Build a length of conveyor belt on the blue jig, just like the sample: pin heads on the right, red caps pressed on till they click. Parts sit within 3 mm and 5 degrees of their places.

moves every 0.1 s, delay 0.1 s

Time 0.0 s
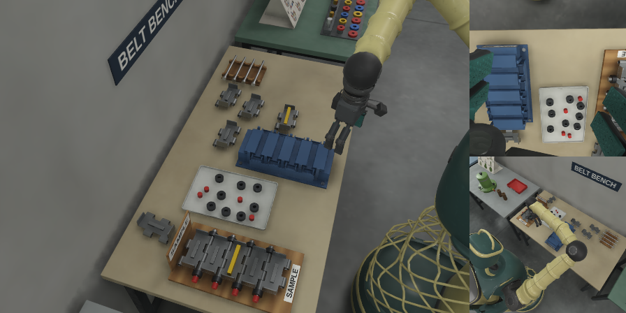C551 R571709438500600500442500418112e636640540

hold
B500500503
B501500510
B501500521
R499500499 B501500531
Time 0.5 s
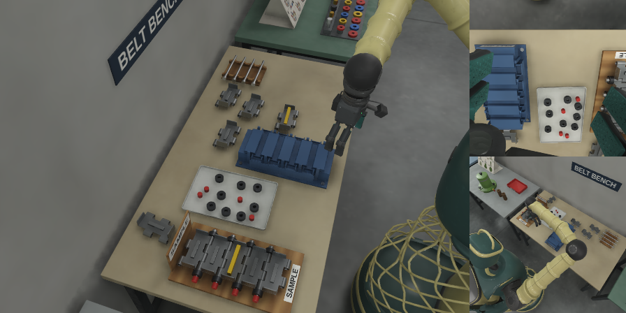C551 R571709436500600500444500417112e634640539

R500500498 B502500541
B503500550
B503500558
R499500499 B503500564
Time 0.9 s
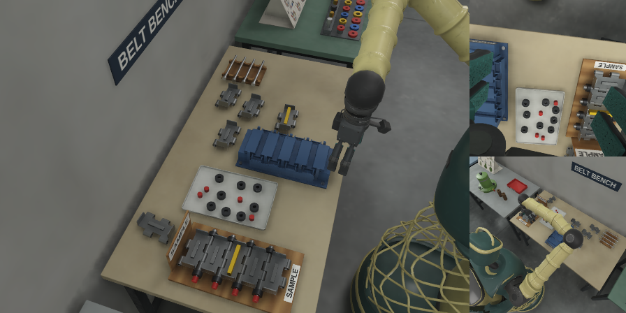C551 R569709418500600500455500411112e620640530

R500500498 B503500570
B503500575
B504500578
B504500579
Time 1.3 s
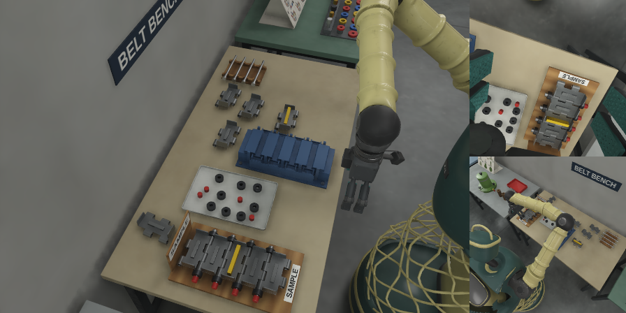C551 R572709389500600500475500403112e598640511

B504500580
B504500579
B504500577
B503500572
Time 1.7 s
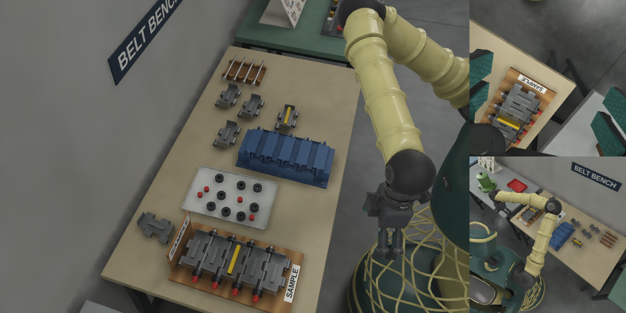C551 R581709359500600501499501400112e578640483

B503500567
B503500560
B503500552
B503500544
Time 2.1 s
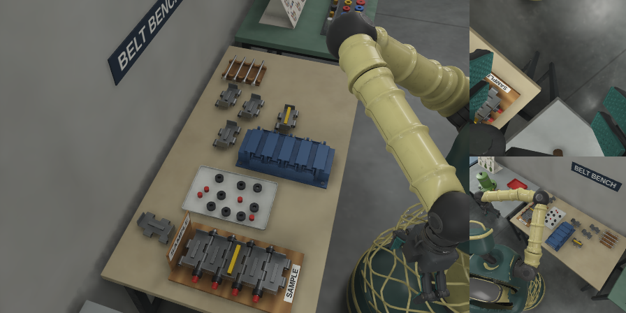C551 R594709337500600501519501402112e566640457

R500500501 B502500535
B501500524
R500499501 B501500514
R499499502
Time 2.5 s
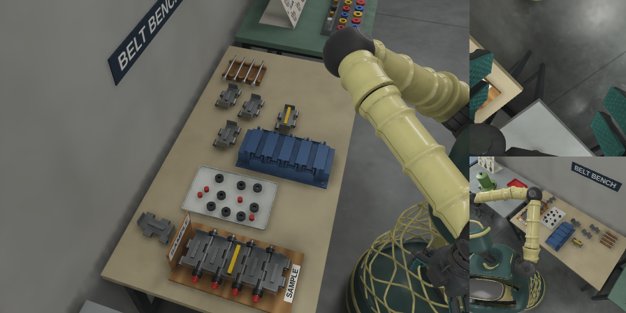C551 R602709327500600501528501404112e562640442

hold
hold
hold
hold
hold
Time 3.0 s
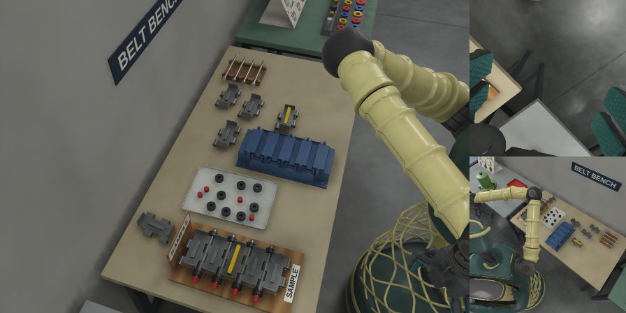C551 R602709327500600500528500404112e562640441

hold
R499500499
R498500497498501501500
R496500496497503502500
R494500494496504502500
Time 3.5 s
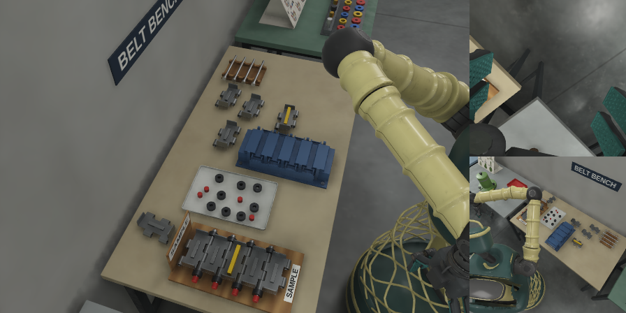C551 R601709326499600499527499404112e562640441

R492500491494504502500e497503504
R489501489492505503500e496504505
R487500488491506504500e497502506
R486498487490507504500e498501507
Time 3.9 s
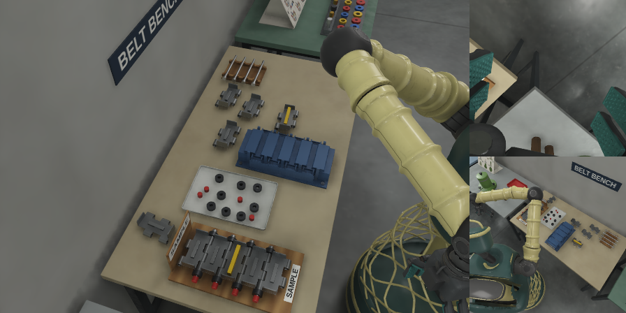C551 R597709322495599490520491402112e561640442

R485497485488507504500e497502508
R482496483486507504500e497502509
R481495482485508504500e497502509
R482493481484508504500e497502509
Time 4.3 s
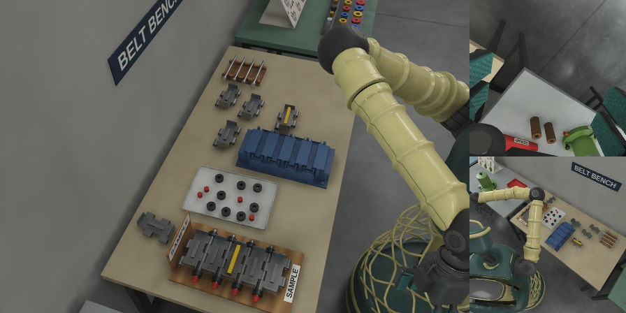C551 R589708315487595473510474404112e560641445

R481490480482508504500e496502511
R481487480481507503500
R481485480480506502500
R483483480479505502500
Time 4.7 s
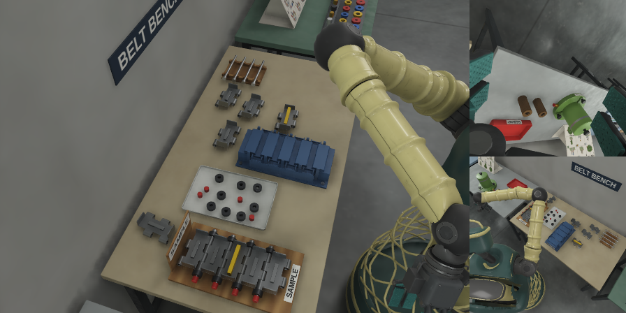C551 R581703307479585451502450413112e558642450

R485481481478504501500
R488478482478502500500e496504515
R491476484478500499500e497503515
R495474487478499498500e496504516
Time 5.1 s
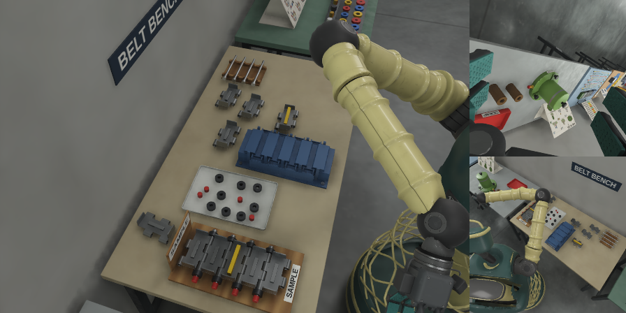C551 R575694298475565428498426433112e557644455

R499474489478497497500e495505516
R503475492479494497500e495506517
R507476496481491496500e495507517
R512477500482489496500e495507517
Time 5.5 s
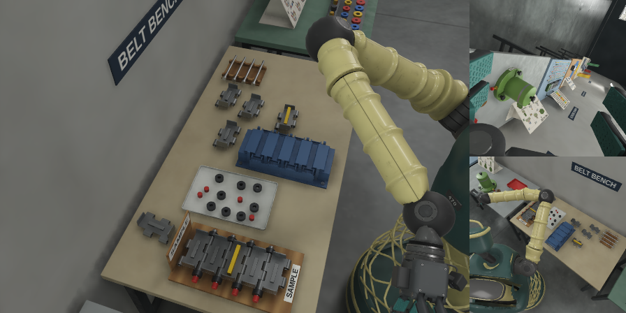C551 R575684294483541411497409458112e555645461

R516480504484488495500e495508517
R520485507487486495500e495509517
R522490511490484495500e495509517
R525496516493482495500e495509518
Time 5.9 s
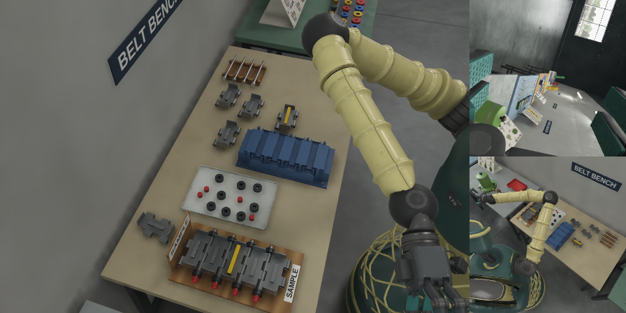C551 R582675296502522402496403478112e554647468

R527501520496481496500e496509518
R527507523499481497500e497508517
R527513526503482497500e497507517
R525519529506482498500e497507517
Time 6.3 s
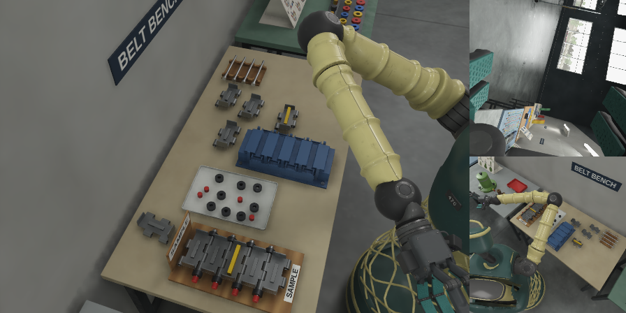C551 R594677305529517406495402481112e552650476

R523527534510481499500e498507518
R518531537512483500500e499507517
R515534537515485501500e499506516
R510537538517488503500e499506515
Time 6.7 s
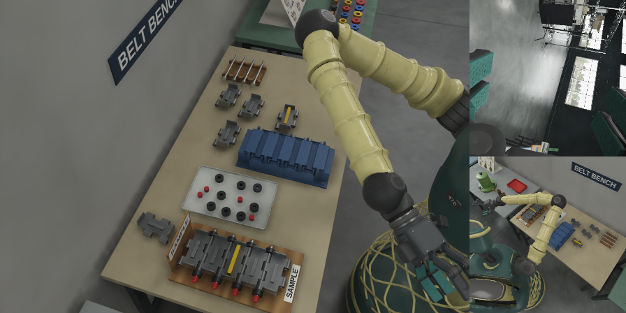C551 R602688320551529419501406467112e551653483

R505540539518490505500e499506515
R500542540519491506500e500506514
R495542540521494506500e500505513
R490541540521496507500e500505513
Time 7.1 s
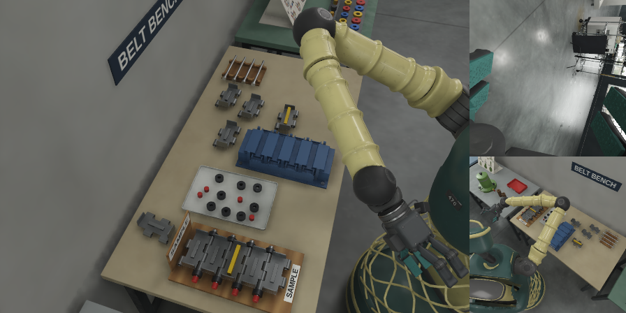C551 R604705337558552437513418444112e551657490

R486539540521498509500e501504512
R482537539521500510500e501504512
R479535538520502511500e501504512
R477532536519504511500e502502509
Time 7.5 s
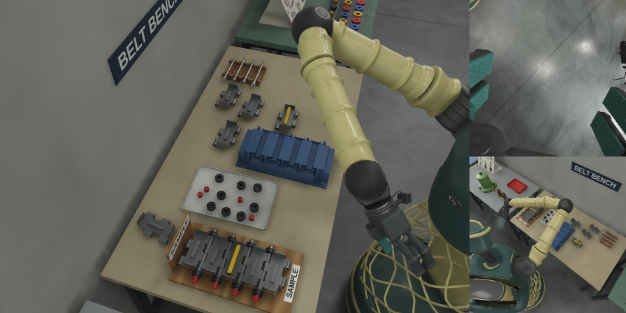C551 R597722354550574456522440423112e551660497

R475529535518505512500e502502509
R474525533517506512500e502501508
R474522531516507512500e501502508
R474519529514507512500e501503507
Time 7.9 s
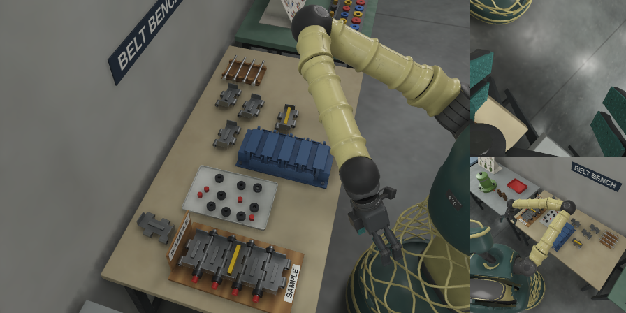C551 R586734369534590474523465409112e551662502

R474516527513507512500e501502507
R476513525512508511500e501502506
R478510522510508511500e501501505
R480508520508507510500e502500505
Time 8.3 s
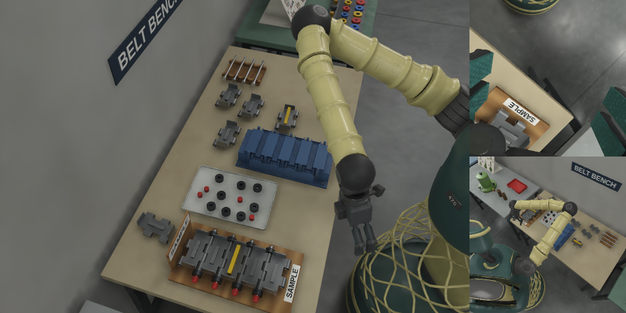C551 R575740380516598487516484403112e552663506

R482506518507506509500e501502504
R484505515507505508500e500502503
R486504512505505507500e501500502
R489502510504504506500e501500502
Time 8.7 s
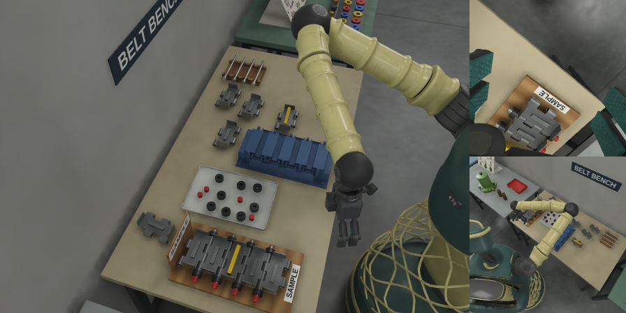C551 R567743388503600496509496400112e552665508

R492501508503503504500e501499501
R495501505502502503500
R497501502e500501500
R499500500501501501500e498504500
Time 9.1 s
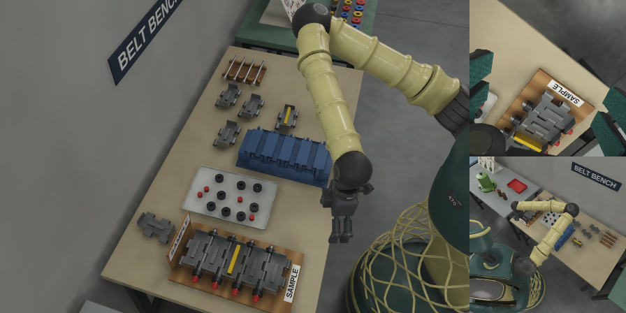C551 R564743391497600499505499400112e552664509

R500500500e499501499
hold
hold
hold
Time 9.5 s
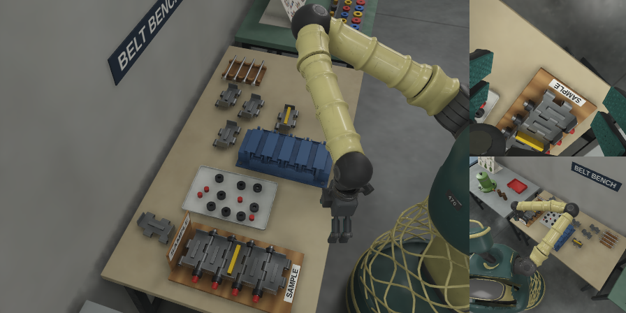C551 R564744391497600500504500400112e552665509

R499499500500500500460
R491497502500501500460
R480495504500502500460
R466495506500503500460e502504510
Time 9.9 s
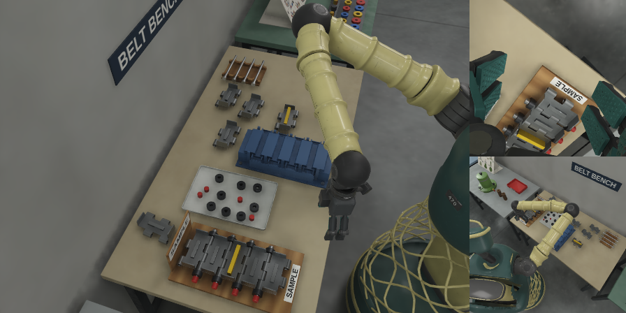C551 R561743391497600500503500400081e552665510

R456497508500504500465e500510510
R450498509500505499500e500510509
R447499509500505500500e500507507
R447500509500505500500e499507504
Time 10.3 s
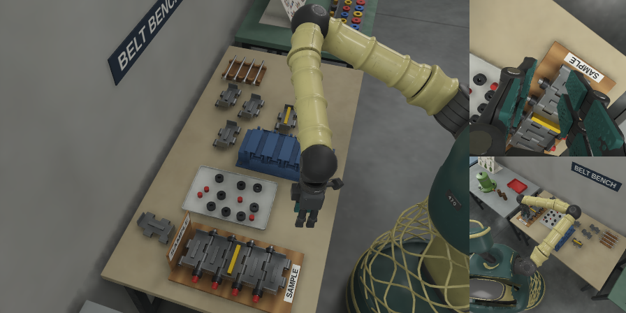C551 R541741395499600500497500400037e553668514

R448501509500506500500e498507502
R448502509500506501500e497508499
R447503509500505501500e496507497
R447504509500505501500e495507494
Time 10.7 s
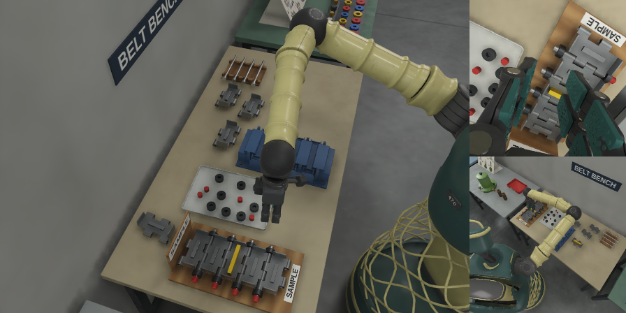C551 R518742399499600500488500401037e552671515

R447504509500505501500e494507491
R448505509500505501500e494508490
R448506509500505501500e493508488
R448507509500506501500e492509486
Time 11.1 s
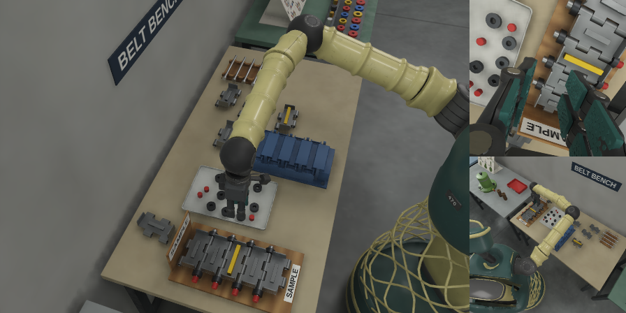C551 R495744403499600500481500402037e550675512

R447507509500506501500e491510483
R448509509500505501500e491510481
R449511509500505501500e490511478
R449511508500505501500e490513476
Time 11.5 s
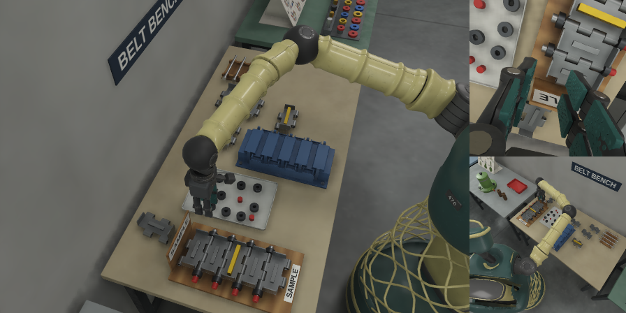C551 R472748407500600500473500404037e546679505

R449514508500505501500e489515472
R449516508501505501500e490517469
R450519508501505501500e489520464
R453524507500505501500e490524463
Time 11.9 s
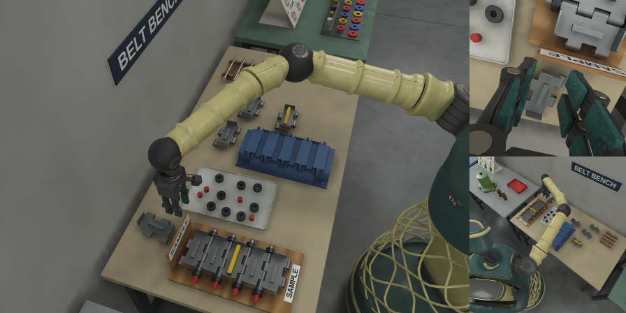C551 R450754411501600500466500406037e541686492

R456529506500504501500e492527460
R464536505500503502500e492530464
R473542503501503502500
R484541502
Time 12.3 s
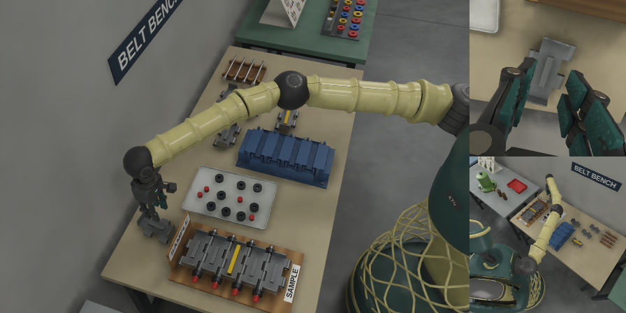C551 R433768414501600500460500408037e537698475

R493534500
R498523499
R500513497500500501500
R501507497
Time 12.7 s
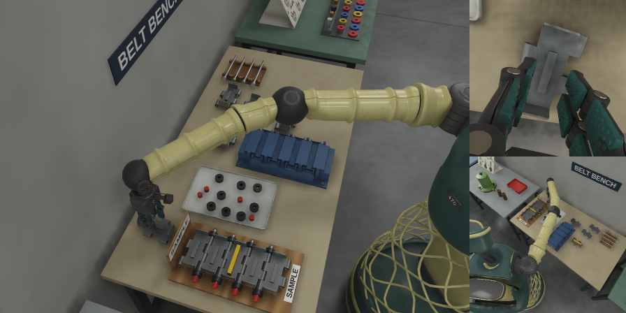C551 R429780415500600500459500409037e537707468

hold
R500500500
R500499501
hold
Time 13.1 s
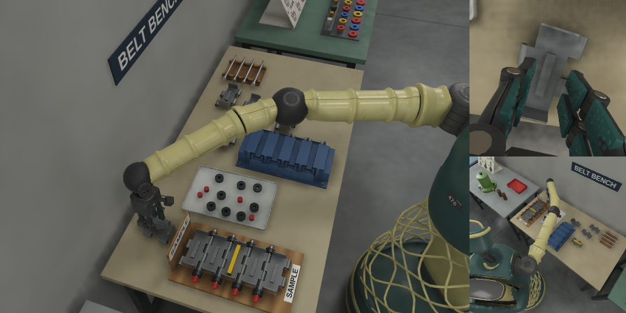C551 R430782414500600500459500409037e537708468

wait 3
R501500499
R501499499
R501499499
hold
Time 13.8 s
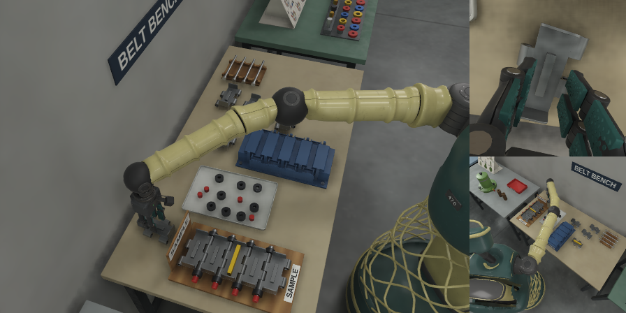C551 R430782414500600500459500409037e537707468

hold
hold
R501505501
R502510503
R501514503
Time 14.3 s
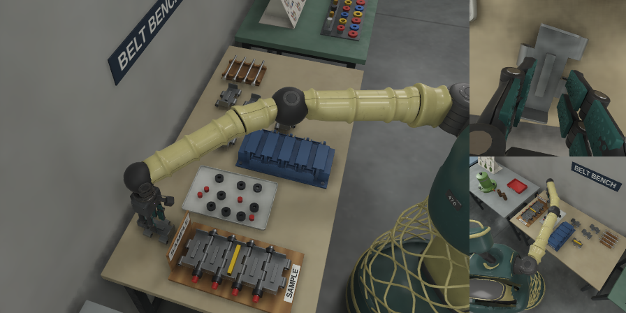C551 R430782414500600500459500409037e537708469

R500513501e500511502
R500510500e499510502
R501507500e500505501
R501503500e500501501
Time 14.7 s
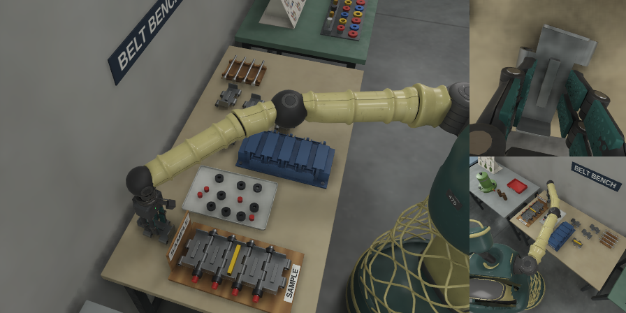C551 R430788415500600500459500409037e537711469

R500500499
hold
R500500500500500500464
hold
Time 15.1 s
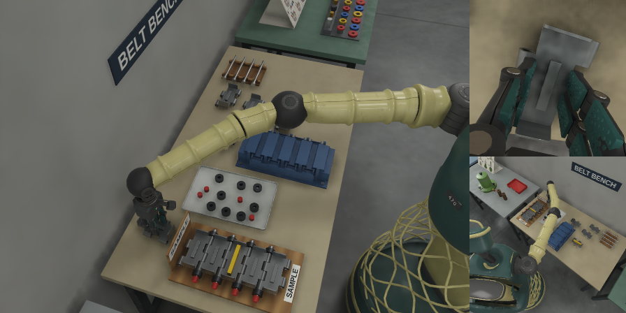C551 R430789415500600500459500409037e537712469

hold
hold
R501499499
hold
hold
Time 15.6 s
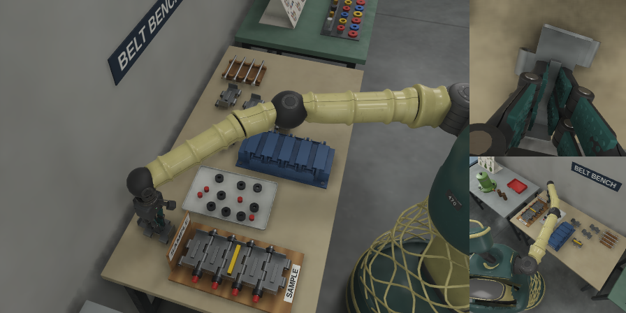C551 R430789415500600500459500409012e537712469

R500489500
R500477500
R501461500
R502450500
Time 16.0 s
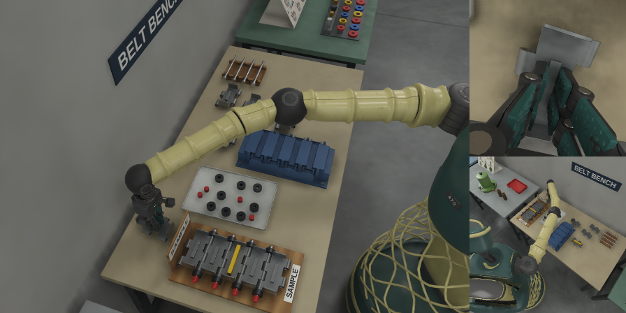C551 R430783415500600500459500409012e537709470

R502443500500499500500e502473505
R505444500500498500500e503474509
R515449501500494500500
R526454503500488500500
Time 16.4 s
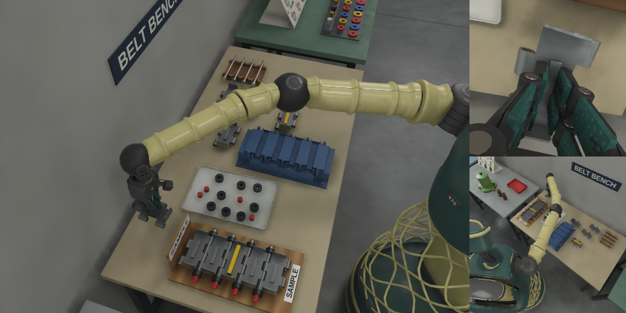C551 R432761415499600500461500408012e537698473

R535464505500485500500
R539475505499483499500e510482545
R541485504500481499500e510488542
R541490504500481499500e511490539
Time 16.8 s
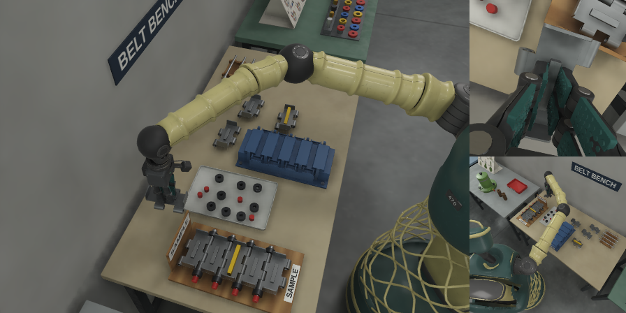C551 R447747417499600500484500401012e541686491

R542492504500482499500e511492536
R542493504500482499500e511494533
R541495504500481499500e511496531
R541497505500481499500e511497529
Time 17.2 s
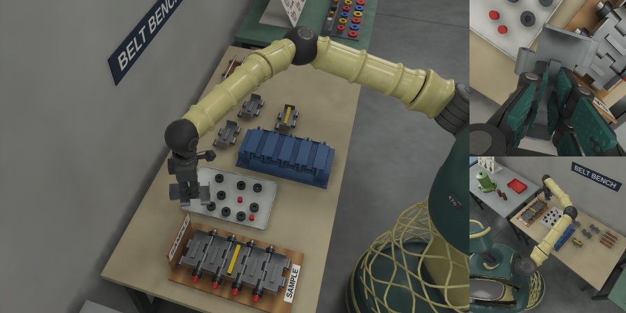C551 R464745419499600500512500401012e546682507

R541498505500482499500e511498527
R542499504500482499500e511500526
R542499504500481499500e511500525
R541500504500481499500e510501522
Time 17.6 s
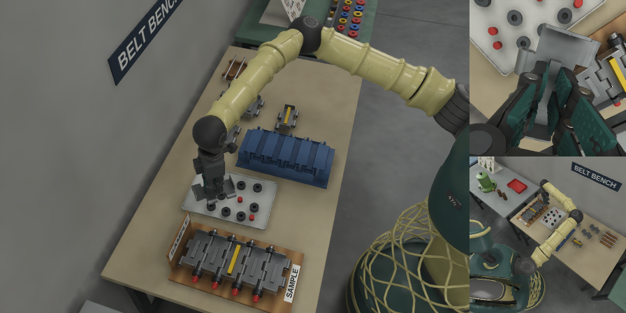C551 R482745422499600500539500408012e551681520

R541501504500482499500e510502521
R541502504500482499500e511501521
R541502505500481499500e511501520
R541503504500481499500e510504519
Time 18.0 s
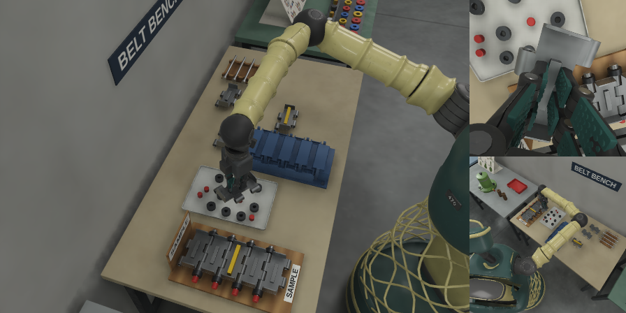C551 R499746424499600500562500422012e556681530

R541504504500482499500e510504518
R541504504501482499500e509504516
R542505504501481500500e509504515
R541506504500481500500e510505517
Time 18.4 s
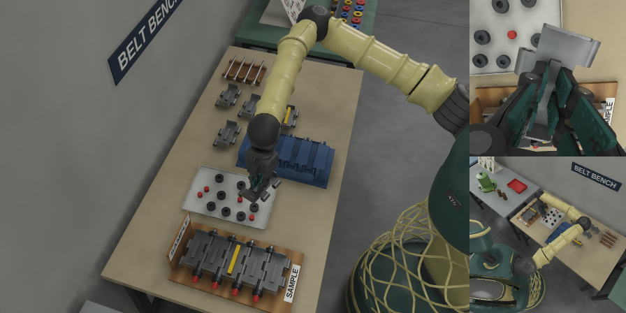C551 R517748426499600500581500442012e560683538

R541506504500482499500e509505515
R541507505500482499500e509505514
R541508504500481499500e508505512
R541509504500481499500e508505512
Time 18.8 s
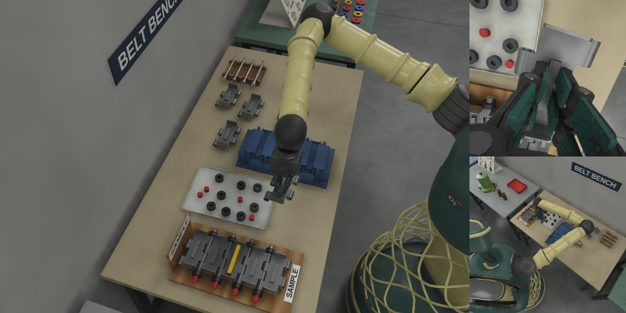C551 R534751429499600500594501467012e564685545

R540510504500482500500e507506510
R538512504500483500500e506507509
R533512503500485499500e504506506
R527512502500488499500e503506506
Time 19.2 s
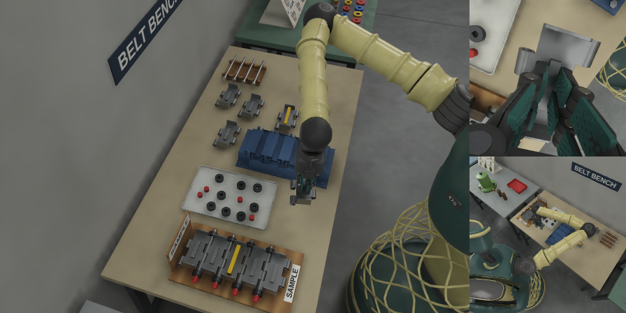C551 R551756431499600500600501493012e568687550

R518510502500492499500
R510507501500496500500
R505503500500498500500
R502501499
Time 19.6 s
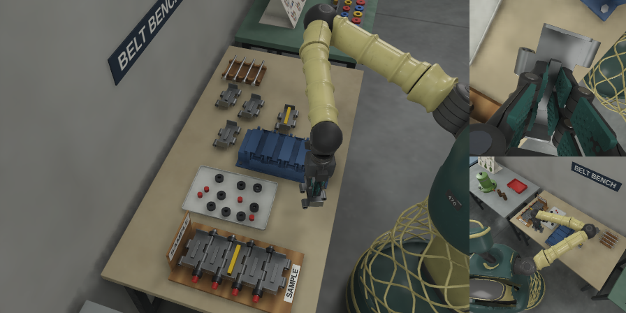C551 R558760431500600500600500503012e568689551

hold
hold
hold
B500500496
B500500484
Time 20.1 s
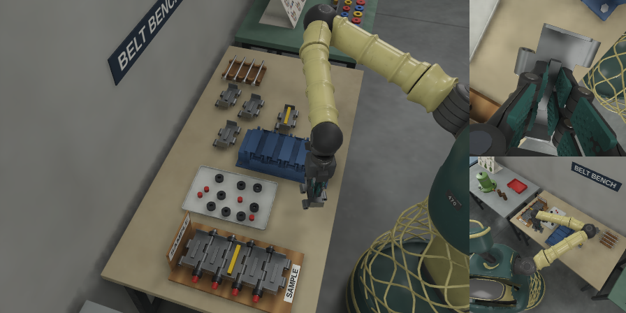C551 R558761431500600500600500504012e568689551

B500500467
R501498502 B500500452
B500500441
R501498501 B500500435
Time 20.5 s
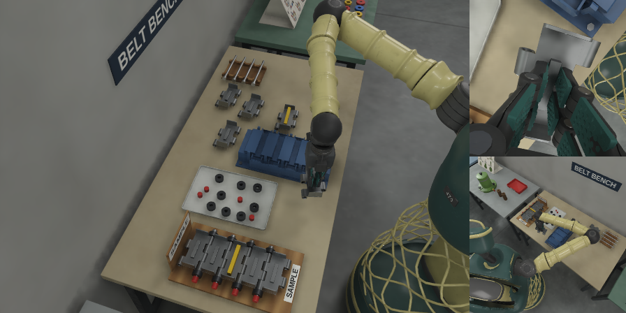C551 R560761444500600500600500494012e581689563

B500500435
B500500440
B500500450
B500500465
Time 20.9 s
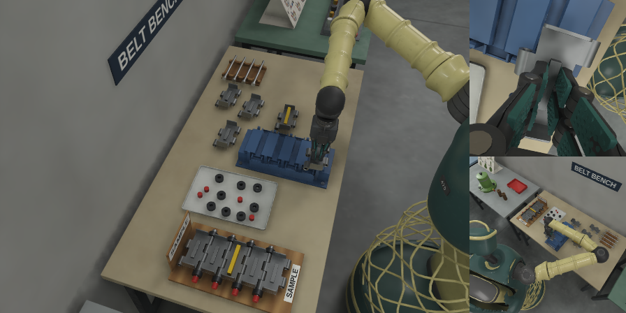C551 R567761471500600499597500476012e610690583

R500499498 B500500482
hold
R499499497
hold
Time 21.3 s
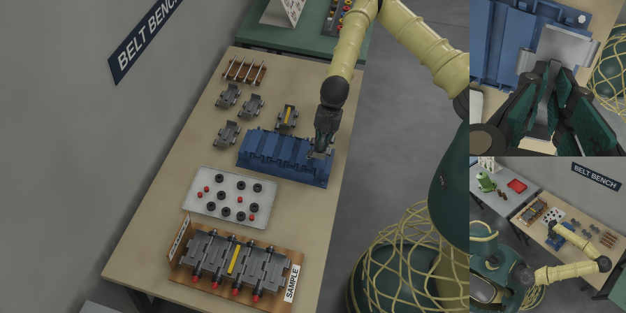C551 R570761479500600499595500469012e621690588

hold
hold
R502505500
R504511501
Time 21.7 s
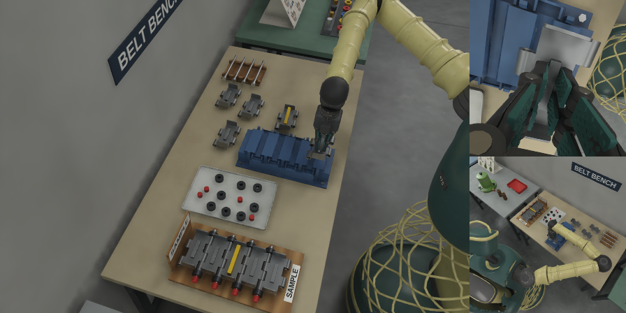C551 R570761479500600500595500469012e621689588

R505514503
R506515503
R505516502
R504515501501500499500
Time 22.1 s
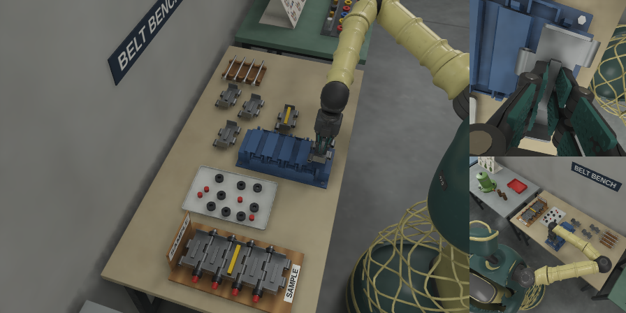C551 R572767480500600500595500469012e621692589

R502513500e497508500
R501511500
R501509500
R500505500
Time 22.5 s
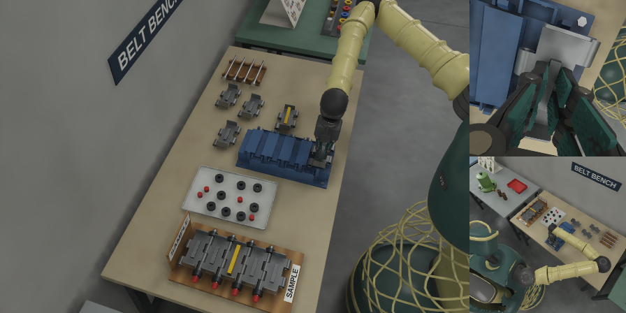C551 R573774480501600500595499469012e620695589

R500502499
hold
R501499500
hold
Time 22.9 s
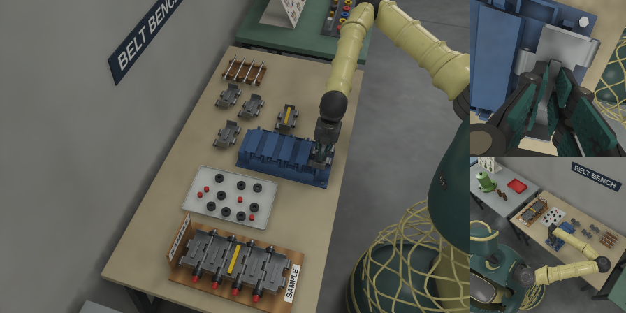C551 R573776480501600500595500469012e620696589

hold
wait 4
R500500499500500500515
hold
hold
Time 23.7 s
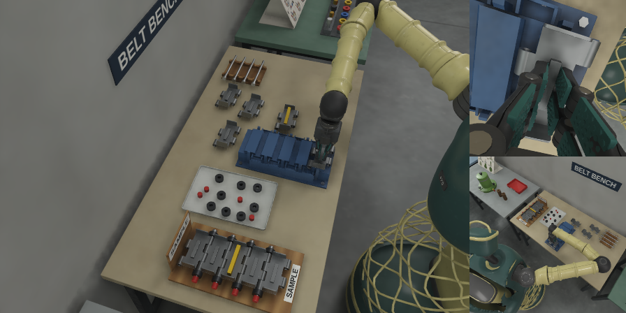C551 R573776480501600500595499469013e620696589

hold
hold
R500499500
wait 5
R501500500
hold
R500500500
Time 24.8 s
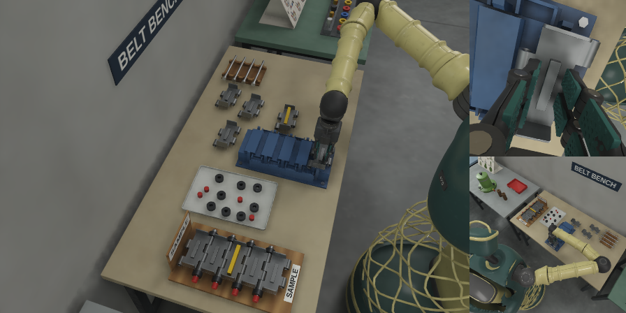C551 R573776480501600500595500469027e621696589

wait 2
R499491501
R497482504
R489480513
R481484524500500500509
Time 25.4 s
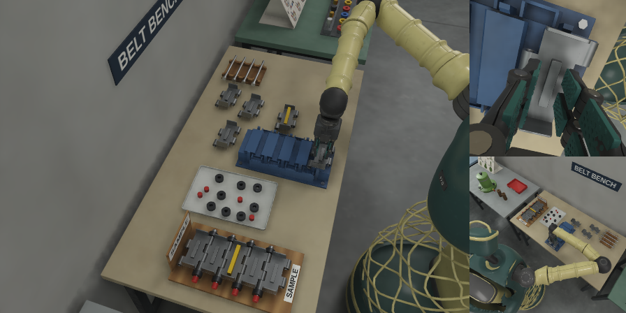C551 R572772481500600500595500469027e622694590

R473491534500501500500e519503510
R469498540e518508510
R466501542e516507509
R466503542501501501500e512505506
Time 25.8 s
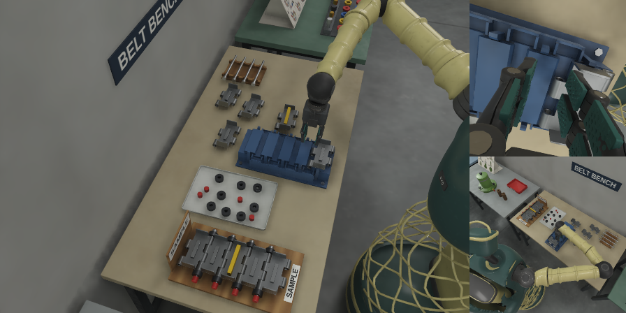C551 R562768495501600500595499469036e630695594

R466504541501501501500e509505505
R466505541e505506503
R466506542500501501500
R466506542
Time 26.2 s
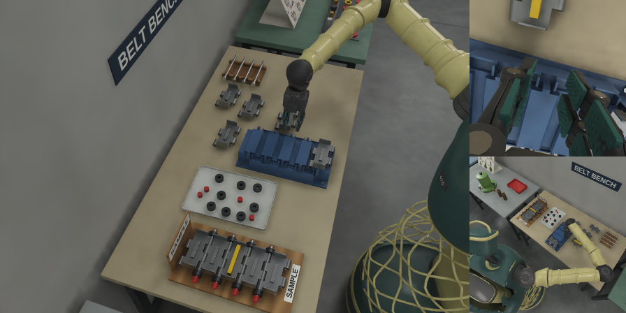C551 R547769513501600500595499468036e634697596

R466506541501501501500
R466507541
R466507541e494505498
R467508541501501501500
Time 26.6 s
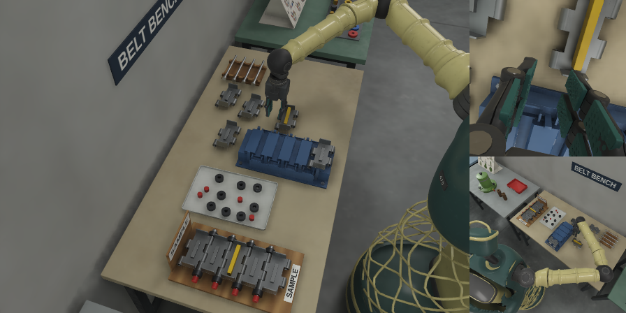C551 R532772532501600499594499466036e633698596

R467509541
R468510539501501501500
R472510532
R479510525e488507495
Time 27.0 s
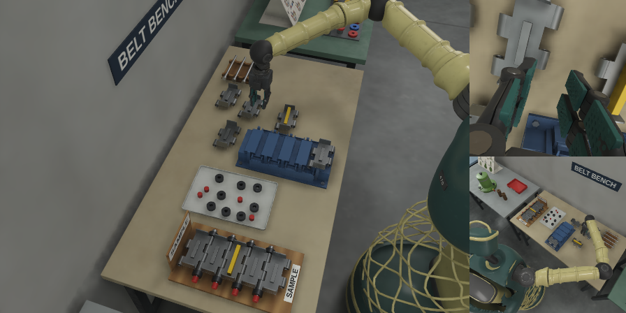C551 R517776550500600499594499465036e629699594

R487510515e493506497
R494510506e495504498
R498505500
hold
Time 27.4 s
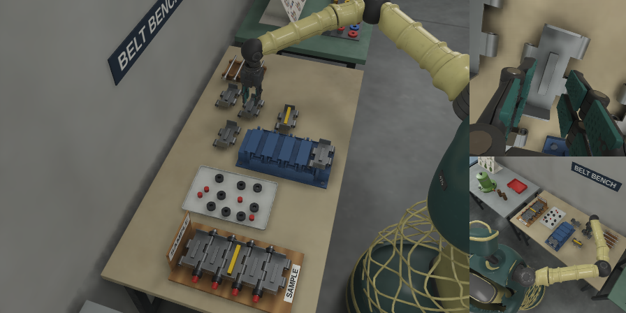C551 R511781557500600500594500465036e625701592

R500500499500501500500
hold
R500500499500500500500
hold
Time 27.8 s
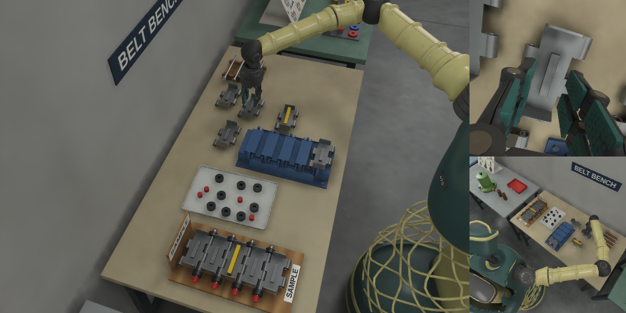C551 R511782557500600500593500464036e625701592

hold
hold
R500505500
R501510500
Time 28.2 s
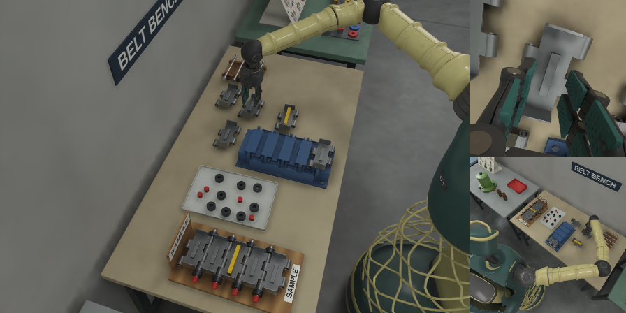C551 R511782557500600500594500465036e625701592

R501514500
R501514500
R500511499
R500506499
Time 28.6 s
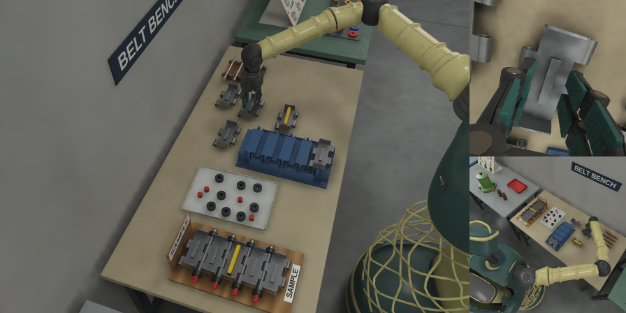C551 R511787558500600500594500465036e624703592

hold
hold
R500499499500500500464
hold
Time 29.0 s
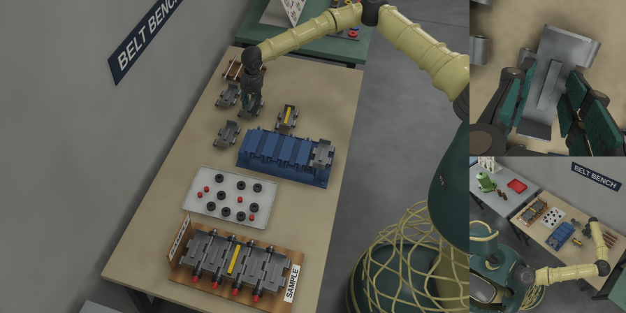C551 R511789558500600500594500465036e624703592

hold
hold
hold
hold
R501490499
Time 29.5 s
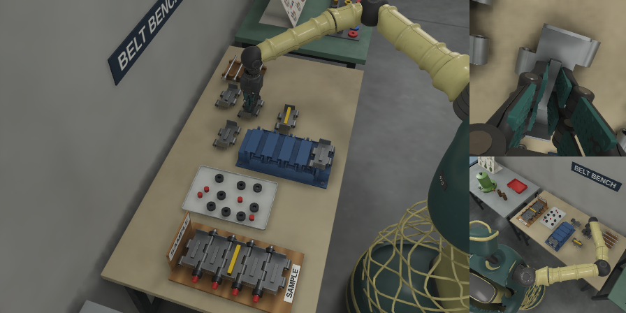C551 R511789557500600500594500465012e624703592

R502480498
R505467492e507493503
R510459484e510491504
R516461473e508489503
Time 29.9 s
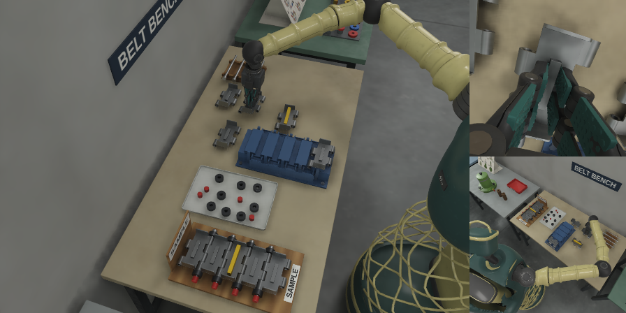C551 R513780555500600500593500464012e626701593

R521469464500499500500e508491503
R524477459
R526481458500499499500
R527484456
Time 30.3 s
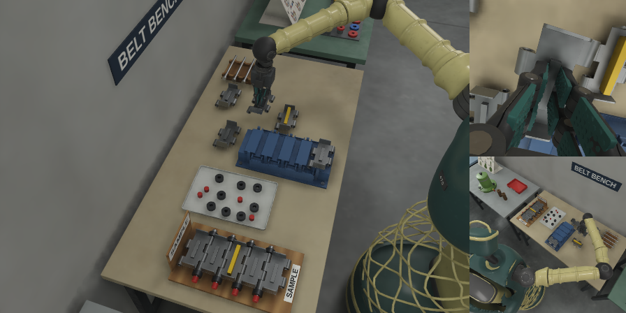C551 R522768540499600500594501465012e630697594

R527487455500499500500e501497500
R527488456500499500500
R528490456499499499500
R527491455499499499500
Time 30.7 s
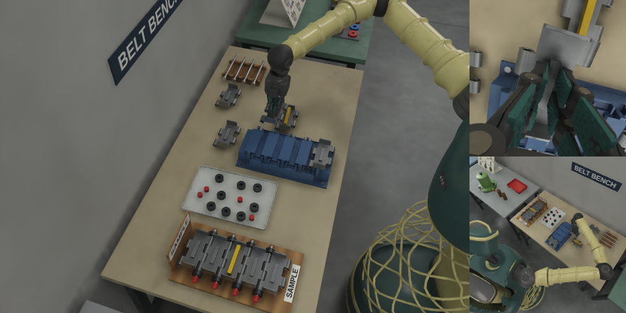C551 R534762522499600501594501467012e631695594

R527492454
R528493454500499500500e490495494
R528495455500498500500e488496493
R527499457e485495491
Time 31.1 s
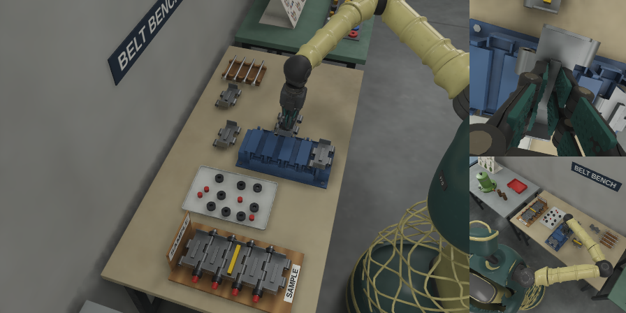C551 R546760503499600501595501468012e628692592

R525503459499499499500e484496491
R521510467
R515514478
R508514489
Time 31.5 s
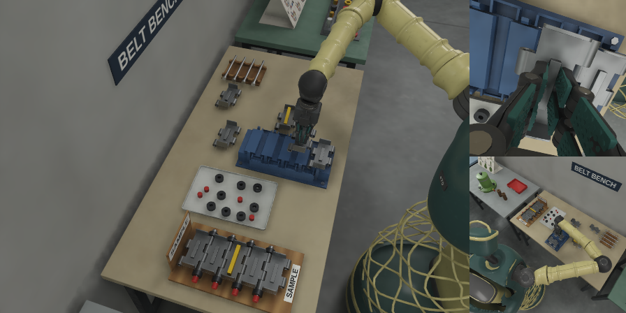C551 R556763487500600500595501469012e621690589

R503510496
R501505499
hold
R500499499
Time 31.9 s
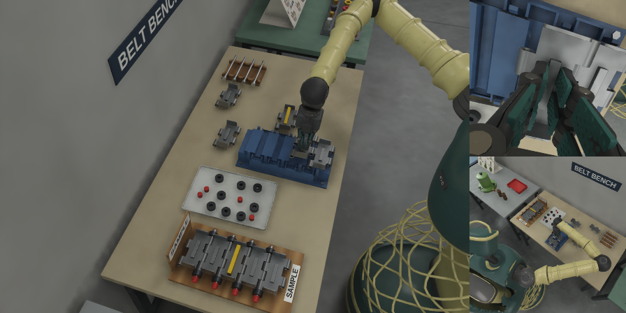C551 R557767486500600500595500469012e620691588

hold
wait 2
R502505500
R503512499
R502515499e498509500
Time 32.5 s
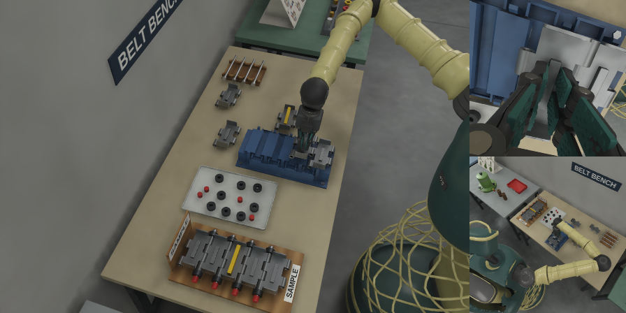C551 R557768486500600500595500469012e619692588

R502513499
R501510500
R501506499
R501503499
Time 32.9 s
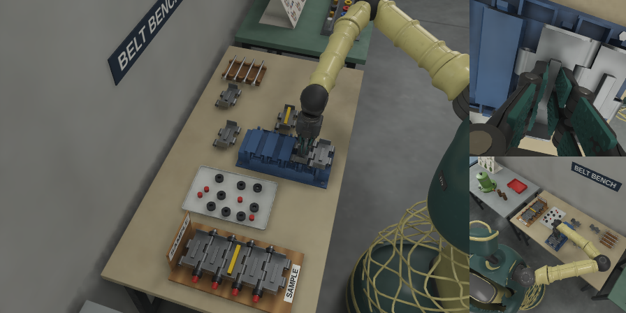C551 R558774486500600500595500469012e619695588

hold
R500500500499500500500
hold
hold
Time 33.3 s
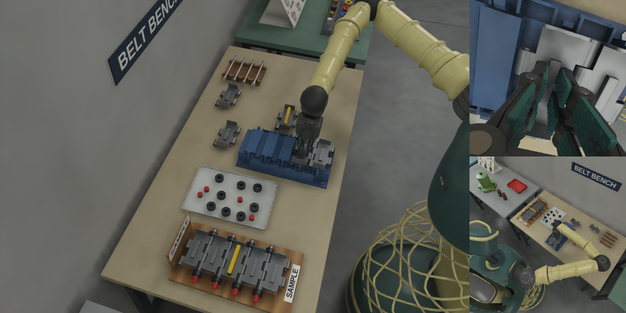C551 R558776485500600499595500469012e619695588

R500499499
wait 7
R500500499500500500515
hold
hold
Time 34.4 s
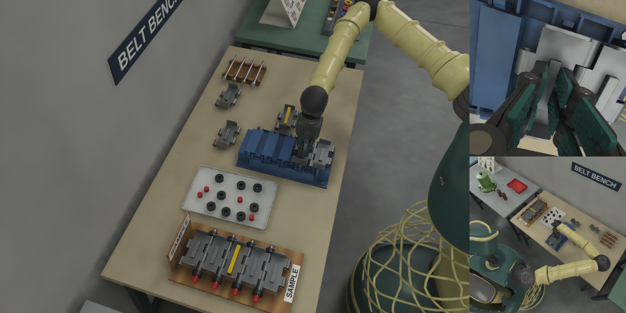C551 R558776485500600500595500469020e618695588

hold
hold
hold
R501491501
R500482504
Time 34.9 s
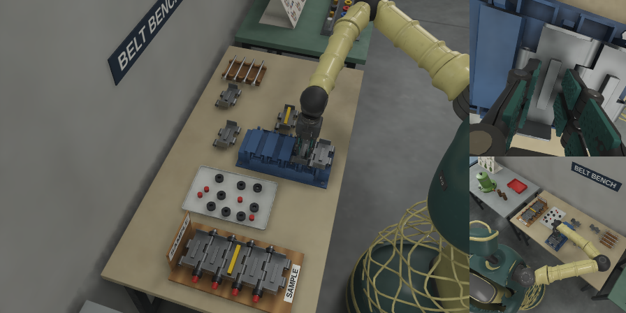C551 R558775485500600499595500469027e618695588

R498479512
R496483522500499500509
R494491536e527506515
R492500546501499500500e531511517
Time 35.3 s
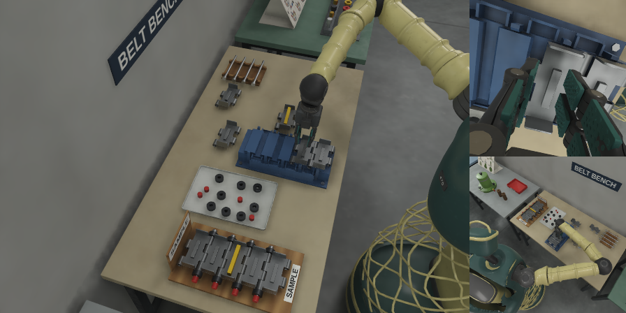C551 R557767493500600499595500470036e624692591

R491506550501498500500e532510516
R491507550e529510513
R491508549501499500500e529511513
R491510549501499500500
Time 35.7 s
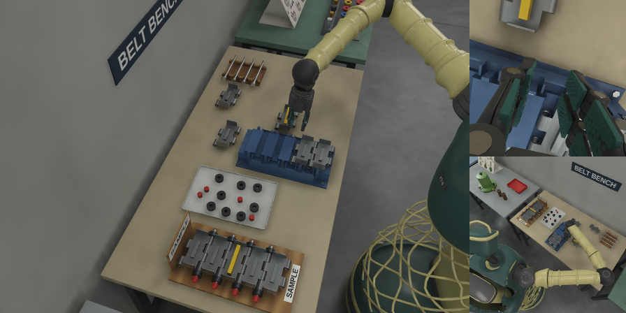C551 R552770514500600500596500472036e638697598

R491512548501499500500
R491512545
R493513537501499500500
R495513527
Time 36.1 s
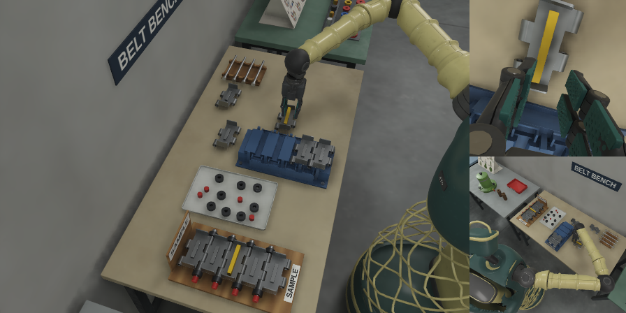C551 R549775535500600500596500473036e648701601

R498512515
R499510505
R499505500500499501500
R500502499
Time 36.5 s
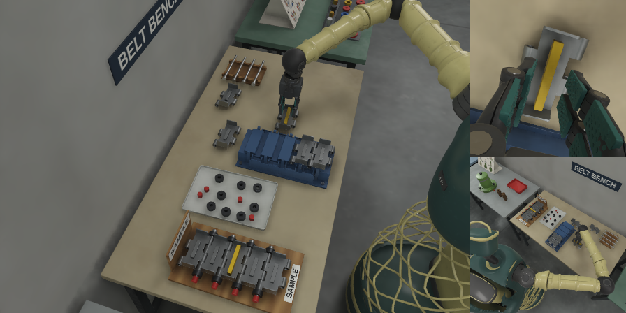C551 R548780541500600500597500474036e650703602

hold
hold
hold
R499504499
R499510499
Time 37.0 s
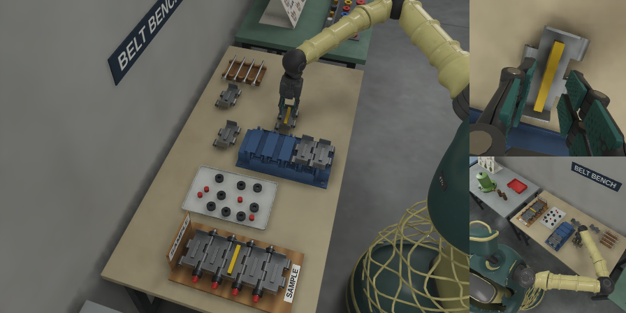C551 R548781541500600500597500475036e650703602

R500514499e498507500
R500514498
R500511499
R500507499
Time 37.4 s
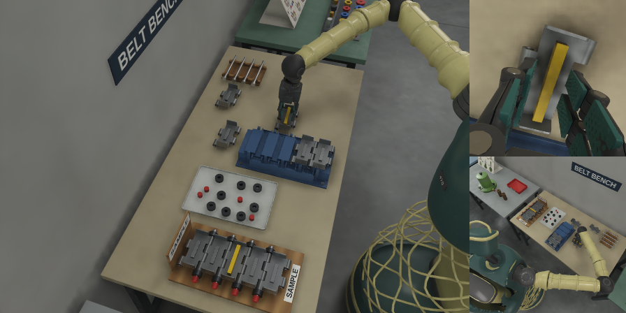C551 R547787541500600500597500475036e649705602

hold
hold
R500499500500500500464
hold
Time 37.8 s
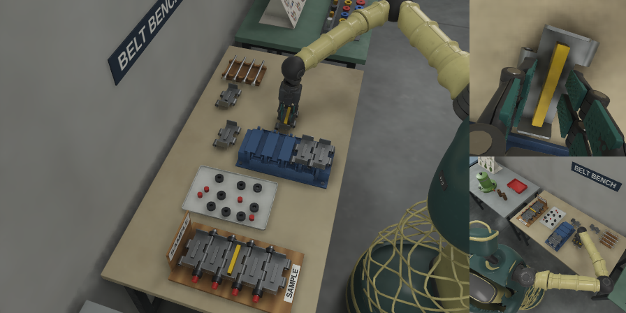C551 R547788541500600500597500475036e649705602

hold
hold
hold
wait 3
R500490499
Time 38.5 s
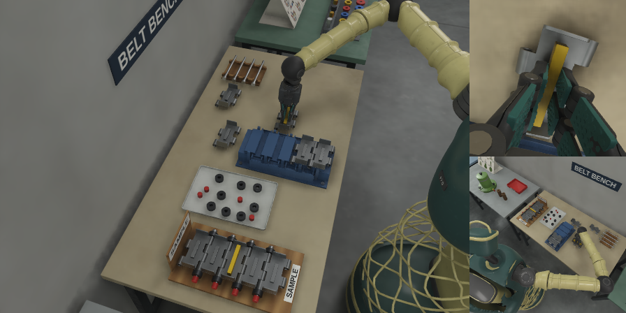C551 R547788541500600500597500475012e649705602

R500479498
R500463494
R500453488
R497451479501501500500
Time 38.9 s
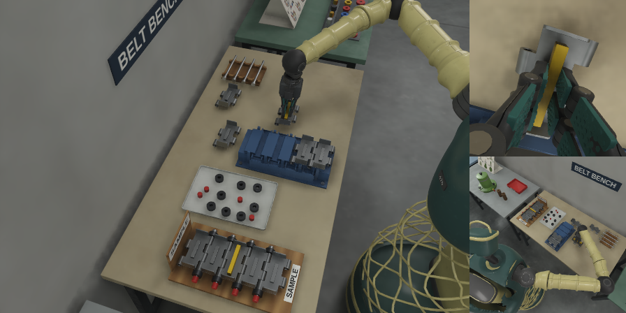C551 R547777539500600500597500475012e650703602

R495455469e483486494
R494462461500501500500
R495469456
R494474453500501500500
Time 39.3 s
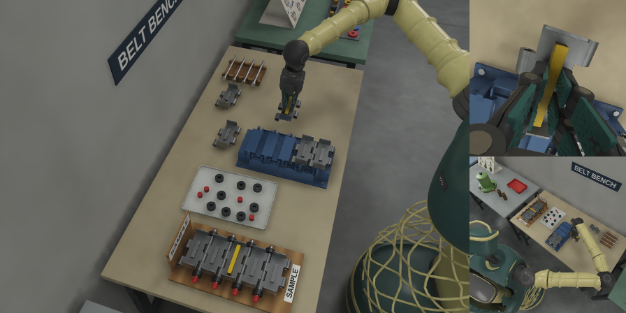C551 R545760526500600500596500473012e643697600

R493478451500502500500e466485484
R494485449e464489482
R494492450500501500500
R495503455500501500500
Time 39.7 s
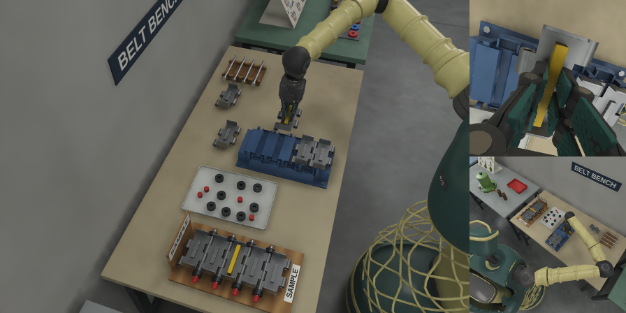C551 R543753504500600501596500471012e628690592

R496513463499501500500
R499523478499501500500
R500526490e491512497
R501521497e497513501
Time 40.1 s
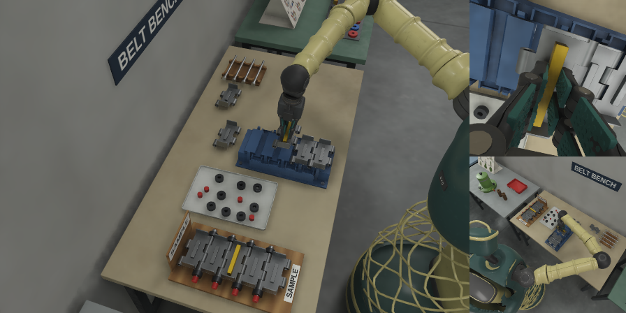C551 R542760491500600501595500470012e617687585

R501512499e499505500
R501504500
R501500500
hold
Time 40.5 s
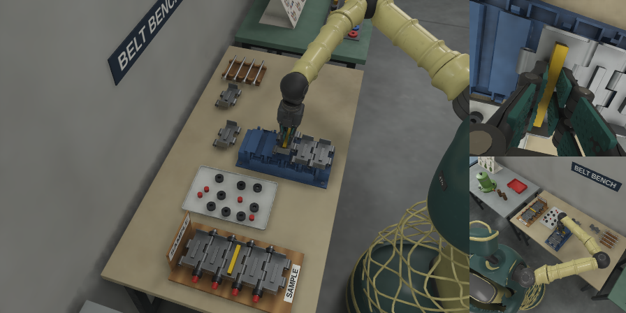C551 R542766491500600500595500470012e615691585

hold
hold
hold
R502502499
R503508499
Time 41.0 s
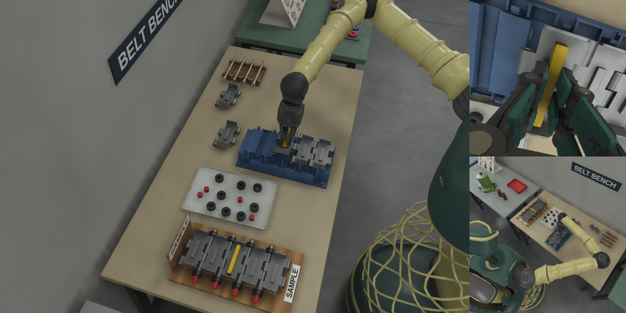C551 R542766491500600500595500470012e615691585

R503511499
R502510499
R501509499
R501508499
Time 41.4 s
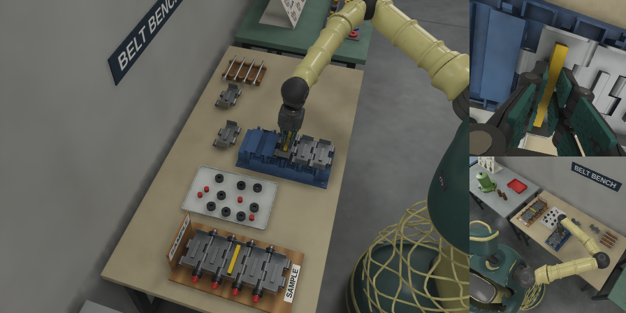C551 R543771491500600500595500470012e615692585

R501506499499500501500
R501504499
R501501500
hold
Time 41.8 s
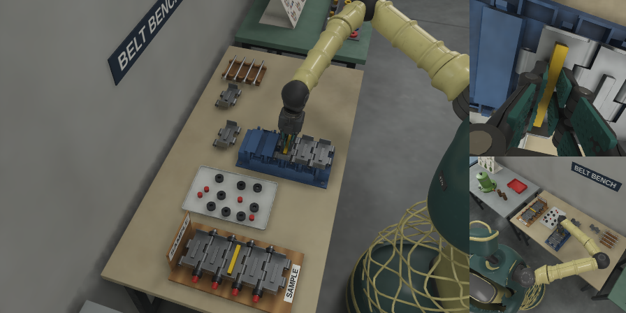C551 R543774490499600499595501470012e615694585

hold
R500500499500500500515
hold
hold
hold
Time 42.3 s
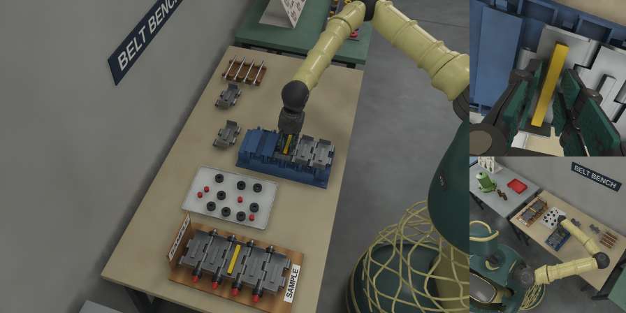C551 R543774490499600500595501470027e615693585

hold
hold
R500491500e501499500
R498482501e502498501
R489477505
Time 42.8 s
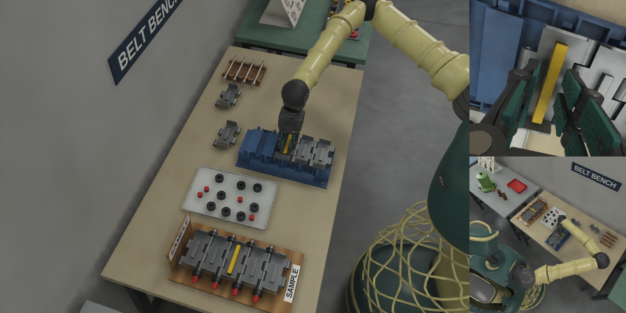C551 R543772490499600499595501470027e615693586

R479479510501500500509
R467486515
R459493519e489498492
R455498522500500500500e486504491
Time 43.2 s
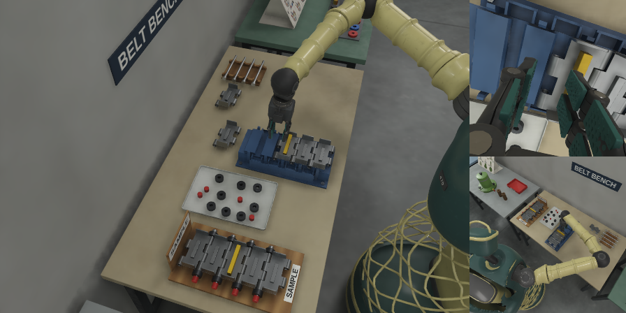C551 R532765496499600500595501470036e614690584

R454502522e485503490
R454505522e483502488
R455508521e481506487
R455510521e480507486
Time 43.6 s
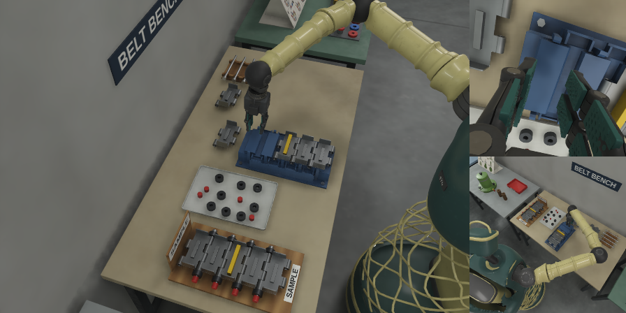C551 R512766505500600500595500470036e608691580

R456512521e480506485
R458516520e481508485
R462519518501500501500e480510484
R472523513e485512488
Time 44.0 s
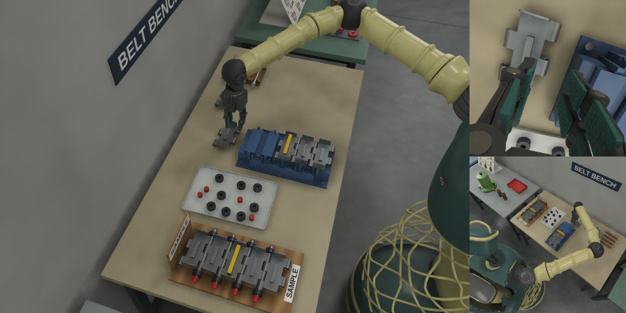C551 R493772514500600500595500470036e599695573

R483523508e489513492
R493519504e494509496
R498512501
R500506499
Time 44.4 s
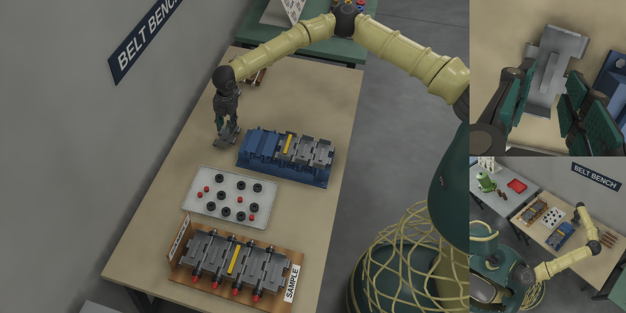C551 R486780518500600500595500470036e594699569

hold
R501500499500500500500
hold
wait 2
R500505500
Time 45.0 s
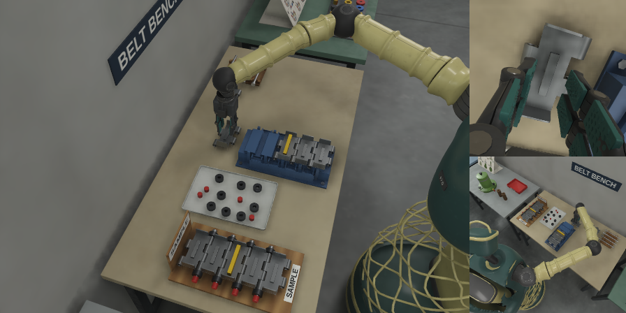C551 R487782518500600500595500470036e594700569

R500511500
R500515500
R500514500
R500511500
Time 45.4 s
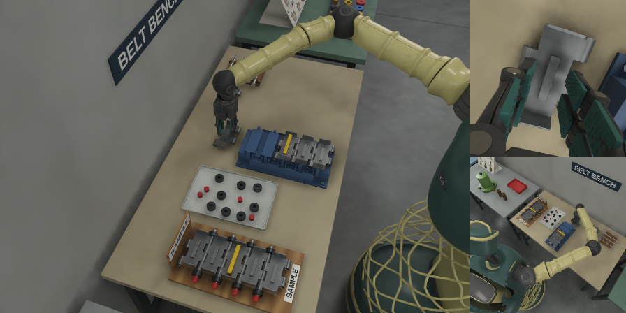C551 R487786518500600500595500470036e593701569

R500507500
hold
hold
R501500499500500500464
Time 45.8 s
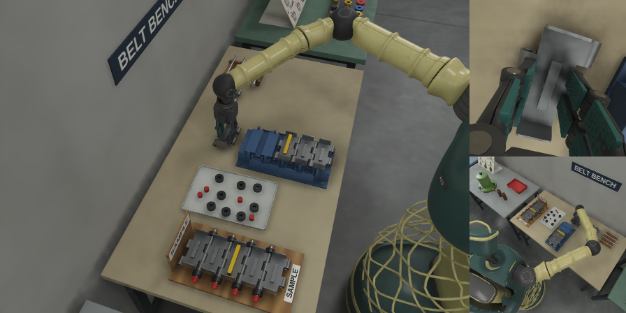C551 R486789518500600500595500470036e593702569

hold
hold
hold
hold
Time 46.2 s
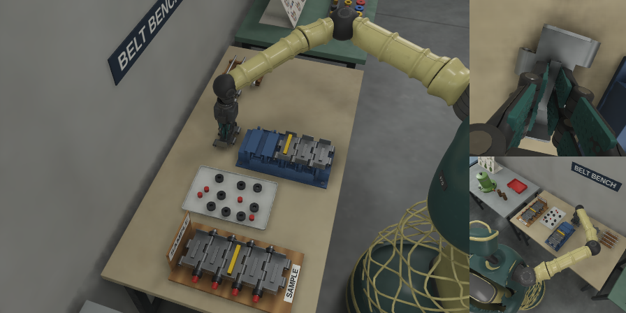C551 R487789518500600500595500470012e593702569

hold
R500490499e501499501
R500479499e504495503
R503465498e506487504
R508455495e508481505
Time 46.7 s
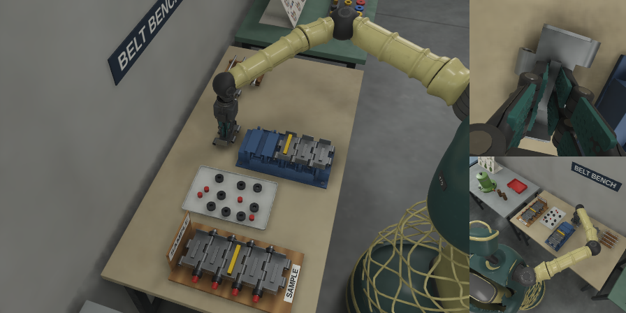C551 R487786518500600500595500470012e593702569

R515452490e511479507
R523455486e513481509
R530461483
R535466480
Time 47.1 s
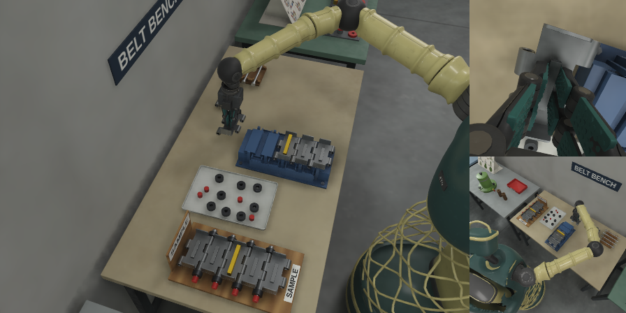C551 R493767514499600500595501470012e598694572

R539472477
R541478476e516491511
R542485476e515496511
R542493476e513497509
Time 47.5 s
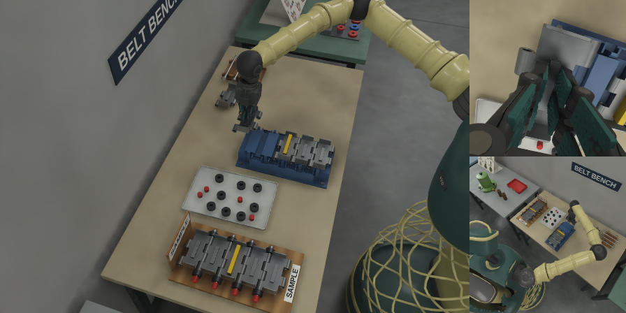C551 R509755505499600501595501470012e606688578

R537505478e510500507
R529516482e506504505
R518523490e503508504
R509526496e500509502
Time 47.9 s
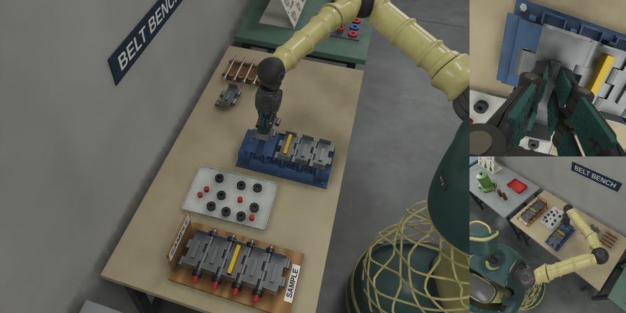C551 R524757496499600501595501470012e610688581

R504520498e499507501
R502511498e498507500
R501503498e499503500
R501501499
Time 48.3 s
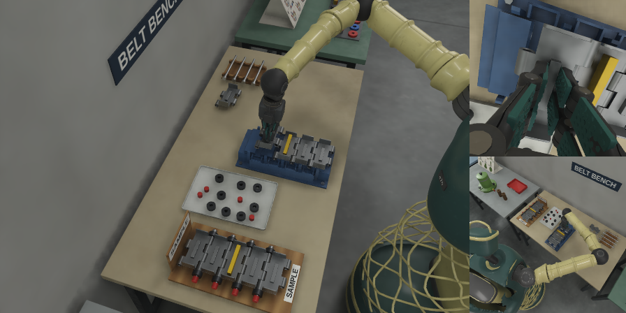C551 R526766495500600500595500470012e610691581

hold
hold
hold
R502503499
R503508499
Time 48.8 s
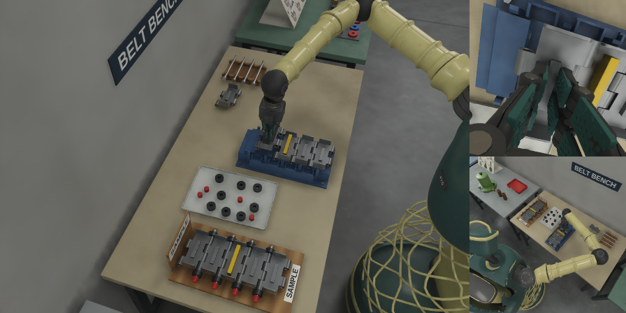C551 R527767495500600500595500470012e610691582

R502511499
R501511499
R501510499
R501509499
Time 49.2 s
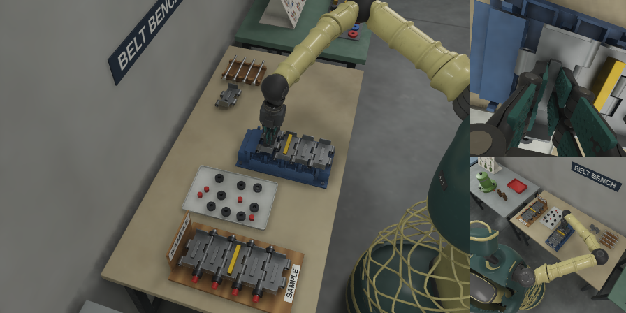C551 R527772495500600500595500470012e610693582

R501507499
R501504499
R501502499
hold
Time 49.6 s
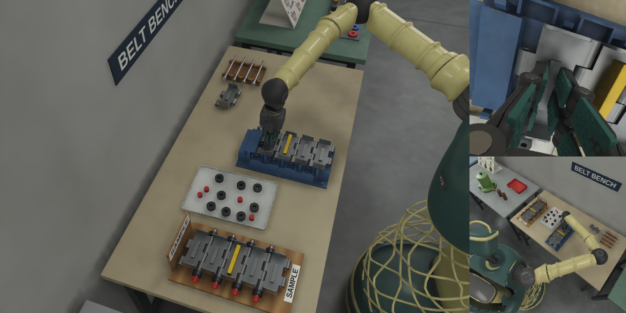C551 R528776495500600500595500470012e609694581

hold
R500499500
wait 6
R500500499500500500515
hold
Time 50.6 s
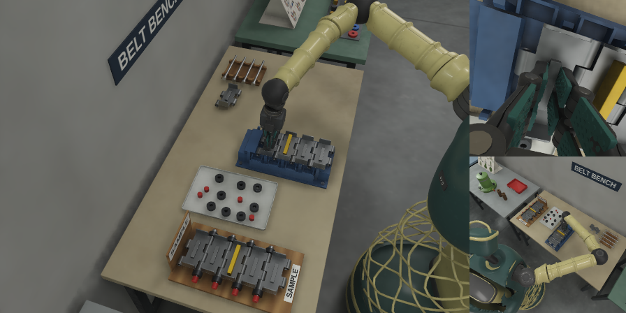C551 R528776495500600500595500470012e609694581

hold
hold
R501499500
hold
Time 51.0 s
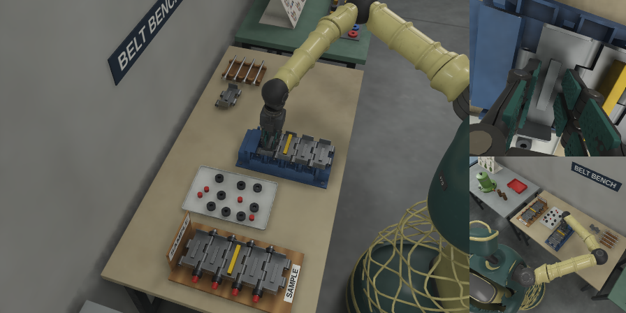C551 R528776495500600500595500470027e609694581

hold
R500500499
hold
R500496500
R499487501
R496481507
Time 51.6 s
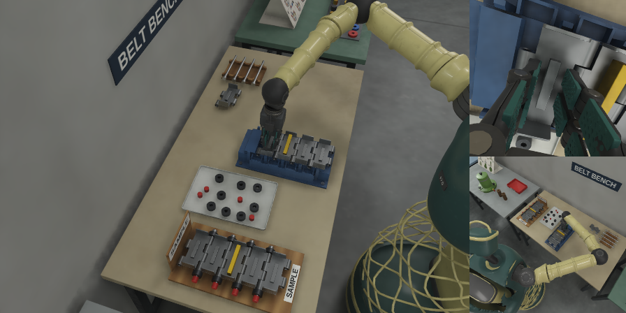C551 R528775495500600500595500470027e609694581

R490481520500501500500
R484486533500501500509e512499508
R478494542e510506508
R475500547e509506507
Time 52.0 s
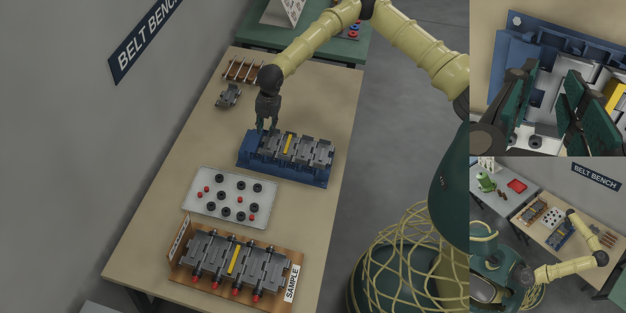C551 R522768506500600500595500469036e613691583

R475503549e506506505
R475505548
R475506548
R475507549501501501500
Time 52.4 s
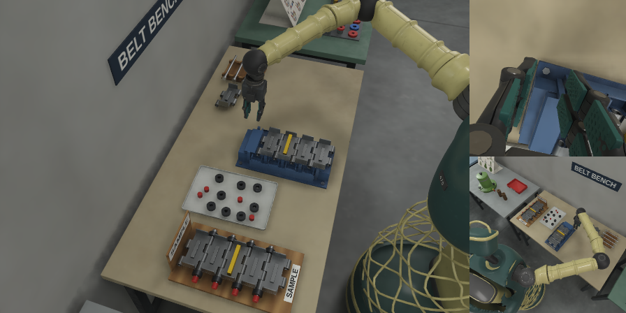C551 R511769527501600499595499469036e615694586

R475507549e498508500
R475507549e496510499
R475508549
R475508548
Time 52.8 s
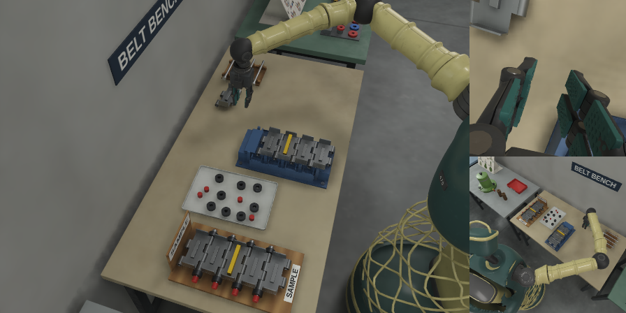C551 R500772548500600499595499468036e615697586

R476510547
R477511543e486511492
R480512537501501500500
R486512527
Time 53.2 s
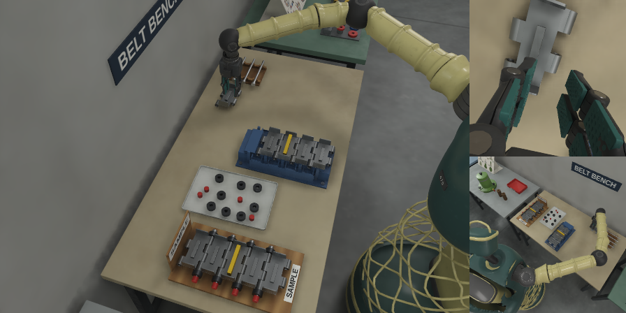C551 R490777568501600499595499468036e609700582

R492510514
R498508504
R499504500
R499501499501500501500
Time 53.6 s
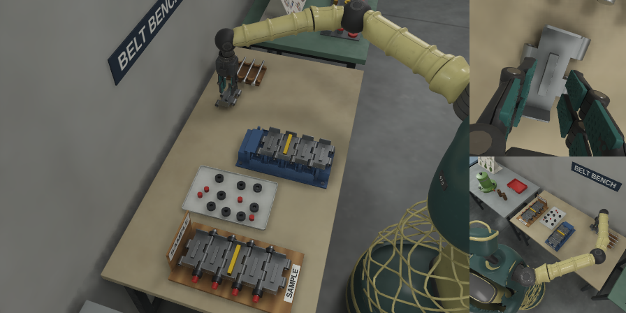C551 R487781574501600500595499467036e606702580

R500500499
hold
hold
hold
R500505499
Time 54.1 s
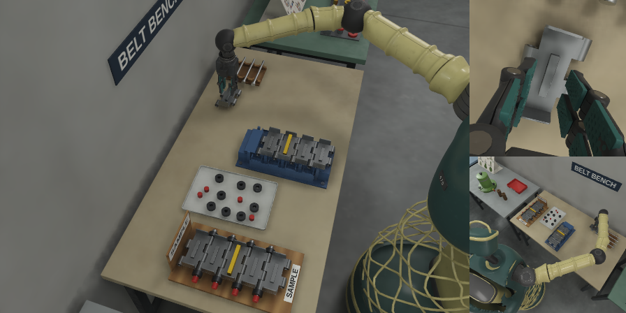C551 R487782574500600500595500467036e606702580

R500510499
R500514499
R500514499500501500500
R500511499
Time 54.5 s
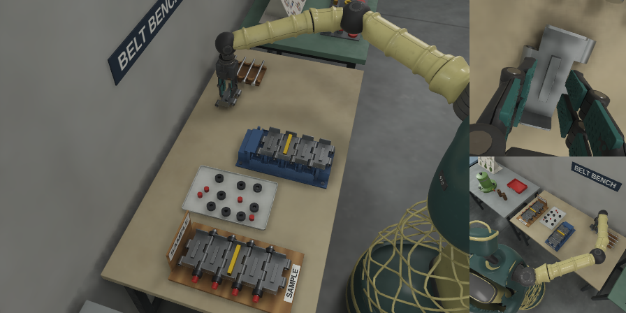C551 R487785574500600500595500467036e605704580

R500506499
R501502499
hold
hold
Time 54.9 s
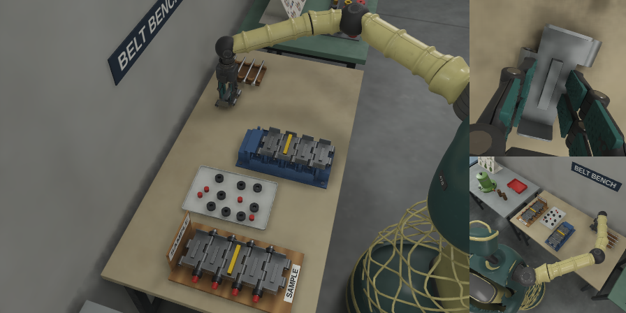C551 R487789574500600500594500467036e605705580

R500499499500500500464
hold
hold
hold
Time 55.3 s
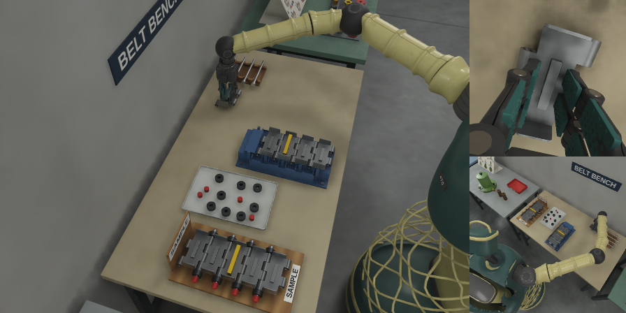C551 R487789574500600500594500467018e605705580

hold
hold
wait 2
R501490499e502500502
R502481496
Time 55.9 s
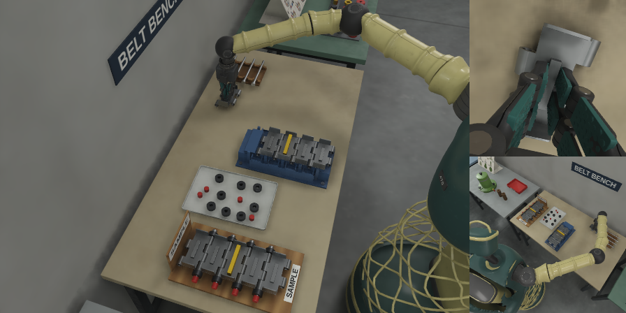C551 R487789574500600500594500467012e605705579

R504473486
R508469473
R512472463500499500500
R514478457e509491505
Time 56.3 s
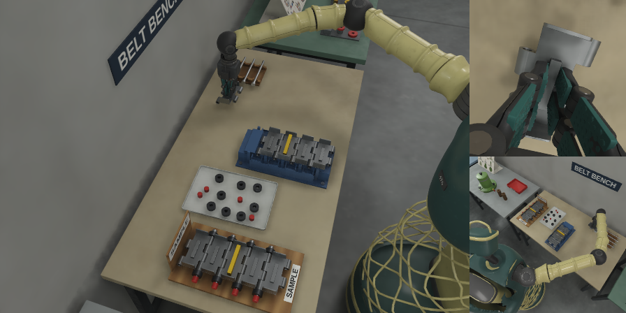C551 R489778566500600501594501467012e607701581

R515483454e505494503
R515486452e503492501
R515486451500499499500e501491499
R515486451e499493498
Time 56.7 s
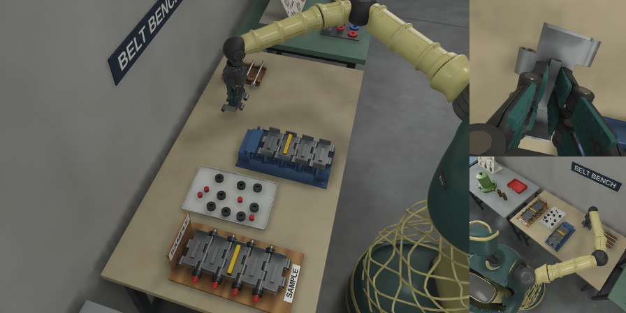C551 R496772547500600501595501467012e610697583

R515487451
R515488452
R516490451499499500500e495493495
R516490451e493495494
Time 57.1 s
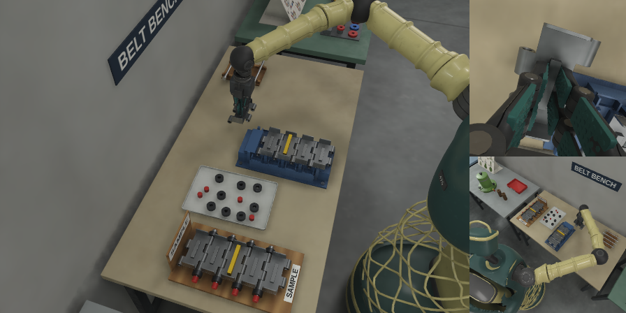C551 R502767526500600501595500468012e609693581

R515491453e491494492
R514492456e490493491
R513497462e490498492
R510501471500499500500
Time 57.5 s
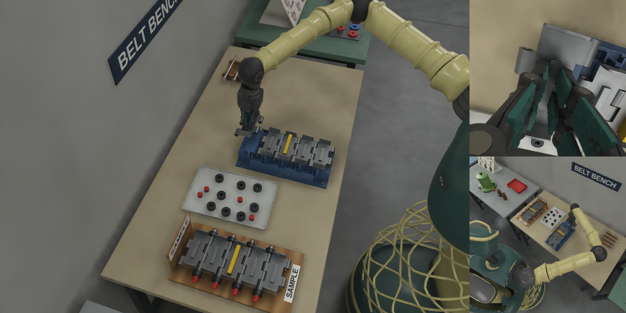C551 R509764507500600501595501469012e606690578

R507505483
R504505492
R502503498
hold
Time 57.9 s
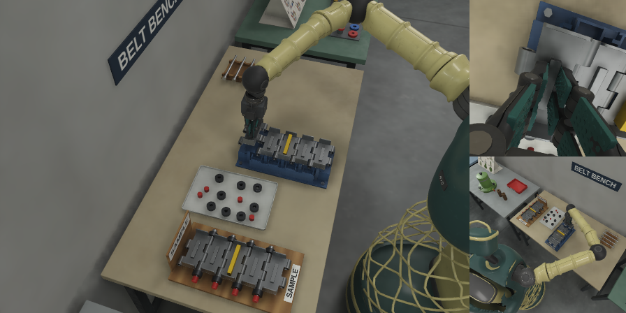C551 R512767500500600500595500470012e604690577

R500499499
hold
hold
hold
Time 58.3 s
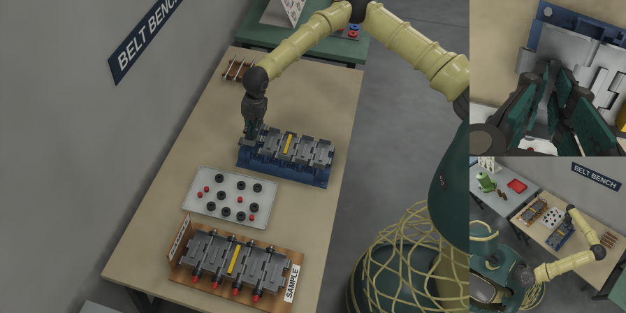C551 R511767500500600500595500470012e604691577

R502503499
R503508499
R502511499
R502510499
R501510499
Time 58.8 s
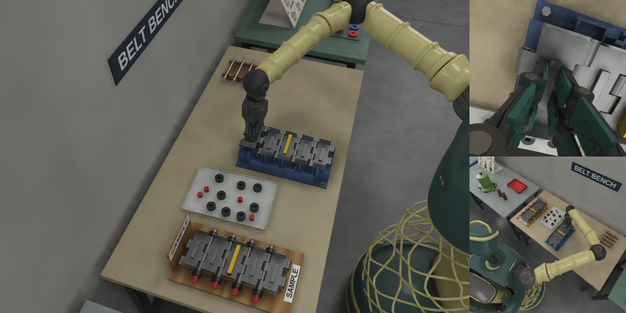C551 R512771500500600501595500470012e604691577

R501508499
R501506499
R501504499
R501502499
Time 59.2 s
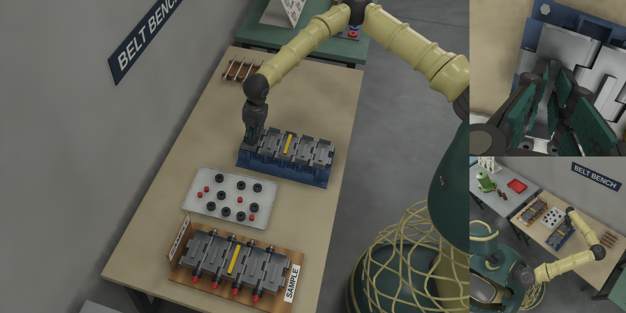C551 R512775500500600500595500470012e603693577

Re501506502
hold
hold
R500500500500500500515
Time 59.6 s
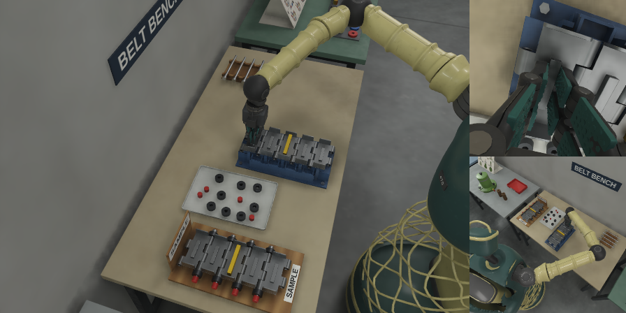C551 R513776500500600500595500470012e603694577

hold
hold
hold
hold
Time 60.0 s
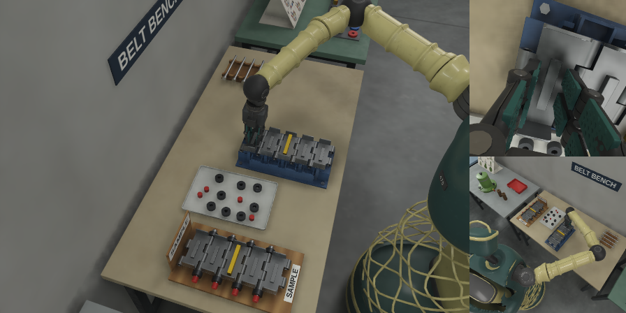C551 R513776500500600500595500470027e603694577

hold
R501490499
R501479498501500500500
R501470493504498499500
R501469486507495498500
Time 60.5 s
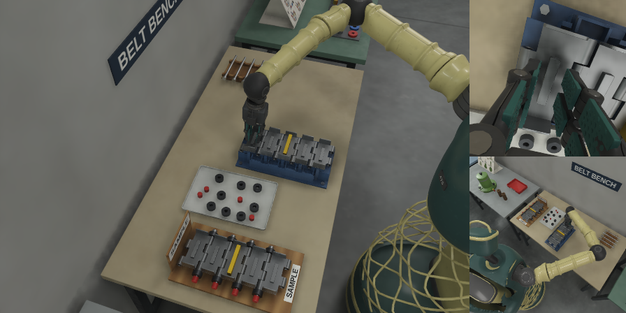C551 R513772500500600501595501470027e604692577

R501476480510492497500e481482479
R501487476513490497515e475486473
R501495475514489497500
R501499474515489497500
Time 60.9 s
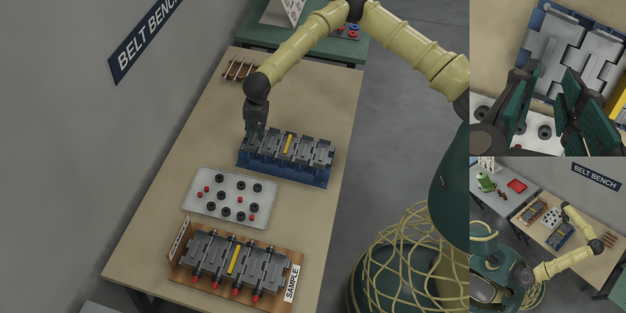C551 R513762492502599515598501480029e596684569

R502501474515489498500
R502502474515489499500e474490464
R501504474515490499500e475492464
R501506474514490500500e476492462
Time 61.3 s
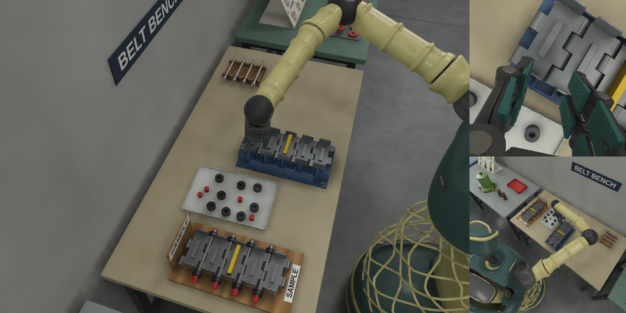C551 R514762481501593536600501497042e585678554

R501507474514489501500e478492462
R501508474515489501500e479494461
R501509474515489502500e480490457
R501512474514489502500e482481449
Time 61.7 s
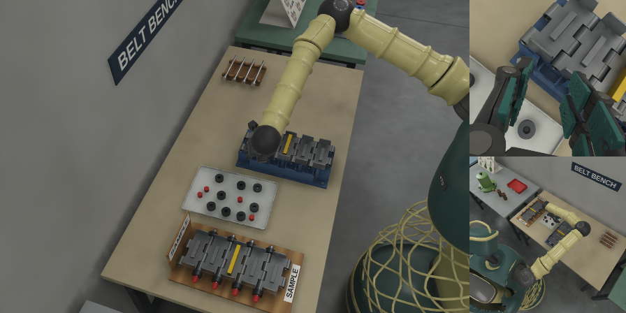C551 R514765470492583555599500513042e575675537

R501514474514490503500e483483448
R501516475513490503500e485486446
R501522480510492503500e488490451
R501524487507494502500
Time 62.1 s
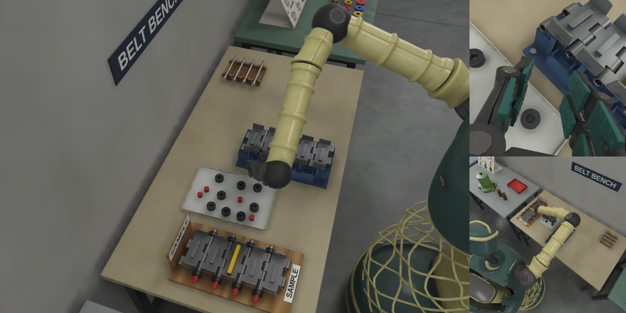C551 R515771459480569569596500529042e568669514

R500519493
R500513498
R500506500
R501502500
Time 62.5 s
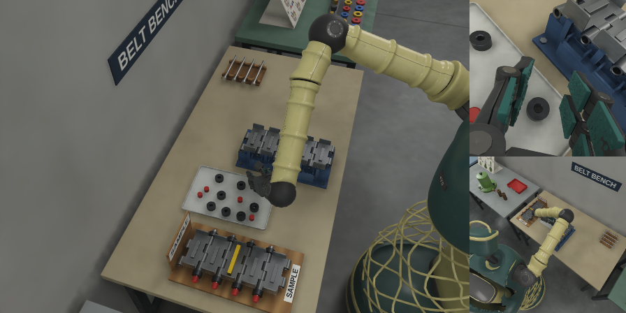C551 R515780456475564572594499534042e565670504

R501500499500500501500
hold
R500500500
hold
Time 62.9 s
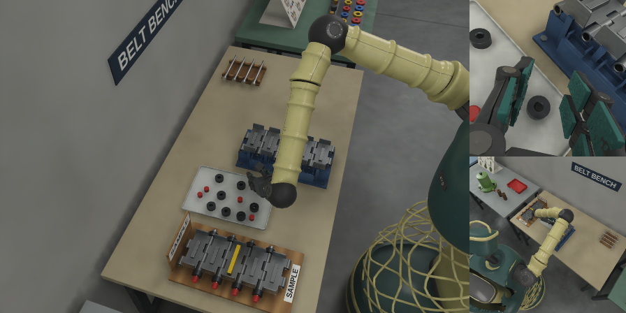C551 R515780455474564572594500534042e565670504

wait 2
R500505499
R500510499
R500514499e496511498
R500514499e496512499
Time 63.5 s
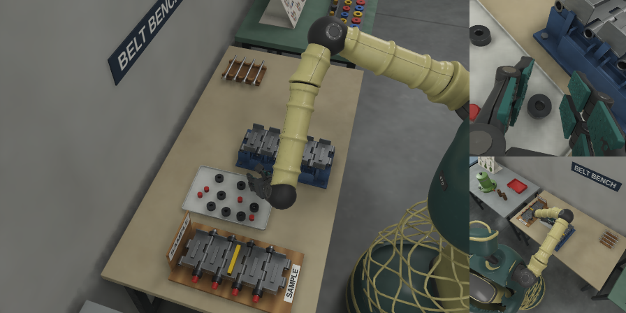C551 R515783455474564572594500534042e564671503

R500511500
R500506500
R501502499
hold
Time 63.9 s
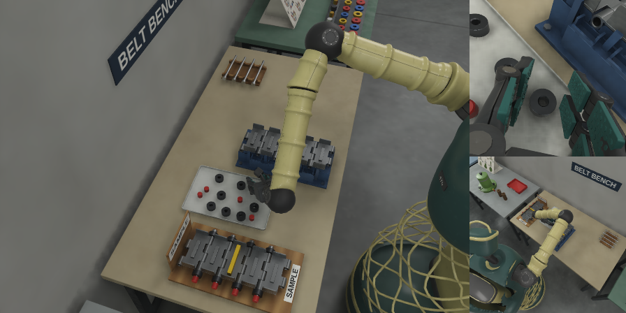C551 R515787455474564572594500534042e563675503

R500500500
R500500500500500500482
R500500500
hold
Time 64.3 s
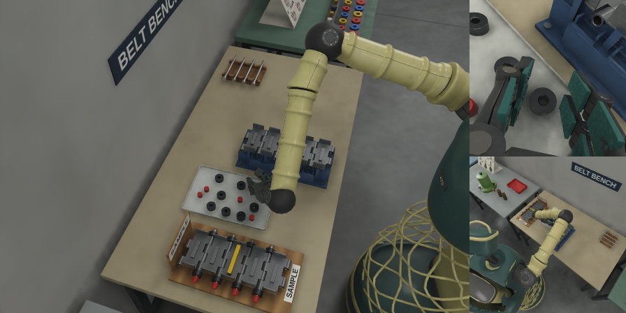C551 R515788455474564572594500534042e563675502

hold
hold
R500500500500500500492
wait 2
R500490500
R500478501499500499500e506486508
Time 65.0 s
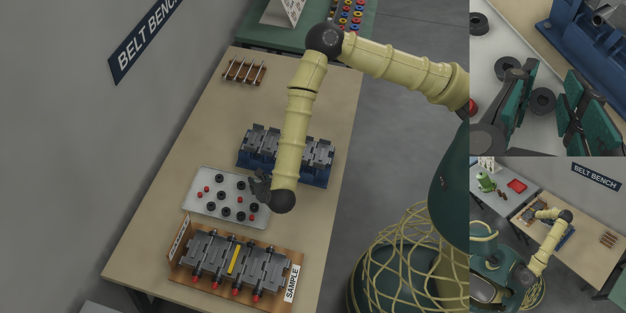C551 R515787455474564572594500534031e563675502

R502465505496502498500e512478521
R504457512493503498500e517476532
R505459519489505497500e522478544
R505466524486507496500e524486551
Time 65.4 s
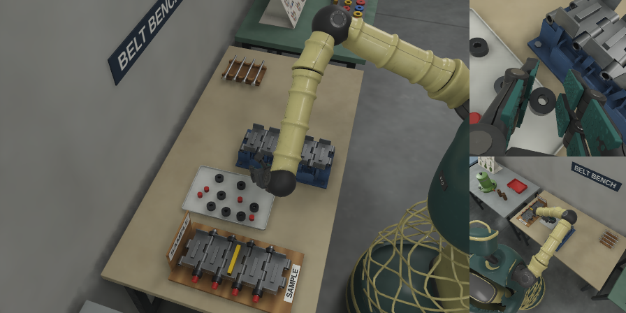C551 R516772459478570568595500531031e568667511

R505475525484507495500e525493554
R505480525483507496500e526498553
R506484525483507496500e527503552
R506486526484507497500e528507550
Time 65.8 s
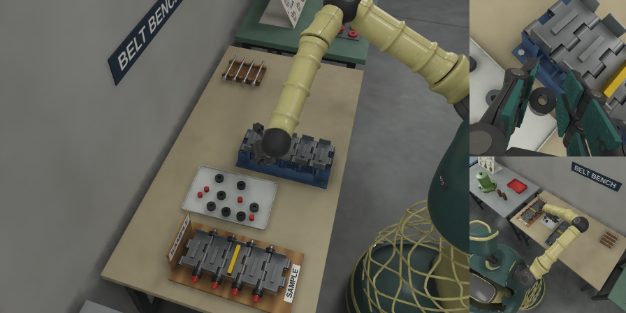C551 R518761469489586551598500521031e578662533

R505488526484507497500e528509547
R505490525483507497500e529511546
R505491525483507498500e531514545
R506493525483507499500e532516543
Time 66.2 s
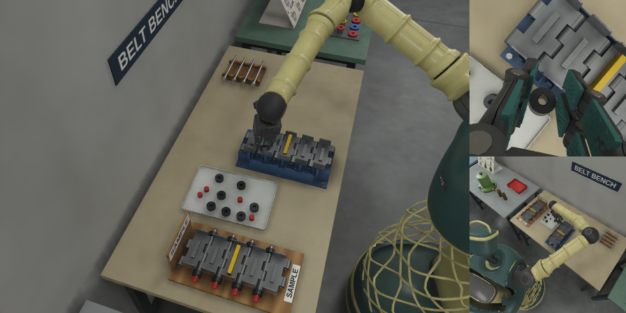C551 R520756480497596528599500510031e591666554

R506494525483507499500e533517541
R505494524484507499500e533518538
R505495524484507500500
R505496524483507501500
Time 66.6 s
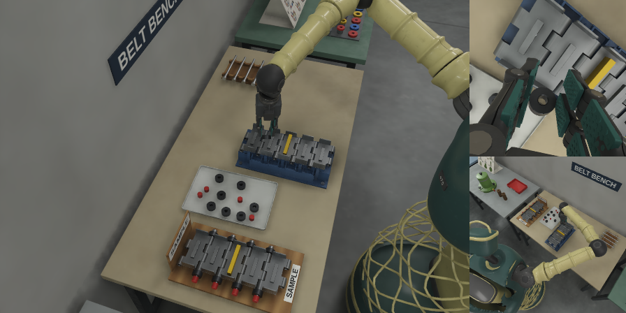C551 R522754491500600504600500500031e604673572

R505497525483507501500
R505498525483507501500
R505499524483507502500
R505501524484507503500e537527526
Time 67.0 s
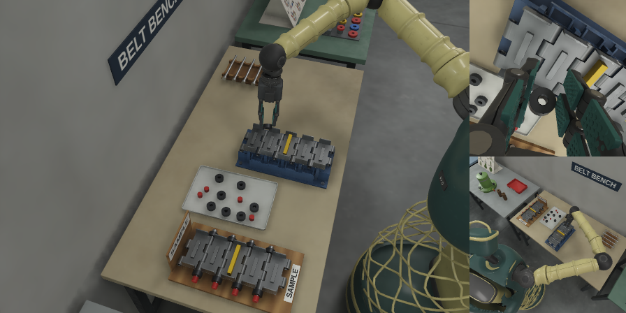C551 R524753502498598479599500489031e620682586

R505503524484507503500
R505505524483507503500
R505509524483507503500
R505514524484507504500
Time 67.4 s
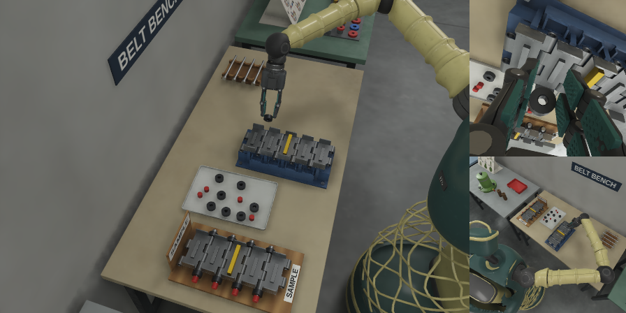C551 R526755513490589456598500478031e636693596

R504525521485506504500
R503534517488505504500
R502537510492503503500
R501532504
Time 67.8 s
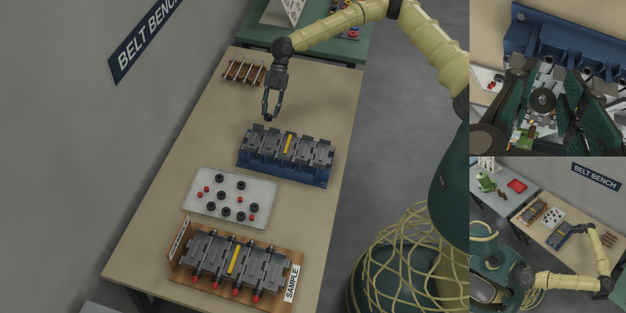C551 R528767522481578440595500470031e649703602

R500523500
R500514498500501500500
R500506498
hold
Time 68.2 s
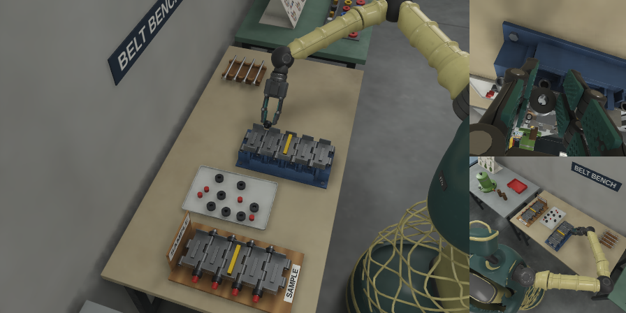C551 R528776522480577439595500469031e649705602

hold
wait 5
R501503498500501500500
R501507497
R500509498500501500500
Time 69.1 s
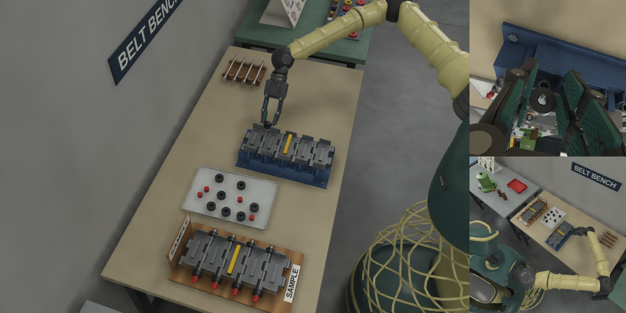C551 R528777522480577439595500469031e649706602

R500508499e499505500
R500506499
R500504499
R500503499
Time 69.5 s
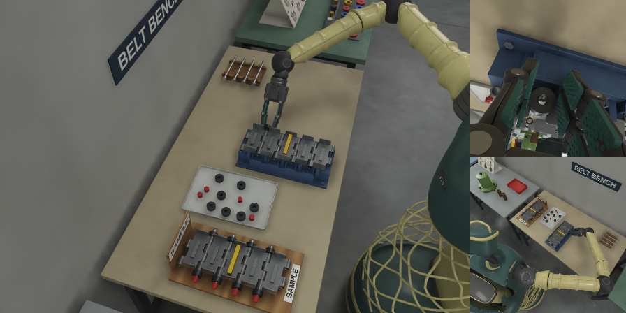C551 R528781522479577439595500468031e648707602

R500502499
R500501499
R500501499501500500511
hold
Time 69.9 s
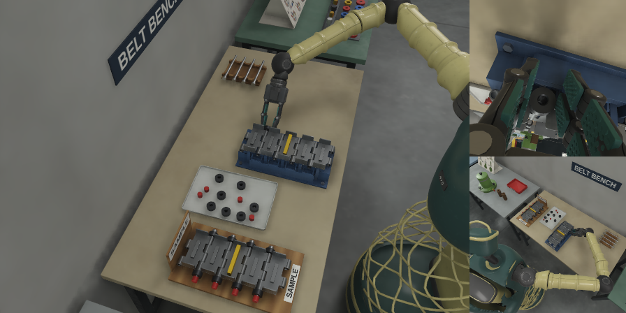C551 R528782521479577439595500468031e648707602

hold
hold
hold
hold
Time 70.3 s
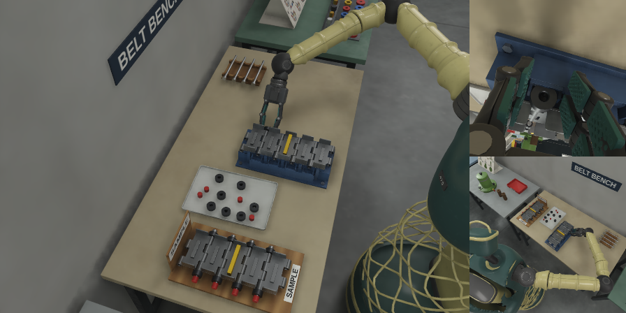C551 R528782521479577440595500468042e648707602

R501489500
R501477501
R498463498
R494455491499500500500
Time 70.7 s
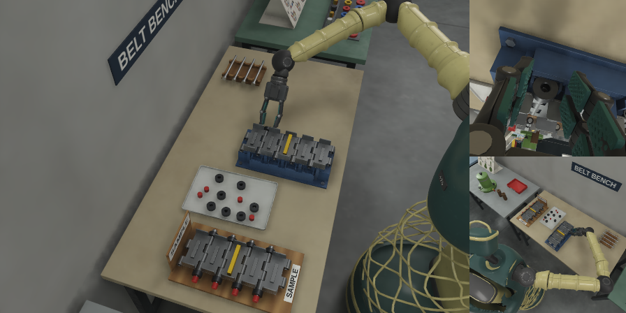C551 R528777522479577440595500468042e649706602

R485459478498500500500
R478469465498500501500e471491490
R472479457498500501500
R471487454497500501500
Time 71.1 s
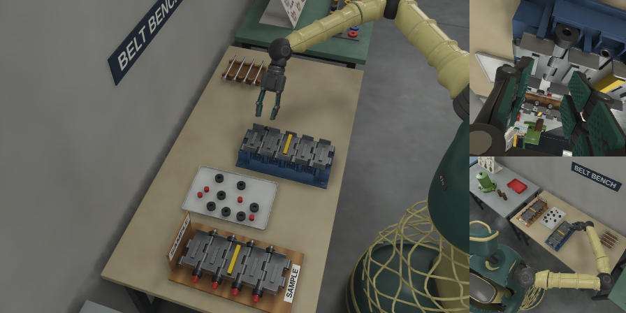C551 R522761513479576438595500468042e643701600

R470492453497499501500
R470496452497499501500e459495480
R470499452497500502500e459498478
R470502453497500502500e460501477
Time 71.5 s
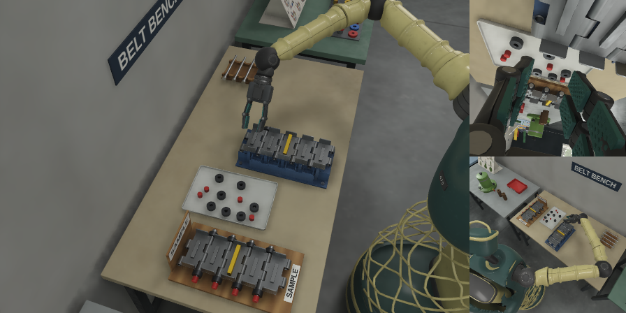C551 R509757493479573435595500469042e625697592

R470503453497500502500e460502475
R470506452497501501500e461501473
R471509452497501501500e461504471
R471510453497500502500e463506470
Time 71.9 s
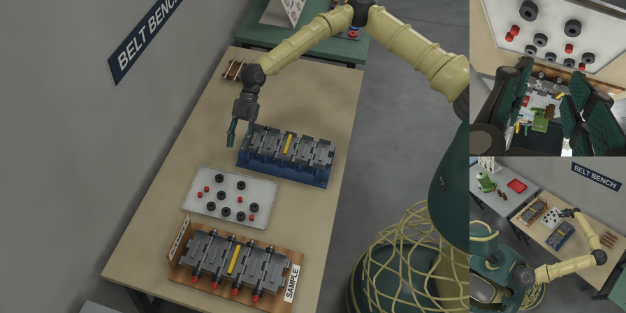C551 R496758472478570432595500469042e607698580

R470513455497500502500e463510468
R470516455e465512467
R473522457498500501500
R476527461497500502500
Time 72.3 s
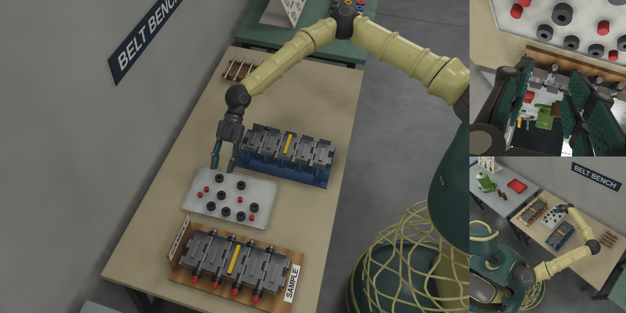C551 R483764452478567429595500470042e590701566

R481530472
R489530483499501501500
R495523493
R499515499
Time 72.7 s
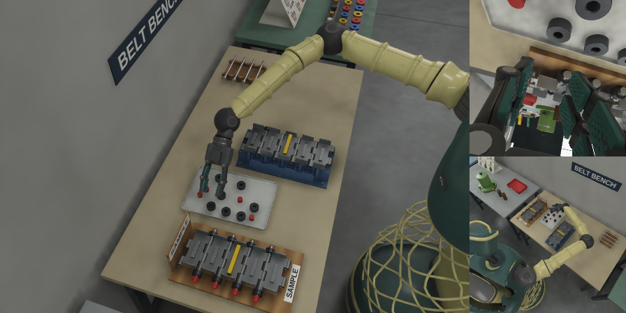C551 R476776439477565427595500470042e580709555

R500508501
hold
hold
hold
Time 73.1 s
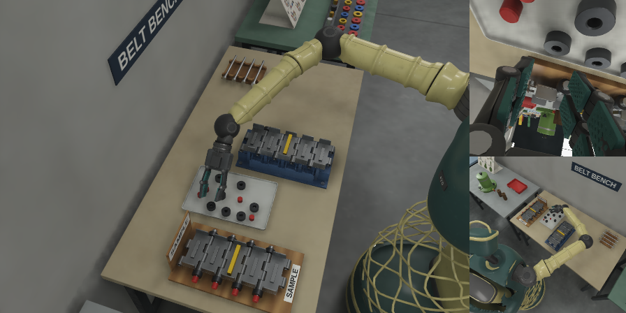C551 R475780438476565427595500469042e580712554

R500500500
hold
R500501501
hold
hold
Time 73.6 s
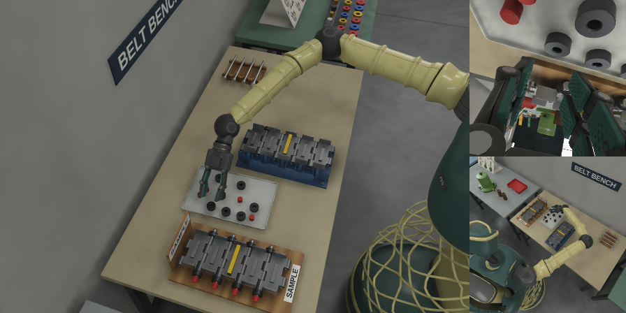C551 R475781439476565427595500469042e580712554

hold
R500505497
R499511495
R498515494
R498515494e497513495
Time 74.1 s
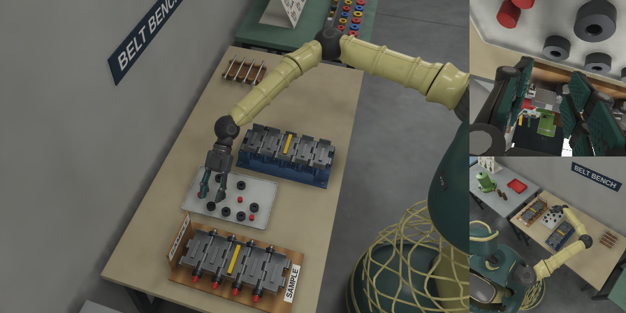C551 R475783438476565427595500469042e579713553

R499512495
R499507497
R500504499
hold
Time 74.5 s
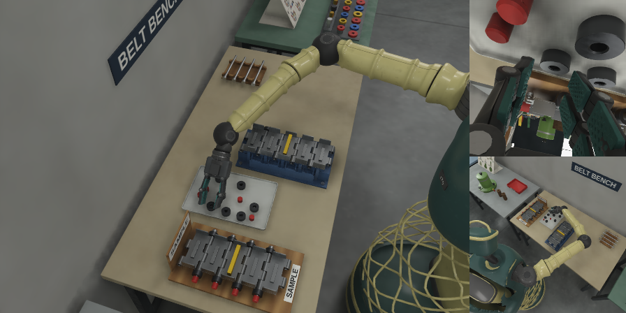C551 R474788436477565427595500470042e578717551

hold
R500499500500500500482
hold
hold
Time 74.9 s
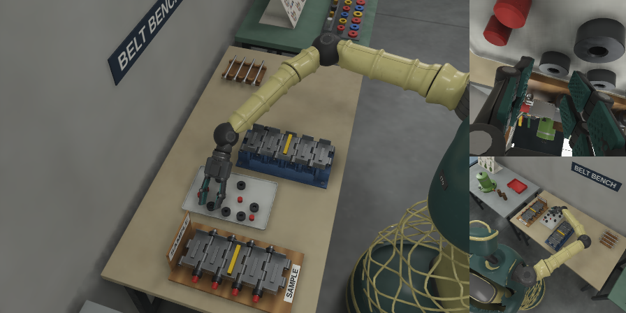C551 R474788436477565427595500470042e578717551

hold
hold
R500500500500500500492
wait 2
R502491500501500500500
R504483502503500499500
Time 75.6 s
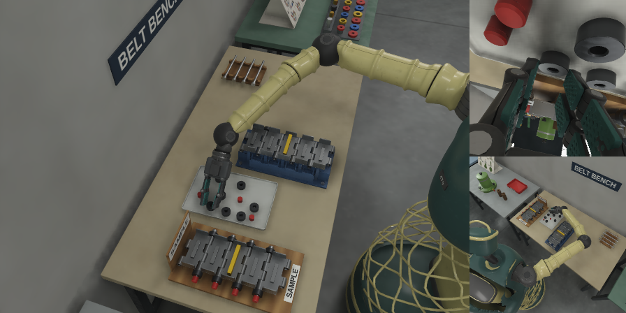C551 R474788436477565427595500470031e578717551

R508481506509500497500
R512484509513500495500
R513489511516500495500
R515492513517500494500
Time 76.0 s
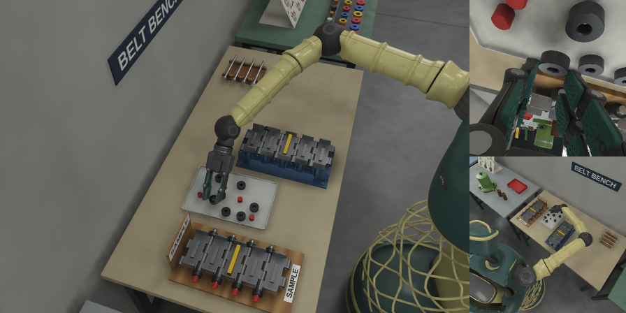C551 R477782439479573435595500469031e578704551

R515493514518500494500
R515494514518499494500e497464484
R515495513518499494500
R515496513518500493500
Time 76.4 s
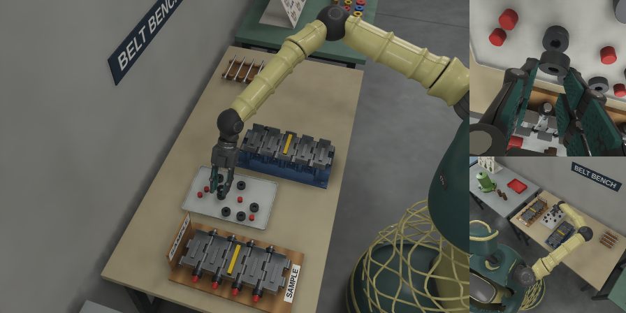C551 R484779445485588455595501469031e578686546

R515495513518500493500
R516496513518500494500
R515496513518500494500e497475478
R515496514518500494500
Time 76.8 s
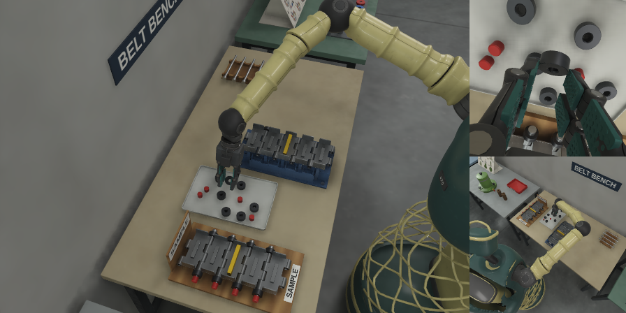C551 R490777451493598479595500469031e577673538

R515497514518500494500
R515496513518500494500
R515496513518500494500
R515497513518500494500e495486474
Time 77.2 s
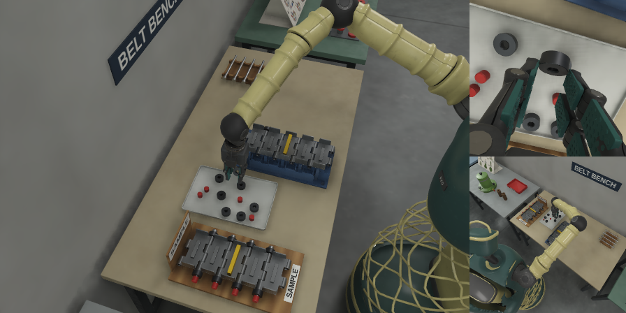C551 R496775457501600504595501469031e576663528

R515497513518500494500
R516497513518500493500
R516497513517500493500
R515497513517500494500
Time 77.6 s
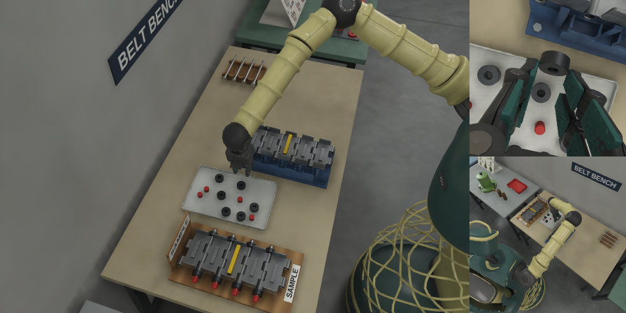C551 R503774464509595530595501469031e574657517

R515498513517500494500e494495474
R515499513517500494500e494497475
R513502511515500495500e494500477
R510504509512500496500
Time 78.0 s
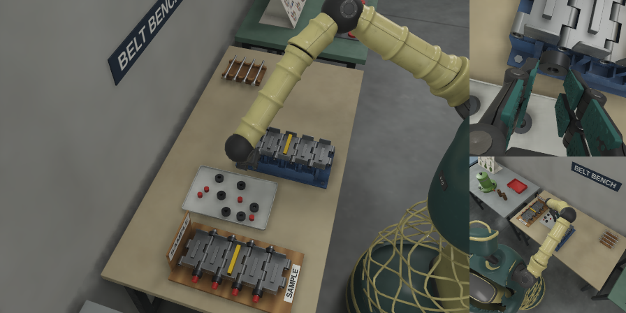C551 R509773470516584551595500469031e572654507

R507506506508500497500
R503507503
R502505501
hold
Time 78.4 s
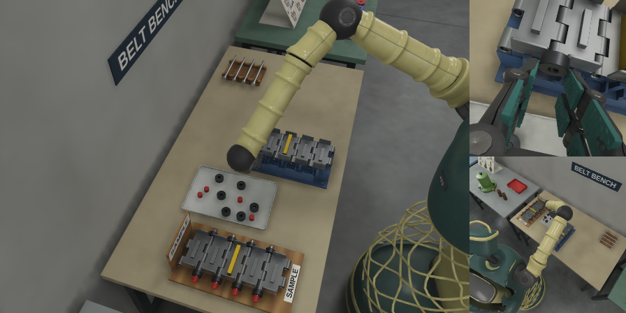C551 R512775473520577561595500469031e570656502

R501501500
R500500500
hold
hold
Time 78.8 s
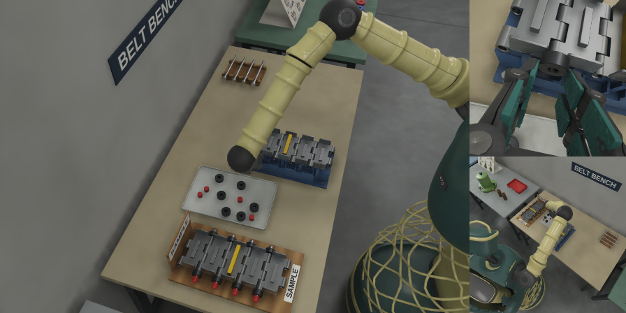C551 R512776473520577561595500469031e570656502

hold
hold
hold
R501499499
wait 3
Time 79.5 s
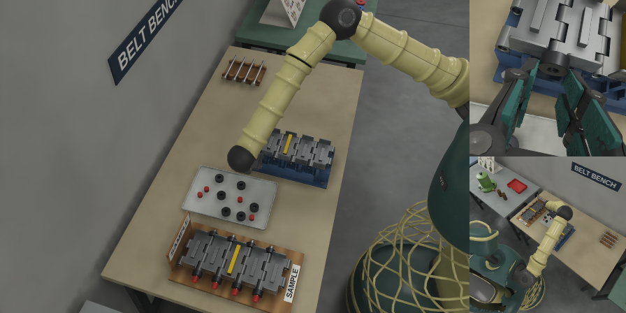C551 R512776473520577561595500469031e570656502

R500504501
R501508502
R501509502
R501508501
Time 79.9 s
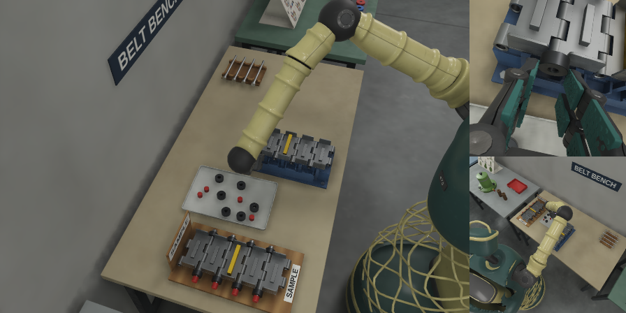C551 R512778474520577561595500469031e570657502

R501506500
R500504500
R500503500e499504503
hold
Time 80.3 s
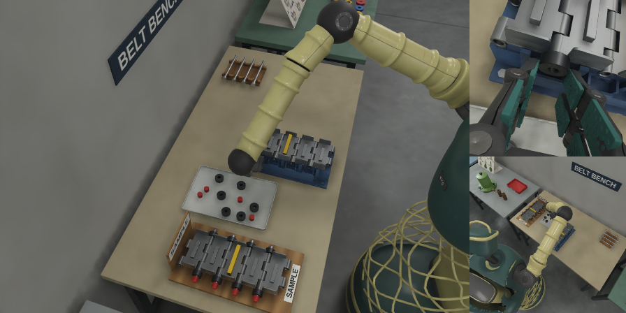C551 R512781474520577561595500469031e569658501

R500501500
R500501500500500500511
hold
hold
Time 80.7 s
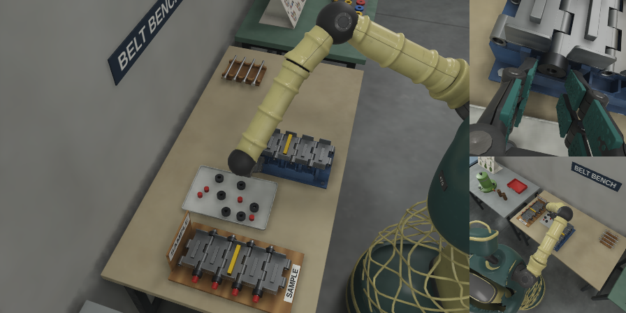C551 R512782474520577561595500469041e569659502

hold
hold
hold
R499493497
R497487493501500500500
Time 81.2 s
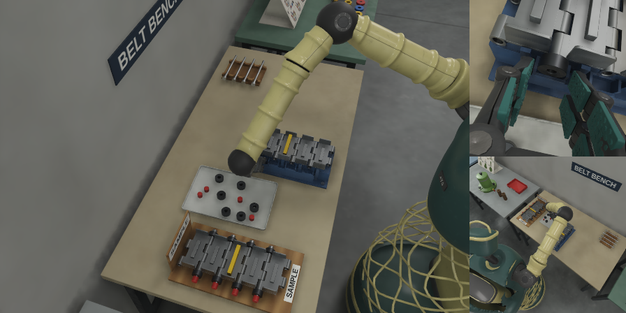C551 R512782474520577561595500469042e569659502

R492484486503500499500
R486486480505500498500
R480493475508500497500e488514462
R477500473510500497500e485523456
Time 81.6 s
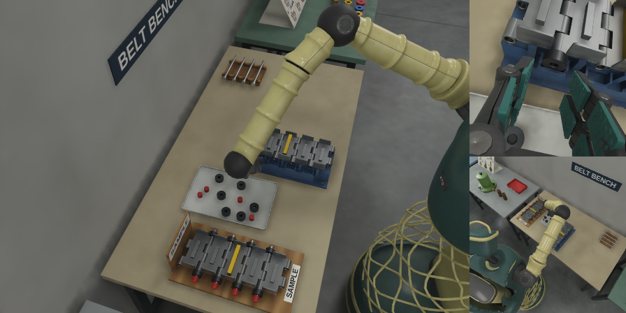C551 R509776468521574564595500469042e568658495

R481507477509500497500e487525461
R487510484507499498500e490523471
R494510493e495514484
R498508498e498506494
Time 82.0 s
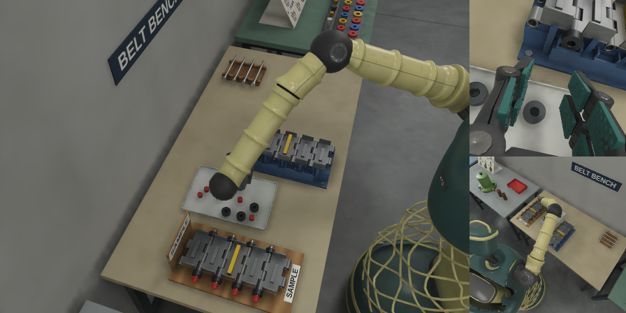C551 R501778459524565572595500469042e562668479

R500504500e499502499
R500502499e499502500
hold
R500500500
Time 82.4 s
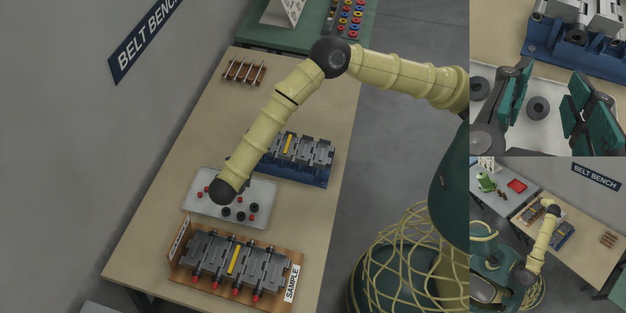C551 R500780458523564573595500470042e562670477

hold
hold
R500505500
R500511500
R500514500
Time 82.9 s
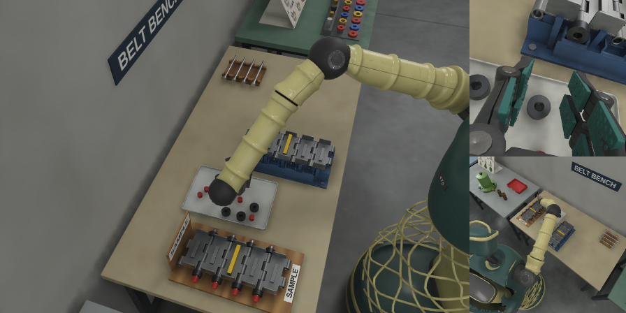C551 R500782458523564573595500470042e561671477

R500514500
R500510499
R500507499
hold
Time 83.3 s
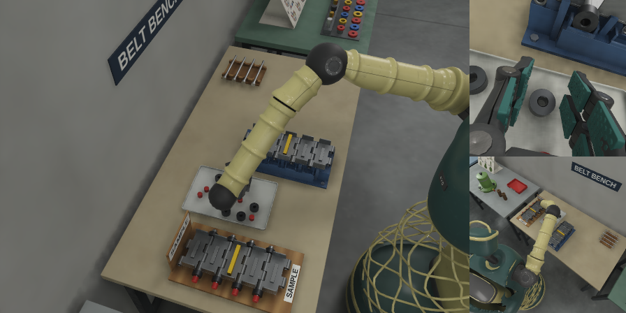C551 R500787458523564573595500470042e560674476

hold
R501500500500500500482
hold
R500500500
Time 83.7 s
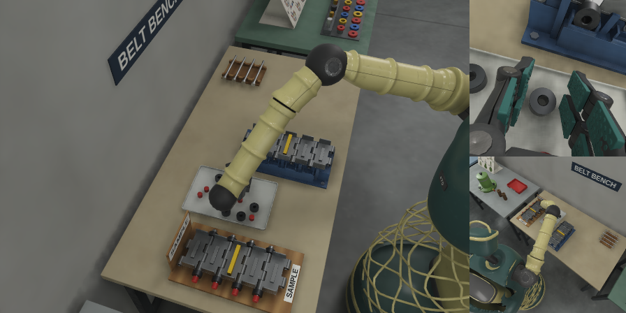C551 R500787458523564573595500470034e560675476

hold
hold
R500499500500500500492
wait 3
R501490500
R501478501499500501500e505484508
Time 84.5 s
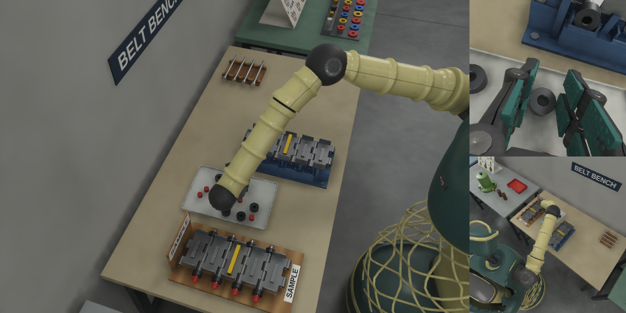C551 R500787458523564573595500470031e560675476

R504464505496500502500e510471520
R508456511493500502500e516461531
R513458517488501503500e521457545
R516465522484501505500e526459558
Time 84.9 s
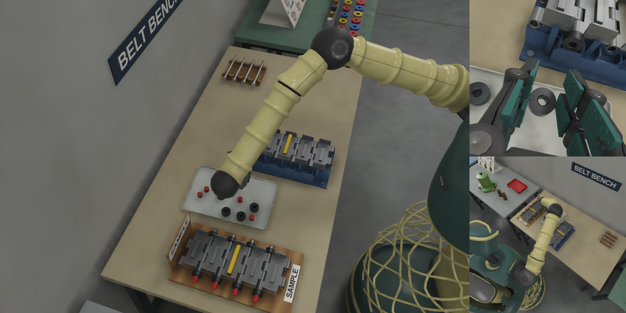C551 R502774460521569570595501470031e564663484

R518473524482501505500e529466565
R519479525482500505500e530475566
R518483524482500505500e532482566
R518486524482501505500e533488566
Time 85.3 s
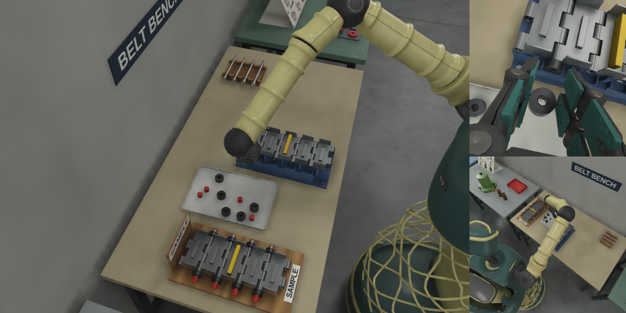C551 R509762470515585551595501470031e576648510

R518488524482501505500e535494566
R518489524482500506500e538500566
R518492525482500506500e540506565
R518492525482500505500e542511563
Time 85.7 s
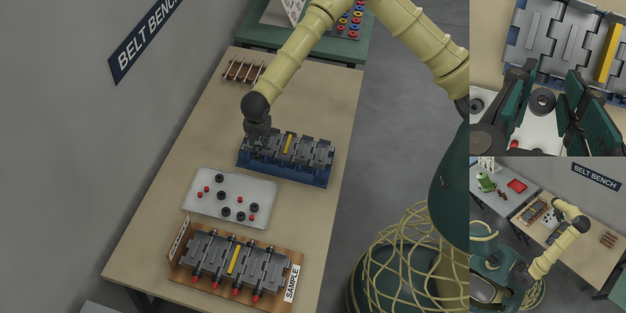C551 R517756481508596526595501470031e591645538

R517493524482500505500e543517561
R517495524483500505500e544522559
R518496524483500505500
R518497524482500506500
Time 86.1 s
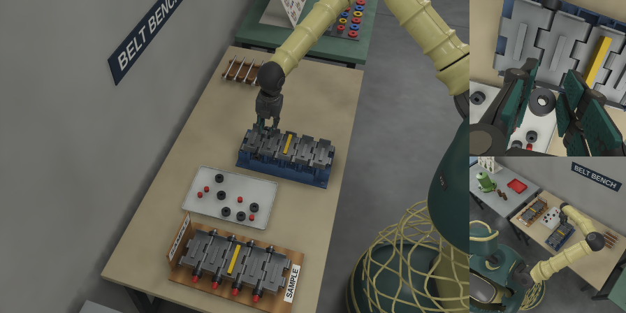C551 R524754492500600500595500470031e610651565

R518499524482500506500
R518501524483500505500
R517502523483500505500
R517504523482500506500
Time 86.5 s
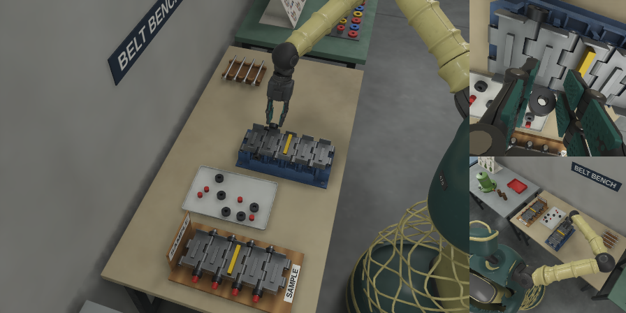C551 R532753503491596474595500470031e631665586

R518508523482500506500e550551533
R517514523483500505500e547551527
R515526520484500505500
R512535516487500504500
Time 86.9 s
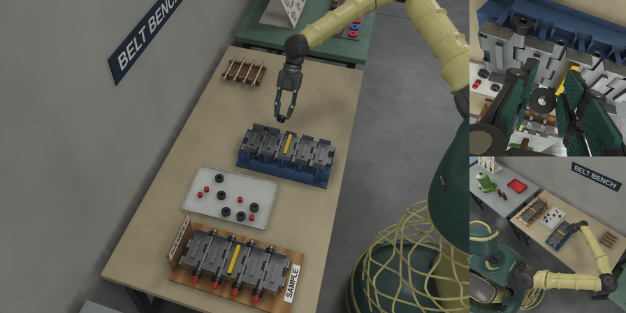C551 R539757513484585450595500469031e652686601

R508537509492500503500
R503533503497500501500
R501523499
R500513498500500500500
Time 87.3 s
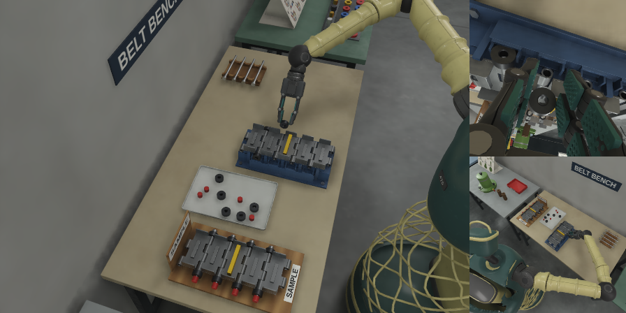C551 R543773518480577439595500470031e659697604

R501506499
hold
hold
hold
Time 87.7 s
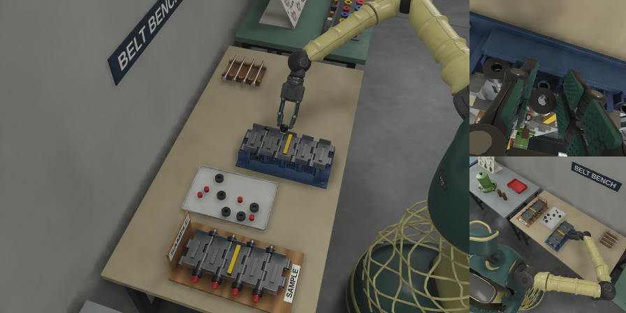C551 R543776518480577439595500470031e659698604

R500499499
hold
hold
R500499499
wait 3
R500504498500501500500
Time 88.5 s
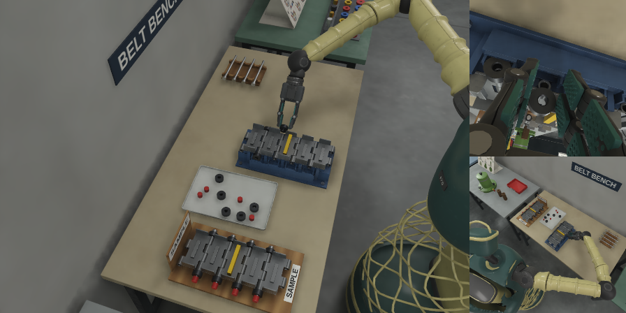C551 R543776518480577439595500470031e658698604

R500508497
R500509497500501500500
R500508499
R500506499
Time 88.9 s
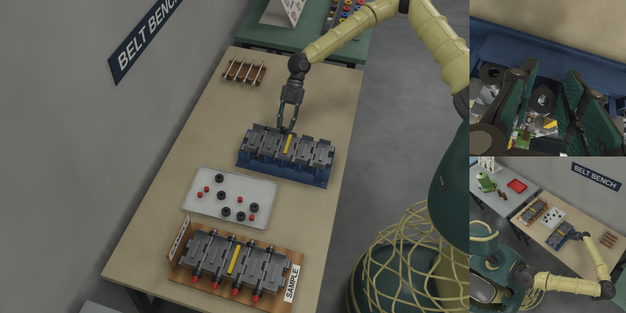C551 R543779517480577440595500468031e657698604

R500504499
R500503499
R500502499
hold
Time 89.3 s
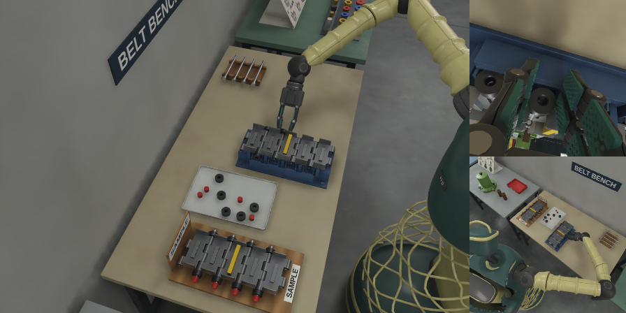C551 R543782517480577440595500468031e657698603

R500501499500500500511
hold
hold
hold
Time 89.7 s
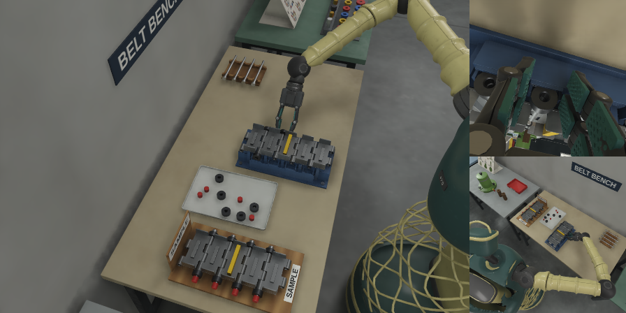C551 R543782517480577440595500468043e656698603

hold
hold
R500490500
R500479501
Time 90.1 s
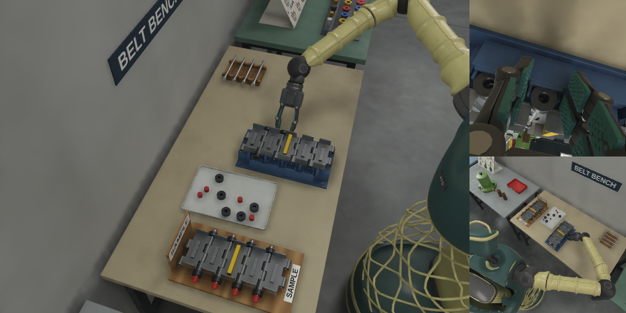C551 R543782517480577440595500468043e656698603

R499466499
R495458494500498500500
R487460483499497500500e485488495
R480467471498496500500
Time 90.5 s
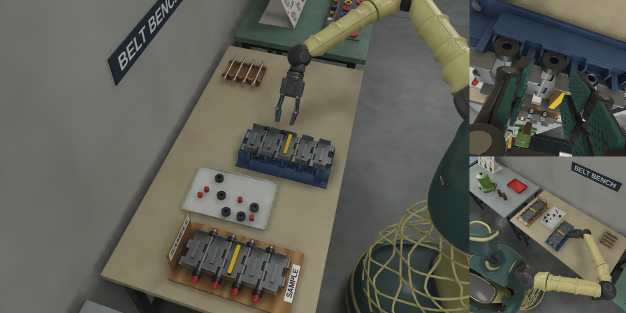C551 R541767515480577439595500470043e658695604

R475478462498494501500
R472485458498494501500
R471490457497494501500
R471494457497494501500
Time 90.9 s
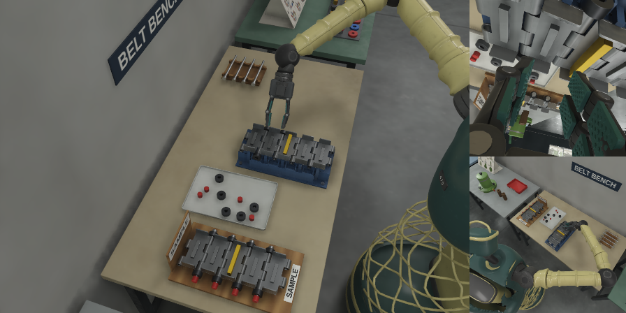C551 R530758499485575435597500478043e642687598

R471498457497495501500
R470500456497495501500e454499476
R471502456497494501500e454504474
R471504456497494501500e456505473
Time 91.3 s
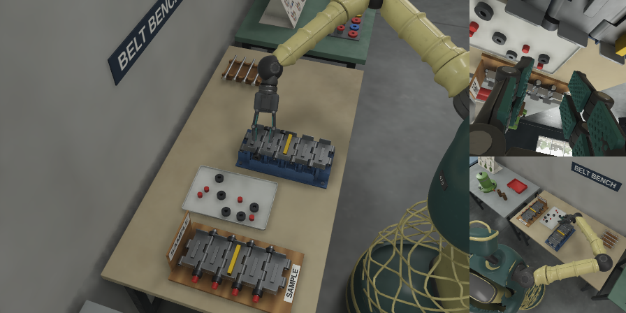C551 R518757480491572431599500487043e622683587

R471506457497495501500e456508471
R471507456497495501500
R471509457497495501500
R471511458497495501500
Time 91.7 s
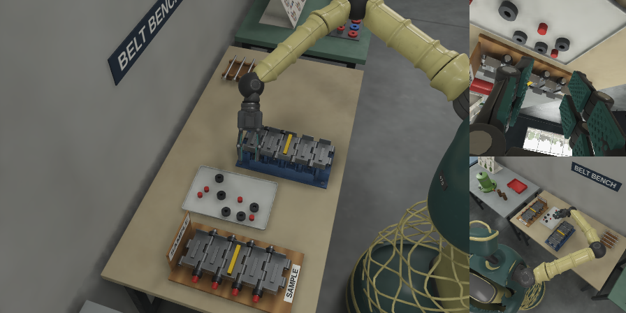C551 R505760461497569428600500496043e602685574

R472514458497495500500
R473517459497495500500
R474522462498496501500
R477526467498496501500
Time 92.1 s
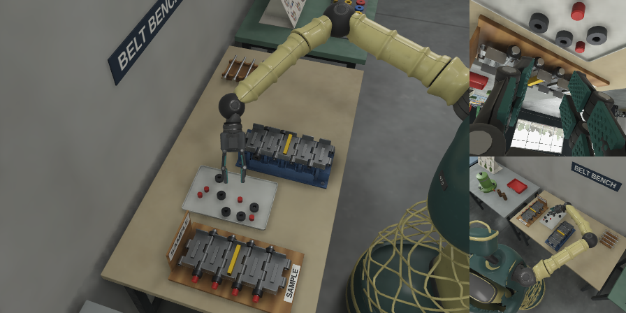C551 R493766442504566425600500505043e585692558

R484529476e480527477
R490529487499499501500
R495521496
R498513499
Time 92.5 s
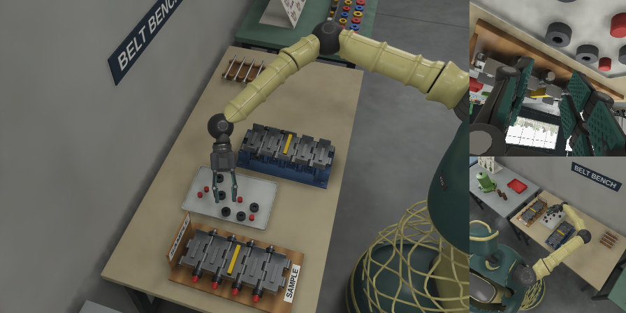C551 R487778433507565424600500509043e576702547

R500506499
R501503499
hold
hold
hold
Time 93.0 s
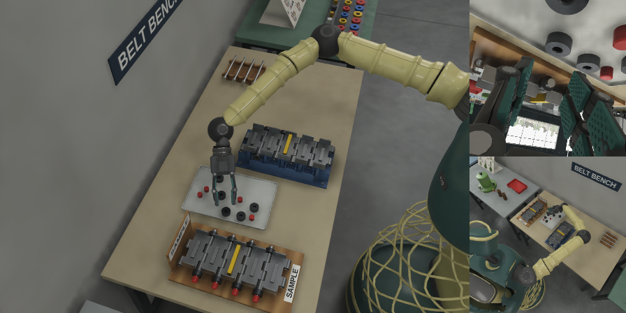C551 R487780433506565424600501508043e575705546

R500500500
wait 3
R501500500
hold
hold
R500500500
hold
R500503499
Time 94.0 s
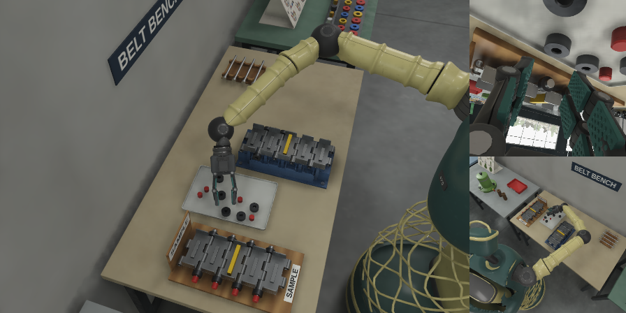C551 R487781433506565424600501508043e575705547

R500508496
R501512494
R501514493
R500513495
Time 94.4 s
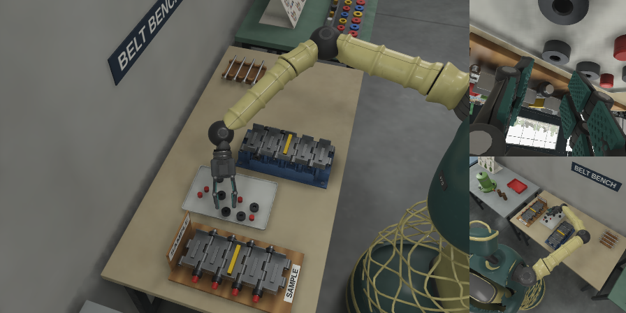C551 R487784432506565424600501508043e574706546

R500510496
R501505498
R501502499
hold
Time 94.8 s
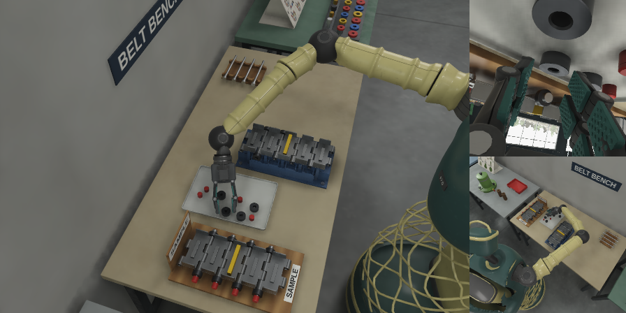C551 R487788430506565424600501508043e573709544

R500500500500500500482
hold
hold
hold
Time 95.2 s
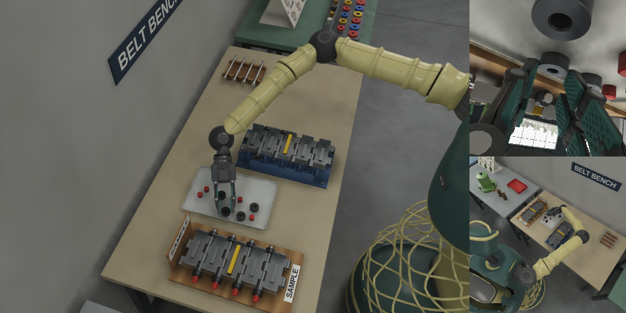C551 R487788430506565424600501508031e573709544

R500499499
R500499499500500500492
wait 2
R502491501501500500500
R504483503504501500500
R508481507509502500500
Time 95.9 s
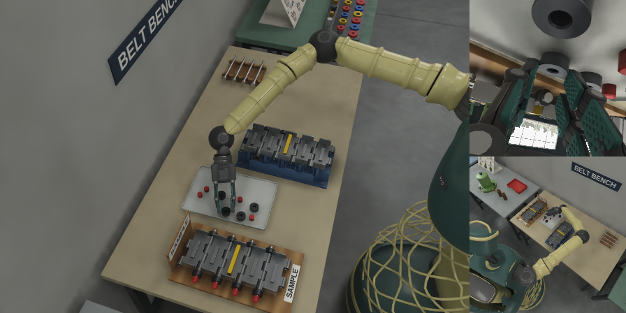C551 R487787430506565424600500508031e574708544

R512484510514503501500
R514489512517504501500
R515492513518504500500
R515494514519504499500
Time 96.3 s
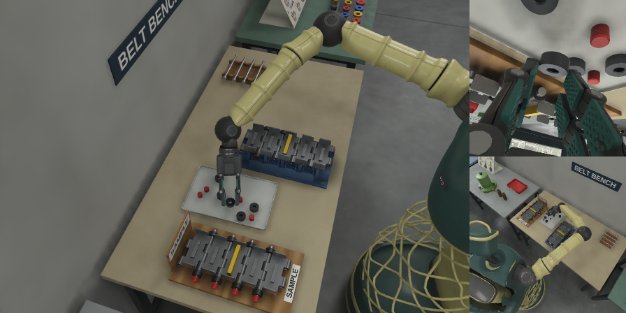C551 R492780435501577437600501503031e576689544

R515494514519504499500e504449479
R515495513519504499500
R516496513518504499500
R516496514518504499500
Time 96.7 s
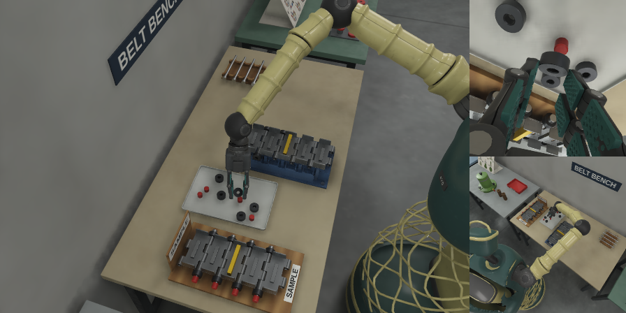C551 R498778441498591459600500497031e578667536

R515495514519504499500
R515495514519505498500
R516496513519505497500
R516497514519504497500
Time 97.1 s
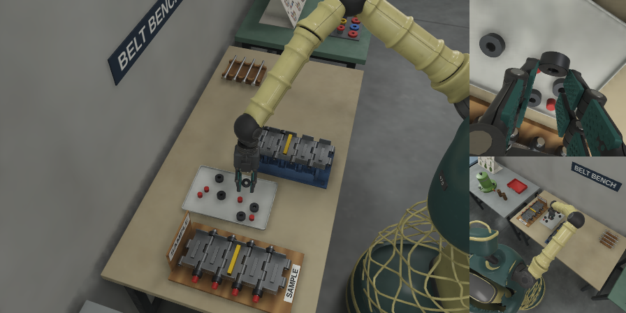C551 R505776448498599484600501490031e580649522

R516497514519504497500
R515497513518504497500e502480459
R515497513518504496500e501484461
R516497514519505496500e500487460
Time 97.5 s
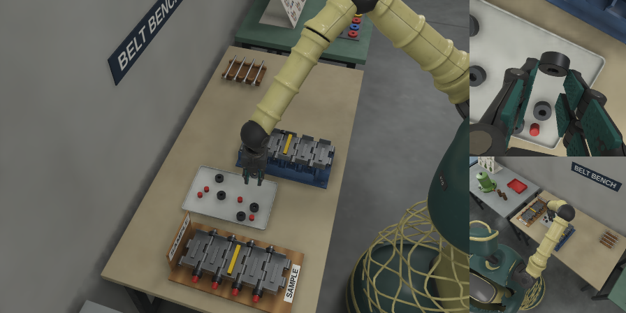C551 R512775454501599511599501484031e582637505

R516497513519505496500e500489459
R517498513518504495500
R516498513518504495500
R515498513517504495500
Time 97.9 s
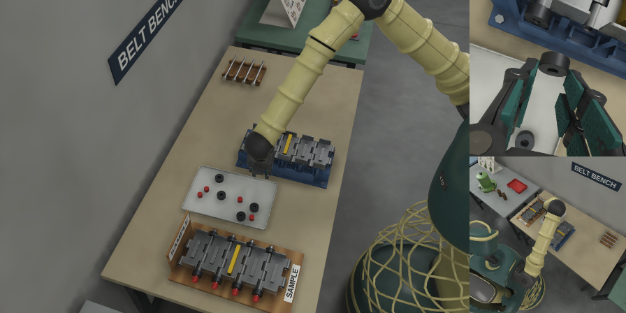C551 R519773460508593536597500477031e582633489

R515499512517504495500
R514501511515504495500
R511504509512503496500
R507507506507501498500
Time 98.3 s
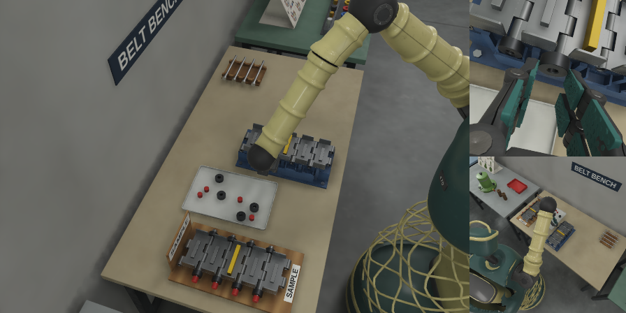C551 R525773466517581556596501471031e581633474

R504508503504501499500
R502505501
R500502500
hold
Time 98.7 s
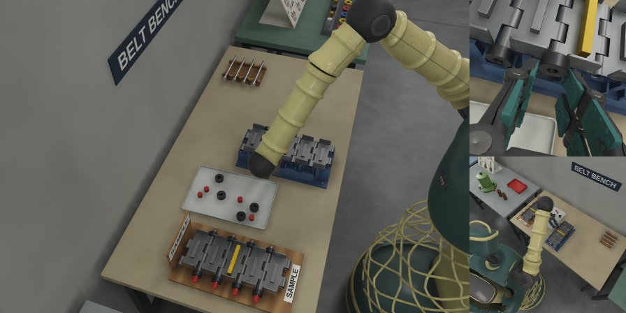C551 R527776468519576561595501469031e580636470

hold
R501504501
R502508502500499500500
R502509502
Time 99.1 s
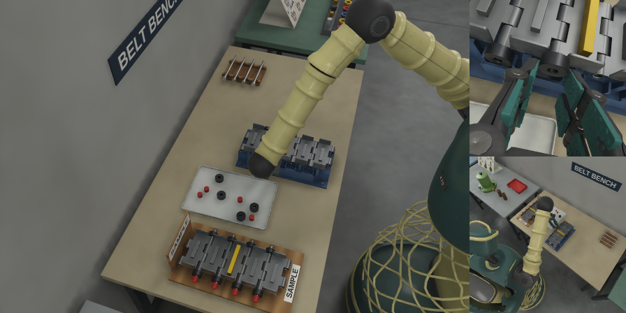C551 R527777468519577561595501469031e579636470

R501508501
R501506500
R500504500e497504504
R500503501e498503505
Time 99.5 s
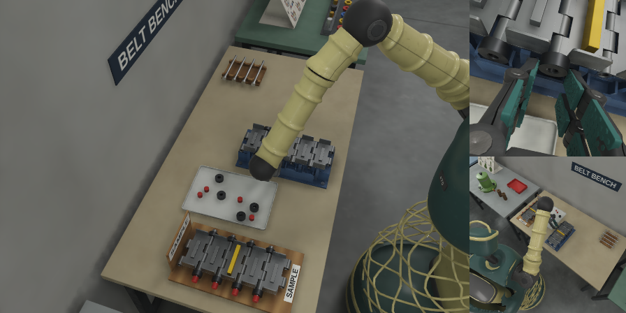C551 R527780469519577562595501470031e578638469

Re499502502
R501502500
R501501500500500500511
R500501500
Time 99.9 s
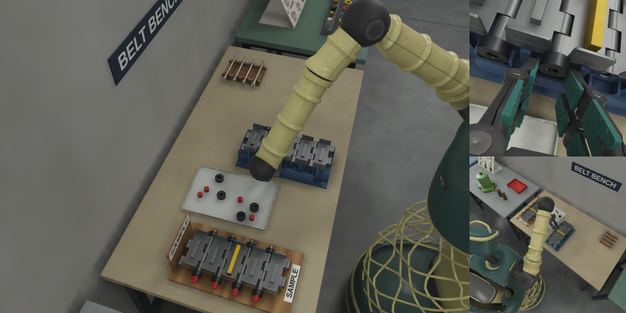C551 R528781469519577562595501470031e577639470

hold
hold
hold
hold
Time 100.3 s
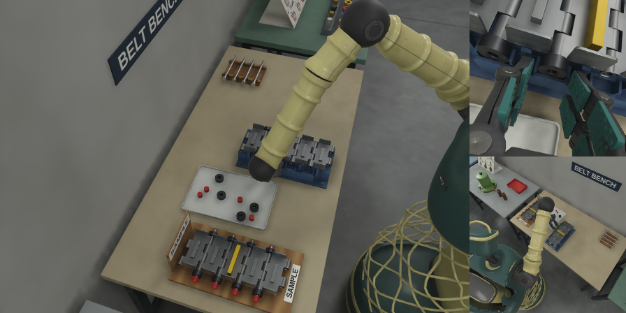C551 R527782469519577561595501470042e577639470

R499492497
R495484495
R483482494501500499500
R470485494503500499500
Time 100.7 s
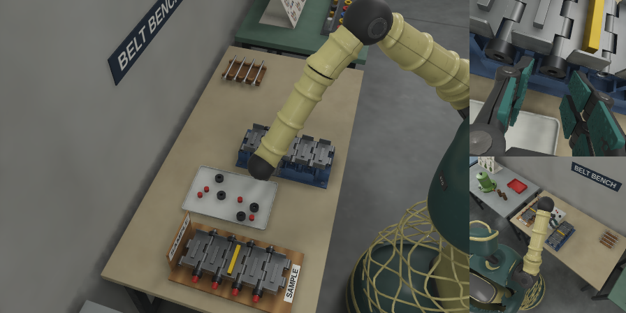C551 R526777468519577562595501470043e578638470

R457492496505500499500
R452497498506500498500e482530488
R450499499506500498500e480536489
R449502500505500499500e480539487
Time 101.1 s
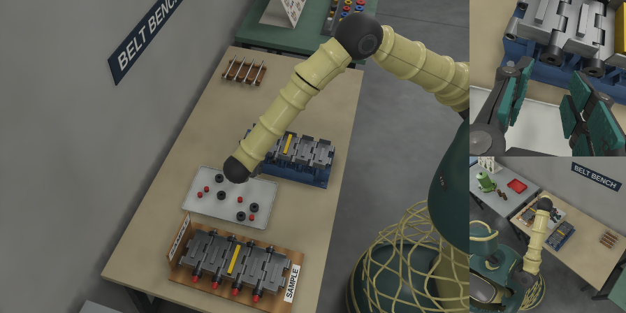C551 R507774466521572566595500470043e573646466

R451504500505500499500e481542485
R454505500506499499500e482544486
R461508501505499499500
R471510501504499500500
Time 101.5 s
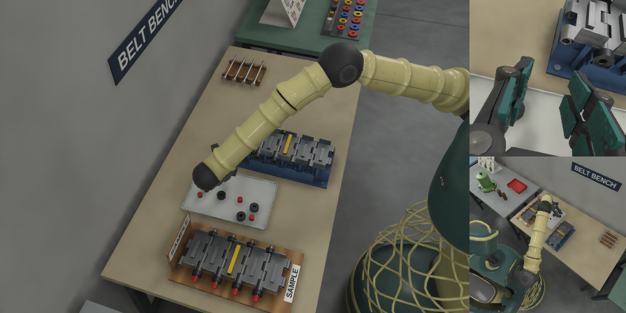C551 R487775466523566571595500469043e565664461

R484510501
R494509500
R499506500
hold
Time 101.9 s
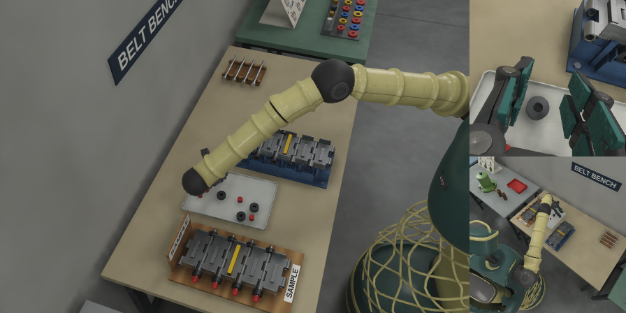C551 R481779466523564573595500470043e562675458

R500501500500500500500
hold
hold
hold
R500505500
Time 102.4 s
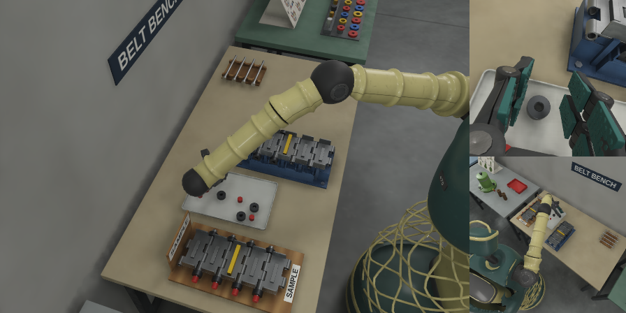C551 R480780466523564573595500470043e561675458

R500510500
R500514500
R500514500
R500511499
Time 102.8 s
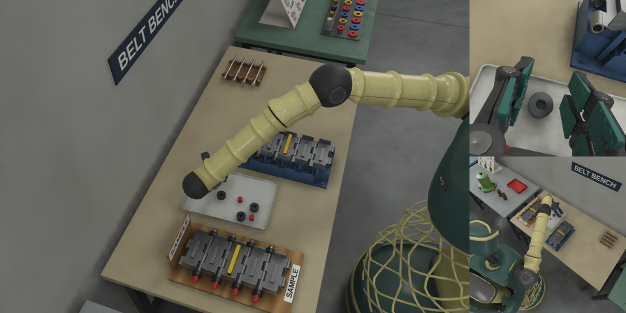C551 R480785466523564573595500470043e561678458

R500506499
R500503500
hold
hold
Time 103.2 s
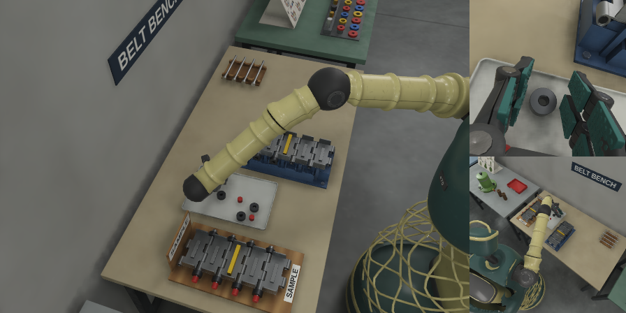C551 R480787466523564573595500470043e560681457

R501500500500500500482
hold
hold
hold
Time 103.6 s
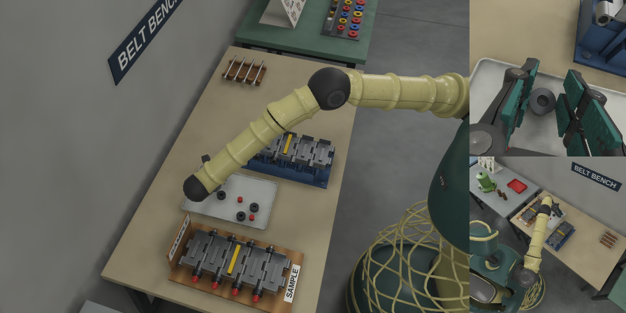C551 R480787466523564573595500470031e560681457

hold
R500499500500500500492
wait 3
R500490500
R502478500
R507464503496500501500e509463513
R514456508493500503500e515447524
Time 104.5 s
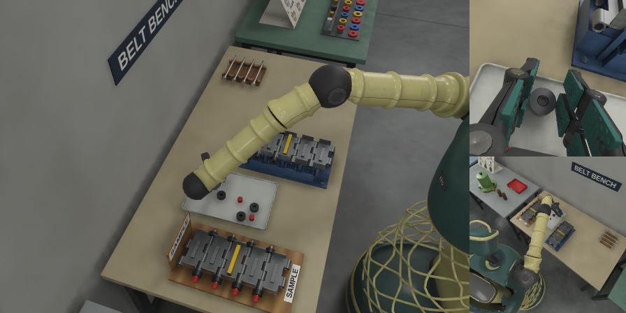C551 R481783466523564573595500470031e561677457

R522458514488500504500
R529465517484501504500
R531472519482501505500
R532478520482501505500
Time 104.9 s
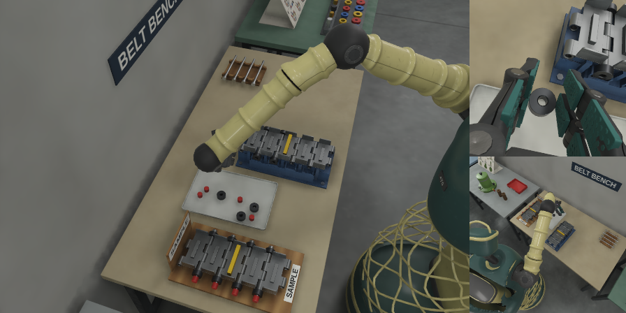C551 R489766472519576562595501470031e570652471

R533482519482501505500
R533485519481500505500e534465566
R532488519481500506500e535473569
R532490520482501506500e537479568
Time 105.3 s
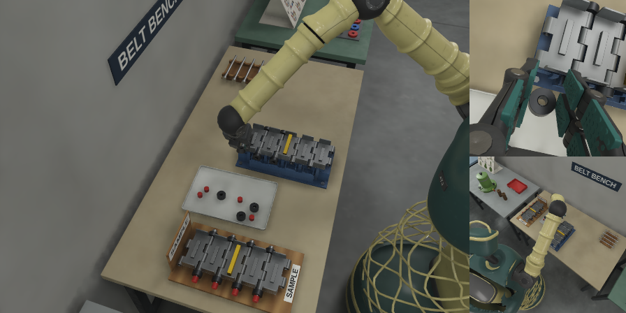C551 R503758480512591540595501470031e584632496

R532491519482501505500
R532492519482500505500
R533494519482500505500
R532495520482500505500
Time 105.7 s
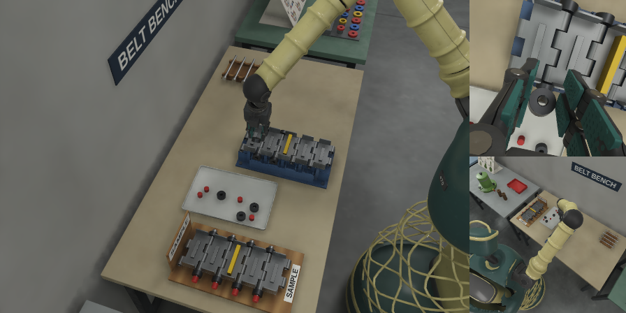C551 R517755489503599514595501469031e601625525

R532496519482500505500
R532497519482500506500
R532499518482500506500e551529570
R531500518483500505500e551532563
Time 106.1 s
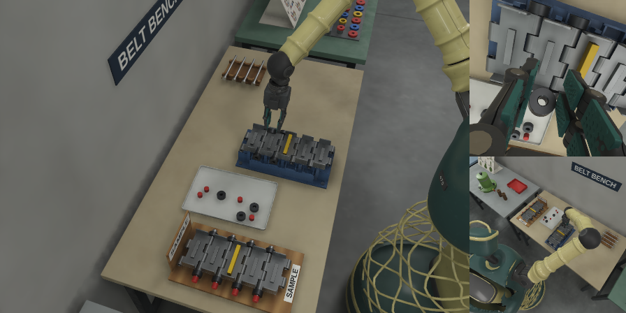C551 R531753497495599488595501469031e621629554

R529502518484500504500e549534555
R528503516484500504500e549540552
R529507515484500505500e550543548
R531512517483500505500e551543541
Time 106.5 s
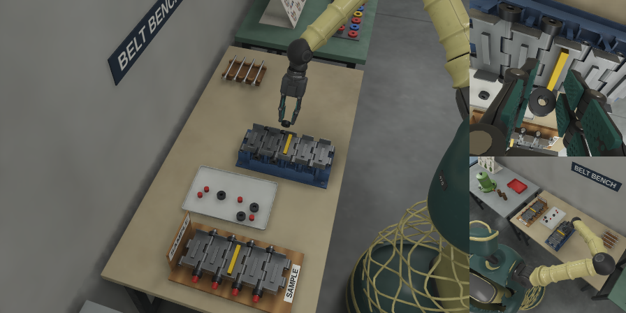C551 R543754505487592464595501469031e643644580

R529521516484499505500e547549537
R525532513486499504500e539560535
R517537508490500503500e525559527
R509536504495500501500e508541515
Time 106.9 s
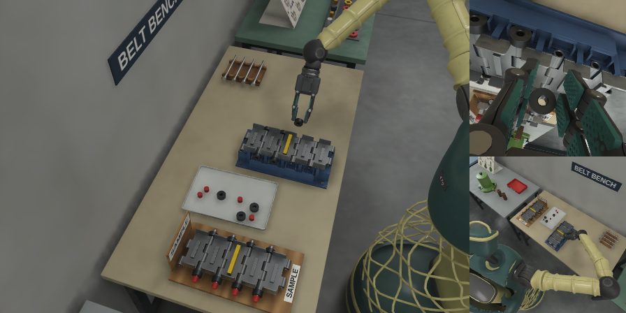C551 R556763512481580443595501469031e663666597

R503528500499500500500e496519505
R500517498
R500508497
hold
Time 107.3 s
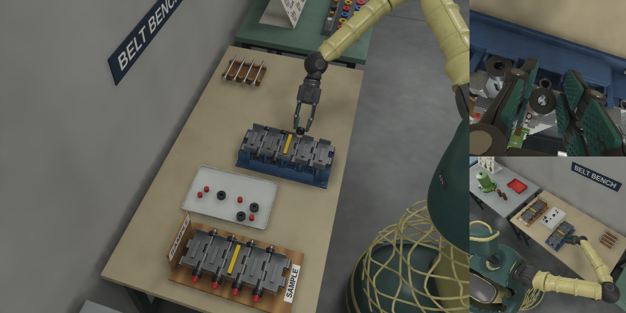C551 R558776514481577439595500469031e664677601

R500500499
hold
hold
hold
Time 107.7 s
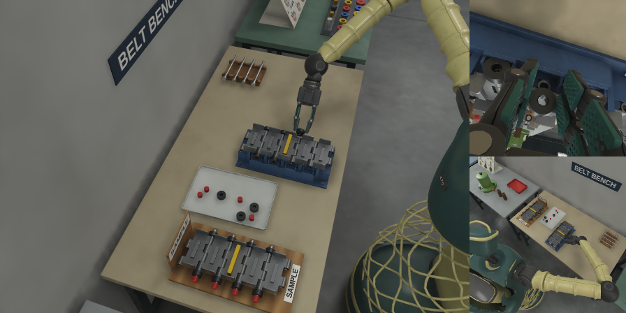C551 R558776513480577440595500469031e663677601

hold
hold
hold
hold
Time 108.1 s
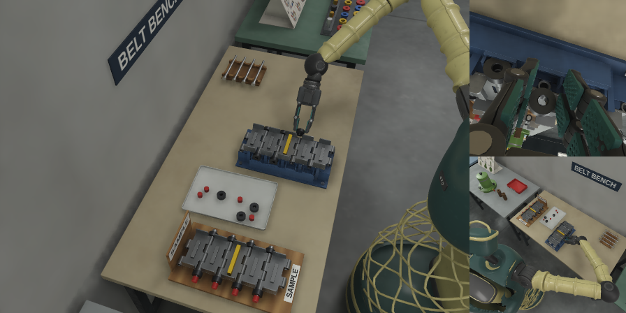C551 R558776513480577440595500469031e663677601

R500499499
hold
hold
R500500499
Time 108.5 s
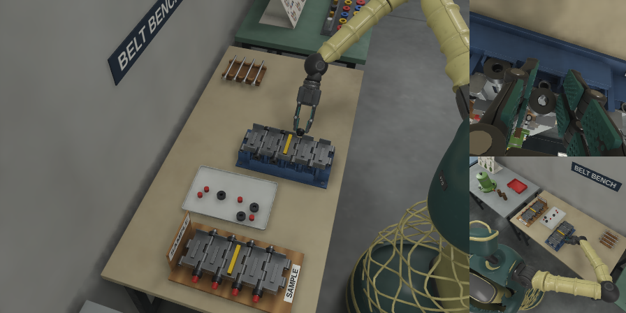C551 R558776513480577440595500469031e663677601

R501504498500501500500
R501507497
R500509497500501501500
R500509498
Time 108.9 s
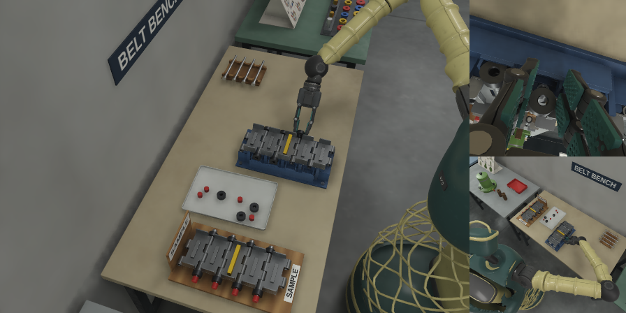C551 R558779513480577440595500468031e662677601

R500507499
R500504500
R500502499
R500501499
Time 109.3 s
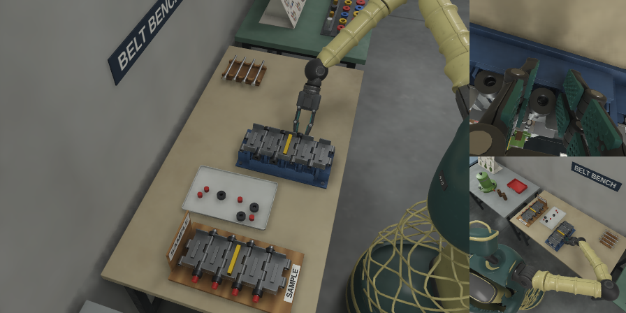C551 R558782512479577440595501468031e661678601

R500501499
R500501499500500500511
hold
hold
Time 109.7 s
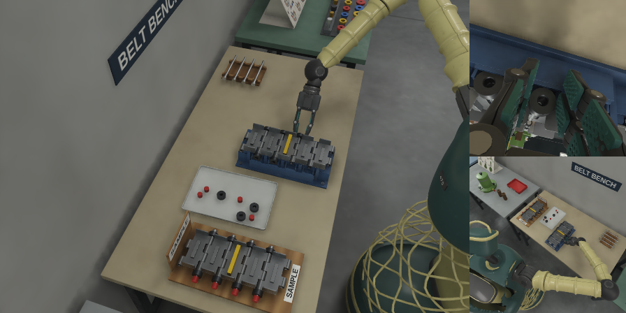C551 R558782512479577440595501468035e661678601

hold
hold
hold
R500489500
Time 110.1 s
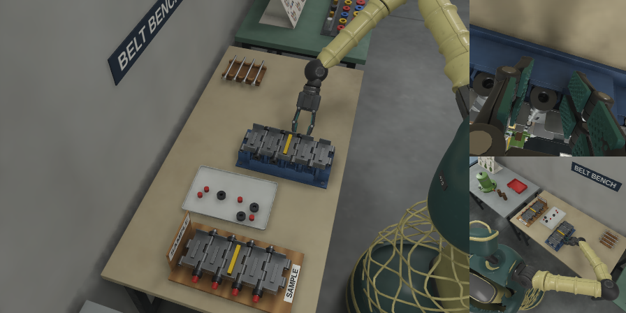C551 R558782512479577440595501468042e660678601

R500477501
R497463499
R491456495499498500500
R478459485499496500500
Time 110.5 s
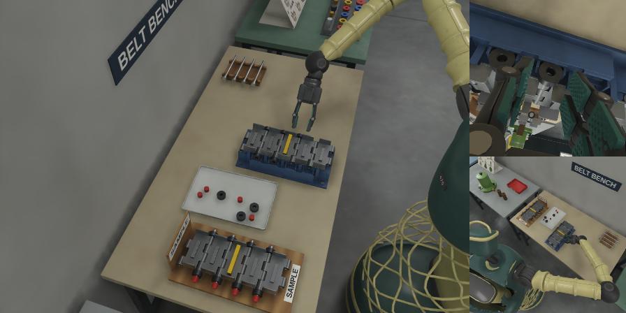C551 R557770512479577440595501468043e664675600

R467468476498495500500
R460479469497494500500e449476479
R458487465497494501500e444481476
R457493464497493501500e444492477
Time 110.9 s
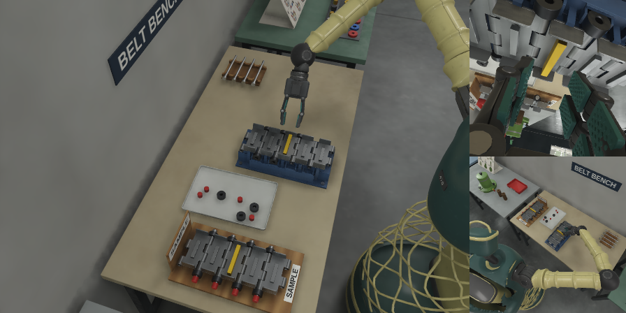C551 R543758501484575436597500476043e651666594

R457497464496493501500e446501478
R456500465496494501500e448506477
R457502465497494501500
R457504464497494501500
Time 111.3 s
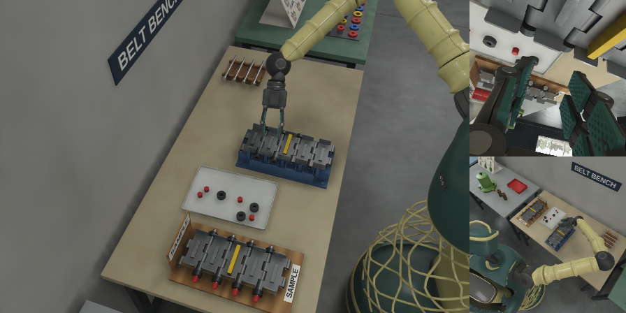C551 R524757486491572431599499486043e626664583

R457506464496495501500
R457509464496495501500
R457511465497494501500
R458514465497494501500
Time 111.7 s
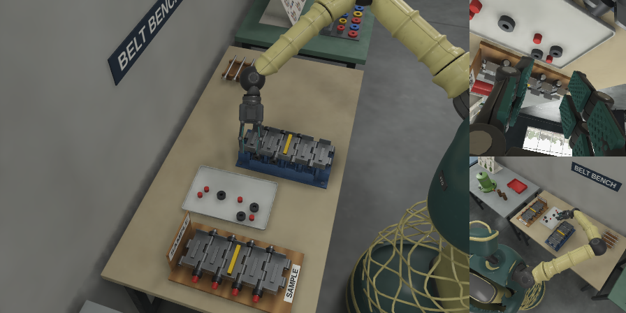C551 R506760470498569428600499496043e604670570

R459517466497495501500
R461522468497495501500
R464527471497496501500
R474531479498497501500
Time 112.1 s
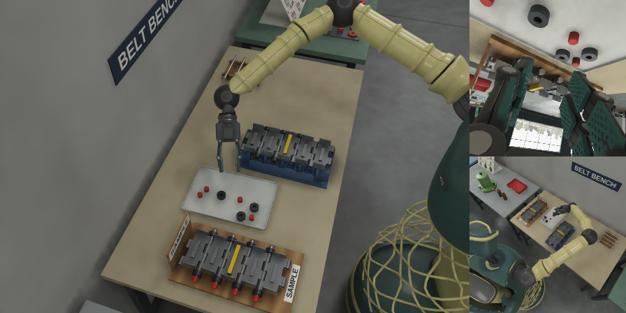C551 R489768455505566425600500506043e585680555

R484531487499498501500
R493524495
R498515499
R500507500
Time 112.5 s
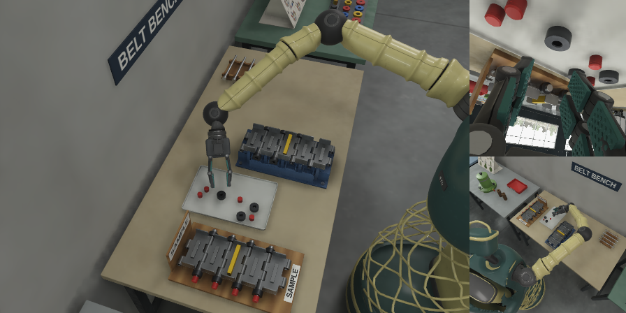C551 R483779450507565424600500509043e576691546

R500503500
hold
hold
hold
hold
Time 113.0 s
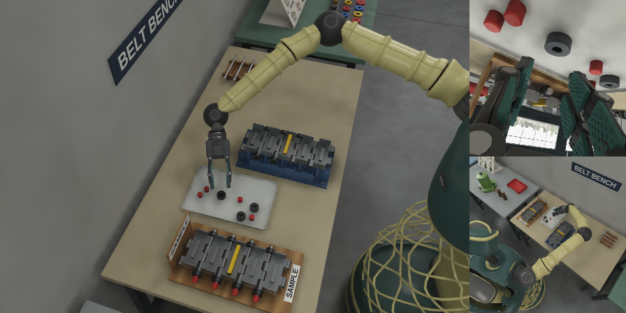C551 R482780450506565424600500508043e576692546

hold
R501500500
hold
R500500500
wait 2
R500505497
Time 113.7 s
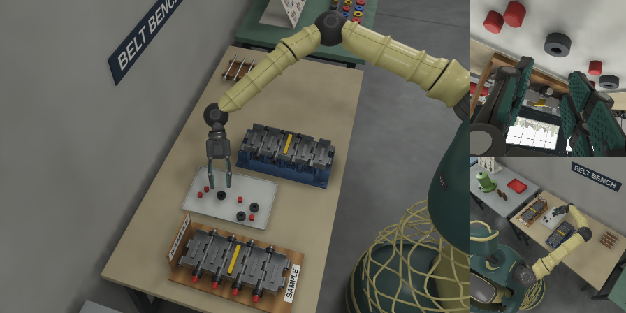C551 R483780450506565424600500508043e576692546

R500511495
R500515494
R500514494
R501510495
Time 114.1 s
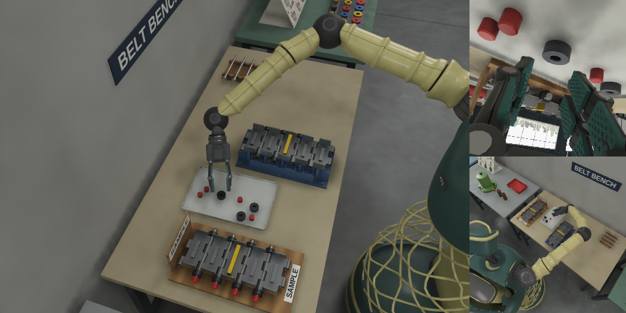C551 R482785449506565424600500508043e575695545

R501507496
hold
hold
R500499500500500500482
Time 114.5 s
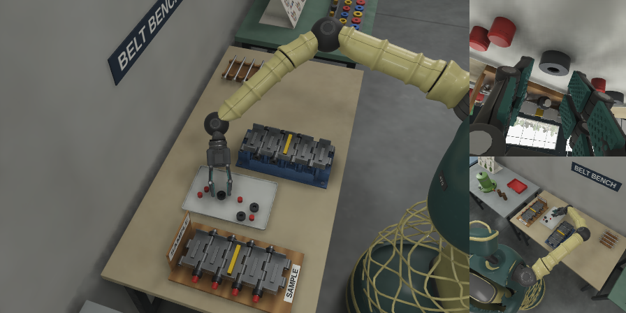C551 R483788447506565424600500508043e574697544

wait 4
R500500500500500500493
hold
hold
R502491500501501500500
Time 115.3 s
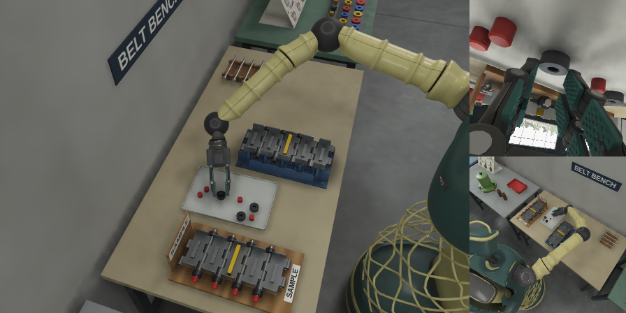C551 R483788447506565424600500508031e574697544

R505483501504501500500
R512481502509502501500
R518485502514503501500
R521489503517504500500
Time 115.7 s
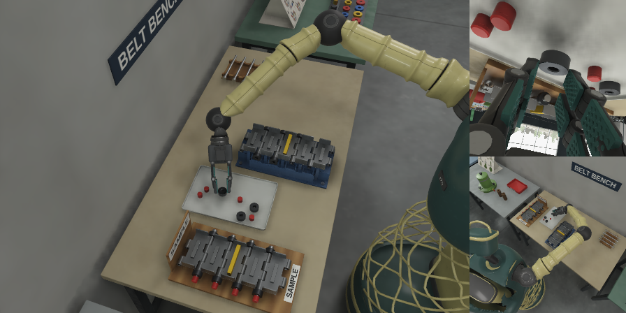C551 R485783448504569428600501506031e576688544

R523492505518504500500
R523494506518504500500
R523494506518504499500
R523495505519504499500
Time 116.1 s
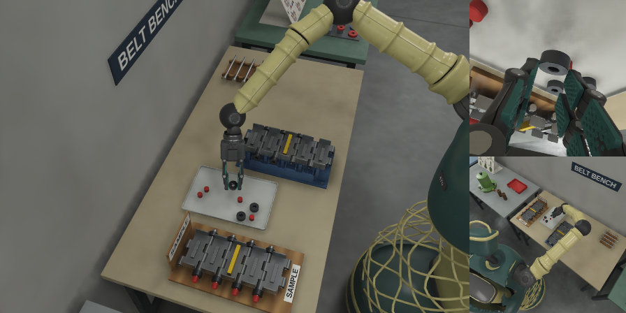C551 R494779450499585447600501500031e580665537

R523495505519504499500
R523495505519504498500
R524496506519504498500
R523496506519504498500
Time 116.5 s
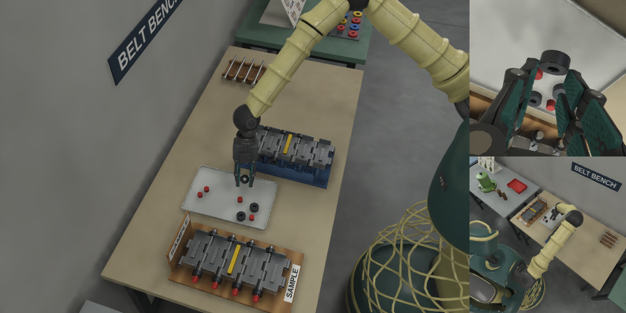C551 R504777453497596471600501493031e583642519

R523496505519504498500
R523496505519504497500
R523497505518505497500
R523497505518505497500
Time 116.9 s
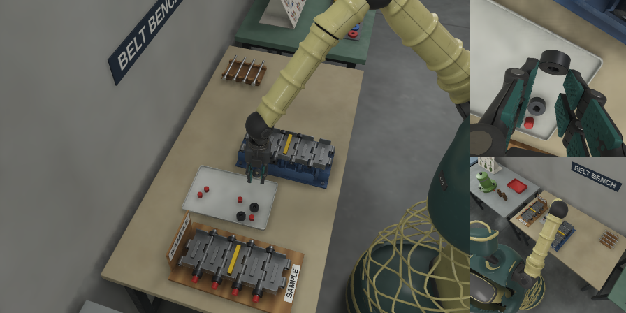C551 R514775456499600498599501487031e587627493

R524497505518504496500
R524496505518504496500e508493442
R524497505518505495500e508498443
R524498505518505495500e507502445
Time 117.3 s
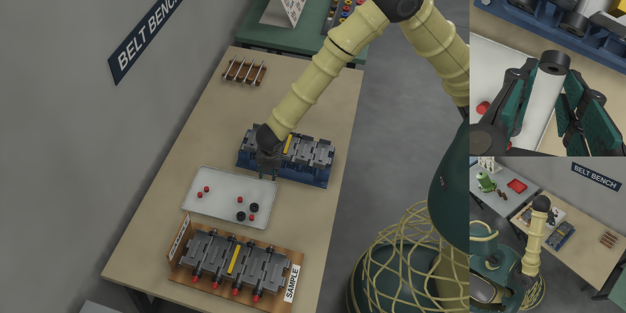C551 R524774458504597524598501481031e592621467

R524499504518504495500e505506456
R523498504518504495500e501508467
R522499505517504495500e498510476
R520502505515504495500e494511486
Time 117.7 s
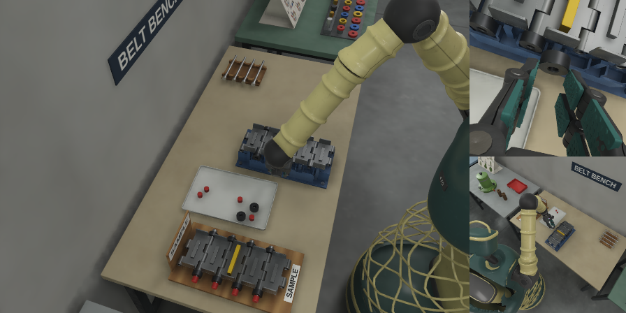C551 R535772461512587547597501474031e595622449

R516505503512503496500e491512495
R510507502507501497500e490510502
R505508502503501498500e490508506
R502506501e492505509
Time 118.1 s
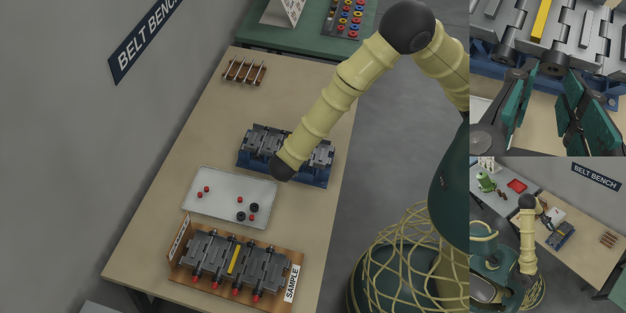C551 R541774463518577561595501470031e592627446

R501503500501500500500e495503511
Re498501507
hold
hold
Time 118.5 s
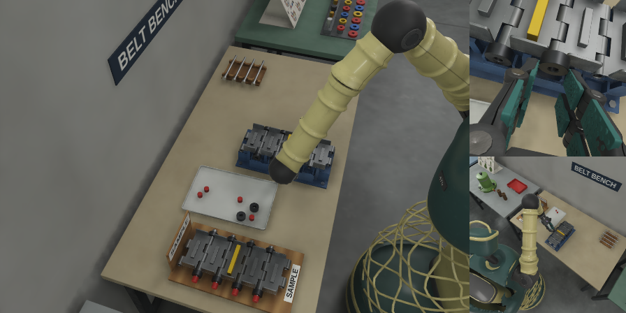C551 R542776463519576562595501470031e589628449

hold
R501504501e496502506
R501508502499500500500e493504511
R501510502e492506512
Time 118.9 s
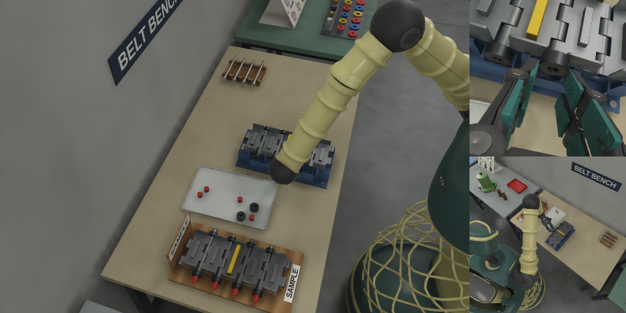C551 R542777463519576562595501470031e589628450

R501509501e492506511
R501506500e494505506
R500504500e497504502
R500503500
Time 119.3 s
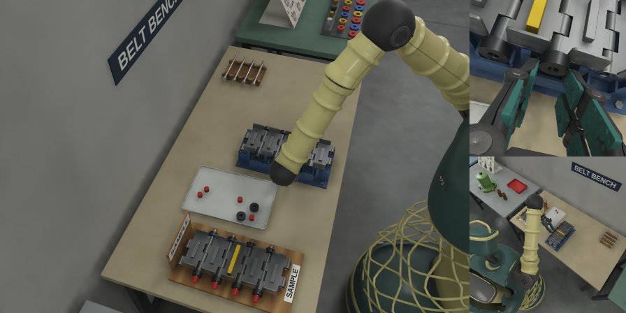C551 R542780464519577561595500470031e585631455

R500502500
R501502500
R501502500500500500511
hold
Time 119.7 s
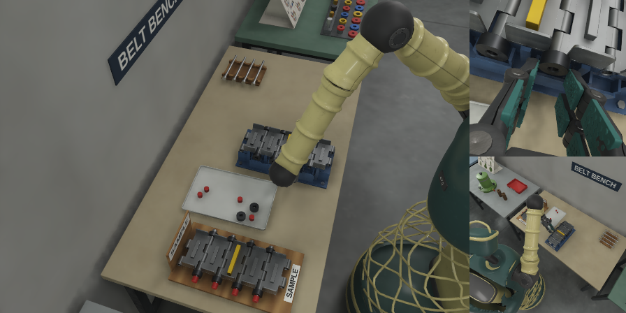C551 R542782464519577561595500470031e585632454

hold
hold
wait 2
R498491496
R494483490501499500500
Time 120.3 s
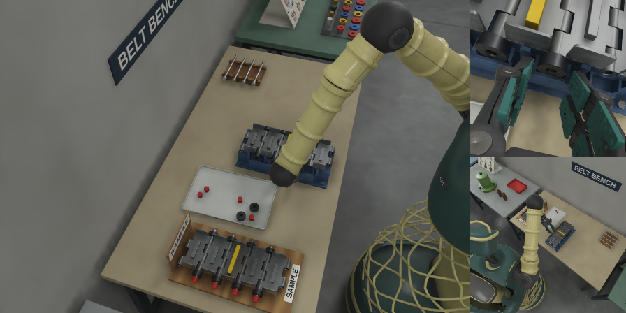C551 R542782464519577561595500470042e585632454

R483481481503496499500e500499501
R472485472504494499500e491510501
R464493467506492498500e484521497
R461498465507490498500e479530493
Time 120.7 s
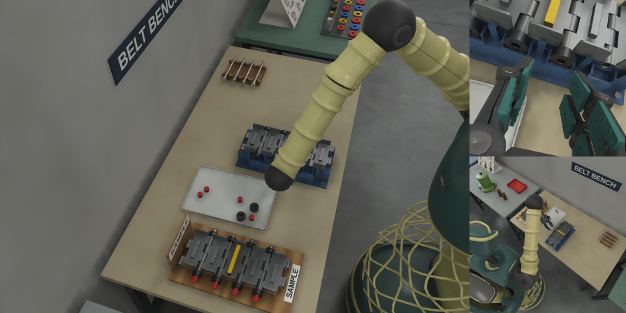C551 R536775456516575564597501475042e585632454

R459502464507490499500e477535495
R460504466507490500500e477538496
R467508472506491500500e480536495
R475511478504493500500e483532497
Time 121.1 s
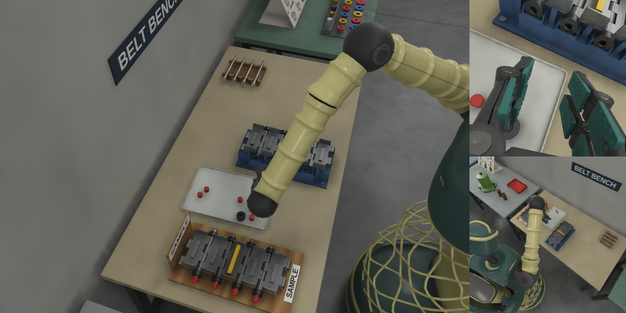C551 R519775441508567573599500488042e575646452

R485511487503495500500e487525502
R494511495e491517505
R499507499e495508504
R500503500
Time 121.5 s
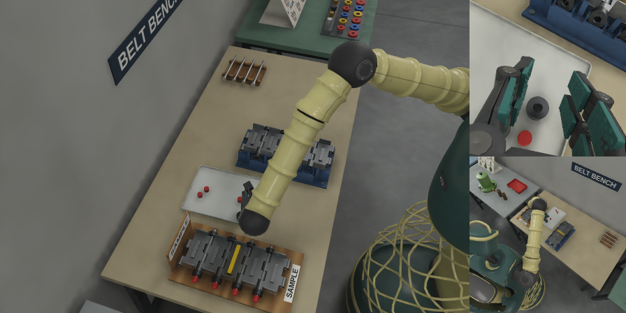C551 R511779434504564577600500495042e569657453

hold
hold
hold
hold
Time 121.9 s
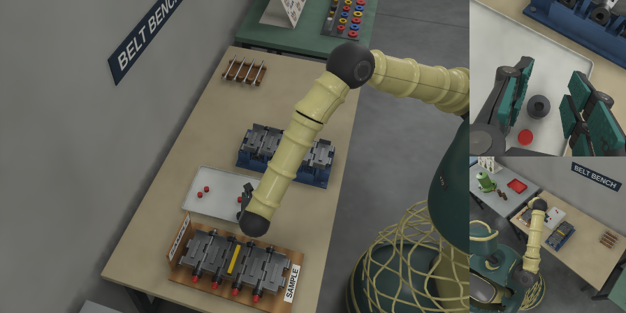C551 R511780434503564577600500496042e569658453

R500505500
R500511500
R500514500
R500514500
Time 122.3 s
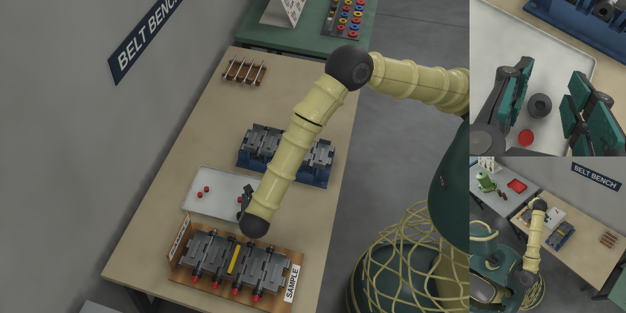C551 R511783435503564577600500495042e568660452

R500511500
R500508500
hold
hold
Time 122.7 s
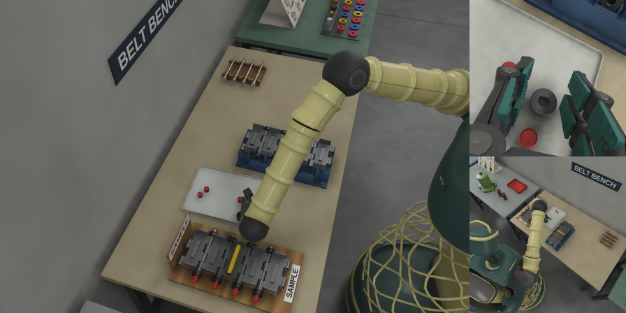C551 R511787435503564577600500495042e567663451

R500499500500500500482
hold
hold
hold
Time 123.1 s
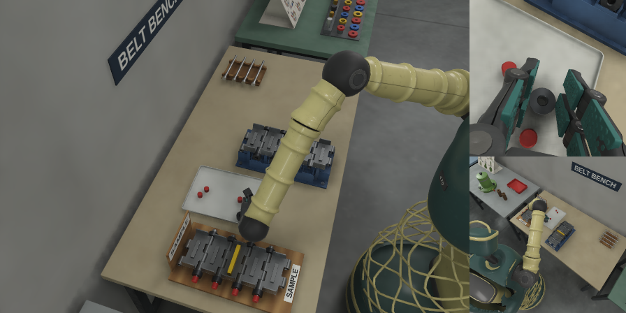C551 R511787435503564577600500495031e567663451

R501500500
hold
hold
hold
R500490500
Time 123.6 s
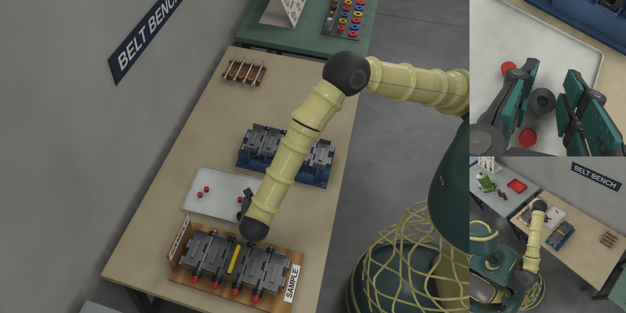C551 R511787435503564577600500496031e567663451

R501478501499500500500e505484509
R506464506496501501500e510470522
R512457513492502501500e515459534
R518459521487503500500e519453550
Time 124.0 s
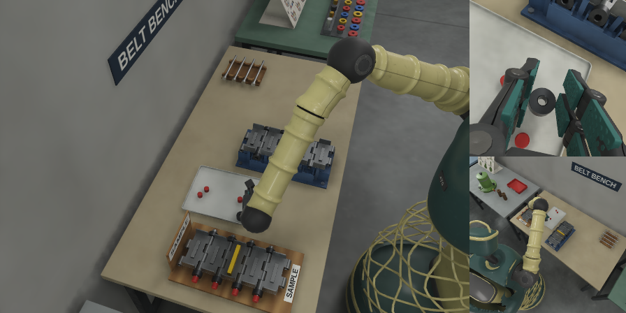C551 R513776436503567574600501495031e570656456

R523465527484503500500e521456564
R525473530482503501500
R526479531481504501500
R526483530481504501500
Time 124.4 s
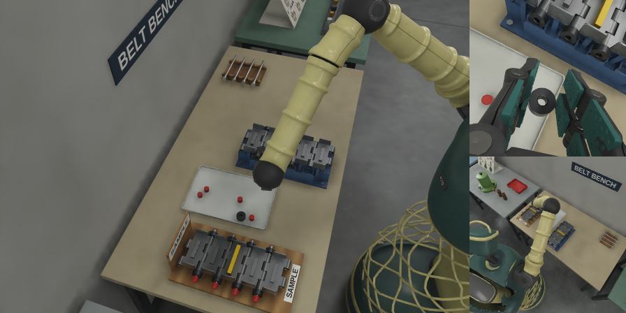C551 R522763448504583556600501491031e579637480

R526485530481504502500e530484577
R526488530482504502500e532490578
R526490531482503502500e535496578
R526491530481503502500
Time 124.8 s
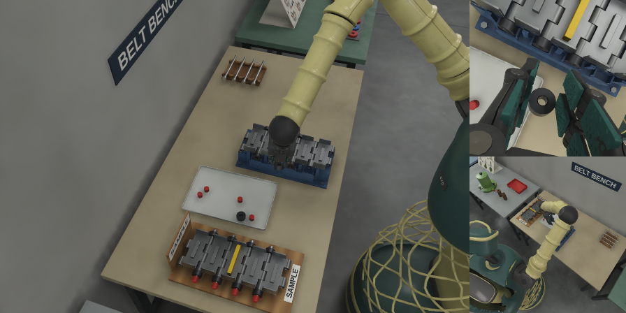C551 R534757461504595531599501486031e591628513

R526492529481503503500
R526493530482503503500
R526495530482503503500e548515569
R524497528482503503500e549520565
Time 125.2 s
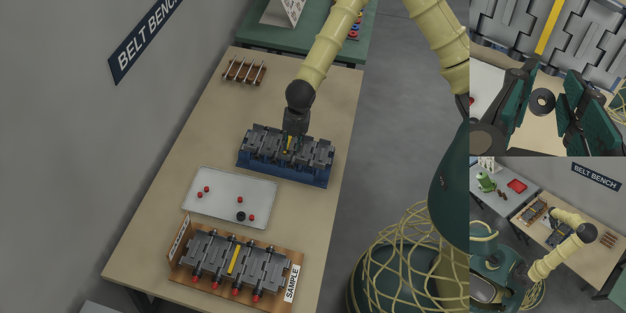C551 R545754475500600504598501481031e610630545

R523497526483503503500e550527562
R523498525485503503500e550535559
R522500525485503503500e551541556
R520501524485502503500e551545551
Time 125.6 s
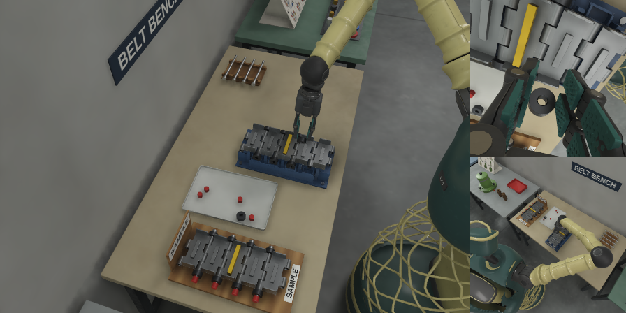C551 R555753487494598479597501477031e632642573

R519502523486502503500e551549546
R519503521487502503500e550553541
R518505519488502503500e548555535
R516507518490502503500e544556528
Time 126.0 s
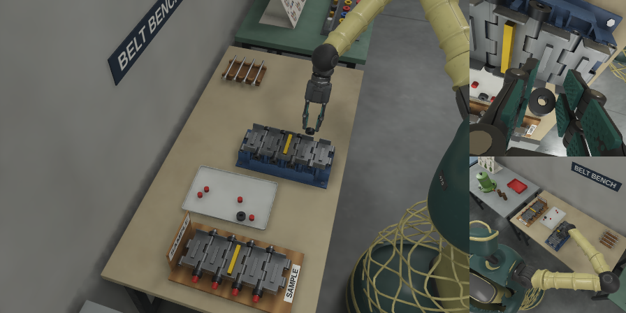C551 R563754497488591459596500473031e654663594

R515508516490502503500
R514511515490502503500
R513517514491501502500
R511522512492501502500
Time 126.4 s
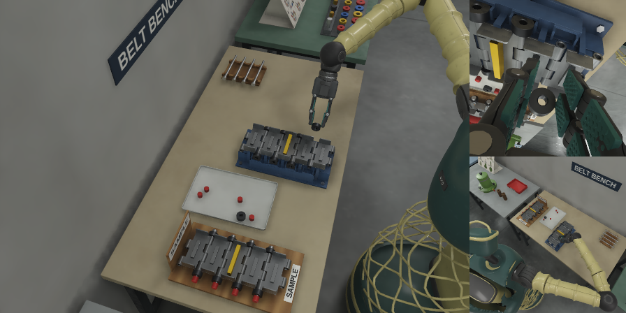C551 R570759504483583446596501470031e674690605

R509526510493501502500
R507530507496501502500e519543501
R504530503498501501500
R501523500
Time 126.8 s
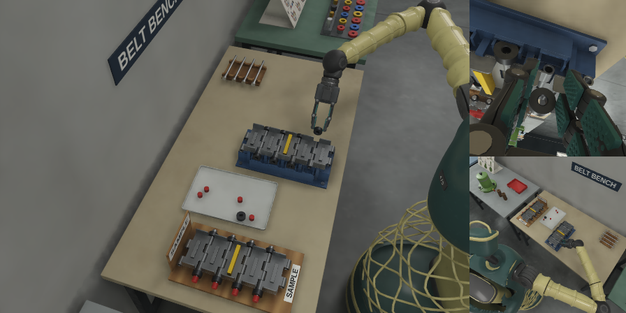C551 R573771509480577439595500469031e686716607

R499513498
R500505498
hold
hold
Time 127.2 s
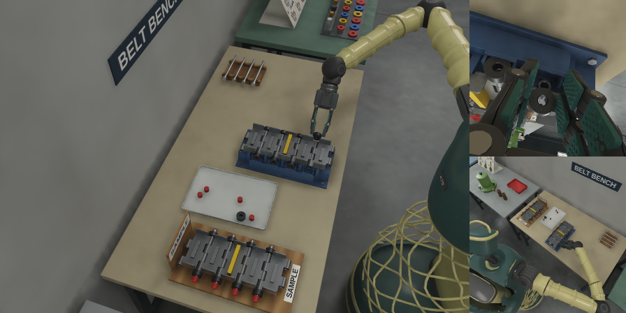C551 R573776508480577439595500469031e686716607

R500500500
hold
hold
R500503498500501500500
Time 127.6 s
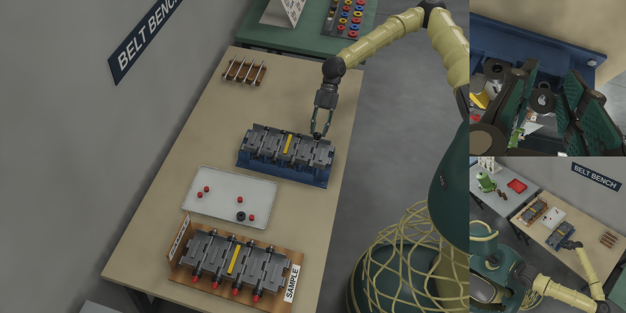C551 R573777508480577439595500469031e686716607

R500507497
R500509498500501500500
R500508499
R500506499
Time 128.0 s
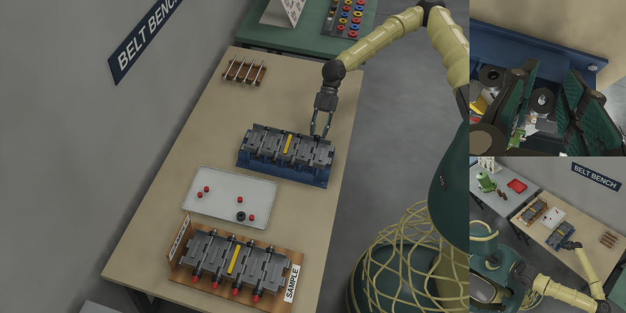C551 R573780508479577440595500468031e685714607

R500504499
R500503499
R500502499
R500502499
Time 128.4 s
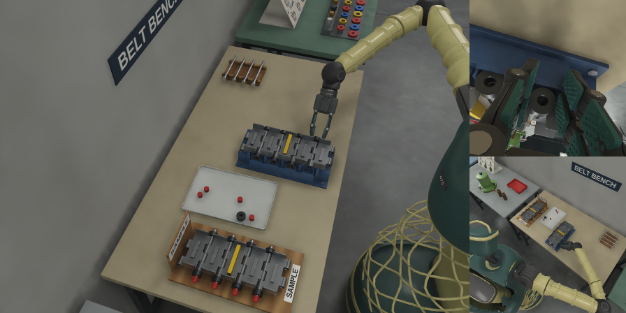C551 R573782508479577440595500468031e684713607

R500502499501500500511
hold
R500500499500500500500
hold
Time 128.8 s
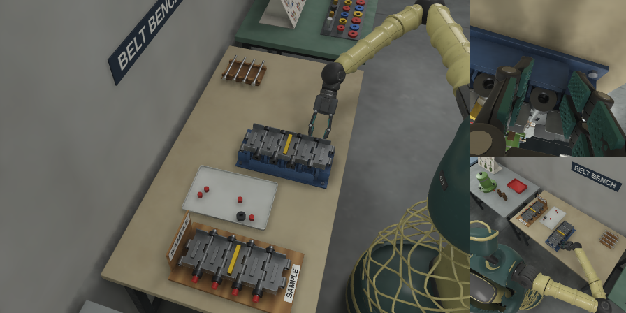C551 R573782508479577440595500468042e683712607

hold
hold
R501490501
R500477501
R497464498500499500500
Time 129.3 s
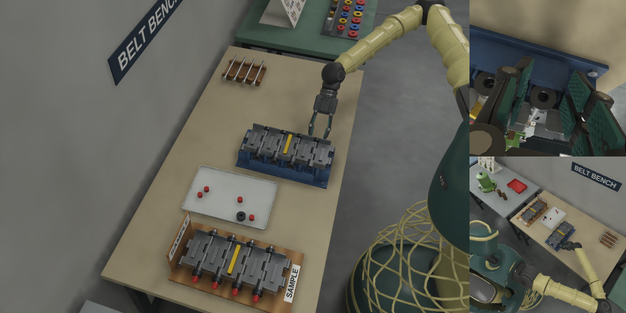C551 R573781508479577440595500468042e685714607

R492458494499497500500
R485464486499495500500e473459499
R480474480499493500500e459446495
R477480475498492500500
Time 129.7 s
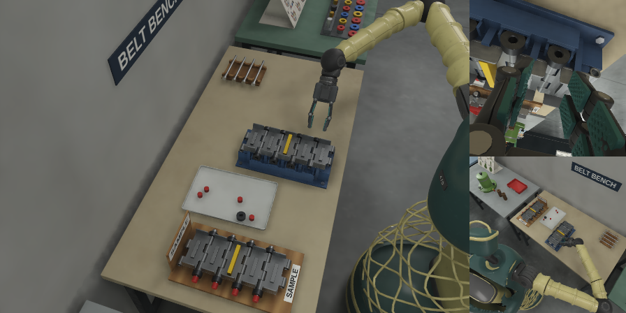C551 R570765506481577439596500471042e680707607

R473484472498492501500
R470489469498491501500
R466493465497490500500
R463495462497489500500
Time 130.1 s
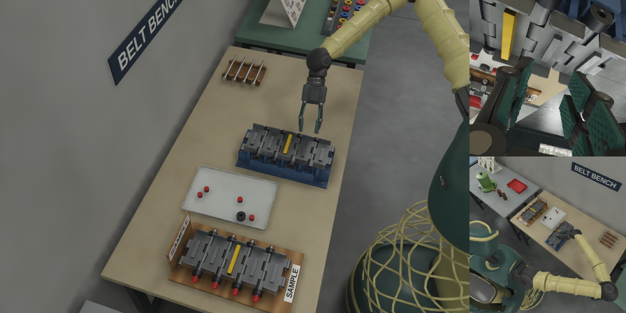C551 R559758493489575435599500484042e658683601

R462497461497489501500e436487473
R462499460497489501500e438491471
R463502459497489501500e439493467
R462503459497489501500
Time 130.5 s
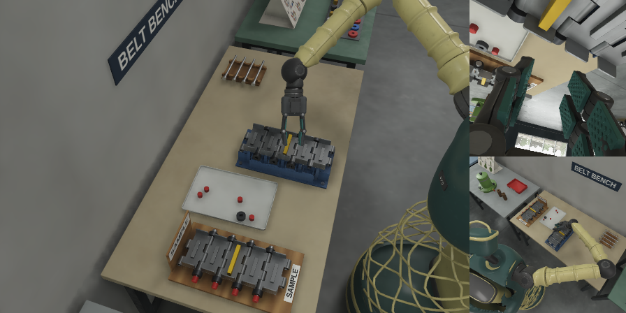C551 R542757476501573431600499501042e629675589

R462505460497489500500
R462506461497490500500
R462508461497490500500
R463510461497490500500
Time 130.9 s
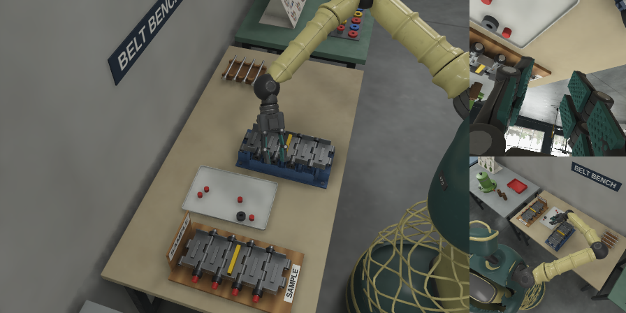C551 R526759458514570430598499518042e604676573

R463513461497489500500
R464515462497489500500
R465519463498490500500
R467524466498491500500
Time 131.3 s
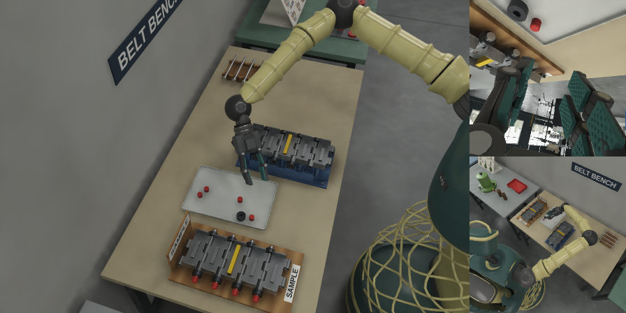C551 R510764441527567430594499535042e583684553

R475528473498494500500
R483530483499496501500
R491524492
R497516498
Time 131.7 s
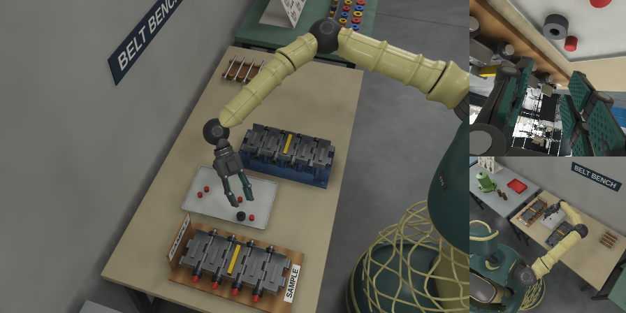C551 R500775429535565432589500545042e570695536

R500509500500500500500
R500504501
hold
R500500500
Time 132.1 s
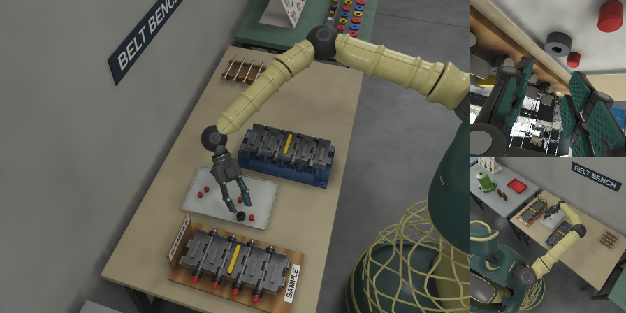C551 R499780428535564432589500546042e569698535

hold
hold
R501505498
R503511496
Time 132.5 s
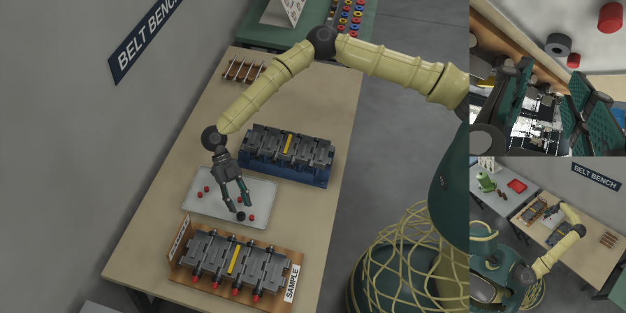C551 R499780428535565432589500546042e569698535

R503514494e499510499
R503514494
R503512496
R502507497
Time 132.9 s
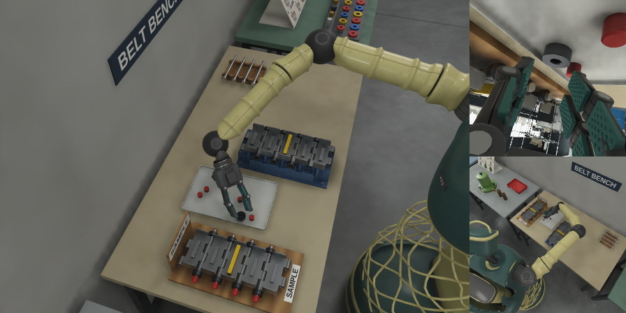C551 R500786426535565432589500546042e568702534

R501503498
hold
R500500500500500500482
hold
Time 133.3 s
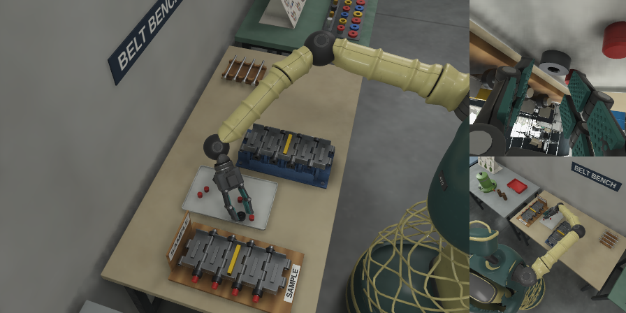C551 R500788426535565432589500546042e568703533

hold
hold
hold
hold
R502491500501501501500
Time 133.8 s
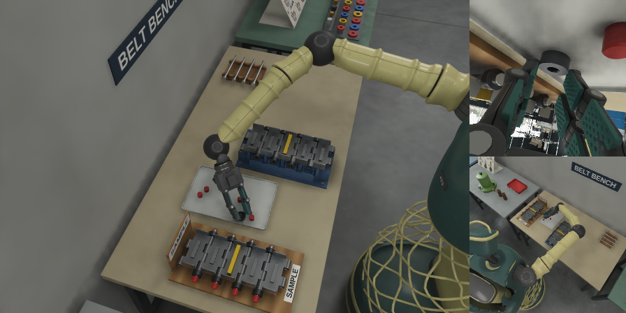C551 R500788426535564432589500546031e568703533

R504483502503502502500
R510481505508504504500
R516485508512506505500
R519489510514507505500
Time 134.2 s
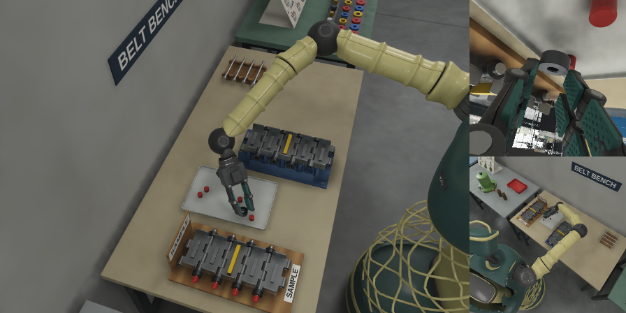C551 R503782427529571436591500542031e570695536

R520492510515508505500
R520494511516508505500
R520494511516507505500
R520495510516507505500
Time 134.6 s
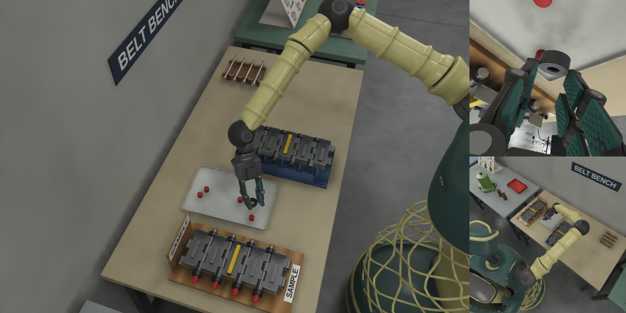C551 R512779432515585450595500530031e576673537

R520495510517508504500
R520495511517508503500
R520495511517508503500
R520496511517508502500e512453454
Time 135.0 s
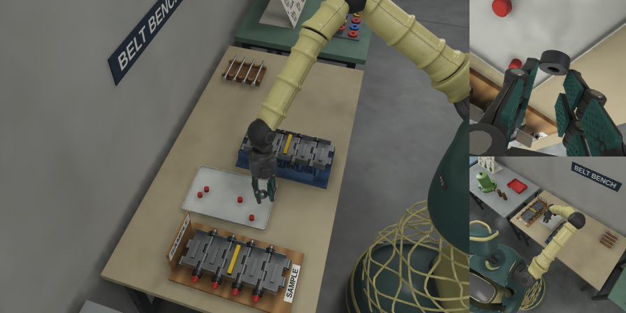C551 R520777437505596471598501518031e582650526

R520496510517508501500
R520497510517508501500
R520497511517507501500
R521496510517507500500
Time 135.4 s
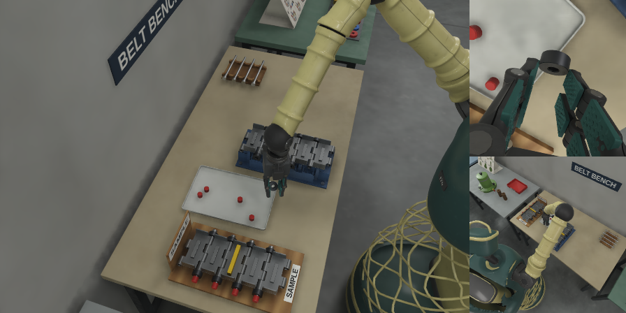C551 R529776442500600494600501506031e587630505

R521496510517508500500
R521497510517508499500
R521498510517508498500
R521498510517508498500
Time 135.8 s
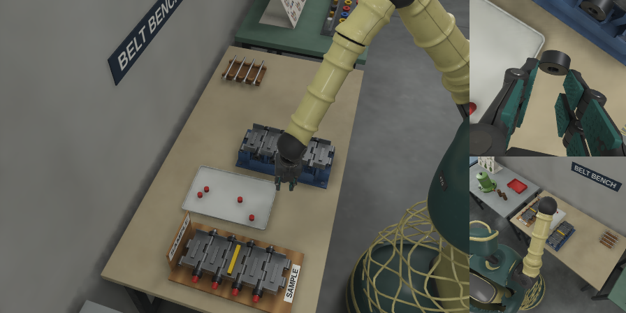C551 R538774447500598518600501495031e594619481

R521497511518508498500
R521497510517508497500
R521498509517508496500e503504459
R521500510516508496500e497508471
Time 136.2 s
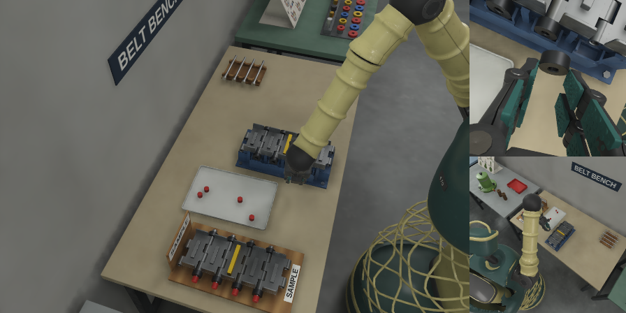C551 R547772453506591541598501482031e598616459

R521501510516508496500e493511483
R518502508513507496500e489513495
R515504506511505496500e486513502
R509507504507503497500e485513506
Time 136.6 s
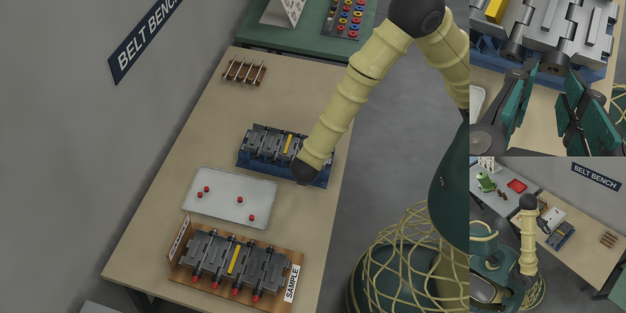C551 R555773457516580558596501472031e597620451

R504508503503502498500e488510507
R502506501e491507510
Re494504511
hold
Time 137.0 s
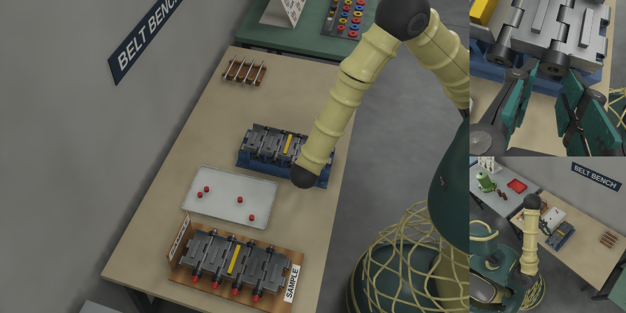C551 R557776458519577561595500469031e591624454

hold
R501504501
R502508502
R502510502
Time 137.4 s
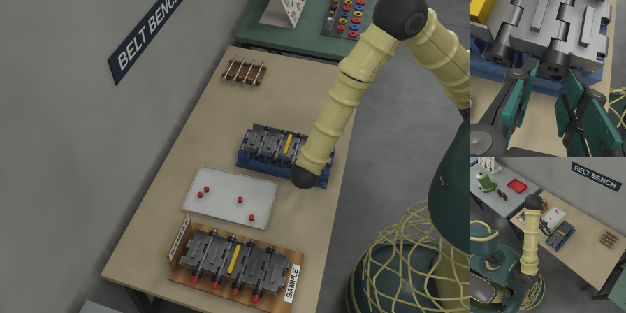C551 R557777458519577561595500469031e591625456

R501509501e495506501
R500506500
R500504500
R501503500
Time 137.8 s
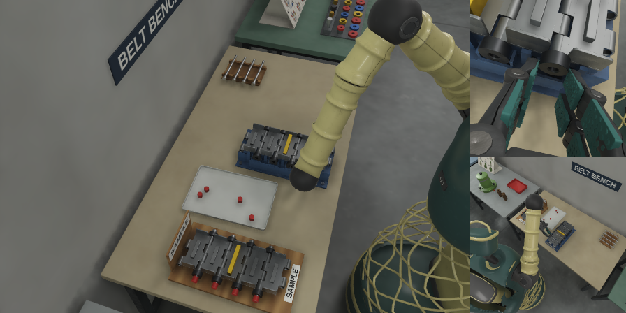C551 R557780459519577561595500470031e588627456

R501503500
hold
R500501500500500500511
hold
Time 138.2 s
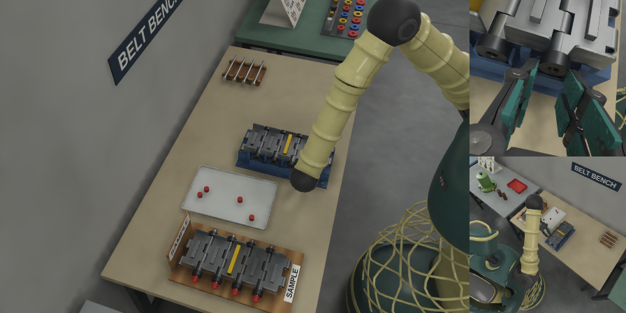C551 R557782459519577561595500470031e588628455

R500500500
hold
hold
hold
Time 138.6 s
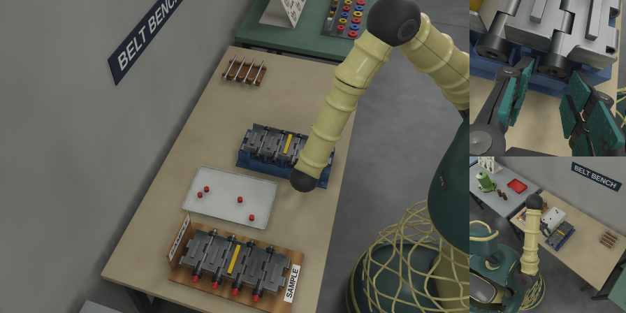C551 R557782459519577561595500469042e588628455

R500489499
R499477499499501500500
R497465504499505501500
R494460514498511501500
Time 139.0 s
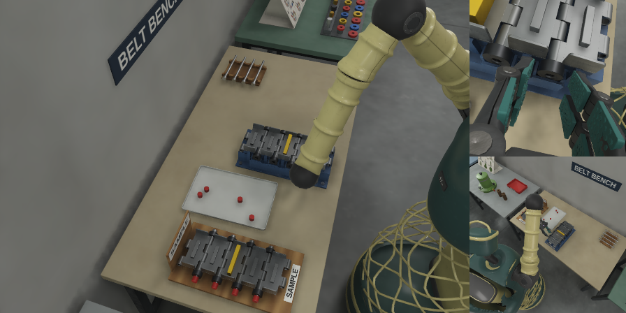C551 R557775459520577560595500468042e590625457

R489464529496519502500e512481548
R486473541495525502486e507489559
R485481549495529503500e504495559
R485488551495531504500e504499556
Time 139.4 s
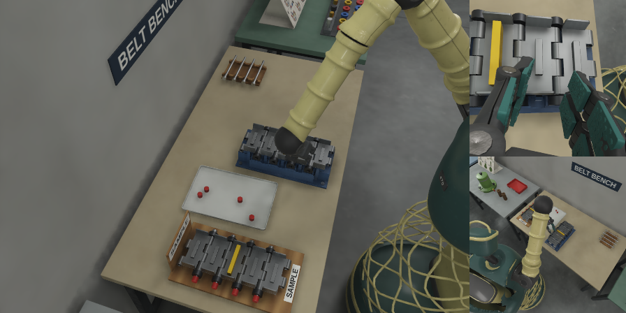C551 R552761473534582547581501441042e596617475

R485491551496531505500e505502553
R484494552497530505500
R484496552497530506500
R484497551498530507500
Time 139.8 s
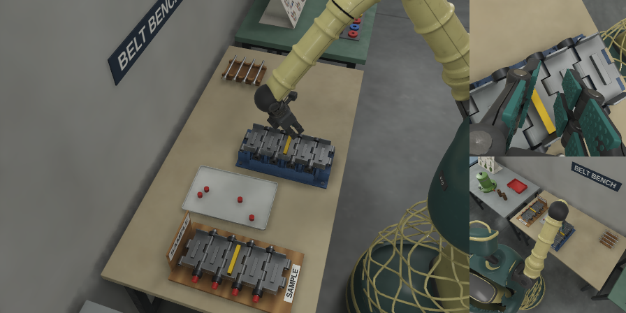C551 R545757495544587523545501411028e598617499

R484498551499530507500
R484499552499530507500e509508541
R484501552500530507500
R485502553501530507500
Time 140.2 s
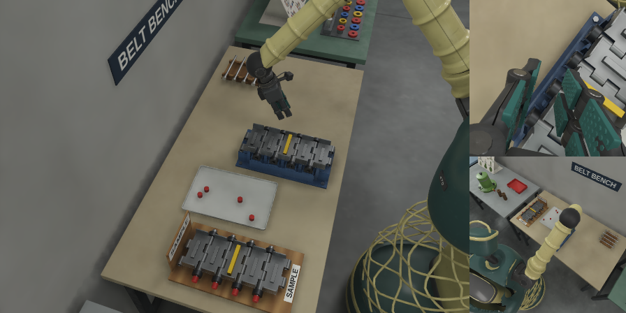C551 R538757518540592501501501400028e602620517

R484502552502531507500
R484502551502531507500
R484503552503530506500
R484505553504530506500e503511520
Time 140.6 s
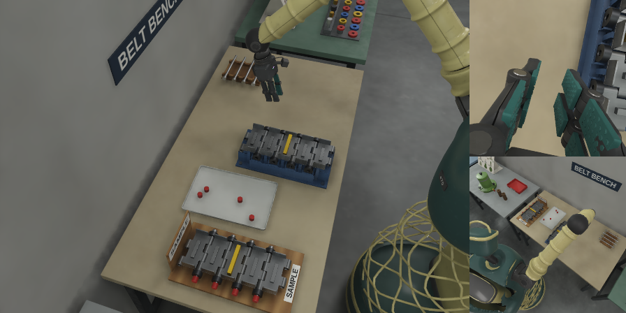C551 R531757541527595487455500411028e605624530

R483505552505530506500e501511517
R484505552505530505500e498511513
R484506552506530504500e494512510
R484508552507530504500
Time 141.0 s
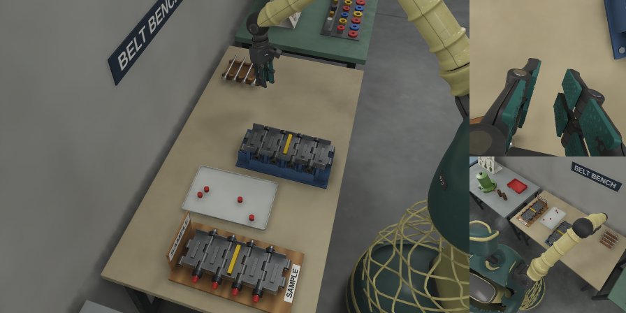C551 R523760565513598484420500440028e605629538

R484509553507530504500
R484510552507530503500
R484512551508529502500
R484514550508529501500
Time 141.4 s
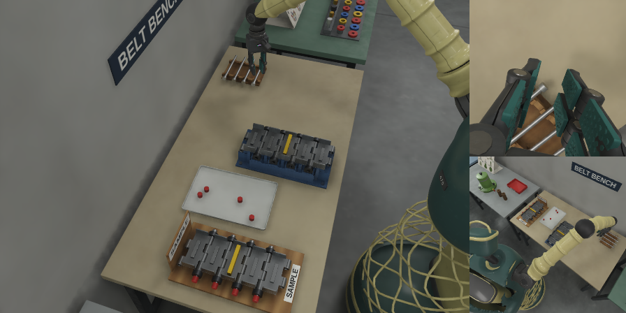C551 R516764588502599489402500481028e600636541

R484518548507528500500
R486521545507526500500
R489525535506520500500
R492526522504513500500
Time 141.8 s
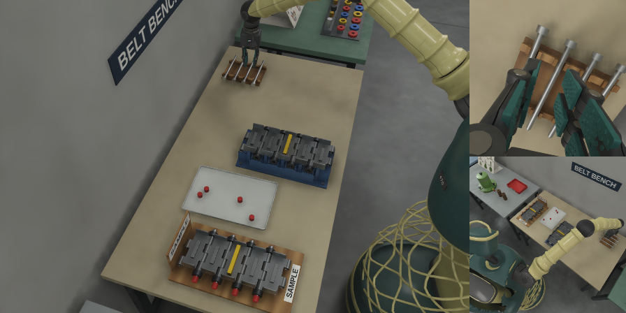C551 R510772609500600499402500521028e590651542

R497521510502507500500
R499514502
R500507498
hold
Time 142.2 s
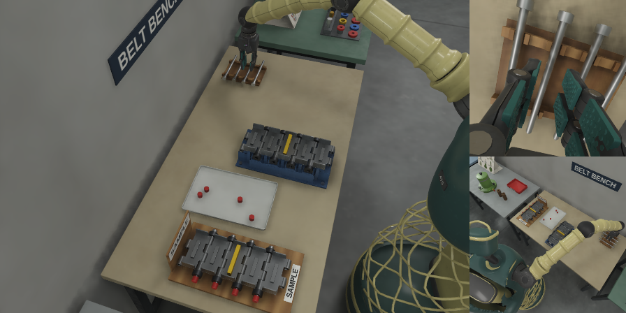C551 R508780613500600501405500530028e586660544

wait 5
R500499499
hold
hold
R501504498
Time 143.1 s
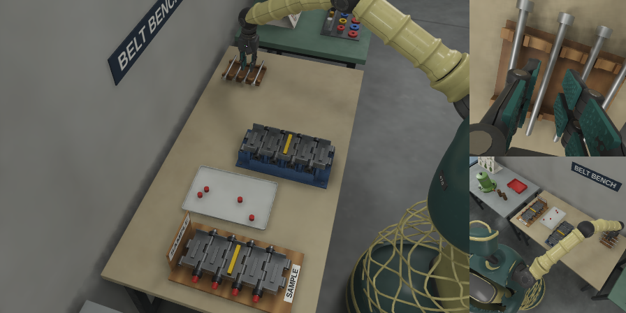C551 R508780613500600501404499530028e585660544

R501510498
R501514498
R500514499500501500500
R500510499
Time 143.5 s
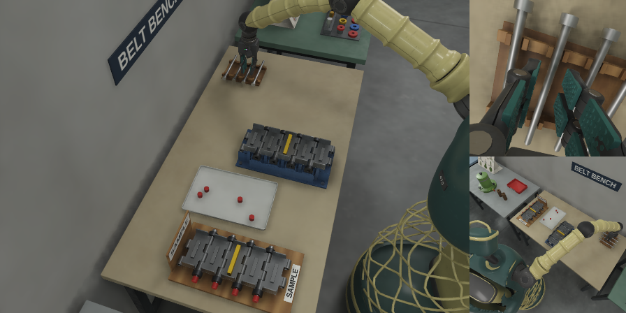C551 R509785612500600501405500530028e585662544

R500506499
R500502499
hold
R500499499501500500472
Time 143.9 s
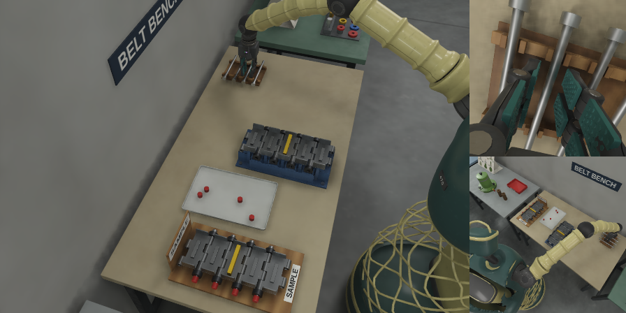C551 R508788612500600501405500530028e584665544

hold
hold
hold
hold
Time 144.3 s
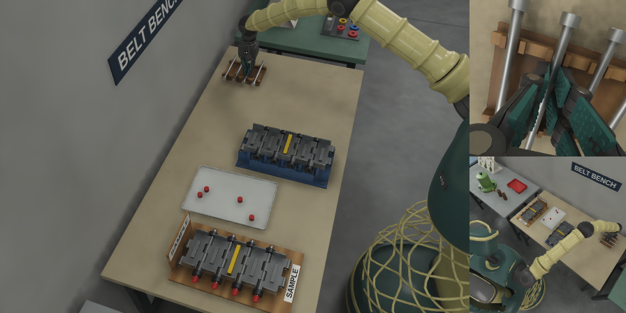C551 R508788612500600502405499530010e583664544

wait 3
R501490499500499500500
R502481497500497500500
R508478491500491500500
R515481483500483500500
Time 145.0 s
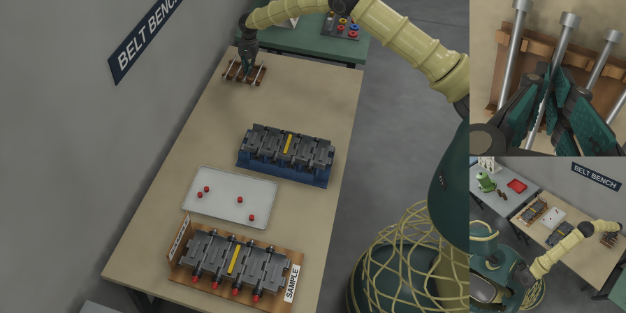C551 R509784612500600501404499528010e585662543

R520486477500476500500
R523490473500471499500
R524493471500469499500
R525495471499469499500e525473506
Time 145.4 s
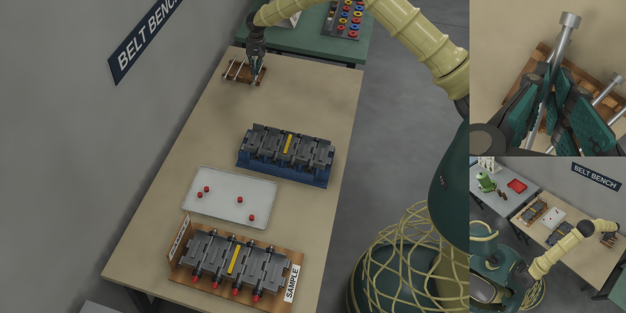C551 R517779603499600502400499495010e592648542

R525496471499469499500e526476508
R525496472499469500500
R524496472500469500500
R524497471500470499500
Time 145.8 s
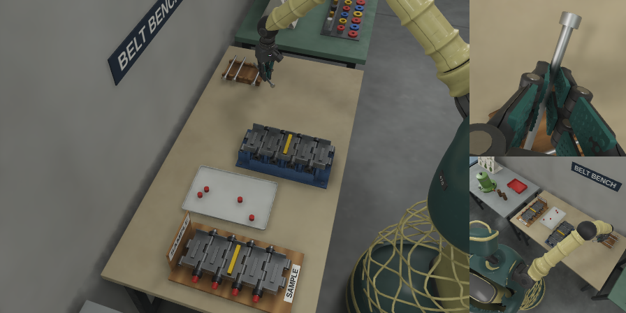C551 R528777592499600501413500450010e603637545

R524498471500470499500
R525498471500469499500
R525497472500469500500
R524497471499470500500
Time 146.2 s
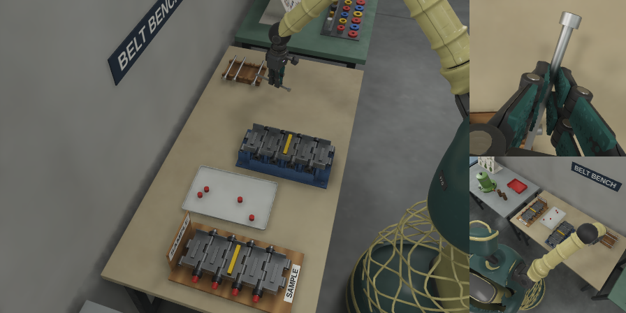C551 R538777579499600502445501416010e612629546

R524498471499470499500
R524499472500469499500
R524499472500469500500e521491507
R525498471500470500500e521492508
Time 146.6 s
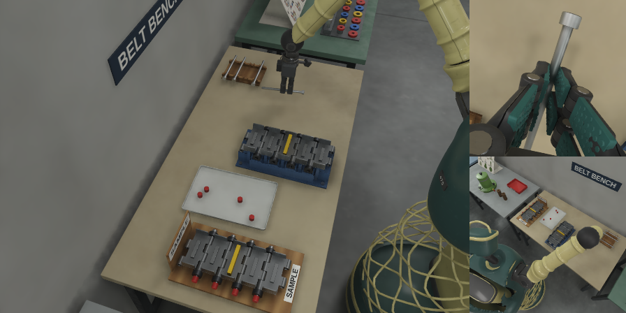C551 R549776567499600502489501401010e621623548

R525498471500470499500
R524498471500469499500
R524499471500469500500
R524499471499469500500
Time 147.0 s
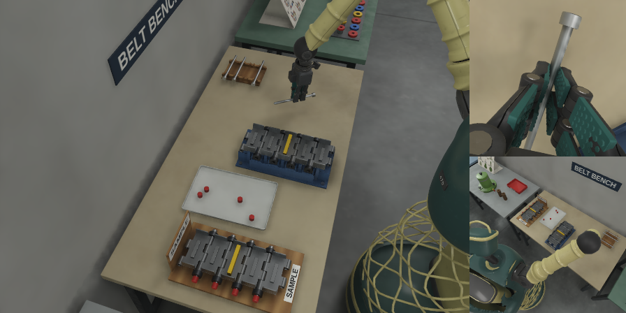C551 R560776555500600502535502406010e629619550

R524500471499470499500
R524500471500470499500
R524501470500470500500e511496502
R523501471500471500500e510498503
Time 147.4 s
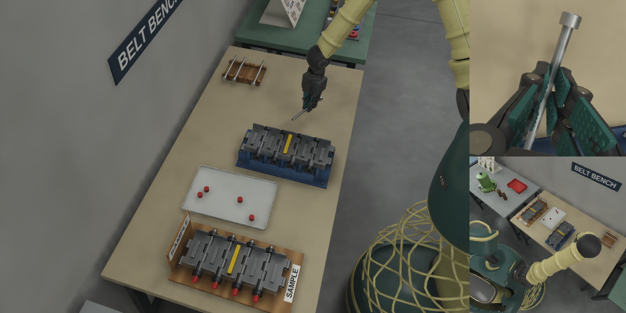C551 R570776543500600501573501432010e634617551

R519502474500475500500e504499501
R514503478500480499500e500499499
R508505484499488499500e495501497
R503505489499495500500e493502497
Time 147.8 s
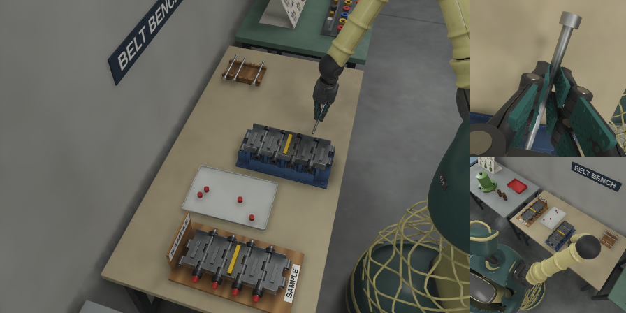C551 R579777532500600502593501464010e636616550

R500503495500498500500
R500501498500499500500
hold
hold
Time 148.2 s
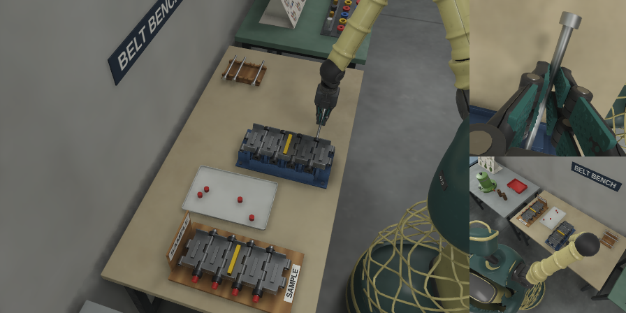C551 R579779529500600501595500470010e634616549

hold
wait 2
R500500496
R499500492499500500500
R497500490
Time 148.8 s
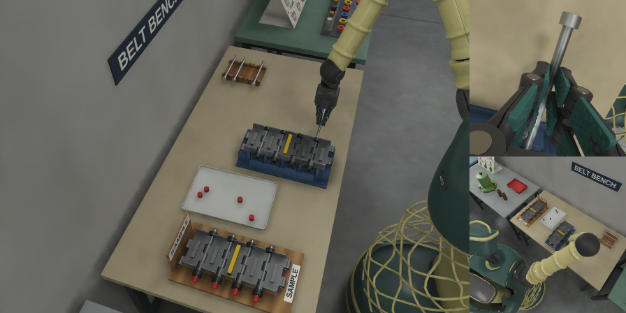C551 R579779528500600501595501469010e633616549

R497499490
R497499490
R497499490
R497500488
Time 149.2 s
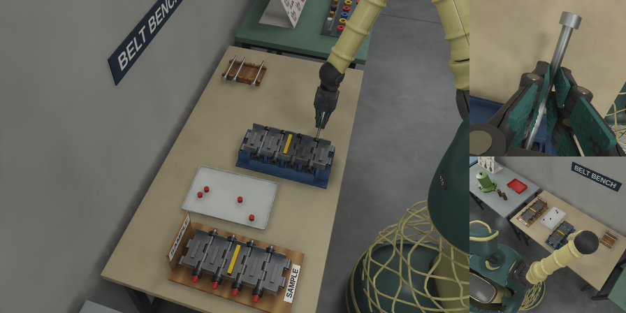C551 R578779524500600500595500469010e631616547

R496500486
R495499484
R495499482
R495500482
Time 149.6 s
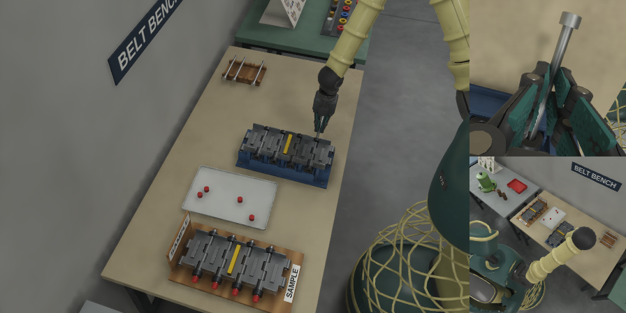C551 R576779518500600500595500469010e627615542

R494500482
R495500486
R497499489e494500493
R499500494e497500497
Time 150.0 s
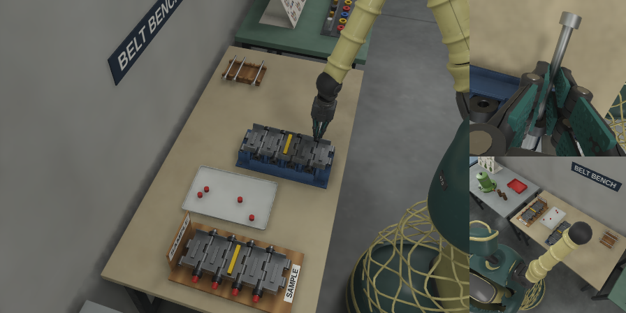C551 R574780511500600500595500469010e622614536

R500500498e499500499
Re501500501
hold
R500500500501500500518
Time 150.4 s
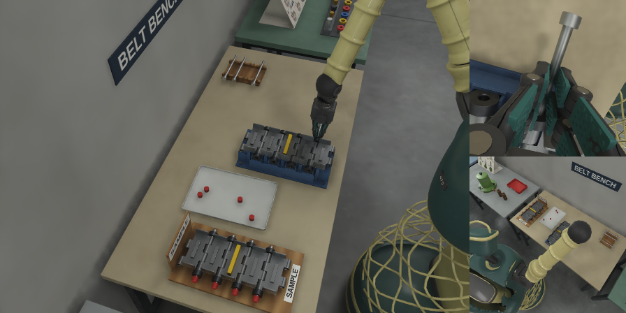C551 R574780509500600500595500469010e621614536

hold
R500500499500500500500
hold
R501500501
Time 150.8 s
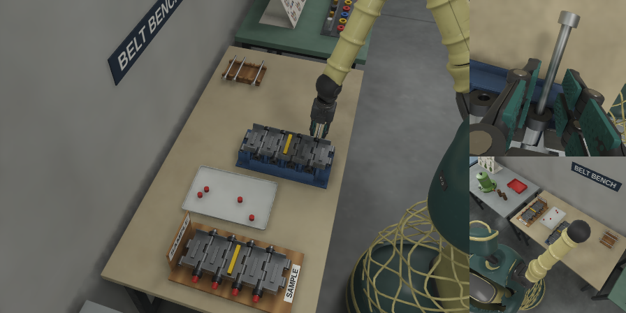C551 R573780509500600500595501469028e621614535

R502499507
R504499514
R508500524e515502519
R510500531e520503524
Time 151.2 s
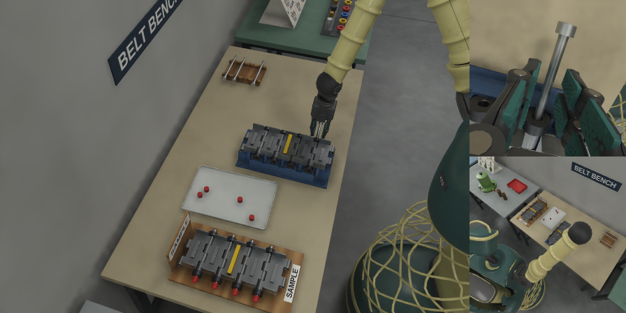C551 R574780512500600500595500469028e623614538

R511500534e523504525
R511500533501500500500e522504522
R510500528e519503517
R507499522e514502512
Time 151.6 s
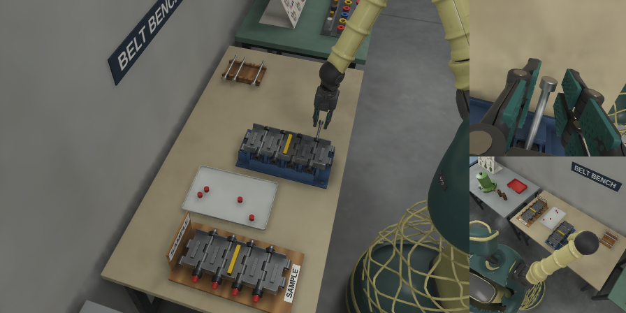C551 R579780527499600500595501469028e633616549

R504499514e509501507
R503499509e504500503
Re501500501
hold
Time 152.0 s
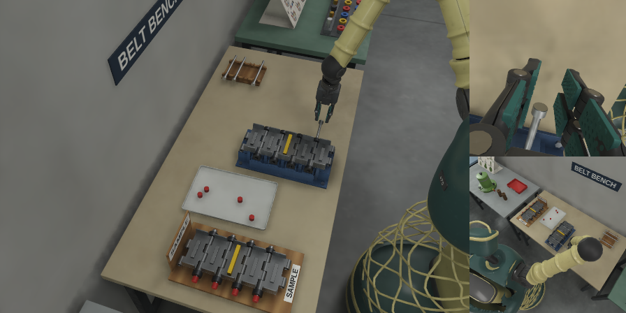C551 R581780534499600500595501469028e638617553

hold
R500500500500500500473
hold
hold
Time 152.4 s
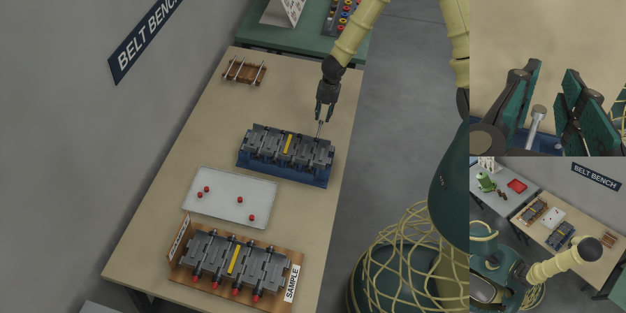C551 R581779534499600501595501469023e638617554

hold
R499500498
R498500494
R497499489
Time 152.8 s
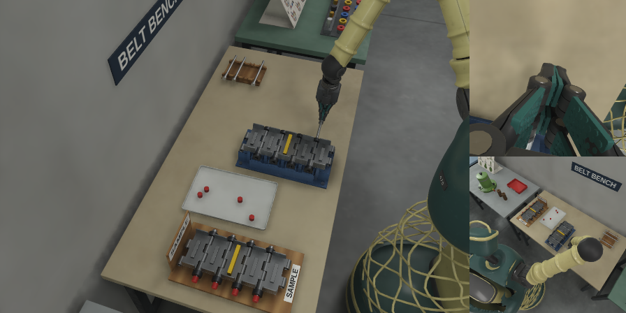C551 R581780534499600501595501469000e638617553

R495499484
R494500480
R493500477
R492499475e484498483
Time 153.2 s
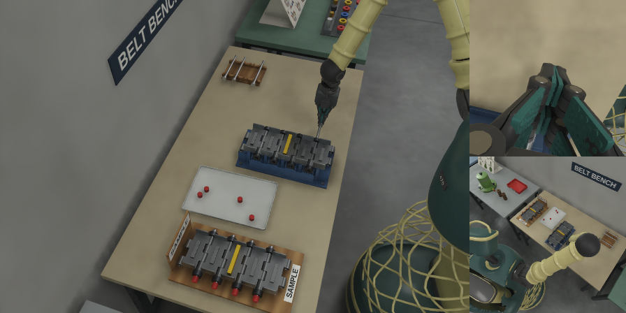C551 R579780528500600501595501469000e633616548

R492499475e484498483
R492500475500500500500e484499484
R493500477
R494500481
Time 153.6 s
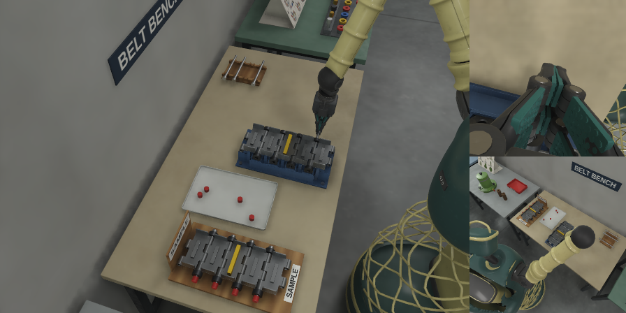C551 R576780517499600501595501469000e625615540

R496499486
R497499490
R498500494
R498500496
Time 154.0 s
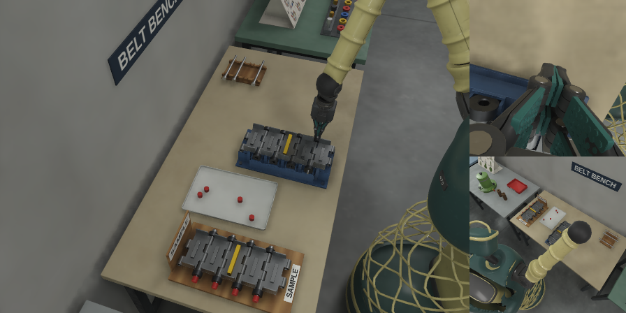C551 R574779511500600501595501469000e622614535

R499500497
R499500497
hold
hold
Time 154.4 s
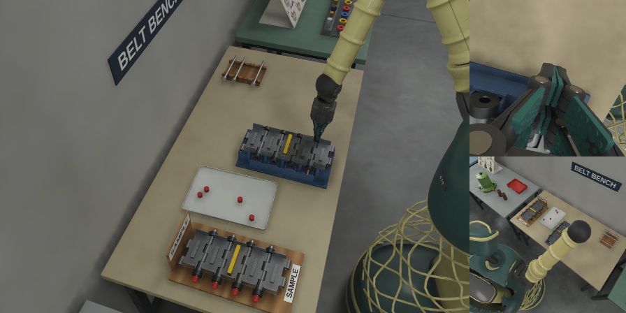C551 R573780510500600501595501469000e621614535

R500491501
R500481504
R494471500497500501500
R484466492495500501500
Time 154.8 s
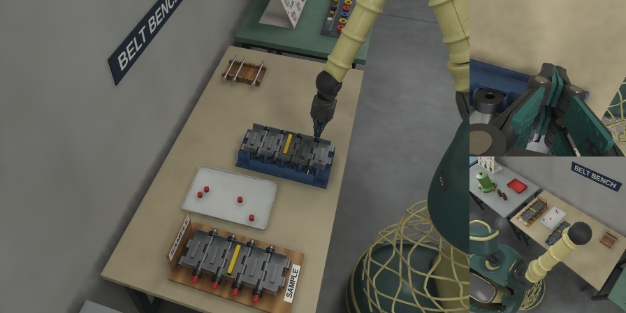C551 R573776511499600501595501469000e626613538

R473468482494500502500
R466473473493500502527e506511520
R463479467492500502500
R462483466491500503500
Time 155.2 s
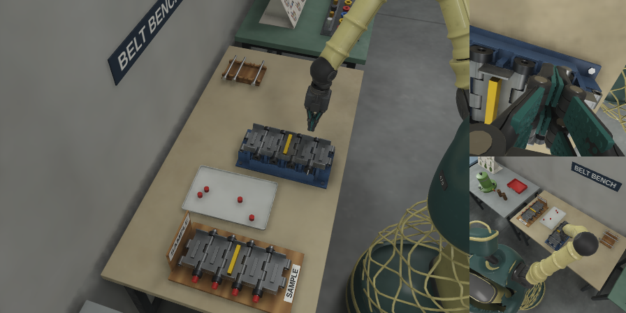C551 R563762503497600492595501469005e634614548

R461487465491500503500
R460489464491500503500
R460492463490500504500
R460494463490500504500
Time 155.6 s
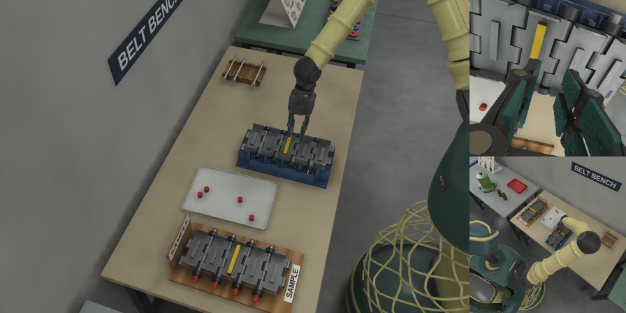C551 R547756488493598480595500469027e627621550

R460496463491500503500
R459498463491500503500
R460501462490500504500
R461503463490500504500
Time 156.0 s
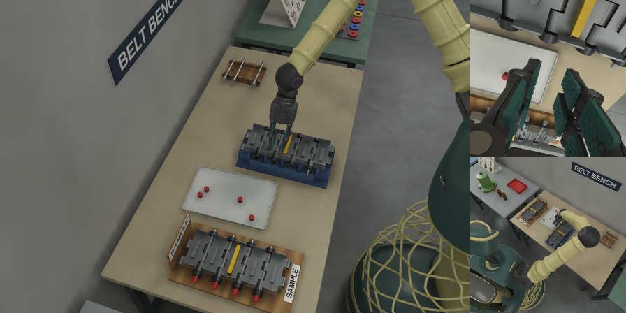C551 R529754472490594467595500470027e614629549

R461507464491501504500
R461511464491501504500
R463517464491500503500
R465524468492500503500
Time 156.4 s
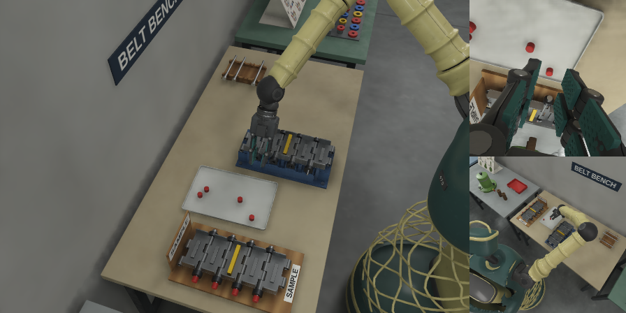C551 R513757456485588455595500469027e600640546

R472534474493500503500
R480540480495500503500e473541497
R489540489497501502500e480534499
R495535496498501501500e486526499
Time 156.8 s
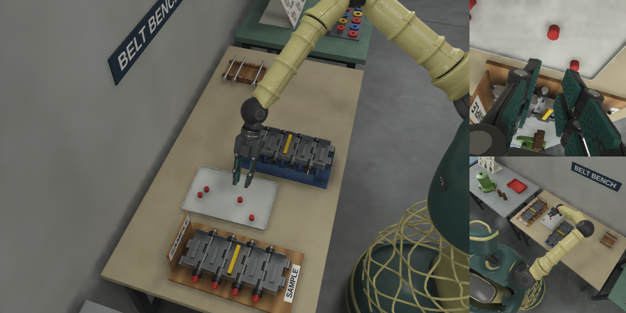C551 R500770444483583447595500470027e587657543

R499524499
R501515499
R500507499
hold
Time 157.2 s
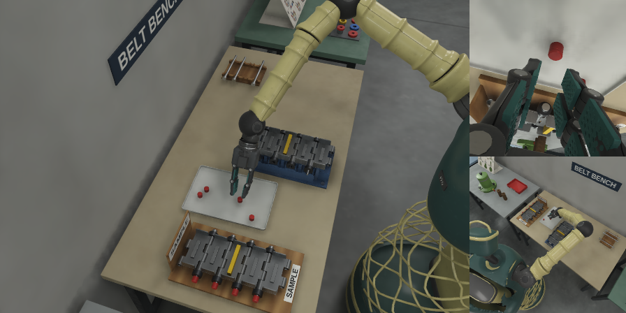C551 R499781443482582446595500469027e582665542

hold
hold
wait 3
R501501500
hold
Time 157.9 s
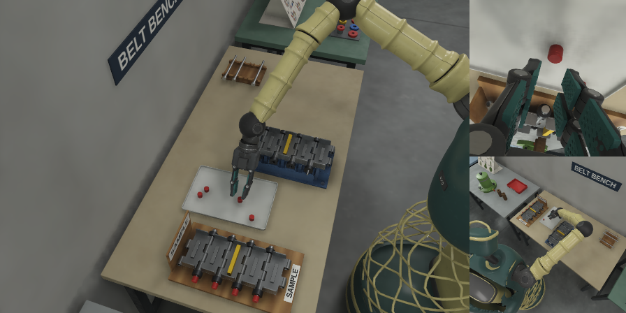C551 R499782443482582446595501469027e582665542

R500500500
hold
hold
R500505498
R499511496
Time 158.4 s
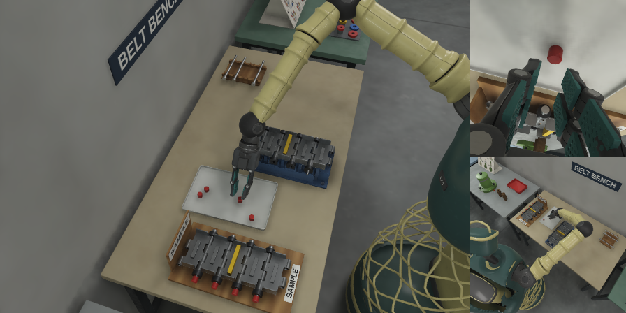C551 R499782443482582446595501469027e582665542

R498515494
R497514494
R499511496
R500506497
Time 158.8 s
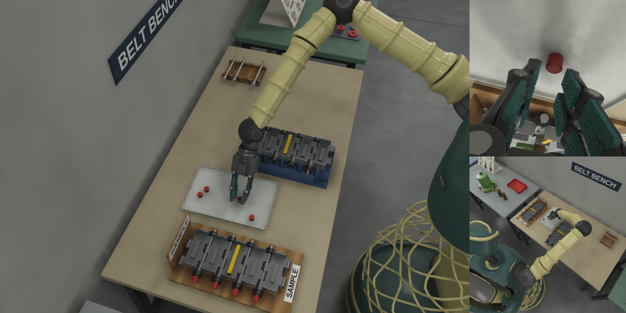C551 R498788441482582446595500469027e579669540

R500502499
R500501499
R500501500500500500473
hold
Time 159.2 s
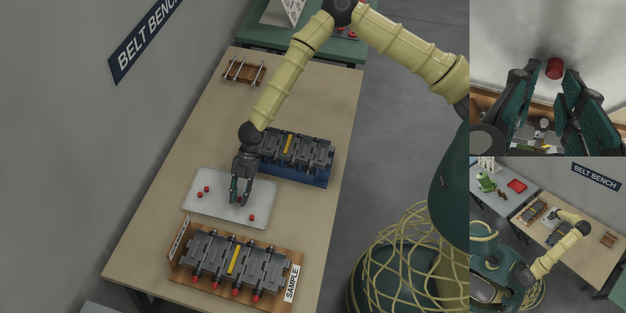C551 R498790441482582446595501469027e578670539

hold
hold
hold
hold
R503490500501500500500
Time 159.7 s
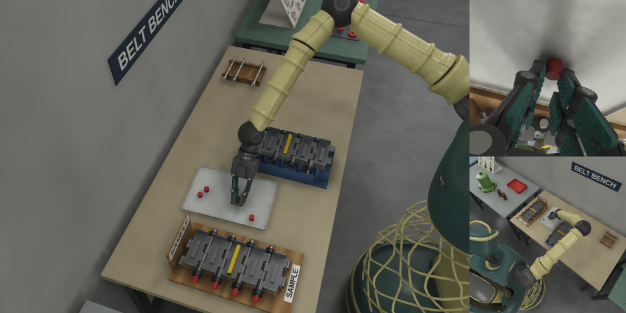C551 R498790441482582446595500469017e578670539

R507481500503500499500
R520477502508500498500
R534479503514500496500
R542482505517500494500
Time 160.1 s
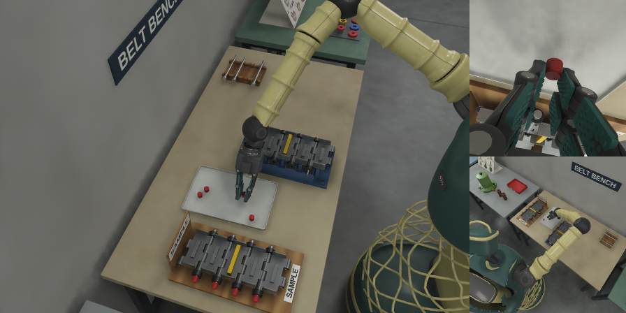C551 R504783442483586452595501469017e581660536

R545486506519500493500
R546490507519500493500
R546491508519500493500
R546491508520500493500
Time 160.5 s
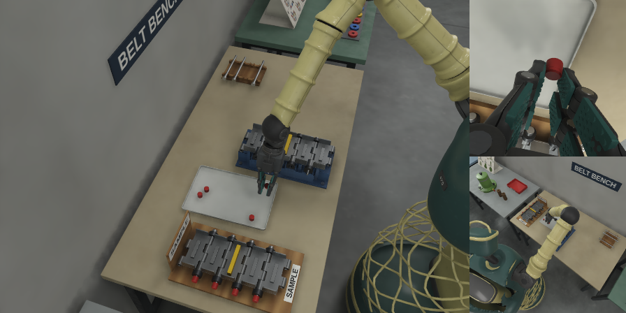C551 R523777445491597476595501469017e588633515

R547492507520500493500
R546493507519500493500
R544495508518500493500
R539498508516500494500
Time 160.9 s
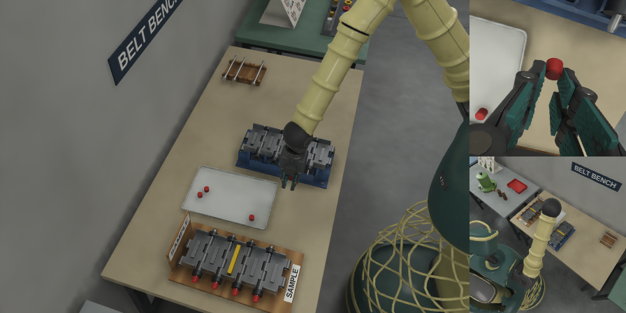C551 R543773448500600504595501469017e597616488

R531502508513500495500e509492463
R519506506508500497500
R509509505
R503507503
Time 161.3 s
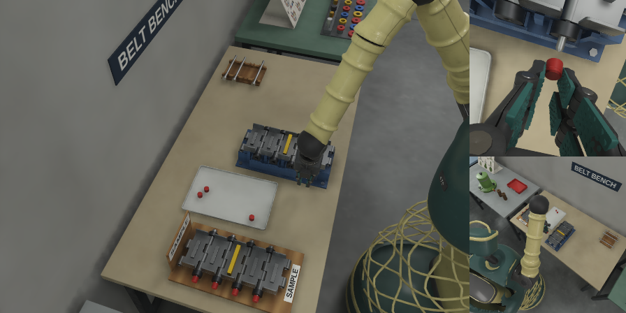C551 R554774451505598519595501469017e601612472

hold
hold
hold
hold
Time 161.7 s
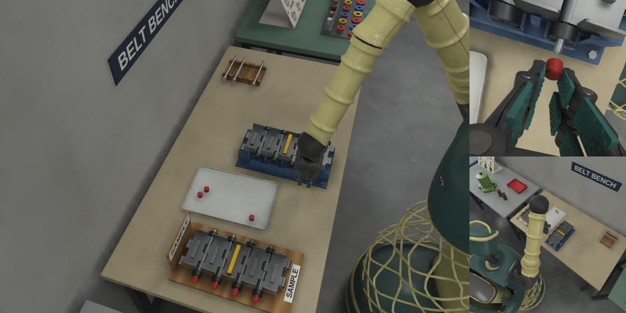C551 R555776452505598519595501469017e601613471

R502502502
R503504504
R503504505
R502504505
R501504504
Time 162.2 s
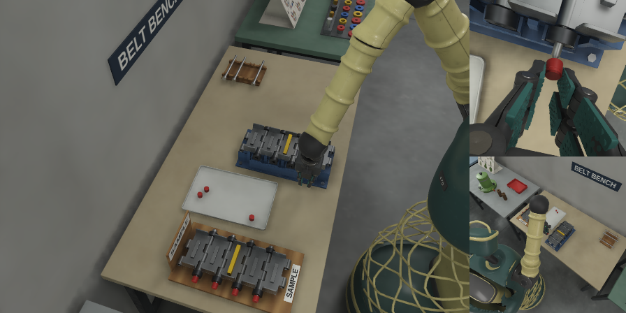C551 R556777453505598519595501470017e600613471

R501505504
R501505502502500499500
R501505500504500498500
R500505499510500497500
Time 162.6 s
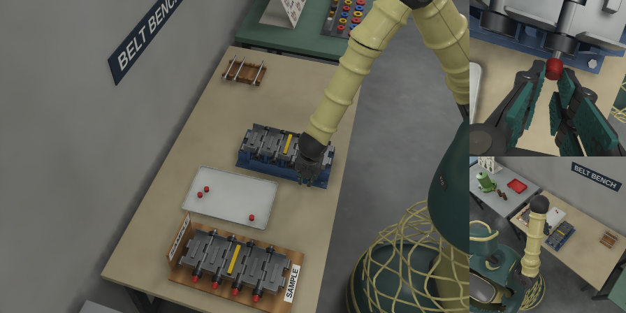C551 R556779455506598520595501469017e599614471

R500505499515500495500
R500506498518500494500e491517454
R500506499518500494500e486521468
R500507500518499494500e481524482
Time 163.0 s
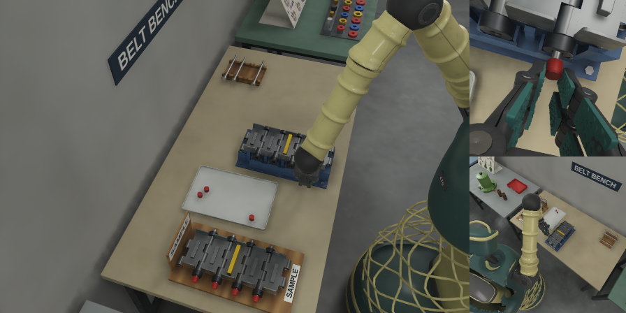C551 R556781455512591539595500469017e596619455

R500507500518500494500e477527490
R500506500519500494500e476529493
R500506501518500494500e475532497
R500506502518500494500e474534500
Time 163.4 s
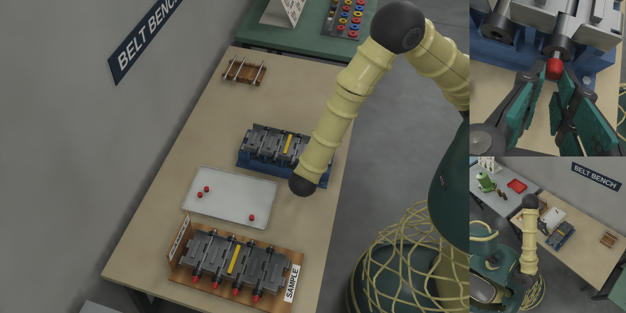C551 R556783455520576562595500470017e587630449

R500506502517500495500e475534501
R500504501511500497500e484523501
Re494509501
hold
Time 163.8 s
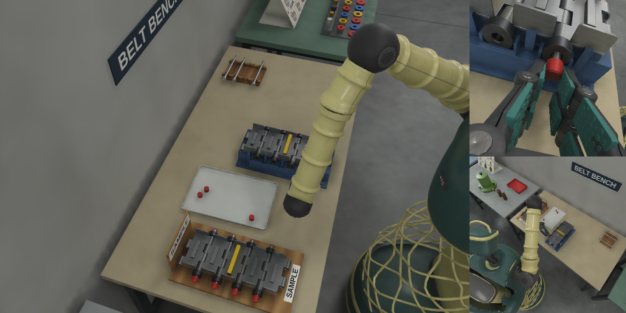C551 R556785455525558578595500469017e578643449

hold
R500501500500500500500
hold
R500500500e498500507
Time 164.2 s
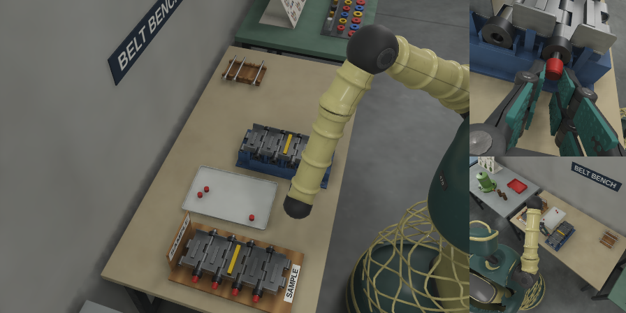C551 R556785455525558578595501470017e578643449

R500499500e496501515
R500499502e496501516
R501500503e496502515
R502500502e497501511
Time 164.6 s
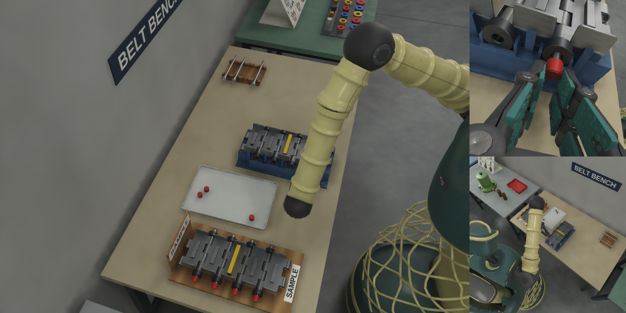C551 R556785455524558578595501470017e577644453

R501500502e499500505
R498500503
R495500503
R494500502500505500500
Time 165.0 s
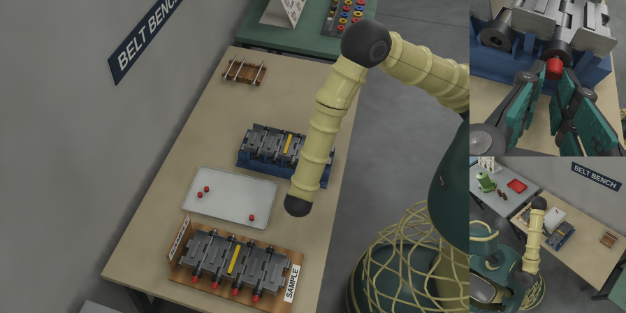C551 R556785456524558578595501470017e576644456

R494500503499509500500
R494500503499511500500
R495500503500510500500
R501501500500507500500
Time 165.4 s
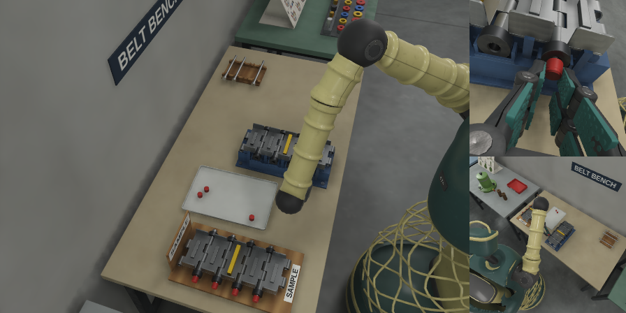C551 R556785457535558574590500457017e574646460

R508501497
R510500497500500500500
R508500498500499500500
R509500498500496500500e501498498
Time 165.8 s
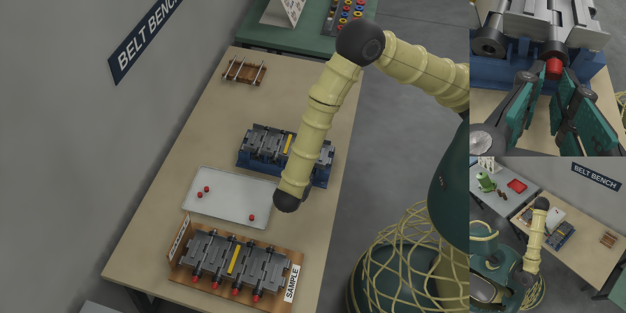C551 R556785457537558573589500455017e574646460

R509500498500493500500
R509500498500491500500
R509500499500491500500
R509500499500494500500
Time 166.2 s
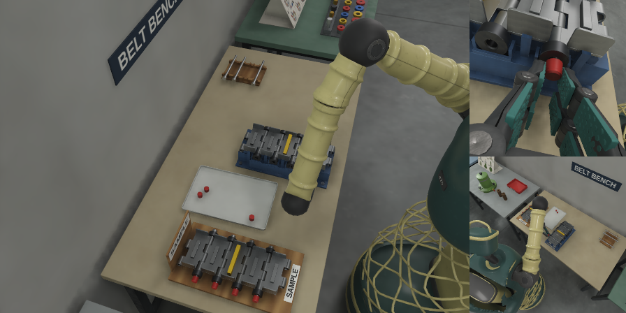C551 R557785457526558577595500467017e576644457

hold
hold
R502500500500504500500
R499500500500505500500
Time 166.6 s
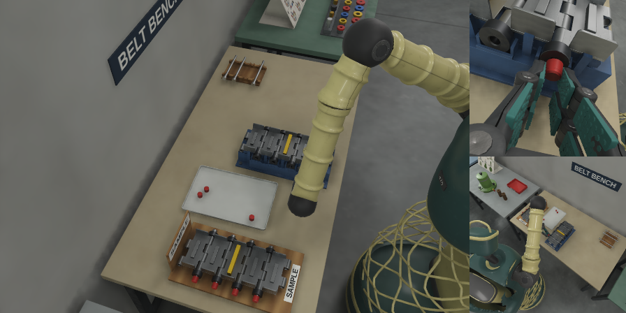C551 R558785457521558578597500474017e577643455

R498500499
R498500497
R499500497
hold
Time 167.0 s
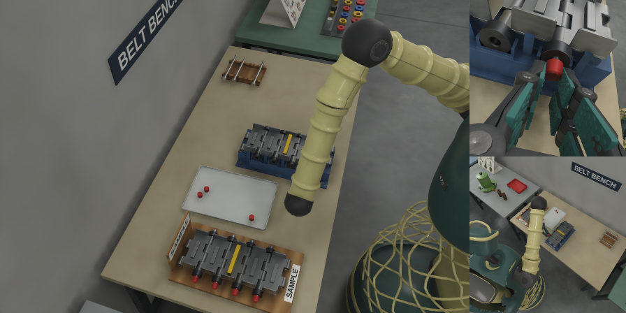C551 R557785456524558577595500470017e576644455

hold
R500500500
R501500501
R501500502
hold
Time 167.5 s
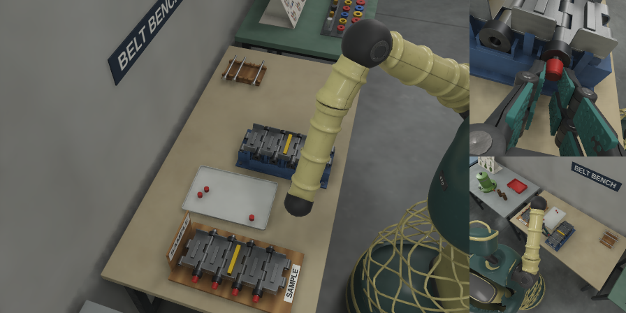C551 R557785457524558578595500470017e576644455

hold
R500500500500500500511
hold
hold
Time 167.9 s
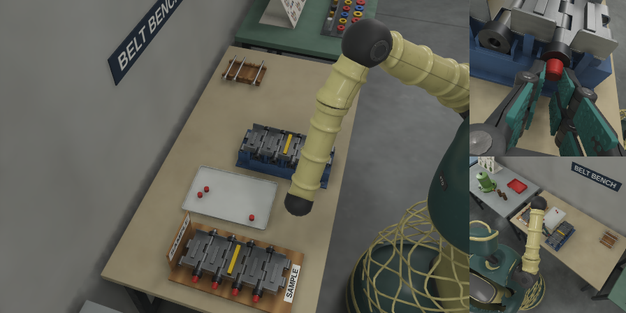C551 R557785457524558578595500470020e576644455

hold
hold
hold
R500489499
R499477498e509484509
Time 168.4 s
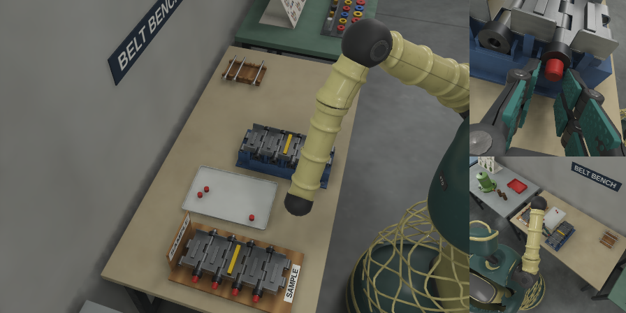C551 R557785457524558577595500470028e576644455

R498463500499503501500
R496454506498507501500
R494452517496513501500e519468538
R493456528495519502500e517473551
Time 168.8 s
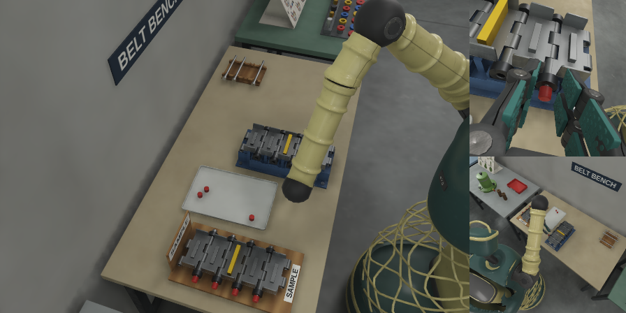C551 R556768458529561574593501463028e582633462

R491463538494524503500e517479558
R490469544494527504500e516485560
R489475546494528505500e516489560
R489479548494529506500e517492558
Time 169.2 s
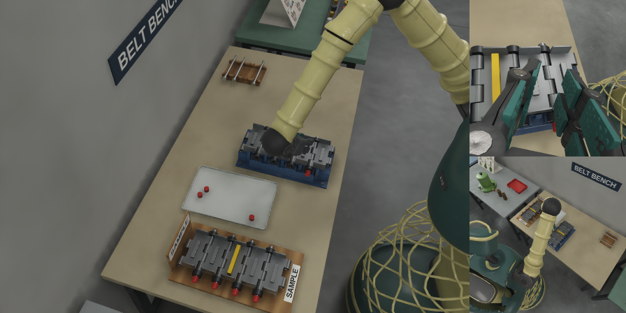C551 R551753475548569554574501432028e590623486

R490483549495530507500e519495555
R489485549496530508500e520497552
R489488549497529508500e520499548
R488490549498529508500e521500545
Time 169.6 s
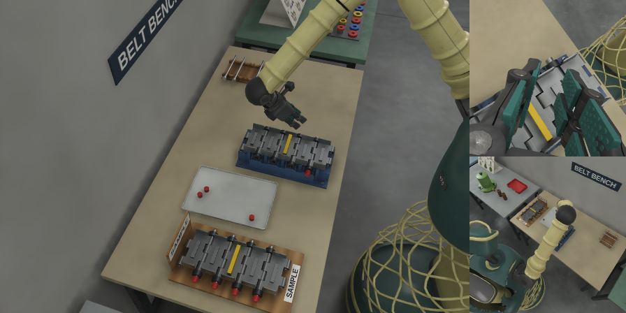C551 R547745497558578523537501407028e598621510

R488492549499529508500e521501542
R488494550500529509500e522502538
R489495550501529509500
R489496549502529509500
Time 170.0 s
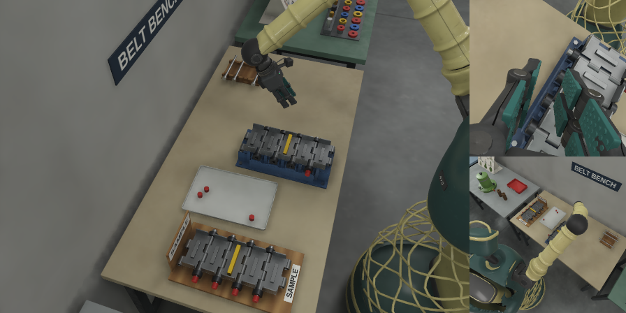C551 R541742519551586497493501400028e607621529

R488497549503529509500
R488498550503529508500
R488500550504528508500e516503522
R488501550506529508500e514502518
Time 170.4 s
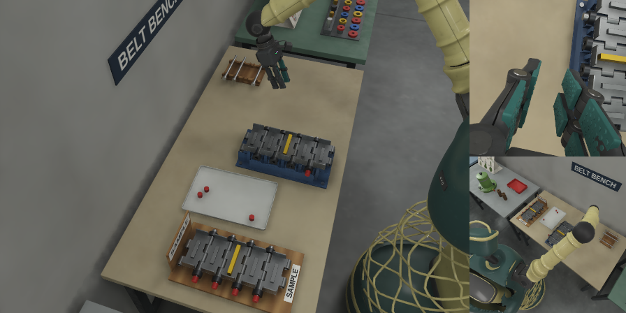C551 R536741541535592481450500413028e615622541

R488503550507529507500
R487504550507529506500
R487506550507529506500
R488508551508529505500
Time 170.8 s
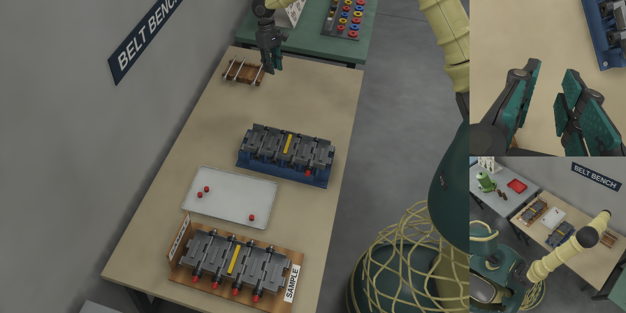C551 R530742563516596478418500443028e620623547

R489510551509529504500e493506500
R488513550510529503500e488508499
R488517549510529502500
R489521549510528501500
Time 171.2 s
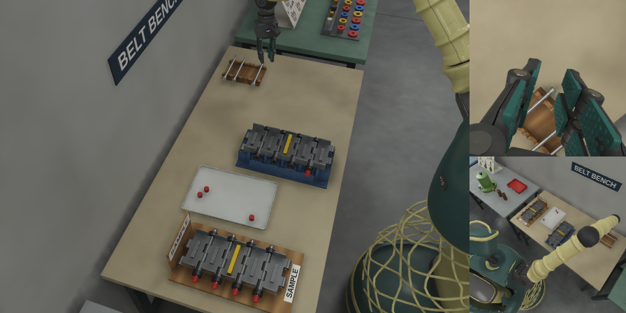C551 R525747586502599486401500484028e617626548

R489528545509526500500
R490534540508523500500
R492542531507518499500
R495546522505513499500
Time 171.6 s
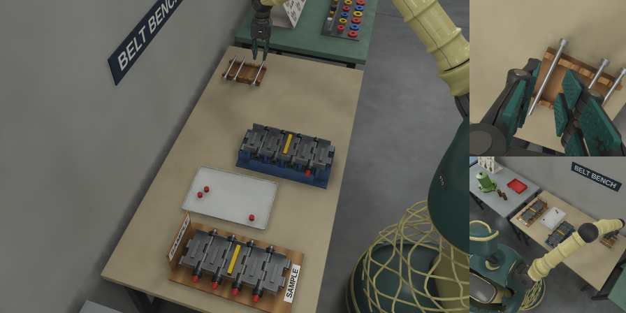C551 R521760605499600497402500521028e605636547

R497544511503507500500
R499537503
R500525498501500500500e494514504
R500514498501500500500
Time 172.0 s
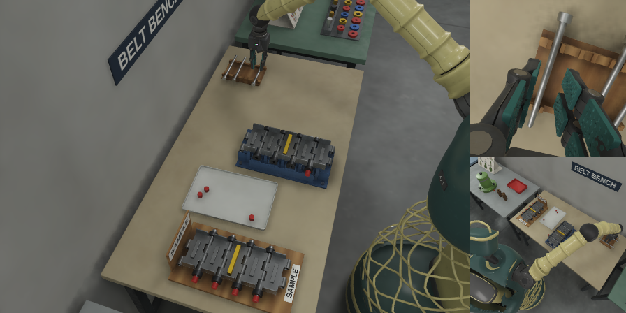C551 R519778610500600500405500530028e596649549

R500507499
hold
hold
hold
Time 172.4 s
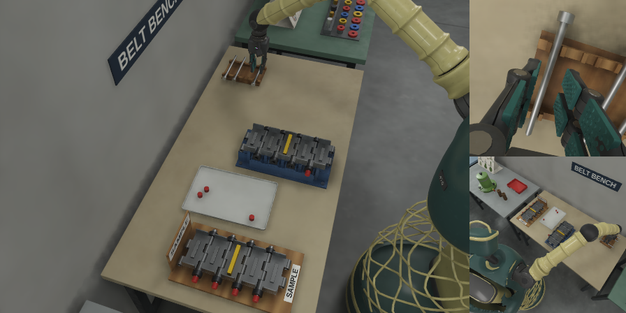C551 R519781610500600501405500530028e595651550

hold
hold
R500499498
hold
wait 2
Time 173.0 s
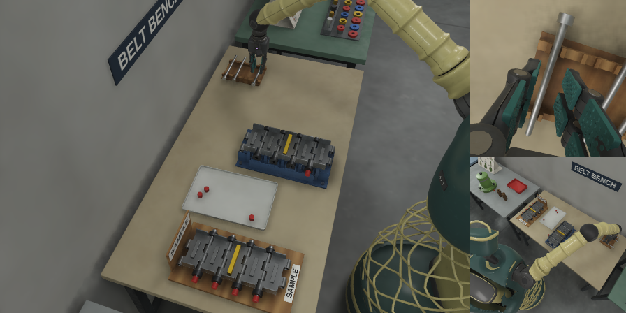C551 R519781610500600501405500530028e595651549

R501504499
R502510498
R501513498
R501513499
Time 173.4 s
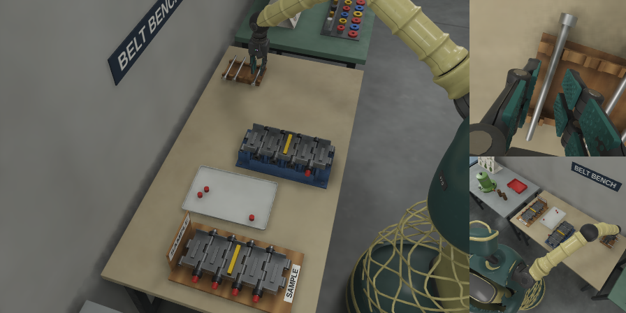C551 R520783609500600501405500530028e595652550

R501511499
R500507499
hold
hold
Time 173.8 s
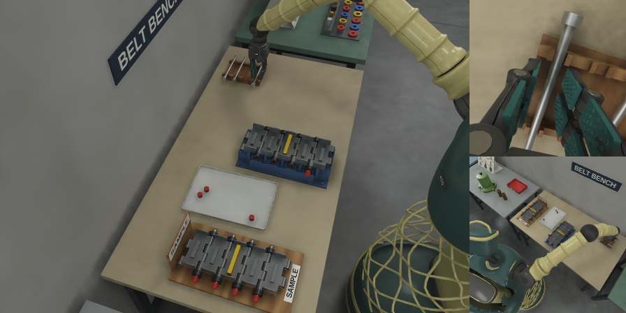C551 R520788609500600501405500530028e594655550

R500499499500500501472
hold
hold
hold
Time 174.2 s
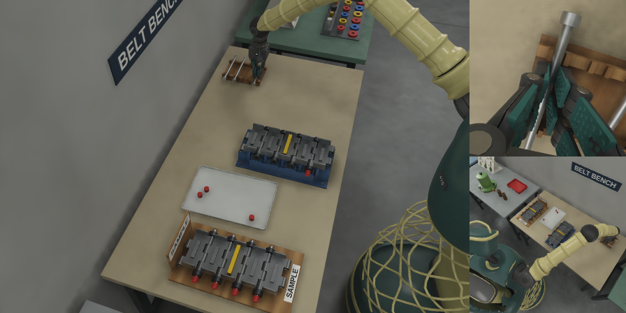C551 R519788609499600501405499530010e594655551

hold
hold
R501490499
R502481497500498500500
R506477491500490500500
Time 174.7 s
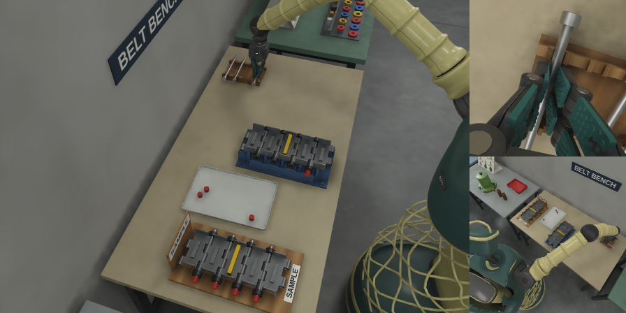C551 R519785609499600501404499530010e594654550

R510481485500482499500
R512486480500476499500
R514492476500471500500
R516494474500469500500e521481506
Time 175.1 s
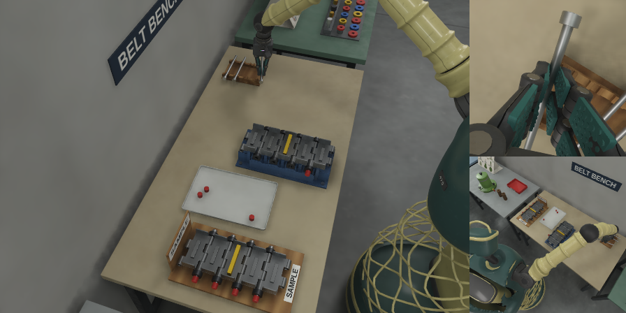C551 R524779602500600501400500500010e600645550

R517494474500469500500e521483507
R516495474500469500500e520485506
R515497474500470499500e519488506
R515497475500470499500
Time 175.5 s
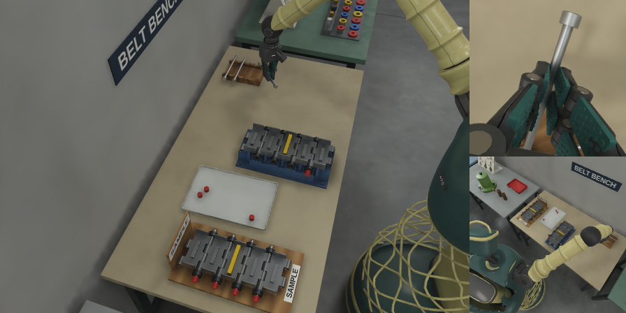C551 R531777591499600502411500455010e609637552

R515497475500470500500
R516497474500469500500
R516498474500469499500
R515498474500470499500
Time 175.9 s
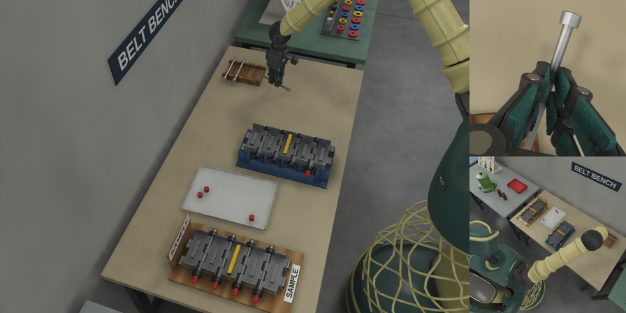C551 R538776581499600502441501419010e617632554

R515498475499470500500
R516498475499469500500e519496511
R516498475500469500500e517496510
R515499474500470499500e515497508
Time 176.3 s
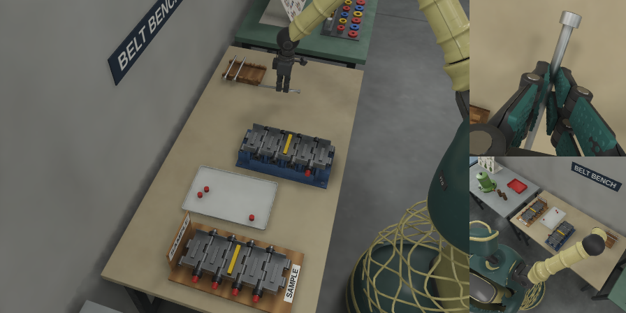C551 R545776570499600501483501401010e624629557

R515499474500470499500e515498508
R516499474500470500500
R516498474500470500500
R516499474500469500500
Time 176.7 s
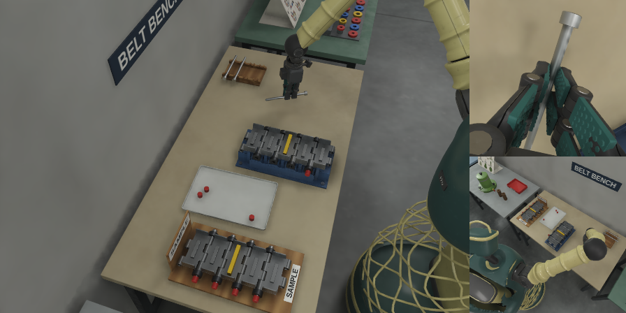C551 R552776559499600501529502404010e630628560

R515499474500469500500
R515499474500470499500e512503510
R516500474500470499500e511504511
R515501473499470500500
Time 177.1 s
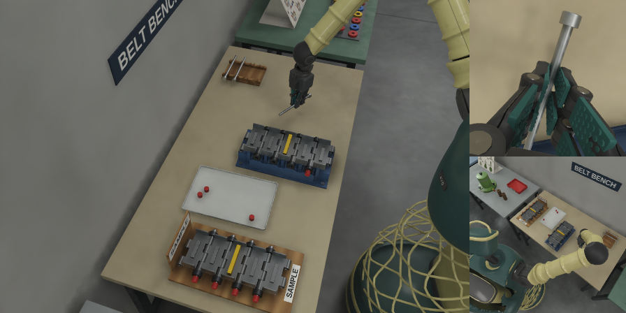C551 R558776548500600502569501428010e635627563

R513501474499471500500
R511502476500475500500
R509503480500480500500
R505505485500488500500
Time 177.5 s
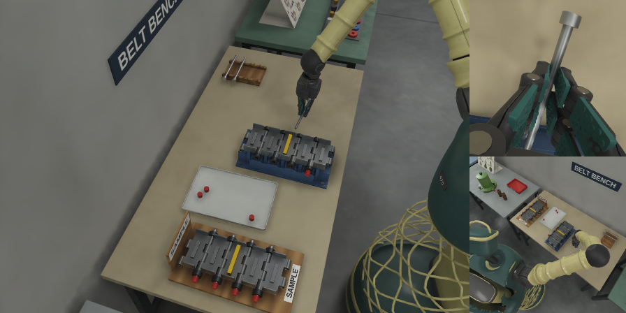C551 R564777537499600501592501461010e637628565

R501505490499495500500
R500503494499498500500
R501501498500499500500
R501500499
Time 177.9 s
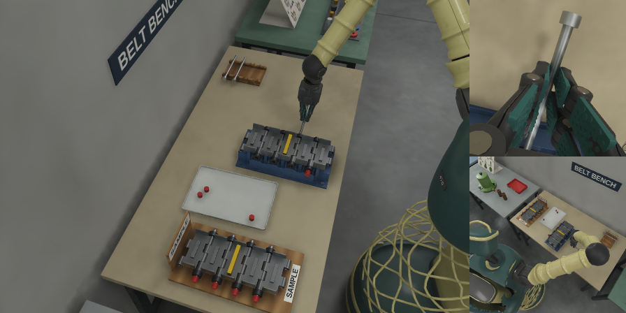C551 R564779534499600501595501469010e635629565

hold
hold
hold
R500499500
hold
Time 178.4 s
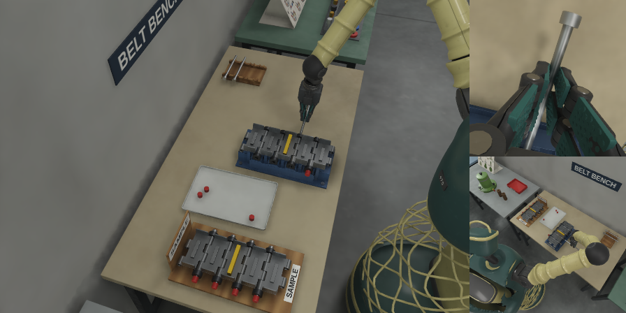C551 R565779534499600501595501469010e635629564

R500499497
R499499494e498502500
R498499491e497501499
R497499490e495500497
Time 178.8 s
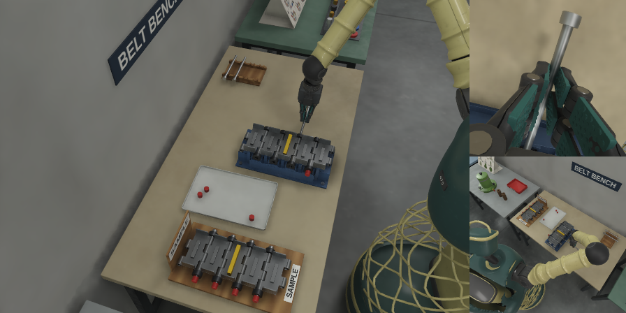C551 R564779532499600501595501469010e635629564

R497499490e494499495
R497499490e494498495
R497499489e493498494
R496499488e492498493
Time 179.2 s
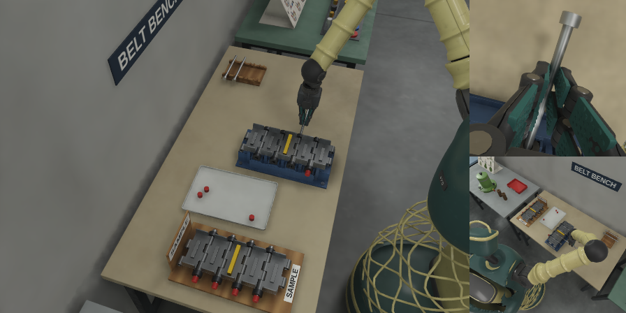C551 R563779528499600501595501469010e632629562

R495499485499500500500e491498492
R494499483e488498490
R494499482e487498489
R494499481e488499489
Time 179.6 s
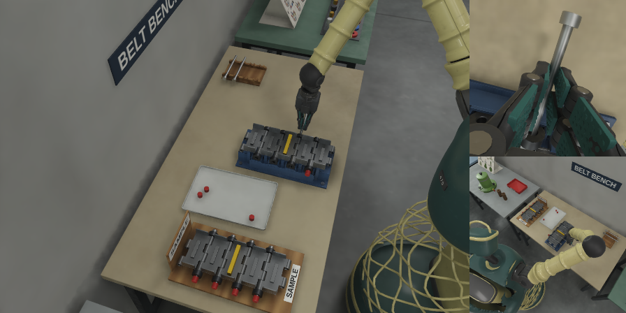C551 R561779521500600500595501469010e627627558

R495500483e490499490
R496499487e492500493
R498499492e495500496
Re498500499
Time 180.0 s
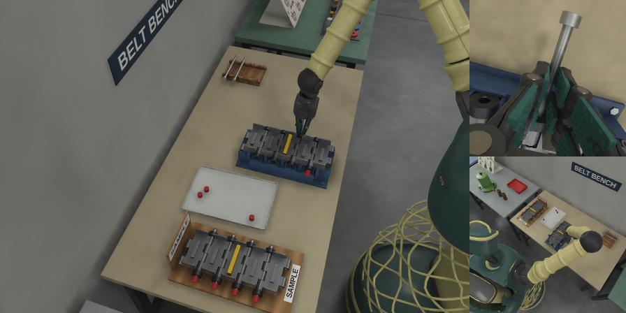C551 R559779515500600500595501469010e623627553

hold
hold
hold
hold
R500499499501500500518
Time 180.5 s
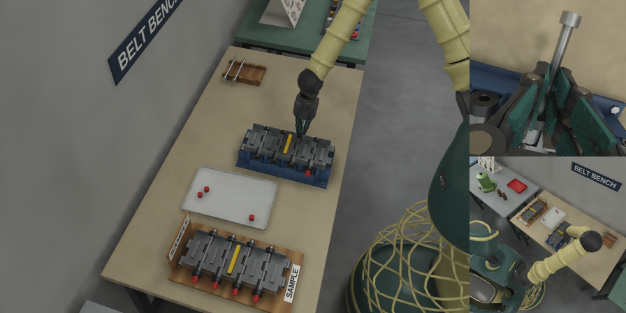C551 R559780514499600500595501469010e622627553

hold
hold
R500500500
R501500501
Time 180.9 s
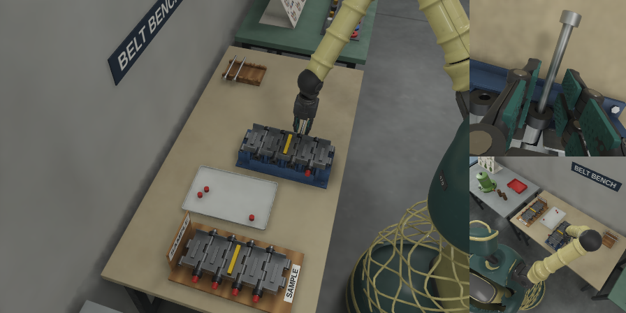C551 R558779514499600501595501469028e622626552

R502500507
R504500514
R508500524e518506519
R511500531
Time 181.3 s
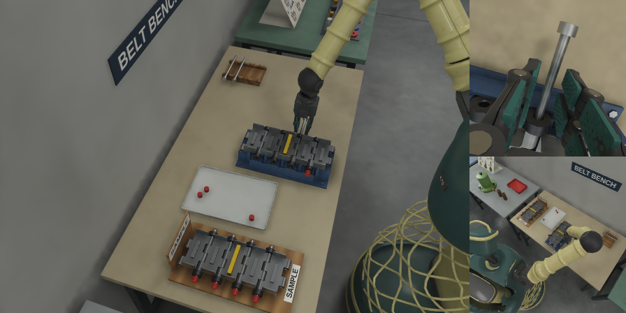C551 R559779517499600501595501469028e624627554

R512500534
R510499533
R509500527
R507500522
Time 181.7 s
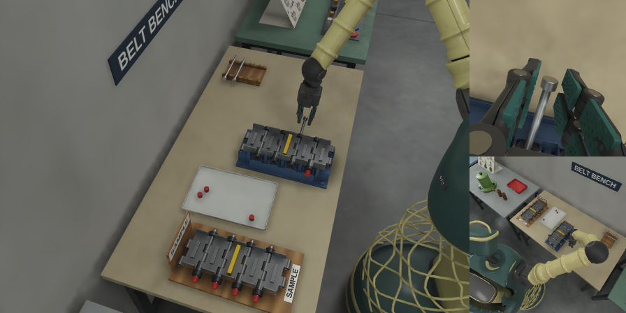C551 R564779532499600500595501469028e634629564

R505500515e511504509
R503499508
R502500503
hold
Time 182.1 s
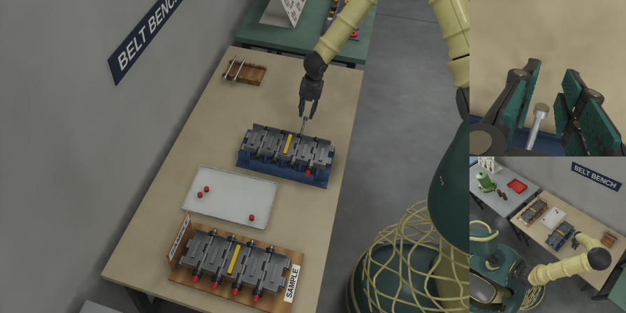C551 R566779539499600501595501469028e640631568

hold
R500499499500500500473
hold
hold
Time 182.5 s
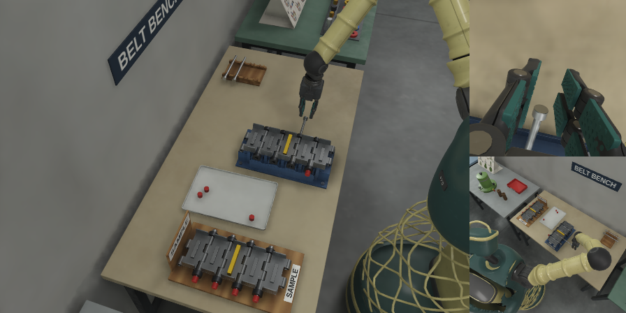C551 R566779539499600501595501469028e640631568

R500500500
hold
hold
R499500496
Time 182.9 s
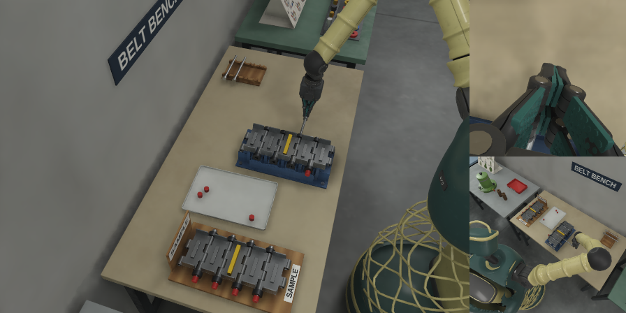C551 R566779540499600501595501469000e640631569

R498499491
R496499486
R494499482
R493500478
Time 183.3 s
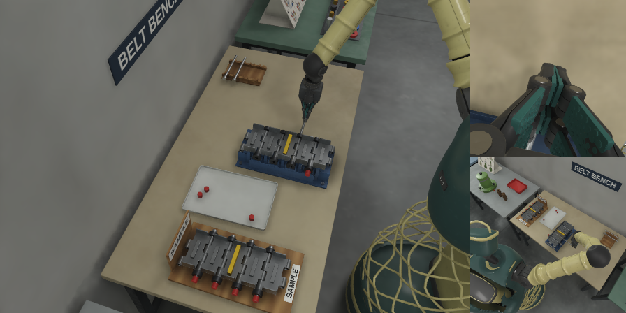C551 R565779535500600501595501469000e637630566

R492500476
R492500475e483498488
R492499475e484499488
R492499477e485498487
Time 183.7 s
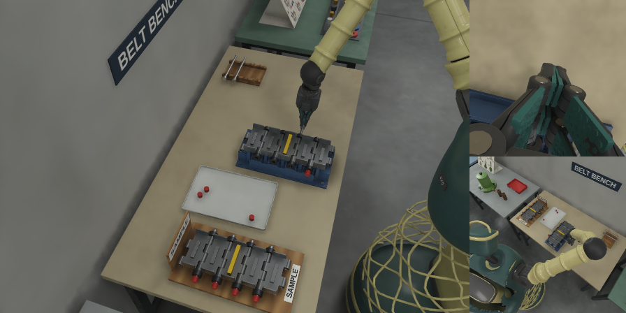C551 R562780525500600501595501469000e630628560

R493499479e486498488
R495500483e489499491
R496500488
R497499493
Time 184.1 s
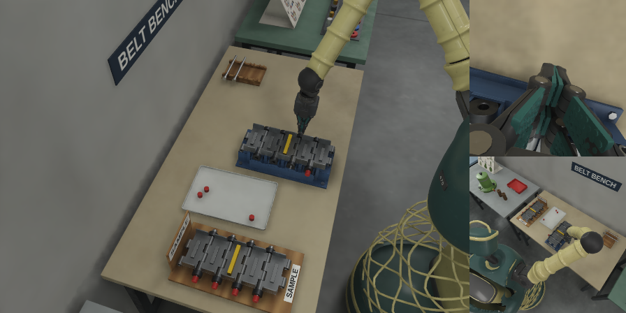C551 R559780516499600501595501469000e623627555

R498499495
R499500496
R500500497
R500500497
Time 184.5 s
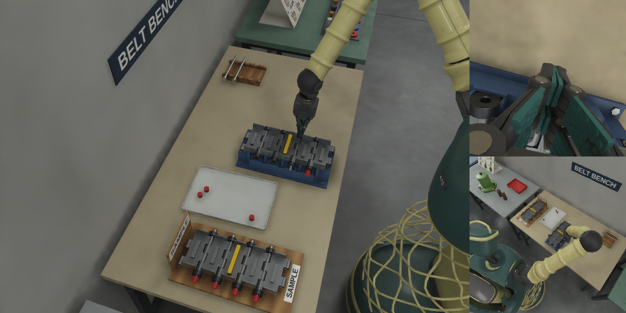C551 R558780515499600501595501469000e622627553

hold
hold
R501491501
R501481503499500500500
R497471497497500501500
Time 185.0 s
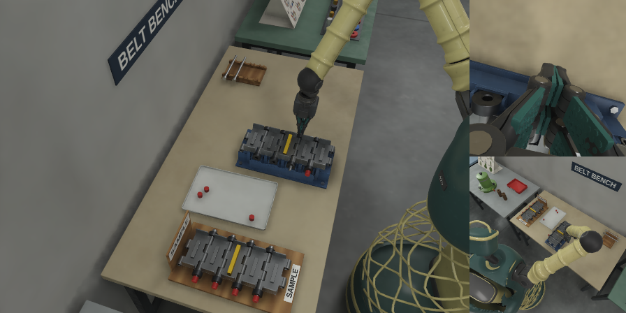C551 R558777515499600501595501469000e623626553

R490466486495500501500e521498513
R482468472494500502500e511501508
R478473462493500502527e499504503
R476479456492500502500
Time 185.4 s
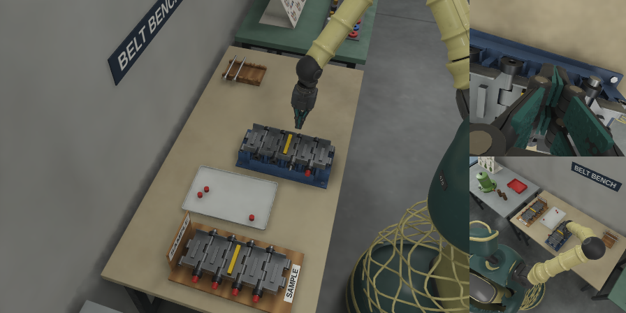C551 R553764507497600493595501469000e631625558

R474483454491500503500
R474487453491500503500
R473490452491500503500
R474492451491500503500e476513495
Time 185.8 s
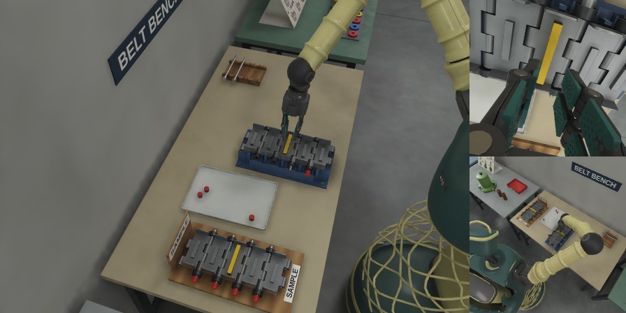C551 R542756487493598481595501469027e625626555

R473494451490500503500e475515495
R474497452490500503500e474514491
R473498452490500504500e472515489
R473500451491500504500e471516488
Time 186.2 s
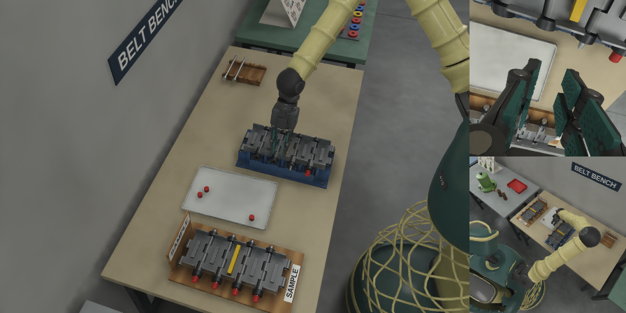C551 R531754466490594469595500469027e614631550

R474503451491500504500e470518486
R474507451490500503500e469521485
R474511452490500503500e468523484
R475517454491500503500e467525483
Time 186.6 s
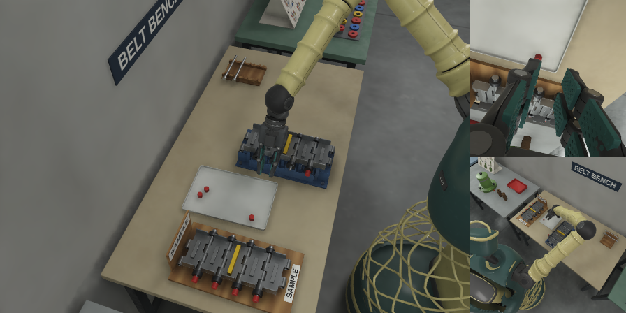C551 R519756445486589457595500469027e601638544

R477523457492500503500e467529483
R481533465493500503500e468532485
R486541474495501503500e471533487
R492541485497501502500e478528490
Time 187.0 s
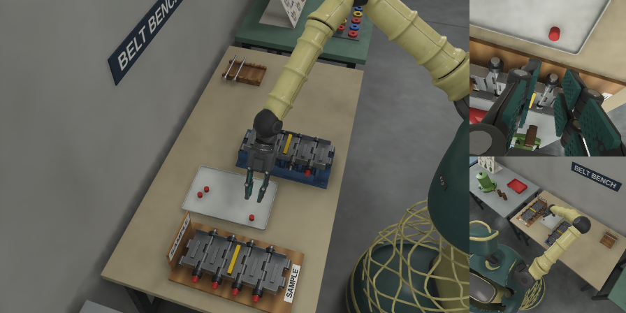C551 R510767428483584448595500470027e586650536

R497536494498500501500e485522493
R500525498e490516496
R501515499
R500508500
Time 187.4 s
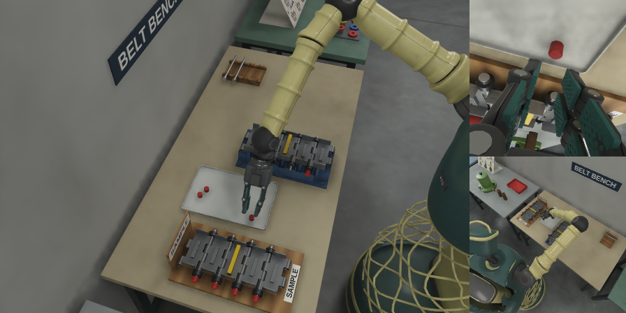C551 R509781425482582446595500470027e579660532

hold
hold
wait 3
R500501500
hold
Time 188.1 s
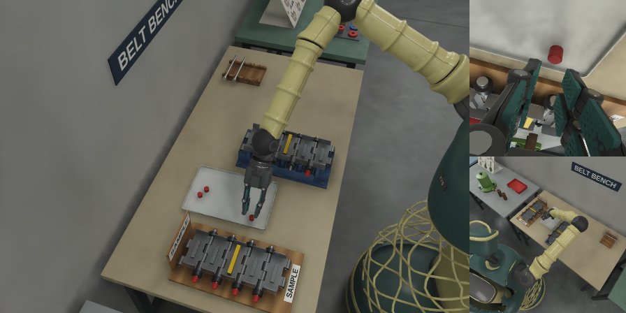C551 R509782425482582446595501470027e578661532

hold
hold
R500505498
R499511496
R498515494
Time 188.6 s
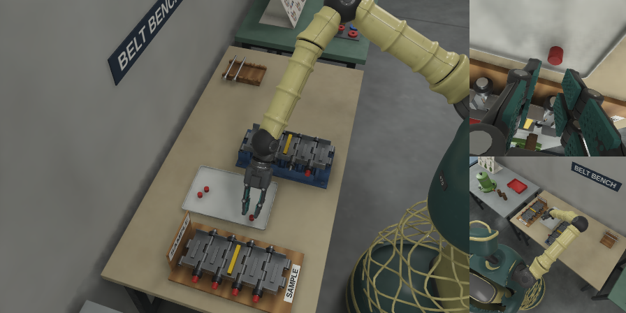C551 R509783425482582446595501470027e578661532

R498515494
R499511495
R500506497
R500503499
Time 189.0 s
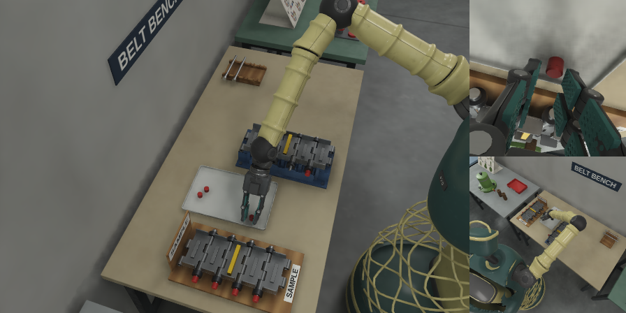C551 R508789423482582446595501470027e575665529

hold
R500500499
R501500499500500500473
hold
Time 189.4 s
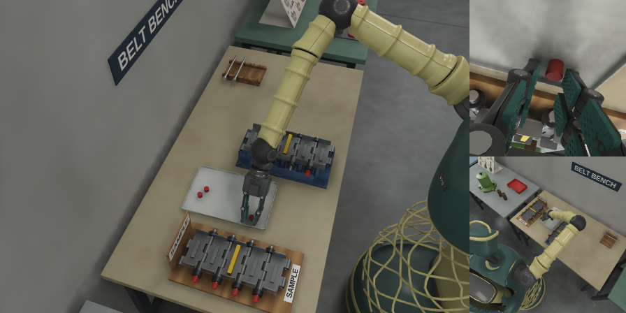C551 R508790423482582446595501470027e575665528

hold
hold
hold
hold
R501490501501500500500
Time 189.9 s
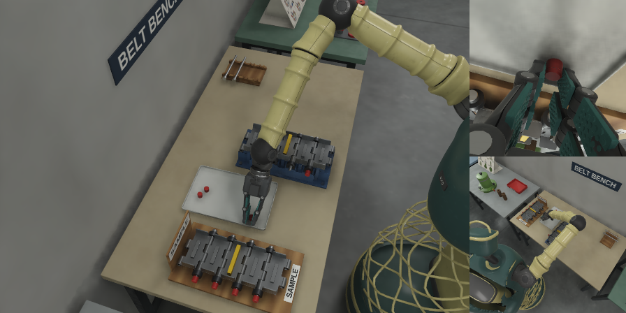C551 R508790422482582446595501470017e575665528

R504480504503500499500
R512477511508500497500
R519480518513500495500
R523483522517500494500
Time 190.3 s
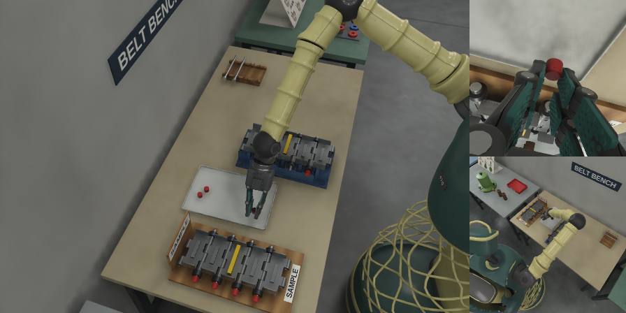C551 R511782426484587452595501469017e578657526

R525487525519500494500
R526489526519500494500
R526490526519500494500
R526491526520500493500
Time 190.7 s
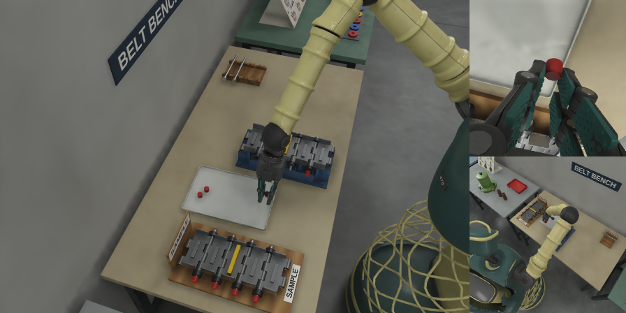C551 R522777437491597476595501469017e585636514

R525492526520500493500
R525494526519500493500
R525495526518500494500e510482468
R522498524516500494500e507487471
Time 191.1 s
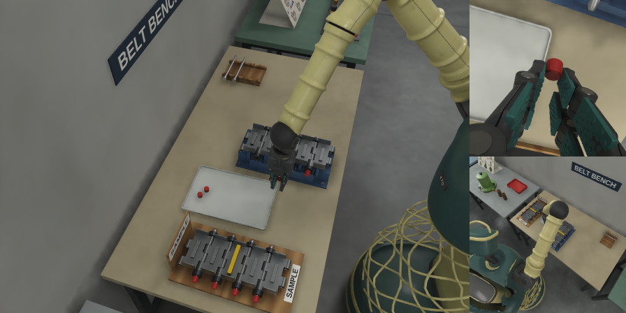C551 R533773449500600503595501469017e591624498

R518502521513500495500e503492474
R511506514508500497500e499498483
R506508508504500499500e497502491
R502506504
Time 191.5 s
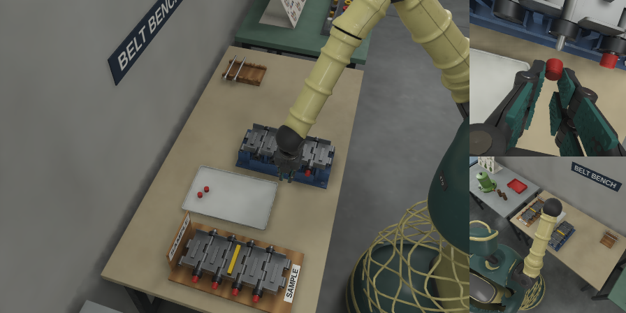C551 R539774456505598519595501469017e593620489

R501503501
hold
hold
hold
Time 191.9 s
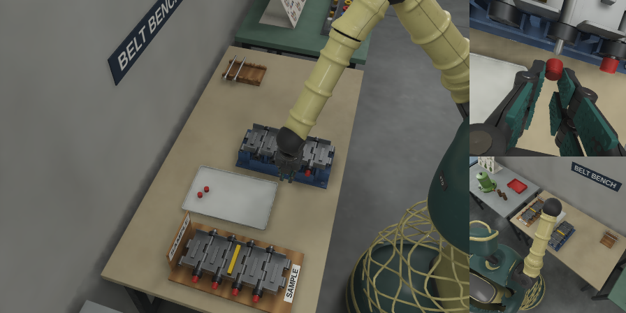C551 R540776457505598519595501469017e593621488

R501501502
R502503504
R503504505
R502504505
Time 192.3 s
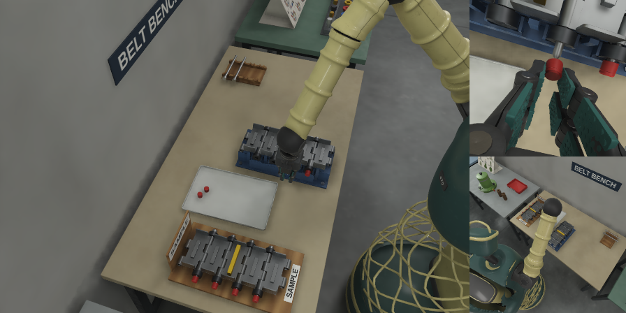C551 R540777458505598519595501469017e593621488

R502504504
R502505504
R501505503502500499500
R500505501504500498500
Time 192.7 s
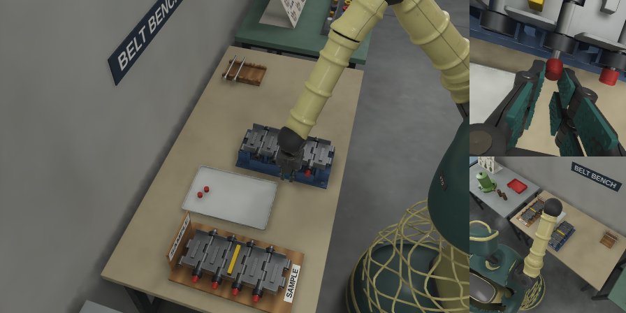C551 R541779460506598520595501469017e592621488

R500505498510500497500
R500505498516500495500
R500506498518500494500
R499506499518500494500
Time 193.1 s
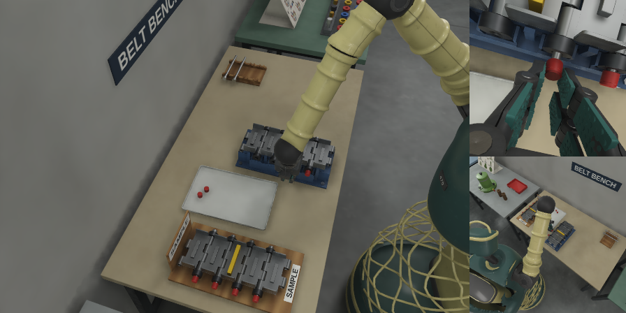C551 R541781460511593536595500469017e589624476

R500506500519500494500
R500506500519500494500e488523455
R500506500519499494500e485527473
R500506501518499494500e481530488
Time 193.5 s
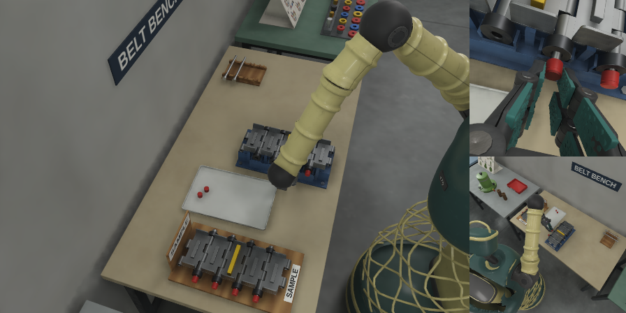C551 R541783459519578560595500469017e584632456

R501506502518500494500e478533496
R501506502517500495500e478533500
R501504500511500497500e486522500
R500502500504500499500e495509500
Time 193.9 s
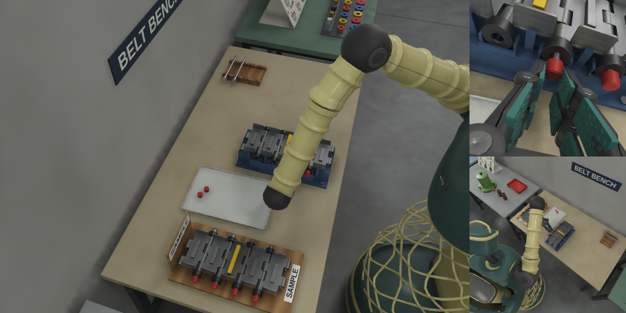C551 R541785460525559577595500470017e576645453

hold
hold
hold
hold
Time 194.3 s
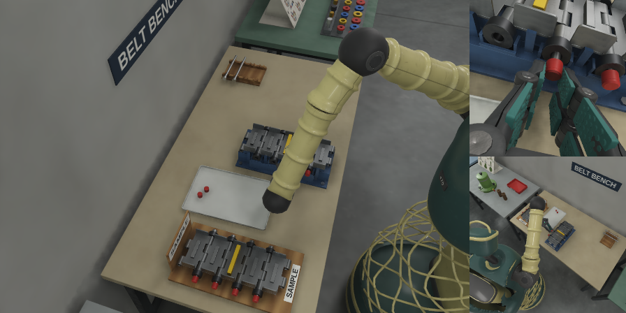C551 R541785460525557578595501470017e574647452

R501500500500500500500e498501506
R501499501e497502512
R501499502e496502515
R501499503e496502514
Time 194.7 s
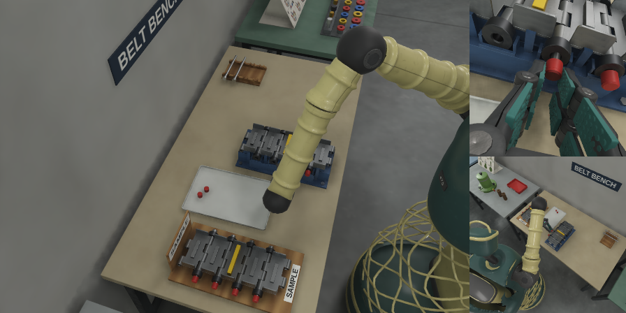C551 R541785460525557578595501470017e574648455

R501500503e497502509
R501500503
R498500502
R495500502500501500500
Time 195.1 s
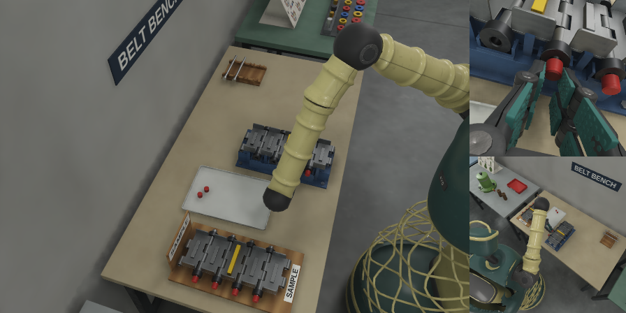C551 R542785461525557578595501469017e573648459

R494500502500505500500
R494500502500509500500
R494500503500511500500
R496500503500510500500
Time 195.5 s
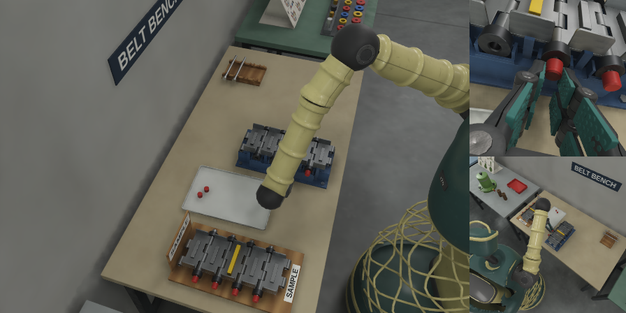C551 R541785462534557575591500459017e571650461

R502500500500506500500
R508500498
R510500497500500500500
R508500498500498500500e501498501
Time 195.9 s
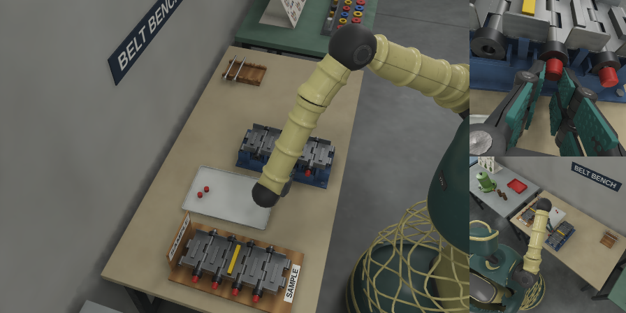C551 R541785462537557573589501454017e571651462

R508500498500495500500
R509500498500492500500
R509500499500490500500
R509500499500491500500
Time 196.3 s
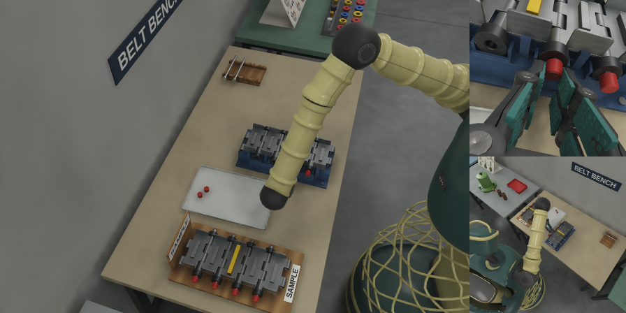C551 R542785462527557577594501466017e572649460

R507500499500495500500
hold
hold
R502500500500503499500
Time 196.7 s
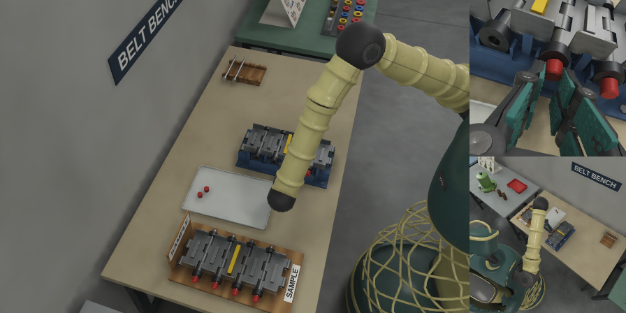C551 R543785462521557579596501474017e574647458

R498500501500505499500
R497500499
R498500497
R499500497
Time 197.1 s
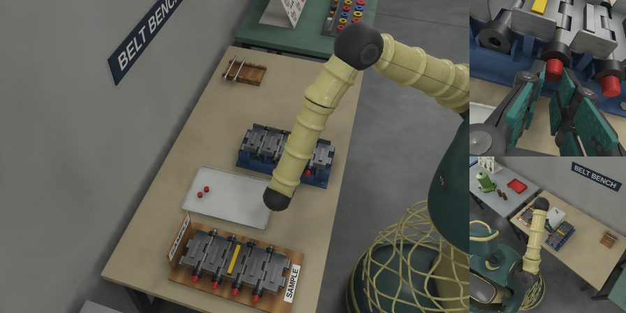C551 R542785461525557578595500470017e573648459

hold
hold
R500500500500500501500
R501500501
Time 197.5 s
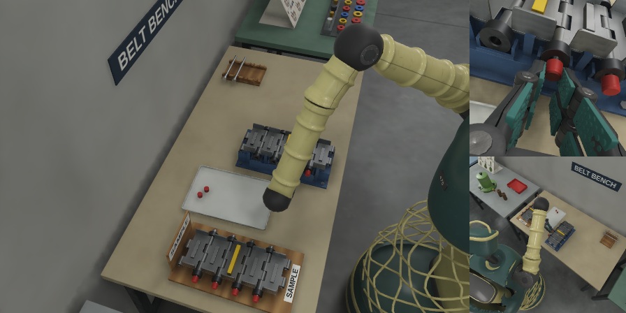C551 R542785461525557578595500470017e573648458

R501500502
hold
hold
R500500500500500500511
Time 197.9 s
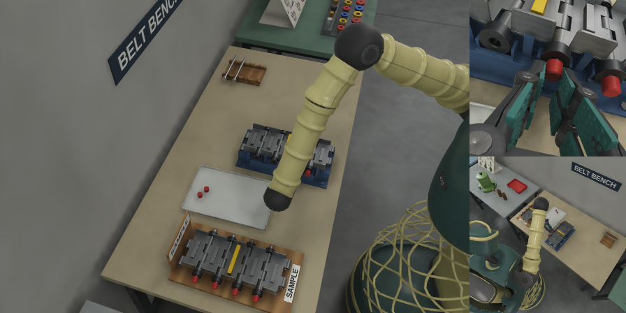C551 R542785462524557578595501470017e573648458

hold
hold
hold
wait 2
R500489499e503493505
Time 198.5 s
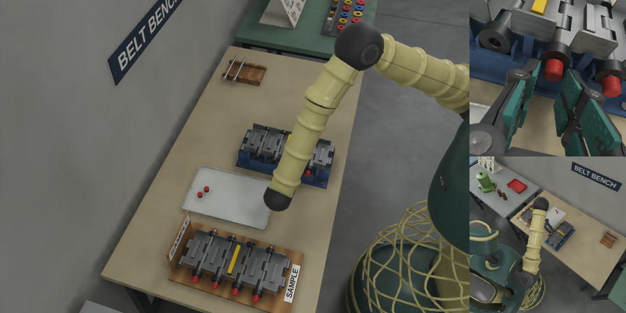C551 R542785462524557578595501470028e573648458

R499477498
R498462501499503500500
R496453506498507501500e517470521
R493452517496513502500e517471536
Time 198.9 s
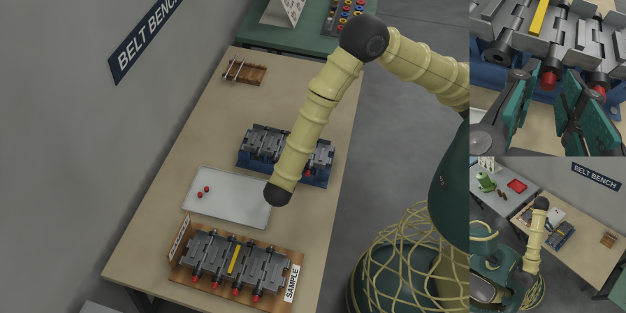C551 R541776462525558578595501468028e576642461

R491457529495519502500e514477545
R489463538494524503500e512483551
R488469543493527504500e511488555
R488475547494528505500e511493555
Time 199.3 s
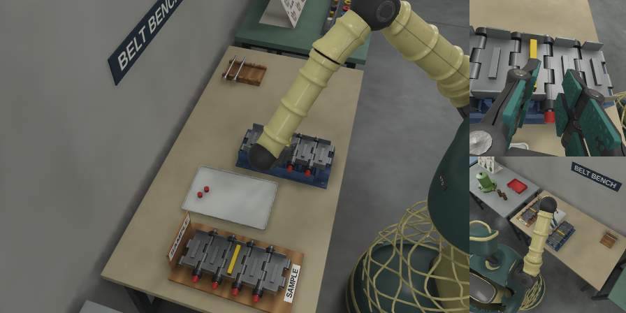C551 R537757473541565564583501445028e583631479

R488479549494529506500e512497554
R488483549495529507500e512499552
R487486550496529507500e513501549
R486488550497529508500e514502546
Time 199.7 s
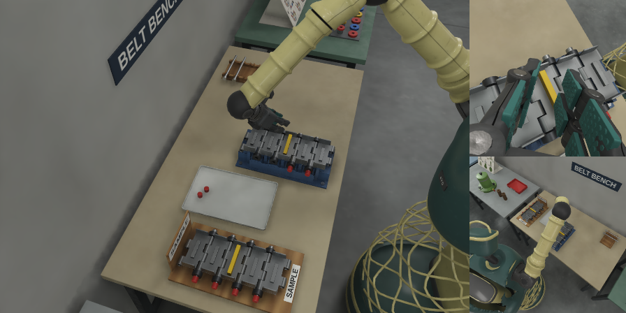C551 R532747494557574536553501415028e588628503

R486490550498529509500
R487492550498529509500
R487494550499529509500
R486495550501529509500
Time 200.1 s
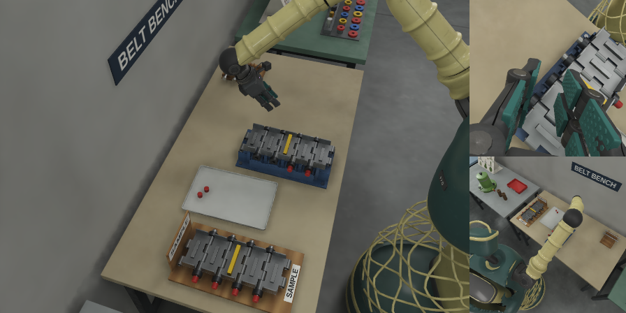C551 R526743516556583506511501401028e595630522

R486496550502529509500e516505533
R487497550502529509500
R486498551503530509500
R486500551505530508500
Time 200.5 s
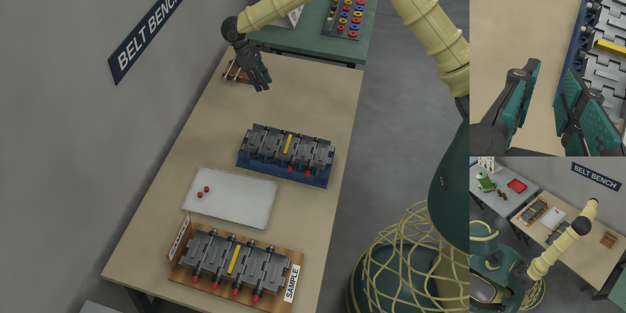C551 R520741538542589485467500406028e601632537

R486501550506529507500
R486503550506529507500
R486504551507529507500e506507515
R486506552508529506500
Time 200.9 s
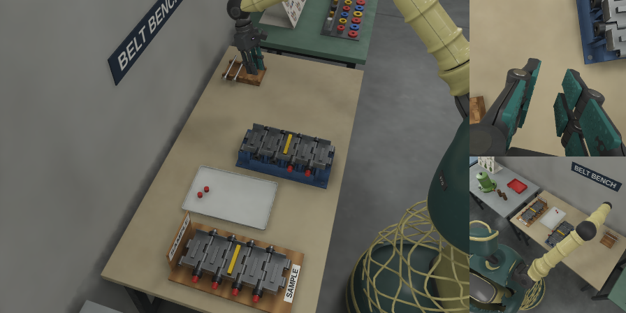C551 R513741561523595477429500430028e605635544

R486508551509529505500
R486511550509529504500
R486513550510529503500
R486517551510529502500
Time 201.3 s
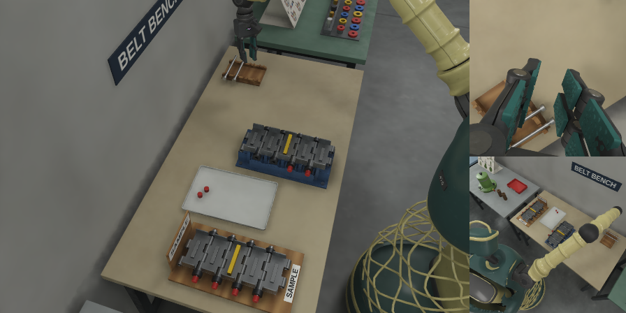C551 R507745584506598482405500467028e603639548

R486521549510528501500
R488528546509526500500
R489534541508523500500
R492542531507518500500e480537505
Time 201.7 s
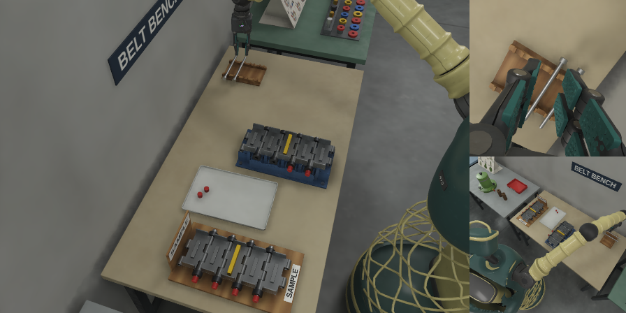C551 R501754605500600493400500509028e595651548

R494547522505513500500
R497545512503507500500
R498538504502503500500
R499526498
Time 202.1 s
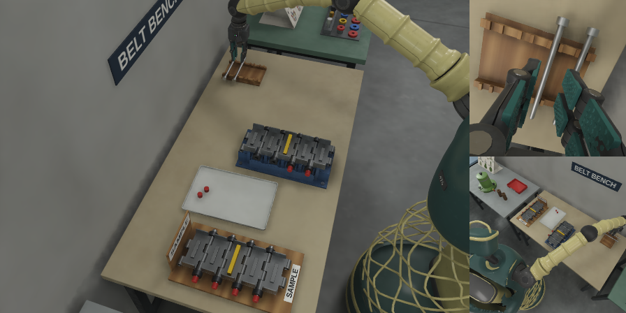C551 R498772616500600500405500530028e588667551

R500514498
R500505498
R501502498
hold
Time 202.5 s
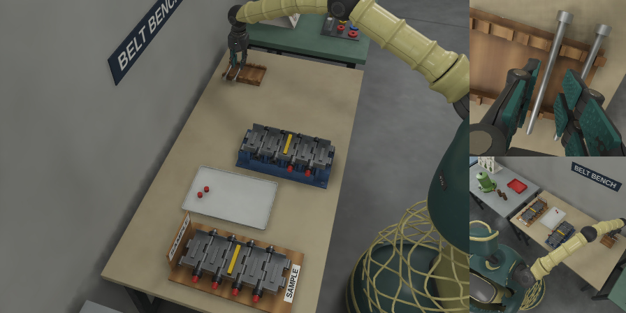C551 R498780616500600501405499530028e586671551

hold
hold
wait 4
R500504498
R501509497
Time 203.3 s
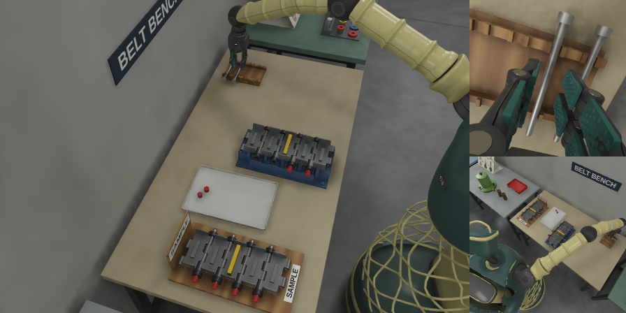C551 R498781616499600501405499530028e586671551

R501513498
R501514499
R501511499
R500506499
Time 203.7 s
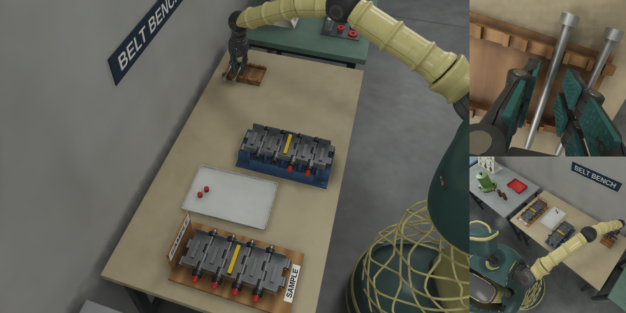C551 R498787616500600501405499530028e585674551

hold
hold
R500499499501500500472
hold
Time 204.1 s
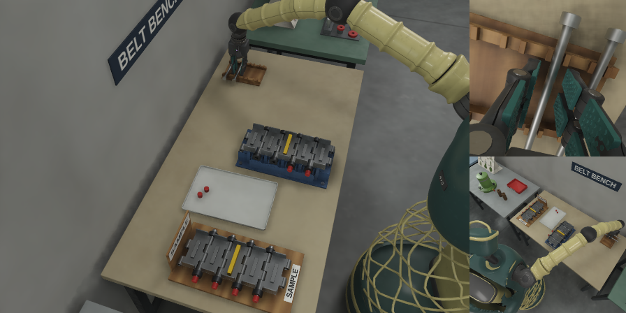C551 R498788616499600501405499530028e584675551

hold
hold
hold
hold
R501490499500499500500
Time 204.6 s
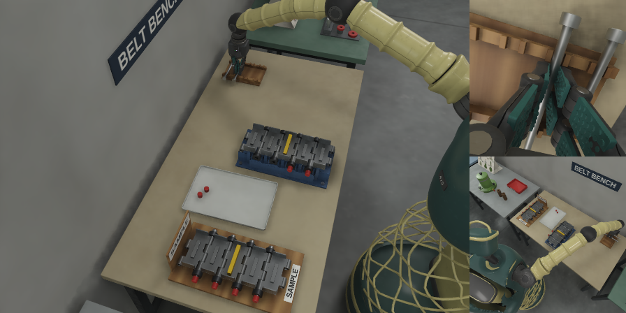C551 R498788615500600501405499530010e584675551

R502481497500497500500
R506477491500490500500
R511480484500483500500
R514486478500476500500
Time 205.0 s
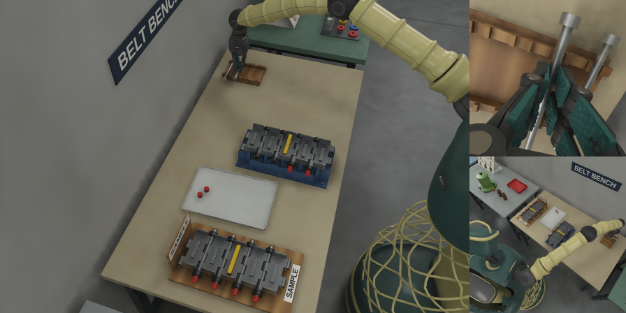C551 R499782614499600501403499523010e586669550

R517490475500471499500
R518493474500469499500
R518495474500469499500e520476507
R518496474499470500500e521479508
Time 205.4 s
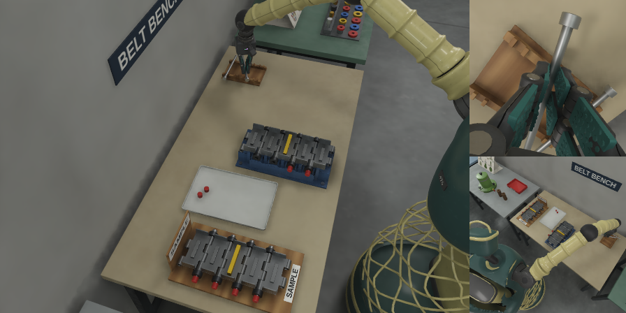C551 R506778604499600502402500482010e593655550

R518496474499470500500e519480506
R518496474500469499500e519482506
R517496473500469499500
R518497473500470499500
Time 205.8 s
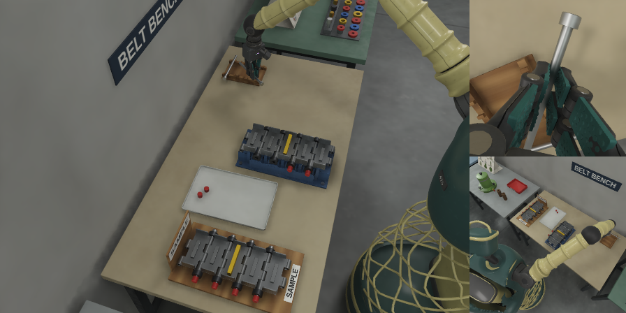C551 R514777594499600502420500440010e602646553

R518498474500470500500
R518498474499469500500
R518498474499469500500
R518498474500470499500
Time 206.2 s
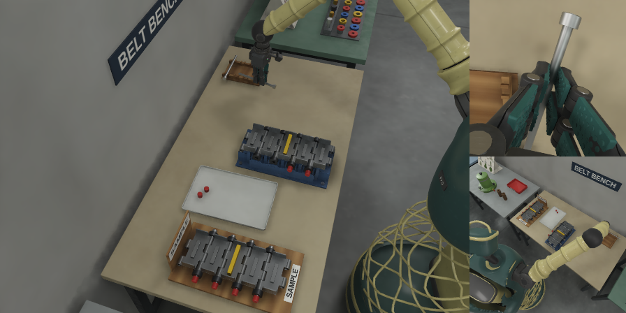C551 R522776582499600501456501410010e610640556

R517498473500470499500
R517498473500469500500e518494510
R518498474500469500500e519495511
R518499474500470500500e516496509
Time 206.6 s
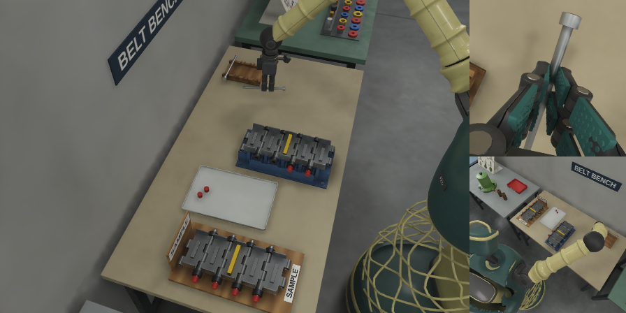C551 R529776571499600502501502400010e617636559

R517499473500470499500
R518499473500470499500
R517498473499470500500
R517499473499469500500
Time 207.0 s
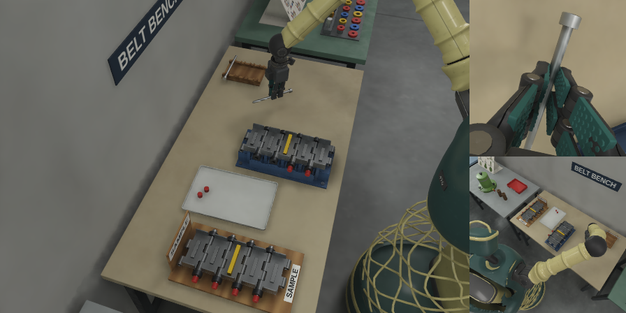C551 R537776560500600502546502411010e624634562

R517500474500469500500e513501509
R517501473500470500500e511502509
R516501473500472499500e508502507
R514501476500475499500
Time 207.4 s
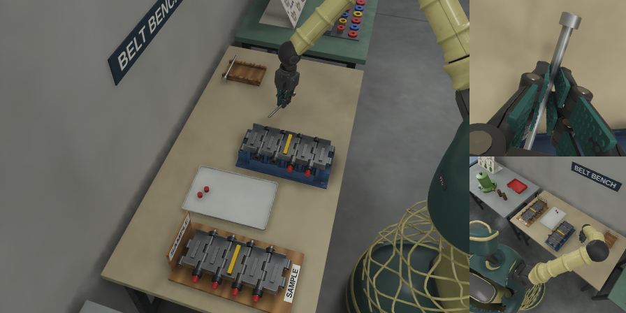C551 R545777549499600501581501441010e629634565

R510503479500480500500
R506505484499488500500
R502505490499495500500
R500503495500498500500
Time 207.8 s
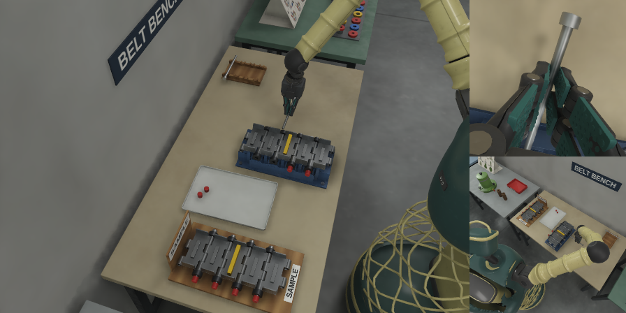C551 R549778540500600501595501468010e629634566

R500501497
hold
hold
hold
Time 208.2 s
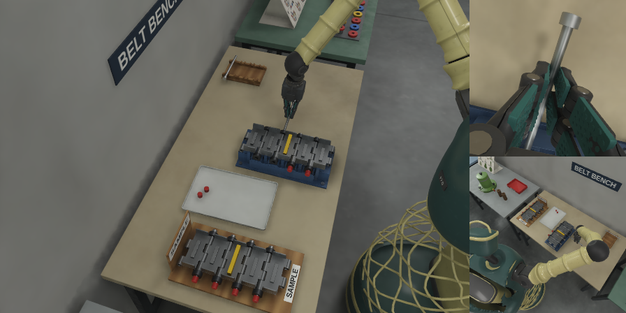C551 R549779538500600501595501469010e628634565

hold
R500499500
hold
R500499500
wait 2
R499499496
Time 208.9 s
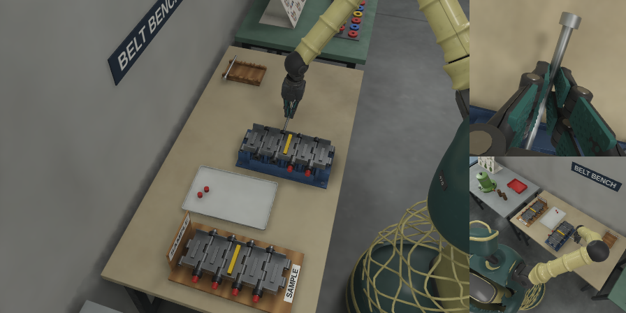C551 R549779539500600501595501469010e628634565

R498499492499500500500
R498499490
R498500490
R497500490
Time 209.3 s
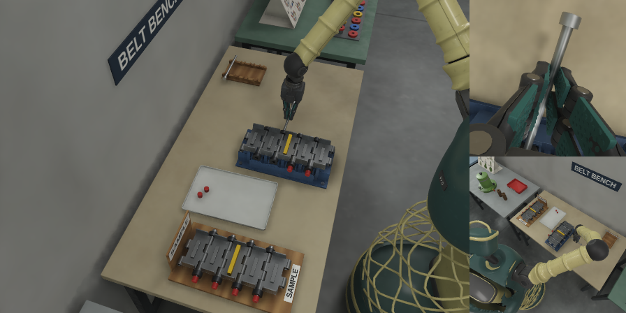C551 R549779535500600500595500469010e627634564

R497499490
R496499489
R496499486e492499493
R495499484e491499492
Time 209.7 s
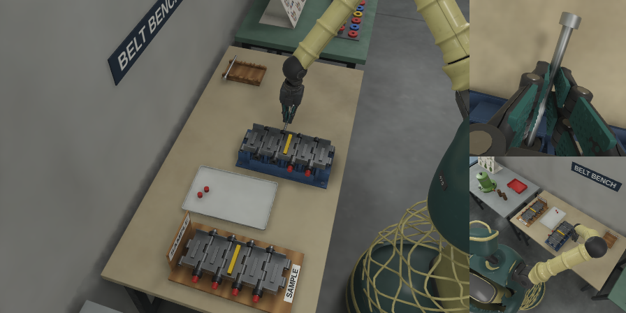C551 R547779531500600500595500469010e624634562

R494499482e489498490
R494499481e488498489
R494499482e489498490
R496500485e492499492
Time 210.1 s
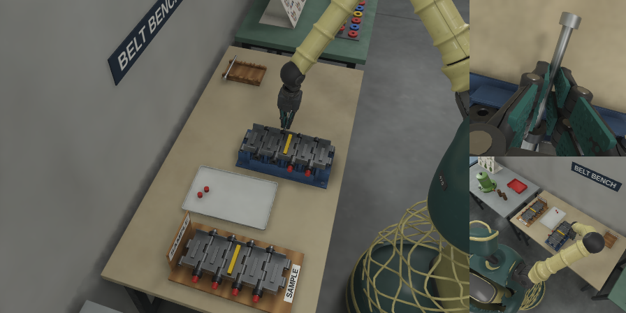C551 R545779523500600500595500469010e619633557

R497500489e494500494
Re498500498
hold
hold
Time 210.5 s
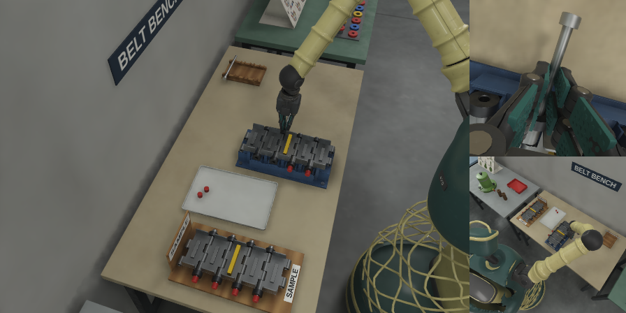C551 R543780519500600500595500469010e617632555

R500500499500500500518
hold
hold
hold
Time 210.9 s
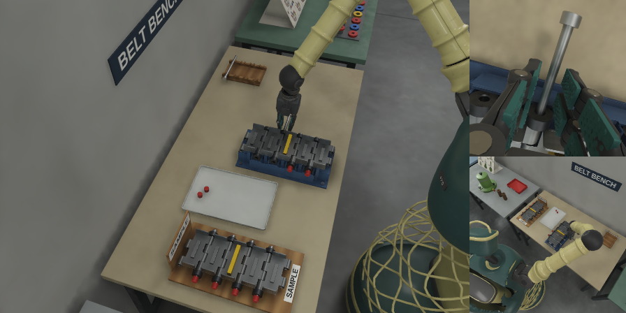C551 R543780519500600500595500469028e617633555

R501499501
R502499506
R504500513
R508500523
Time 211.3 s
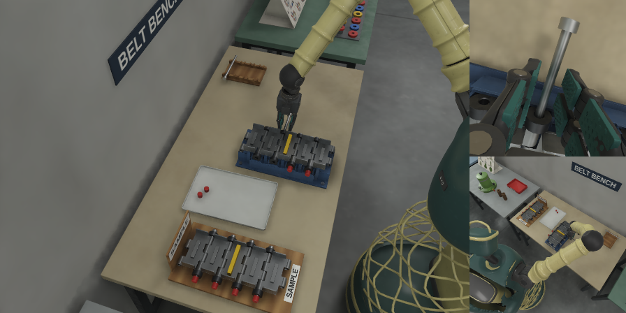C551 R544779521500600500595500469028e617633555

R510500531501500500500e519504519
R511499534
R511500533
R510500528
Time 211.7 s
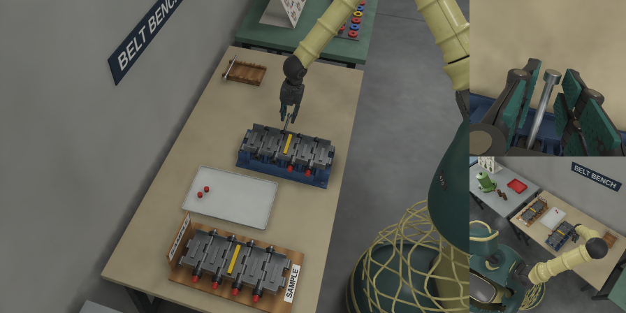C551 R548780535500600501595501469028e625634563

R507500522
R505500515
R503499509
R501499504
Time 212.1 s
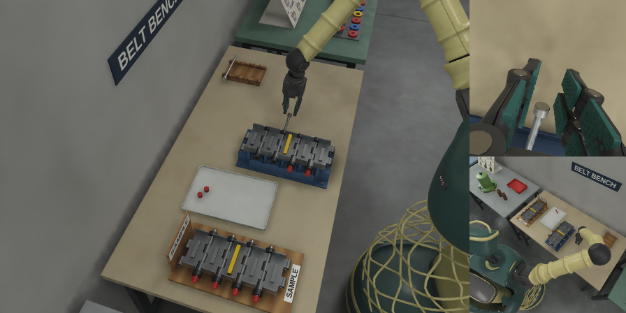C551 R551780544500600501595501469028e631636568

hold
hold
R500500499500500500473
hold
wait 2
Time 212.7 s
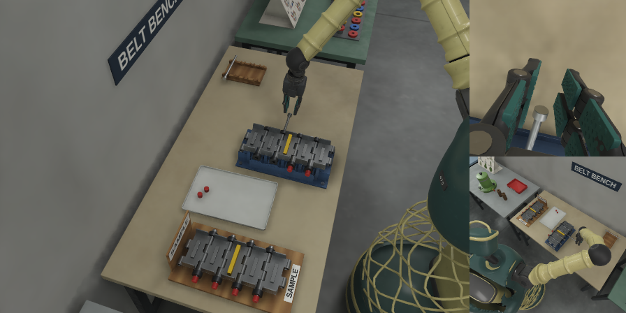C551 R551780544500600501595501469028e632636569

hold
hold
hold
hold
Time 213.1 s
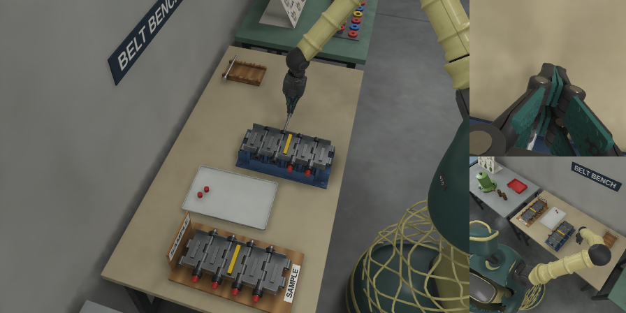C551 R551780544500600501595501469000e632636569

R500499497
R498499492
R496500487e492499495
R494500482e489499492
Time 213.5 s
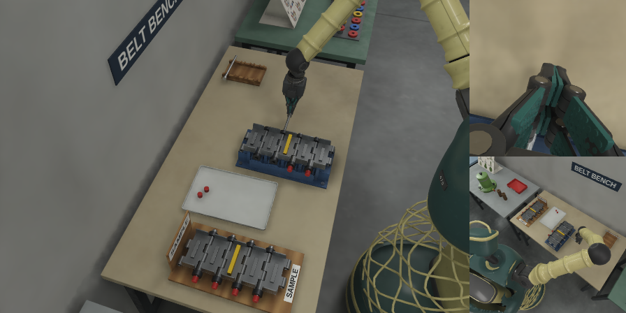C551 R550780542500600501595501469000e631635568

R493500478e487497489
R492499476e485497487
R493499475e485496486
R492499475e485497486
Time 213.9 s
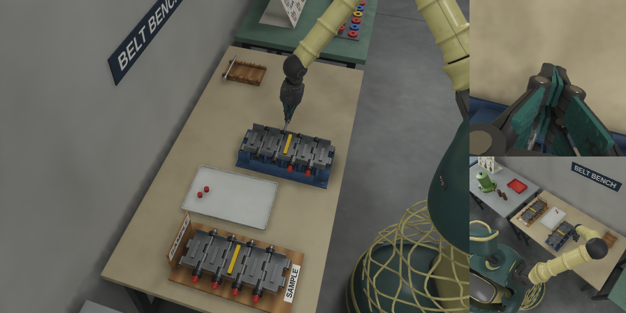C551 R547780533500600501595501469000e625634563

R493500476e485497487
R493500479e487498488
R494499483e490499490
R496499488e494499494
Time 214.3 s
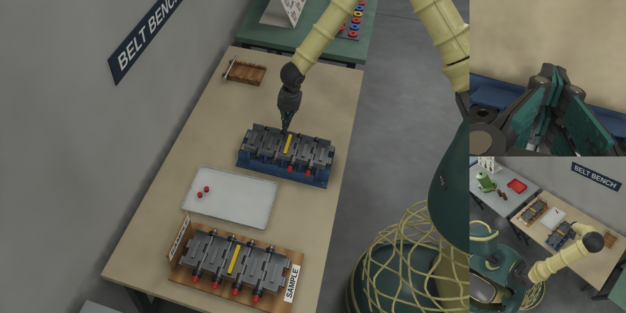C551 R544780523500600501595501469000e619633557

R497499491e496499496
R498500494
R499500496
hold
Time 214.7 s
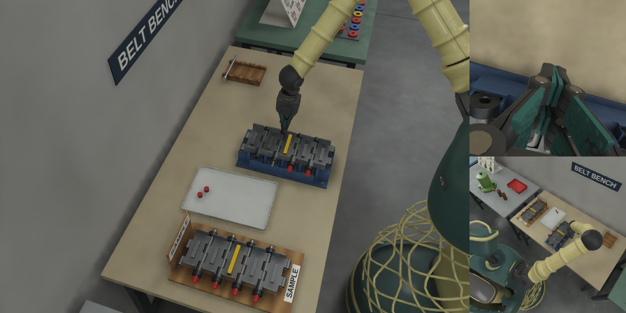C551 R543780520500600501595501469000e616633554

hold
hold
R501490502
R500480504499500500500
R492470499497500501500
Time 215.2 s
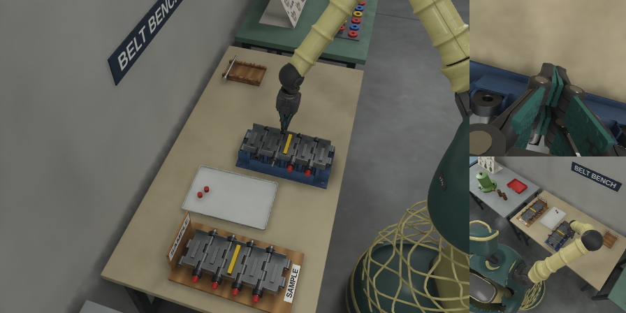C551 R543777520499600501595501469000e618632555

R481465490496500501500
R470468478494500502500e502504506
R464474470492500502527e492510504
R461480466492500502500e484512500
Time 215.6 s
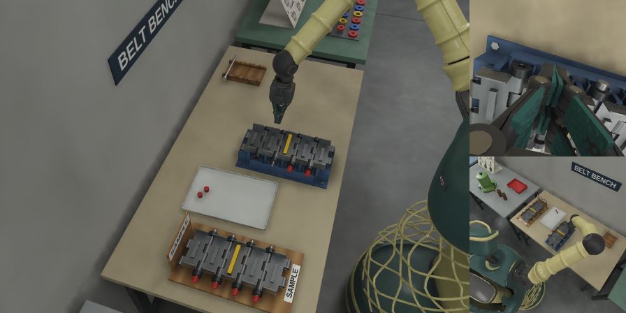C551 R534763514497600493595501469000e622631558

R460484464492500503500
R459487462491500503500
R459489461491500503500
R459492462491500504500
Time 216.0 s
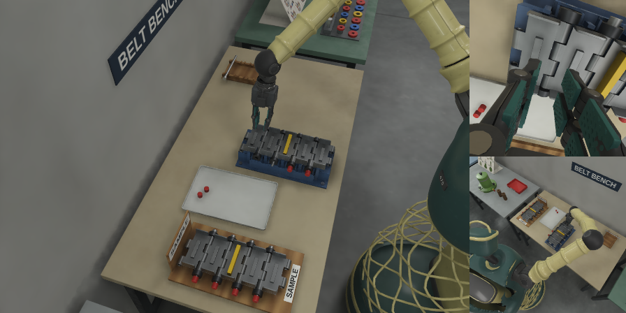C551 R516756498494598481595500469027e614636556

R459495462491500504500
R459497462491500504500
R458498461491500504500
R458500460491500504500
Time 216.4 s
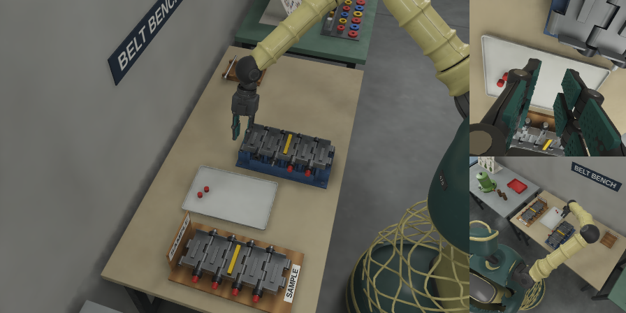C551 R499754482490595469595500470027e602643550

R458503461491500503500
R459507461491500503500e471532487
R460510462491501504500
R461516463491501504500
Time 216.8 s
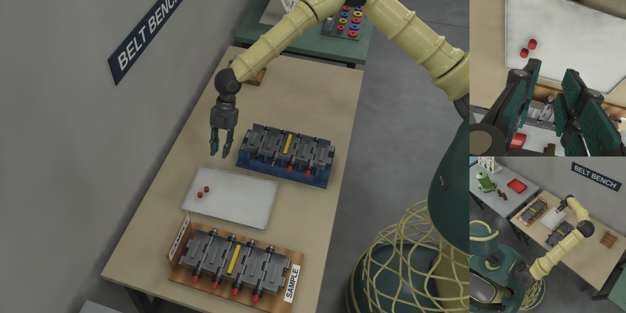C551 R481756465487589457595500470027e588655543

R463522465492500504500
R469533470493500503500
R476541477494501502500
R486542487
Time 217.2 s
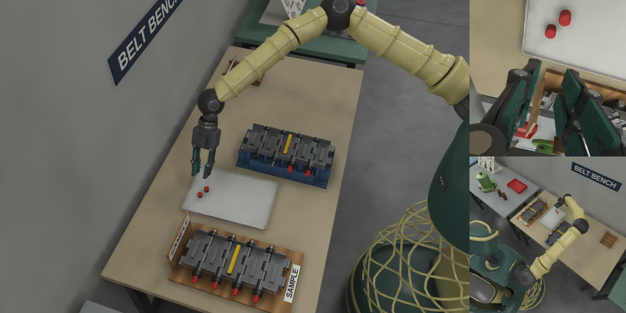C551 R466767451484584448595500470027e576670535

R494537494
R499527498
R500516500
R500507500500500501500
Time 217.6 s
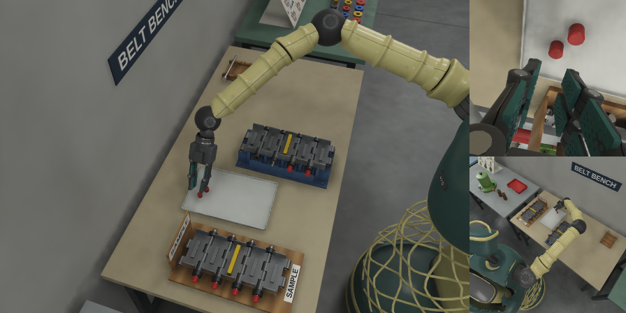C551 R464781448483583446595500469027e570682531

R501503500
hold
hold
hold
R499506498
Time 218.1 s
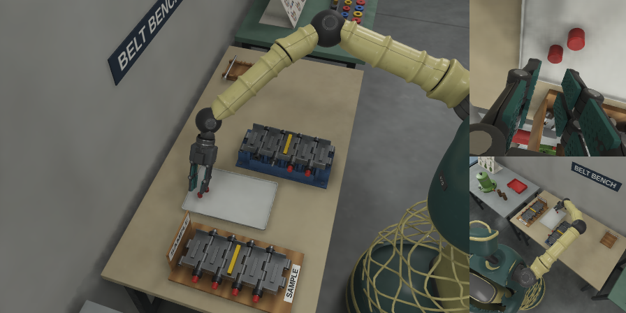C551 R464782448482582446595501470027e570683532

R499512496
R499515494
R499514494
R499510496
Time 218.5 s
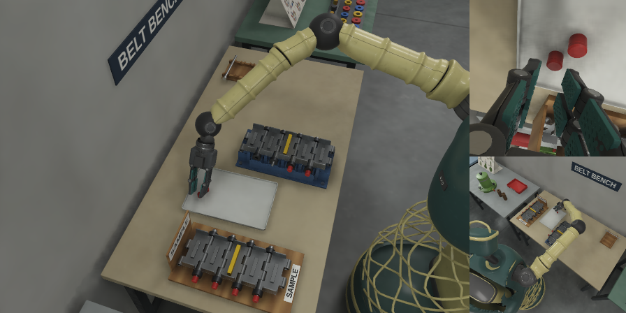C551 R463786447482582446595500469027e569686530

R499507497
hold
R500501499
R500500500500500500473
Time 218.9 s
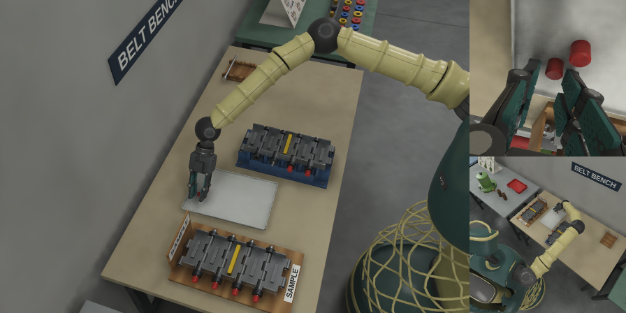C551 R463790446482582446595500470027e568688529

hold
hold
hold
hold
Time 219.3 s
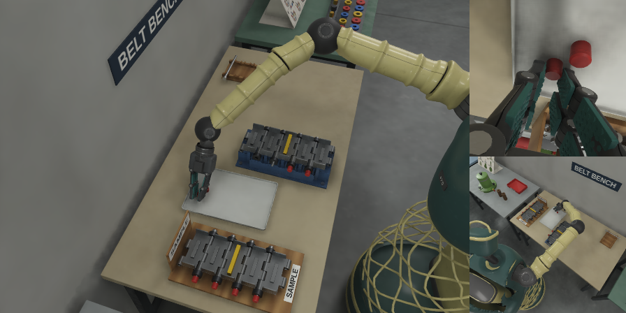C551 R463790446482582446595500470017e568688529

hold
R503490500501500500500
R508481501502500500500
R522476504508500498500e509463499
R537479506513500495500e512448492
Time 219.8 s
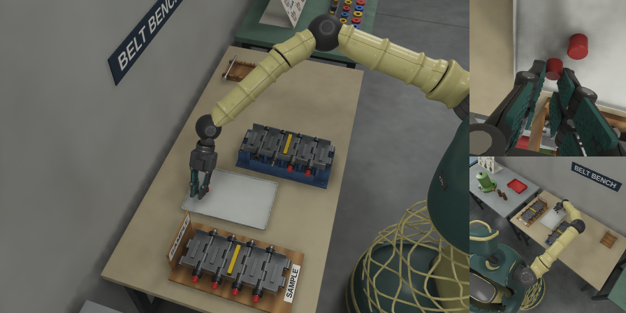C551 R464786446482583447595501469017e569684530

R546482508517500494500
R550486510519500493500
R550489511519500493500
R550490511519500493500
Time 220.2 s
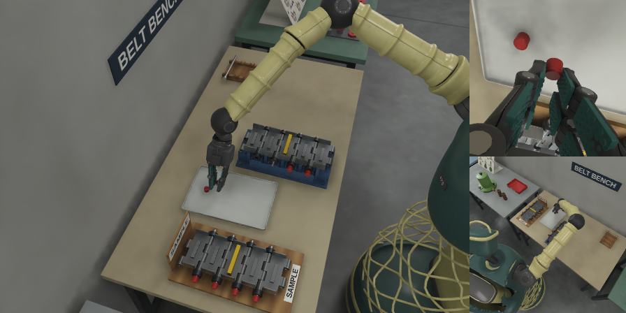C551 R482778450488594467595502469017e575659524

R551491512520499492500
R551492511520500492500
R550493511519500493500e515462459
R549494512518500493500
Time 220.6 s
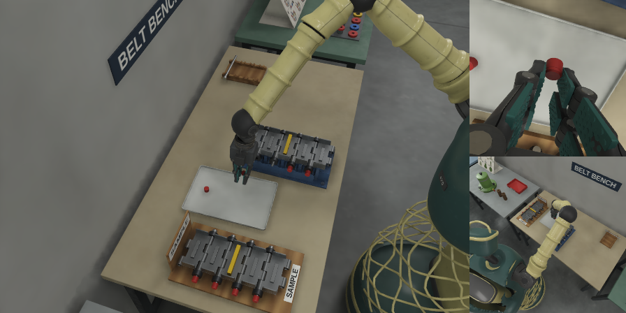C551 R504774455497600494595501469017e583637508

R543498512516500494500
R535502510513500495500
R521506508508500496500
R509508505504500498500
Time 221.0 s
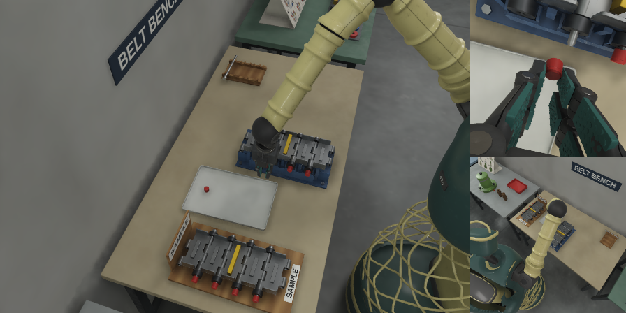C551 R522773460504599516595501470017e588626493

R503507503
R501503501
hold
hold
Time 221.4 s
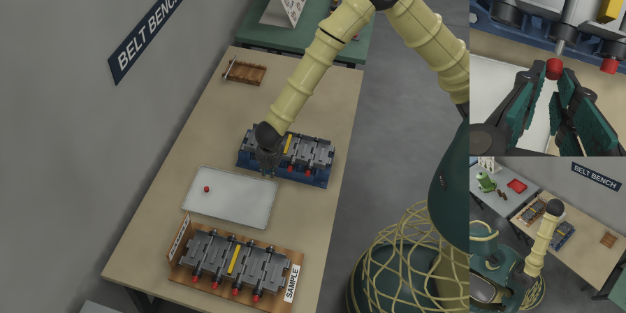C551 R524775462505598520595501470017e588626490

hold
R502502502
R503504504
R503504504
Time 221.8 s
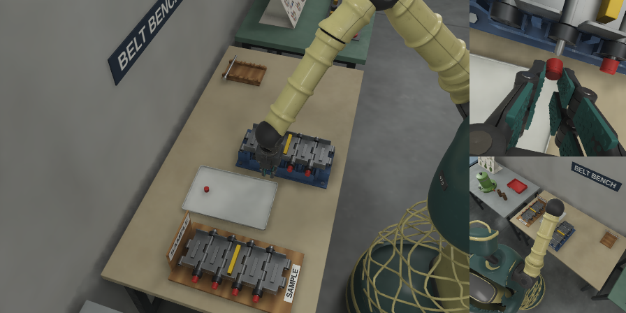C551 R525776462505598520595501470017e588626490

R502504504
R502504504
R502505504501500499500
R501505503502500499500
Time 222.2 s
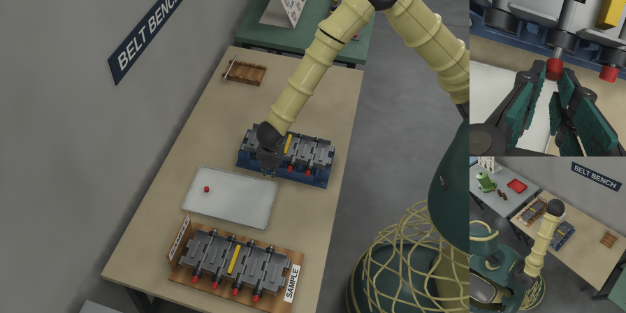C551 R526778464505598519595501470017e587626491

R500504501504500499500
R500504499510500497500
R500505498516500495500
R499506497518500494500
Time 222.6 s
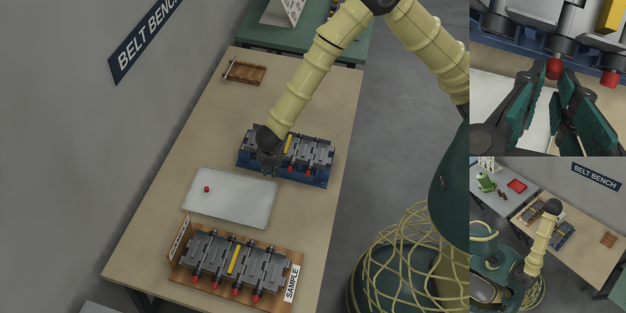C551 R526780465508596527595500470017e585628484

R500507498519500494500e488518451
R500506500519500494500e489521453
R500506500518500494500e489523456
R500506500518500495500e487526471
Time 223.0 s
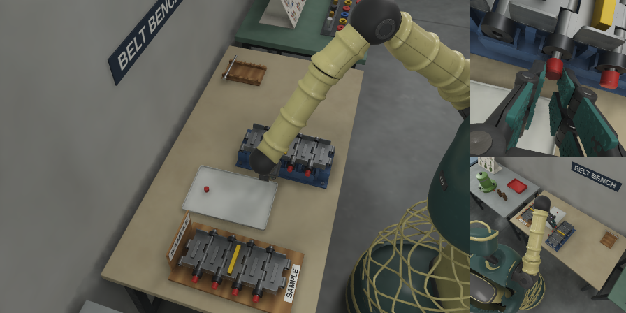C551 R526782465517584552595500469017e581635463

R501506501519500494500e483530487
R501506502519500494500e481533496
R500506501517500495500e481533499
R500504500511499497500e488522499
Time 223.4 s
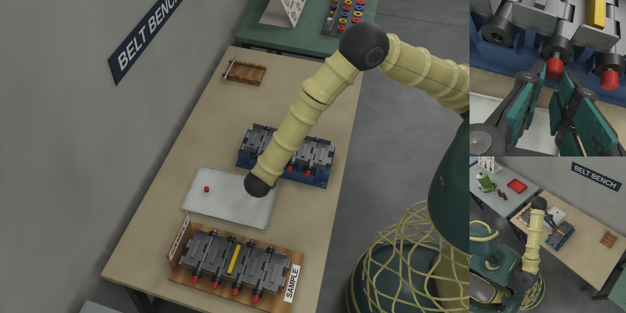C551 R526784465523565572595500469017e574647456

hold
R500501500500500500500
hold
R500501500
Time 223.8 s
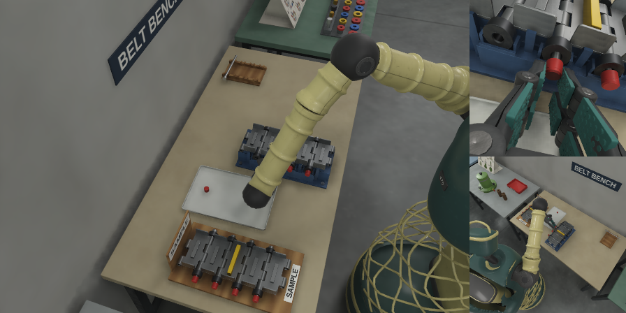C551 R526785465524557579595501470017e571653455

hold
hold
R500500500
R501499501499500500500
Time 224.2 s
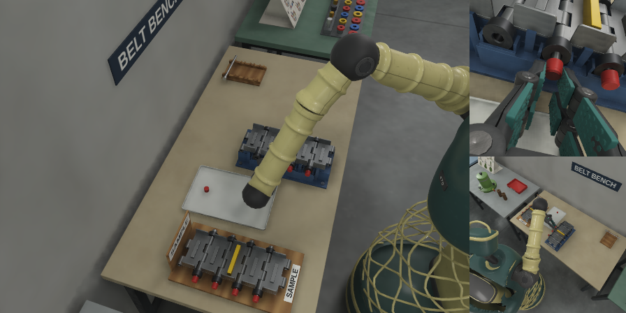C551 R526785465525557579595501470017e571653455

R501499502
R501499503
R501500502
R500500502
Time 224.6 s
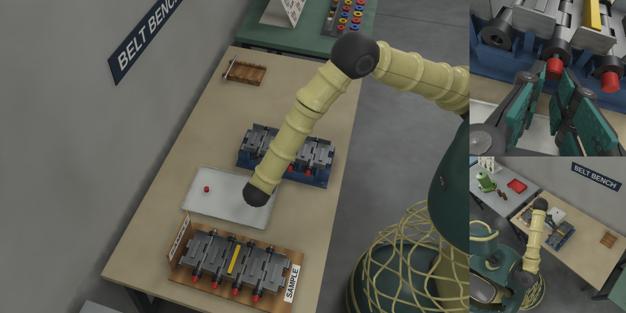C551 R526785466525557578595500470017e571652456

R497500502
R494500503
R494500502499505500500
R493500503499509500500
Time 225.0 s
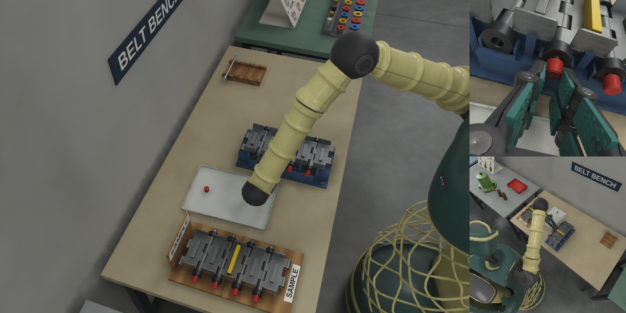C551 R526785466526557578595500468017e571653456

R493501503500511500500
R495500503500510500500
R502500500500506501500
R509500498
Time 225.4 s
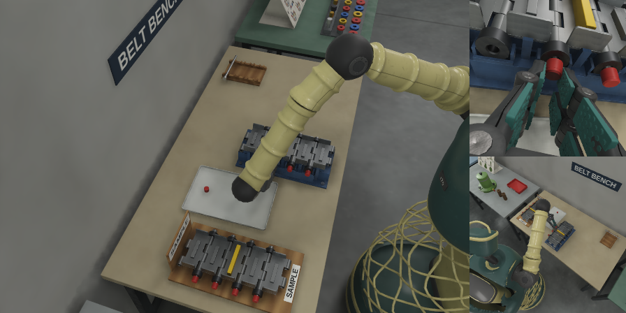C551 R525785467538558572589500454017e569656460

R511500497500499500500
R509500498500498499500e501497501
R509501498500495499500e502496499
R510501498500492500500e504493495
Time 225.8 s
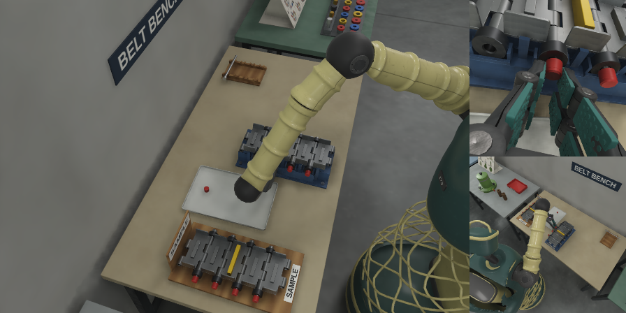C551 R526785466535558574590501457017e570654459

R510501499500491500500
R510501499500491500500
R509501500500495499500
hold
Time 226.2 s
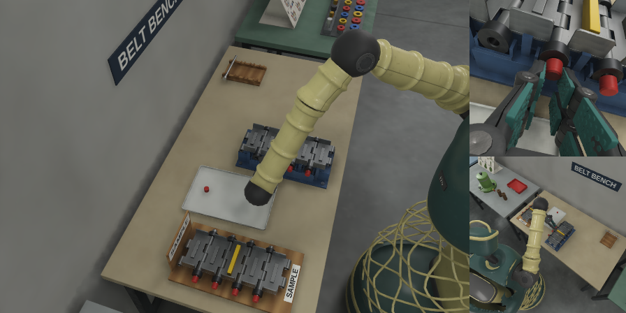C551 R527785466522558579596501472017e572651456

hold
R502500500500504500500
R498500501500505500500
R498500499
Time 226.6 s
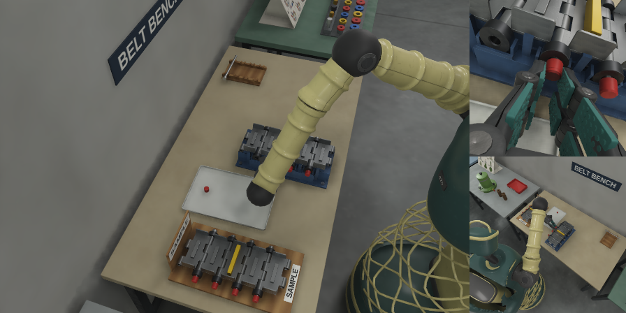C551 R527785466522558578596500473017e572651456

R498500497
R499500496
hold
hold
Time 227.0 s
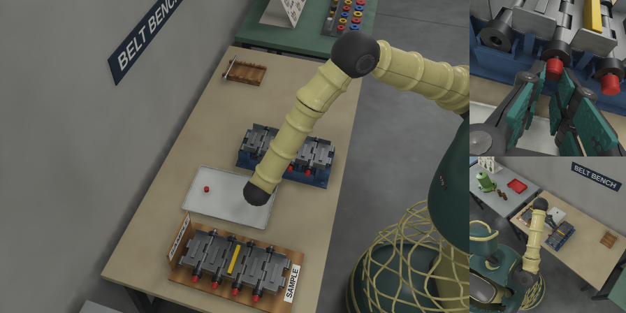C551 R527785466524558578595500470017e571652456

R500500500
R501500502
hold
hold
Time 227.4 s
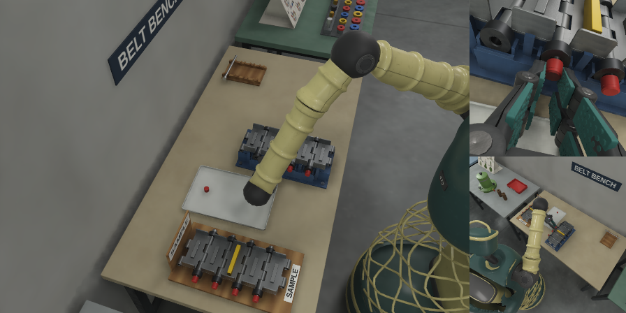C551 R527785466524558578595500470017e571652456

hold
R501500501500500500512
hold
R500500500
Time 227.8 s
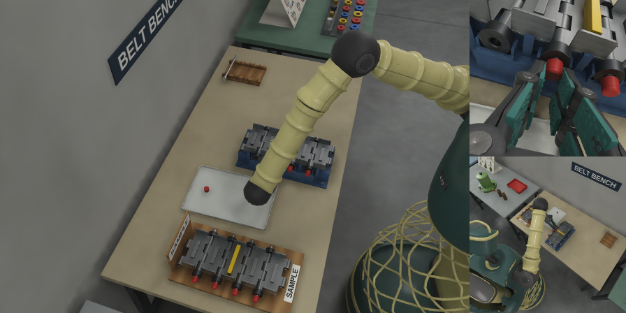C551 R527785467524558578596500470021e571652456

hold
hold
hold
R500489499
R499477498
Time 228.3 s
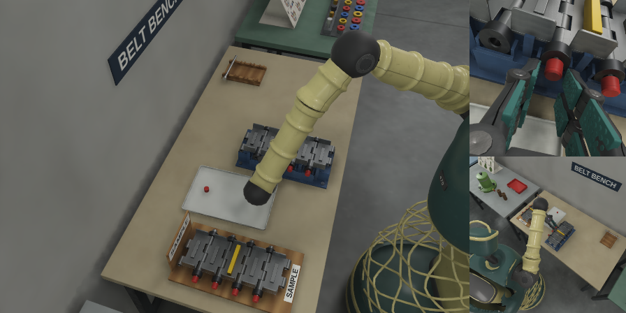C551 R527785467524558578595500470029e571652456

R498463500499503501500e512476511
R497454506498507501500e514472520
R494452518496513501500e513473531
R492455529495519502500e510479540
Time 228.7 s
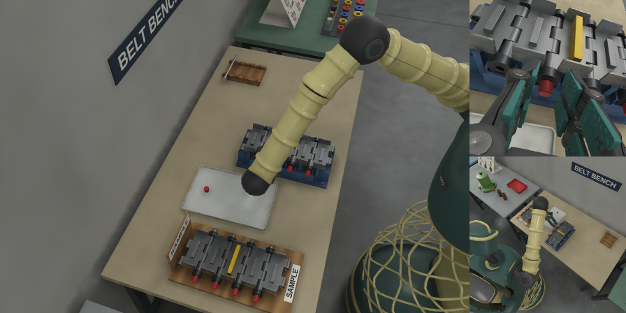C551 R526771467527559576594501466029e576642461

R490462538494524503500e508486548
R489469544494527504500e506492551
R489476547494529505500e505496552
R489480548494529506500e505499552
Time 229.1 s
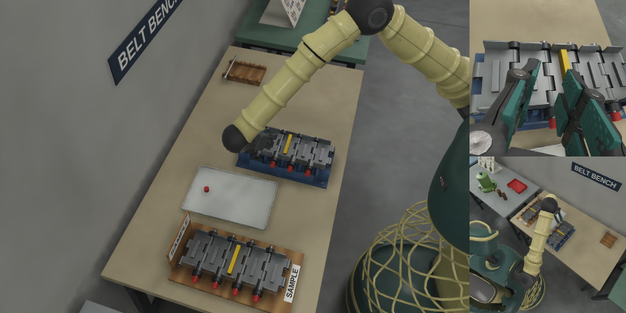C551 R522754482546567558578501437029e580635480

R489483549495529507500e507501550
R488485550496529508500e508503548
R488488550497530508500e509504546
R488490549498530508500e509505543
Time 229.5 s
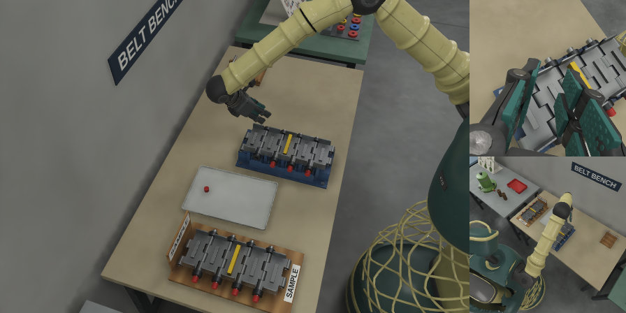C551 R516746504558577528543501410029e583635502

R488492549499529509500
R488494549499529509500
R489494549500529509500
R488496550502529509500
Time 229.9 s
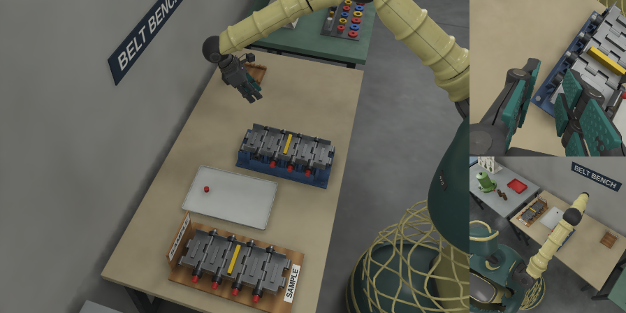C551 R511742525553585500499501400029e587637520

R487497550503529509500
R487499550503529509500
R488500550504529508500e511507527
R488501550506529508500e510507524
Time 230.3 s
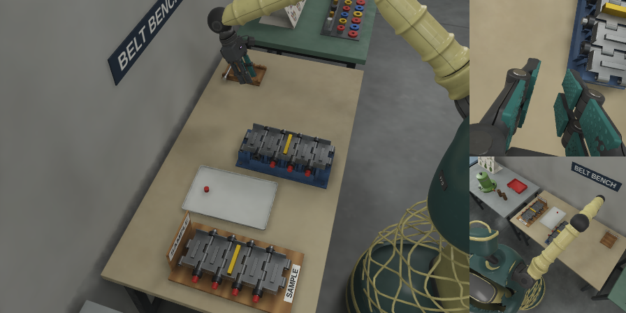C551 R505741547537591482456500410029e591640533

R487503550507529507500
R488504550507529507500
R488506550508529506500
R488508551508529505500
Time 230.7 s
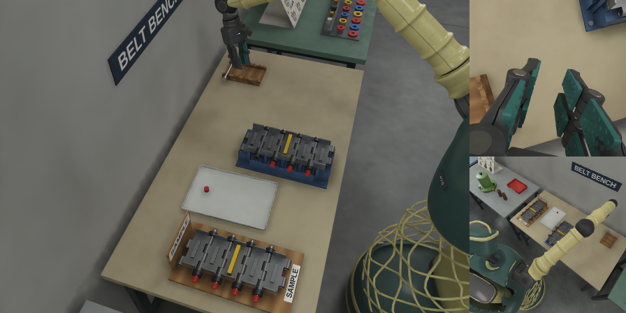C551 R499742570518596478422500438029e594644542

R487511551509529504500
R487513551510529503500
R488517550510529502500
R488521548510528502500
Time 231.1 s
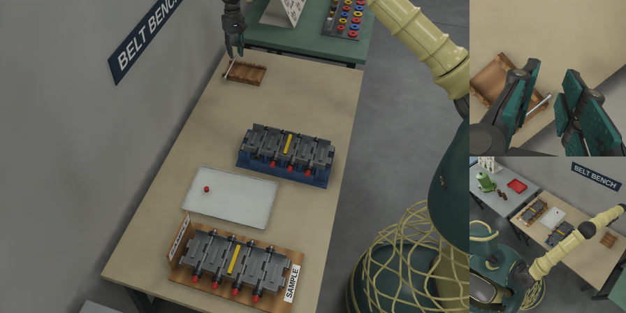C551 R494746593504599485403501478029e592652545

R489528545509526501500
R490535541508523500500
R492543532507518499500
R494547522505513499500
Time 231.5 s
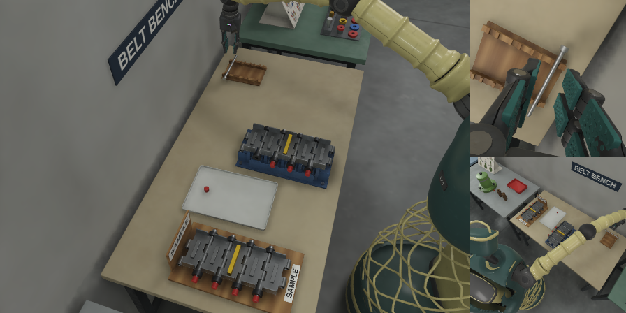C551 R489757613499600496401500517029e585668548

R497544511503507500500
R499537504502503500500
R500525499
R500515498
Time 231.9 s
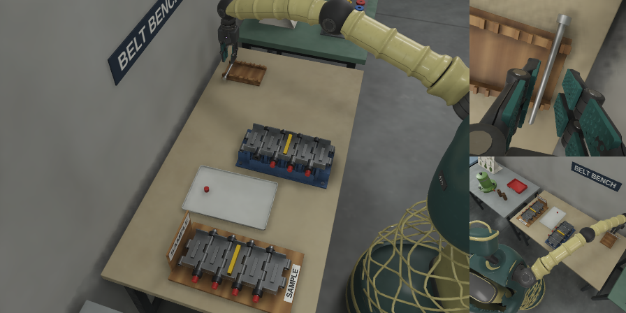C551 R487776619500600500405500530029e580685550

R500507498
R500502499
R500500499
hold
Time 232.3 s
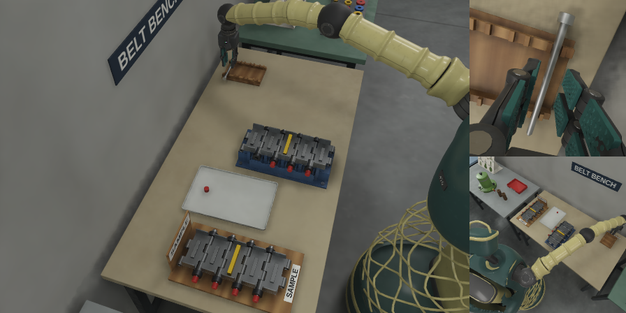C551 R487781619500600501405500530029e580687550

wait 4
R501498498
hold
hold
hold
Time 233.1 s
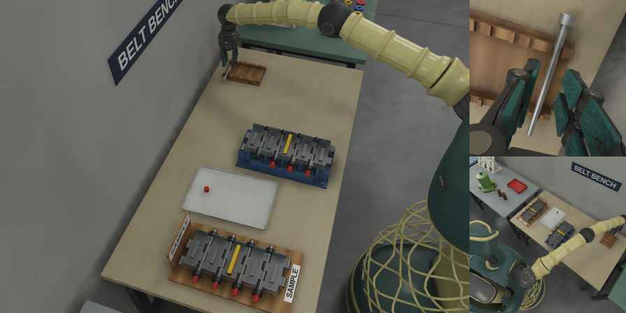C551 R487781619500600501405500530029e580687550

R500505499
R500511499
R500514499
R500514499
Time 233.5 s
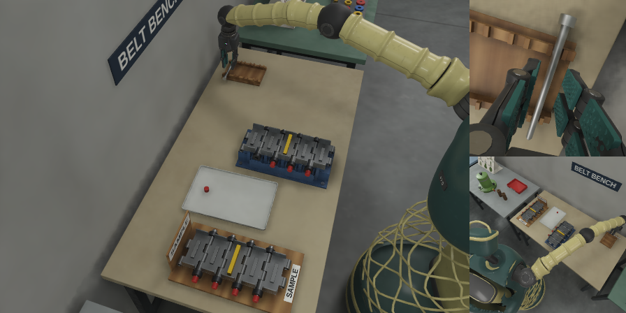C551 R487783619500600501405500530029e579688550

R501511499
R501506500
hold
hold
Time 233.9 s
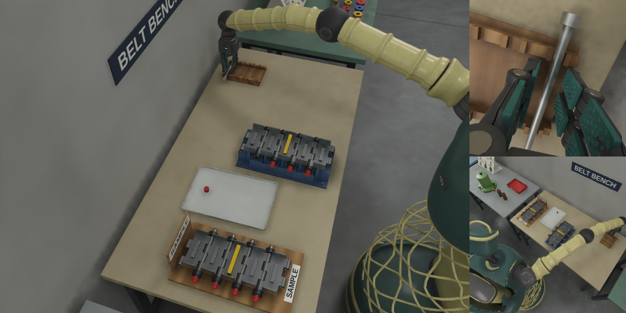C551 R487788619500600501405500530029e579691550

R500499499500500500472
hold
hold
hold
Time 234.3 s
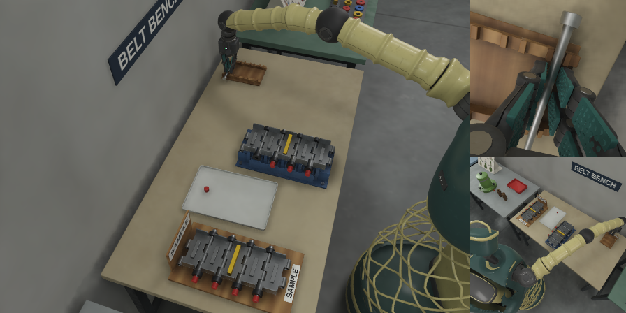C551 R487788619500600501405500530010e579692550

hold
hold
R501490499
R502481497500498500500
R505477491500490500500
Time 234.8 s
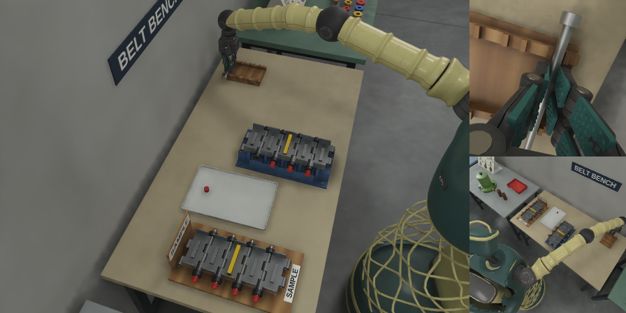C551 R487786619500600501404500529010e579691550

R509480484500482500500
R513485478500475500500
R515490475500471500500e514459499
R516493474500470500500
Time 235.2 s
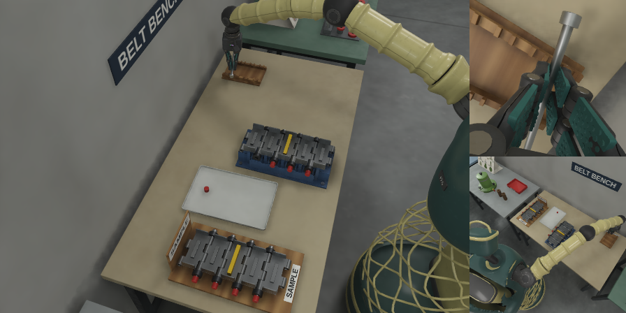C551 R492779612499600501400499500010e582675548

R517494474500469499500
R517495474500469499500
R516496474500470499500
R516497474500470500500
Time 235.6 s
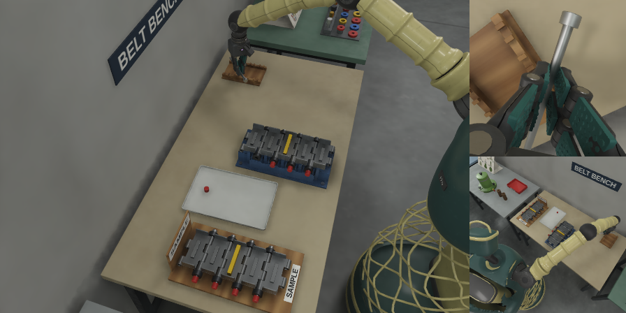C551 R499777601499600502411500455010e589660548

R516497474500469500500
R517497475499469499500
R517497475499470499500
R516497474500470500500
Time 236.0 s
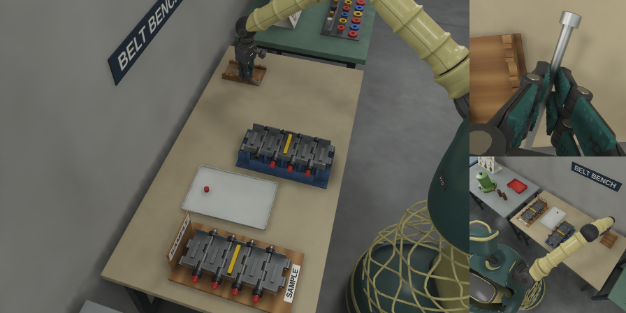C551 R506777591500600501441501419010e596650550

R516497474500469500500e518486508
R516497474500469499500e518489510
R517498474500470499500
R516499474500470500500
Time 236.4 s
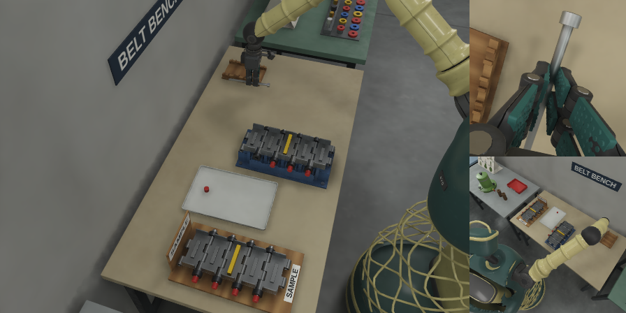C551 R514776580500600502484502401010e604644553

R516499474499470500500
R516498474499470499500
R516498474500469500500
R516499474500469500500
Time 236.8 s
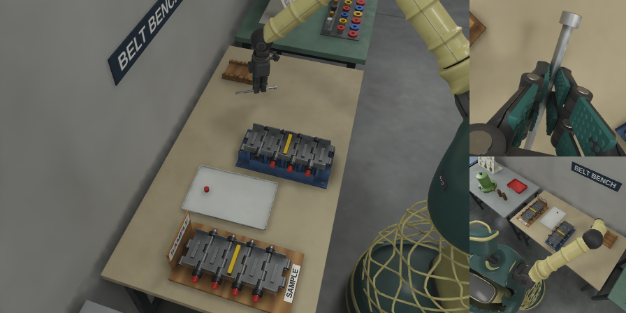C551 R521776569500600501530501404010e610640556

R516499473500470499500
R516499473500470499500e513498510
R516500474500470500500e514499511
R516500474499470500500
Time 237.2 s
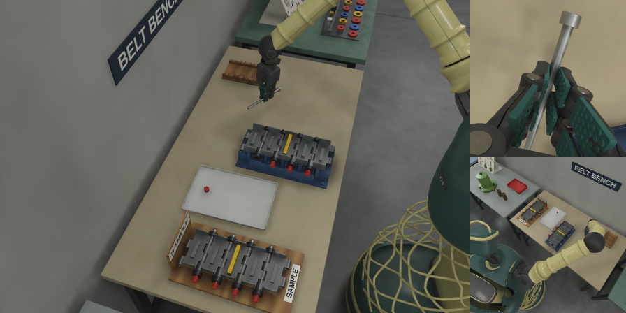C551 R528776557500600502569501428010e616637559

R515501474499471500500
R512501475500475500500
R509503479500480500500
R505505485500488499500
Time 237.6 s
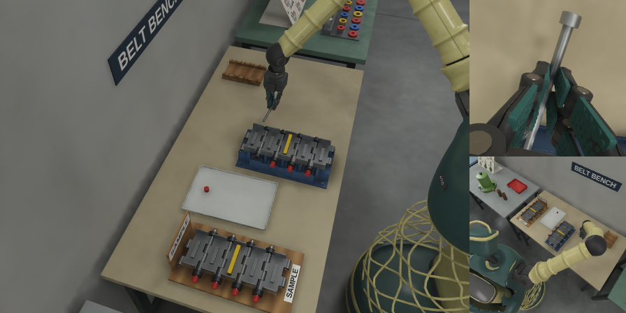C551 R534777547499600501592501461010e620637562

R502505490500495499500
R500504494499498500500
hold
hold
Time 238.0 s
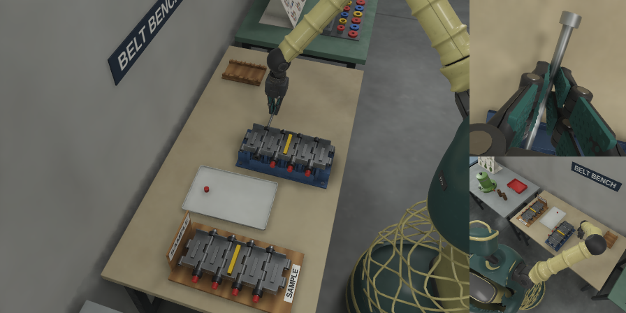C551 R534780543500600501595500470010e619637561

hold
hold
R500499495
R499499491
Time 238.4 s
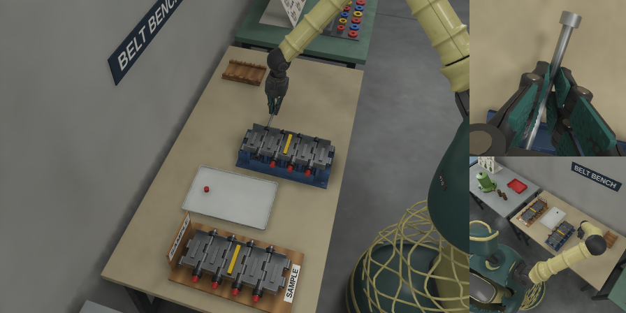C551 R534779543500600501595500469010e619638562

R498499490
R497499490
R497499490
R497499490
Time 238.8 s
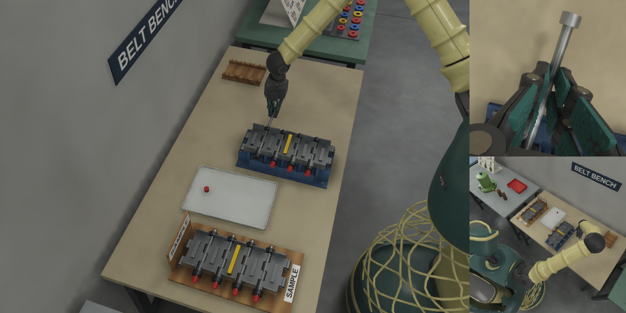C551 R533779539500600501595500469010e617637559

R496499488
R496499486e494500495
R495499484e493500493
R494499483e491499491
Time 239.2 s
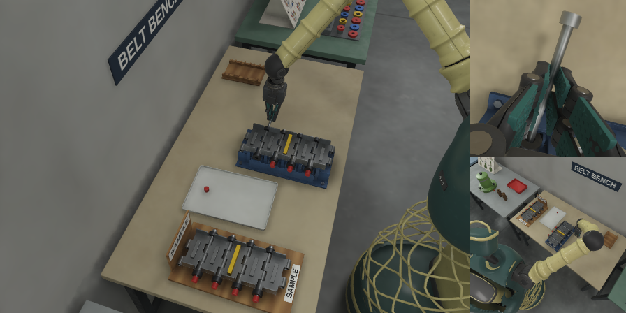C551 R532779534500600501595500469010e614636557

R494499481e490498489
R494499481e490498489
R495500485e492499491
R497500489e495500494
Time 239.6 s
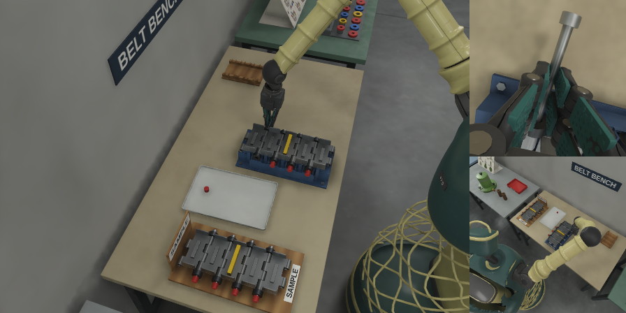C551 R529779526500600501595500469010e610636552

R499499494e498500498
hold
hold
R500500500
hold
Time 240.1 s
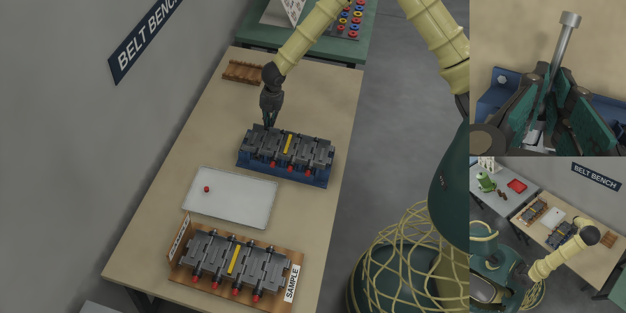C551 R528780524500600501595500469010e609636551

hold
hold
R500500500
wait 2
R500501500501500500518
hold
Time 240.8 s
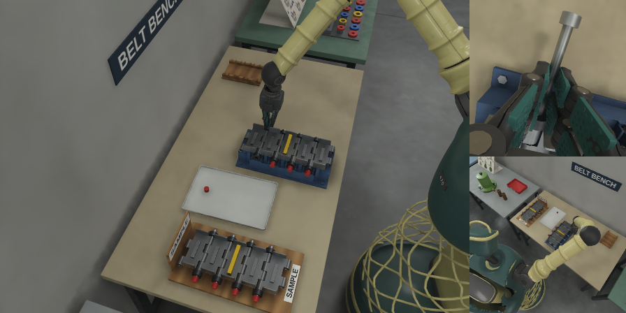C551 R528780524500600500595500469010e609636551

hold
R500499500500500500500
R501499503
R503499509
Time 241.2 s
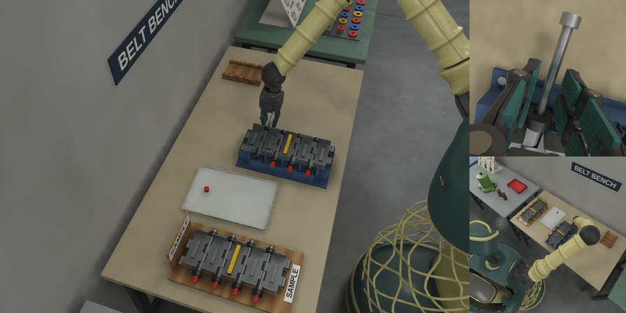C551 R528780524500600501595501469028e609636550

R506500519
R510500528
R512500534
R511500535
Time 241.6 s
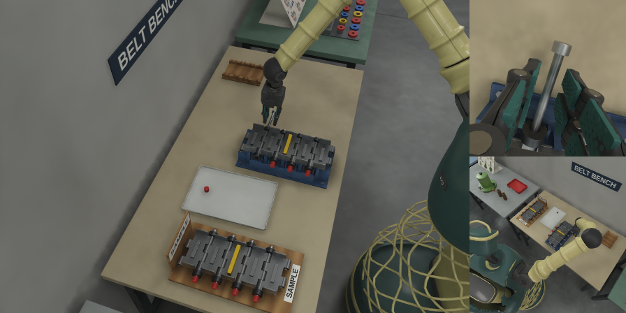C551 R531780532500600501595501469028e613636555

R509500530e517505518
R508500524e514505515
R507500518e510503510
R505499512e506501505
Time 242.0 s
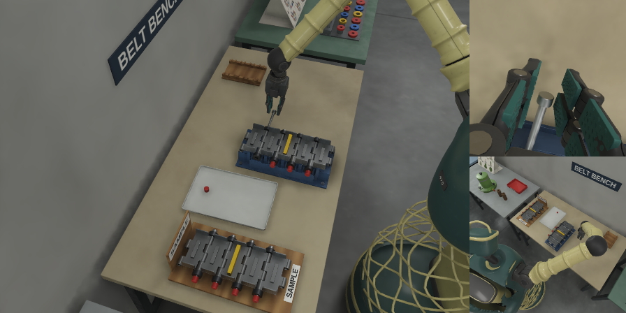C551 R535780546499600500595501469028e620639563

R502499505e503500502
hold
R500500500
R500500500501500500473
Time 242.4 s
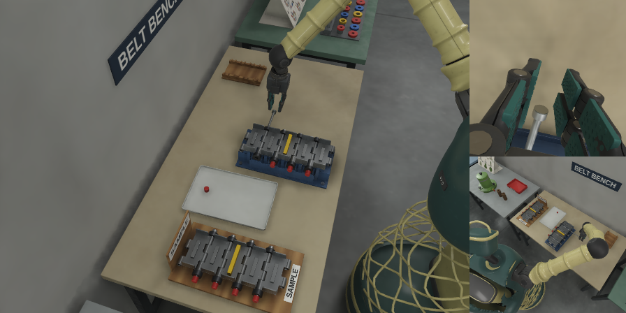C551 R536780549500600501595501469028e622639565

hold
R500499499500500500500
hold
R500500499
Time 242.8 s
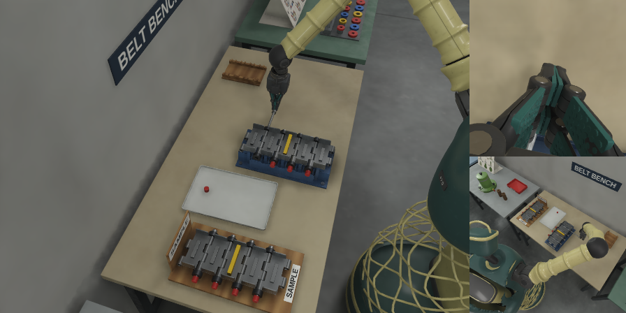C551 R536780549500600501595501469000e622639565

R499500494
R497499489
R495499483
R493499479
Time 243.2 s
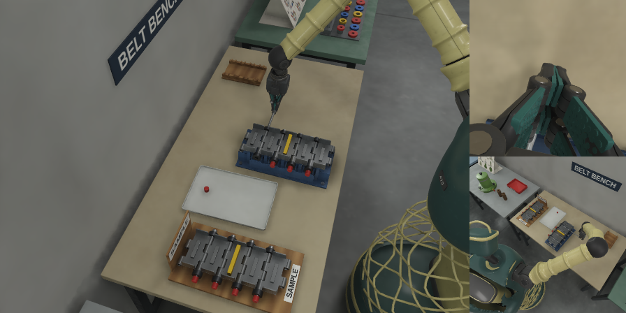C551 R535780547500600501595501469000e621638564

R493499477
R493500476
R492500475e487499488
R491499475e488500489
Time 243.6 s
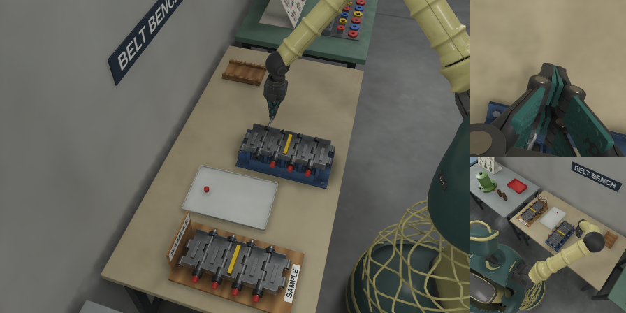C551 R532780537500600501595501469000e615637557

R492499478
R494500480
R496500485
R497499490
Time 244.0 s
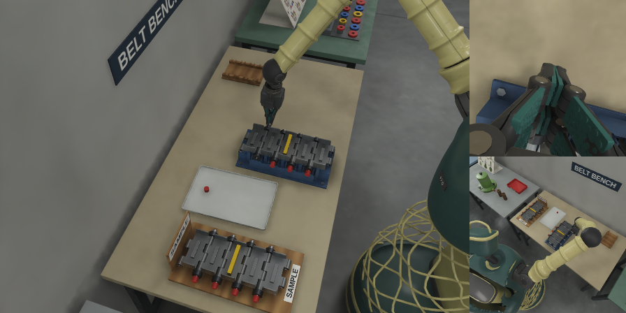C551 R529780528500600501595501469000e610636552

R498499494
R499499495
hold
R499499497
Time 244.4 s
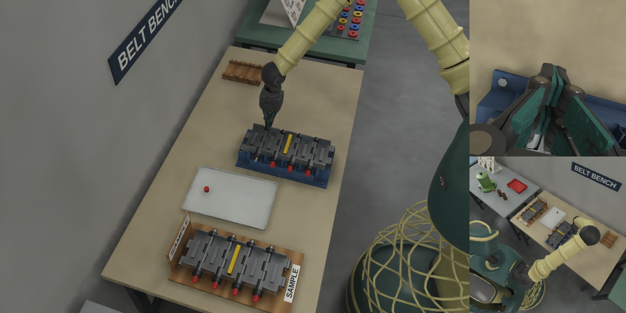C551 R528780525500600501595501469000e609636550

hold
hold
R501490502
R500480504499500500500
R494469499497500501500
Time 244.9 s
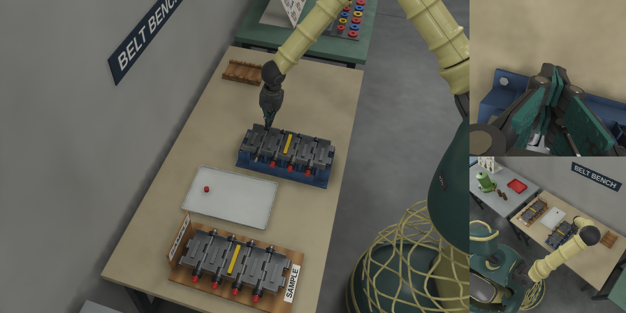C551 R528777525499600501595501469000e609635550

R486465489495500501527
R477467477493500502500
R470472466492500503500e496507504
R467478461491500503500
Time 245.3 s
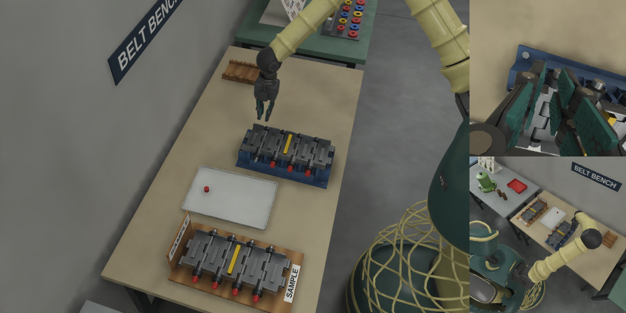C551 R521763518497600493595501469026e614633553

R466483460490500503500
R466487458490500503500
R466490457490500503500
R465493456490500504500
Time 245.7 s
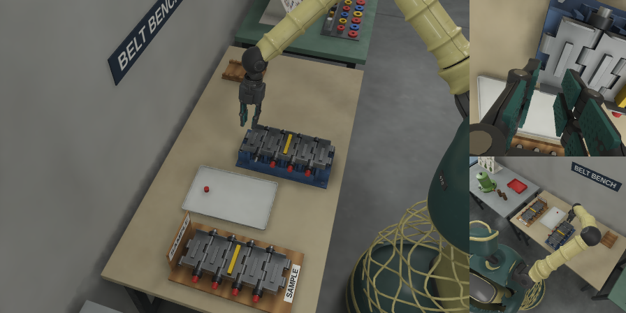C551 R506756500493598479595500469027e608638552

R465496457489500504500
R465499457489500504500
R464502457490500504500
R465505456490500504500
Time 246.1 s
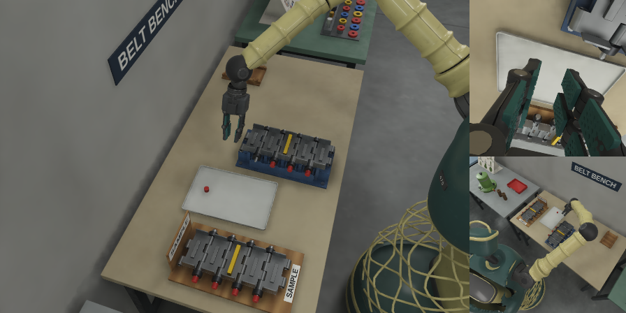C551 R491755482489593465595500470027e597646548

R466509456490500504500
R467516459490501504500
R469523462491501504500e473539490
R475534469493500503500e475542491
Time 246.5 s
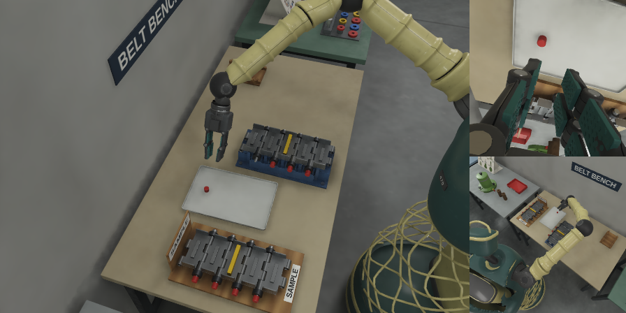C551 R476760463485587452595500469027e585658541

R481542477494500503500e479539492
R489542487496501502500e485533496
R496536494
R500526499
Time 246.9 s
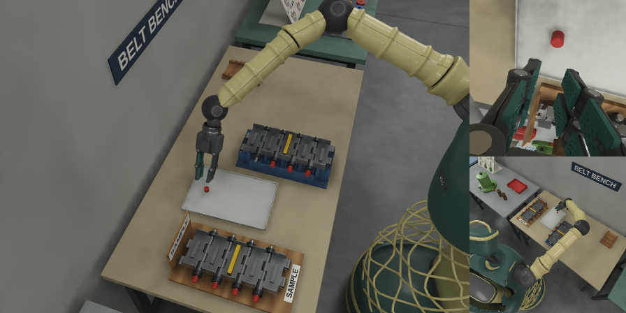C551 R469776454483583446595500469027e576674537

R501516500
R501508500
hold
hold
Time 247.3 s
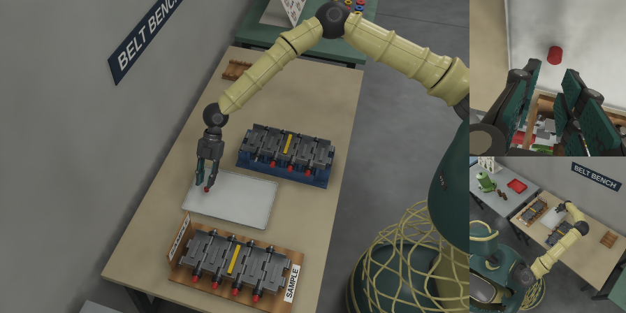C551 R469782454482582446595500469027e574679537

R500500499
hold
hold
R500505498
R499511496
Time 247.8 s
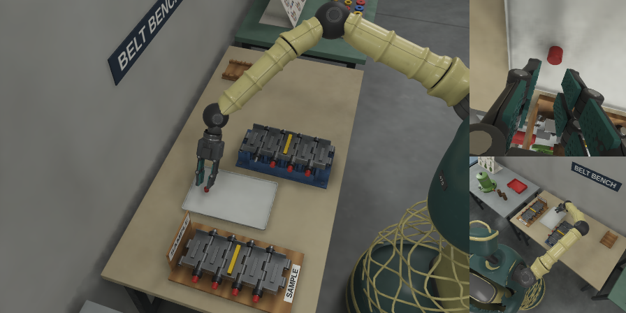C551 R469783454482582446595501469027e574679537

R498515494
R498515495
R499511496
R499506497
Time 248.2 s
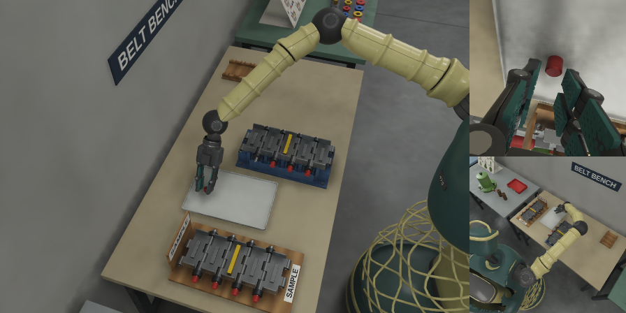C551 R469789452482582446595500469027e572683535

R500503498
hold
R500500500500500500473
R500500500
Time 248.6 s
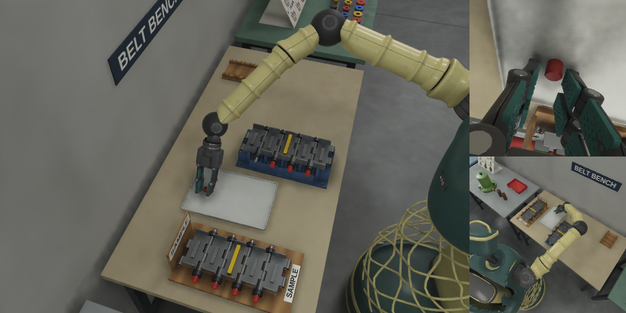C551 R468790452482582446595500469027e571684534

hold
hold
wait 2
R502490500501500500500
R506481501503500499500
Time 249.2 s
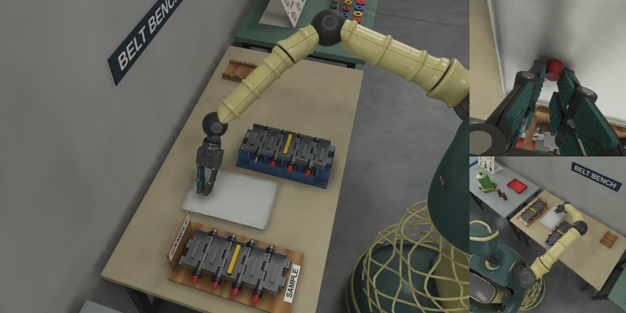C551 R468790452482582446595500469017e571684534

R515476503508500497500
R525478505513499495500
R531483508517499494500
R533487510519500494500
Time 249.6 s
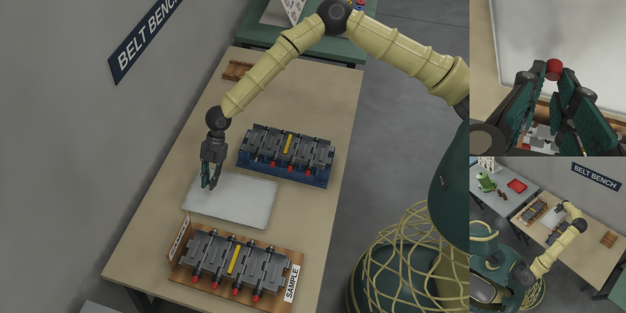C551 R475782453485588455595501470017e574670531

R533489511519500494500
R533489510519500493500
R533491510519500493500
R533492510520500493500
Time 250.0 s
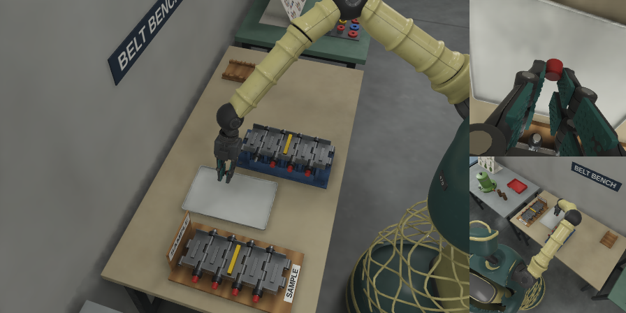C551 R489776458492598480595501470017e578648516

R533492511519500493500
R532493511518500493500e508475459
R528498511516500494500e506483464
R523502510513500495500e503489470
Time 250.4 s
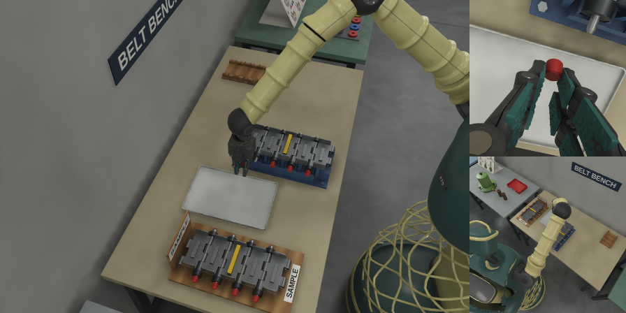C551 R503773463501600507595501470017e582634498

R514506507508500497500e500496482
R507508505
R503506504
R501503502
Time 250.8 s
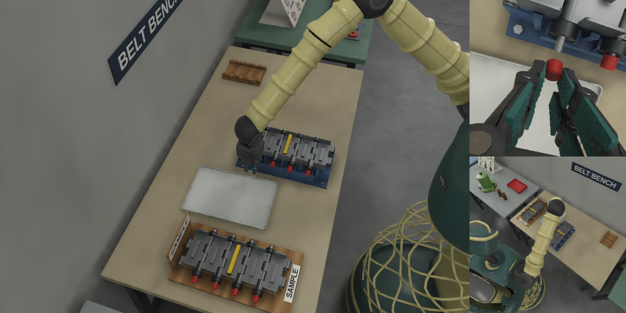C551 R509775466505598519595501470017e583632490

R501500500501500500500
hold
R500500499
hold
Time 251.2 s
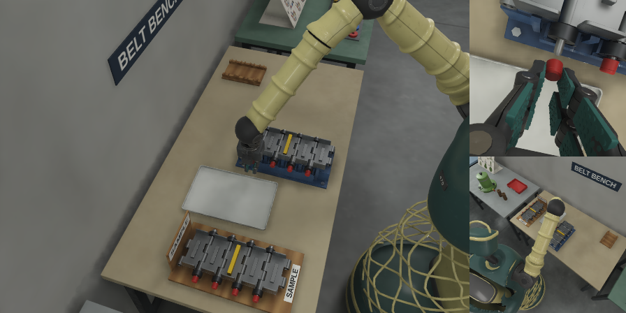C551 R510776467505598520595501470017e583632490

hold
R501501502
R503503504
R503504505
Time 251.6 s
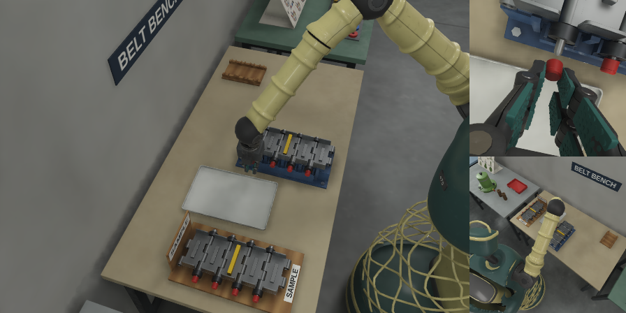C551 R510776467505598520595501470017e583632490

R502504504
R502504504
R502505504
R501505503502500500500
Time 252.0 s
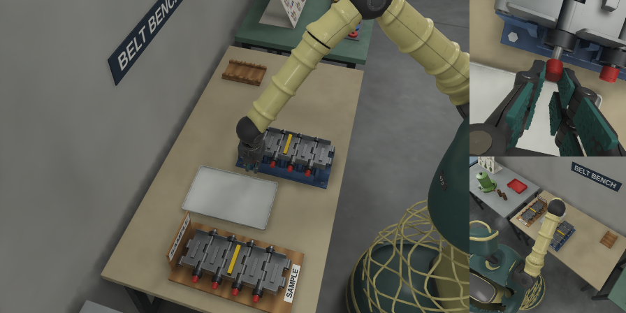C551 R511778469506598520595501470017e582633491

R500504501504500499500
R500504499510500497500
R500506498516500495500
R499506498518500494500
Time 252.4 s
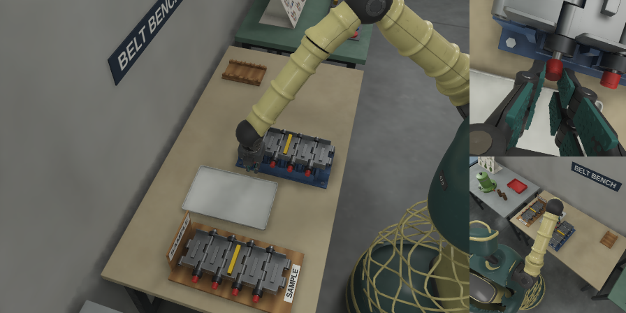C551 R511780470508596527595501470017e581634484

R499506498518500494500
R500506499518500494500
R500506500519500494500
R500507500519499494500e489528464
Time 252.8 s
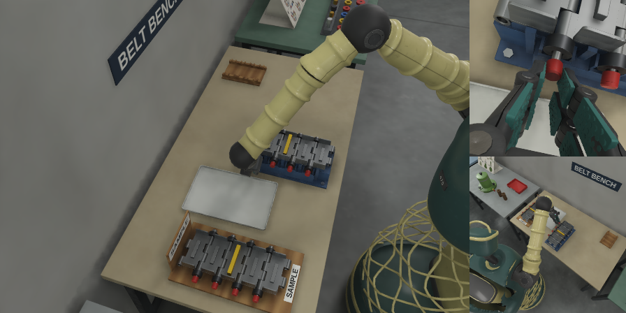C551 R511782469516584551595500470017e576641463

R501507500519499494500e486530482
R501506501518500494500e484532494
R500506501516500495500e485531499
R500504501511500497500e490521500
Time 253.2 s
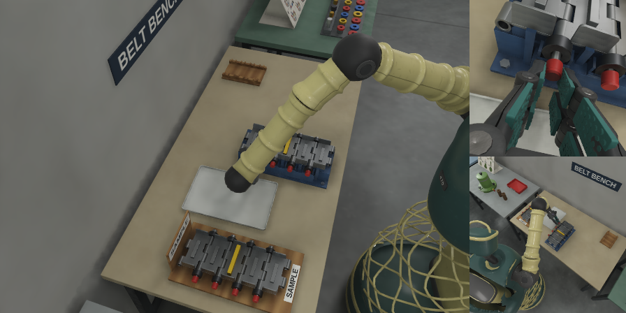C551 R511784469523565573595500470017e571654453

hold
hold
hold
R500500500
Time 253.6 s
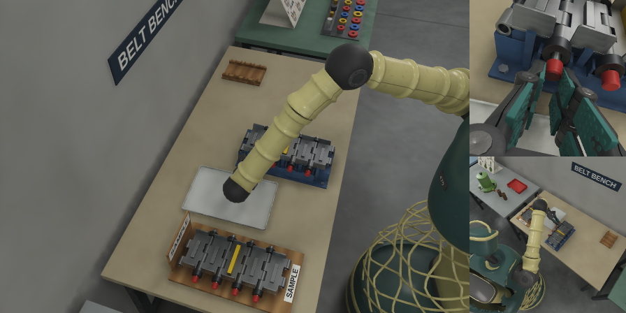C551 R511785470524557579595501470017e568659453

R501499501
R501499502
R501500503
R501500502
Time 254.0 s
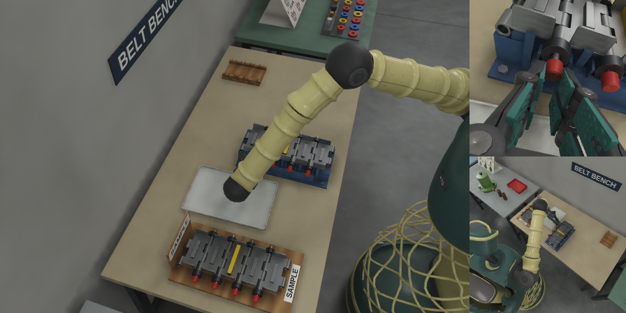C551 R511785470524557578595501470017e568658454

R500500502
R497500502
R494500503500501499500
R494500502500505499500
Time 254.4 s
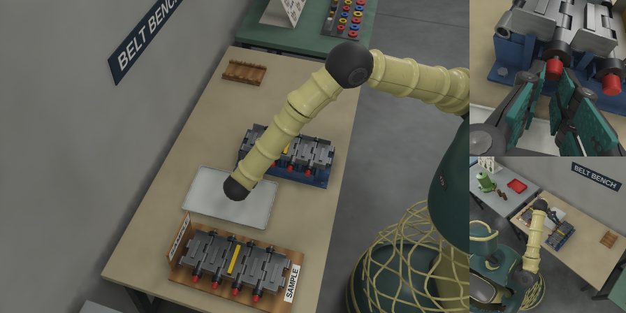C551 R511785471524557578595501470017e568659454

R494500503500509500500
R494500503500511501500
R495501503500510501500
R502500501500506500500
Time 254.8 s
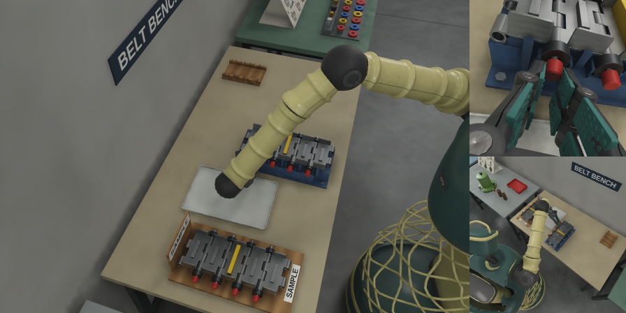C551 R510785472536557574590500457017e566663457

R509500498
R510500497499499500500
R508500497499497500500
R509501498500495500500
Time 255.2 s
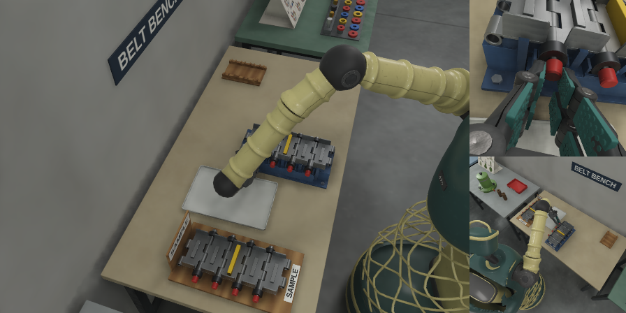C551 R511785472537557574589500455017e566662457

R509501498500493500500e505491496
R509500498500491500500e505490498
R509500499500491500500e504491504
R508501499500495500500e501495506
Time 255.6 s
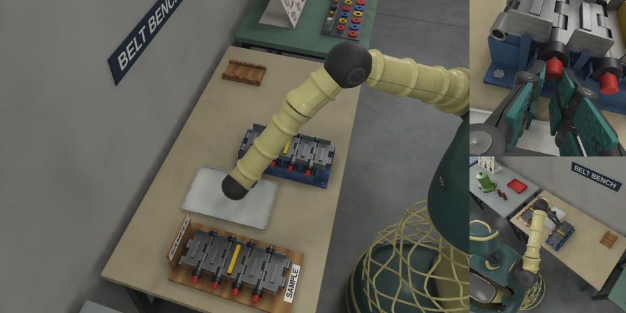C551 R512785471525557578595501469017e568658455

hold
hold
hold
R502501500500503500500
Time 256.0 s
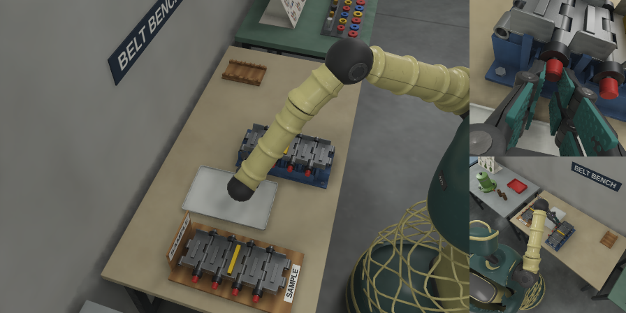C551 R512785471521557580597501474017e569657456

R498501500500505500500
R497500499
R498500497
hold
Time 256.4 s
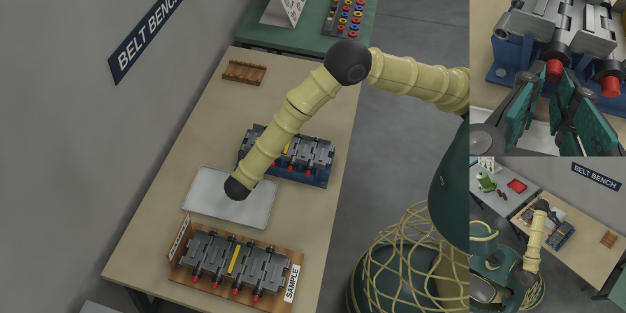C551 R512785471524557579595501470017e568659456

hold
hold
R500500500
R501500501
R501500502
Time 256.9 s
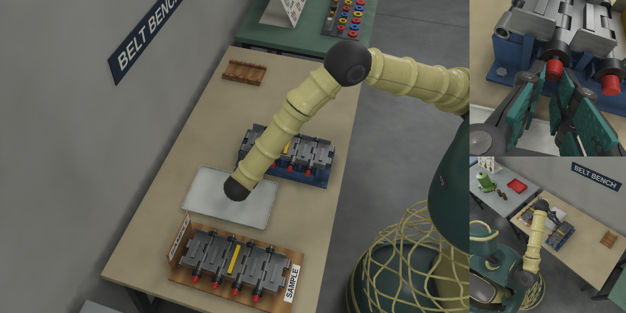C551 R512785471524557579595501470017e568659456

hold
hold
R500500500500500500512
hold
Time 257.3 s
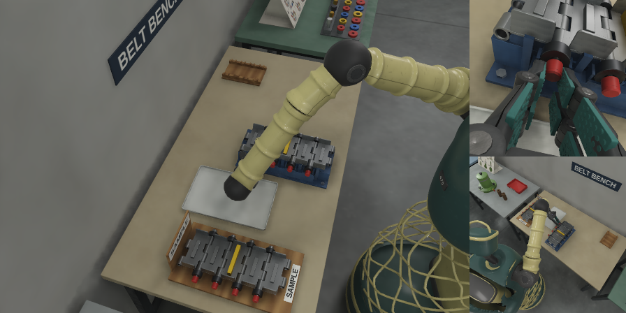C551 R512785472524557579595501470017e568659456

hold
hold
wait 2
R499491496499500500500
R498480491498500500512
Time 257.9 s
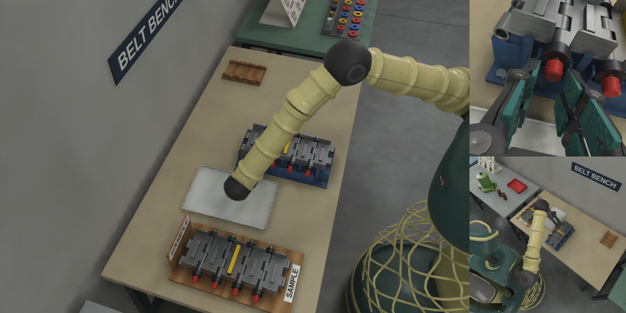C551 R512785472524557579595501470029e568659456

R497466489493500502500
R497457490488500504500e519459525
R498455493484500505500e522455536
R499458496483500505500e523458540
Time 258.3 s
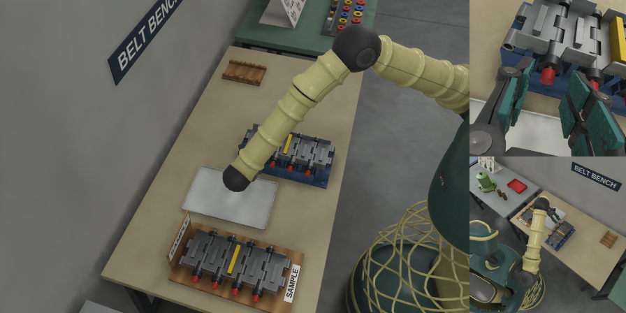C551 R510772467522565573596500471041e573647461

R499464497485501505500e521466537
R499472497488501504500
R499481498492500502500
R500489500495500501500
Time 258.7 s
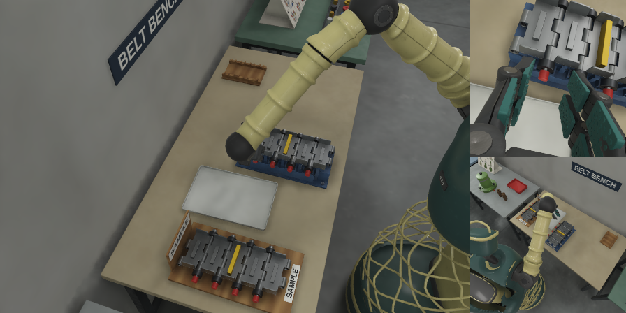C551 R510757466517581557595501470041e582632476

R500495500
hold
R500500499499500500500
R500500499
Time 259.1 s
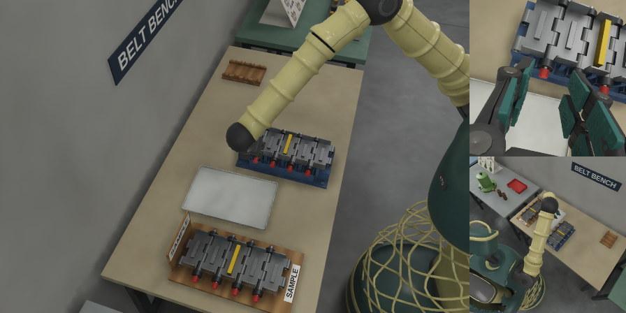C551 R510753466516583553595500470041e584630479

hold
hold
hold
hold
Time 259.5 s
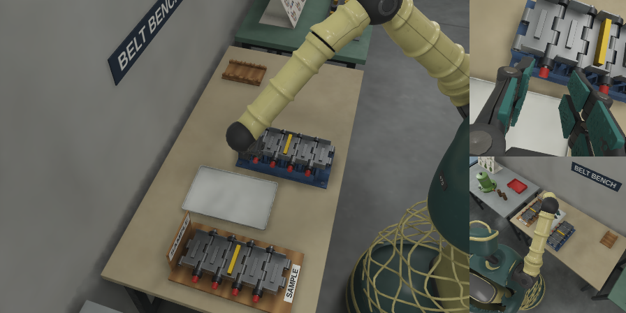C551 R510753466516584552595500470041e584629480

hold
hold
hold
hold
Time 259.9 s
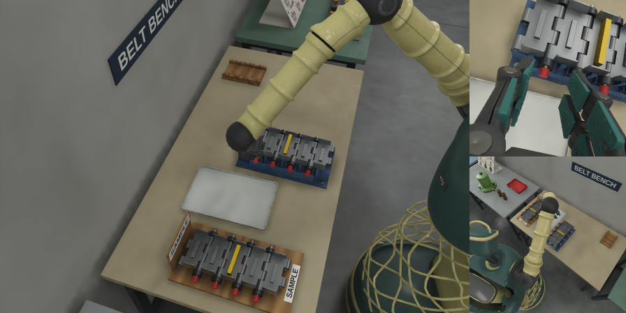C551 R510753466516584552595500470041e584629480

hold
hold
hold
hold
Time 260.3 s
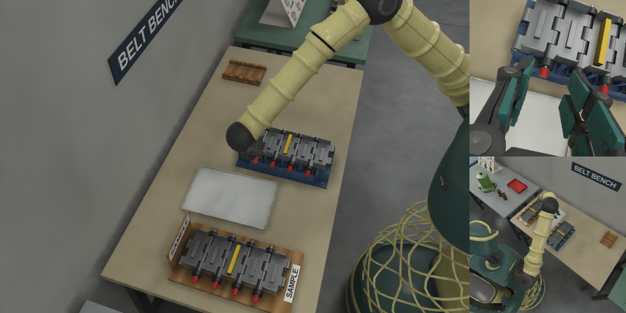C551 R510753466516584552595500470041e584629480

done
